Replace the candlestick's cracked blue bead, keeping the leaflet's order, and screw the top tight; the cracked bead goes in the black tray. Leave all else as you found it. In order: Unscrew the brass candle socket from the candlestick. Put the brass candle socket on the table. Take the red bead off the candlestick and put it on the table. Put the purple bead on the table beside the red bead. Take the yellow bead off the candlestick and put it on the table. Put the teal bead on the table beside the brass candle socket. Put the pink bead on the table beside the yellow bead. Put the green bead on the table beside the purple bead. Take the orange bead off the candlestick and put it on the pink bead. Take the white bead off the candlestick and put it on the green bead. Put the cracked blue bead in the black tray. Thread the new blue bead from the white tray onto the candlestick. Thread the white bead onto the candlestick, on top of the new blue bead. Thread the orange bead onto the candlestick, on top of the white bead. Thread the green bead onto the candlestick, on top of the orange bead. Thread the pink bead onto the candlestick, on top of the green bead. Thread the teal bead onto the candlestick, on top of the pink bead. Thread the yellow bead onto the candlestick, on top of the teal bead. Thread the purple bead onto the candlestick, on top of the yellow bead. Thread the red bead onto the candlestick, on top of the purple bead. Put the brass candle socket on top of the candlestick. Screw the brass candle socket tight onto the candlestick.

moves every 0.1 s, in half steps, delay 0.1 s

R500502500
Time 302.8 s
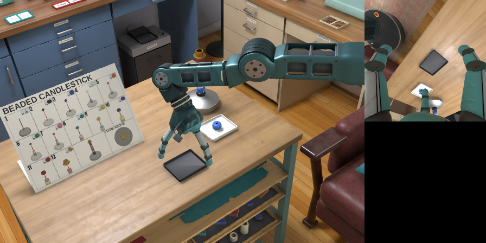C539 R492729498500600500428500570148t500416653i573542653m427542653e540653494

R498500501t500506500i495497500m505497500
R495498503501500502500t500512500i490494500m510494500
R495500503t500511500i490494500m510494500
R496500502t500509500i491495500m509495500
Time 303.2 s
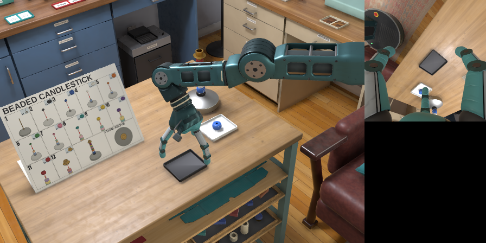C539 R491729498500600500428500570134t500425653i565538653m435538653e540653494

Rt500506500i491495500m509495500
Rt500505500i491495500m509495500
Rt500505500i491495500m509495500
Rt500507500i491495500m509495500
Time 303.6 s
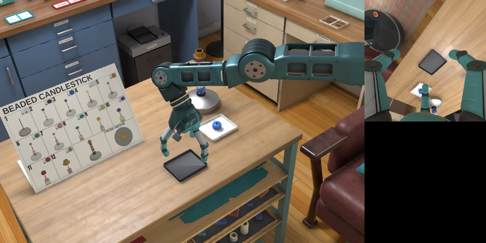C539 R491729498500600500428500570112t500433653i554531653m446531653e540653494

Rt500508500i491495500m509495500
R498504501t500508500i490494500m510494500
Rt500508500i490494500m510494500
Rt500508500i490494500m510494500
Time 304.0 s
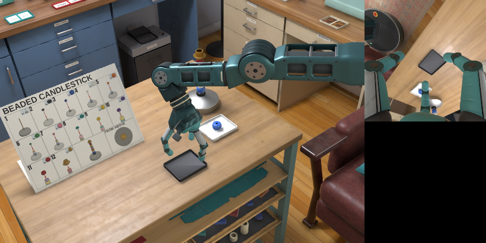C539 R491729498500600500428499570092t500441653i545526653m455526653e540654494

Rt500508500i489494500m511494500
Rt500509500i495497500m505497500
Rt500512500i495497500m505497500
Rt500512500 B503500500
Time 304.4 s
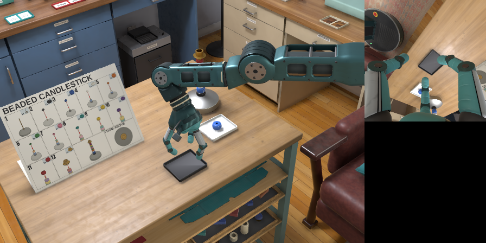C539 R491729498500600500428499570066t500453653i534519653m466519653e540654494

Rt500505498i490494497m510494497 B514500499
R498504501t500502500i499500500m501500500 B531500497
Rt500502500 B546500496
B554500495
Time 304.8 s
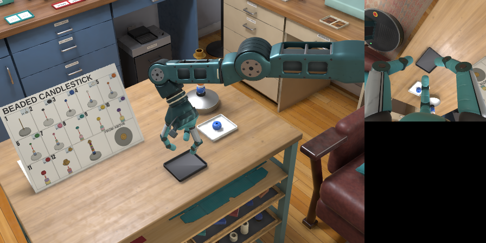C539 R486728503499600501429499570052t500461652i528516652m472516652e536654498

Ri502501500m498501500 B555500495
B551500495
B539500496
R507496492501500502500 B522500498
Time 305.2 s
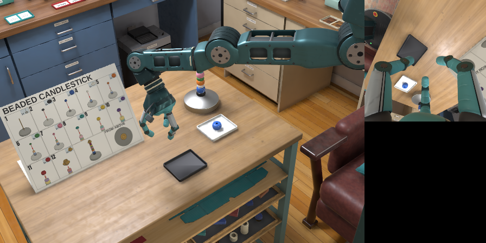C539 R469730522500600500430500571055t500464653i531518653m469518653e521654515

hold
hold
hold
hold
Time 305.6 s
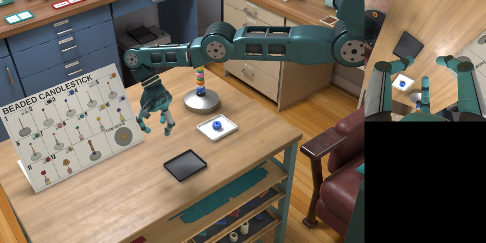C539 R468729524499600500430499571055t500464653i531518652m469518652e517653519

hold
hold
hold
hold
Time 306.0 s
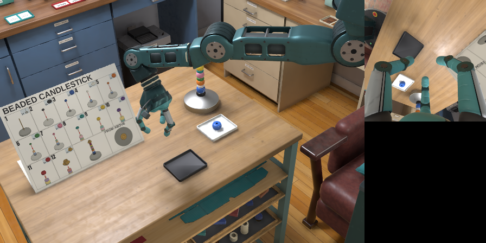C539 R468729524499600500430499571055t500464653i531518652m469518652e517653519

hold
hold
E499502
E488519
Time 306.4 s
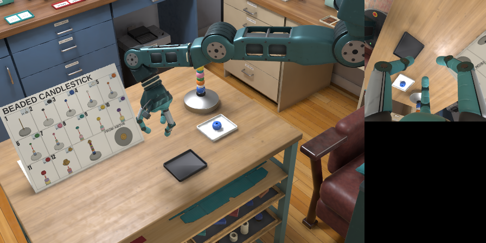C539 R468729524499600500430499571055t500464653i531518652m469518652e517653519

E471546
E454571
E449579
E459564
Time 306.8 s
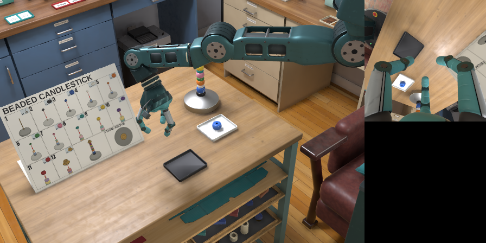C539 R468729524499600500430499571055t500464653i531518652m469518652e517653519

hold
hold
hold
hold
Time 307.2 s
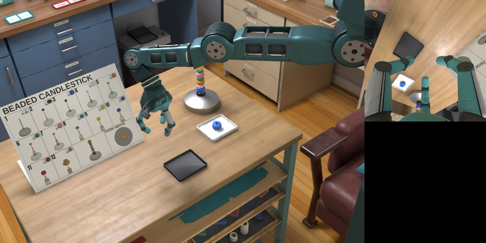C539 R468729524499600500430499571055t500464653i531518652m469518652e517653519

hold
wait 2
R498502501
R495502507500496503500
R492500515501492507500
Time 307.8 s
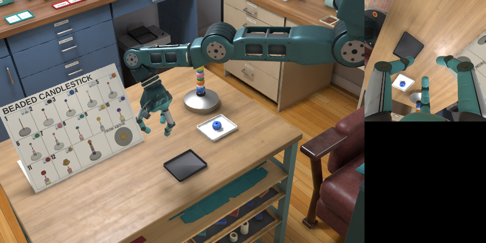C539 R468729524499600500430499571055t500464653i531518652m469518652e517653519

R487500524502488511500
R480496535503482516500
R477496544503476519500
R475492553505470522500
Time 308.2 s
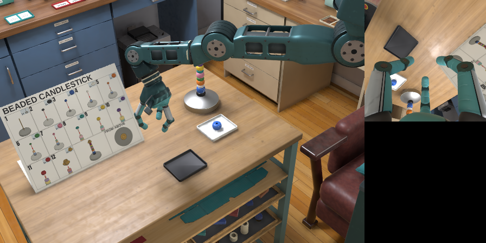C539 R465729529492600501424493565055t500464653i531518652m469518652e517653521

R475490560507466523500
R475484566510460523500
R479482574511456522500e508518525
R484478577511450519500e516522528
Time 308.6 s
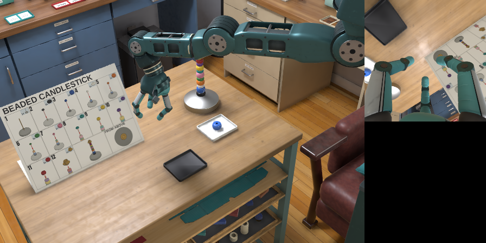C539 R459725543474596501412476540055t500464653i531518652m469518652e519651526

R494478579513448515500e518514530
R499474582516446513500e516500528
R511474583518444508500e513504531
R522474584518442503500e516506531
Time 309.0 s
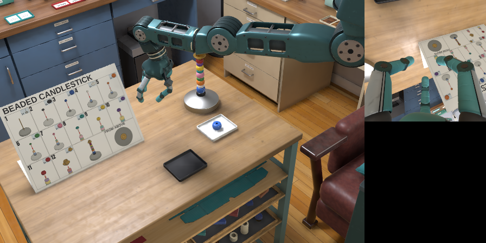C539 R458720559464593498407464503055t500464653i531518652m469518652e522655532

R532474583517444499500
R542472583518446493500
R549474579517450489500
R555474574515452484500
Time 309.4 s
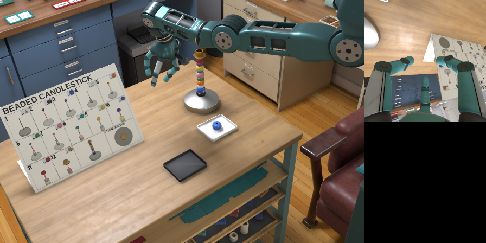C539 R466714576467594495413468462055t500464653i531518652m469518652e525657538

R560474570514456480500
R562474566513462478500
R561474559512468477500
R560478551510472478500
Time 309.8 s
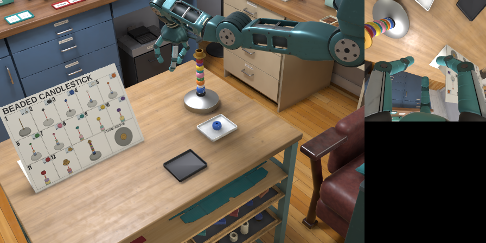C539 R478708591482598496425484436055t500464653i531518652m469518652e529657544

R553480544509476479500
R547484536506482482500
R536486527504486486500
R526490518502490490500
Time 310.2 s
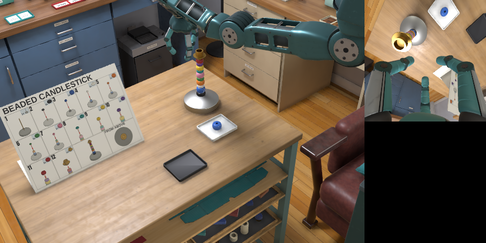C539 R489704599496600499435497424055t500464653i531518652m469518652e531659547

R513496510502494493500
R504498505
R500502500
hold
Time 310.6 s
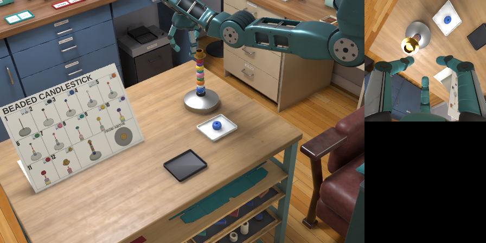C539 R492702601500600500438500422055t500464653i531518652m469518652e532659548

hold
R511502509500504500500
R523502520500506500500
R538500536500510500500
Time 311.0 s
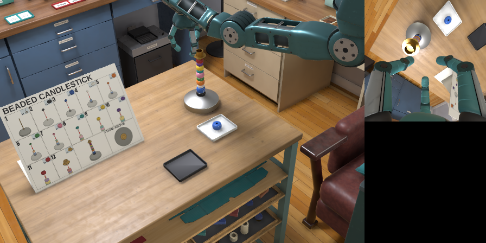C539 R493702602500600500437500422055t500464653i531518652m469518652e532659548

R545502543500512500500
R541502539500510500500
R529502525500506500500
R515502511500504500500
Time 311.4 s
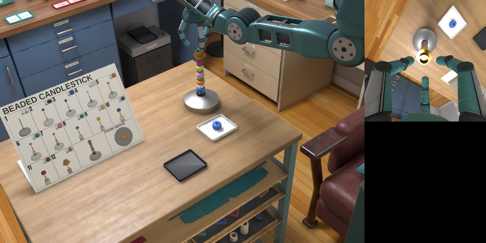C539 R501702609500600500432500427055t500464653i531518652m469518652e536659553

hold
hold
hold
hold
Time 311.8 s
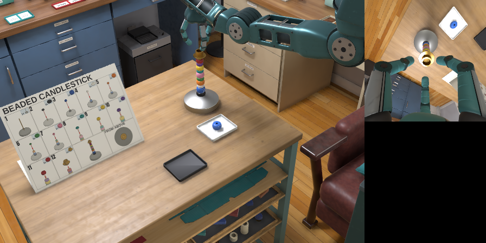C539 R503702611500600500430500428055t500464653i531518652m469518652e537659554

hold
hold
R497520497500506500500t500505500i496497500m504497500
R498538494500512500500
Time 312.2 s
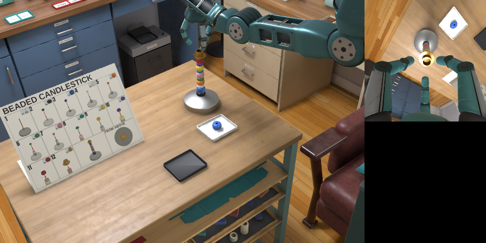C539 R503702611500600500430500428055t500464653i531518652m469518652e537659554

R498546494t500505500i496498500m504498500
R499540498t500505500i496497500m504497500
R500526500t500505500i496498500m504498500
Rt500505500i496498500m504498500
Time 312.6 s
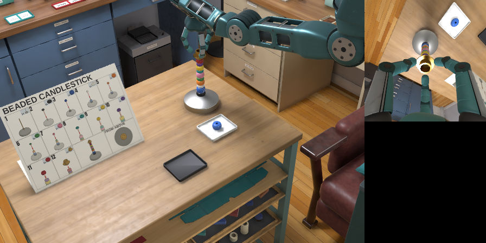C539 R502711610500600500427500432042t500471652i526515652m474515652e537661553

Rt500505500i496497500m504497500
Rt500505500i496498500m504498500
Rt500505500i496497500m504497500
Rt500505500i496497500m504497500
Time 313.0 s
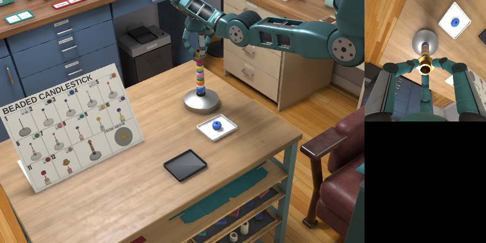C539 R502711610500600500427500432032t500477652i522513652m478513652e537661553

Rt500505500i496497500m504497500
Rt500499500i495497500m505497500
Rt500505498i494497497m506497497
Rt500512494i486492492m514492492
Rt500519491i480488487m520488487
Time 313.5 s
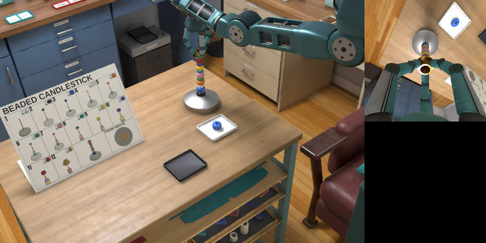C539 R502711610500600500427500432024t500479653i518510653m482510653e537661553

R500502500500496500500i479488487m521488487
R500502500500482500500i480488488m520488488
R498500501500462500500
R498500501500436500500
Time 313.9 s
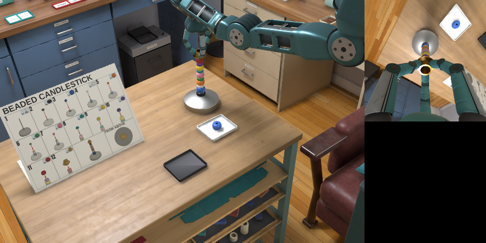C539 R502711610500600500430500428022t500481652i517510652m483510652e538664553

R500502500500412500500
R500502500500394500500
R500502500500384500500
R500502500500378500500
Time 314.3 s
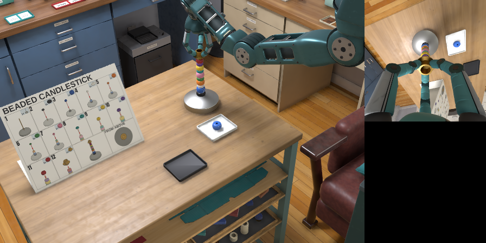C539 R502711610500600500490500401022t500481652i517510652m483510652e543678550

R500502500501392502500
R500502500501436502500
hold
hold
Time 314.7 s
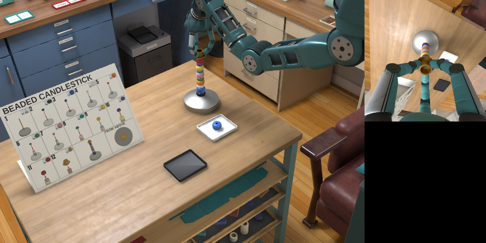C539 R502711610500600501548500412022t500481652i517510652m483510652e549686551

R500502500500504500500t500515493i482489490m518489490
R500502500500508500500t500507497i491495496m508495496
Rt500499500i500500501m500500501
Ri501500500m499500500
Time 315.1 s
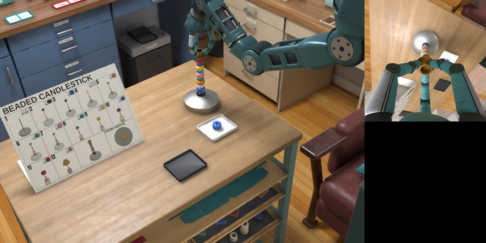C539 R502711610500600501546501411023t500481652i518510652m483510652e549686551

R500502500t500499500i501501500m499501500
R500502500500508500500t500498500i501501499m499501499
R500502500497546500500t500496499i503502499m497502499
R500500500497588500500m497502499
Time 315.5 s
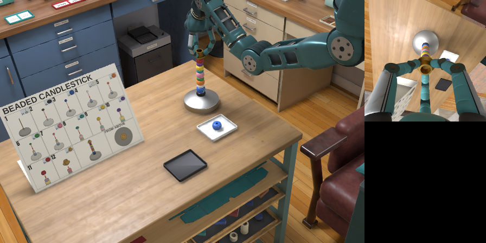C539 R502711610500600500541500409028t500478652i519511652m481511652e549686551

R499494498500614500500t500498500i502501500
R499490498502618499500t500499500m499501500
R498498501502602499500t500499501m499500501
R501512502502582499500i501500501
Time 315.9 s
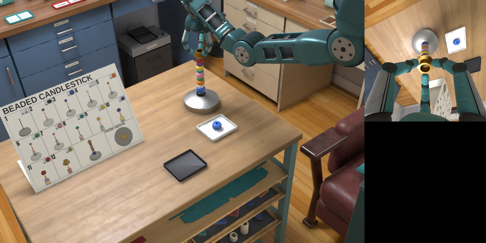C539 R502710610499600499475499403033t500475652i522513652m478513651e542677551

R500522500502570499500
R500520500500548500500
R500514500500498500500
R498514501499452498500
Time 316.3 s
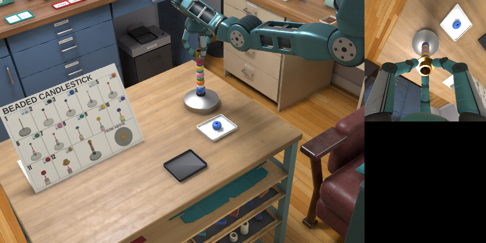C539 R502712610500600501431500427035t500474653i523513652m477513652e538665552

R498514501499432498500
R498514501500414500500
R500514500500390500500
R500514500500376500500t500499499
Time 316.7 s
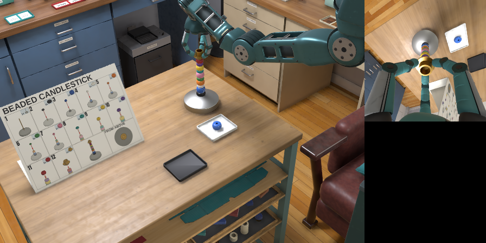C539 R502712610500600500476500403035t500474653i522513652m478513652e542676550

R500512500500374500500
R500502503501442502500
R500486503501538502500i501501501
R498480501500602500500i499499499m502499499
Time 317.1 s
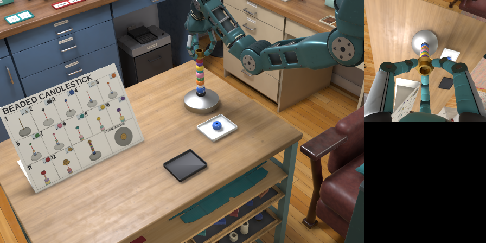C539 R503711610500600499531499405036t500473652i522513653m477513652e548685551

R497484500500620500500t500501501i500500499m501500500
R497502500503608500500
R500514500503588500500i501501501
R500522500502572499500
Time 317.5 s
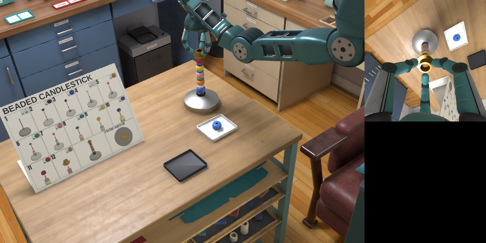C539 R502709610500600499463499407034t500474653i522513652m478513652e541674551

R500524503500560500500
R498516501500514500500
R500514500500464500500
R500514500499434498500t500499500m499501501
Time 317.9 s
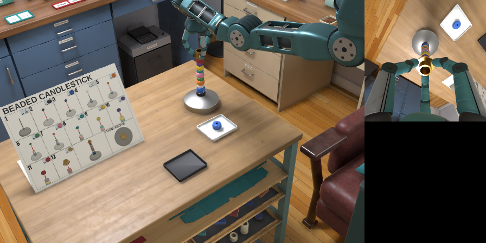C539 R502712610500600500432500427035t500474653i523513653m478513652e538665553

R498514501499418498500
R500514500500396500500
R500514500500380500500i499500500
R501514502500372500500m498501501
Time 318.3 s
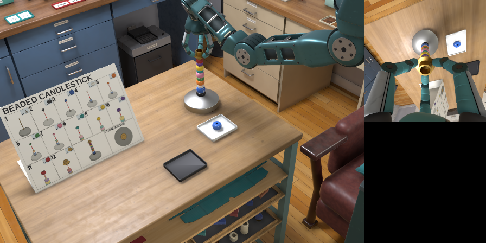C539 R502712610500600500492500400035t500474653i523513653m478512652e543679550

R501506502500416500500
R501492502500510500500m498501501
R498482501500588500500m498501501
R496482501503620500500m499500500
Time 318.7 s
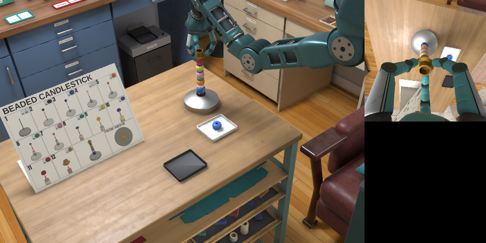C539 R503711610500600499519499402036t500473653i523513653m477513653e547684551

R497494500503614500500m500500499
R500510500502594499500
R500522500502576499500m501500500
R498526501500566500500
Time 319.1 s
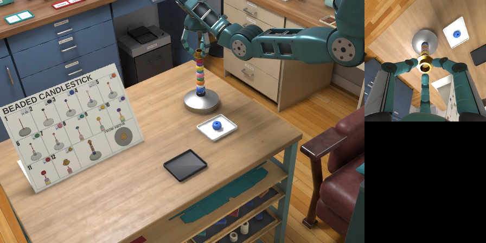C539 R502710610500600500453500412036t500473653i522513653m477513652e540672551

R498518501500528500500
R500512500500476500500
R500512500500440500500t500501500
R501512502500424500500
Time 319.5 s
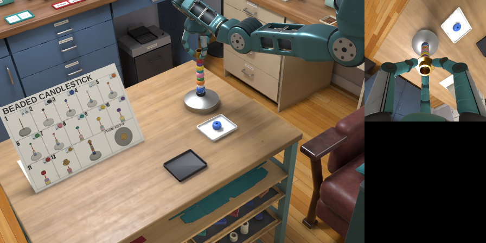C539 R502712610500600500441500419036t500473653i522513652m477513653e538667552

R501514502500404500500
R501514502500384500500
R501512502500374500500
R500510503500394500500
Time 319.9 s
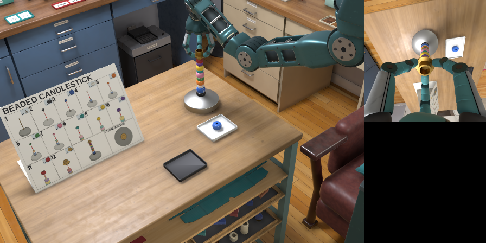C539 R502712610500600500507500400036t500474653i522513652m477513653e544681550

R500496503500480500500m501500499
R498482501501568502500
R497482500501614502500
R497492500503618500500
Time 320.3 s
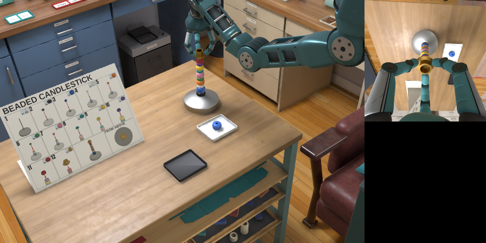C539 R503710610500600499515499401035t500474653i522513653m478513652e546683551

R500506500502600499500m500500501
R500518500502580499500
R500526500500570500500
R498522501500542500500
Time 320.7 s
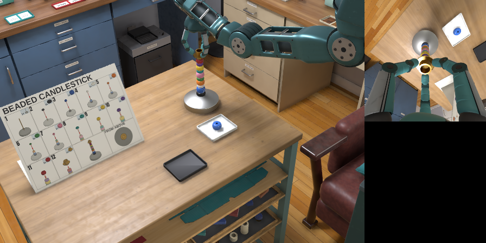C539 R502711610500600500441500419035t500474653i522513653m478513653e539670552

R500514503500490500500t500499500
R500514500500448500500m499500500
R501514502500428500500
R501514502499408498500
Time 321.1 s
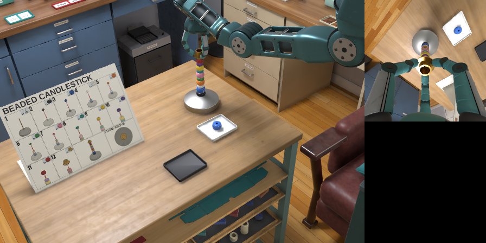C539 R502712610500600500449500414035t500474652i523513652m478513652e539670551

R501514502499386498500
R501514502500374500500
R500510503501384502500
R500498503501460502500
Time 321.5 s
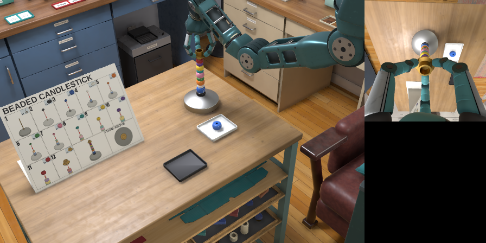C539 R502712610500600500524499403035t500474652i523513652m478513652e546683550

R498484501500552500500
R497482500500608500500
R497488500501622502500
R499504498503606500500
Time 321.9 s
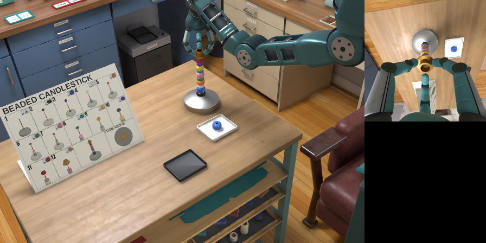C539 R502709610500600499487499401036t500474652i522513653m477513652e544680551

R500516500502584499500
R501524502500570500500
R500522503500550500500
R498516501500502500500
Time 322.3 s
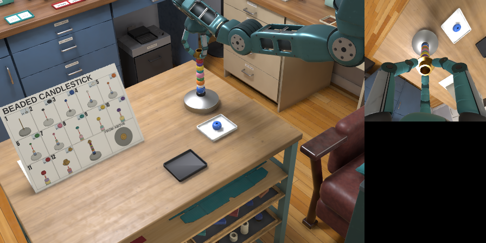C539 R502712610500600500434500425036t500474652i523513652m477513652e539668552

R497512500500454500500
R500512500500430500500
R500512503500412500500t500501500
R500512503500390500500m501500500
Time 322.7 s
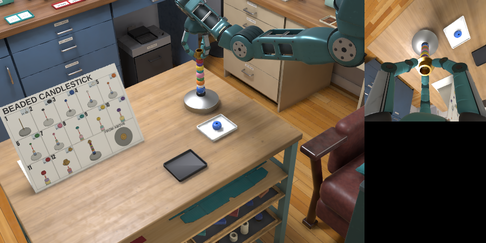C539 R502712610500600500459500409036t500473653i522513652m477513652e540673551

R501512502500376500500
R501512502501374502500
R500512503501408502500
R500512503501454502500i501500501
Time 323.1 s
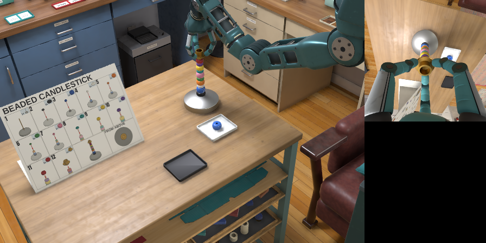C539 R502712610500600499530499405036t500473653i522513652m477513652e548685551

hold
hold
R498496501500548500500
R498484501500598500500
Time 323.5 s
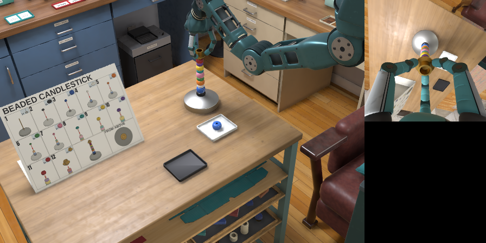C539 R503712610500600500546500411036t500474653i522513652m477513652e549686551

R496482501500622500500
R497490500502622499500
R500504500502602499500i500500499
R501516502503582500500
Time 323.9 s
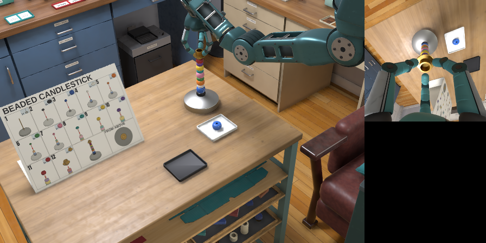C539 R502709610500600499465499406035t500474653i523513653m478513652e542676551

R501526502502570499500
R498522501500546500500
R500514500500496500500
R500512500500452500500
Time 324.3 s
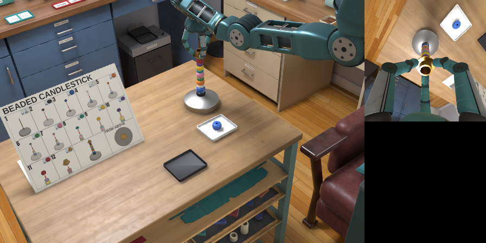C539 R502712610500600500431500427035t500474653i523513652m478513652e538664553

R500512500499430498500i499500501
R500512500499408498500m499500501
R500512500500388500500
R500512500500376500500t500499500
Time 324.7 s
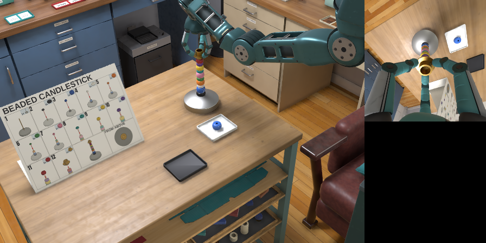C539 R502712610500600499478499402035t500474653i523513652m478513652e542676551

R501512502500378500500
R501500502501450502500
R501486502501546502500
R497480500501606502500
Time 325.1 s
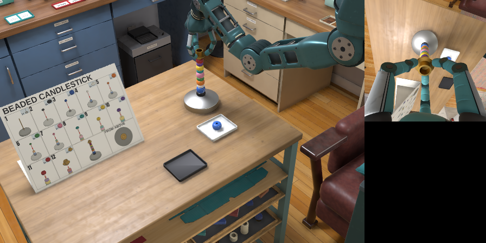C539 R503711610500600499530499405036t500473653i522513653m477513653e548685551

R496486501502622499500t500501500
R497502500502608499500
R500516500502584499500
R501524502500570500500
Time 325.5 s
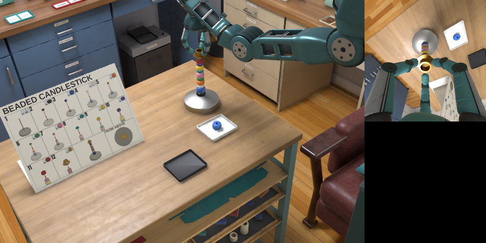C539 R502709610500600500454500411035t500474652i522513653m477513653e541673551

R501524502500556500500
R501516502502508499500
R500514500500458500500m501500499
R500514500500432500500
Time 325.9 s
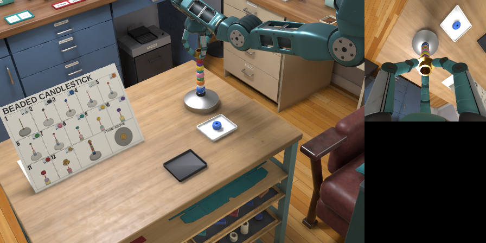C539 R502711610500600500433500426036t500474652i523513652m477513653e538665553

R498512501500412500500t500499500
R498514501500392500500
R501512502500376500500
R501512502500374500500
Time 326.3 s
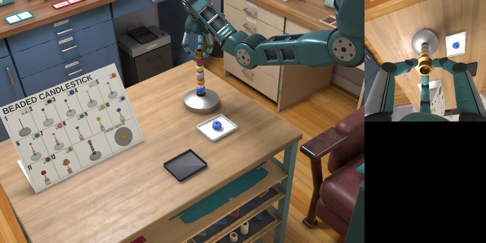C539 R502712610500600499496499400035t500474652i522513652m477513652e543679550

R500502503501434502500
R500488503501528502500i501501500
R498480501501598502500
R496484501501622502500t500501500
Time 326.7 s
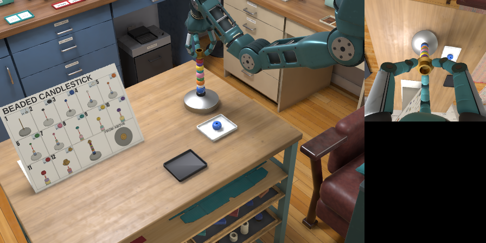C539 R503710610500600499515499401036t500473652i522513652m477513652e547684551

R497498500502610499500
R500512500502588499500
R500522500500572500500
R500526503500562500500
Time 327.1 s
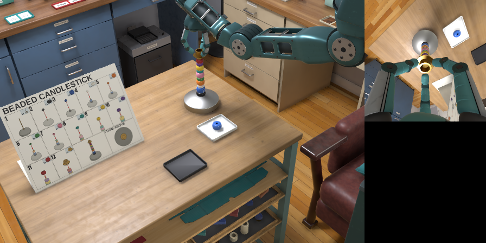C539 R502710610500600500446500416035t500474652i523513652m477513652e540671551

R498518501500518500500
R500512500500466500500
R500512500500436500500t500499500i499499500
R500512500500418500500i499500501m500500501
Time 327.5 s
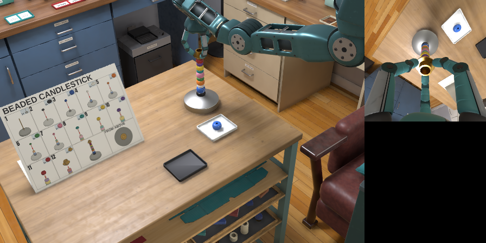C539 R502712610500600500444500417035t500474652i523513652m478513652e539667552

R500512500500396500500
R500512500500380500500
R501512502500372500500
R500506503501416502500
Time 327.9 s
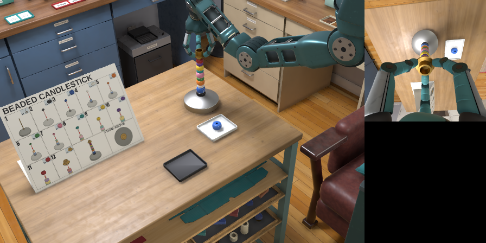C539 R502712610500600499502499400036t500474652i523513652m478513653e545682550

R500490503501510502500
R498482501500586500500
R497482500500620500500
R499496498503614500500
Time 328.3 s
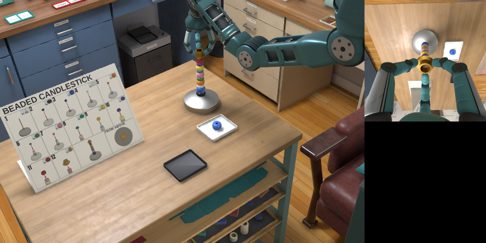C539 R502709610500600499498499400036t500473652i522513653m477513653e545682551

R500510500504594499500
R500522500502576499500
R500526503500566500500
R500520503500528500500
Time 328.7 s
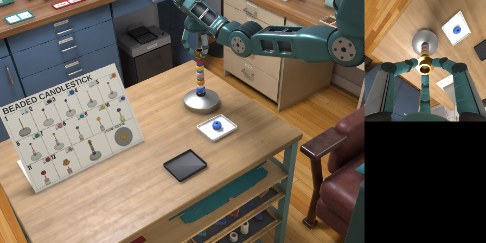C539 R502711610500600500438500422036t500473652i522513653m477513653e539669552

R500514500500476500500
R500514500500440500500
R501514502499420498500
R501514502499400498500m499500500
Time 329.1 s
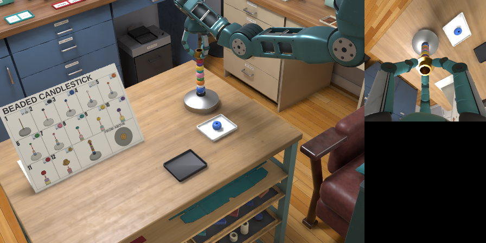C539 R502711610499600500452500412035t500473652i523513652m478513653e540671551

R501514502500382500500
R501512502500374500500
R500508503503400500500t500501500
R500494503501488502500
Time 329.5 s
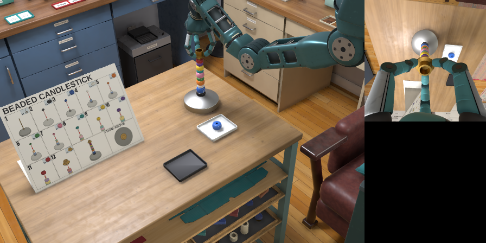C539 R502711610501600499529499404035t500473652i522513652m477513652e546684550

R498482501501574502500
R496482501501616502500
R497494500502618499500
R500508500502598499500
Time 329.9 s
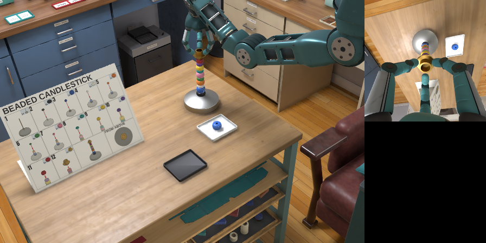C539 R502709610500600499491499400035t500474652i522513653m477513653e543679551

R500518500502578499500
R500526500500568500500
R500520500
R500512500500486500500
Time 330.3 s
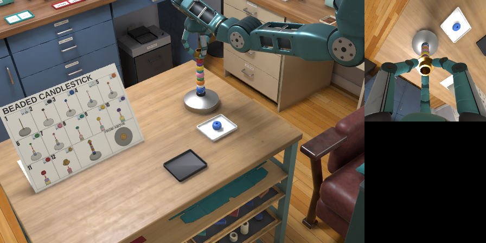C539 R502711610500600500432500427035t500474652i523513653m477513653e538666552

R498514501500444500500
R498512501500424500500t500499500m501500500
R501512502500406500500
R501514502500386500500i501500500
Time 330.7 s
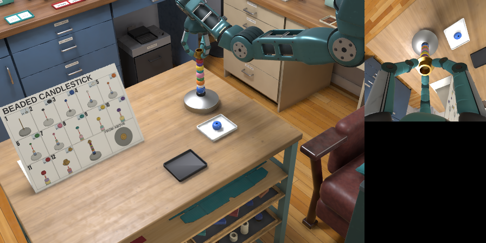C539 R502711610500600500464500407035t500474652i522513652m477513653e540673551

R501512502500374500500
R500510503501388502500
R500496503501470502500t500500501
R500482503500560500500
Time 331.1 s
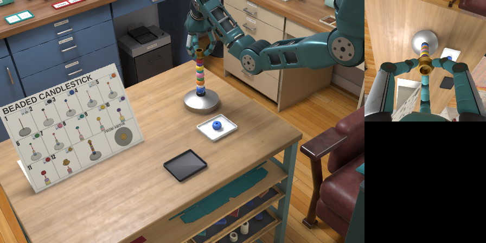C539 R502711610501600500533500406035t500474652i522513652m477513653e548685551

R496480501500612500500
R497490500501620502500
R499506498503602500500
R501518502502582499500
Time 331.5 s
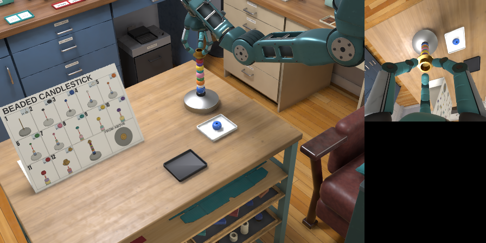C539 R502708610500600500465500406036t500474653i523513652m477513653e542676551

R501526502500570500500
R501522502500548500500
R500514500500496500500
R500512500500450500500
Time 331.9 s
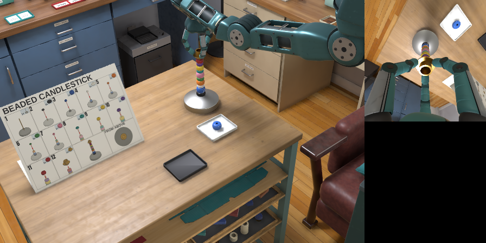C539 R502711610500600500431500427036t500474653i523513652m477513652e538664553

R500512500500428500500
R500512500499408498500t500500499
R500512500499388498500i500500501
R500512500500376500500
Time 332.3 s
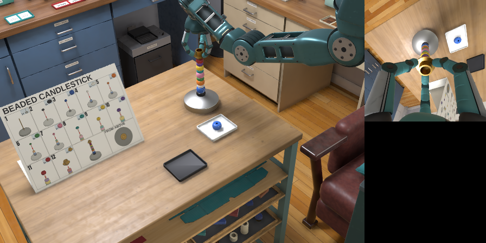C539 R502711610500600500469500405035t500474653i523513652m478513652e542676551

R500512500501376502500
R501512502501410502500
R500512503501458502500i500500501
hold
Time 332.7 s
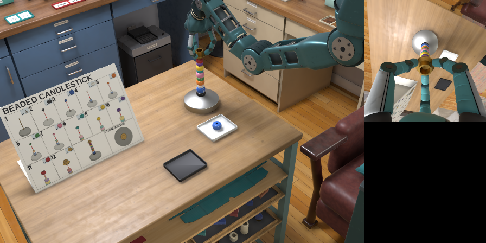C539 R502711610500600500547500412035t500474652i522513652m477513652e549686551

Rt500500501
R500512503501502502500
R500500503500538500500
R498486501500586500500
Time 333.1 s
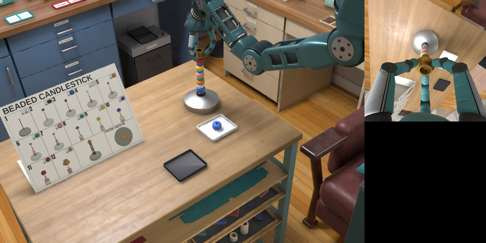C539 R502711610500600500545500411035t500474653i522513652m477513653e549686551

R497480500500616500500
R497486500500622500500
R500502500502606499500
R501516502502584499500
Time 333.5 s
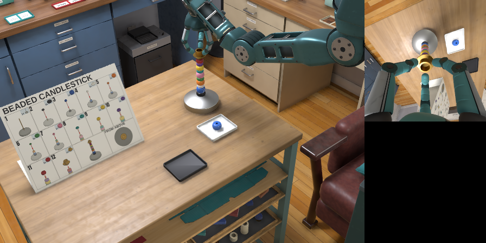C539 R502708610500600499468499405036t500474653i523513653m477513653e542677551

R500524500502570499500
R498524501502556499500
R498516501500506500500
R500512500500458500500i499500499
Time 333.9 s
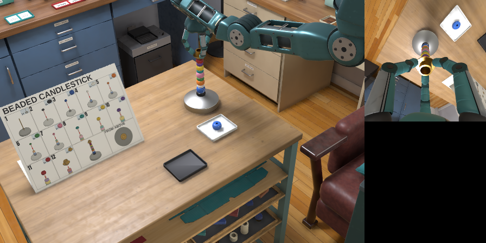C539 R502711610500600500431500428036t500474653i523513653m478513652e538664553

R500512500500432500500
R498512501500414500500t500500499
R500512500500392500500
R500512500500376500500
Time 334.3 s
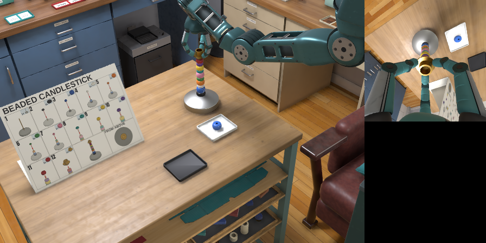C539 R502711610500600500474500403036t500474652i523513652m478513652e541676551

R501512502500372500500
R501502502500434500500
R501486502501528502500m498501501
R498480501500598500500
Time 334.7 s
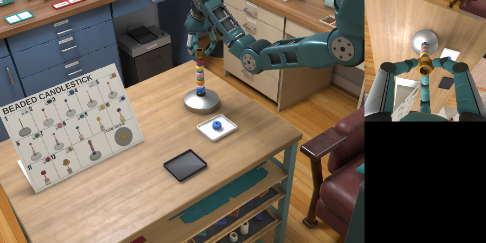C539 R503711610500600499533499406036t500474652i523513652m477513652e548685551

R497484500502622499500m499500500
R499498498502612499500m501500500
R500512500503590500500
R500522503502574499500
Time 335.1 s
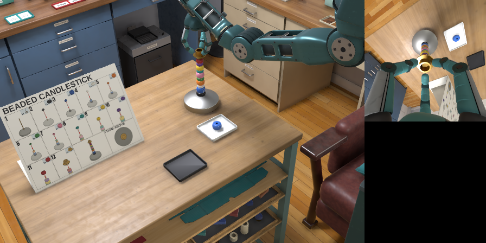C539 R502709610500600499457499410036t500474652i523513652m477513653e541674551

R500526503500562500500
R498518501500516500500
R500512500500466500500i500500501
R502512499500436500500
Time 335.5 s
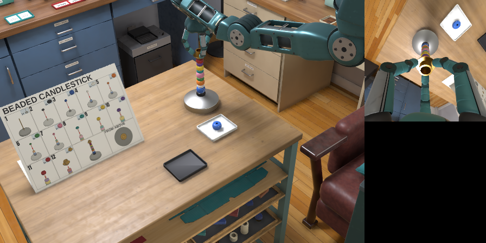C539 R502711610499600500432500427036t500474652i523513652m478513653e538664553

R500512500500418500500
R500512500500396500500t500500501
R501512502502380499500
R503512503502372499500
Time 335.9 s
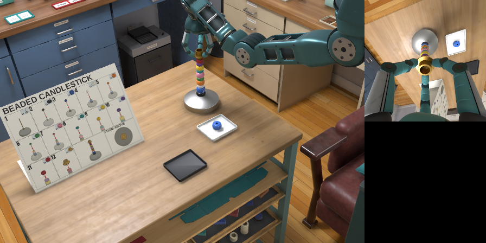C539 R502711610500600499491499400035t500474652i522513652m478513653e543679550

R503506503501416502500
R500490503501510502500
R500482503500586500500
R496482501500620500500
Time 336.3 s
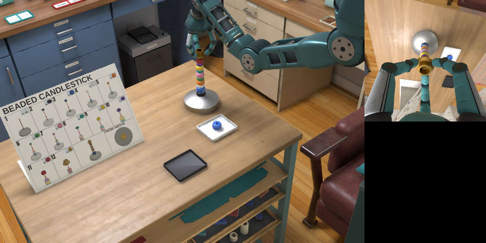C539 R503711610500600500528499404036t500474653i523513653m477513653e547684551

R499496498501614502500
R500510500503594500500
R500522500502576499500
R498524501500566500500
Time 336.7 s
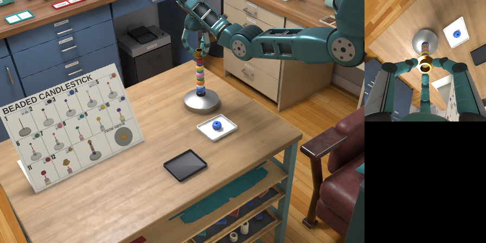C539 R502710610500600500448500415036t500474653i523513653m477513653e540672551

R498518501500528500500
R500512500500474500500
R500512500500438500500
R501512502500422500500
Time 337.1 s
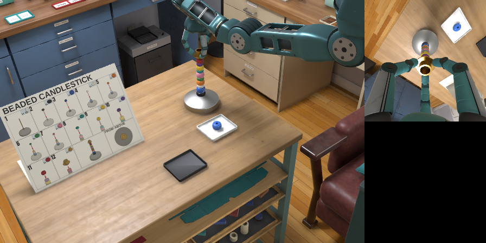C539 R502711610500600500442500419036t500473653i523513653m478513653e538667552

R500512500499402498500t500501499
R500512500500382500500i499500500
R501512502500372500500
R501508502501400502500
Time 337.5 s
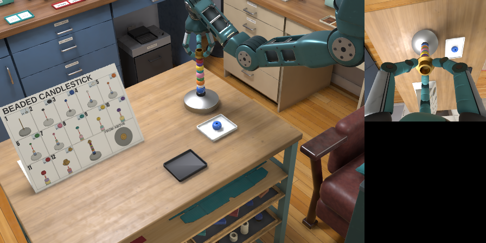C539 R502711610500600499509499400036t500474652i523513652m478513653e544681550

R500494503501490502500
R500482503500574500500
R496480501500616500500m500500499
R497492500503618500500
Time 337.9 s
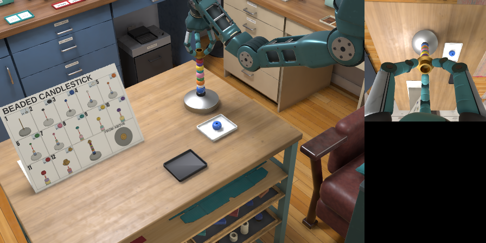C539 R502709610500600499502499400035t500474652i522513653m477513653e546682551

R500508500503598500500
R502520499502578499500
R500526500500568500500m500500501
R498522501500538500500
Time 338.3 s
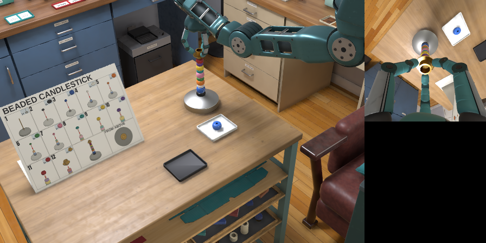C539 R502711610500600500440500420035t500474652i522513652m477513652e539670552

R498512501500486500500
R498512501500444500500
R501512502500424500500t500499501
R501512502500406500500
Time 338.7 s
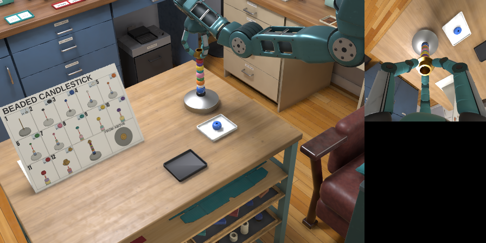C539 R502711610500600500450500413035t500474652i523513652m478513653e539670552

R501512502500386500500
R501512502500374500500
R500510503500388500500
R500496503500470500500
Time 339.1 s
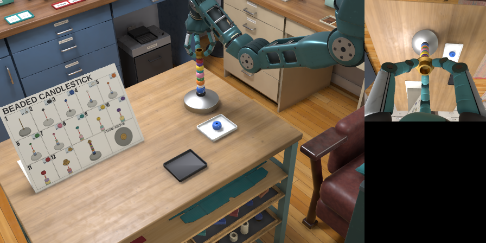C539 R502711610500600499516499401035t500474652i522513652m477513653e546683550

R500484503500560500500
R497482500501612502500
R497490500503620500500
R499504498502604499500
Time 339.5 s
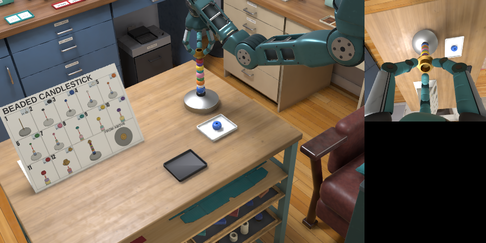C539 R502709610500600499485499401035t500474653i522513653m477513653e544680551

R500516500502582499500
R501526502500572500500
R500524503500544500500
R500514500500492500500
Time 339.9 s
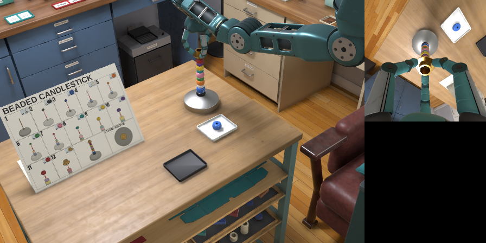C539 R502711610500600500437500423035t500474653i522513652m477513653e538667552

R500512500500448500500
R500512500500428500500t500501499
R500512500499408498500
R501512502500386500500m500500499
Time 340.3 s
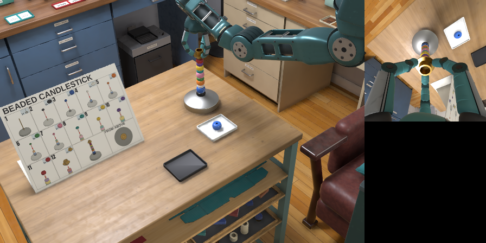C539 R502711610500600500455500411036t500473653i522513652m477513653e540673551

R501512502500374500500
R501510502501382502500
R500498503501462502500i501501501
R500484503501554502500m500500501
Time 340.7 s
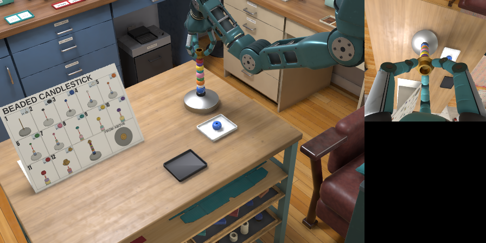C539 R502711610500600499538499407035t500474652i522513652m478513652e548685551

R496480501500608500500
R497488500500620500500
R499504498502606499500t500500501
R500516500503586500500
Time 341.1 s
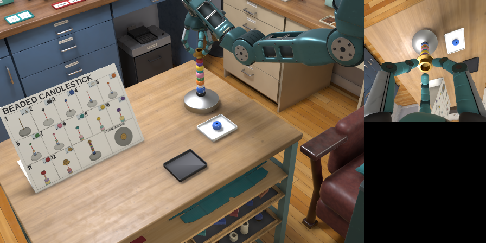C539 R502708610500600499467499406035t500474652i523513653m477513653e542676551

R500526500502572499500
R500524503500548500500
R500514500500496500500
R500512500500452500500t500499500i499499500
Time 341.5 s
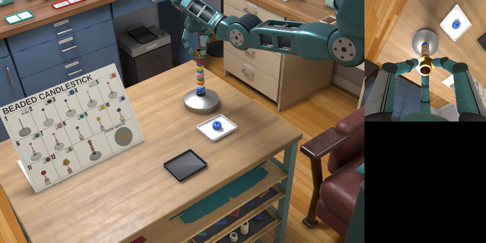C539 R502711610500600500431500427036t500475653i523514653m478513653e538664553

R500512500499430498500
R501512502499408498500
R501512502500388500500
R501512502500376500500t500499500
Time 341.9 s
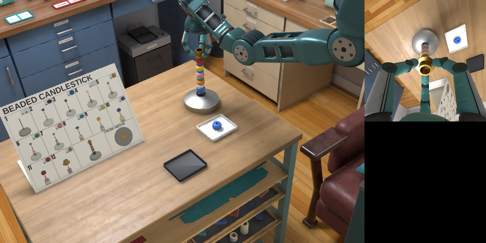C539 R502711610500600500479500402036t500474653i523513653m478513653e542676550

R501512502500376500500i499499500
R500512503501410502500i499499500
R500512503501458502500i499499499
hold
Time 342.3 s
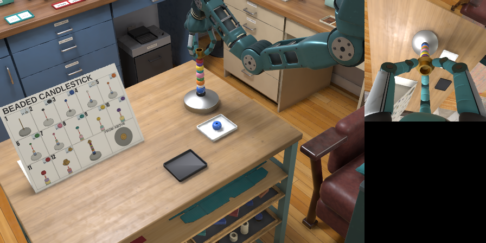C539 R502711610500600500547500412036t500474652i523513653m477513653e549686551

Rm500500499
R500510503500502500500
R500498503500538500500
R498484501500584500500
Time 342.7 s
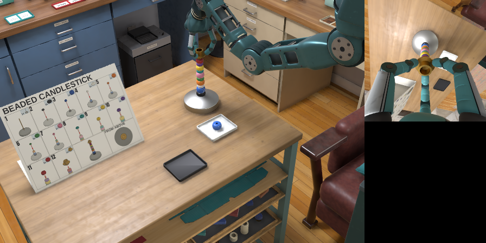C539 R502711610500600500545500411036t500474652i523513652m477513652e549686551

R497480500500614500500m500500501
R497486500500624500500i500500501
R499502498502608499500t500501500
R500516500502586499500
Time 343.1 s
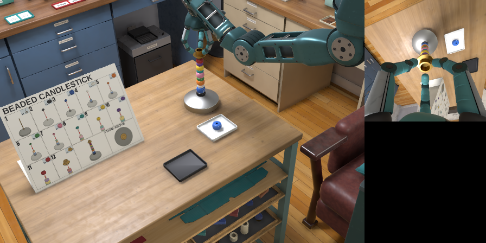C539 R502708610500600499478499402036t500473652i522513652m477513652e542677551

R500526500502572499500
R500524503502552499500
R498514501500502500500
R500512500500456500500
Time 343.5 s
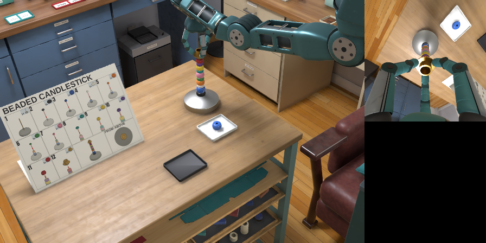C539 R502711610500600500432500427036t500474652i523513653m477513653e538664553

R501512502500432500500
R500512503500412500500m501500500
R500512503500390500500i501500500
R501512502500376500500
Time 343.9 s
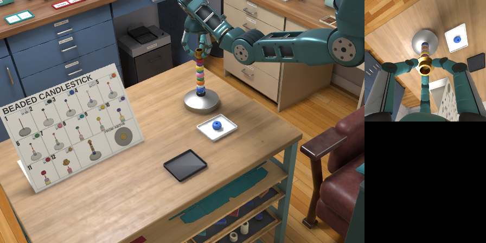C539 R502711610500600500476500403035t500474652i522513652m477513653e541676551

R501512502500374500500t500499500
R500500503501442502500
R500486503501538502500
R498480501501602502500m501499499
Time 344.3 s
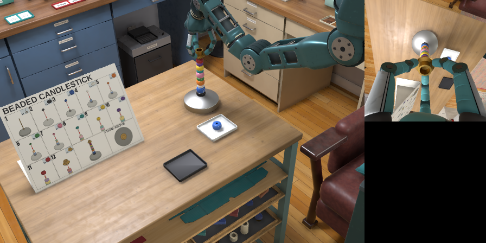C539 R503711610501600500531500405036t500474652i523513652m477513653e548685551

R497486500500620500500
R499500498500608500500
R500514500502588499500m499500500
R500524500502574499500
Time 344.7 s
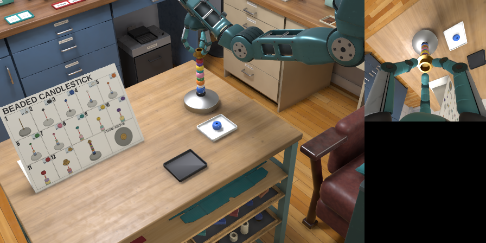C539 R502708610500600499463499407035t500473652i523513652m478513652e541674551

R498524501500558500500
R498516501500508500500
R500512500500458500500
R500512500500432500500t500501500m499500501
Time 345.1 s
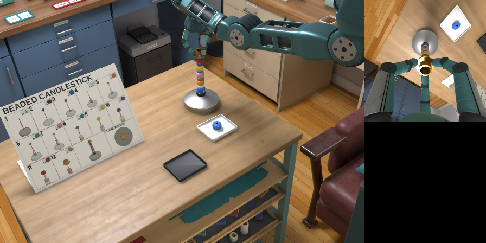C539 R502711610500600500436500423036t500473652i523513652m478513652e538664553

R501512502500414500500
R501512502500392500500
R501512502500378500500i500500501
R501512502500372500500
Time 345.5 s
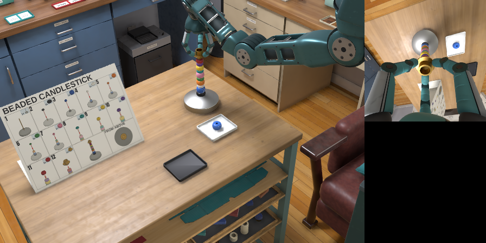C539 R502711610500600500496500400035t500474652i523513652m478513652e543679550

R501502502501432502500
R500486503501528502500
R498480501500598500500t500501500
R496484498500622500500
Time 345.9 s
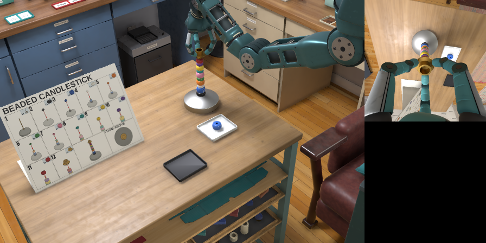C539 R503710610500600499525499403036t500474652i523513653m477513653e547684551

R499500498502610499500t500499500
R500512500504590499500t500499500
R500522503502576499500
R498526501500562500500
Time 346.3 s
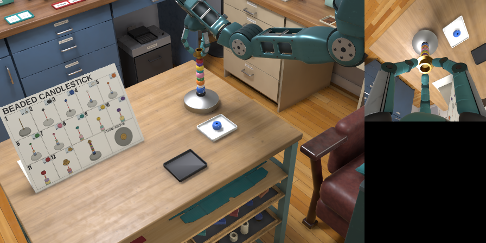C539 R502709610500600500451500413036t500474652i523513653m477513653e540671551

R500516503500514500500
R499512498500462500500
R500512500500432500500
R501512502500414500500
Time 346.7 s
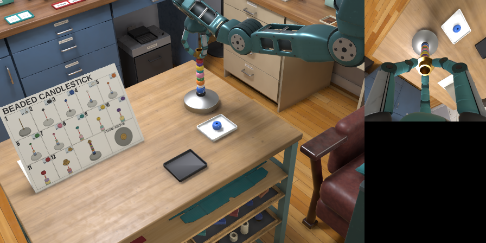C539 R502711610500600500440500420036t500473652i522513652m477513653e539667552

R501512502500394500500t500501500
R501512502500380500500
R501512502501374502500
R500504503501424502500
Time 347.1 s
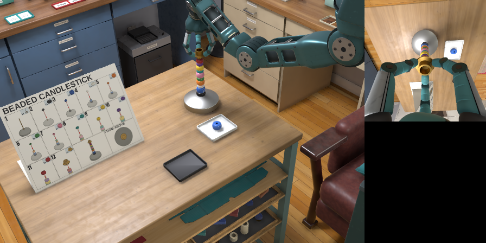C539 R502711610501600499515499401036t500474652i522513652m477513653e545682550

R500488503501518502500
R498480501500592500500m501499499
R497482500501620502500m501500500
R499498498503614500500
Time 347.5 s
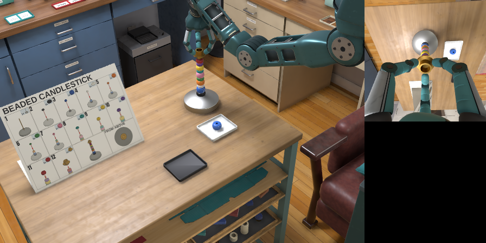C539 R502709610500600499507499400036t500474652i523513653m477513653e545681551

R500512500502592499500
R498522501500576500500
R500526503500564500500
R500520503500518500500
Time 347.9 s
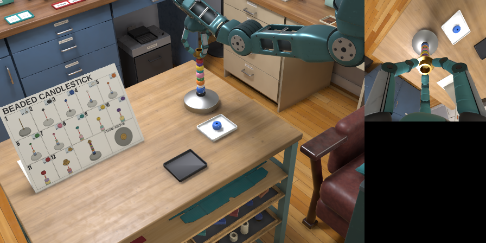C539 R502711610500600500437500423035t500474652i523513653m477513653e539668552

R500512500500466500500
R500512500500436500500
R500512500500418500500
R500512500500396500500
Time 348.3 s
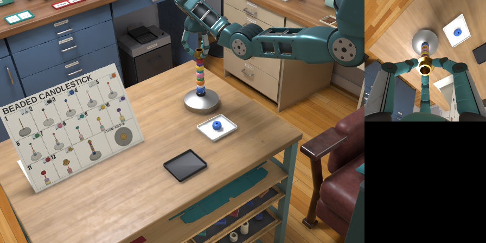C539 R502711610500600500455500411035t500474652i523513652m478513653e540671551

R501512502500380500500
R501512502500372500500m500500499
R500504503501416502500
R500490503501510502500
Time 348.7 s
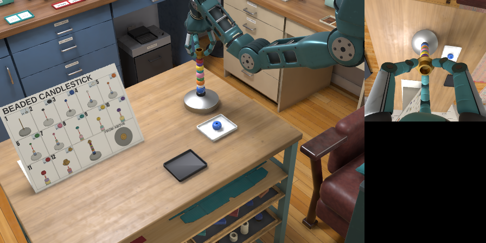C539 R502711610501600499533499406035t500474652i522513652m477513652e547684551

R498480501500586500500t500499500
R497482500500618500500m500500501
R499496498503616500500
R500512500503596500500t500501500
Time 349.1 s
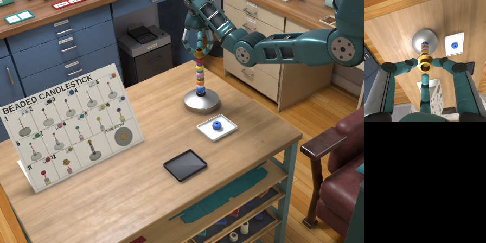C539 R502708610500600499477499403036t500473652i523513653m477513652e543678551

R498522501502576499500t500501500
R500526503500566500500
R498518501500524500500
R500512500500472500500
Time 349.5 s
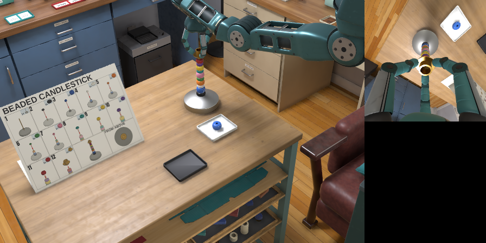C539 R502711610500600500431500428036t500474652i523513653m477513653e538665552

R500512500500436500500m500500499
R501512502500420500500
R501512502500398500500
R501512502500380500500
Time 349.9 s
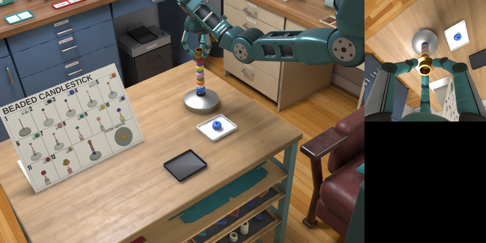C539 R502711610500600500469500405035t500474652i522513652m477513652e541675551

R501512502500374500500
R500506503501410502500
R500492503501500502500
R498480501500580500500
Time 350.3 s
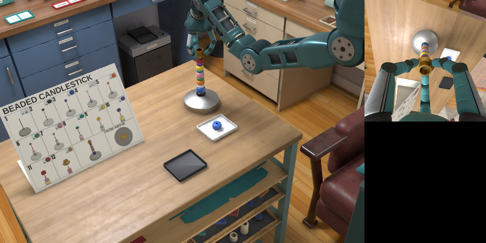C539 R503711610500600500536500407035t500474652i522513653m477513652e548685551

R494480500500618500500m501500500
R496494498503616500500
R500510500503596500500
R501522502500578500500
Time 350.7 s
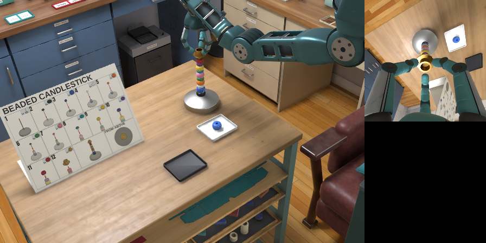C539 R502708610500600500461500408035t500474652i523513653m477513652e541675551

R500526503500568500500
R498520501500530500500
R500512500500476500500
R500512500500440500500
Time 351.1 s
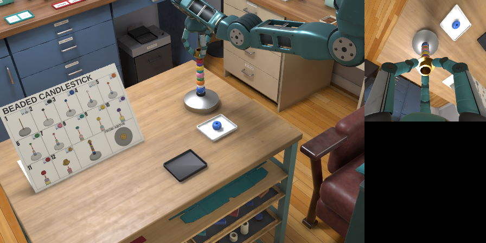C539 R502711610500600500431500427036t500474652i523513653m477513652e538664553

R500512500500422500500
R498512501500400500500
R501512502500382500500
R501512502500374500500
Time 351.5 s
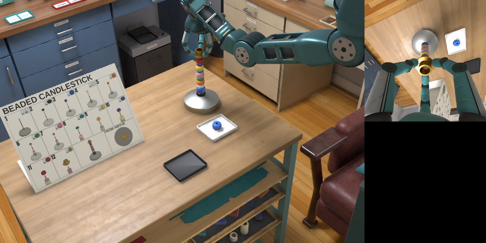C539 R502711610500600499477499403035t500474652i522513652m477513652e542678550

R500512503501386502500
R500512503501430502500
R498512501501472502500
Rt500499500m500500501
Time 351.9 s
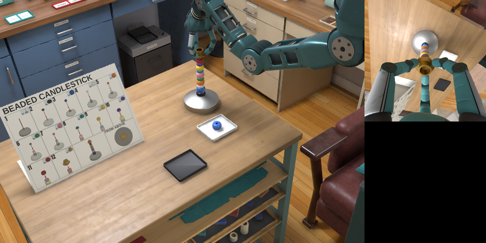C539 R503711610500600500547500412035t500474652i522513652m477513652e549686551

hold
R498506501498514501500
R498492501498558501500
R498482501500600500500i501501500
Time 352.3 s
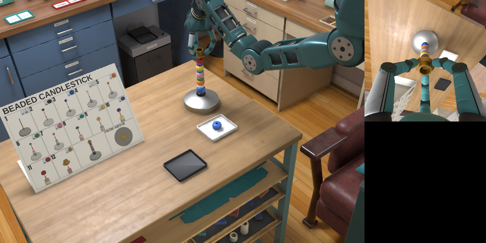C539 R503711610500600499541499409035t500474652i522513653m477513653e549686551

R497480500502620499500
R499492498502618499500i500500499
R500508500502600499500
R501520502502580499500
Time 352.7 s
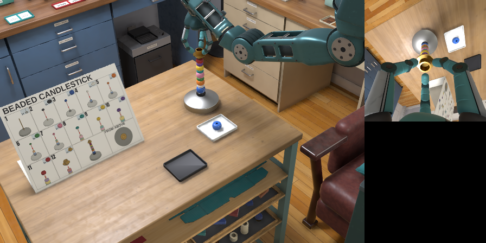C539 R502708610500600499462499407036t500473652i523513652m477513653e541675551

R500526503500570500500t500501500
R498522501500534500500
R500512500502482499500
R502512499500442500500i500500501
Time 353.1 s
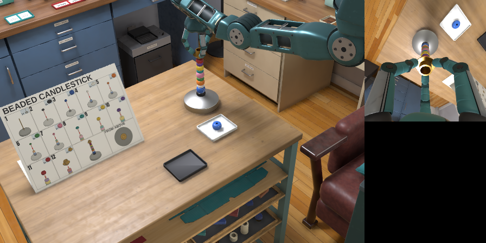C539 R502711610500600500433500426035t500474652i523513652m478513653e538663553

R500512500500422500500
R500512500499402498500
R502512499499384498500
R501512502500374500500i500500501
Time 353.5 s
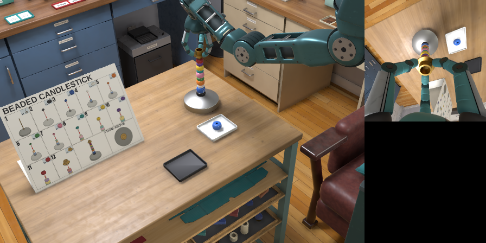C539 R502711610500600499485499401035t500474652i523513652m478513653e542677550

R501508502501396502500m500500499
R501494502501480502500
R500482503500568500500t500500501
R496480501501614502500
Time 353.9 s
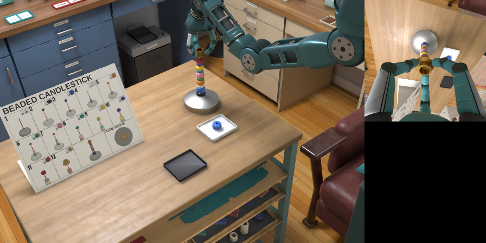C539 R503710610501600499533499405035t500474652i522513653m478513652e548685551

R497492500503620500500t500499500m500500501
R499508498502600499500
R501518502502582499500t500500499
R501526502500572500500
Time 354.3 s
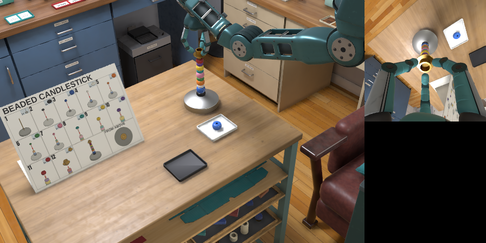C539 R502709610500600500451500413036t500473653i523513653m477513653e540673551

R498522501500540500500
R500512500500486500500
R500512500500444500500
R500512500500424500500
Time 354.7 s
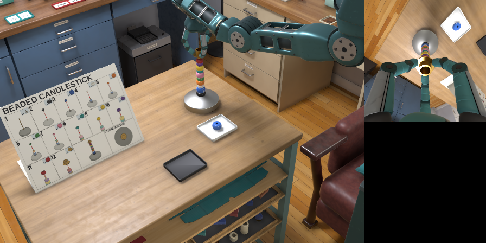C539 R502711610500600500435500424035t500474652i522513653m477513653e538666552

R500512500500404500500
R501512502500386500500
R503512503500376500500i501500500
R501510504500380500500m500500499
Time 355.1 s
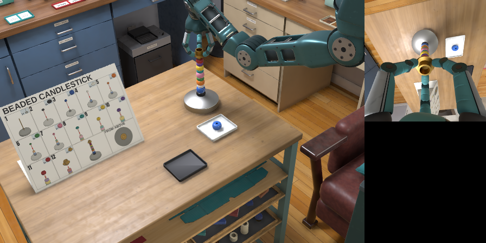C539 R502711610500600499493499400035t500474652i522513652m478513653e544681550

R500502503501420502500
R500496503501466502500t500500501
R498494501
R500496500501498502500
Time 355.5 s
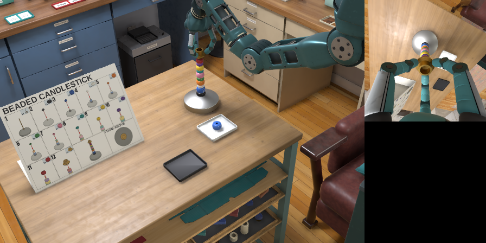C539 R502710610501600499548499413035t500474653i523513652m478513652e549685552

Rm500500501
hold
hold
hold
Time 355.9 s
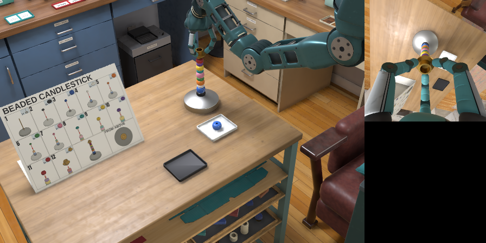C539 R502710610500600500549500413035t500474653i523513652m477513653e549685552

Rt500506500i496498501m505497500
Ri496498501
Rt500506500i495497500m505497500
Rt500506499i494497499m505497499
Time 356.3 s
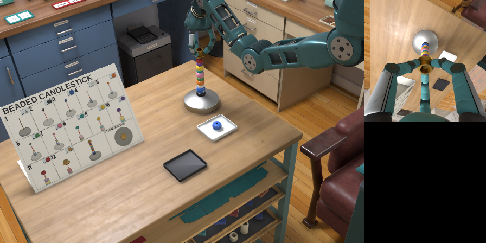C539 R502710610500600500549500413027t500479653i520511653m481511653e549685552

Rt500501499i494497499m501499499
Rt500504498i495497498m505497498
Rt500508497i491495496m509495496
Rt500508497m510494496
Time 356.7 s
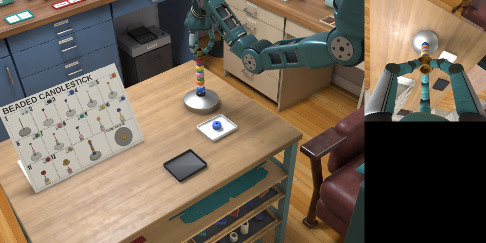C539 R502710610500600500549500413025t500479653i518510653m481511653e549685552

Rm509495496
R500498500i492495496
R500496500
R500496500
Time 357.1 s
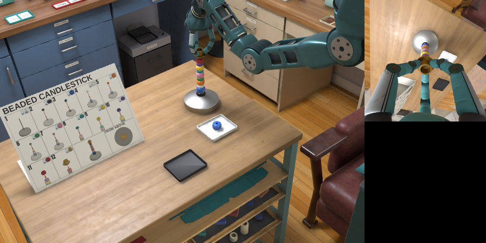C539 R502710610500600500549500413024t500480653i518510653m482510653e549685552

R500496500
hold
hold
hold
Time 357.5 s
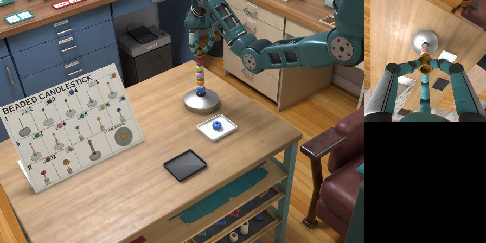C539 R502709610500600500549500413024t500480653i518510653m482510653e549685552

R503484500500502500500
R511468504500504500500
R542466509500514500500
R578484515500526500500t500508497i490494495m510494495
R599504518500534500500t500509496i489494494m511493494
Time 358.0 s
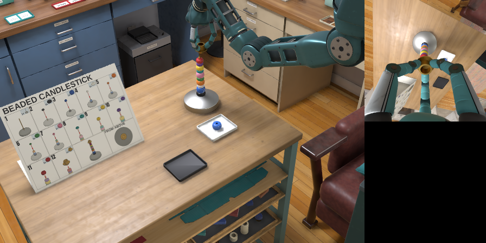C539 R506704611500600500545500411024t500480653i518510653m482510653e550684553

R601522519500536500500t500510496i488494494m512493494
R588548517499536498500
R570572514499534498500
R546592508499532498500m511493494
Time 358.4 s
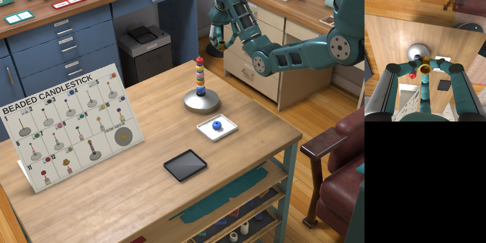C539 R525707615499600500522500402023t500481653i517510653m483510652e559691554

R528604505500528500500
R518610503500524500500
R517612501502524499500
R515612503502522499500
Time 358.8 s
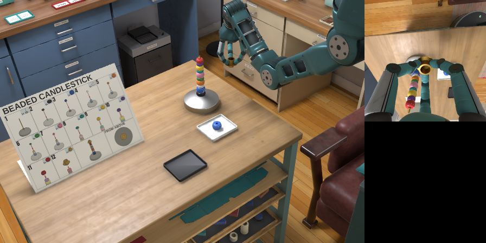C539 R533728616499600500501500400023t500481653i517510653m483510652e565701549

R511610501500518500500
R507606502500512500500
R503598500
R500576500
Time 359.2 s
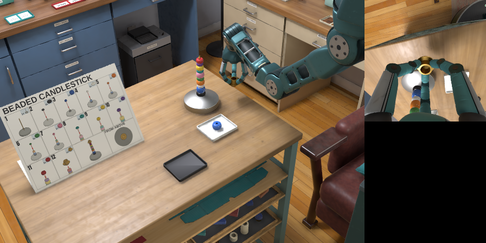C539 R535750616500600499488499401023t500481653i517510653m483510652e568706545

R500554500
R500534500
R500524500
R500512500
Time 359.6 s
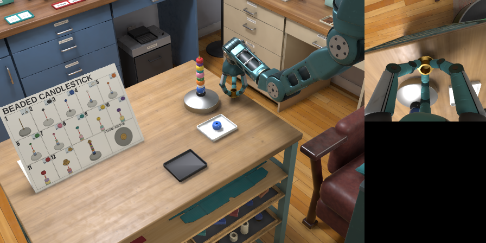C539 R535763616500600499488500401023t500481653i517510653m483510652e569708543

hold
hold
Rm511492495
R500502500t500507497i491495496m508494496
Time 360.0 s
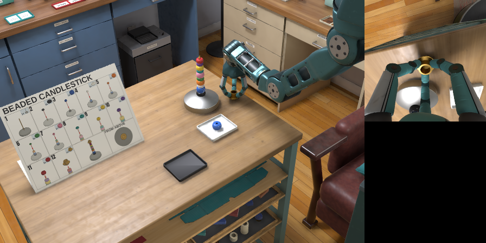C539 R535764616500600500488500401023t500481653i517510653m483510652e569708543

R500502500500496500500t500502499i497498499m503498499
R500502500500494500500t500499500i501500500m499500500
R500502500500494500500t500499500i501501500
Rt500498500i501501500m499501500
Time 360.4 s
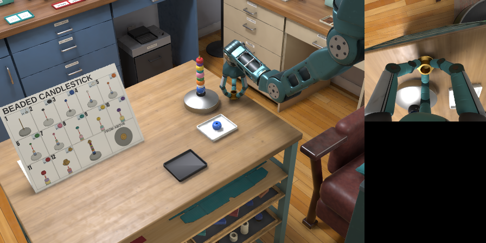C539 R535764616500600500490500400026t500479653i519511653m481511653e569708543

Rt500498500i502501500m498501500
Rt500494499i504503499m495503499
R500500500t500492499i507504499m493504499
R500494500m495503500
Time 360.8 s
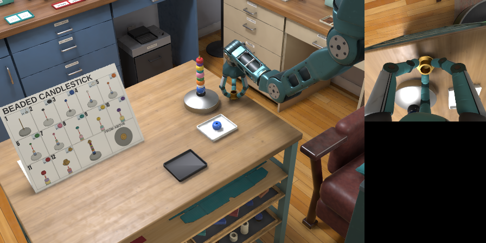C539 R535764616500600500491500400031t500476653i521512653m479512653e569708543

R500480500t500497500i503502500
R500462500
R498434501
R497412500
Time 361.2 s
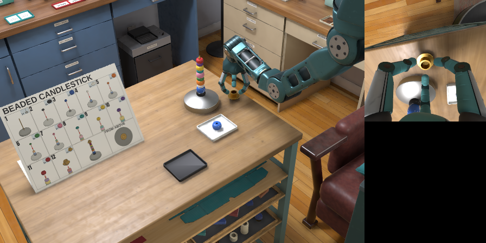C539 R535758616500600500491500400043t500470652i526515652m474515653e569708543

R492398499500498500500
R487396498500494500500
R485394497499492498500
R482396497499492498500
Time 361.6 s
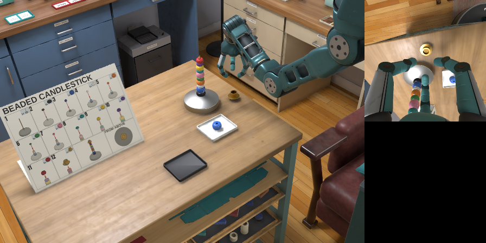C539 R534739616500600501493501400043t500470652i526515652m474515653e567705546

R469400495499492498500
R453410491500490500500
R429428487500488500500
R412450483497488500500
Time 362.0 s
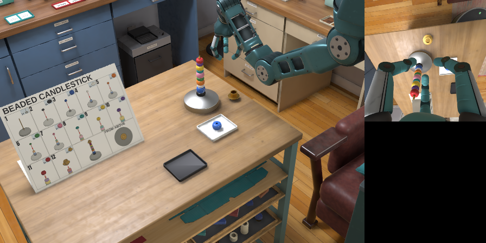C539 R526716615500600501500501400043t500470652i526515652m474515653e560696551

R405474481497490500500
R406488483500490500500
R427498486
R450500490501496502500
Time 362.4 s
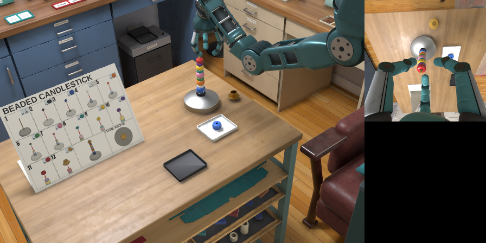C539 R507711611501600500508500400043t500470652i526515652m474515653e549686551

R475502495
hold
R498502501
hold
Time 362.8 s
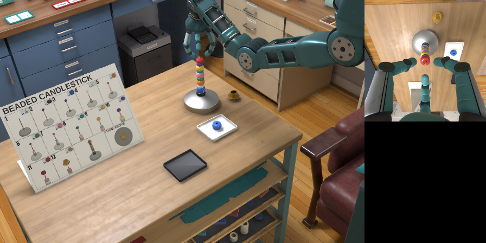C539 R502711610500600500509500400043t500470652i526515652m474515653e545683550

hold
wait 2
R500518500t500504500i496498500m505497500
R500536500
R500544500t500504500i496498500
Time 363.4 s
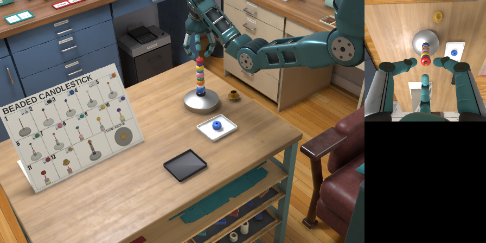C539 R502713610500600500509500400039t500472652i524514652m476514653e546683550

R500540500t500504500i496498500m505497500
R500524500t500504500i496498500m505497500
Rt500504500i496498500m505497500
Rt500504500i496498500m505497500
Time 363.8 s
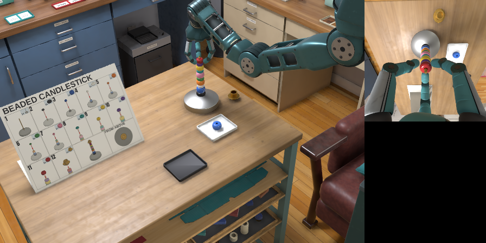C539 R502719610500600500509500400028t500477652i520511652m482510653e547686549

Rt500504500i499500500m501499499
Rt500504500
R500496500t500502499i495497498m505497497
R500476500t500504498i491495496m510494496
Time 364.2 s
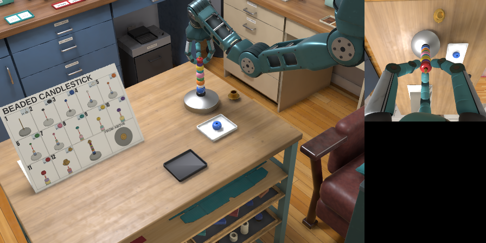C539 R502719610500600500509500400025t500481653i519511653m483510653e547686549

R500450500t500507496i487493494m514492494
R499424496500498500500
R493420480500494500500m512493494
R479448442500488500500
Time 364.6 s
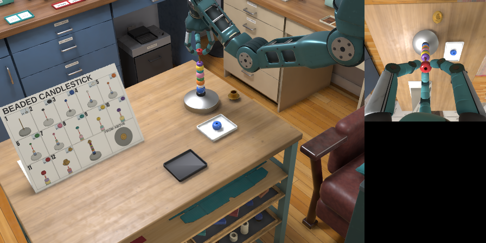C539 R502710610500600500509500400022t500481652i518510652m484509652e545682550

R469484408499482498500
R463512392499480498500
R463532395500480500500
R468556407499480498500
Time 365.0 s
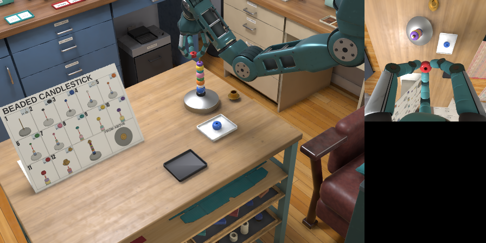C539 R497703594500600500520500402022t500481652i518510652m484509652e541686543

R472574418499482498500
R477590433497486500500
R481600440498488501500
R482602445500488500500
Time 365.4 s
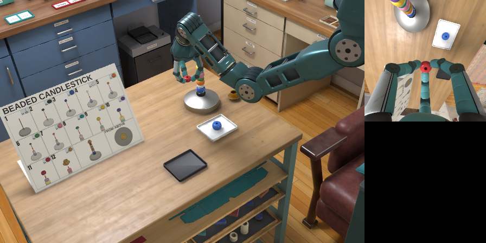C539 R491717577500600500532500405022t500481652i518510652m484509652e542697531

R480602443500488500500
R479602444500488500500
R483606449498490501500
R486608459500492503500
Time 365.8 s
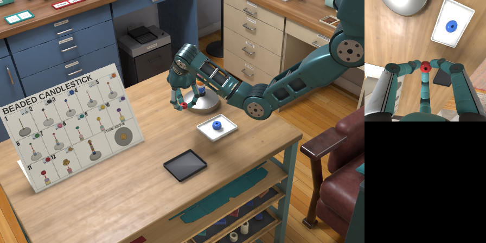C539 R487738565501600500540500408022t500481652i518510652m484509652e548707522

R491608474501494502500
R495600488
R499584496
R500558500
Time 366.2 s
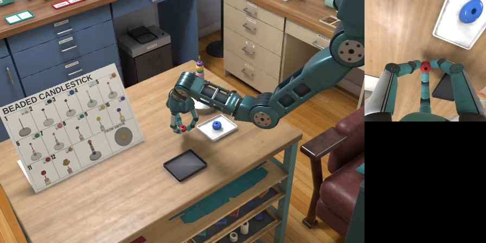C539 R484761559501600500544500410022t500481652i518510652m484509652e552712517

R500536500
Rm512494494
R500506500i488494494m512494494
Ri488494494m512494494
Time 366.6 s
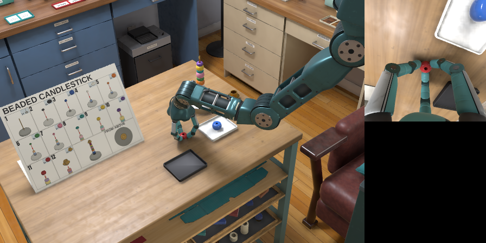C539 R484768559500600500544500410022t500481652i518510652m484509652e553712516

Ri488494494m512494494
Rt500504498i493496497m507497497
R500502500500496500500t500501500i499499500m501499500
R500502500500492500500t500499500i501500500m499500500
Rt500498500i501501500m499501500
Rt500498500i502501500m498501500
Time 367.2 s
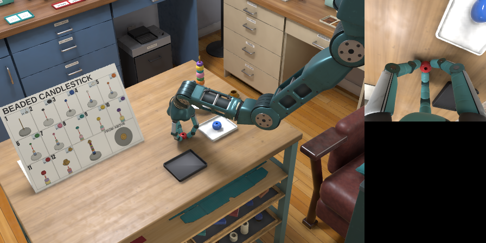C539 R484768559500600501546500411024t500480652i519511653m483510653e553713516

Rt500497500i502501500
R500502500t500493500i506503499m492505499
R500498500t500491500i507504499m491505499
R500490500i506503500
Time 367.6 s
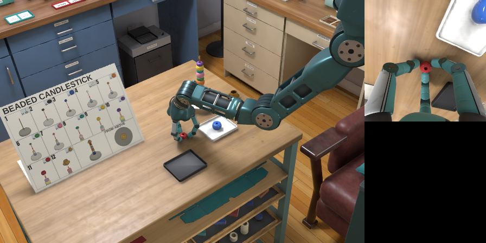C539 R484768559500600501547500412029t500477652i521512653m481511653e553713516

R500474500
R500452503
R500424506500502500500
R503406513499504498500
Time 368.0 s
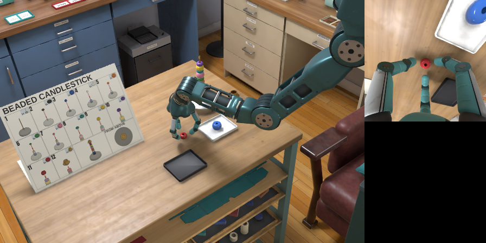C539 R485764559500600501547501412045t500469652i527516652m473515652e553712516

R509400526499508498500
R514402541499512498500
R519406553500514500500
R519408560500516500500
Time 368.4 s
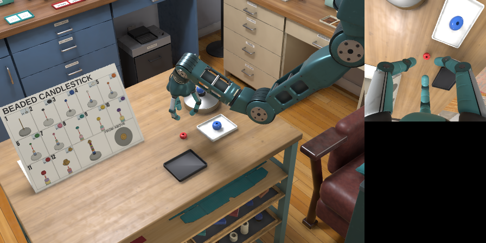C539 R486742564500600500543500410046t500469652i527516652m473516652e549708521

R522414563499518498500
R523418567499518498500
R527426574500518500500
R529436583500520500500
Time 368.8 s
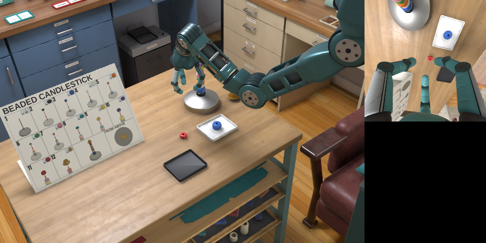C539 R490725575500600500533500405046t500469652i527516652m473516652e544700530

R531450592502520499500
R534466595502518499500
R533482598500518500500
R531494589500516500500
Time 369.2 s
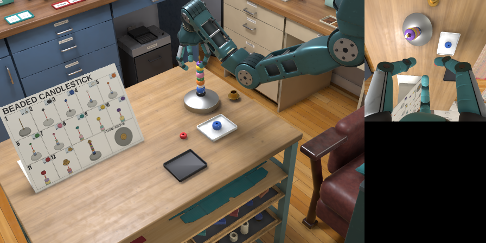C539 R497712595500600500518500402046t500469652i527516652m473516652e543690542

R523500567500510500500
R514500541503506500500
R506500519
hold
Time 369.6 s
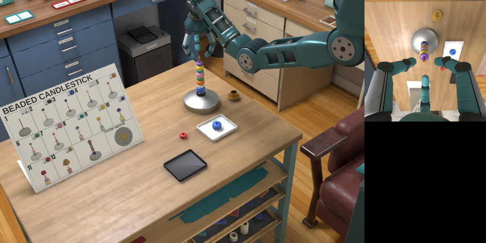C539 R502711609500600499510499400046t500469652i527516652m473516652e545683550

R500502500500500500500
hold
hold
hold
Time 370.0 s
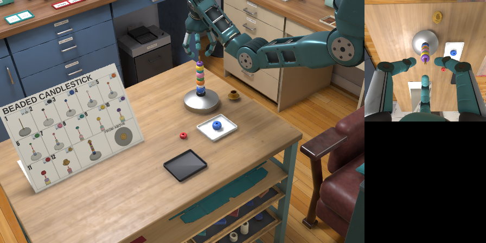C539 R502711610500600500509500400046t500469652i527516652m473516652e546683550

hold
R500514500t500503500i496498500m503498500
R500528500t500504500
R500546500i496498500m504498500
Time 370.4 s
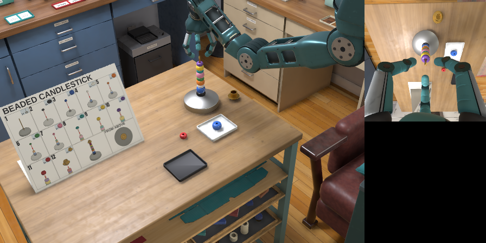C539 R502712610500600500509500400043t500470652i526515652m474515652e546683550

R500552500t500504500i496498500m504498500
R500548500t500504500i496498500m504498500
R500534500t500504500i496498500m504498500
R502518499t500504500i496498500m504498500
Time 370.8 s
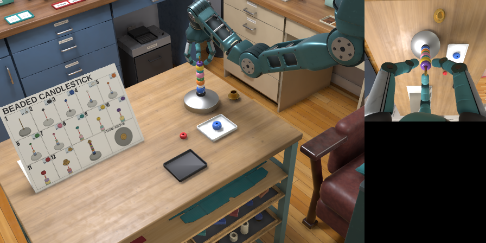C539 R502721610500600500509500400034t500475652i522513652m478513652e547687549

Rt500504500i496498500m504498500
R500502500t500504500i496497500m504498500
Rt500504500i496497500m504498500
Rt500504500i498499500m501499500
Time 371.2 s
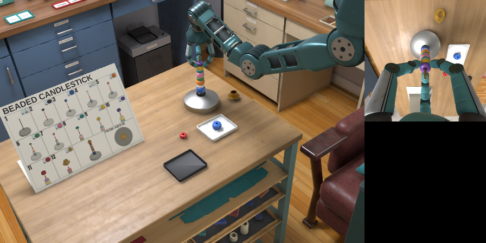C539 R502723610500600500509500400023t500480652i517510653m482510652e548688548

R500496500t500501500i497498499m502499499
R500478500t500503498i493496496m507496497
R498452501t500507496i489494494m511494494
R500426500i489494494m511494494
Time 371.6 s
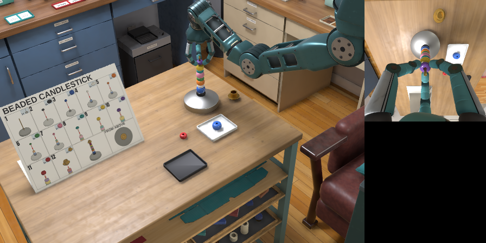C539 R502721610500600500509500400022t500481652i516509653m483510652e547687548

R492420488500498500500
R472440458500492500500m510494495
R452472431500486500500
R440500414500482500500
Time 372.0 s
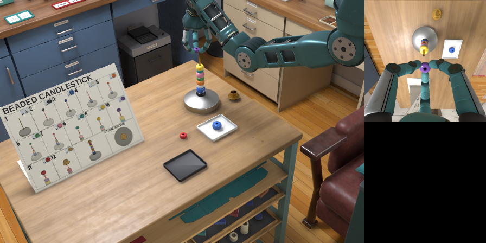C539 R499706605500600500513500401020t500482652i516509652m484509652e544682549

R439522410499482498500
R444546416499482498500
R453568430500484500500
R463586445498486501500
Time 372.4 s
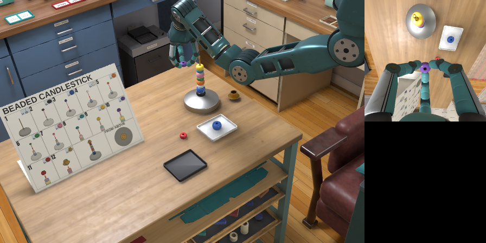C539 R487711587500600500526500403020t500482652i516509652m484509652e539686539

R468598454498488501500
R471604459500488500500
R472604461500488500500
R473604462500490500500
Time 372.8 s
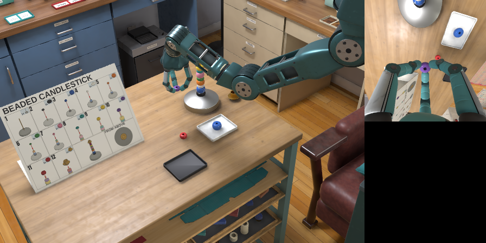C539 R481728579501600500533500406020t500482652i516509652m484509652e540695531

R477606464500492503500
R484608475500492503500
R489606483
R494596492
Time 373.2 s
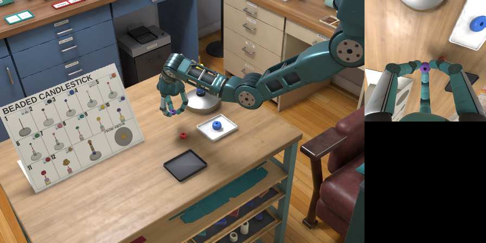C539 R476753572500600500540499408020t500482652i516509652m484509652e541699526

R499580498
R500556503
R500534503
R498514501
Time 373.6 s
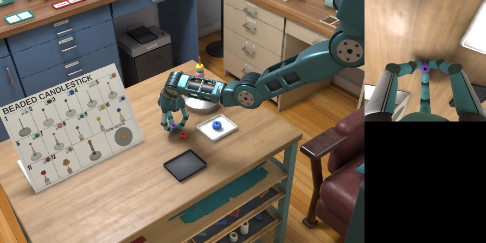C539 R476767571500600499540499408020t500482652i516509652m484509652e541699525

hold
hold
hold
R500502500500496500500t500504498i494496497m506496497
R500502500500492500500t500501500i499499500m501499500
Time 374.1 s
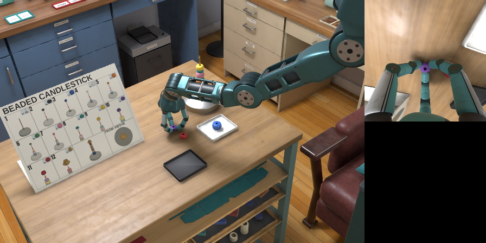C539 R475768571500600500540500408020t500482652i516509652m484509652e540698526

Rt500499500i501500500m499500500
Rt500498500i501501500m499501500
R500504500t500498500i502501500m498501500
Rt500497500i502501500
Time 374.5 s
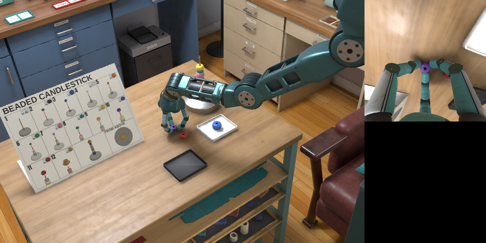C539 R476768571500600500543500410023t500480652i517510653m482510652e541699526

R500500500t500493500i507504500m494504500
R500494500t500488500i512507500m490506500
R500480500i510506500
R500464500
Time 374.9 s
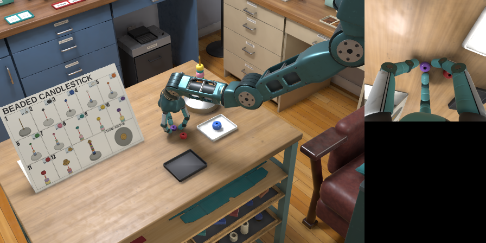C539 R476767571500600500543500410037t500472652i523513653m477513652e541699525

R500436503
R504414507502502499500
R507402515500504500500
R515402521499508498500
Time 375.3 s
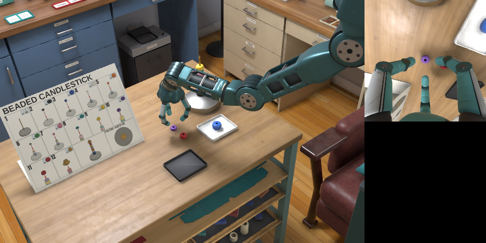C539 R476757571499600500543500410050t500467652i529517653m471517652e542701525

R522402531499512498500
R525406539499516498500
R529410543500516500500
R530410548500516500500
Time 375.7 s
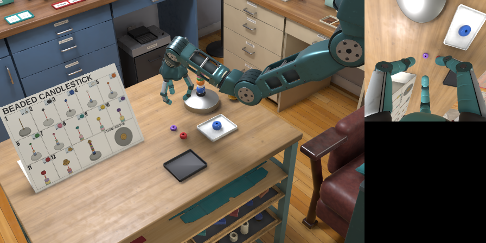C539 R480734577500600500535500407050t500467652i529517653m471517652e541697529

R536418554499518498500
R542430561500518497500
R550446573500518497500
R555462579500518500500
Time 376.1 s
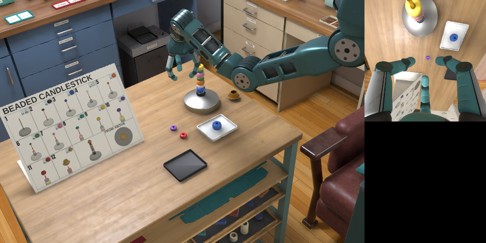C539 R487717588500600500524500403050t500467652i529517653m471517652e540690537

R557478583500516500500
R553490578500514500500
R542498561500510500500
R527500540500506500500
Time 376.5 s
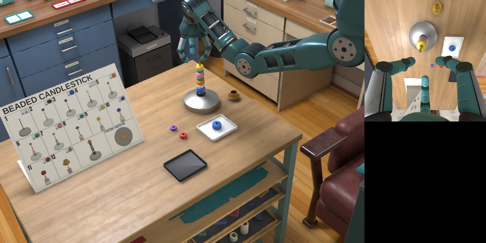C539 R499711604500600500512500401050t500467652i529517653m471517652e544684547

R513502518
R504502507
hold
hold
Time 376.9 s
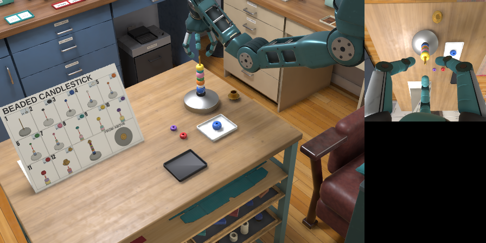C539 R502711610500600499510499400050t500467652i529517653m471517652e546683550

hold
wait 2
R500518500t500504501i495497500m504498500
R499538498
R500560500t500504500m504498500
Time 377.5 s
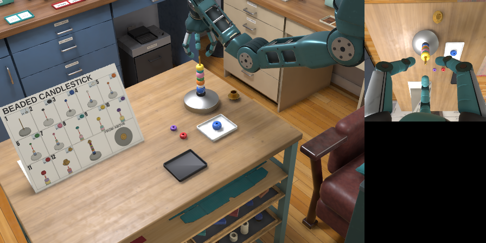C539 R502712610500600500510500400049t500467652i529517653m472516652e546683550

R500570500t500506500i495497500m504498500
R500564500t500506500i495497500m504498500
R500546500t500505500m504498500
R500524500t500505500i495497500m504498500
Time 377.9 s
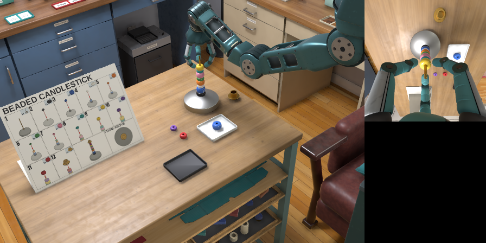C539 R502724610500600499510499400035t500474653i522513653m477513652e548688548

Rt500505500i495497500m504498500
Rt500505500i495497500m504498500
Rt500501500i499499500m501500500
R500498500t500504498i494497497m505497498
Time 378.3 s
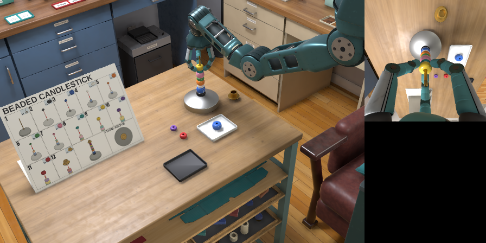C539 R502727610500600500510500400027t500479653i519511654m480512653e548689548

R500482500t500507496i490494494m509495495
R500460500t500510495i488493493m512493494
R500432500t500509496
R502414499t500506498i492496497m507496497
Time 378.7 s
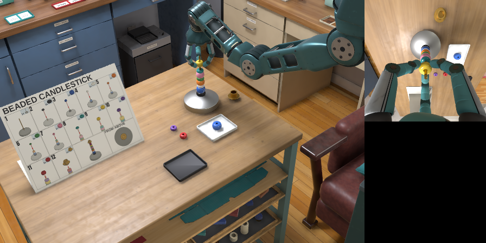C539 R502721610500600500510500400024t500480652i518510652m481511652e548688548

R505404496500502500500
R513410491
R543442471500504500500i491495496
R573480450500506500500t500507497i490494495m509495496
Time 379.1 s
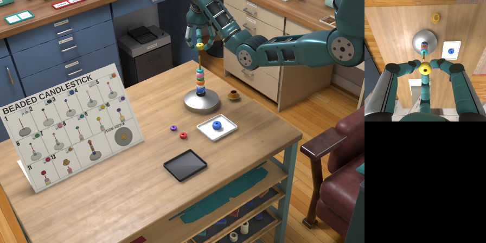C539 R504702609499600500509500400025t500480652i518510653m481511652e545681551

R590514439499506498500t500508497i489494495m510494496
R590530439499506498500t500509496m511494495
R582554445497506497500
R569576454497506497500i489494495
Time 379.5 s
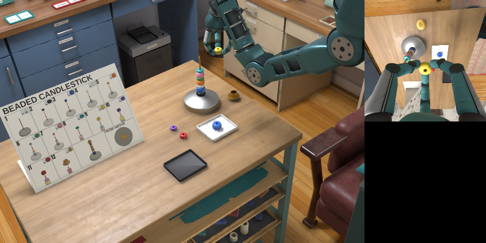C539 R522704597499600501504501400025t500480652i518510652m481511652e552694546

R554596464497506497500t500508497
R543604471499506498500t500507497i490495495m509495496
R539606475t500505498i492496497m507496497
R536606474499504498500
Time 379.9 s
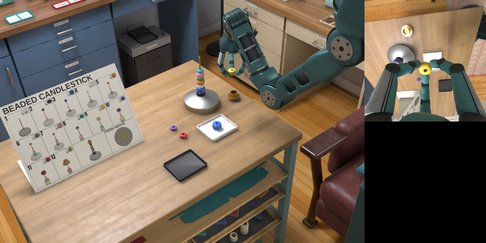C539 R532723590500600500500500400025t500480652i518510652m481511652e563710537

R536608474500504500500
R533608477500504500500
R527610482
R518608487500502500500
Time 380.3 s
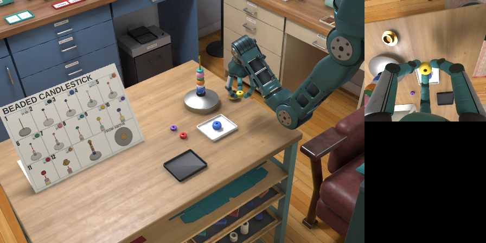C539 R539745585500600500498500400025t500480652i518510653m481511652e575720525

R510600494t500507497i491495495m509495496
R505586496i489494495m510495496
R502564499t500508496i488494494m511494495
R500540500
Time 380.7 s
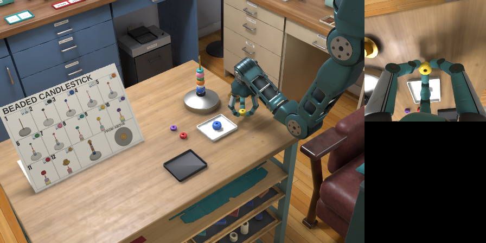C539 R542763583500600499497499400025t500480652i518510652m481511652e581724517

R500520500t500507497i490495496m509495496
Rt500505498i492496497m508496497
hold
hold
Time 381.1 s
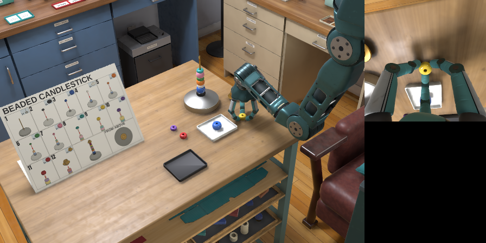C539 R541768583500600500497500400025t500480652i518510652m481511652e582725516

R498502501500496500500t500503499i496498498m504498498
R498502501500492500500t500501500i499500500m501500500
Rt500499500i501500500m499500500
Rt500498500i501501500m499501500
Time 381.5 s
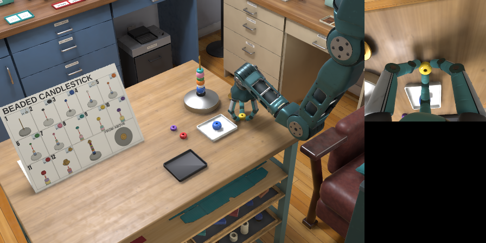C539 R541768583500600500501500400027t500479652i518511653m480512653e582725516

Rt500498500i502501500m498501500
Rt500497500i502501500m498501500
R500500500t500492500i508504500m493504500
R500494500t500491500i508505500
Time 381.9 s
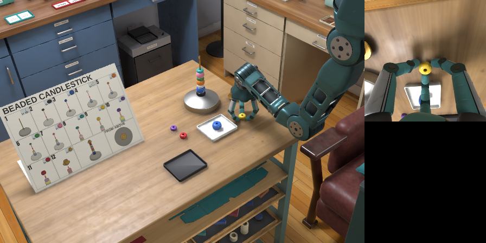C539 R541768583500600500501500400031t500477653i520512653m478512653e582725516

R500480500t500493500
R500462500
R498436501m499501500
R495416504
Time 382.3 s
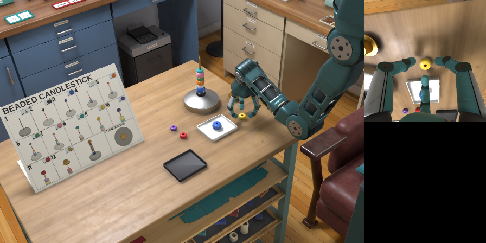C539 R541762583500600500501500400047t500468653i528516653m472516653e582724517

R485404510
R476400515500498500500
R469404522
R464406526499498498500
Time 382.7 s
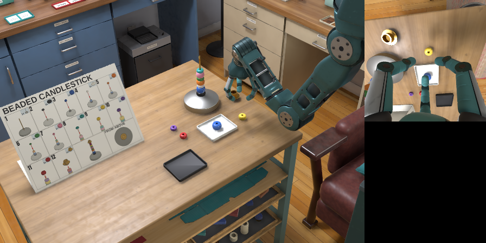C539 R539744585500600500501500400048t500468653i528516653m472516653e576721524

R458408528499496498500
R454412532
R446420536500496500500
R437430543500496500500
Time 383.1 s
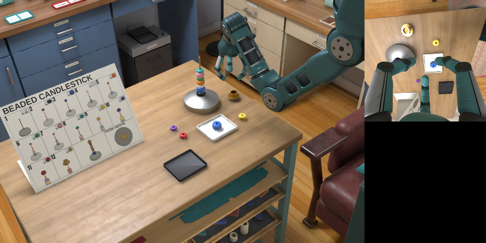C539 R529723592500600500503500400048t500468653i528516653m472516653e564711535

R427446550500496500500
R421462555500496500500
R418478555501494502500
R424490552
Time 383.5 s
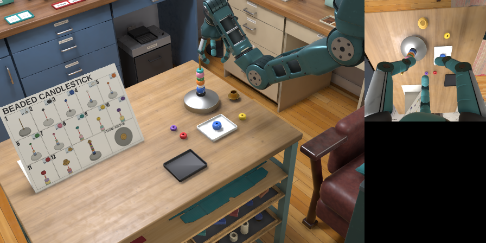C539 R516713601501600499506499400048t500468653i528516653m472516653e552696545

R440498541501496502500
R460500527
R479504515
R492504506
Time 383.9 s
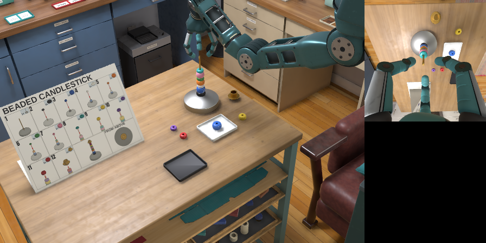C539 R503711609501600499509499400048t500468653i528516653m472516653e546683550

hold
hold
R498502501
hold
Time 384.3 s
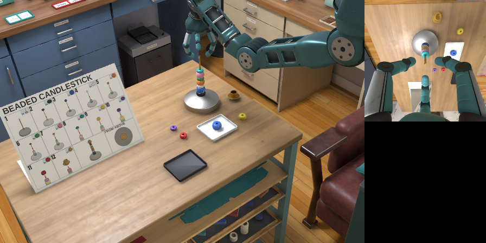C539 R502711610500600500509500400048t500468653i528516653m472516653e545683550

hold
hold
R500522500t500505500i495497500m505497500
R500544500
R500572500t500505500i495497500m505497500
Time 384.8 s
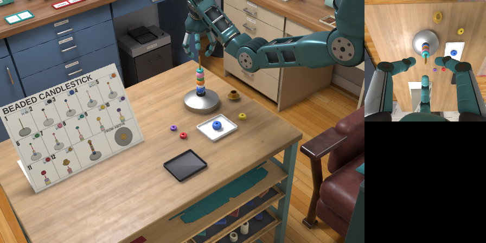C539 R502712610500600500509500400046t500469653i527516653m473516653e546683550

R500584500t500505500i495497500m505497500
R500576500t500505500i495497500m505497500
R500554500t500505500i495497500m505497500
R500528500t500505500i495497500m505497500
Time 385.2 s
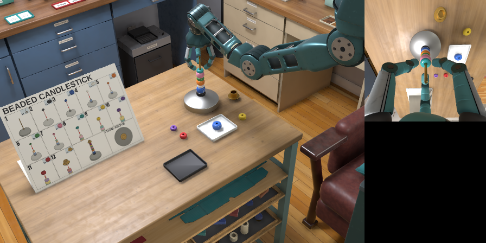C539 R502727610501600500509500400032t500476653i521512653m479512653e548689548

Rt500505500i495497500m505497500
Rt500505500i499499500m501499500
Rt500502499i496498498m504498498
R500500500t500504498i492495496m508495496
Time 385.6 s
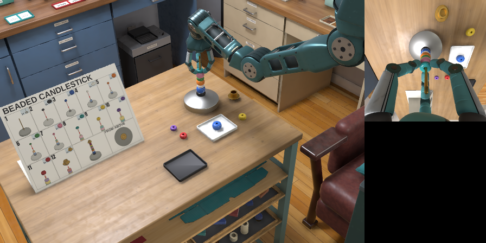C539 R502730610500600500509500400024t500480653i518510654m482510654e548690547

R500484500t500507496i487493494m512493494
R500462500t500509496i487493494m513493494
R500434500
R500416500
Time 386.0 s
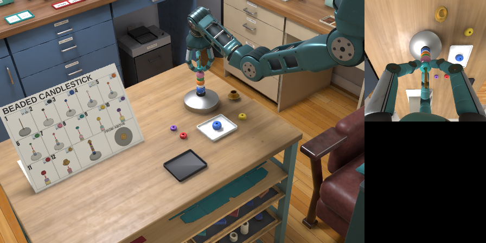C539 R502726610500600500509500400022t500481652i517510653m483510653e548689548

R500404500
R510408499
R543436495500504500500
R577470489500510500500
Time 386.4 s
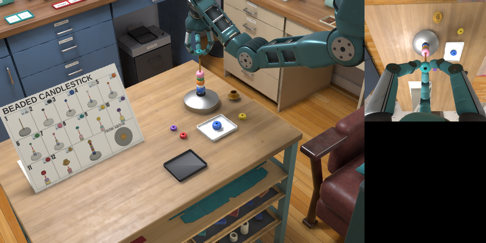C539 R503708610500600500509500400022t500481652i517510653m483510653e545682551

R602500487499514498500
R607520487499514498500
R599546486497514500500
R583570487497512500500
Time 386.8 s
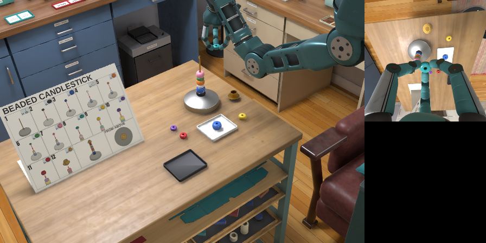C539 R518704608500600501502501400022t500481652i517510653m483510653e553691551

R565590489499510498500
R549602492500510497500
R539606496500510497500
R536608496500508500500
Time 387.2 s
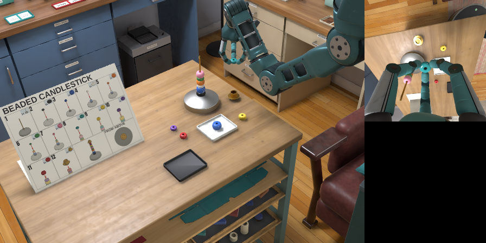C539 R535721606500600500493500400022t500481652i517510653m483510653e564704545

R536608496500508500500
R533608495500508500500
R523608496
R516610497500504500500
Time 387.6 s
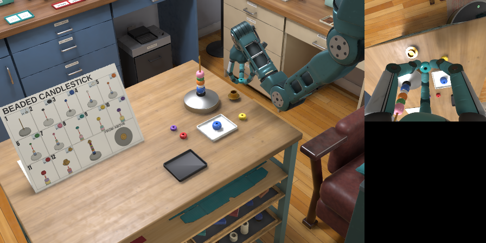C539 R542743605500600500487500401022t500481652i517510653m483510653e572713537

R509600498
R503584500
R500560500
R500538500
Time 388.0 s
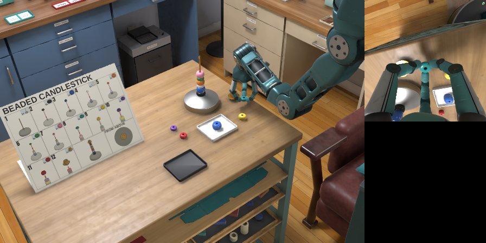C539 R544763604501600499485499401022t500481652i517510653m483510653e576717532

R500518500
R500508500
hold
hold
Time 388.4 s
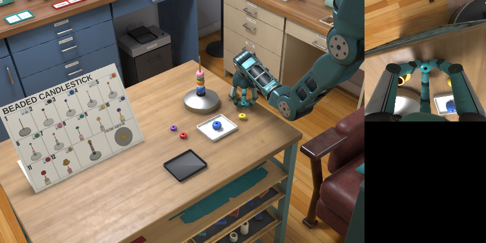C539 R544768604500600500485500401022t500481652i517510653m483510653e576718532

R500504500501496502500t500504498i494497497m506497497
R500504500501492502500t500501500i500500501m501500500
Rt500499500i501500500m499500500
Rt500498500i502501500m499501500
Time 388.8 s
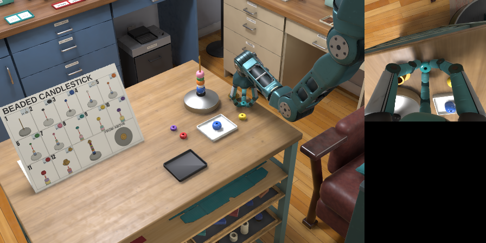C539 R544768604500600500489500401023t500480653i517510653m482510653e577718531

R500504500t500498500i502501500m498501500
Rt500497500i503502500m498501500
R500500500t500492500i509505500m492505500
R500494500t500487500i515509499m486508499
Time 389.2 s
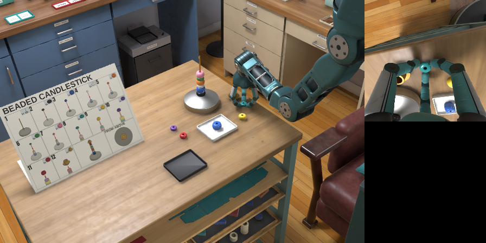C539 R544768604500600500489500401028t500477653i519511653m481511653e577718531

R500476500t500487500i515509499m485508499
R498456501i508505500m492505500
R496426501i502501500
R491404502499498498500
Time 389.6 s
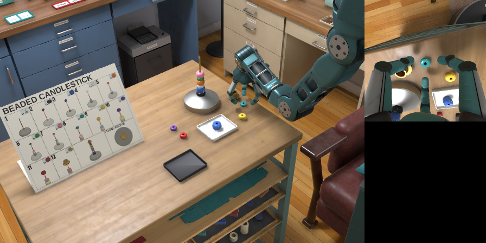C539 R544761604500600500489500401059t500463653i534519652m467519652e577718531

R481392503499496498500m501500500
R473390505499494498500
R464390504500492500500
R457392505500490500500
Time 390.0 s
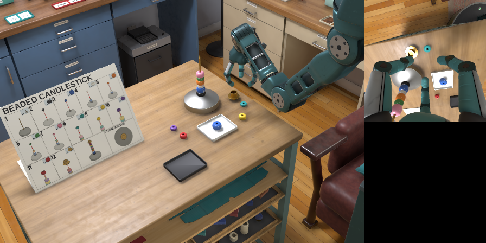C539 R540739605500600500492500400059t500463653i533519652m467519653e572713537

R447400506499490498500
R437408509497490500500
R418424512498488501500
R405442515500488500500
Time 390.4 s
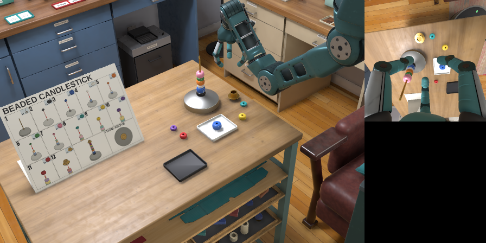C539 R529718606500600500499500400059t500463653i533519652m467519653e562702546

R394466514500488500500
R395484513500490500500
R417496511501492502500
R444500508501494502500
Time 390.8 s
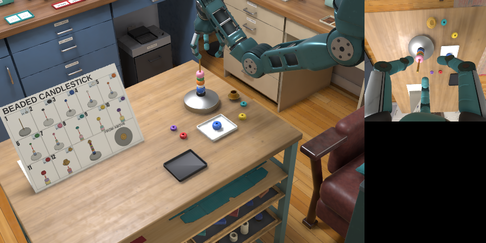C539 R508711609501600499507499400059t500463653i533519652m467519653e549688550

R473502505
hold
R498502501
hold
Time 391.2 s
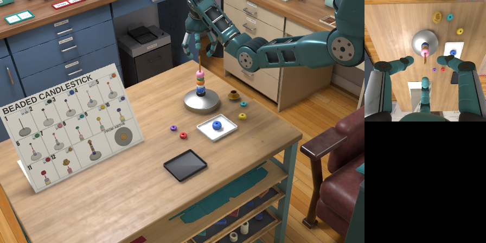C539 R502711610500600499509499400059t500463653i533519652m467519653e545682550

hold
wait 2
R500518500t500505500i496498500m505497500
R500536500
R502560499t500505500i496498500
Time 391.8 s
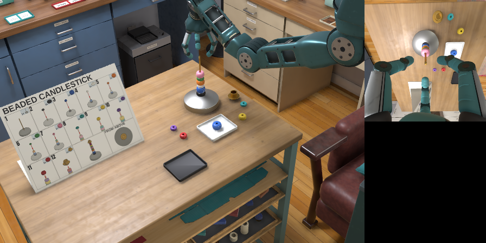C539 R502711610500600500509500400058t500463653i533519652m467519653e546683550

R500578500t500505500i496498500m505497500
R500586500t500505500i496498500
R500580500t500505500i496498500m505497500
R500562500t500505500i496498500m505497500
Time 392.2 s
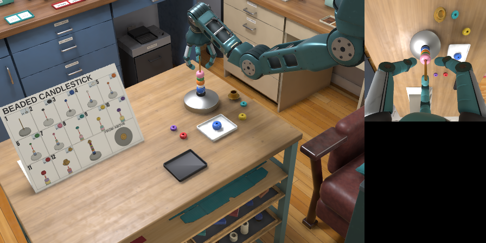C539 R502726610500600499509499400043t500471653i527516652m474515653e548689548

R500542500t500505500i496498500m505497500
R500522500t500505500i496498500m505497500
Rt500505500i496498500m505497500
Rt500505500i496498500m505497500
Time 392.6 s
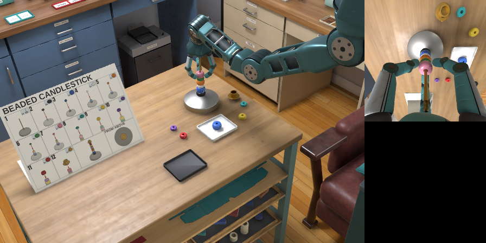C539 R502735610500600500509500400032t500477653i523513652m480512653e549691546

Rt500500499m501500500
R500500500t500503499i497499499m504498498
R500484500t500507497i494496497m509495496
R500460500t500509497i491495496m511493495
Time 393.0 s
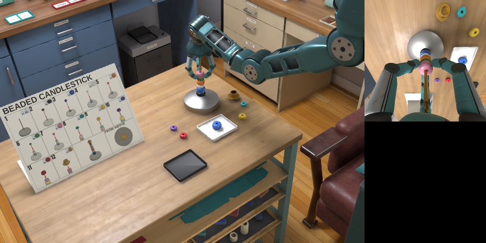C539 R502735610500600500509500400029t500478653i521512653m481511653e549691546

R500432500t500507497i493496497m509495496
R500414500
R500402500
R504402499
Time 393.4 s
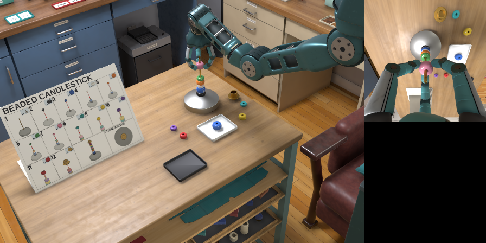C539 R502723610500600500509500400027t500480652i520512652m482511653e547688548

R521414490
R543434479500502500500
R571468466500504500500
R590500457499506498500t500507497i491495496m510494495
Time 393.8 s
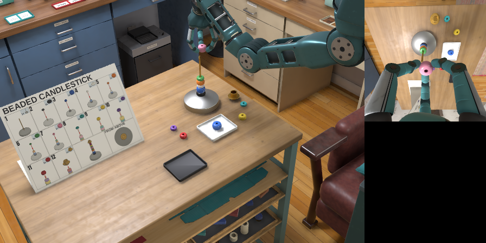C539 R506705608500600500509500400027t500480652i520512652m482511653e546684550

R594534456499508498500t500508496i490494495m512493494
R586558458499508498500
R562584471499506498500
R538604480499506498500
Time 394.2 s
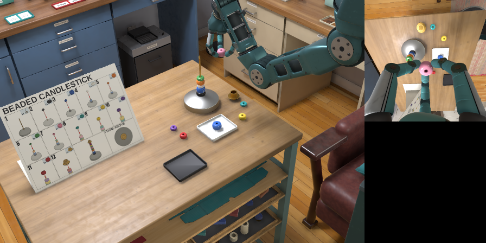C539 R524709600499600501504501400026t500480652i520512652m482510653e556698546

R522614489t500507498i492495497m510494495
R516616491499504498500t500506498i494496497m508495496
R515616493499504498500
R513614494500504500500i492496497m510494496
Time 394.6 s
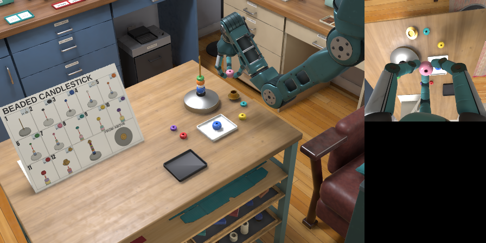C539 R530730596500600500501500400026t500480652i520512652m482511653e565710537

R512612495500504500500t500508497i491495496m511494495
R507612496i490494495m512493494
R503602497t500509497i490494496
R502588499
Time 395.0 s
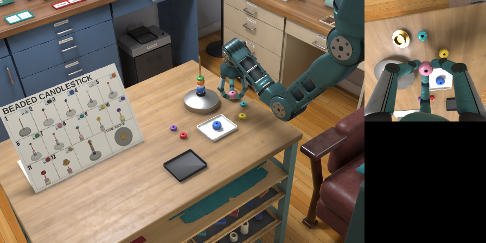C539 R532754595501600499498499400026t500480652i520512652m482510653e571717530

R500562500
R500540500
R497518500
R499508498t500506497i493496497m508495496
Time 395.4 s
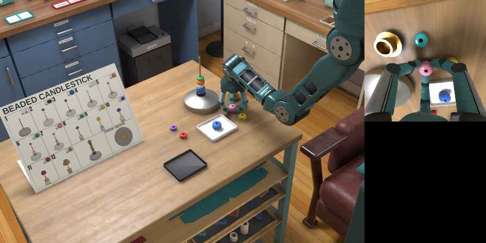C539 R533767595501600499498499400026t500480653i520512652m482510653e573719527

R500502500501500502500
hold
hold
R500502500500496500500t500504498i495497498m506496497
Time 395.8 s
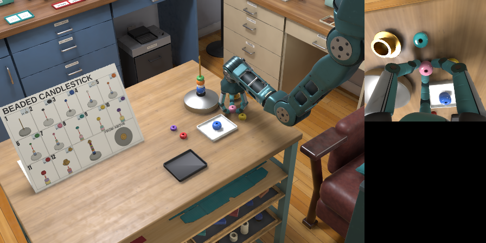C539 R532768595500600500498500400026t500480652i520512652m482511653e574719527

R500502500500494500500t500501499i498499499m502499499
R500502500500494500500t500499500i501500500m499500500
Rt500499500i501501500m499501500
Rt500498500i502501500m498501500
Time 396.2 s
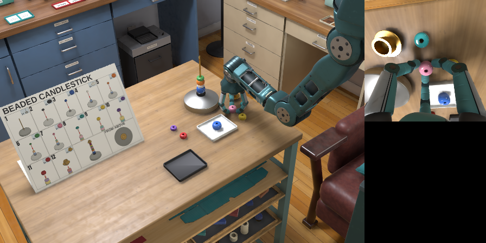C539 R532768595500600500501500400028t500479652i521512652m481511653e574719527

Rt500498500i502501500m498501500
R500500500t500494500i505503500m494503500
R500494500t500489500i509505500m490506500
R500478500t500488500i509505500m490506500
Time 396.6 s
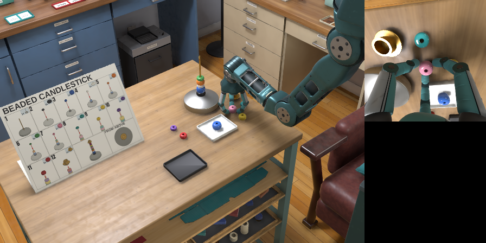C539 R532768595500600500502500400035t500475652i524514652m478513653e574719527

R500458500i506503500
R498432501i502501500
R496410501
R493394504
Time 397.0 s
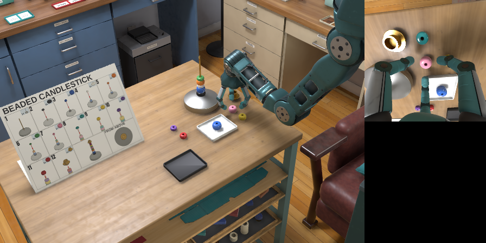C539 R533759595500600500502500400056t500464652i532518652m469518653e573718528

R491392505499498498500
R487390506
R481392508499498498500
R472396513500496500500
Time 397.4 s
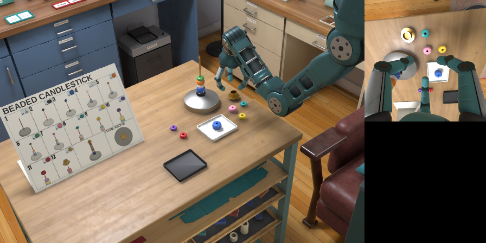C539 R531737596500600500502500400056t500464652i532518652m468518653e567713534

R460402521500496500500
R441420529499496498500
R423440539499494498500
R411466544500494500500
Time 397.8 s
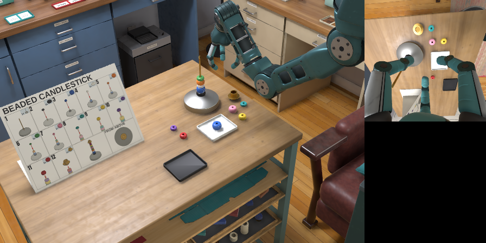C539 R524718599500600500505500400056t500464652i532518652m468518653e557701544

R411484544501496502500
R428496533501496502500
R453500522
R476502512
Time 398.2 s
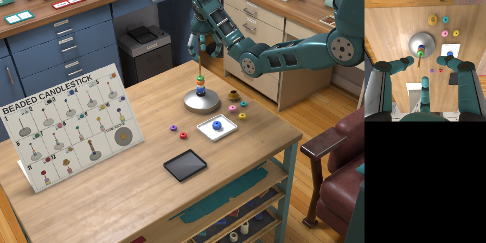C539 R506711608501600499509499400056t500464652i532518652m468518653e547686549

R491502505
hold
R498502501
hold
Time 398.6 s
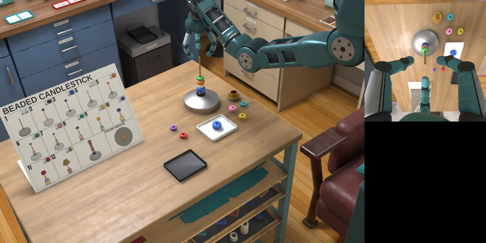C539 R502711610500600500509500400056t500464652i532518652m468518653e545683550

hold
hold
R500520500t500505500i496498500m505497500
R500542500
R502570499t500505500i496498500m505497500
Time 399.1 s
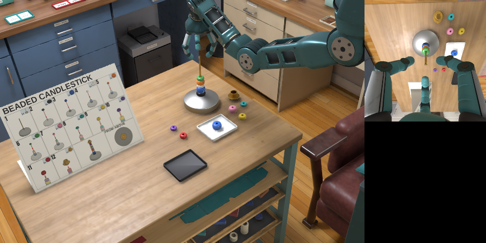C539 R502713610500600500509500400052t500466652i530517652m470517653e546683550

R500588500t500505500i496498500m505497500
R500598500t500505500i496498500m505497500
R501592502t500505500i496498500m505497500
R500574500t500505500i496498500m505497499
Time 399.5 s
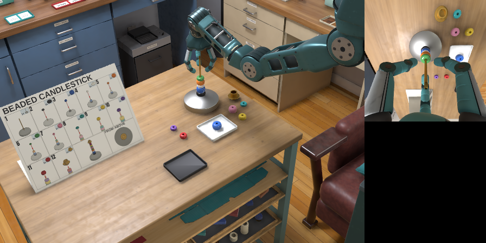C539 R502731610500600500509500400040t500472652i526515652m476514653e548689547

R500548500t500505500i496498500m505497499
R500524500t500505500i496498500m505497500
Rt500505500i496498500
Rt500505500i496498500m504498500
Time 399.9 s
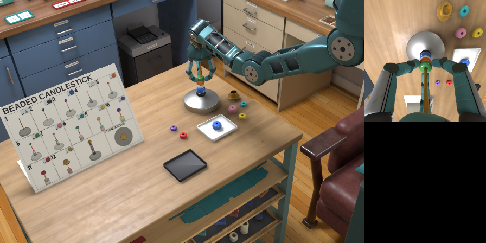C539 R502739610500600500509500400028t500478652i521512652m482511652e550692546

Rt500499500i496498500m499500500
R500500500t500502499i498499499m503498498
R500484500t500506497i495497497m508496496
R500462500t500508497i493496497m510494496
R500434500
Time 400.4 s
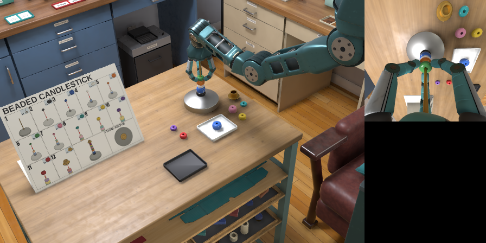C539 R502738610500600500509500400026t500480652i519511652m482510652e550692546

R500416500
R500404500m508495496
R500402500i493496497
R500402500
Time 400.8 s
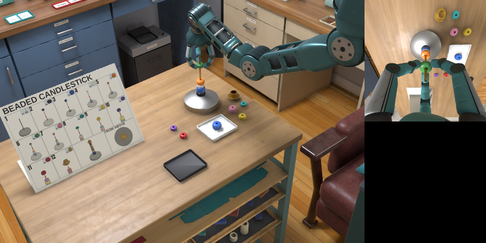C539 R502724610500600500509500400024t500480652i519511652m483510653e547688548

R498406494
R483432465499496498500
R467462434499490498500
R456496411500488500500
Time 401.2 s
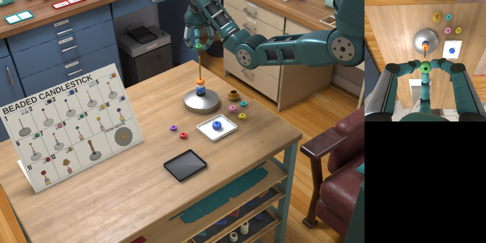C539 R501703608500600500510500400024t500480652i519511652m483510652e543680550

R453518406500488500500
R458548414499488498500
R467572434499488498500
R479594457498488501500
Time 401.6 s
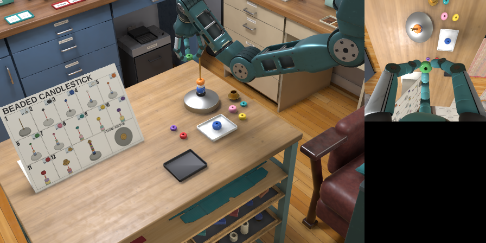C539 R492705589500600501519501402024t500480652i519511652m483510652e539686540

R489606475498490501500
R494612484500492500500
R494612487500492500500
R492612488500494500500t500507497i492495496m509494496
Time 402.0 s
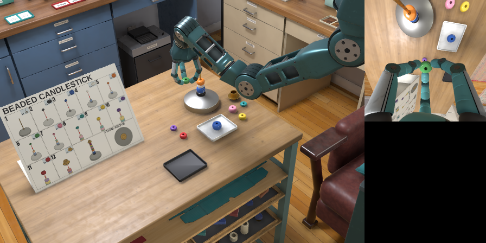C539 R489726583500600500526500403024t500480652i519511652m483510652e543697533

R492612488500494500500t500508497i491495495m510493495
R495612491501494502500i490494495m511493495
R498608494500496503500t500509496
R500598497m511493494
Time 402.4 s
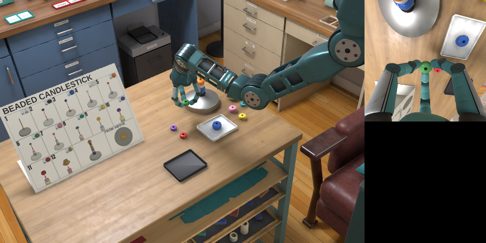C539 R488749580501600500530500405024t500480652i519511652m483510652e547703529

R500582500m511493494
R500560500
R500540500
R500520500t500507497i492495496m509494495
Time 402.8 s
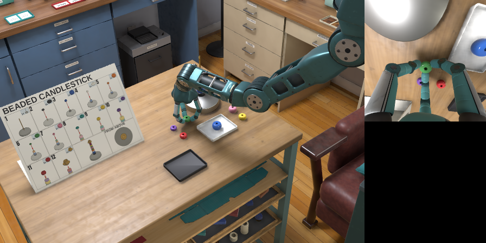C539 R488766580500600499531499405024t500481652i519511652m483510652e548705528

Rt500506498i494496497m507495497
Rm507495497
Rm507495497
Rt500504498i495497498m506496497
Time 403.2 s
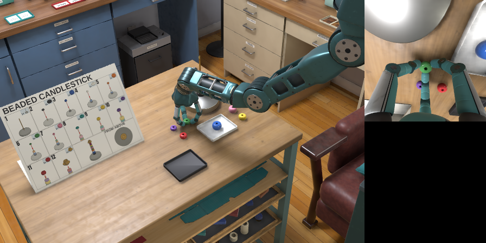C539 R488768580500600500531500405024t500480652i519511652m483510652e549705528

R500504500500496500500t500501499i498499499m502499499
R498504501500492500500t500499500i501500500m499500500
Rt500499500i501501500m499501500
Rt500498500i502501500m498501500
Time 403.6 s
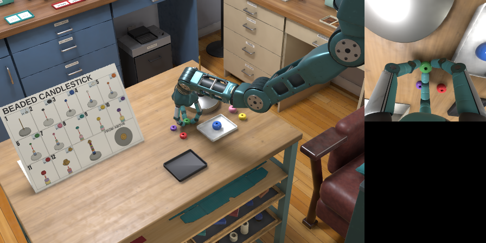C539 R488768580500600500534500406026t500479652i520512652m482510652e549705528

R500504500t500497500i502501500m498501500
Rt500493500i505503500m494504500
R500500500t500491500m492504500
R500494500t500492500i504503500m492504500
R500480500t500497500i502501500m497502500
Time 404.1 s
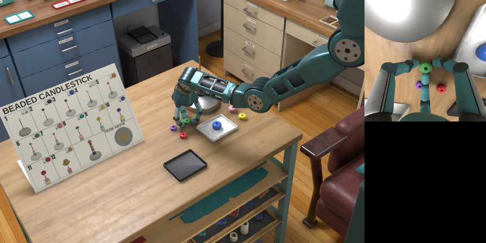C539 R488768580500600500534500406038t500473652i524514652m477513652e549705528

R500462500t500501500i499500500
R498434501500502500500m501499500
R500412503500504503500
R502398506501512507500
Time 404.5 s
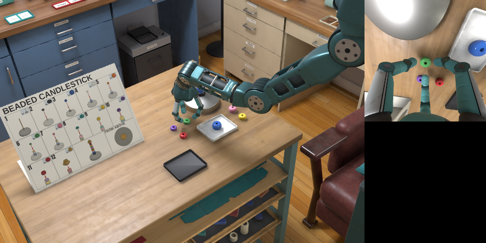C539 R488760580500600500534500406042t500471652i525515652m474515652e549705528

R506398508499518511500
R506398510500524516500
R509404513500528518500
R510412518498530520500
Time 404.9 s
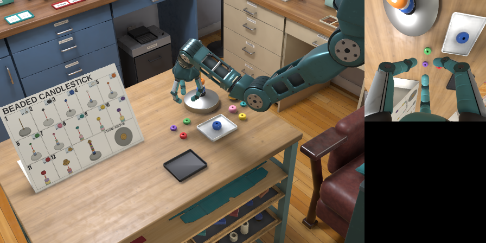C539 R488738581491600501523503403041t500471652i525514652m475515652e549704529

R513418521498530520500
R516428528498530520500
R521442534498530520500
R526454543498530520500
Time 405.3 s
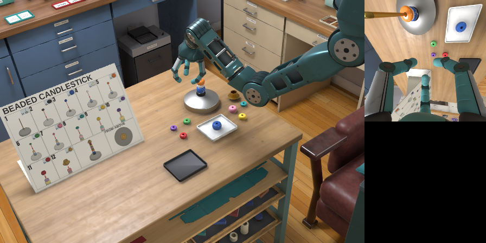C539 R490721586477597504501504400041t500471652i525514652m475515652e549702533

R530464551500530518500
R534476558501530520500
R535484562501528520500
R531494555499522517500
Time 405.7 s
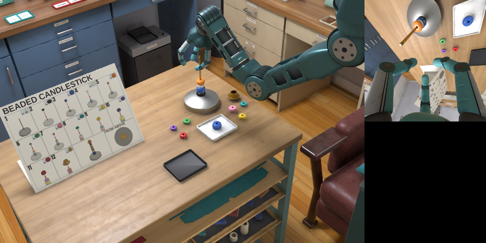C539 R495713594467594509481503402041t500471652i525514652m475515652e551701538

R525498542499516511500
R514502522500510506500
hold
hold
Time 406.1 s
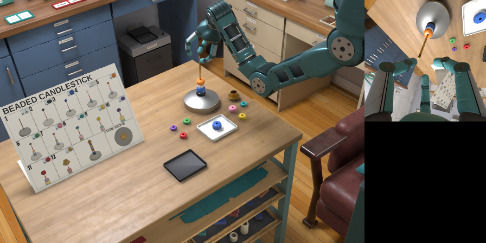C539 R501711605458590514466499406041t500471652i525514652m475515652e555701542

hold
Rt500492501i497499501m503499501
hold
Rt500493501
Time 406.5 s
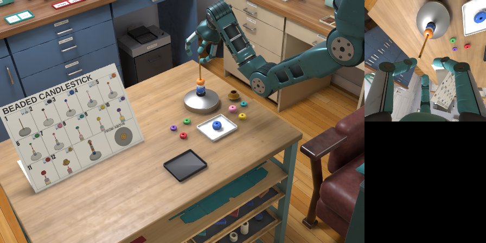C539 R501711605458590515466500406042t500470652i524514652m475514652e555701542

Rt500493501i497499501m503499501
Rt500493500
Rt500494500i497499501m503499501
Rt500494499
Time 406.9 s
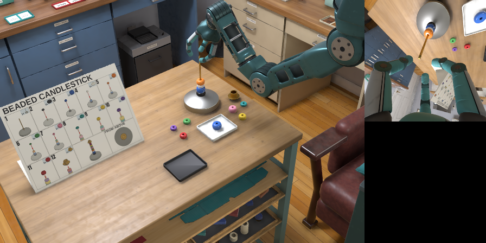C539 R501711605458590515466500406044t500459654i521512654m478513654e555701542

Rt500494499i497499500m503499500
Rt500494499i497499500m503499500
Rt500494500
Ri497499500m503499500
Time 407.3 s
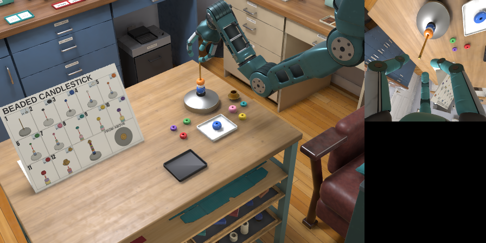C539 R501711605458590515466500406045t500452652i519511654m481511654e555701542

hold
R500504500i497499500m503499500
R500518500i497499500m503499500
R500536500
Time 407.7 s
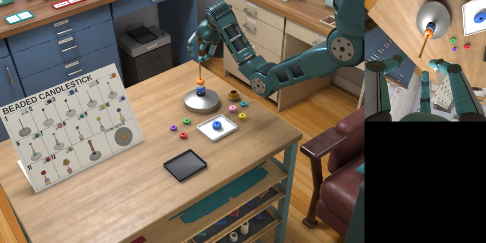C539 R501711605458590515466500406043t500448653i516509654m484510654e555701542

R500560500i497499500m503499500
R500578500i497498500m503498500
R502592499i497498500m503498500
R500596500i496498499m504498499
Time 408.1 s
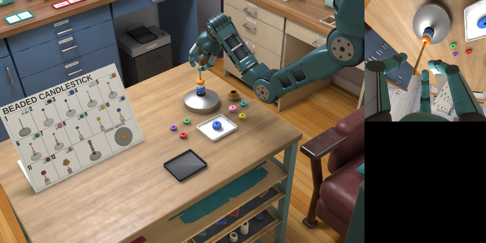C539 R501724605458590515466500406038t500448653i513507654m487508654e558705539

R500590500i496498499m504498499
R500578500i496498499m504497499
R501556502i497498499m504498499
R502534506
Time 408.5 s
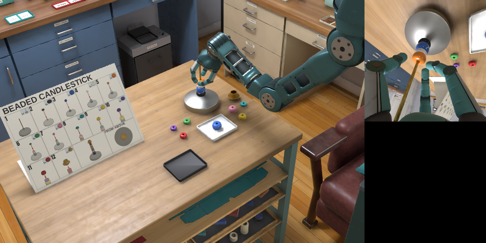C539 R501740605458590514466500406032t500448653i509505653m490506653e562710535

R502516506
hold
hold
Rt500509500m499501500
Rt500508500m501500499
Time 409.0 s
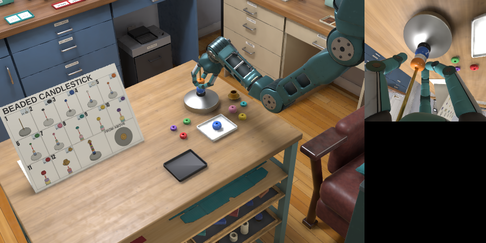C539 R501744606458590515466500406030t500448653i508505653m492504653e563711534

Rt500508500
Rt500507500i499499499
Rt500507500i498499499
Rt500506500i498499498
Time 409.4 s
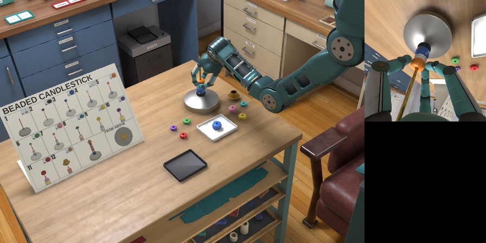C539 R501744606458590515466500406023t500459653i508504653m492505653e563711534

Rt500507500
Rt500507499i497498498m502499500
hold
Ri497498499m503498499
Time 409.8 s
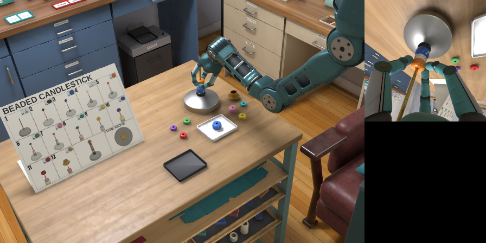C539 R501744606458590515466500406022t500461654i508505652m492505653e563711534

Ri497498500m504498498
hold
R500500500
R500484500
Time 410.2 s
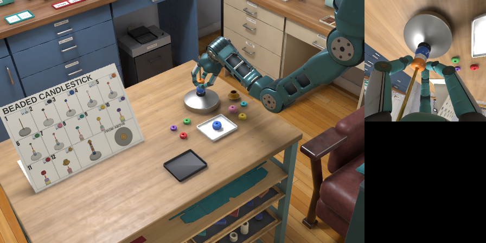C539 R501744606458590515466500406021t500461654i508505654m492504653e563711534

R500462500
R500434500
R500414500
R500402500
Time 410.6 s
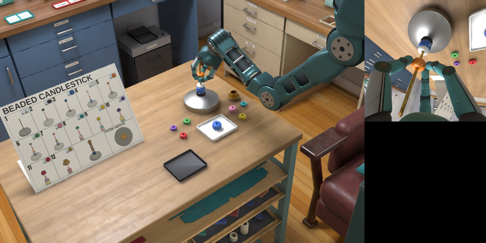C539 R501734606458590515466500406021t500461654i508505654m492504653e562709535

R500402500
R500404500
R506406498500500500500
R535432483500502500500
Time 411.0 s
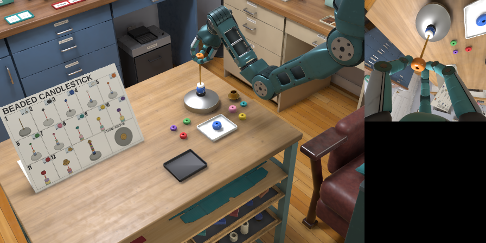C539 R501716606458590515466500406021t500461654i508505654m492504653e557703541

R568464468500504500500
R590498457500506500500
R596522455500506500500
R584554460499506498500
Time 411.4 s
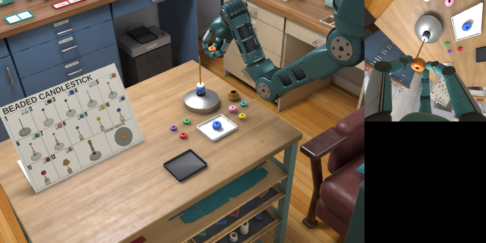C539 R515707599458589517463501407021t500461654i508505654m492504653e560705541

R564580467499506498500
R543600476499506498500
R530610482499506498500
R522614486499506498500
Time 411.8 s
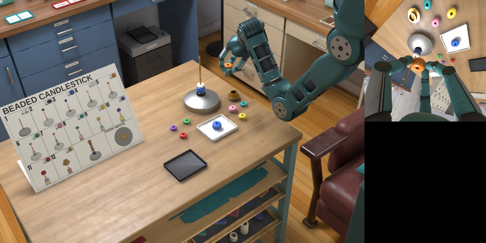C539 R528723593459589519459500409021t500461654i508505654m492504653e572717530

R518614487500506500500
R513612491
R509610492
R505600496
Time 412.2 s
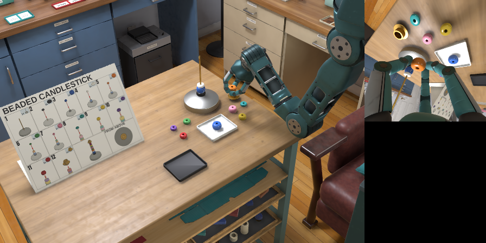C539 R531746591460590519456500410021t500461654i508505654m492504653e582724518

R502586499
R500562500
R502540499
R502520499
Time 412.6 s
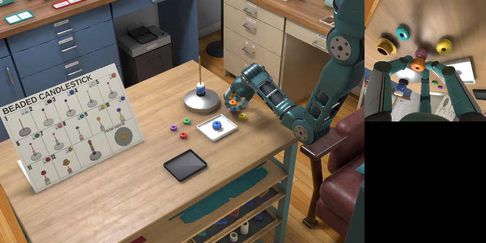C539 R531761590460590519456500410021t500461654i508505654m492504653e586726513

hold
R500504500
hold
Rt500493500i500500499m501500499
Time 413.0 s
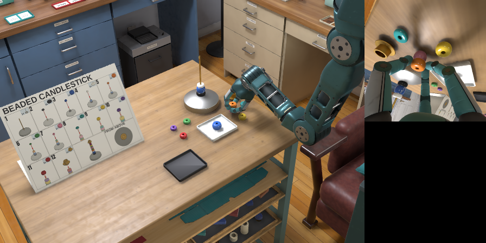C539 R531763590460589520456500410021t500461654i508504654m492504653e586726512

Rt500490501i502501500
Rt500490501
Rt500492500i500500499
Rt500495499
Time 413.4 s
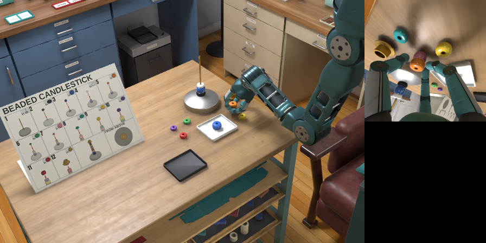C539 R531763590460590520456500410029t500451654i509505653m493504652e586726512

Rt500496498i498499499
Rt500499499
hold
Rt500501500
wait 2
R497500497
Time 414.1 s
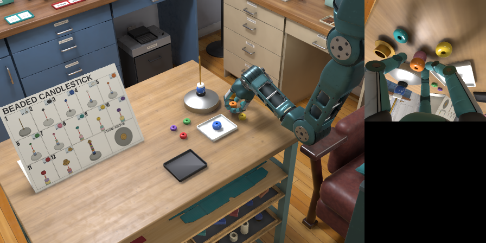C539 R531763590460590520456500410030t500447653i508505653m493504652e586726512

R498496494
R498482494
R499464498
R498436501
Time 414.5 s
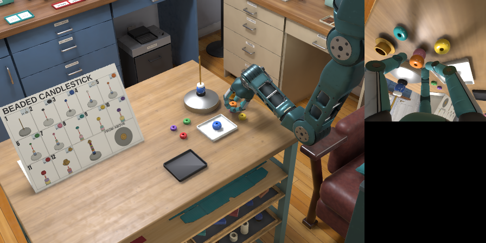C539 R531760589460589520456500410030t500447653i508505653m493504652e586726512

R497416503
R494402505
R488400508500496500500
R483398511500494500500
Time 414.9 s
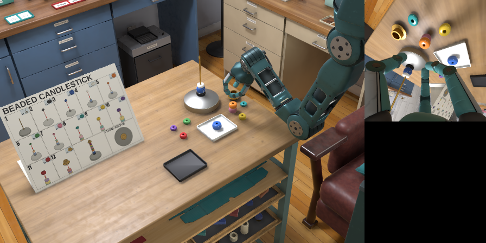C539 R530742590460589520456500410030t500447653i508505653m493504652e582724517

R480400514499494498500
R470404520499494498500
R457412526498492501500
R438430532498492501500
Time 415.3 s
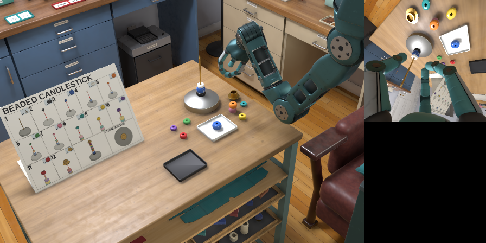C539 R525721593459590518460500408030t500447653i508505653m493504652e573718528

R423448539500494500500
R414470542500494500500
R416488540500494500500
R435498532
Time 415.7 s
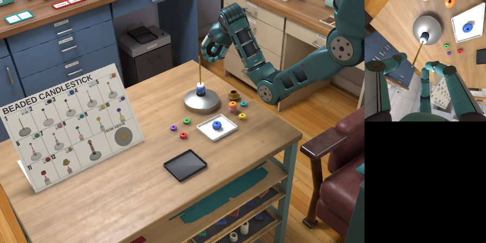C539 R509711601458590515465499406030t500447653i508505653m493504652e561707539

R457502521
R479502510501500502500
R493502504
R498502501
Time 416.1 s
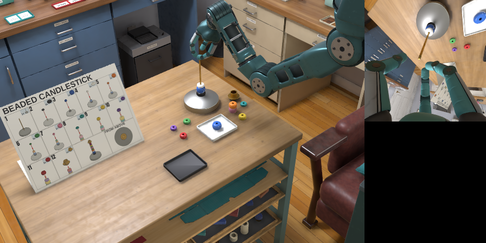C539 R501711605458590515466500406030t500447653i508505653m493504652e555701542

hold
hold
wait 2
R501520502
R501540502
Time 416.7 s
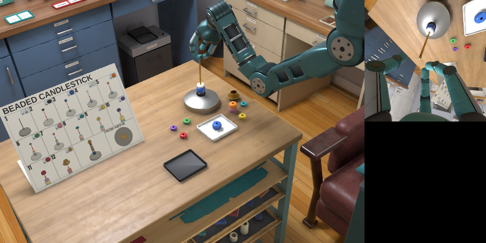C539 R501711605458589515466500406030t500447653i508505653m493504652e555701542

R500568500
R500586500
R502602499
R500604500
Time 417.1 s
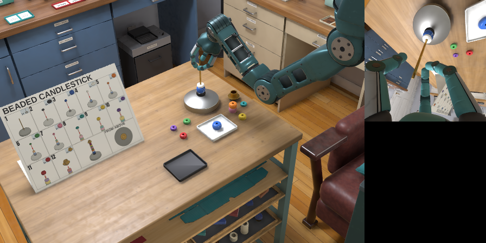C539 R501723605458590515466500406030t500447653i508505653m493504652e558705539

R500600500
R500588500
R503564503
R502540506
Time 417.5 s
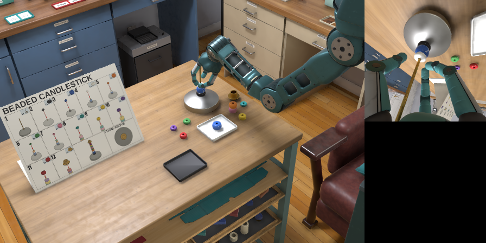C539 R501745605458590515466499406030t500447653i508505653m493504652e563711534

R502518506
R501508502
hold
hold
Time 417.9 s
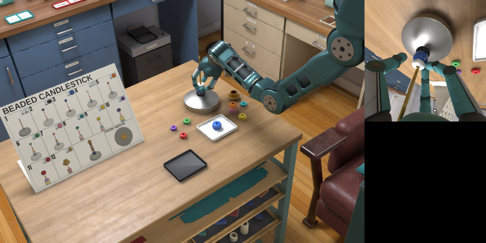C539 R502748606458589515466500406030t500447653i508505653m493504652e564712534

hold
Rt500509500i501500500
Rt500507500i499499500
Rt500507500i498499499
Rt500506500i496498499
Rt500506500
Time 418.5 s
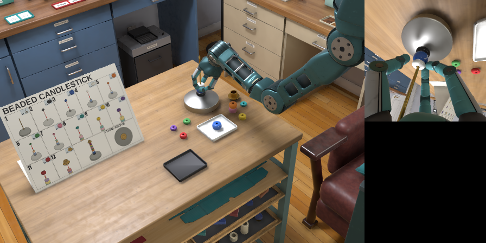C539 R502748606458590515466500406026t500455653i508505653m492504652e564712534

Rt500506500i496497498m501499500
Rt500506500i495497497
Rt500506500i496498497
Rt500505500m501500500
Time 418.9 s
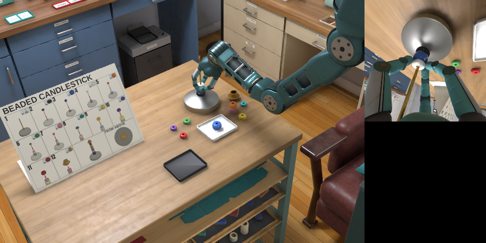C539 R502748606458590515466500406021t500461653i508504653m493504653e564712534

Rt500506500
Rm501499499
Ri495497497
R500500503i495497498
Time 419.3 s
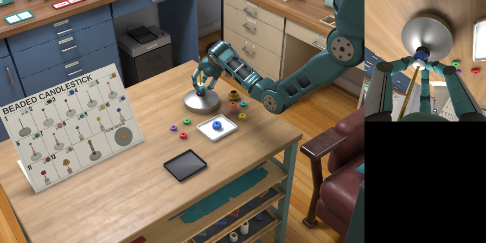C539 R502748606458590515466500406020t500464654i508505653m492505653e564712534

R500482503
R500458503m502499498
R500430500
R499410498
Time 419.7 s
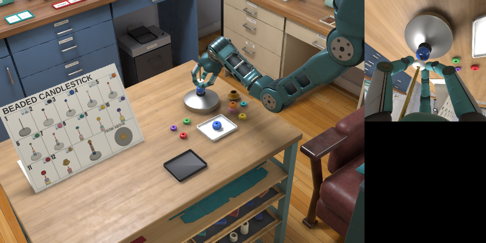C539 R502742606458590515466500406019t500464654i507504653m492505653e563711534

R499400498
R498398501
R500398500
R499402496
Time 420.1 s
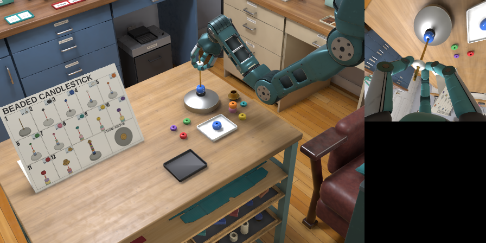C539 R502721606458589515466500406019t500464654i507504653m492505652e559706539

R487422472500494500500
R472450442500490500500
R463486416499488498500
R458516405499486498500
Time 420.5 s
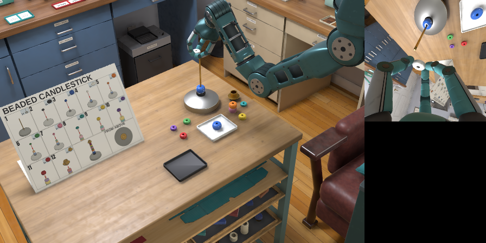C539 R498707599457589514470500405019t500464654i507504653m492505652e553700541

R461556415500484500500
R470582434500486500500
R482602455500488500500
R488612468498490501500
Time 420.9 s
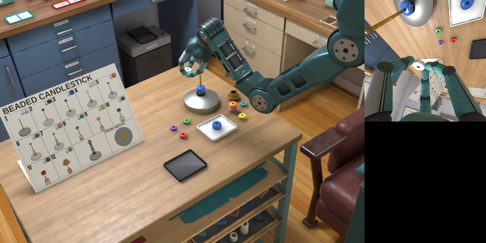C539 R491716583457590510479500402019t500464654i507504653m492505652e553707530

R491614474498492501500
R490614477500492500500
R490616479500492500500
R494616484
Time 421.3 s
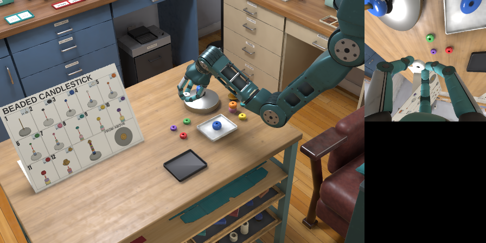C539 R489742577456590506486500401019t500464654i507504653m492505652e561715522

R498606491501498502500
R502592499
R501566502
R501542502
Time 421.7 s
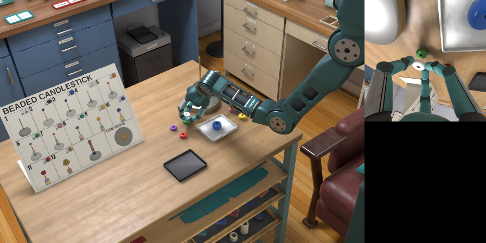C539 R488762575456590505488500401019t500464654i507504653m492505652e566719518

R500522500
hold
hold
hold
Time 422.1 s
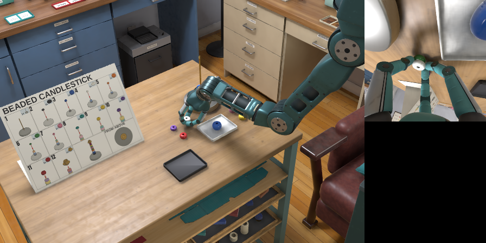C539 R488766575456589506488500401019t500464654i507504653m492505652e566719518

Rt500493500i501500500m502499500
Rt500491501
Rt500490501
Rt500493500
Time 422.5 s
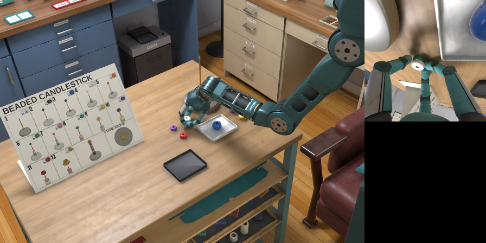C539 R488766575456589506488500401024t500457655i508504653m492504653e566719518

Rt500496499
Rt500497498
Rt500497498m501500500
Rt500497499
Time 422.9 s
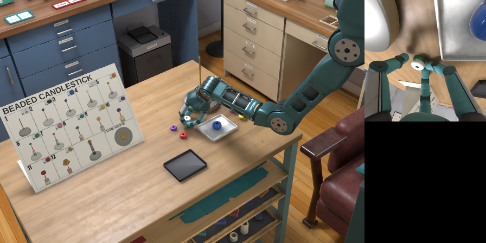C539 R488766575456589506488500401028t500451654i508505653m493504653e566719518

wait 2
R499500498
R498496494
R498482494
R500464497
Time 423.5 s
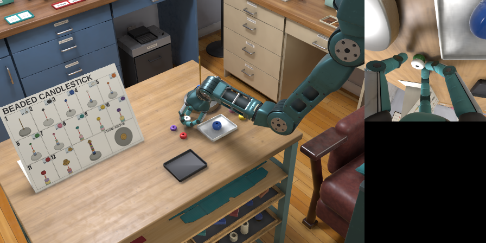C539 R488765575456589506488500401029t500449653i508505653m493504653e566719517

R501436502
R501416504
R502404509499504498500
R505400515499506498500
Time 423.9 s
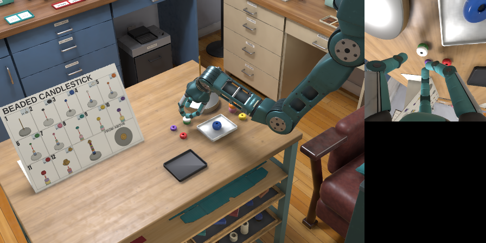C539 R488755575455589506487501401029t500449653i508505653m493504653e565719518

R508398522500508500500
R511400528500510500500
R514404535500510500500
R518408543499512498500
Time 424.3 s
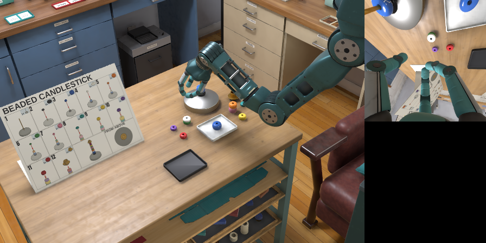C539 R490732579456589509482500402029t500449653i508505653m493504653e559714524

R524422556499512498500
R529436570500514500500
R535458581500514500500
R535476581500512500500
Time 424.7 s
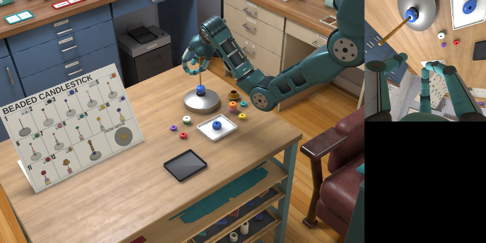C539 R494716588457590512474500403029t500449653i508505653m493504653e554706533

R529490565500508500500
R519496544500506500500
R510500521
R504502507
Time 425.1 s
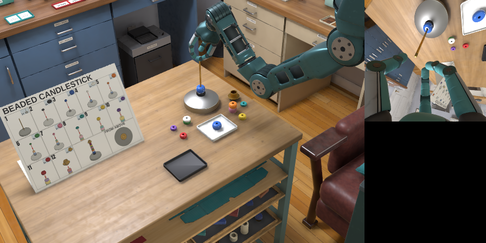C539 R501711604458590514467500406029t500449653i508505653m493504653e555701541

hold
hold
hold
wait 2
R500522500
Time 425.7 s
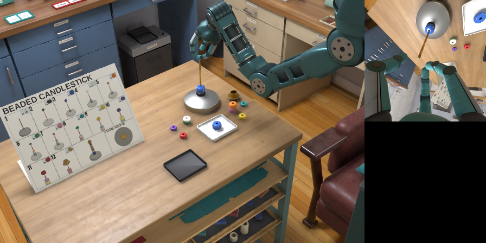C539 R501711605458590515466500406029t500449653i508505653m493504653e555701542

R500546500
R500576500
R500596500
R500612500
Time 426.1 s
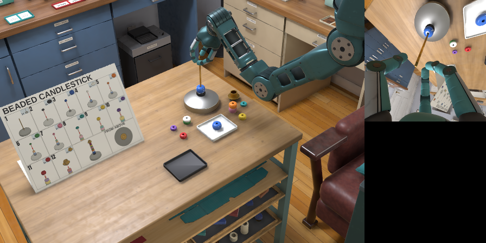C539 R501719605458590515466500406029t500449653i508505653m493504653e557704539

R500614500
R500608500
R500598500
R503572503
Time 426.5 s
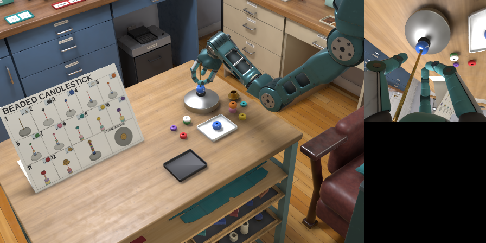C539 R501742605458590514467500406029t500449653i508505653m493504653e563711534

R502546506
R502522506
hold
Ri499499499
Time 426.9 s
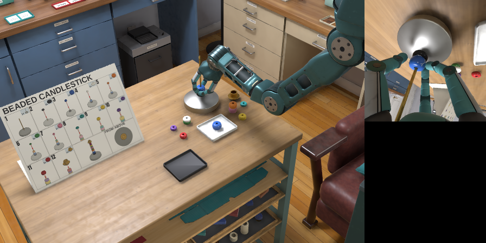C539 R501752605458590515467500406029t500449653i508505653m493504653e564712533

Ri498499499m501500499
Ri497498499m500500499
hold
Ri496498498
R501502502m502499499
Ri497498498
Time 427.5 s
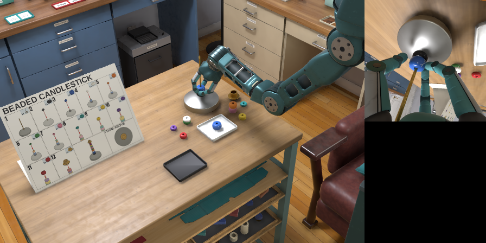C539 R501752605458590515466500406029t500449653i507504653m492505652e564712533

Rm501499500
Ri498499499m502499500
Ri499499499m503498500
Rt500509500
Ri499500499m503498499
Rt500508500m503498498
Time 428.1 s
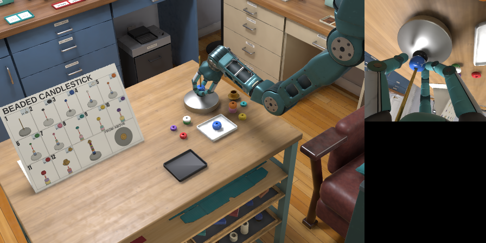C539 R501752605458590515466500406026t500453653i508504653m492504653e564712533

Rt500507500m502499499
Rt500508499i498499499m501500499
Ri497498499m500500499
hold
hold
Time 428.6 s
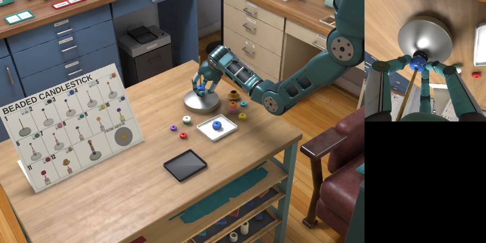C539 R502752606458590515466500406024t500458653i508505653m492505653e564712533

hold
Ri499499499m502499499
Rm504498499
Ri498499499
hold
Ri497498498m505497497
Ri496498498
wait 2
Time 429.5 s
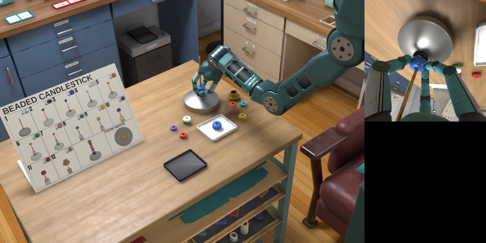C539 R502752606458590515466500406023t500458653i508505653m492504653e564712533

R499482498
R499458498
R498428501
R500410500
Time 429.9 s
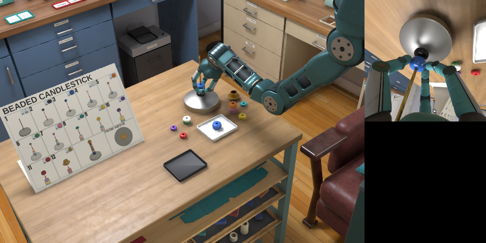C539 R501748605458590515466500406023t500458653i508505653m492504653e564712533

R500398500
R500396500
R498396501
R498396501
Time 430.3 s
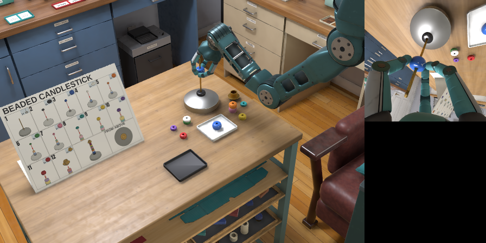C539 R501728605458589515466500406023t500458653i508505653m492504653e560707537

R499398498
R499404493500496500500
R498432473500484500500
R495464451500470500500
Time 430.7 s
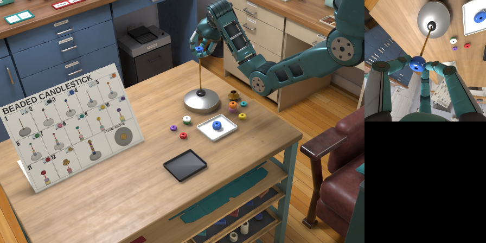C539 R501707605458589515467500406023t500458653i508505653m492504653e554699543

R494492437500464500500
R492504433500462500500
R491516428499460498500
R489522423499460498500
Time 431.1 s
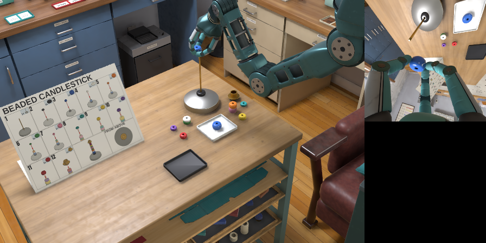C539 R500702593455589505489500401023t500458653i508505653m492504653e555701541

R488538413498464501500
R488550405498470501500
R488562403500474500500
R488566405500478500500
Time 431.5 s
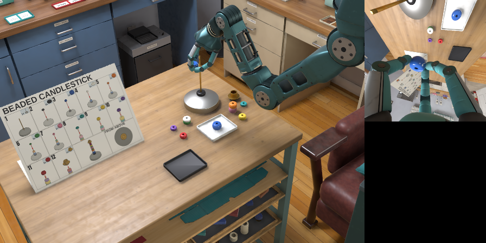C539 R498709575456590493515500401023t500458653i508505653m492504653e558709533

R488570405500480500500
R487568408498482501500
R489570407498480501500
R489570407500480500500
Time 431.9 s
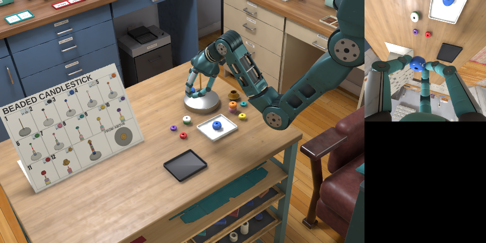C539 R495721558457590488528501404023t500458653i508505653m492504653e564718519

R488568405500482500500
R486568407500482500500
R486568407498480501500
R489570410498482501500
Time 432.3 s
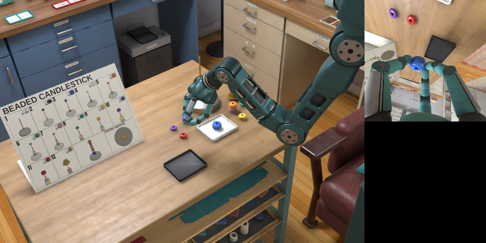C539 R493737536460590482542501409023t500458653i508505653m492504653e573724508

R491580421499484498500
R493584440500488500500
R496572464498492501500
R498554486
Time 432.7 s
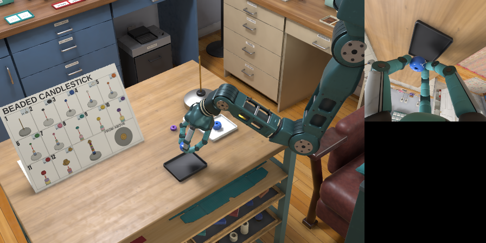C539 R490752519463590477552500415023t500458653i508505653m492504653e580726501

R499530498
R501514502
hold
R500502500
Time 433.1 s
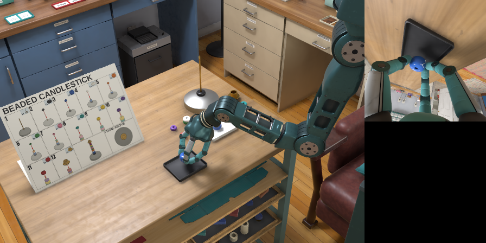C539 R490759518462589476554500416023t500458653i508505653m492504653e583727500

hold
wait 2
R500518500
R500534500
R500538500
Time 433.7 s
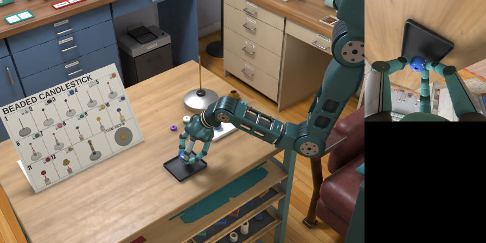C539 R490760518462589476554500416023t500458653i508505653m492504653e583727500

R500530500
R500518500
hold
hold
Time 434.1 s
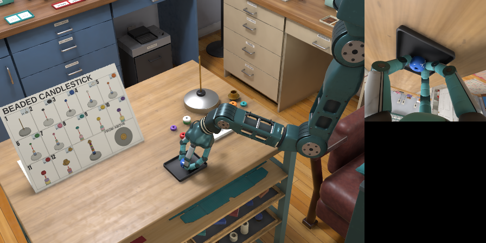C539 R490766518462589476554500416023t500458653i508505653m492504653e584727500

Rt500492500i499499500m501500499
Rt500490501
Rt500490501i498499500
Rt500492500i499499500
Rt500497499
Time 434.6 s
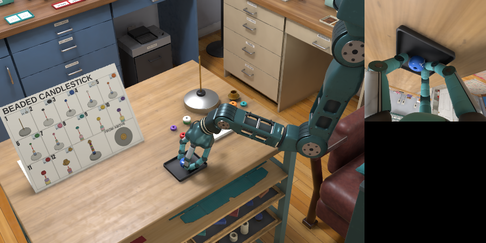C539 R490766517462589476554500416029t500449654i507504653m492504652e584727500

Rt500500498i500500499
Rt500502499
hold
Rt500501500
Rt500501500
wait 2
R503500497
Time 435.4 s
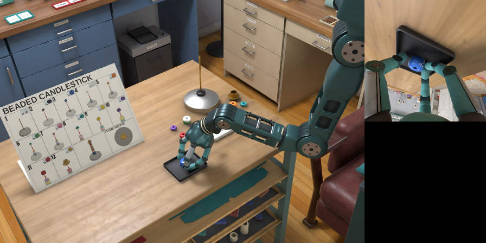C539 R490766517462589476554500416030t500448653i508504652m492504652e584727500

R505496496
R506482500500502500500
R508464512500504500500
R513454528500516500500
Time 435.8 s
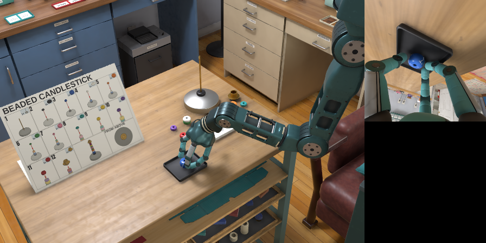C539 R491763517462589476553500415030t500448653i508504652m492504652e585727500

R521456543500528500500
R523470549500534500500
R523486549500536500500
R523498546500538500500
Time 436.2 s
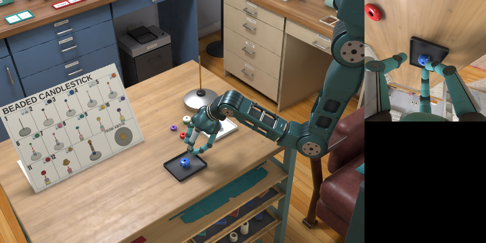C539 R495755526458589484536500407030t500448653i508504652m492504652e585727500

R522502544502540499500
R522504544500538497500
R521502546499538498500
R522502547500538500500
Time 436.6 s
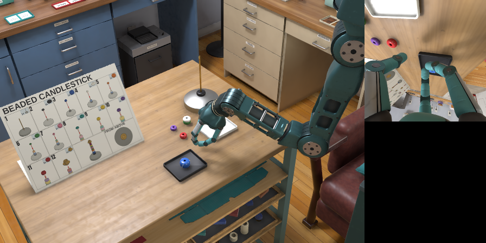C539 R499755535456589495512500401030t500448653i508504652m492504652e586728500

R523502546502540499500
R522502544502540499500
R521502546500538500500
R521502546500538500500
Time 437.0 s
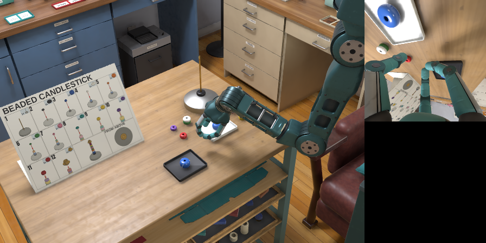C539 R504755545456590507484500401030t500448653i508504652m492504652e584727501

R521504546500538500500
R521504546502538499500
R521502546502538499500
R521502546500538500500
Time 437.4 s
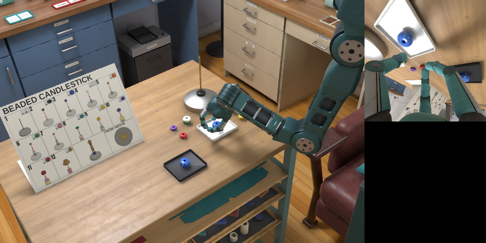C539 R508755554459589519458500409030t500448653i508504652m492504652e582727503

R521506543500538500500
R514516532499528498500
R510526521500518497500
R503522510500508500500
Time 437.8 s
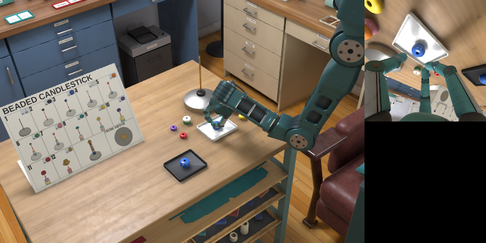C539 R513757564466590528436500423030t500448653i508504652m492504652e578726506

hold
hold
R502502499
hold
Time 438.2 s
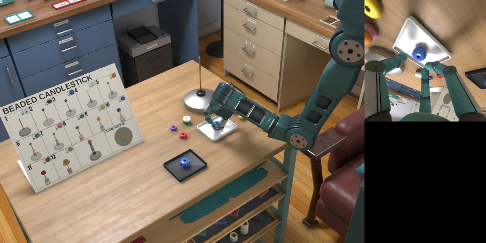C539 R513759564466589529434500425030t500448653i508504652m492504652e578725506

hold
hold
R501520502500502500500
R501536502
R504540505
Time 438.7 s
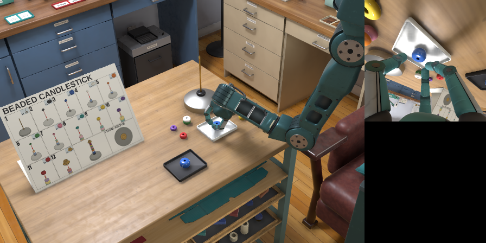C539 R513761565467589530433500425030t500448653i508504652m492504652e578726506

R504532505
R504520505
hold
R500504500
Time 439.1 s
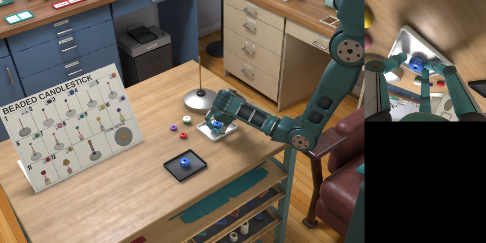C539 R514766565466589530433500425030t500448653i508504652m492504652e580726506

hold
Rt500508500
hold
Rt500507500
Rt500507500
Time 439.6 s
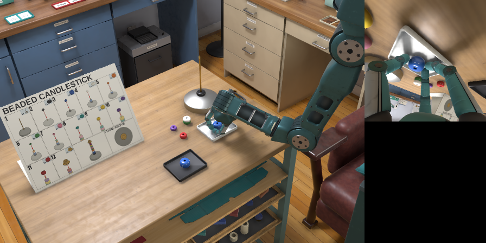C539 R514766565466589530433500425026t500453653i508504652m492504652e580726506

Rt500507500
Rm501500500
hold
Ri499499500m503498500
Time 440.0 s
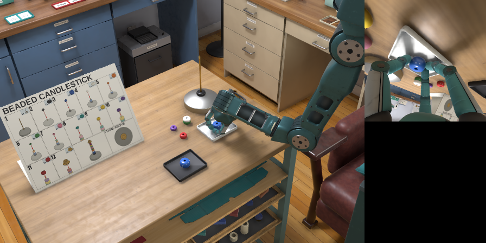C539 R514766565466589530433500425024t500457653i508504652m492505653e580726506

Ri498499500
hold
Ri497498500m504498498
Ri497498499m503498498
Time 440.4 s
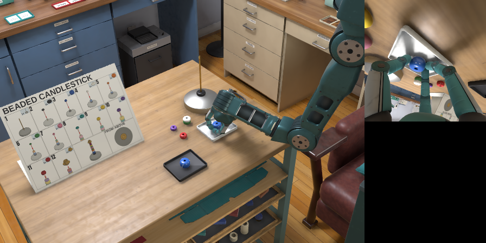C539 R514766565466589530433500425024t500457653i508504653m492505654e580726506

hold
R501500502i501501499m500500499
R501482502i503501500
R498458501
R498426504500498500500i501501499m502499498
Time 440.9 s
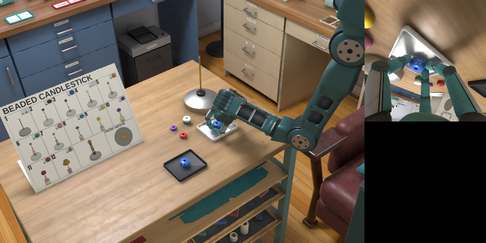C539 R514766565467589530433500425024t500457653i508504653m491505653e580726506

R497404508500496500500i499499499m504498497
R496392520500494500500m505497497
R492392531502490499500
R488392542502486499500
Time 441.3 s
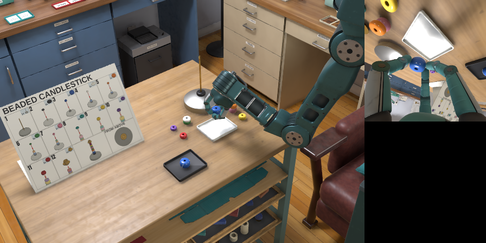C539 R513747567466589529435500424025t500458653i509505652m491505652e574724509

R488396547500482500500
R486400554500482500500
R485404560500482500500
R479416574500480500500
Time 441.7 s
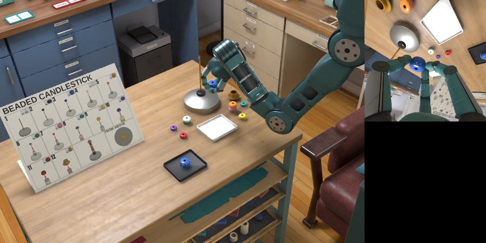C539 R511724576463589525444500417024t500458653i509505652m492505652e564717520

R473432586500478500500
R470454597500478500500
R470472597501478502500
R474488577501484502500
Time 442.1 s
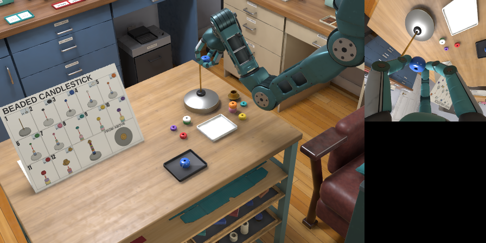C539 R506710593460590518458500409024t500458653i509505652m492505652e556706535

R482496552501490502500
R488500526
R495502510503498500500
hold
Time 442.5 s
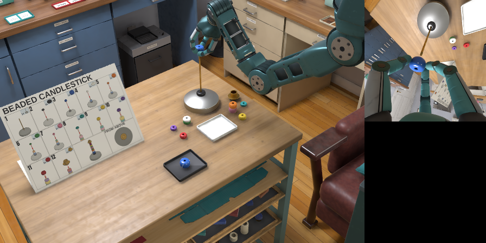C539 R502708605458590515466499406024t500458653i509505652m492505652e554699543

hold
hold
hold
hold
R500514500
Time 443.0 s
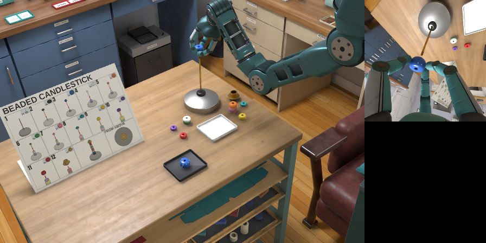C539 R501708606458590515466500406024t500458653i509505652m492505652e554699543

R502524499
R502528499
R502524499
R500538500
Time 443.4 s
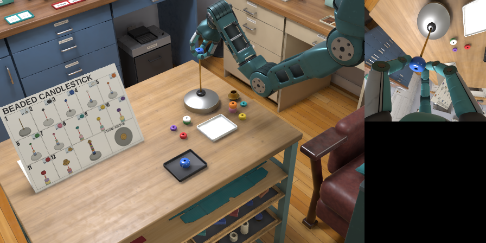C539 R502711605458590515466500406024t500458653i509505652m492505652e555701542

R500554500
R500576500
R502594499
R500604500
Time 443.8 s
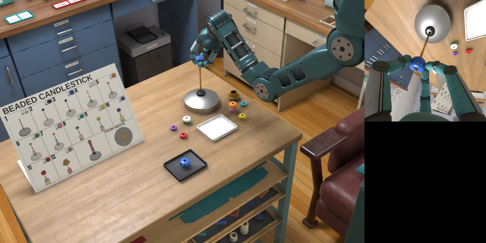C539 R502719605458590515466500406024t500458653i509505652m492505652e558705539

R500604500
R500600500
R502590499
R502566499
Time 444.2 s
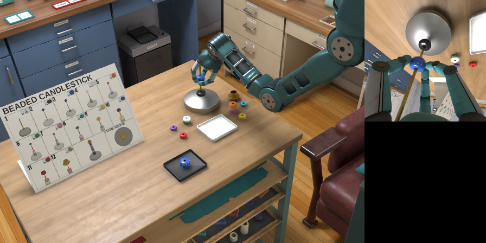C539 R502743605458590515466500406024t500458653i509505652m492505652e563711534

R500544500
R500522500
R500508500
hold
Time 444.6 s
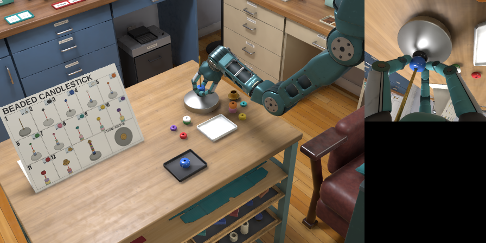C539 R502752605458590515466500406024t500458653i509505652m492505652e564713532

hold
Rt500491500i497498500m502499500
Rt500490501
Rt500490501m503498500
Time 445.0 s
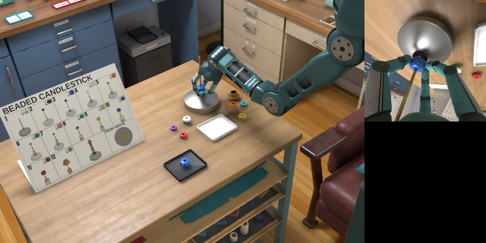C539 R502752605458590515466501406025t500456653i508505653m492505652e564713532

Rt500493500i499500500m502499500
Rt500498498i500500499m501500499
Rt500501498m500500499
hold
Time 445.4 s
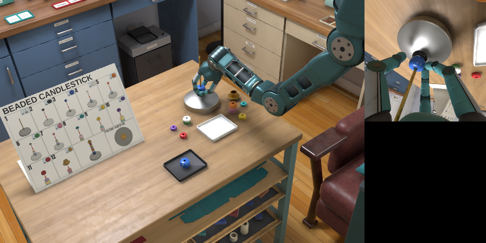C539 R502752605458590515466500406031t500445654i508504653m493504653e564713532

Rt500502500
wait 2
R500500497
R498496494
R498482494
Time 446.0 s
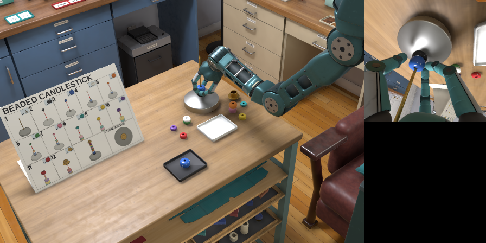C539 R502752605458590515466500406030t500448653i508504652m492505652e564713532

R499462498
R500436500
R500418500
R500408500
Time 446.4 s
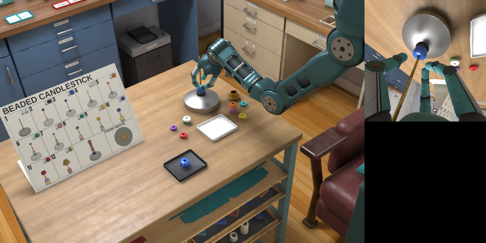C539 R501742604458589516466501406030t500448653i508504652m492505652e563712533

R500404500
R500404500
R498404501
R497406497
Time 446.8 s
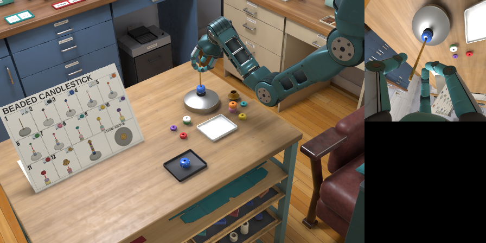C539 R501722604458589516466501406030t500448653i508504652m492505652e559707537

R494412487498498501500
R478444456498492501500
R462482425499486498500
R457520410499484498500
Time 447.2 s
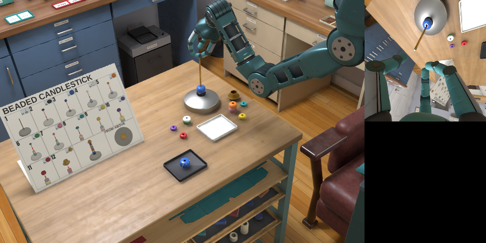C539 R499707599457589514469500405030t500448653i508504652m492505652e554700541

R460544413500484500500
R470572434500486500500
R479592454500490500500
R487606469498490501500
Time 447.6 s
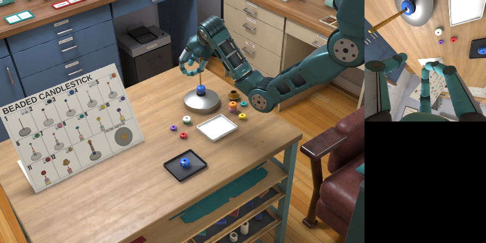C539 R491717583457590510479500402030t500448653i508504652m492505652e553707530

R489608472498490501500
R489608475500492500500
R490608477500494500500
R493606482501494502500
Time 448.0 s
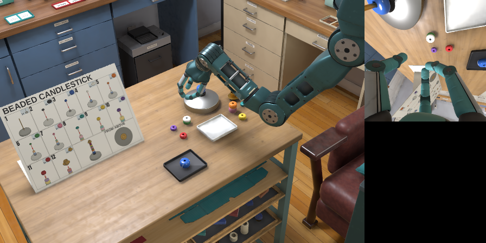C539 R489739577456590506485500401030t500448653i508504652m492505652e560715523

R497600490
R499576496
R500552497500500500500
R500526500
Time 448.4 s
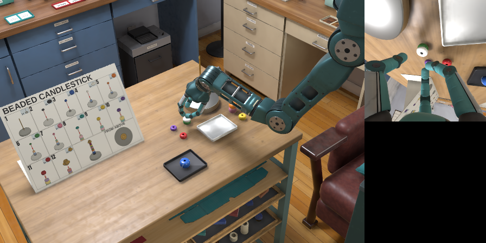C539 R488757575456589506488500401030t500448653i508504652m492505652e565719518

R500512500
hold
hold
R500502500
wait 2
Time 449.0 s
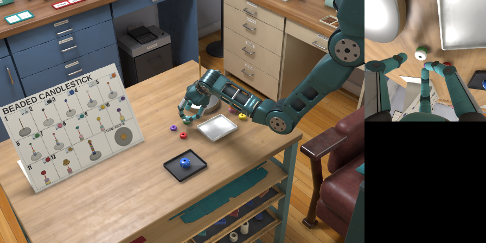C539 R488759575456590506488500401030t500448653i508504652m492505652e566719518

R500518500
R501532502
R503536503
R501528507
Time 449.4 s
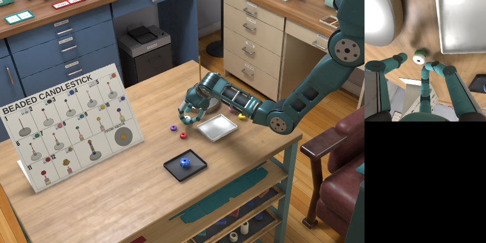C539 R488763575456590505488500401030t500448653i508504652m492505652e566719518

R501518507
hold
R500502500
hold
Rt500508500
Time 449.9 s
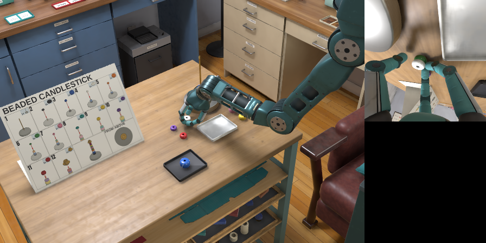C539 R488766576456590506488500401030t500448653i508504652m492505652e566719518

Rt500506501
Rt500506500
Rt500506500
Rt500506500
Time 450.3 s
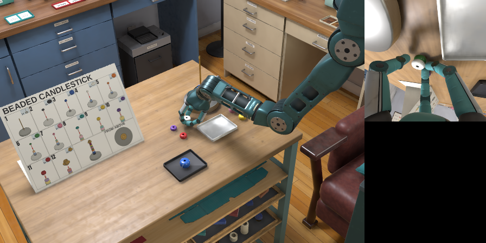C539 R488766576456590506488500401026t500454653i508504652m492505652e566719518

Rt500506500
Rt500506500
Rt500506500
Rt500506500
Rt500506500i499499500m501499500
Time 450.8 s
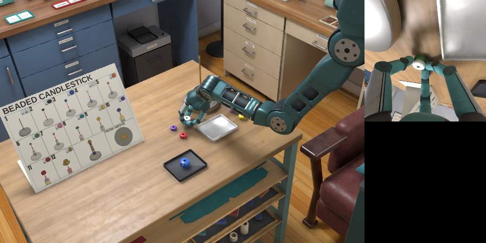C539 R488766576456590506488500401020t500463653i508505653m492505653e566719518

Ri498499500m502499500
Ri497498500m503498500
Rt500505499i497498499m503498499
R500500500i496498498m504498498
R500484500i498499498m503498498
R498464501
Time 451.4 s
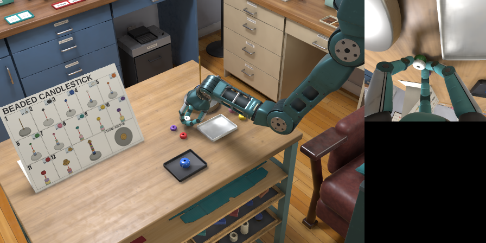C539 R488765576456590506488500401019t500464654i508504653m492505653e566719518

R500434503
R501412504500502500500
R504398507500504500500
R506394513500506500500
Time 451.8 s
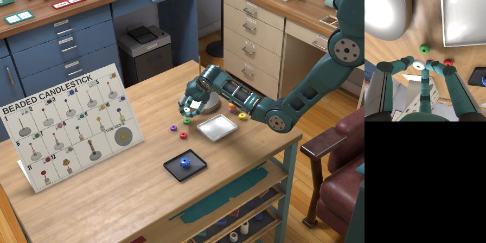C539 R488753576456589506487500401019t500464654i508505653m492504653e565718519

R507396520499508498500
R508396525499510498500
R512400532500510500500
R517404541500512500500
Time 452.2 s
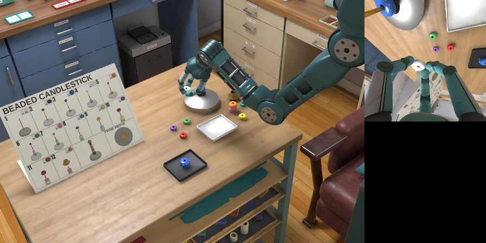C539 R490733579456589508482500402019t500464654i508505653m492504653e558713525

R525418557500512500500
R533434572499514498500
R537458584499512498500
R536476585500512500500
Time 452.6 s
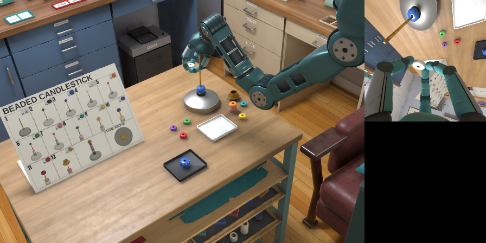C539 R495713591457589512473500404019t500464654i508505653m492504653e553705534

R530492569500508500500
R521498546500506500500
R511500522
R504500507503502500500
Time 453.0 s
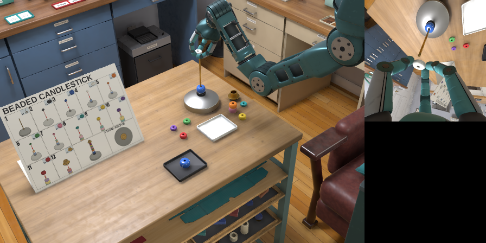C539 R501710605458590514467499406019t500464654i508505653m492504653e555700543

hold
hold
hold
hold
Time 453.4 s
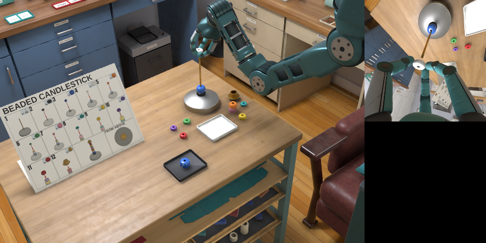C539 R501710606458590515466500406019t500464654i508505653m492504653e555700543

hold
R500512500
R502522499
R502526499
R501522502
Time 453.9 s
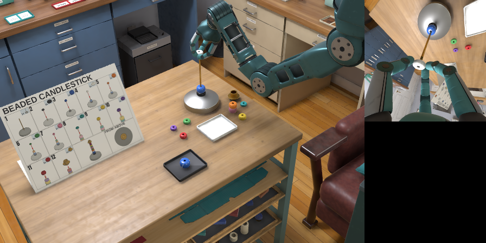C539 R502712606458589515466500406019t500464654i508505653m492504653e556701542

R501530502
R500542500
R502564499
R500582500
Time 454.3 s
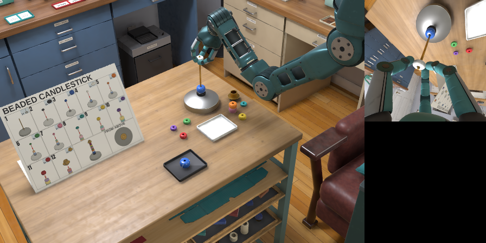C539 R502718606458590515466500406019t500464654i508505653m492504653e557703541

R500592500
R500592500
R500588500
R500578500
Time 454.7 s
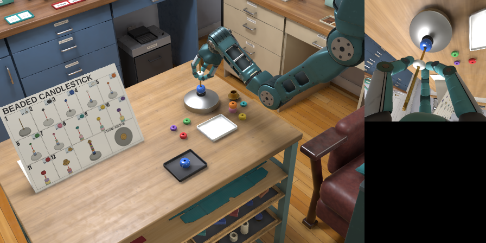C539 R502737606458590515466500406019t500464654i508505653m492504653e561709536

R500558500
R502538499
R500518500
R500508500
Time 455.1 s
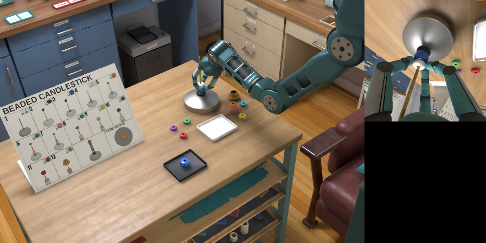C539 R502747606458590515466500406019t500464654i508505653m492504653e564712534

Rm501500499
Ri498499499m500500499
Rt500493500
Rt500491501m501499499
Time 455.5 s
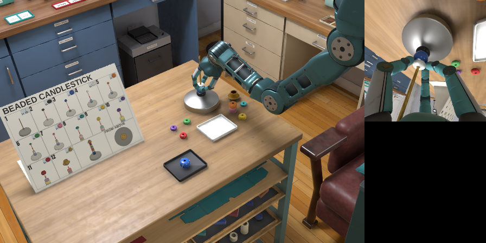C539 R502748606458589515466500406020t500464654i508505653m492505653e564712533

Rt500490501i497498499m502499499
Rt500491501
Rt500494500i496498499
Rt500495499i496498498m501500500
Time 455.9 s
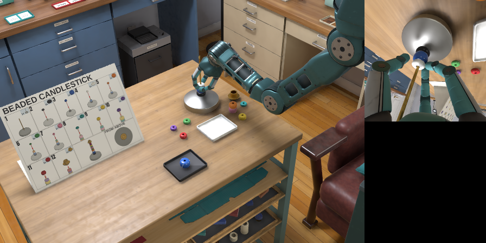C539 R502748606458590515466500406027t500452655i508504653m492504652e564712533

Rt500496498
Rt500497499
Ri497498498
hold
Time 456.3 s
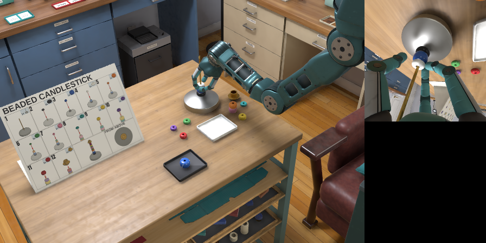C539 R502748606458590515466500406030t500447654i507504653m492504653e564712533

Ri498499498
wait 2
R499500498i497498499
R499494496
R499480496
R500460497t500501499i499500500
R499432498i501500500
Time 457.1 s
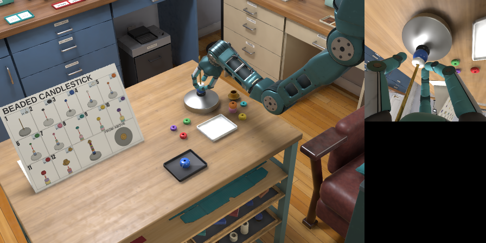C539 R502746605458590515466500406030t500447654i507504652m492504653e564712533

R497412500
R498402501
R500400500
R500400500
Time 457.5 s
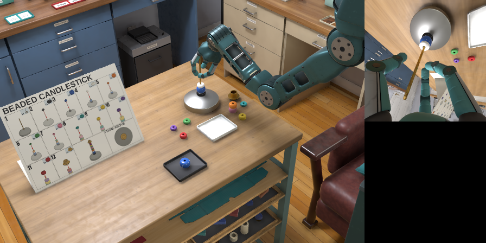C539 R501729605458589516466501406030t500448653i508504652m492504653e560708537

R504404499
R528424487499502498500
R559450473499504498500
R584484460498506501500
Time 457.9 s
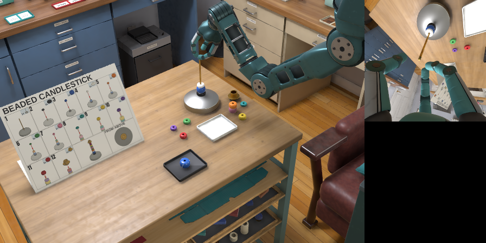C539 R504710604458589516466501406030t500448653i508504652m492504653e556702542

R594514453498506501500
R587550457499508498500
R571576463499508498500
R549600474499506498500
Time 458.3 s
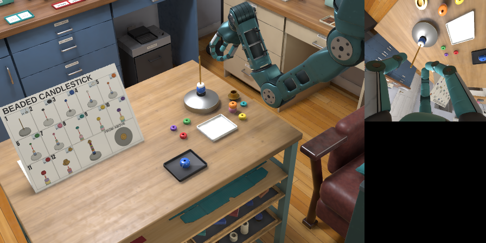C539 R519709597458589517462500408030t500448653i508504652m492504653e565710537

R531610481500504500500
R521616485500504500500
R518616487500506500500
R513612491
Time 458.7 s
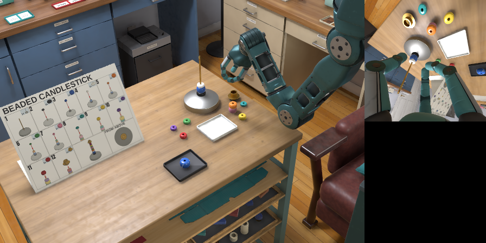C539 R529732591459589519458500409030t500448653i508504652m492504653e577721523

R509606492
R505584496500502500500
R502556499
R500530500
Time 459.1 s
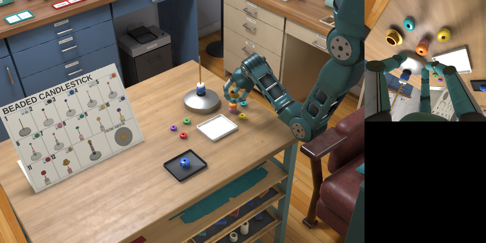C539 R531752590460590519456500410030t500448653i508504652m492504653e584725514

hold
R500504500
hold
hold
hold
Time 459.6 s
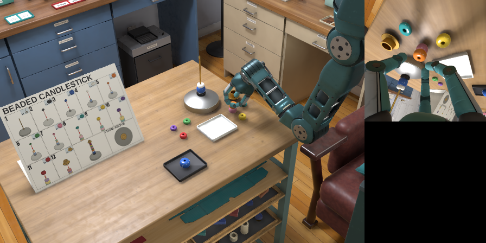C539 R531756590460589520456500410030t500448653i508504652m492504653e585726513

hold
R500518500
R501532502
R503536503
R505528506
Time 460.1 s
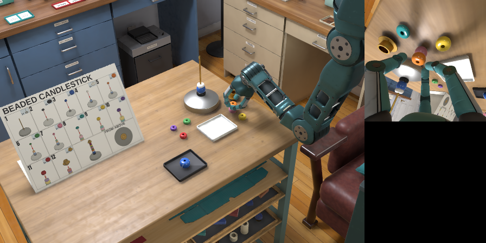C539 R531760590460590520456500410030t500448653i508504652m492504653e586726513

R504516505
hold
hold
Rt500509500
Rt500508500
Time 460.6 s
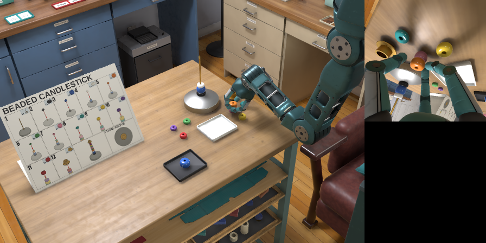C539 R532762591460589520456500410030t500448653i508504652m492504653e586726512

Rt500508500
Rt500507500
Rt500507500
Rt500507500
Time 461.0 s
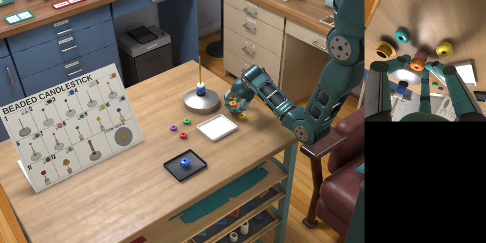C539 R532762591460589520455500410024t500457653i508504652m492504653e586726512

Rt500507500
Rt500507499i498499500
Rm502499499
Ri497498499m503498498
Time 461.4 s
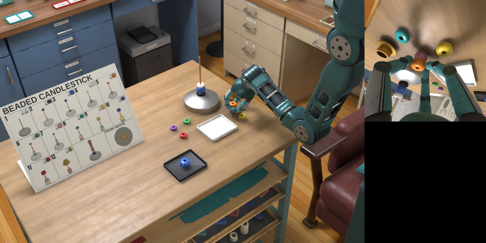C539 R532762591460589520455500410022t500461654i508505653m492505653e586726512

Ri496498498m504498498
Rm505497498
R498500501
R498486501
R498464501
R498434501
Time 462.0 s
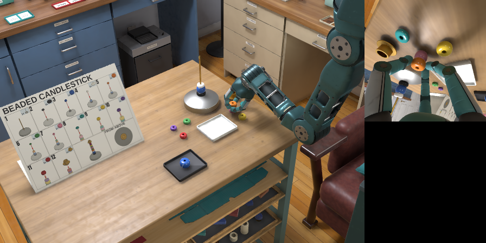C539 R532761591460590520455500410021t500461654i508504653m492504653e586726513

R498410501500498500500
R494398505
R490396506500496500500
R485394510500494500500
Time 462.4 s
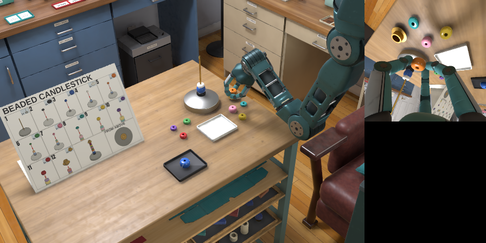C539 R531744591460589520456500410021t500461654i508504653m492504653e582724518

R480394514499494498500
R472400519499494498500
R459406522500494500500
R441424529500492500500
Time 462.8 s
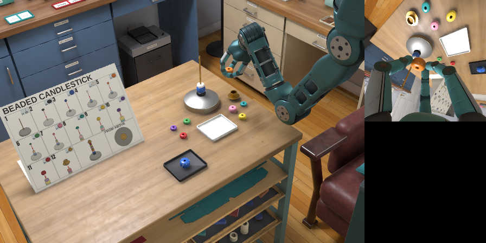C539 R528725593459589518459500409021t500461654i508504653m492504653e572717530

R423442537500492500500
R413466540500494500500
R413484540500496500500
R431494533500496500500
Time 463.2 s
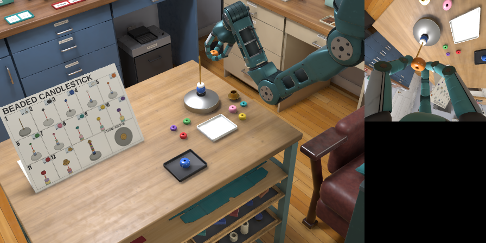C539 R515710600459590516464500407021t500461654i508504653m492504653e560706540

R453498522
R477502510
R493502504
R498502501501500502500
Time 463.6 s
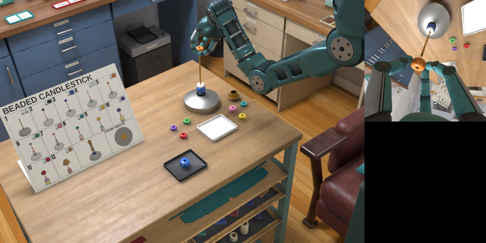C539 R502708606459590515466500406021t500461654i508504653m492504653e554699543

hold
R500504500
hold
hold
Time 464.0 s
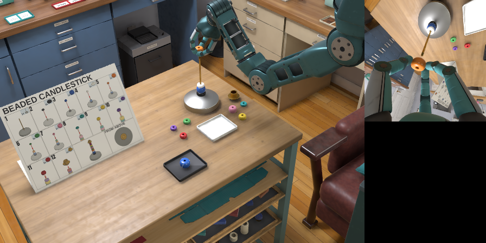C539 R501708606458590515466500406021t500461654i508504653m492504653e554699543

hold
R502512499
R504522499
R504528499
R503528500
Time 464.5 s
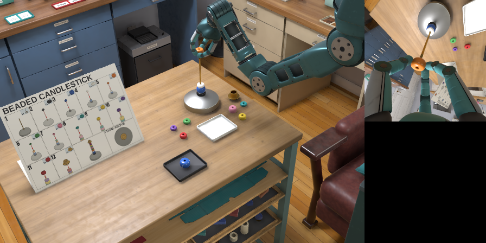C539 R502710606458590515466500406021t500461654i508504653m492504653e555700542

R500542500
R500560500
R500582500
R502596499
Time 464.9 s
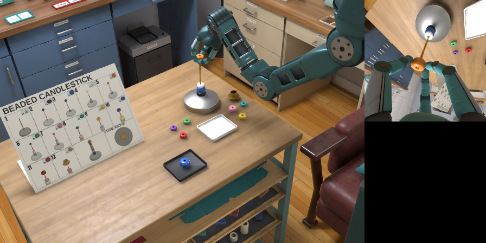C539 R502719606458590515466500406021t500461654i508504653m492504653e558704540

R502600499
R502592499
R500570500
R500546500
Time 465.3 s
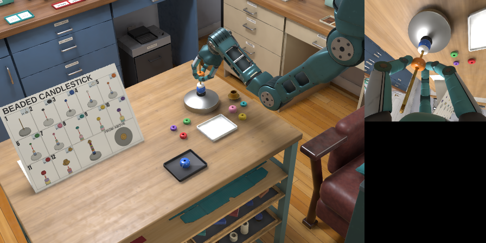C539 R502738606458590515466500406021t500461654i508504653m492504653e562710535

R501522502
hold
hold
R502502499
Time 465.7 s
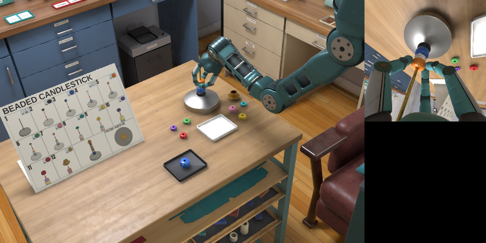C539 R502744606458590515466500406021t500461654i508504653m492504653e563711534

Rt500493500i499500499m501500499
Rt500490501m500500499
Rt500490501
Rt500491500
Rt500494499m501499499
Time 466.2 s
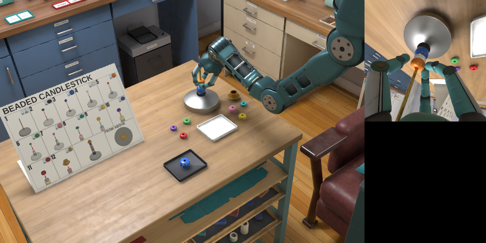C539 R502744605458590515466500406027t500452654i507504652m492505653e563711534

R498502501t500495499m502499499
Rt500498499m503498499
hold
hold
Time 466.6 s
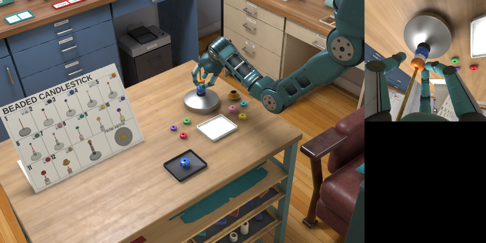C539 R502744606458590515466500406032t500445653i508504652m492504652e563711534

hold
R500500497
R498496494
R498484494t500501500
R499470498m501500500
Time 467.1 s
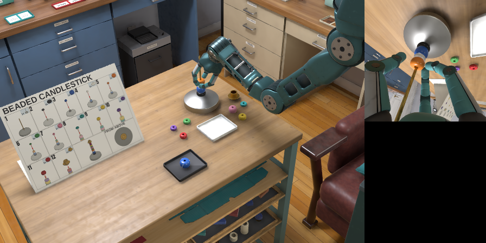C539 R502743605458590515466500406031t500445653i508504652m493504652e563711534

R500446500t500502500m499500500
R500428500
R500416500
R500410500
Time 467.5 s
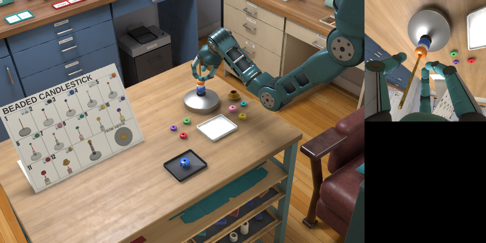C539 R502733605458590515466500406030t500447653i508504652m492504653e561709535

R500412500
R500420500
R500442500
R500460500
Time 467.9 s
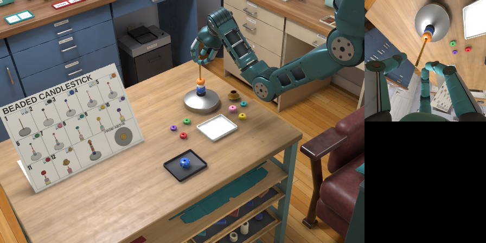C539 R502715605458590515466500406030t500447653i508504652m492505653e557703540

R500482500
hold
hold
hold
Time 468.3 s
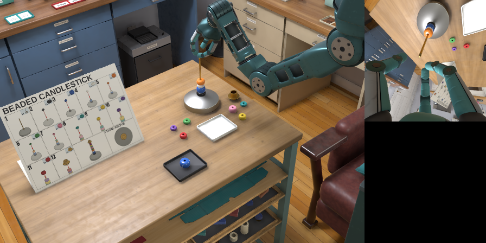C539 R502709605458590515466500406030t500447653i508504652m492505653e555700542

R489502483500492494500t500519500i515509500m485508500
R479504466500482487500
R467508449500474482500t500518499i512507499m488507499
R463514442500470479500i510506500m490506500
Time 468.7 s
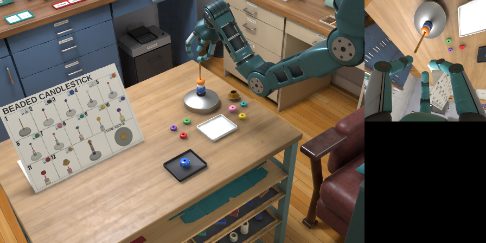C539 R499709600462592512474502403037t500464653i519511652m481511652e553700541

R463524442499468477500
R466536448499468477500
R471554454499470477500
R476570460499470477500
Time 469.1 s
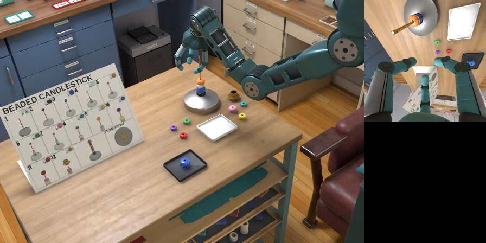C539 R493714590474596505494504400044t500469652i526515652m474515652e548699536

R481588469500470479500
R485604476500470479500
R490616482500472482500
R491616487500476484500
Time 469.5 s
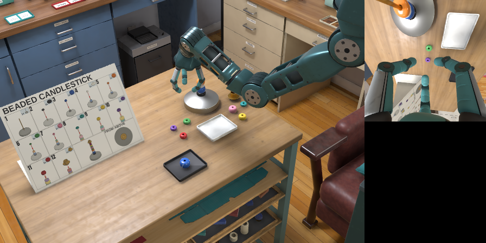C539 R489734582492600501518502402045t500469652i527515652m473515653e548702531

R494614490501482489500
R496606493501488492500
R496584495500494497500
R499558498500498500500
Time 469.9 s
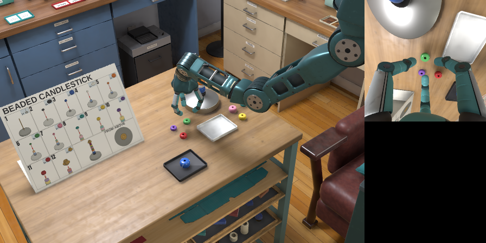C539 R488756580501600500530500405045t500469652i527515652m473516653e549705528

R500532500
hold
hold
hold
hold
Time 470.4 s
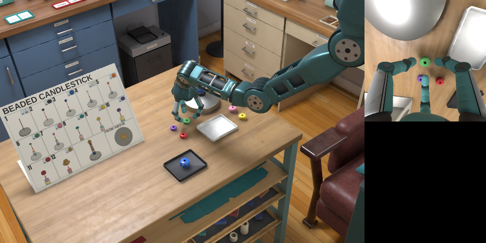C539 R488762580500600500531500405045t500469652i527515652m473516653e549705528

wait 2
R501516502t500505500i496498500m504497500
R501530502
R500536500t500505500i496498500m504497500
R498532501t500505500i496498500m505497500
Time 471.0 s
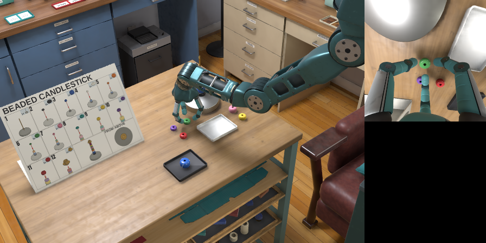C539 R488764580500600500531500405039t500473652i524514652m476514653e549705528

R500520500t500505500i496498500
R500508500t500505500i496498500m505497500
Rt500505500i496498500m504497500
Rt500505500i496498500m505497500
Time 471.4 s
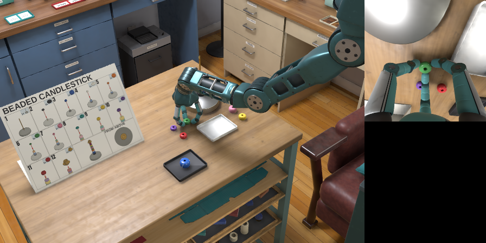C539 R488768580500600500531500405029t500478652i521512652m480512652e549705528

R500502500t500501499i499499499m502499499
R500488500t500504498i495497497m506496497
R498466501t500507496i490495495m510494494
R498436501t500509496i489494495m512493494
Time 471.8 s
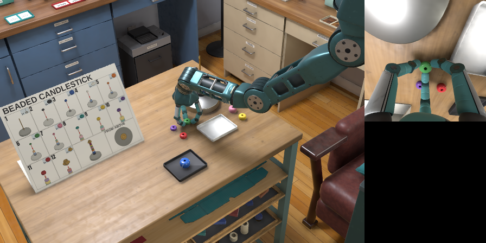C539 R488767580500600500530500405026t500480653i519511652m482511653e549705528

R501414502
R503402503500502500500m511494495
R504398507500506500500
R503396510499508498500
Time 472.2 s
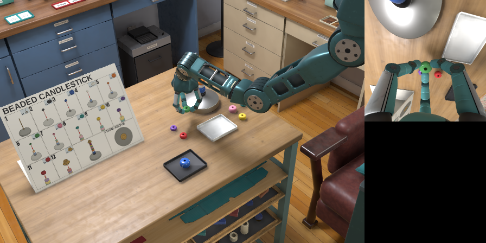C539 R488751580500600500530500405024t500481652i518511652m482510652e549705528

R503396513499508498500
R505396515499508498500
R507398518500508500500
R513402528500510500500
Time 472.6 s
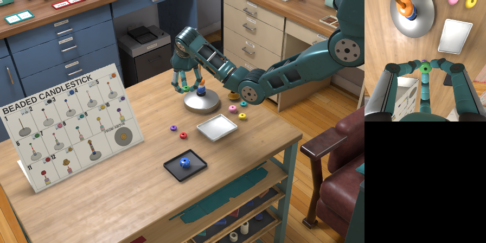C539 R489729583500600500525500403024t500481652i518511652m482510652e544698532

R521410543499512498500
R529428562499512498500
R538448578500512500500
R542472586500510500500
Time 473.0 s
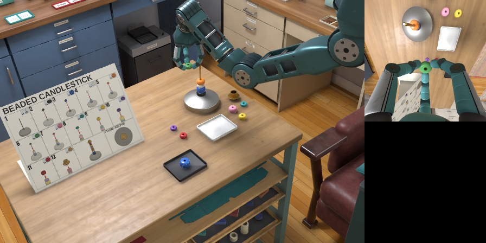C539 R493710591500600500517500401024t500481652i518511652m482510652e541688540

R540488584500510500500
R532498565
R521500543502504499500
R510502521
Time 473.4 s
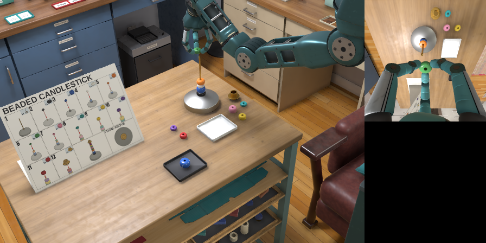C539 R501706607500600499510499401024t500481652i518511652m482510652e544681550

hold
R498502501501502502500
hold
R500502500500500500500
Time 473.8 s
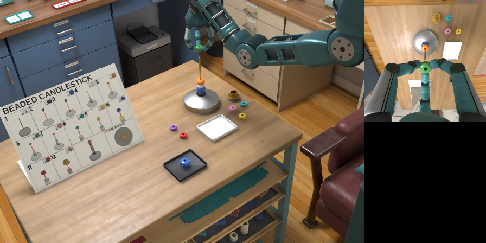C539 R502706610500600500509500400024t500481652i518511652m482510652e545680551

hold
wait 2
R500518500
R500534500
R502538499
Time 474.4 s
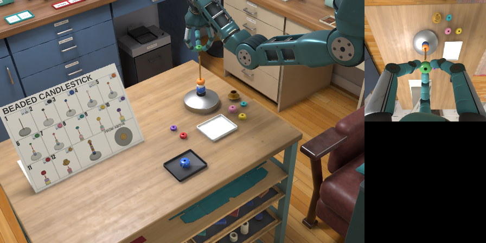C539 R502707610500600500509500400024t500481652i518511652m482510652e545681551

R500530500
R500528500
R500538500
R500562500
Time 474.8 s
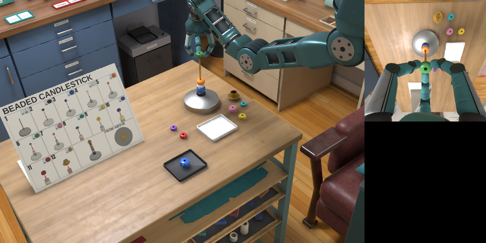C539 R502713610500600500509500400024t500481652i518511652m482510652e546684550

R500584500
R500596500
R500590500
R500570500
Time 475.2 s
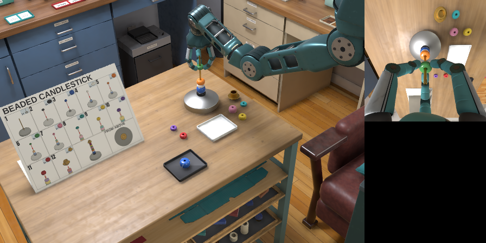C539 R502729610500600500509500400024t500481652i518511652m482510652e548690547

R500548500
R500522500
hold
R500502500
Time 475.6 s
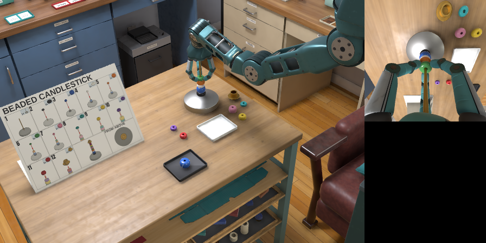C539 R502739610500600500509500400024t500481652i518511652m482510652e550692546

hold
Rt500506498i493495497m508495497
R500502500500496500500t500502499i497498499m503498499
R500502500500492500500t500499500i501500500m499500500
Rt500499500i501501500
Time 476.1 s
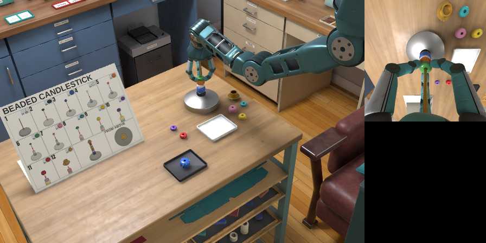C539 R502739610500600500511500401025t500480652i519511652m482511653e550693546

Rt500498500i502501500m498501500
Rt500498500i502501500
Rt500494500i505503500m495503500
R500500500t500491500i507504500m492504500
R500494500t500492500
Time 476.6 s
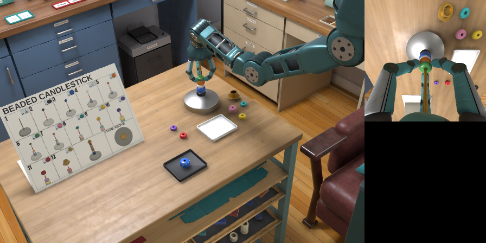C539 R502739610500600500513500401032t500476652i522513652m479512653e550693546

R500476500500504500500
R500458500500508500500t500498500
R498432501
R500412500
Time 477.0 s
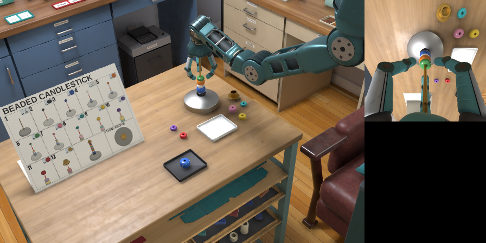C539 R503736610500600500511500401046t500469652i527516652m473516653e549692546

R500400500
R507406496
R537434482500502500500
R571470466499504498500
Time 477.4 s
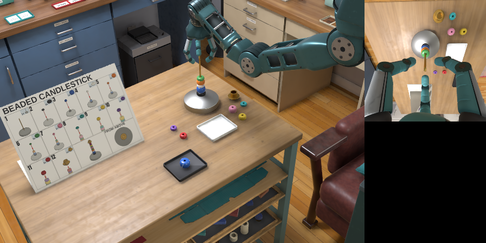C539 R503715610500600500509500400047t500468652i527516652m472516653e547686549

R593504455499506498500
R597524454499508498500
R587554457499508498500
R571582466499508498500
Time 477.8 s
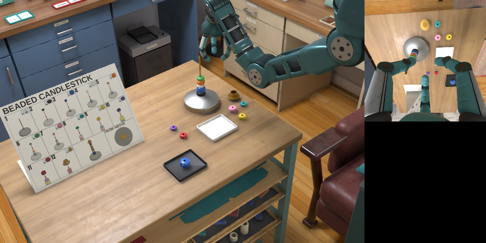C539 R517711603499600501506501400047t500468652i528516652m472516653e555697545

R547604478499506498500
R528612487499506498500
R518616490
R515616493500504500500
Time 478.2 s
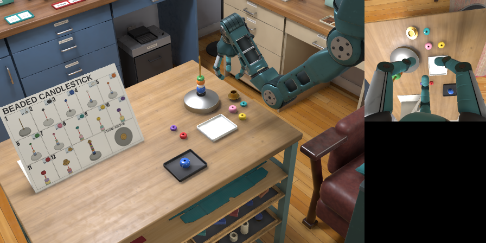C539 R530731596500600500501500400047t500468652i528516652m472516653e565711536

R513614494500504500500
R507606496
R503584497
R502556499
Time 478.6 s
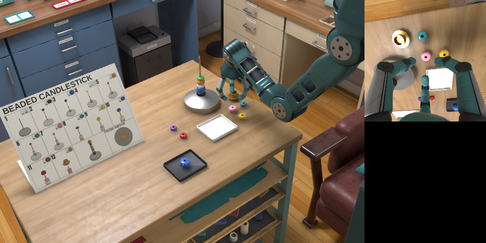C539 R533754595500600500498500400047t500468652i528516652m472516653e572717529

R500530500
hold
hold
R500502500
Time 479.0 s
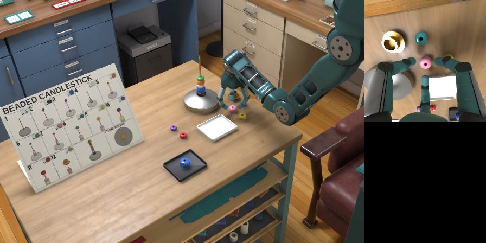C539 R533761595500600500498500400047t500468652i528516652m472516653e573718527

hold
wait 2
R500514500t500505500i496498500m505497500
R502528499
R502536499t500505500i496498500m505497500
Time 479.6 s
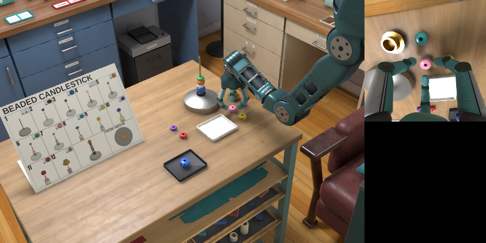C539 R533762595500600500498500400045t500469652i527516652m473515653e573719527

R500532500500502500500t500505500i496498500m505497500
R500520500t500505500i496498500m505497500
Rt500505500i496498500m505497500
Rt500505500i496498500m505497500
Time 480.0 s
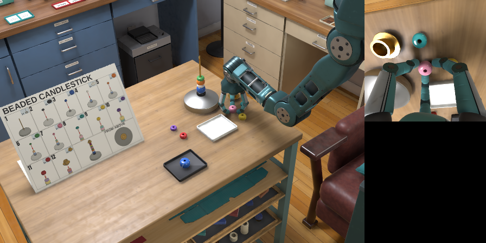C539 R533768595500600500498500400032t500476652i522513652m480512653e574719527

Rt500499500i496498500m501500499
R500500500t500503499i497498499m505497498
R501486502t500506497i493496496m509495495
R498464501t500510496i489494495m513493494
R498436501i489494495
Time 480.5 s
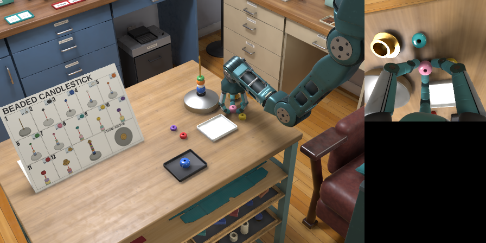C539 R533767595500600500498500400028t500478653i520511653m481511653e574719527

R497414500500498500500
R497400503
R493398504
R490396506499496498500
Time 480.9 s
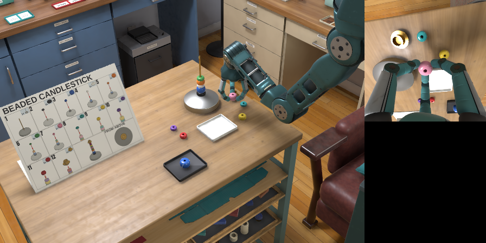C539 R533750595500600501498501400026t500479652i519511652m482510652e571717529

R485396507499494498500
R485396507
R482398510498496501500
R470402515498494501500
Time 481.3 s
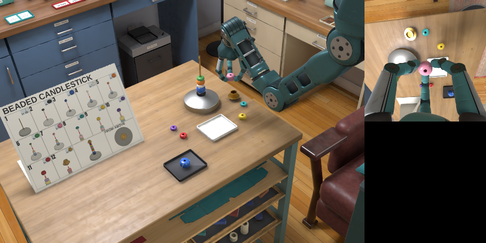C539 R530731596500600500501500400026t500479652i519511652m482510652e564710537

R457412521500494500500
R437430530499494498500
R422450538500494500500
R414472542500494500500
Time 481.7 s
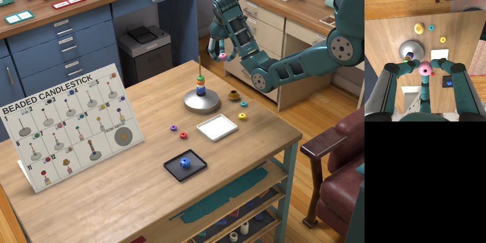C539 R522710601500600500505500400026t500479652i519511652m482510652e555697546

R418488539
R435496532501496502500
R456500522
R478502511
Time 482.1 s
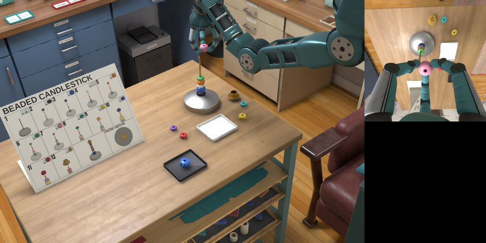C539 R505706608501600499508499400026t500479652i519511652m482510652e546683551

R491504505
hold
R500502500
hold
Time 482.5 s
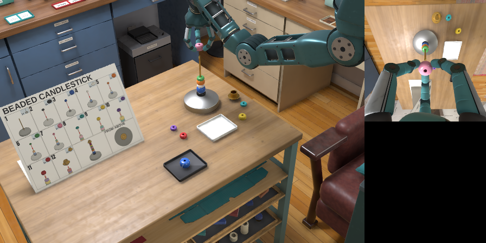C539 R502706610500600500509500400026t500479652i519511652m482510652e545680551

hold
hold
R500518500
R500534500
R500538500
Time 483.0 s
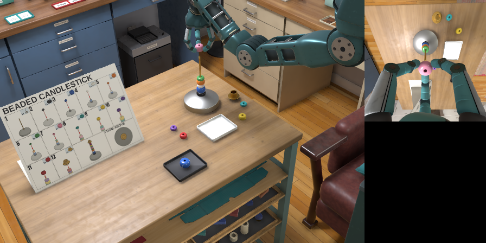C539 R502708610500600500509500400026t500479652i519511652m482510652e545681551

R500530500
R500528500
R500532500
R500552500
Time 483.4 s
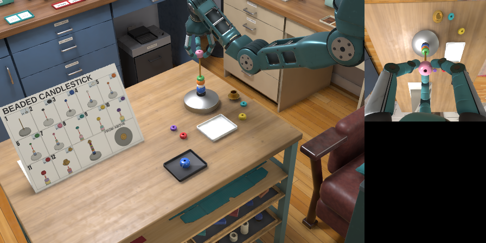C539 R502713610500600500509500400026t500479652i519511652m482510652e546684550

R500572500
R500586500m510493495
R500582500
R500564500
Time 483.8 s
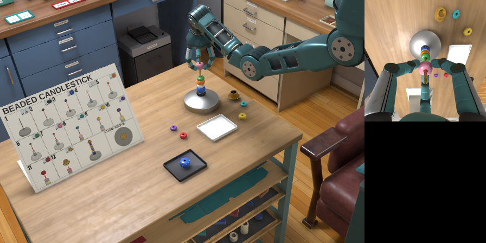C539 R502726610500600500509500400026t500479652i519511652m482511652e548689548

R500542500
R500522500
hold
hold
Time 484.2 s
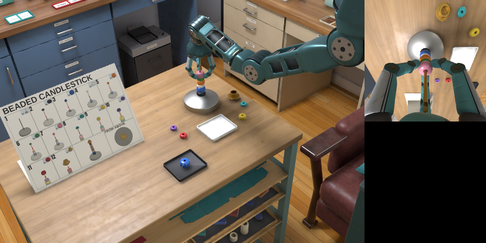C539 R502736610500600500509500400026t500479652i519511652m482511652e549692546

hold
R500504500500496500500t500506497i492495496m508495496
R500504500500492500500t500502499i497498499m503498499
Rt500499500i501500500m499500500
Rt500499500i501501500m499501500
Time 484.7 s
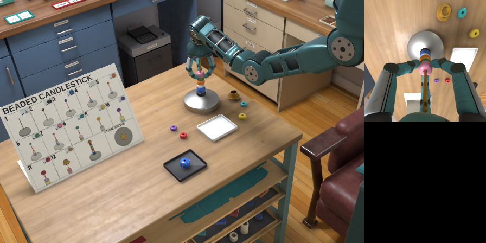C539 R502736610500600500511500401027t500479652i519511652m482511652e550692546

Rt500498500i502501500m499501500
Rt500498500i502501500m498501500
R500500500t500494500i505503500m494503500
R500492500t500494500
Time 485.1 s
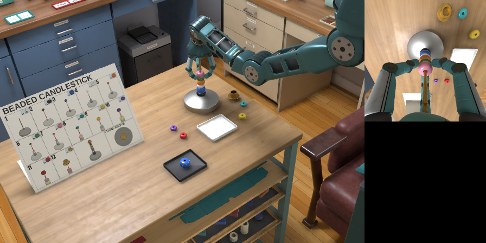C539 R502736610500600500512500401031t500476652i522512652m480512653e550692546

R500476500500504500500
R498456501500506500500
R497430500500506500500
R500412500
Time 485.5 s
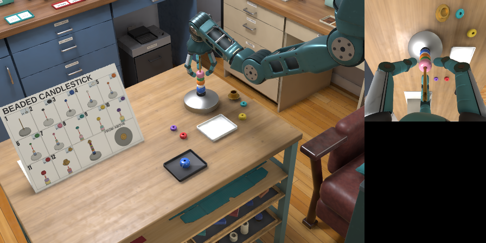C539 R502733610500600500511500401042t500470652i526515652m475515653e549691547

R509406498
R524416498500502500500
R560450493500508500500
R593490489499512498500
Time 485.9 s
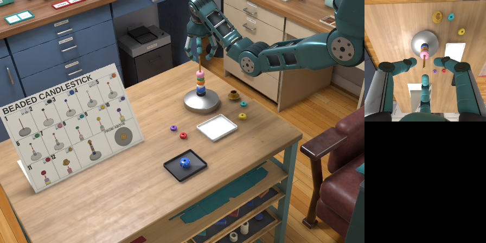C539 R504713610500600500508501400043t500470652i526515652m474515653e547686549

R612524486499514498500
R609538486499514498500
R595562488499514498500
R577582489499512498500
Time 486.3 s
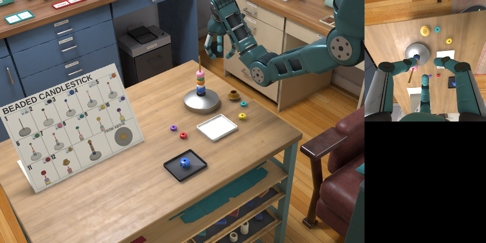C539 R522713607499600501500501400043t500470652i526515652m474515653e557697548

R559600492499512498500
R547608494499510498500
R540612495499510498500
R539610496500508500500
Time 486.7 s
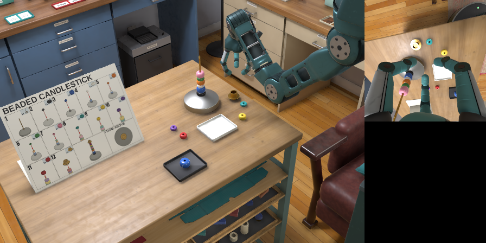C539 R537729605500600500492500400043t500470652i526515652m474515653e568709541

R530610495500506500500
R520604496500504500500
R510582499
R503556500503502500500
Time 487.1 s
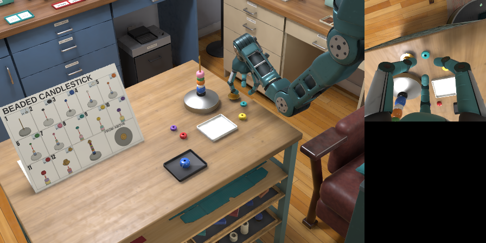C539 R544754604500600499486499401043t500470652i526515652m474515653e575716534

R500530500
R499514498
hold
hold
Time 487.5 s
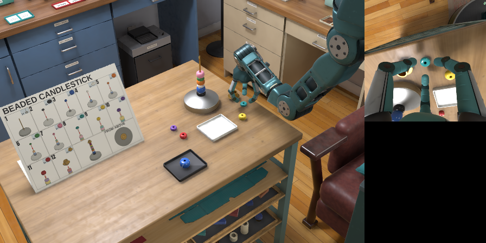C539 R545762604500600500485500401043t500470652i526515652m474515653e576718532

hold
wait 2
R500516500t500504500i496498500m505497500
R500528500
R500534500t500504500i496498500m505497500
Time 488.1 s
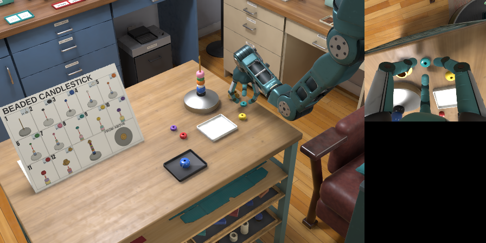C539 R544763604500600500485500401041t500471652i525515652m475514653e576718532

R500530500t500504500i496498500m505497499
R500520500t500504500i496498500m505497500
Rt500504500i496498500m505497500
R500504500t500504500i496498500m504498500
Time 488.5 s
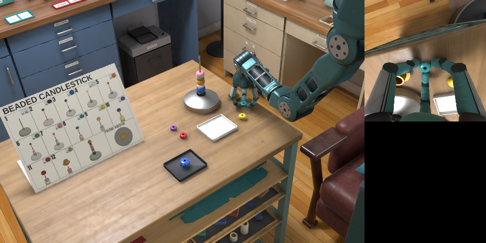C539 R544768604500600500485500401028t500477652i520512652m482510652e577718531

Rt500504500i496498500m505497500
R500502500t500501500i499500500m501499500
R500486500t500503498i495497497m505497497
R500464500t500506496i491495495m509495494
R497432503t500509496i489494494m512493493
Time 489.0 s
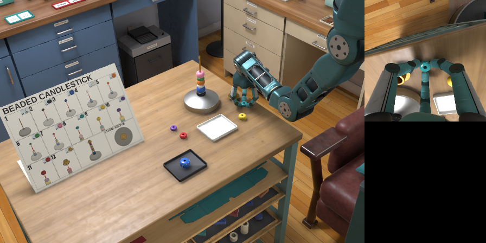C539 R544767604500600500485500401024t500479653i518510653m484509653e577718531

R496410501500498500500t500508497i490494495m510494495
R489398502500496500500
R481396503499494498500
R473396505497492500500
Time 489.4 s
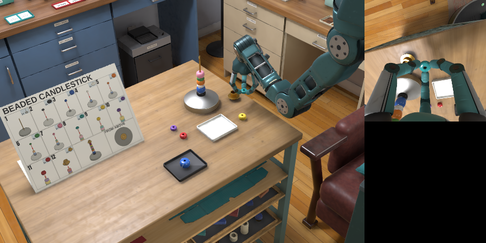C539 R544752604500600501486501401021t500480652i517510652m485509652e574716534

R467398505497492500500
R464398504500490500500
R460400505500490500500
R451406508500490500500
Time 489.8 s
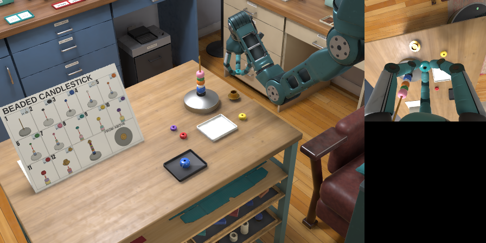C539 R538731605500600500492500400021t500480652i517510652m485509652e567708542

R438414508499488498500
R421432509499488498500
R408450513500488500500
R401472514501488502500
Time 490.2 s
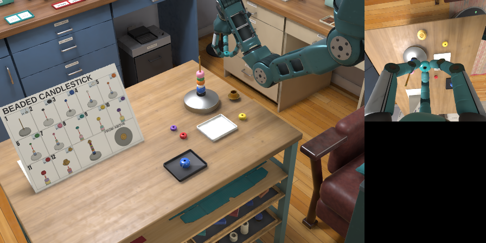C539 R525710607500600500501500400021t500480652i517510652m485509652e556695549

R403488512501490502500
R424498510498492501500
R450500506
R475502505501498502500
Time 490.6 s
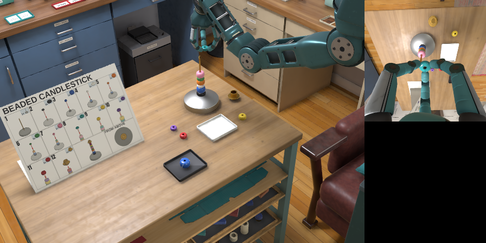C539 R507706609501600500508500400021t500480652i517510652m485509652e546682551

hold
R498502501
hold
hold
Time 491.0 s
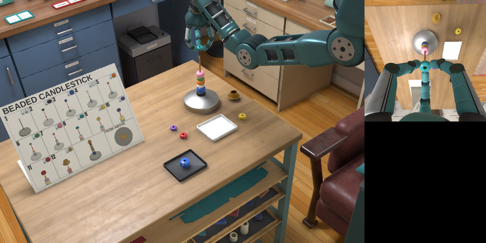C539 R503706610500600500509500400021t500480652i517510652m485509652e545680551

hold
hold
R500518500
R500530500
R499534498
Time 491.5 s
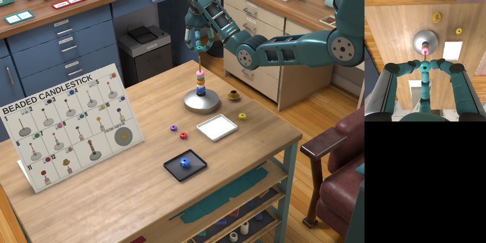C539 R502707610500600500509500400021t500480652i517510652m485509652e545681551

R499528498
R499524498
R500526500
R500538500
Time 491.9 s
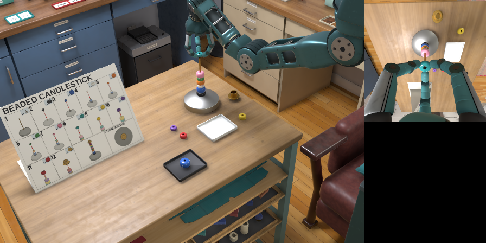C539 R502713610500600500509500400021t500480652i517510652m485509652e546684550

R501554502
R501564502
R500568500
R500554500
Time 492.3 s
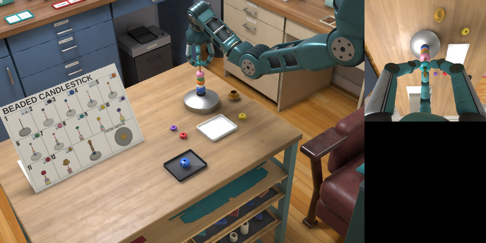C539 R502722610500600500509500400021t500480652i517510652m485509652e547688548

R500536500
R500518500
hold
hold
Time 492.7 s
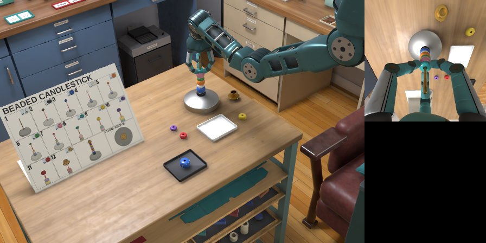C539 R502730610500600500509500400021t500480652i517510652m485509652e548690547

R500504500500496500500t500506498i493495497m507495497
R501504502500492500500t500502499i498498499m502498499
Rt500499500i501500500m499500500
R500504500i501501500m499501500
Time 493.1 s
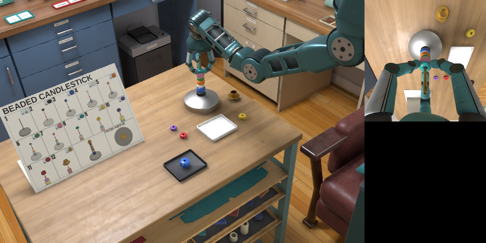C539 R502730610500600500512500401022t500480652i518510652m485509652e549691547

Rt500498500i502501500m499501500
Rt500498500i502501500m498501500
R500500500t500494500i505503500m494504500
R500492500t500492500i507504500m490506500
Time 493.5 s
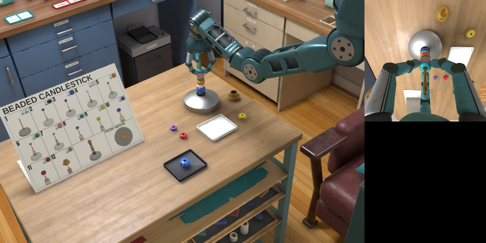C539 R502730610500600500513500401028t500477652i520511652m482510652e549691547

R500476500500504500500m492505500
R500458500500508500500
R498432501
R502414499
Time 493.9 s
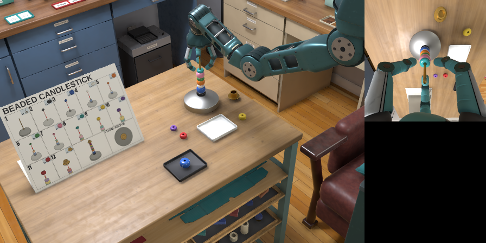C539 R502724610500600500509500400044t500469652i526515652m474515652e548689547

R521418485500502500500
R545440469
R570472453500504500500
R587502444499506498500
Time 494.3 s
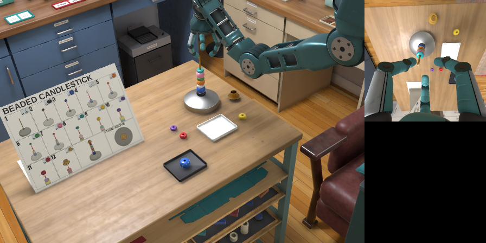C539 R508709606499600501508501400045t500469652i526515652m473515652e547687549

R591532440499508498500
R585552443499508498500
R573576450499506498500
R558592461497506497500
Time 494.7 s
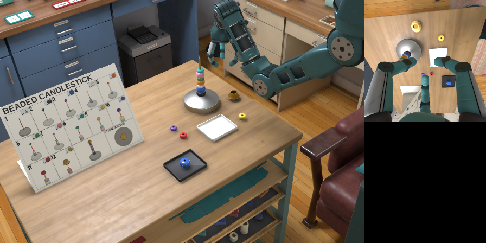C539 R524713595499600501503501400045t500469652i526515652m473515652e557702542

R551602467
R545604469499504498500
R542606472500504500500
R538608473500506500500
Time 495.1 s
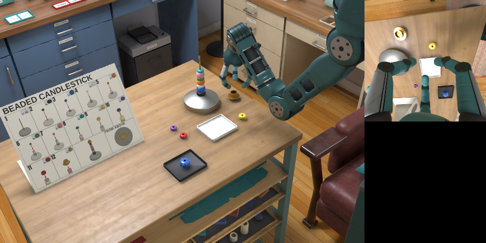C539 R536735587500600500500500400045t500469652i526515652m473515652e569716530

R529606478
R520602486
R510582494
R505558496
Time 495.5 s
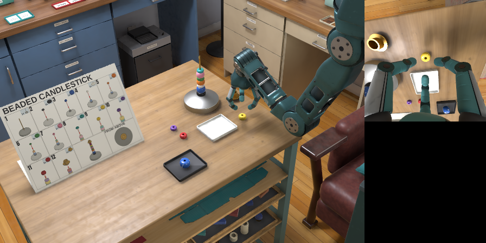C539 R541756583500600500498500400045t500469652i526515652m473515652e579723519

R500530500
R500512500
hold
R500502500
hold
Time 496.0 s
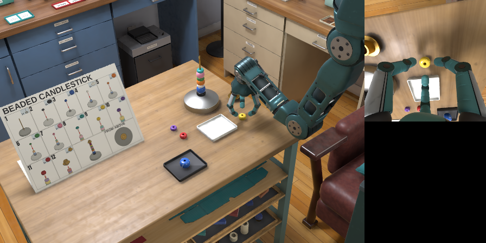C539 R541761583500600500498500400045t500469652i526515652m473515652e581724517

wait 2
R500516500t500504500i497498500m504498500
R498530501
R500536500i497498500m504498500
R501530502t500504500i497498500m504498500
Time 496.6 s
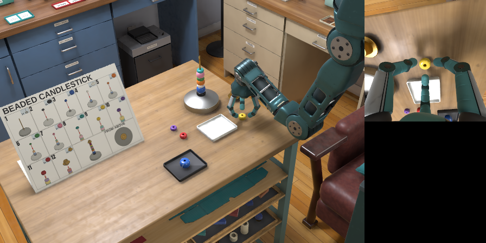C539 R541764583500600500498500400039t500472652i525514652m476514652e582724517

R500520500i497498500m504498500
Rt500504500i497498500m504498500
Rt500504500i497498500m504498500
Rt500504500i497498500m504498500
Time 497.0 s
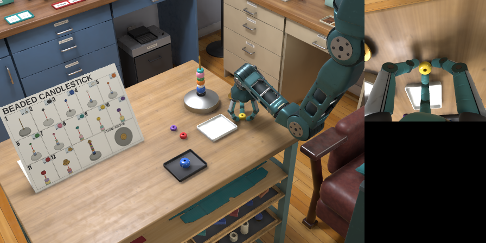C539 R541768583500600500498500400031t500476652i521512652m480512652e582725516

R501498502t500504500i497498500m504498500
R501484502t500501500i499500500m501499499
R498462501t500503498i496497498m505497497
R497432503t500506497i491495496m510494495
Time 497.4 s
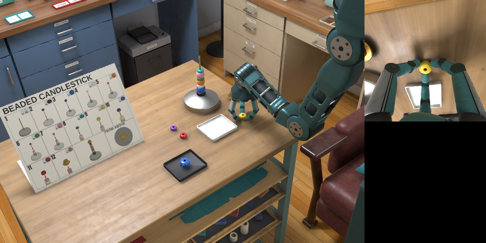C539 R541767583500600500498500400027t500479653i520511653m481511653e582725516

R493408504t500509497i489494495m511493495
R487396509t500508497
R479394515499498498500
R470398520497496500500
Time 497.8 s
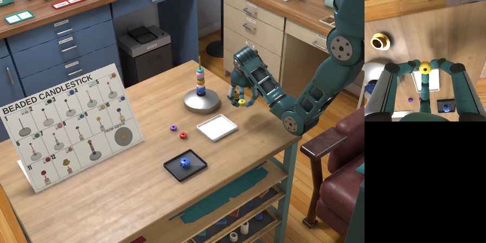C539 R540749584500600501498501400025t500480652i518511652m482510652e578722521

R463400524498494501500
R460400527500494500500
R459402529
R452408533499496498500
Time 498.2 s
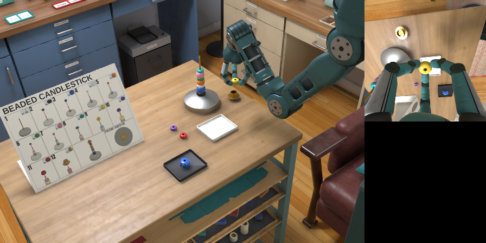C539 R533728589500600500501500400025t500480652i518511652m482510652e567713533

R442416539500494500500
R430434547500492500500
R421452555500494500500
R415472557500494500500
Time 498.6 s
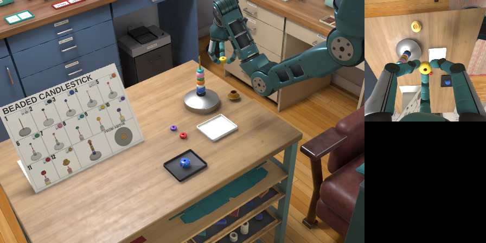C539 R521710597500600500505500400025t500480652i518511652m482510652e555699544

R418486555501494502500
R436496545
R455500531
R477504517
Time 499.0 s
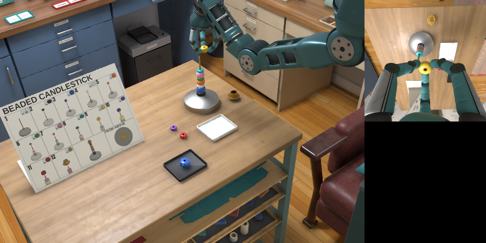C539 R506706608501600499509499400025t500480652i518511652m482510652e546683550

R492504506
hold
R500502500501498502500
hold
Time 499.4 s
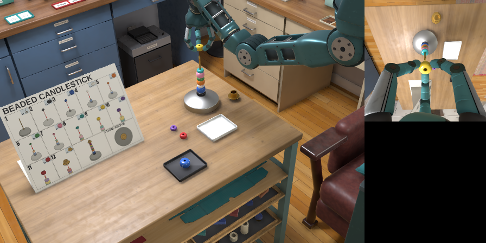C539 R503706610500600500509500400025t500480652i518511652m482510652e545680551

hold
hold
R500520500
R498534501
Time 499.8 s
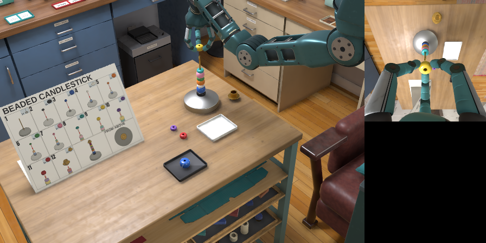C539 R503706610500600500509500400025t500480652i518511652m482510652e545681551

R498538501
R498528501
R499528498
R500534497
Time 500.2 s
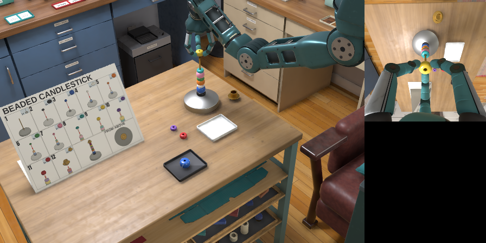C539 R502712610500600500510500400025t500480652i518511652m482510652e546683550

R502554499
R500566500
R500562500
R498542501
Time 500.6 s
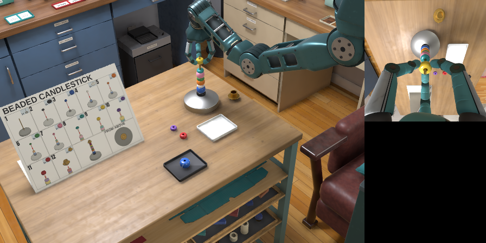C539 R502720610500600500510500400025t500480652i518511652m482510652e547688548

R500522500
R500508500
hold
hold
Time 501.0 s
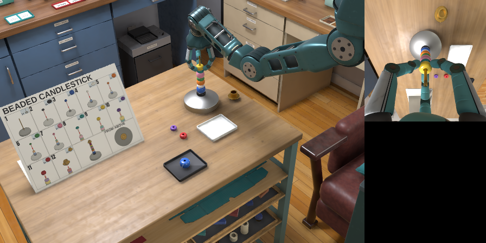C539 R502727610500600500510500400025t500480652i518511652m482510652e548689547

R500504500500498500500t500504498i495497498m505497498
R500504500500494500500t500499500i499500500m501500500
Ri501500500m499500500
Rt500499500i501501500m499501500
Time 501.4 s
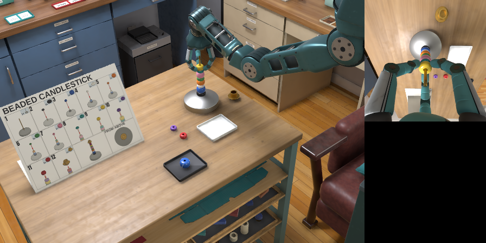C539 R502727610500600500512500401026t500478652i519511652m482511653e548690547

Rt500498500i502501500m498501500
Rt500497500i503501500m498501500
R500500500t500494500i505503500m494503500
R500492500
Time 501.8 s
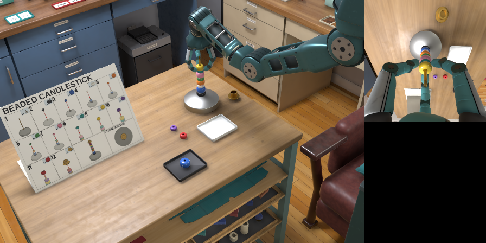C539 R502727610500600500512500401032t500476652i521512652m479512653e549690547

R500478500500502500500
R500462500500506500500
R500438500
R496424495
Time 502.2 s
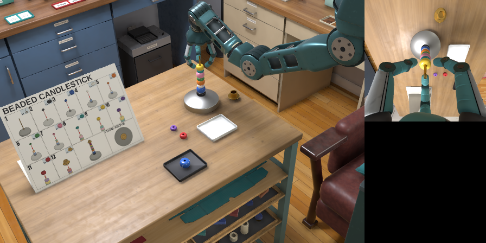C539 R502721610500600500510500400041t500472652i525514652m475515653e548688548

R480440470500494500500
R459470440499488498500
R444498419499484498500
R440514414500482500500
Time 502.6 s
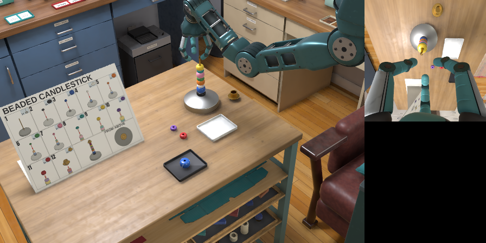C539 R497711602500600500515500401041t500471652i525514652m475515653e544685547

R444536416500482500500
R449554425500484500500
R457574437500484500500
R463586447498486501500
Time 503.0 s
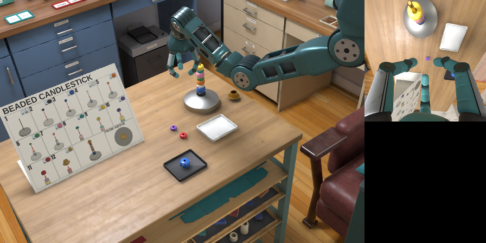C539 R485719586500600501527501404041t500471652i525514652m475515653e540690537

R469594455497488500500
R469596458500488500500
R472598461500488500500
R476598465501490502500
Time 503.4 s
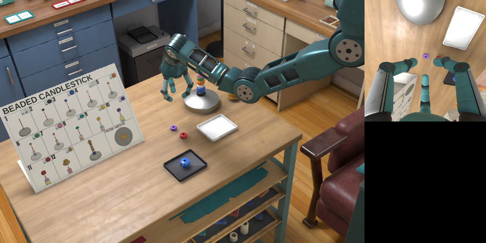C539 R479738576501600500536500407041t500471652i525514652m475515653e541696529

R482600473500492503500
R489596481
R494576490
R497550497
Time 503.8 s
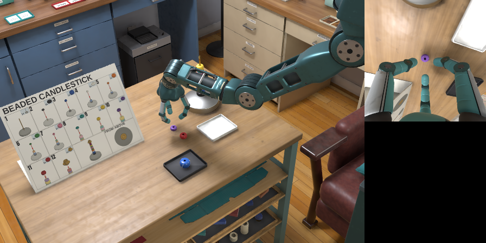C539 R476757571500600500540500408041t500471652i525515652m475515653e542700525

R498526501
R500512500500500500500
hold
hold
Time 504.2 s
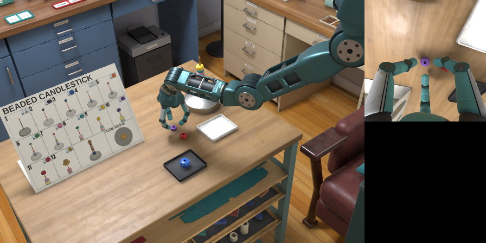C539 R475762571500600500540500408041t500471652i525515652m475515653e541700525

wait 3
R501516502t500504500i496498500m505497500
R500530503
R500534503t500504500i496498500m505497500
R498530501t500504500i496498500m505497500
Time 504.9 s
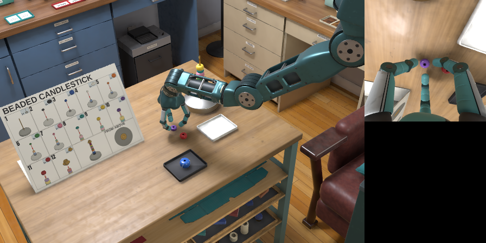C539 R476765571500600500540500408035t500474652i523513652m478513653e541699525

R500520500t500504500i496498500m505497500
Rt500504500i496498500m505497500
Rt500504500i496498500m505497500
Rt500504500i496498500m505497500
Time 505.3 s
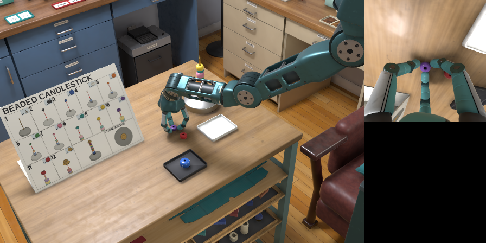C539 R475768571500600500540500408026t500479652i519511652m482510653e540698526

R500502500t500501500i499499500m502499499
R500486500t500503498i495497497m506497496
R500464500t500507497i490494495m510494494
R500430503t500508496i489493494m511493494
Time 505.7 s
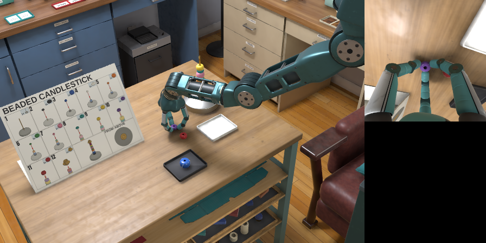C539 R476766571500600500540500408021t500480652i517510652m485509652e541699525

R504408507500502500500
R509394516500504500500
R515394524500508500500
R520396530499510498500
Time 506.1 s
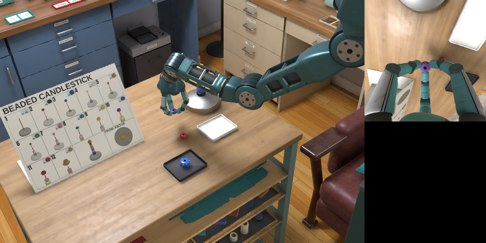C539 R476749572499600500539500408020t500481652i517510652m485508652e542700526

R524398535499512498500
R527398540499512498500
R528402542500514497500
R533408551502514499500
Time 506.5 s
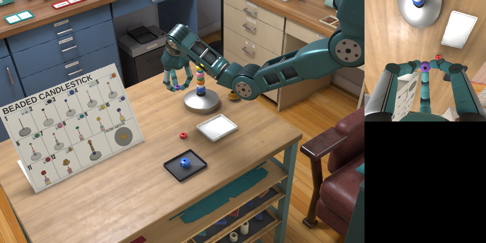C539 R482725580499600500530500405020t500481652i517510652m485508652e540695531

R539418558500514500500
R550434571499516498500
R555450579499516498500
R560472586500516500500
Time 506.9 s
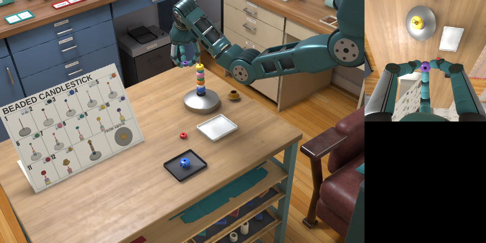C539 R489710591500600500521500402020t500481652i517510652m485508652e539686540

R557488583500516500500
R545498564502512499500
R529498543502508499500
R515502521
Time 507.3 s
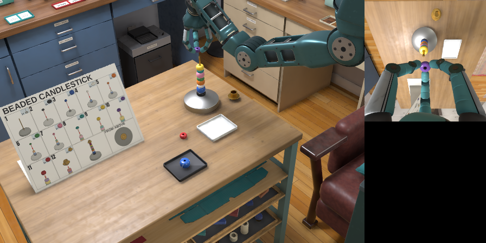C539 R501706608500600500510500401020t500481652i517510652m485508652e544681549

R505502509
hold
hold
hold
hold
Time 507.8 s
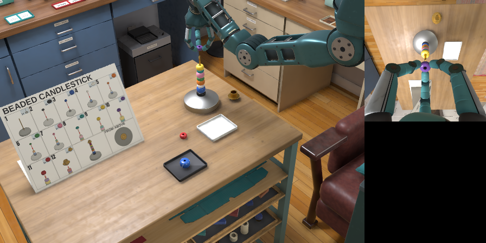C539 R502706610500600500509500400020t500481652i517510652m485508652e545680551

hold
R499516498
R499530498
R499534498
R499528498
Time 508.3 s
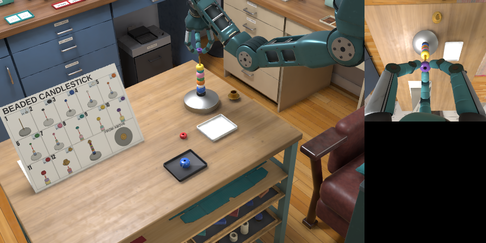C539 R502709610500600500509500400020t500481652i517510652m485508652e545682550

R499524498
R500526500
R502536499
R502546499
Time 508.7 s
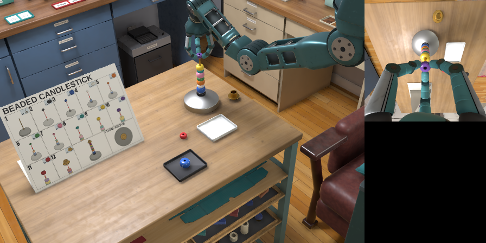C539 R502714610500600500509500400020t500481652i517510652m485508652e546684549

R500544500
R500534500
R500518500
R500508500
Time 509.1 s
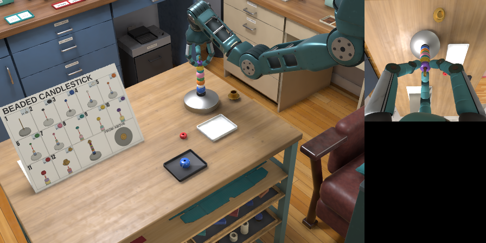C539 R502722610501600500509500400020t500481652i517510652m485508652e547688548

hold
hold
R500502500500496500500t500506498i492495496m507496497
R501502502500492500500t500502499i497498499m502498499
Rt500499500i501500500m499500500
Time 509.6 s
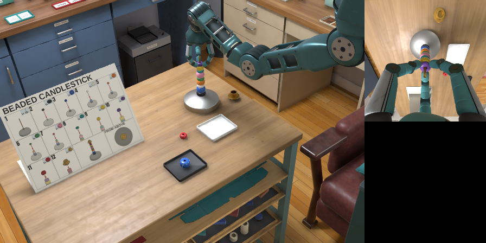C539 R502723610500600500509500400020t500481652i517510652m485508652e547688548

R500502500t500499500i501501500
Rt500498500i502501500m499501500
Rt500498500i502501500m498501500
R500500500t500494500i505503500m493504500
R500494500t500492500i507504500m491505500
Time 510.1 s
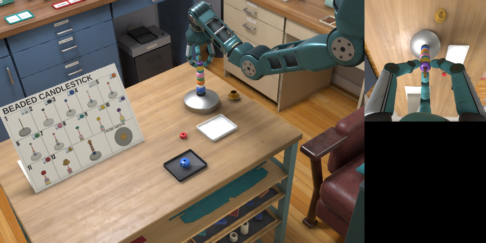C539 R502723610500600500513500401024t500479652i519511652m483510653e548688548

R500478500500504500500
R499462498500506500500
R497442490
R492434475500498500500
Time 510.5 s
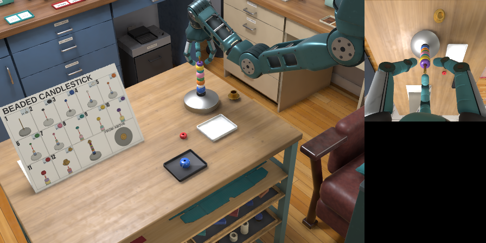C539 R502719610500600500511500401041t500471652i525514652m475514653e547686549

R482456445500490500500
R471490417500482500500
R465518401499480498500
R465530401499480498500
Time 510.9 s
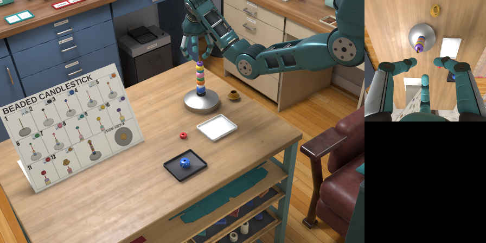C539 R499709600500600501516501401042t500471652i526515652m474515653e544687545

R469548408497482500500
R472564418498482501500
R477578430500484500500
R479586439500486500500
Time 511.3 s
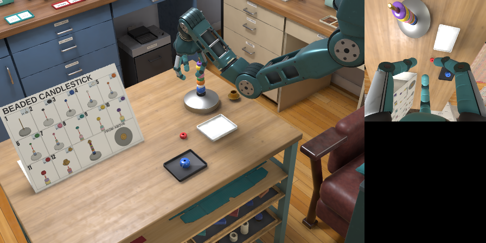C539 R492718580500600500530500404042t500471652i526515652m474515653e543697533

R479590442500488500500
R479592442498488501500
R482592445498490501500
R484596451500490500500
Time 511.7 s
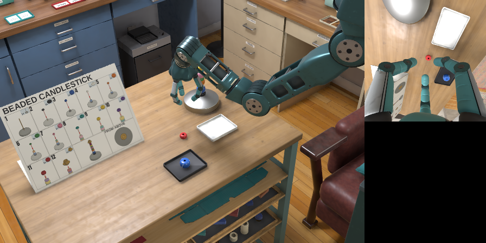C539 R488735568500600500539500408042t500471652i526515652m474515653e548706523

R487596464500492500500
R492594475
R497574487498498501500
R498552494
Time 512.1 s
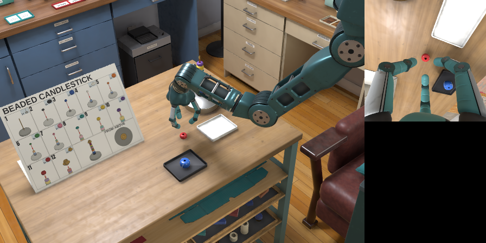C539 R485752560501600500543500410042t500471652i526515652m474515653e551711517

R499526498
R500512500
hold
hold
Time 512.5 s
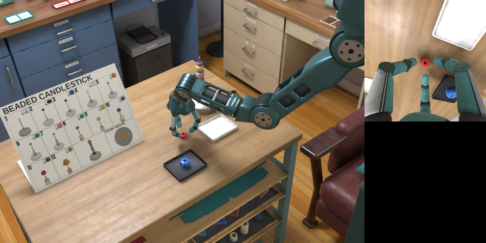C539 R485761559500600499544500410042t500471652i526515652m474515653e552712517

hold
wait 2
R500516500t500504500i496498500m505497500
R500530500
R500536500t500504500i496498500
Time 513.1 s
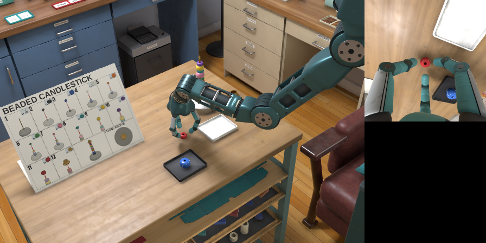C539 R485762559500600500544500410041t500471652i525515652m475514653e552712517

R501530502t500504500i496497500m505497500
R501518502t500504500i496498500m505497500
R500508500t500504500i496497500m505497500
Rt500504500i496497500m505497500
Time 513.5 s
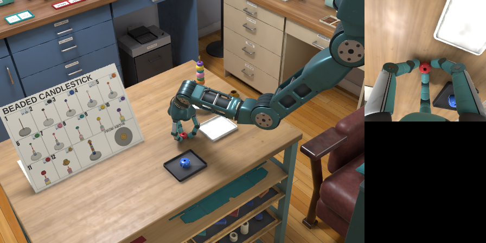C539 R485768559500600499544499410027t500478652i520511653m482510653e553712517

Rt500499500i496497500m502499500
R500500500t500502499i497498498m504498498
R500484500t500506498i493496496m508495496
R500460503t500510496i489494494m512493493
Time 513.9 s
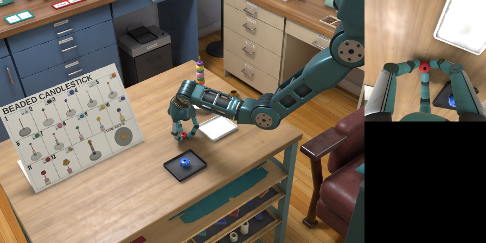C539 R485767559500600499544499410024t500478652i518510653m484509653e553712516

R500428506
R503404510500502500500
R508392522500506500500t500507497m510494495
R513394536502510499500
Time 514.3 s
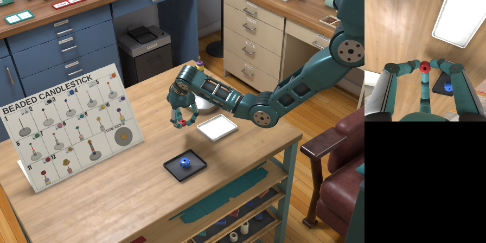C539 R485751560499600500543500410022t500479652i517510652m485509652e552711517

R516398549500512497500
R518402555499514498500
R519404560500514500500
R519404560500514500500
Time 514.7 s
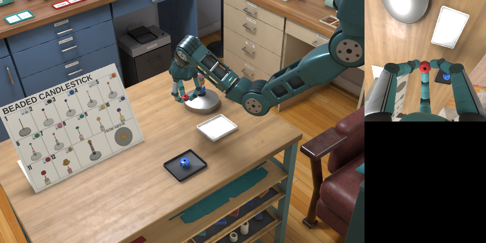C539 R489730570500600500535500406022t500479652i517510652m485509652e547705524

R522410566499516498500
R527418574499516498500
R532436586500516500500
R534452595502518499500
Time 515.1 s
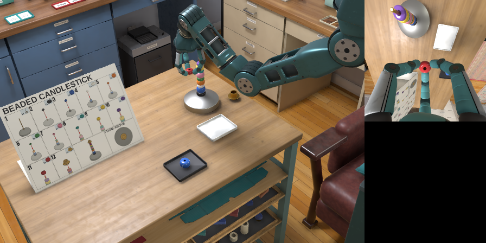C539 R494712585500600500524500403022t500479652i517510652m485509652e542694535

R535472602502518499500
R535486599500516500500
R528496579500512500500
R519500553501510502500
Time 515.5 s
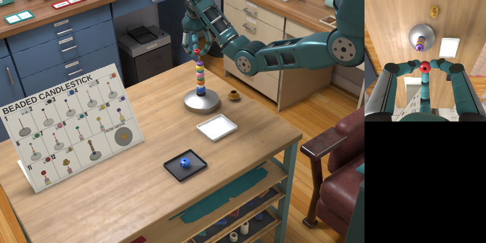C539 R501706605500600499512499401022t500479652i517510652m485509652e543684547

R508500525
R503502510
hold
hold
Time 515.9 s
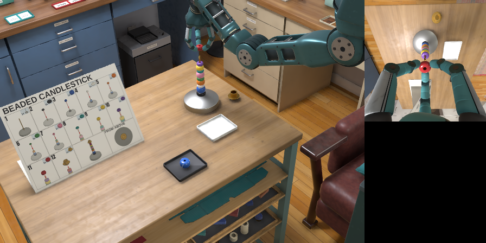C539 R503706610500600500509500400022t500479652i517510652m485509652e545680551

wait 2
Rt500508497i490493495m509494495
Ri490493495m509494495
Ri490493495m509494495
Ri491493495m509494495
R500504500i491493495m509493495
R499518498i491493495m509493495
R497532497i491493495m509493495
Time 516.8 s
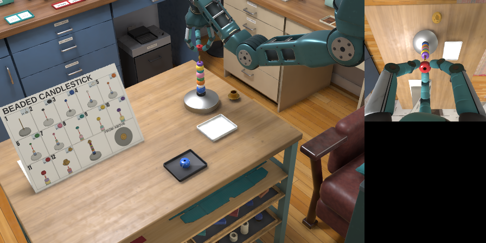C539 R503706610500600500509500400022t500479652i517510652m484509652e545681551

R497536497i491493495m509493495
R499530498i491493495m509493495
R500530500i491493495m509493495
R500532500i491493495m509493495
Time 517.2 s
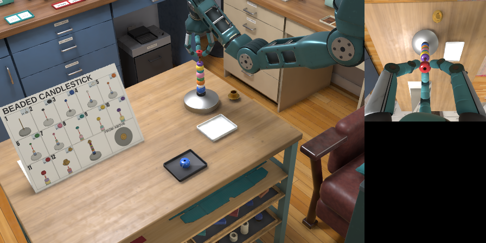C539 R502711610500600500509500400022t500479652i517510652m484509652e546684550

R503536500i491493495m509493495
R500532500i491493495m509493495
R500522500i491493495m509493495
Ri491493495m509493495
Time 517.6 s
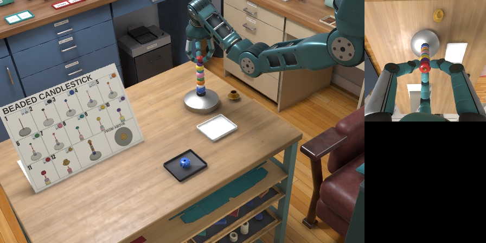C539 R502718610500600500509500400022t500479652i517510652m484509652e547687549

Ri491493495m509493495
Ri491493495m509493495
Rt500506498i493494497m507495497
R500502500500496500500t500502499i498498499m502498499
R500502500500494500500t500499500i501500500m499500500
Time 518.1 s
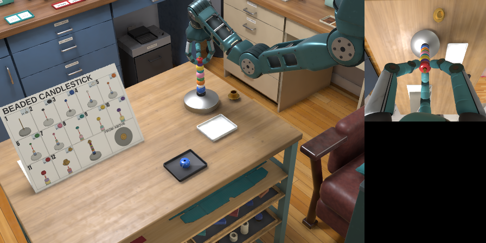C539 R502719610500600500509500400022t500479652i517510652m484509652e547687548

R500502500500494500500t500499500i501501500m499501500
Rt500498500i501501500m499501500
Rt500498500i502501500m498501500
Rt500494500i505503500m494503500
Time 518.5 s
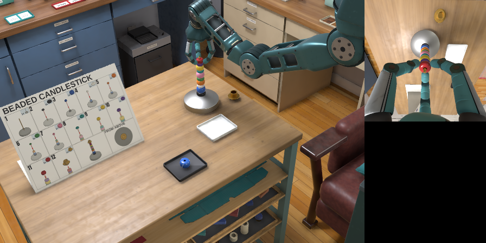C539 R502719610500600500513500401026t500478652i519511652m483510653e547687548

R500500500t500493500i507504500m491505500
R500494500
R500476500500504500500
R506462500500508500500
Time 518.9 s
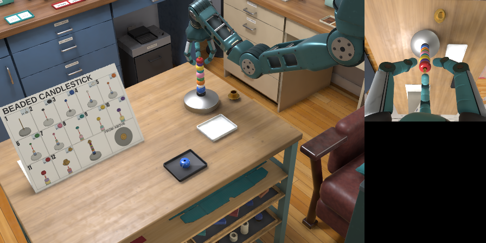C539 R502719610500600500513500401039t500471652i524514652m477514653e547687548

R531458505500510500500
R561468513500510500500
R591486520500510500500
R603510522499512498500
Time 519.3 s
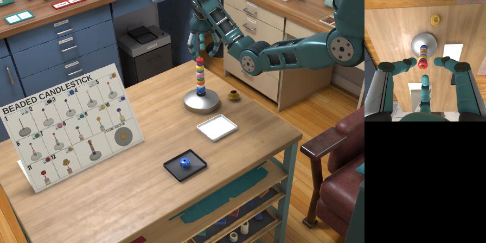C539 R508711611499600500507500400044t500470652i526515652m473515653e549686551

R599540521499514498500
R584566518499514498500
R560590512499512498500
R538604507500512500500
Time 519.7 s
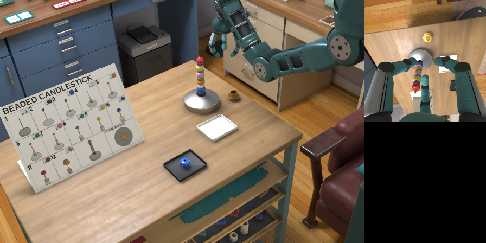C539 R526715614499600500499500400044t500470652i526515652m473515653e560695551

R522612505502510499500
R517614504502508499500
R513612502500506500500
R508606501500506500500
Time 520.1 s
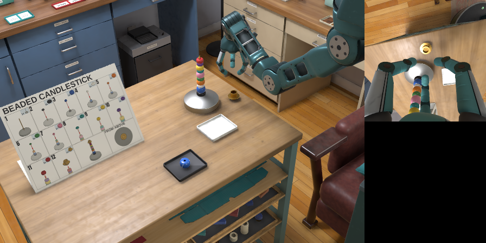C539 R534739616500600500490500400044t500470652i526515652m473515653e566704546

R504582499
R500554500
R500530500
hold
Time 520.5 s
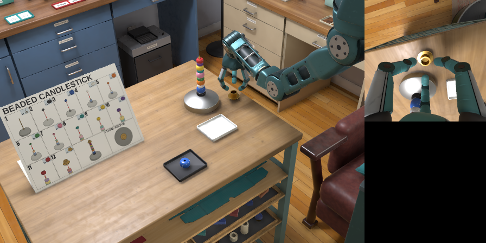C539 R535756616500600499488499401044t500470652i526515652m473515653e568707544

R500504500
hold
hold
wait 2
R500514500t500505500i496497500m505497500
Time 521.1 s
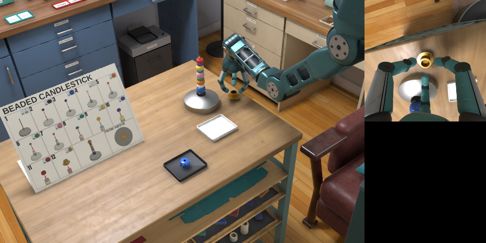C539 R535758616500600500488500401044t500470652i526515652m473515653e568707544

R501528502
R500536500t500505500i496497500m505497500
R500530500t500505500i496497500m505497500
R500520500t500504500i496497500m505497500
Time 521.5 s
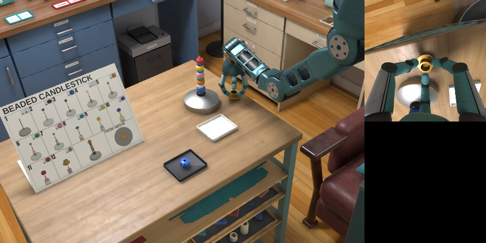C539 R535763616500600500488500401033t500475652i522513653m478512653e568708543

Rt500505500i496497500m505497500
Rt500505500i495497500m505497500
Rt500499500i498499500m501500499
R500498500t500504498i494496497m507496496
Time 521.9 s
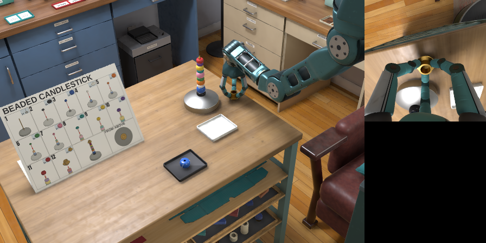C539 R535764616500600500488500401025t500479653i519511653m482510654e569708543

R500484500t500509496i488493494m513492493
R498462501t500510496i488493494
R498434501501498502500
R497410500500496500500t500509496i488493494
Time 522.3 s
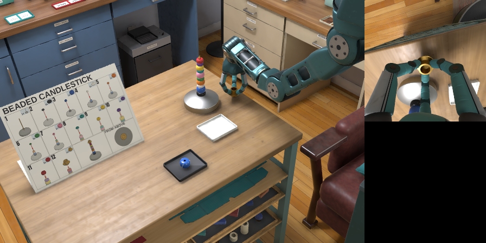C539 R535759616500600500488500401023t500480652i518510653m483510652e568708543

R496398498500492500500t500510495i487492493m514492493
R493394498500486500500t500512495i485491492m515491492
R490394498500480500500t500512494i484491491m516490491
R486392499499478498500
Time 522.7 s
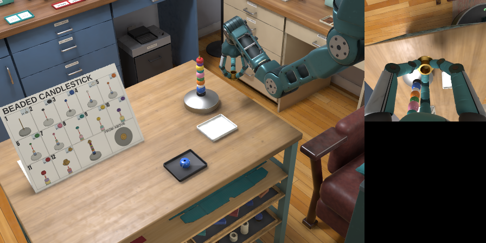C539 R534737616500600501495501400023t500480652i517510652m483510652e567705546

R482394497499474498500
R478396495497472500500
R467402492498472501500
R449412486500470500500
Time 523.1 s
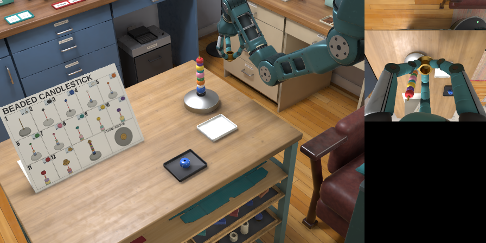C539 R530715615500600500514500401022t500480652i517510652m483510652e563698551

R425434480500468500500
R408456476500468500500
R403478473500474500500
R407492474500478500500
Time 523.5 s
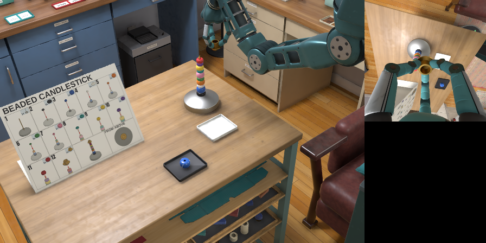C539 R515703611500600500535500406022t500480652i517510652m483510652e554688554

R429498479498482501500
R453500488500488503500
R476500494501494502500
hold
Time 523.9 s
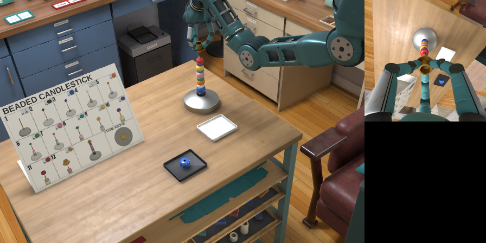C539 R502702608500600500545500411022t500480652i517510652m483510652e547682552

R499502498
hold
R500502500
hold
hold
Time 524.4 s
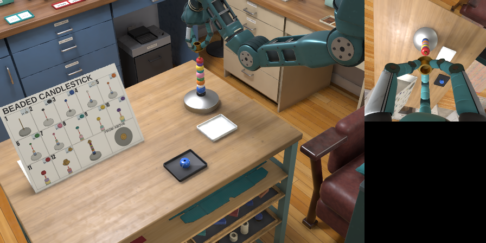C539 R500702607500600500546500411022t500480652i517510652m483510652e546682551

hold
hold
R502500499
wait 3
R506516510
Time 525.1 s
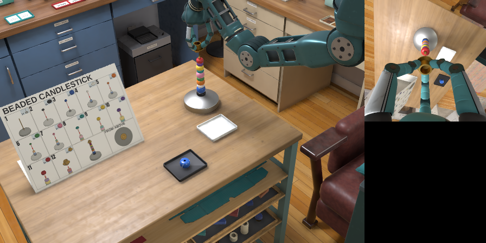C539 R501702607500600500546500411022t500480652i517510652m483510652e546682551

R511528517
R510534515
R506530508
R503526503
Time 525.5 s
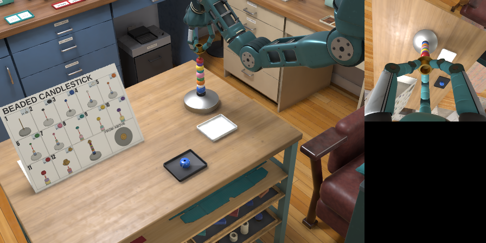C539 R502706610500600500546500411022t500480652i517510652m483510652e548684552

R500518500
R500512500
R500510500
hold
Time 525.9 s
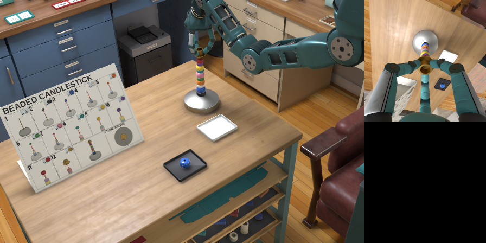C539 R502710610500600500546500411022t500480652i517510652m483510652e549686551

R502506499
hold
Rt500512495m515490492
R500506500500508500500m515490492
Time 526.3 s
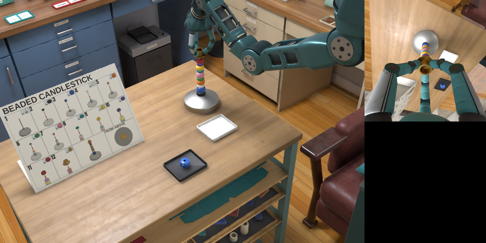C539 R502710610500600501546501411022t500480652i517510652m483510652e549686551

R501506502497548500500m515490492
R501506502497592500500m515490492
R500506500499618498500m515490492
R500506500502620499500m515489492
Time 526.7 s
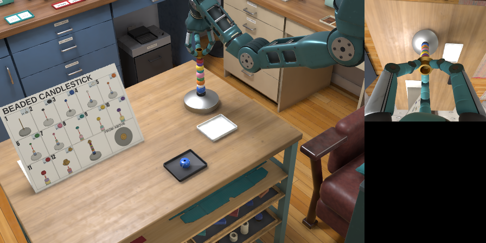C539 R502710610499600499505499400022t500480652i517510652m483510652e546683551

R501506502502602499500m515489492
R501504502502584499500m515489492
R500504500499576498500m515489492
R501504502499556498500m515489492
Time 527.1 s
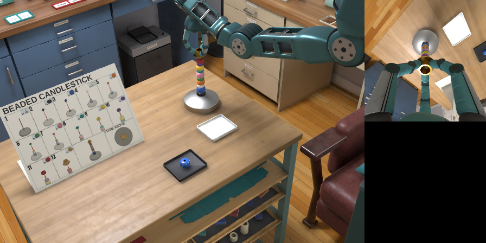C539 R502710610499600500446500416022t500480652i517510652m483510652e540671551

R501504502499526498500m515489492
Rm515489492
R503504500500500500500m515489492
Rm515489492
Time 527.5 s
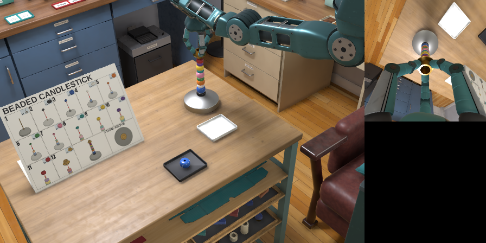C539 R502710610500600500426500432022t500480652i517510652m483510652e537660553

Rm515489492
Rt500511495i485491492m515489492
R501506502500498500500t500505498i493496497m507495497
R501506502500494500500t500499500i500500501m500500501
R503506500500492500500i501500500m499500500
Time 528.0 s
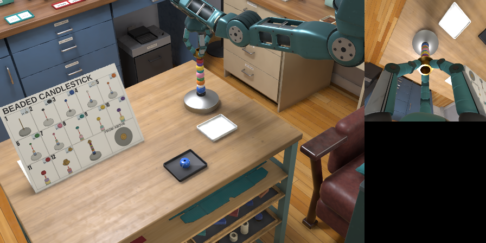C539 R502710610500600500427500432023t500480652i518510652m483510653e537661553

Rt500498500i501501500m499501500
R500506500t500498500i502501499m498501499
Rt500497500i503502500m497502500
R500504500499478498500i503502500
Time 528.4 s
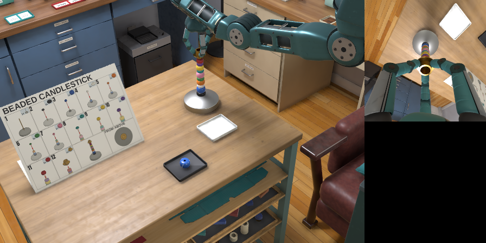C539 R503710610500600501429500430028t500478652i519511652m481511652e538663553

R500500500499444498500i503502500m497502500
R500496500500416500500
R500492500500396500500i501500500m498501500
R500490500500384500500t500499500
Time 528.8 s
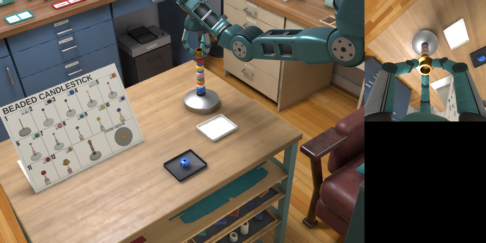C539 R502710610500600500464500407033t500476652i522513652m478513652e540673551

R501508502500378500500
R503526503501392502500
R501526502500472503500t500499500
R500512500498564501500t500499501
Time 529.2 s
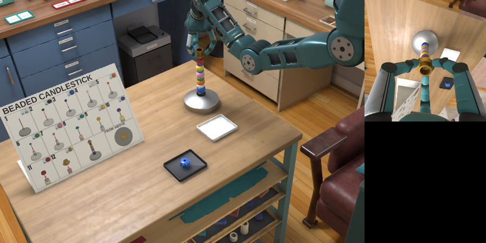C539 R502711610500600500539500408034t500475652i522513652m477513652e548685551

R499512498499616498500i501500501
R498512501500624497500
R498512501500606497500t500504499i495497499m504497499
R498512501499586498500i494497498m505497499
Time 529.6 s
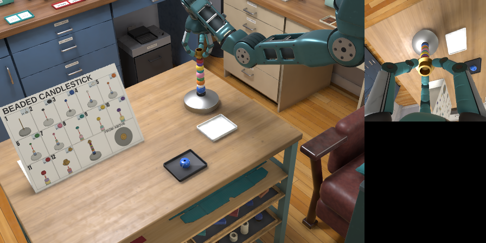C539 R503711610499600500467500406035t500475652i523513652m477513652e543678550

R500512503499576498500t500503499i495497498m504498499
R500508503500546497500t500501500i497498499m502499500
R501500502500494497500i498499500
R501490502502450499500t500499500i499499500m501500500
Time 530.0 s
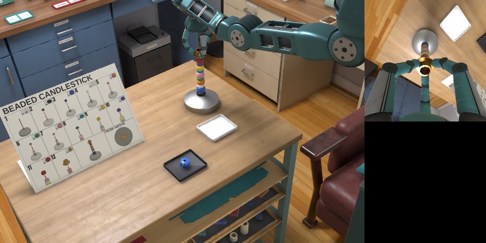C539 R502711610500600500433500426032t500477652i522512652m478513652e538664553

R501482502500428500500t500499500
R503484500500406500500
R504494499500388500500t500498501i502501501m499501501
R503516500500376500500
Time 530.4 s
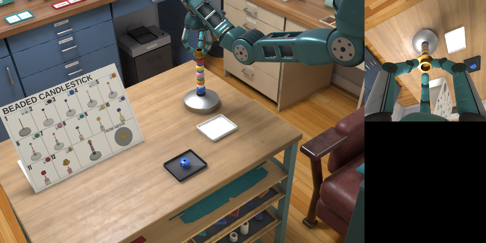C539 R502708610500600499484499401032t500476652i521512652m479512652e542676551

R501532502503392500500
R501530502500474500500
R500516500498564501500
R500514500497614500500
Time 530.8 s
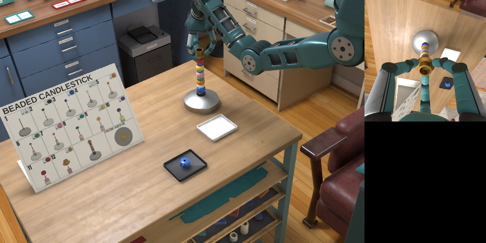C539 R503711610500600500535500406035t500474653i523513653m477513653e548685551

R498514501500624497500
R498512501500608497500
R500512503500588497500i500500499
R500512503500576497500
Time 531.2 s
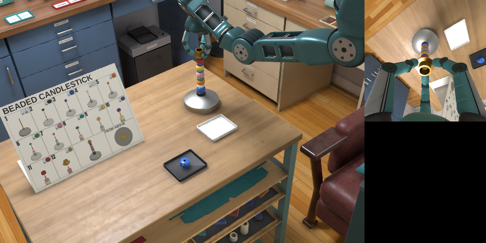C539 R502711610499600500460499409035t500474653i523513653m478513652e541675551

R500508503499546496500
R500500503500494497500
R503490503500452497500
R503484500500430497500
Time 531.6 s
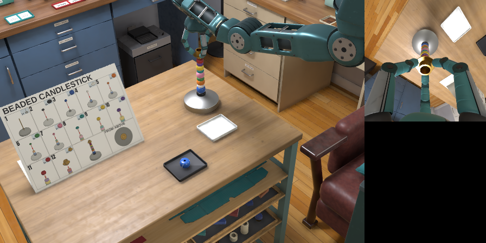C539 R502711610499600500436500423035t500474653i523513652m478513653e538667552

R503484500500410500500
R503494497500390500500
R503514500500378500500
R501532502500386500500
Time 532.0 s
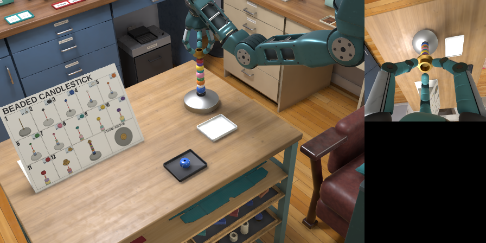C539 R502708610500600500493500400035t500474653i523513652m477513653e544680551

R501530502500464500500
R501516502500558500500
R500514500499612498500i500500501m501500500
R498512501499624498500
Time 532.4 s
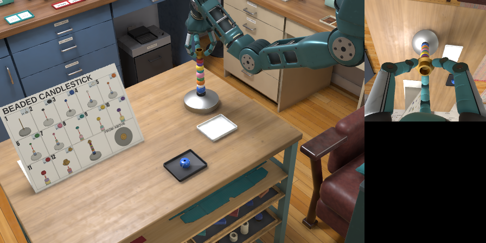C539 R503711610499600500511500401036t500474653i523513652m477513653e547684550

R500512503500610497500
R501512502500590497500
R501512502500576497500
R501508502500552497500
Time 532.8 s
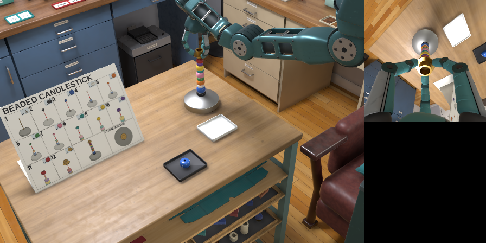C539 R502711610499600500443499418036t500474653i523513652m477513652e540672551

R501500502500500497500
R501492502500454497500
R501484502500432497500
R503484500500414500500
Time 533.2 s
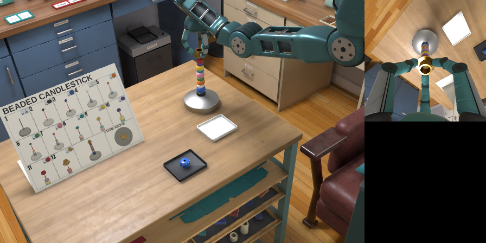C539 R502710610500600500450500414036t500474653i523513653m477513653e539670552

R503492497500392500500
R504512499500378500500
R501530502500382500500
R500532503500456500500
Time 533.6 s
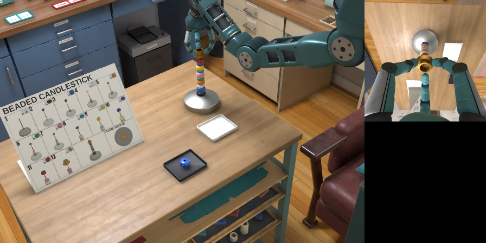C539 R503709610500600500523500403036t500474653i523513653m477513653e546682551

R501518502500548500500
R500514500499608498500
R498514501499626498500
R498512501500612497500
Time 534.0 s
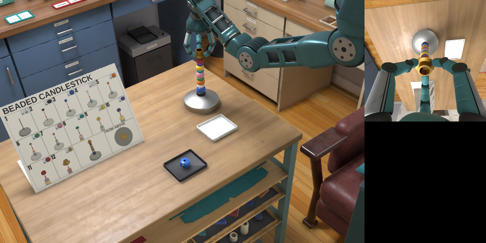C539 R503711610499600499491499400036t500474653i523513653m477513652e545682550

R500512503500590497500i500500499
R500512503500578497500
R501510502500556497500
R501502502500506497500t500499500i499499500
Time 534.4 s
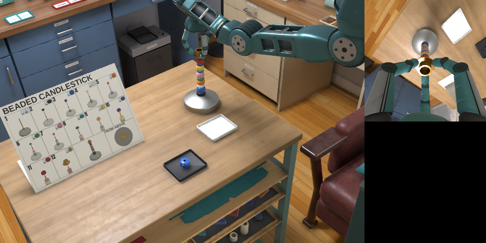C539 R502711610499600500435499424036t500474652i523513652m477513652e539668552

R501492502500458497500
R501484502499434498500
R503482500500414500500
R504490499500394500500
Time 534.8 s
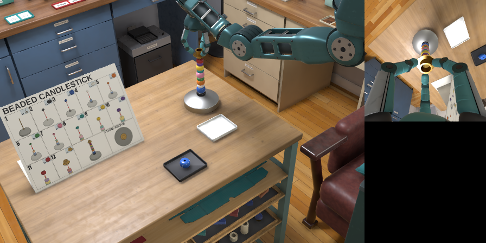C539 R502709610500600499460499408036t500473652i522513652m477513653e540672551

R504512499502380499500
R501530502502378499500
R501532502500446500500
R501518502498542501500
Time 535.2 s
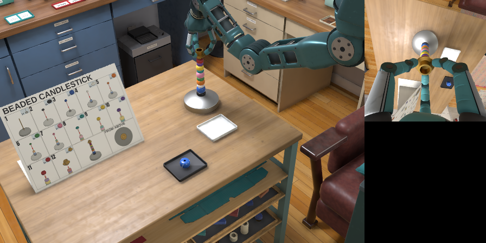C539 R502711610500600500539500408036t500473652i522513652m477513652e548685551

R502514499497606500500
R498514501499626498500t500501500
R498512501500614497500i501501501
R500512503500592497500
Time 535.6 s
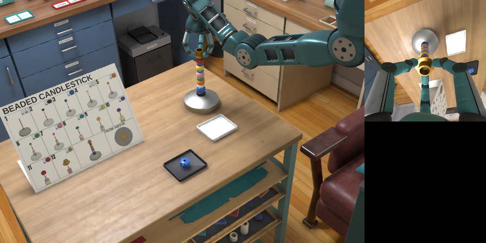C539 R503711610499600499482499402036t500473652i522513652m477513652e543679550

R500512503500576497500
R500512503500566497500
R501512502500542497500
R501512502500518497500
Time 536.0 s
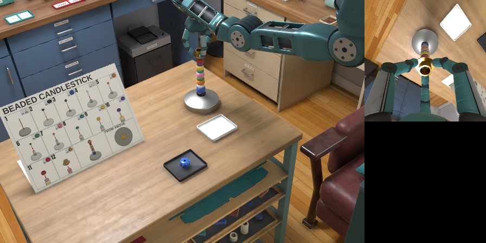C539 R502711610498600500432499426036t500474652i523513652m477513652e538665553

hold
hold
R501504502500474497500
R501494502500446497500
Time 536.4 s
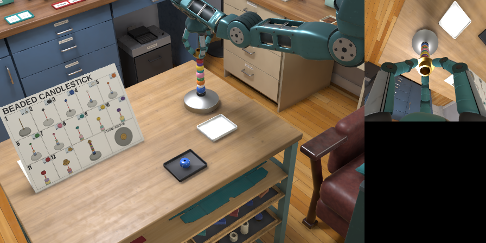C539 R502711610499600500428499431036t500474652i523513653m477513652e538662553

R501486502500432497500
R503484500502418499500
R503488497500396500500
R503506497500382500500
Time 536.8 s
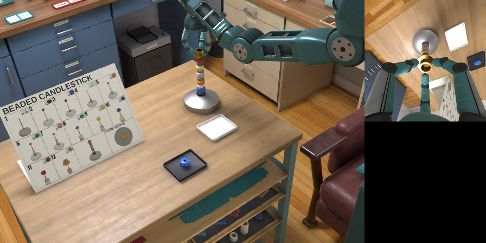C539 R502708610500600500474500403036t500474652i523513653m477513653e541675551

R501526502500378500500
R503534503
R501522502500522500500
R500514500500596500500t500499500i499500499
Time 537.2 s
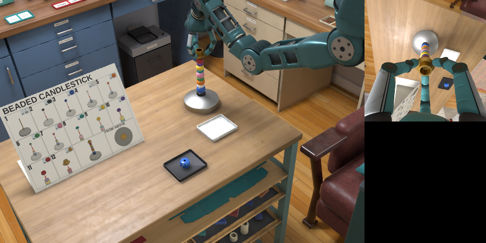C539 R502711610500600500538500407036t500475652i523513653m477513652e548685551

R498514501499624498500
R498512501499616498500
R500512503500596497500
R500512503500580497500
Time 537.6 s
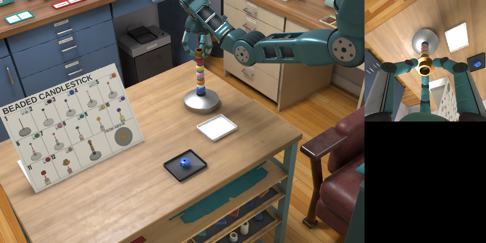C539 R502711610498600500460499408036t500474652i523513652m477513652e542677551

R501510502499568496500i499499500
R501504502499522496500
R501494502500470497500t500499501
R501486502500438500500
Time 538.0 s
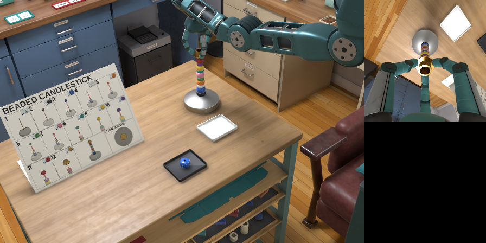C539 R502711610500600500436500423036t500474652i523513652m477513652e538665553

R503482500500422500500
R504488499500400500500t500501500
R504504499502382499500
R503526500502376499500
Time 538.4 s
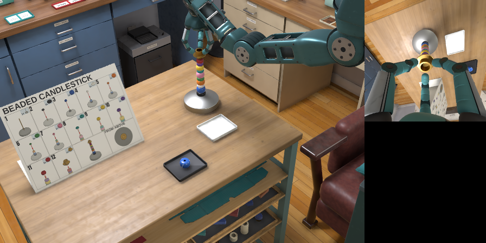C539 R502708610499600499482499402036t500473653i522513652m477513653e543678551

R501532502502420499500
R500522503500514500500
R500514500497590500500
R500514500497622500500
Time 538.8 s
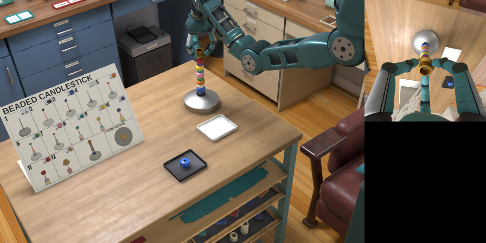C539 R503711610499600500521500402035t500474653i522513652m477513652e548685550

R498514501499618498500i501500500
R498512501500598497500
R501512502500580497500i501500501
R500512503500570497500
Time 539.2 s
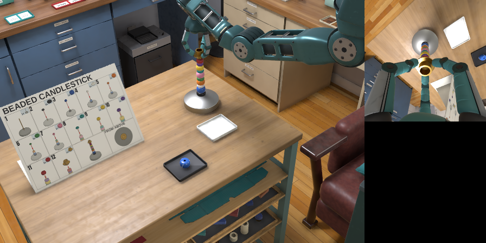C539 R502711610499600500449499414035t500474653i522513652m477513652e541674551

R500506503500528497500
R501496502500474497500t500500499
R501488502500440497500
R503484500500424497500
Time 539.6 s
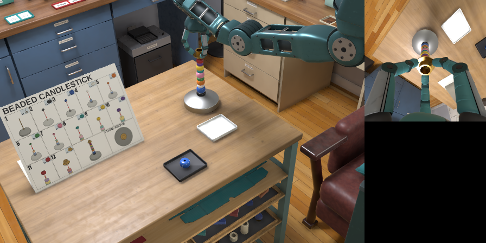C539 R502711610499600500439499420036t500474652i523513653m477513653e539668552

R502486499500402500500t500500501
R503500497500384500500
R503522500500376500500
R501534502500412500500
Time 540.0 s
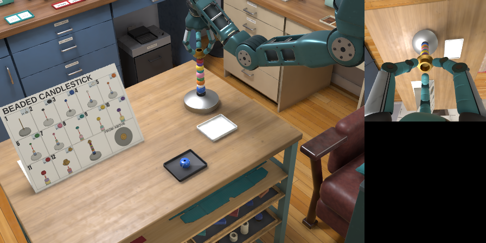C539 R502709610500600500513500401036t500474653i523513653m477513653e544681551

R500524503500504500500
R500514500500584500500
R500514500499622498500
R500514500499620498500t500500499i499500499
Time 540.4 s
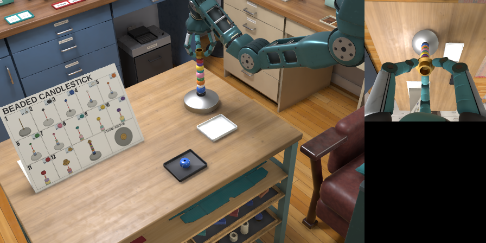C539 R503711610499600500502500400036t500474653i523513653m477513652e546683550

R500512503500600497500
R501512502500582497500
R501512502500572497500
R501506502500532497500
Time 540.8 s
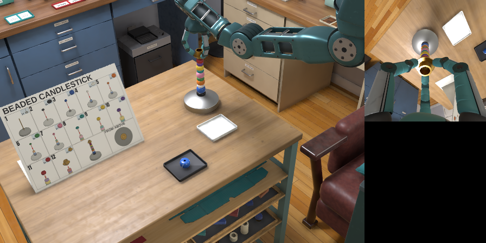C539 R502711610498600500440499420036t500474652i523513652m478513652e540671552

R501496502499480496500i498499500
R501488502500444497500t500500501
R503482500500424497500
R503486497500404500500i501500500
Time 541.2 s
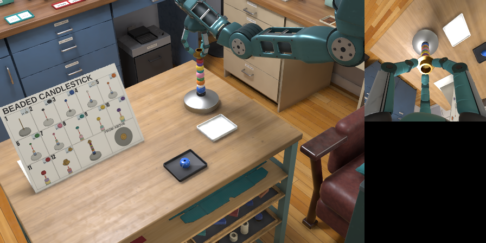C539 R502710610500600500454500411035t500474652i522513652m477513653e540671551

R502498499500386500500
R503522500500376500500
R503534503502404499500
R501526502500492500500
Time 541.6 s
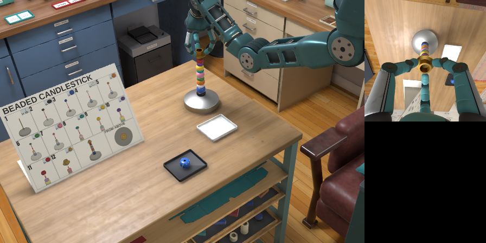C539 R502710610500600500521500402035t500474653i523513652m477513653e546683551

R500514500498578501500
R500514500499620498500
R498512501500622497500t500500499
R500512503500604497500
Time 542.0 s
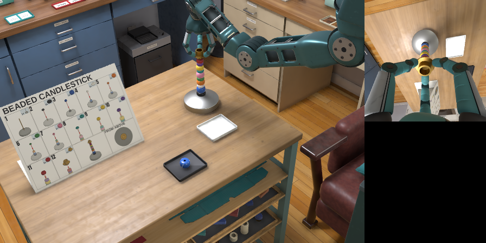C539 R502711610499600500482500402036t500474653i523513652m478513652e544681550

R500512503500584497500
R501512502500574497500t500501500
R501506502500536497500m499501501
R503498503500484497500
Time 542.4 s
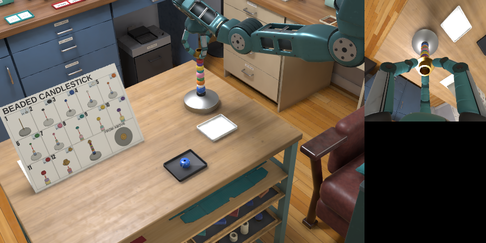C539 R502711610499600500436499424036t500473652i523513652m478513652e539667552

R503488503500446497500i499499501
R503482500499428498500
R503486497500406500500
R503498497500386500500
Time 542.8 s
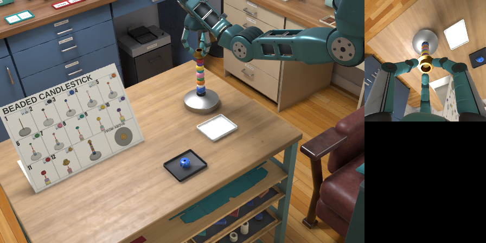C539 R502709610500600499466499406035t500474652i522513653m477513653e541674551

R503520500502376499500
R501532504502398499500i500500499
R500528503500484500500
R500514500498572501500
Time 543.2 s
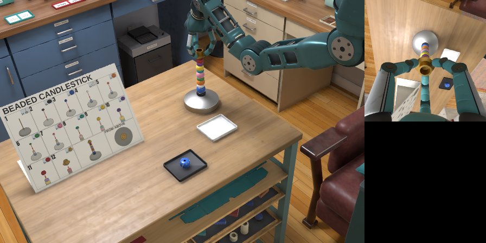C539 R502711610500600501539500408035t500474652i522513653m477513652e548685551

R499514498497618500500i501500500
R498514501499622498500
R498512501500604497500
R500512503500584497500t500499501
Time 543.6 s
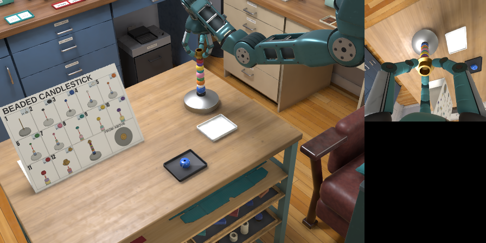C539 R503711610499600499474499403035t500474652i522513652m478513652e543678550

R500512503500574497500
R500508503i501500501m500500501
R500498503500490497500
R501490502500448497500
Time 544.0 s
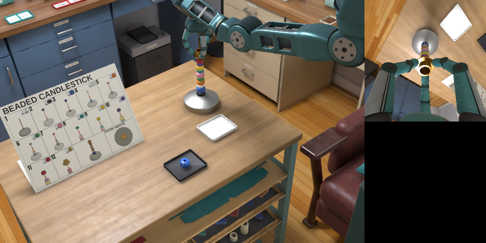C539 R502711610499600500432500426035t500475652i523513652m478513652e538666552

R503484500500428497500
R504486499500408500500
R504494499500390500500
R503516500500378500500i499500499
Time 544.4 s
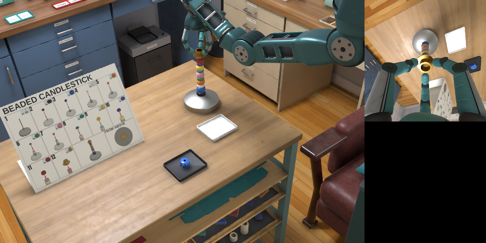C539 R502708610500600500484500401036t500474653i523513653m477513653e542677551

R500532503500390500500
R501530502500472500500
R500514500500564500500
R500514500499616498500
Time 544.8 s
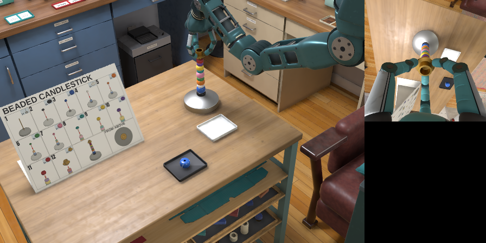C539 R503711610499600500529500404036t500473653i523513652m477513652e548685551

R498514501499624498500t500501499
R500512503500608497500
R500512503500588497500
R500512503500576497500
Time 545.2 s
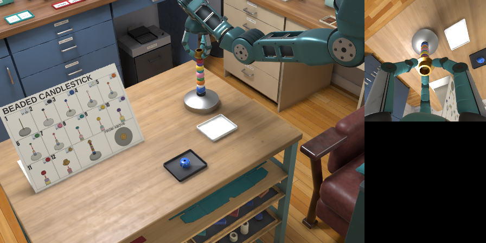C539 R502711610498600500460499409035t500473652i523513652m478513652e541675551

R503512503499560496500t500501500m499501500
R503512503499534496500
Ri500500501
hold
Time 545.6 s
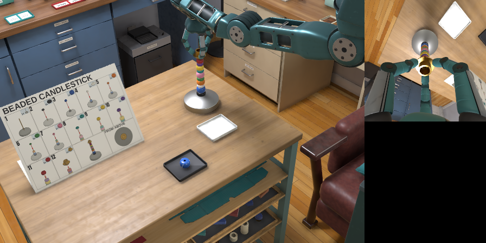C539 R502712610499600500428499431035t500474652i523513652m478513652e538662553

Rm498501501
R501508502500488497500i499499500
R501500502500462497500
R501490502502440499500m499501501
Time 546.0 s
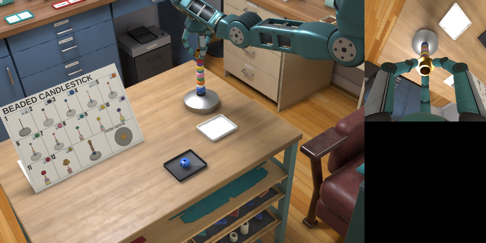C539 R502711610500600500432500427036t500474652i523513653m477513652e538662553

R503484500500430500500m500500501
R504486499500410500500m501499500
R504494499500390500500
R503514500502378499500
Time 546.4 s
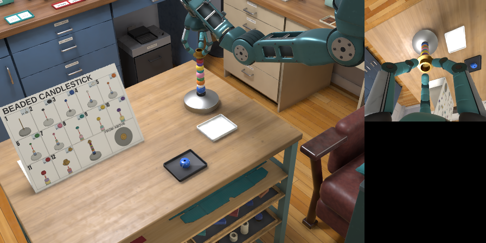C539 R502709610500600499482499402035t500474652i522513652m477513653e542676551

R501530502502386499500
R501530502500464500500
R501516502500558503500
R500514500498614501500t500499500i501500500
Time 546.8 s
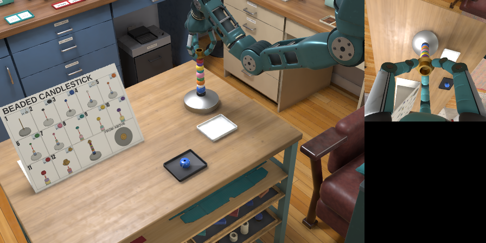C539 R503711610500600500530500405035t500474652i522513652m477514652e548686551

R498514501499624498500
R497512503499608496500
R500512503500590497500i501501501
R500512503500576497500t500499501
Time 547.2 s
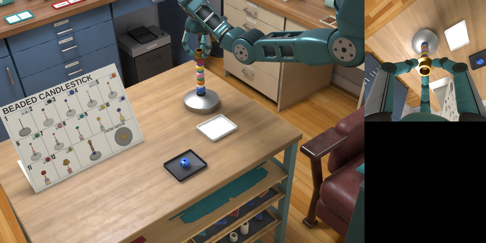C539 R502711610499600500455499411035t500474652i522513652m477513652e541675551

R500508503500552497500
R500500503500500497500
R501492502500456497500t500499501
R503484500500432497500
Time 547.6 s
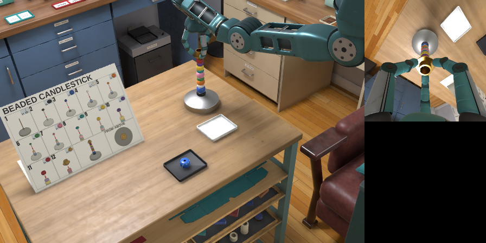C539 R502711610499600500439500421036t500474653i523513653m477513653e538666552

R503484500500412500500
R504492499500392500500
R504512499500378500500
R501532502500382500500
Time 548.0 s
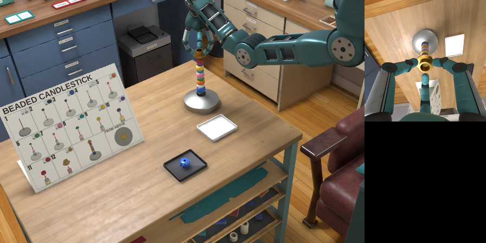C539 R502708610500600500501500400036t500473653i523513653m477513653e543679551

R500532503500454500500
R501516502500550500500
R500514500500610500500t500501499
R498514501499626498500t500501499i499500499
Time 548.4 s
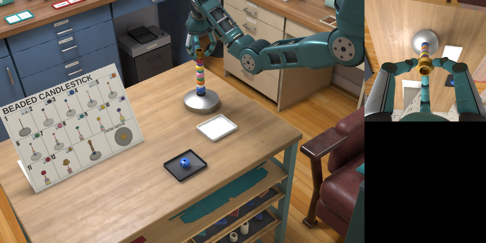C539 R503711610499600500513500401037t500473653i523513653m477513652e547685550

R498512501500610497500
R500512503500590497500
R500512503500576497500
R501510502500558497500
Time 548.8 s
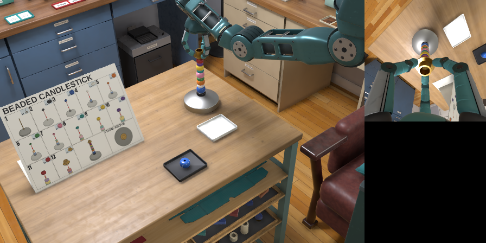C539 R502712610499600500450499413036t500473652i523514652m478513652e540673551

R501500502500506497500i498499500
R503492503500458497500
R503484503500434497500t500501500
R503484500499414498500i500500501
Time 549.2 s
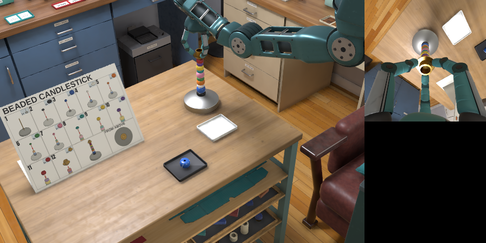C539 R502711610499600500448500415035t500474652i522513652m477513653e539670552

R503490497499392498500i501500500
R503510497500380500500
R501530502501380502500t500499500
R500532503501446502500
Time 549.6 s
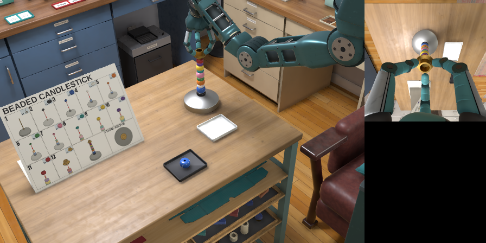C539 R503710610500600500521500402035t500475652i522513652m477513653e545682551

R501518502500540500500
R500514500499606498500
R498514501499626498500
R498512501500612497500
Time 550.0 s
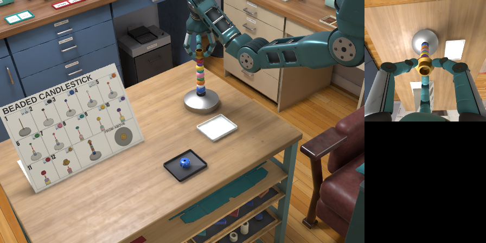C539 R503712610499600500504500400036t500473652i523513652m477513652e545683550

R500512503500592497500i500500501
R500512503500578497500t500501501
R500510503500562497500
R501502502500512497500
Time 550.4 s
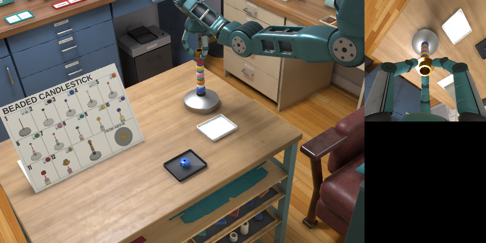C539 R502712610499600500436499423036t500474653i523513653m477513652e539669552

R501494502500462497500
R501486502500436497500
R503484500499416498500
R503490497500394500500
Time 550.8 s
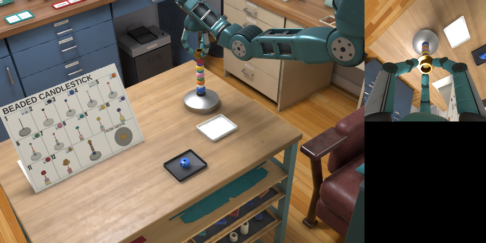C539 R502709610500600500458500409035t500474653i523513653m477513653e540672551

R504508499500380500500
R503528500500378500500
R501532504500438500500
R500520503500532500500
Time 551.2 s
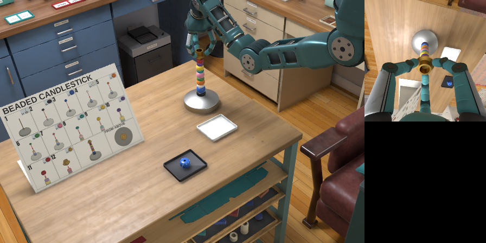C539 R503711610500600500537500407035t500475653i523513653m477513653e547685551

R500514500500600500500t500498500i500500499
R499514498499624498500
R498514501499616498500t500498500
R500514503499594498500t500498500
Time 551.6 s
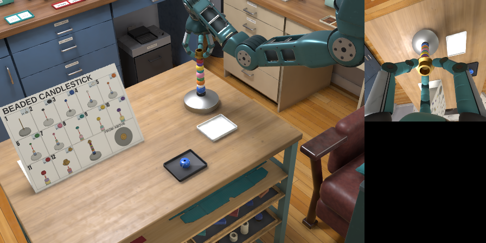C539 R502712610499600500484500401035t500475652i523513652m477513652e544680550

R501512502500578497500
R501510502499564496500i499499500
R501504502499518496500t500498501
R501494502500466497500
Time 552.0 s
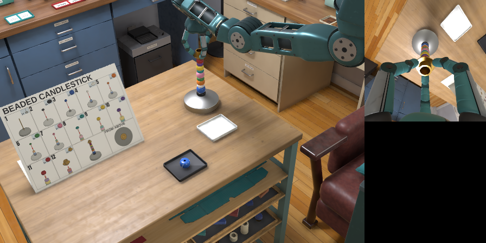C539 R502712610499600500432500427036t500474652i523513652m478513652e538666552

R503486500500436500500
R503482500500420500500
R504488499499398498500t500501500
R504506499502382499500
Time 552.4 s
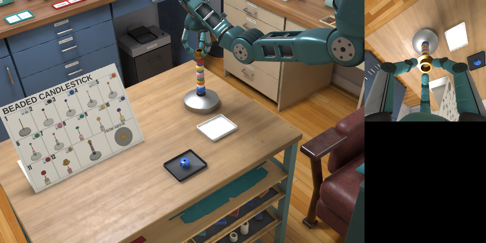C539 R502709610499600500465499406036t500473653i522513652m477513653e541675551

R503528500502376499500
R501534502500428500500
R500520503500522500500
R500514500498596501500
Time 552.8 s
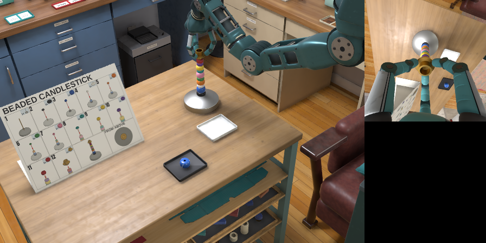C539 R503712610500600500536500407035t500474652i522513652m477513652e548686551

R498514501499624498500
R498512501499618498500i501500501
R500512503500596497500
R500512503500580497500
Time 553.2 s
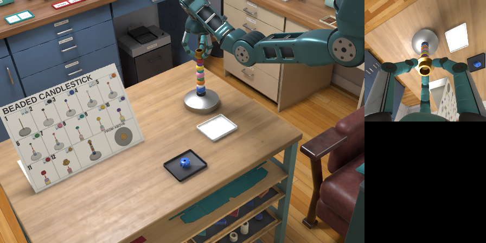C539 R502712610499600500467499405035t500474652i522513652m477513652e542677551

R500512503500568497500
R501504502500522497500
R501496502500470497500
R501486502500438497500
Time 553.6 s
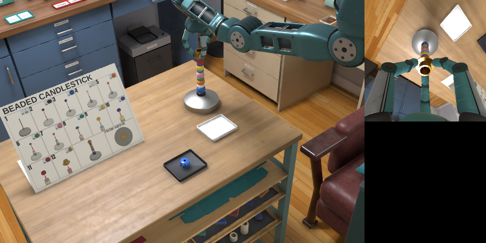C539 R502712610499600500433499426036t500474652i523513653m477513652e538666552

R503482500502420499500
R503488497500400500500
R503504497500384500500
R501524502500376500500
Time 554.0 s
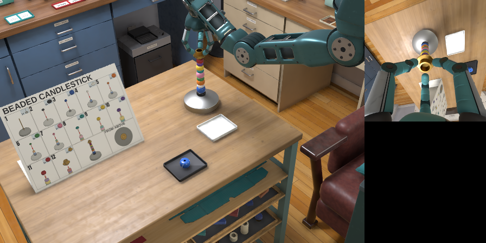C539 R502709610500600500482500402036t500474652i523513653m477513653e543678550

R503534503502420499500
R501524502500512500500
R502514499497590500500
R498514501499624498500i499500499
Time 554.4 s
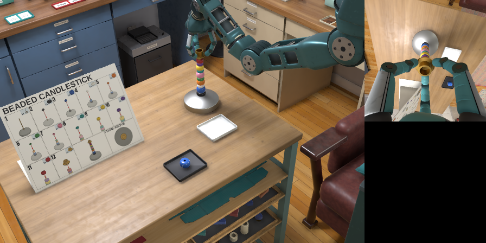C539 R503712610499600500521500402036t500474652i523513653m477513652e548685550

R498514501500618497500
R500512503500598497500
R500512503500582497500
R500512503500572497500
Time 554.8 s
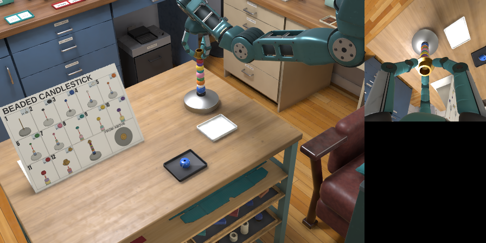C539 R502712610499600500455499411036t500474652i523513652m478513652e541674551

R501512502500550497500
Ri499499500
R503512503499508498500t500501500m499501501
hold
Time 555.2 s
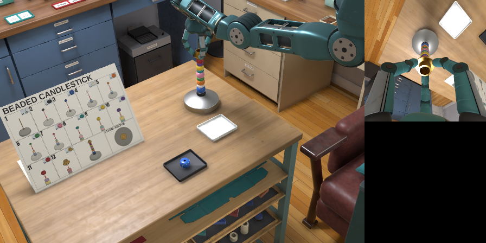C539 R502712610499600501428500431036t500474652i523513652m478513652e538663553

hold
R501504502500474497500
R501494502500446497500i498499500
R501486502500430497500m499500501
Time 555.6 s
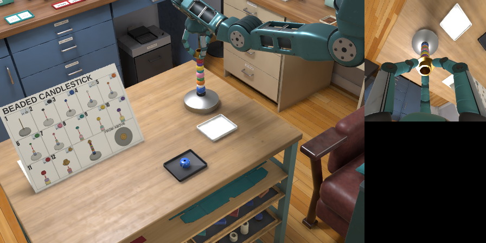C539 R502712610499600500431499427035t500474652i523513652m477513652e538665553

R503484500500418497500i499500500
R503490497500398500500t500499500i501500500m501500500
R504506499500382500500
R504526502500376500500
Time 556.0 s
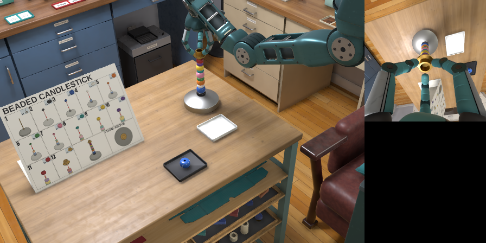C539 R502709610500600500495500400035t500474652i522513652m477513653e543679550

R503532503500428500500
R500522503500522500500
R500514500499596498500
R497514500499624498500m501499500
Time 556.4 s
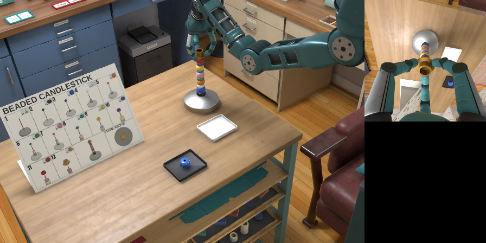C539 R503712610499600500519500402036t500473652i522513652m477513652e548685550

R498514501500616497500
R500512503500598497500t500501500
R500512503500580497500
R500512503500568497500
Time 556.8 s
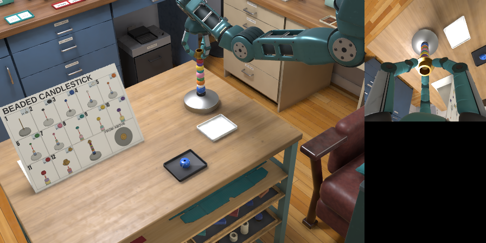C539 R502712610499600500453499412036t500473652i523513652m477513652e541674551

R501504502500522497500
R503496503500470497500
R501486502500438497500
R503482500500420497500
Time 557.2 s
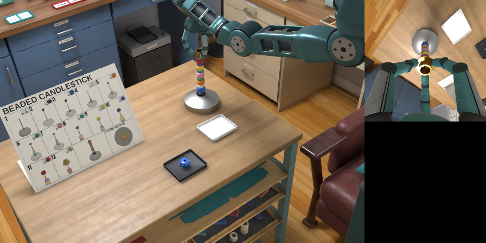C539 R502711610499600500445500416035t500474652i523513652m478513653e539669552

R503488497500400500500
R504504499500384500500
R503526500500376500500
R501534502500420500500
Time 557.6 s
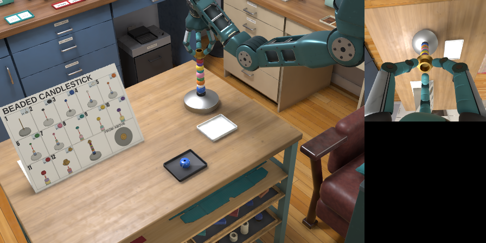C539 R502709610500600500504500400035t500474652i523513652m478513653e545681550

R500524503500514500500
R500514500500590500500
R500514500499622498500
R498514501499618498500
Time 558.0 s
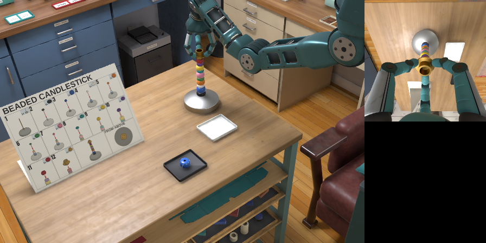C539 R503712610499600500500500400035t500474652i522513652m478513652e546684550

R500514503500598497500t500499500
R500512503500582497500
R500512503499570498500
R500506503499528498500i500500501m499500501
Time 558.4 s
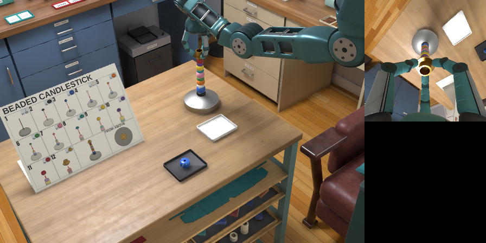C539 R502712610499600500439499421035t500474652i523513652m478513652e540671552

R501496502500474497500
R501488502500440497500t500500501
R503484500500422497500
R503486497500402500500
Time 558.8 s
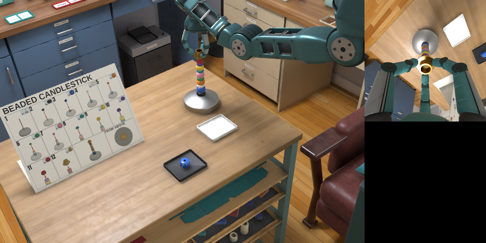C539 R502710610500600500455499411036t500473653i523513653m477513653e540672551

R503500497500384500500
R503524500502376499500i500500499
R503534503502412499500
R500524503500504500500
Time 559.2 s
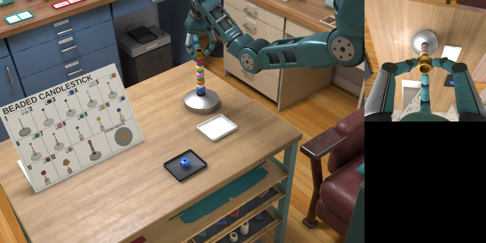C539 R503710610500600500524500403036t500474653i523513653m477513653e547684550

R500514500498584501500m501500500
R500514500497620500500
R498514501499620498500t500500499
R500512503500600497500i500500501
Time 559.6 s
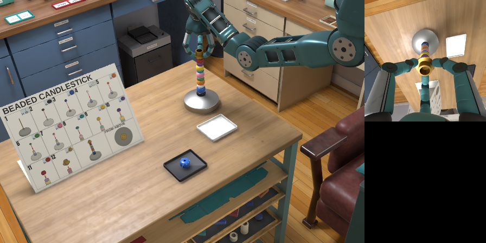C539 R502712610499600500491499400036t500474653i523513652m477513652e544681550

R501512502500584497500
R501512502500572497500
R501506502500532497500
R501498502500478497500t500501500
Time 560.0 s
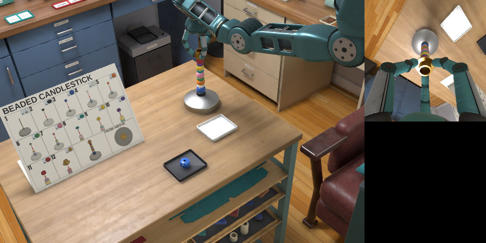C539 R502712610499600500432499427036t500473652i523513652m477513652e539667552

R501488502500444497500
R503482500500426497500
R502486499500404500500
R503500500500384500500
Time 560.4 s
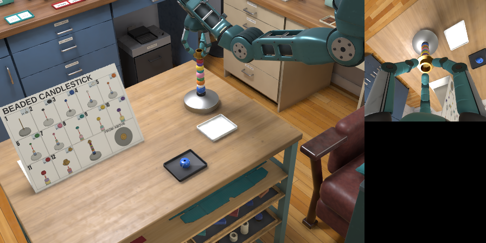C539 R502710610500600500460500408035t500474652i523513653m478513653e541674551

R503522500502378499500
R503534503502406499500
R501526502500494500500
R503514500498576501500
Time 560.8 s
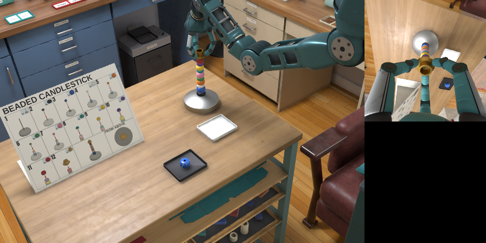C539 R502712610500600500536500407035t500474652i523513653m478513652e548686550

R500514500498618501500
R497514503499622498500i500500499
R498514501499604496500
R500514503500584497500t500499501
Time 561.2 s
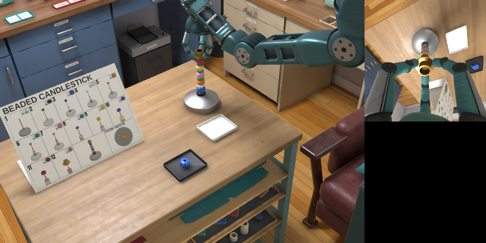C539 R502712610499600500464499407035t500475652i523513653m478513652e543678550

R500514503500574497500
R500508503500538497500t500498501
R501498502499484496500i499499500
R501490502499446498500t500498501
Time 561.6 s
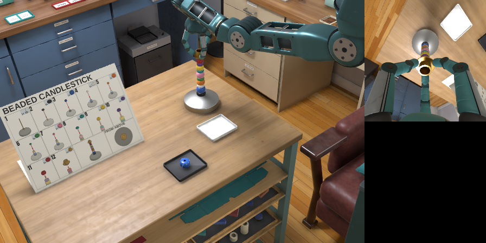C539 R502712610499600501434500425035t500475652i523513652m478513652e538666552

R503484500499428498500
R504486499500406500500t500501500
R503496497500386500500
R503518500502376499500
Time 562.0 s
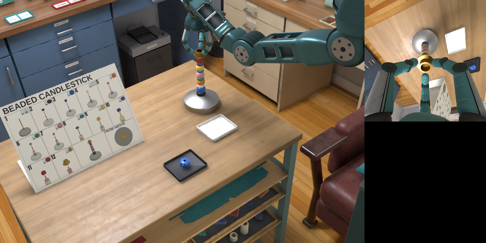C539 R502709610500600499486499401035t500473653i522513652m478513653e542677551

R503532503503398500500
R500528503500484500500
R500514500498572501500
R500514500497618500500i501500501
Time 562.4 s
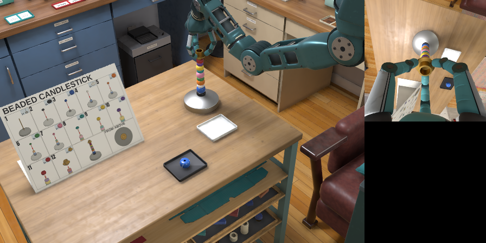C539 R503712610500600500527500404035t500474653i522513652m477513652e548686550

R498514501499622498500
R498514501500604497500
R500514500500584497500
R500514503500576497500
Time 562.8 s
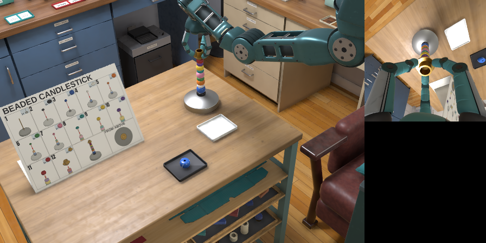C539 R502712610499600500459499409035t500474653i522513652m478513652e541675551

R500508503500544497500i501501501
R501500502500490497500
R500490500500448497500
R501484502500428497500
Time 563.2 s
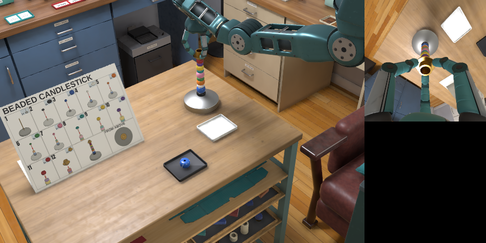C539 R502712610499600500441499419036t500474653i523513653m478513653e539668552

R502484499500408500500
R504494499500388500500i499500500
R504508499500378500500
R503518503502384499500
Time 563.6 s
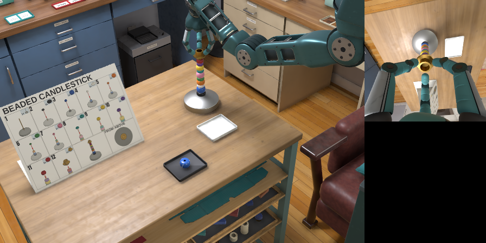C539 R502709610500600500506500400035t500474653i523513653m478513653e544680550

R500516503501424502500
R498508501501470502500
hold
hold
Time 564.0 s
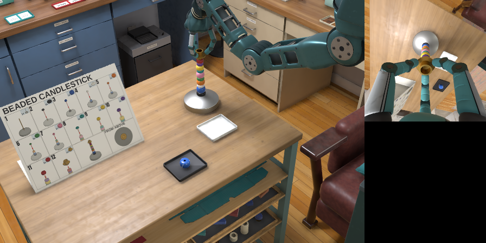C539 R502711610500600501549500413035t500474653i523513653m478513653e549686551

hold
hold
R503504500
R503504500
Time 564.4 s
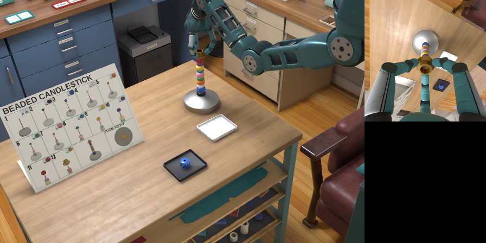C539 R502711610500600501549500413035t500474653i523513653m478513653e549686551

hold
hold
Rt500503500i497498500m503498500
Rt500505500i495497500m505497500
Rt500505500i495497500
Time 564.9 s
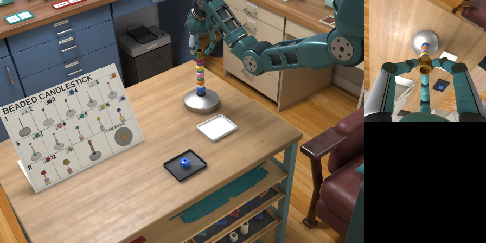C539 R503711610500600500549500413034t500475653i522513653m478513653e550686551

Rt500505500i497498500m505497500
Rt500503499i494497498m505497498
Rt500509496i487493494m512493494
Rt500511494i484491491m515492491
R498504501m514492492
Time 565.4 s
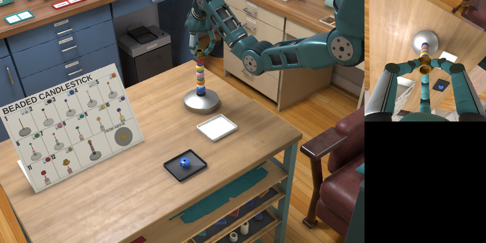C539 R503711610500600500549500413027t500479653i520512654m481511653e550686551

R500502500500502500500t500512495i488493494m515491492
R500502500500516500500m515491493
R498502501500536500500
R498502501500560500500t500512495m516490492
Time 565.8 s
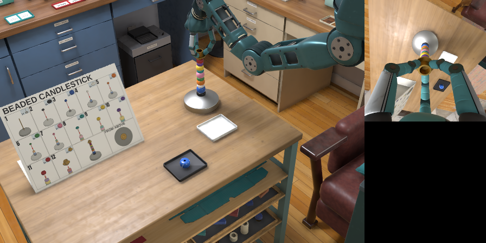C539 R503711610500600500545500411023t500480652i516509652m482510652e549686551

R500502500500582500500t500514494i486492493m518489491
R500502500500602500500t500515493i483490491m519488489
R500502500500612500500m519488489
R500502500500602500500m519488489
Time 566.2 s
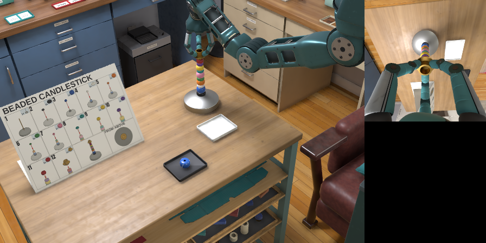C539 R503711610500600500503500400022t500480652i516510652m483510652e544681550

R500502500500584500500m519488489
R498502501500574500500
R500502500500554500500
R501502502502528499500
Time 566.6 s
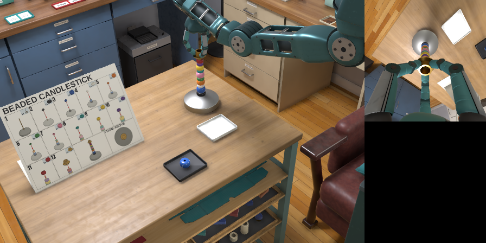C539 R502711610499600500435499424022t500481652i517510652m483510652e539667552

hold
hold
Ri482490490m519488489
Rm519488489
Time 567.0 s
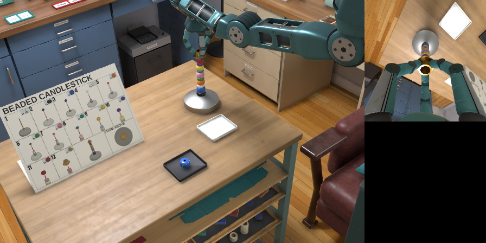C539 R502711610500600500427500431022t500481652i517510652m483510652e538662553

Rt500511496i487492494m513491493
R501502502500498500500t500503499i496498499m504497499
R503502500500496500500t500499500i501500500m499500500
Rt500499500i501501500m499501500
Rt500498499i501501499m499501499
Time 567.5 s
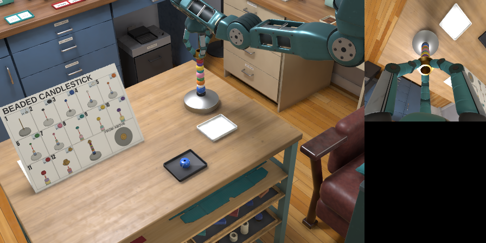C539 R503711610500600500429500429026t500479652i518511653m481511653e538663553

Rt500497499i502501499m499501499
R500502500t500494500i506503500m495503500
R500498500t500489501i510506501m489506500
R497494500500496500500t500484501i514508501m486508500
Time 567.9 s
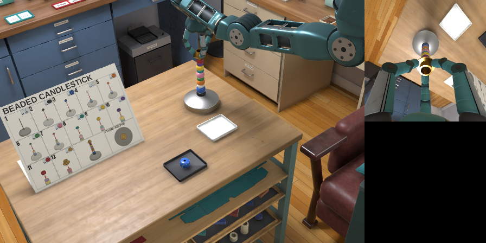C539 R503711610500600500429500430034t500475652i522513652m478513652e538664553

R499488498500486500500t500484500i514508500m486508500
R500482500500474500500m491505500
R500480500500466500500t500495500
R501478502500464500500
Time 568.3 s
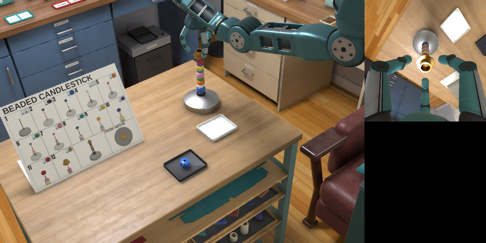C539 R503708610500600500438500422068t500457652i536521653m463521653e538666552

R504480502500464500500
R511480507500468500500
R527486516500478500500
R549494529500490500500
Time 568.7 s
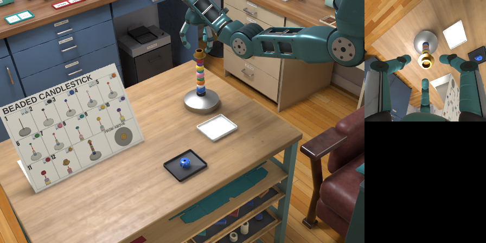C539 R503704611500600500457500410070t500457653i538522653m462522652e540671552

R572500541
R585500551500504500500
R592502553500506500500
R591502554500506500500
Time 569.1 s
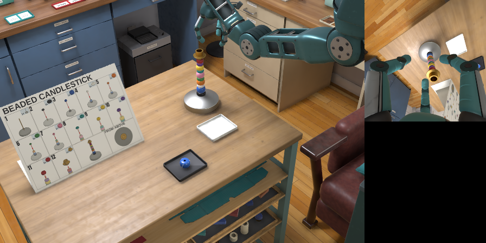C539 R519703620500600500459500409070t500457653i538522653m462522652e548675557

R587502549500506500500
R579502546
R561502535500502500500
R541502523500502500500
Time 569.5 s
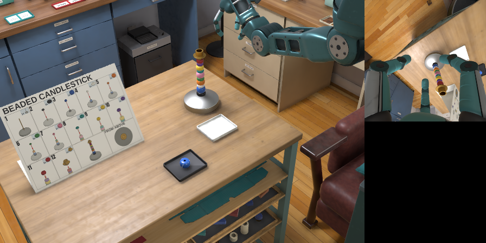C539 R534703629500600500457500410070t500457653i538522653m462522652e557677563

R519502510
hold
hold
hold
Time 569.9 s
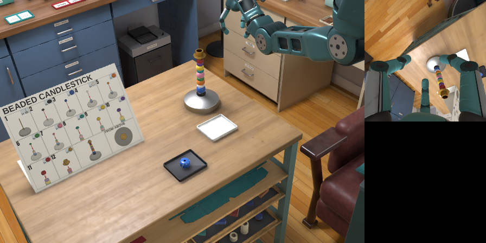C539 R540703632500600500456500410070t500457653i538522653m462522652e561677565

R500502500
hold
R498502501
hold
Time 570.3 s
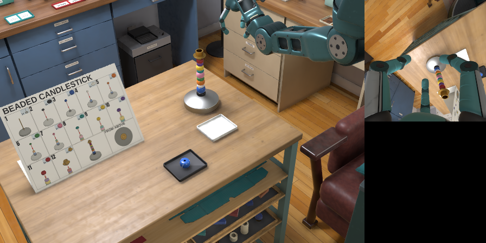C539 R540703632500600500456500410070t500457653i538522653m462522652e560677565

hold
hold
hold
hold
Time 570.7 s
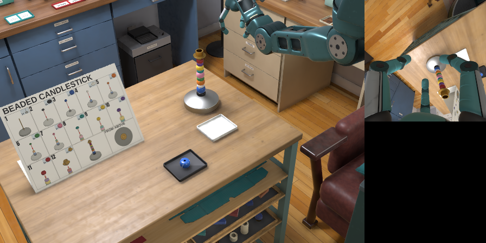C539 R540703632500600500456500410070t500457653i538522653m462522652e560677565

hold
hold
hold
hold
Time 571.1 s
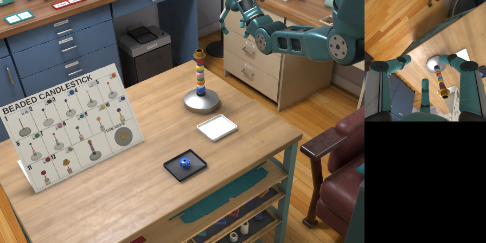C539 R540703632500600500456500410070t500457653i538522653m462522652e560677565

done
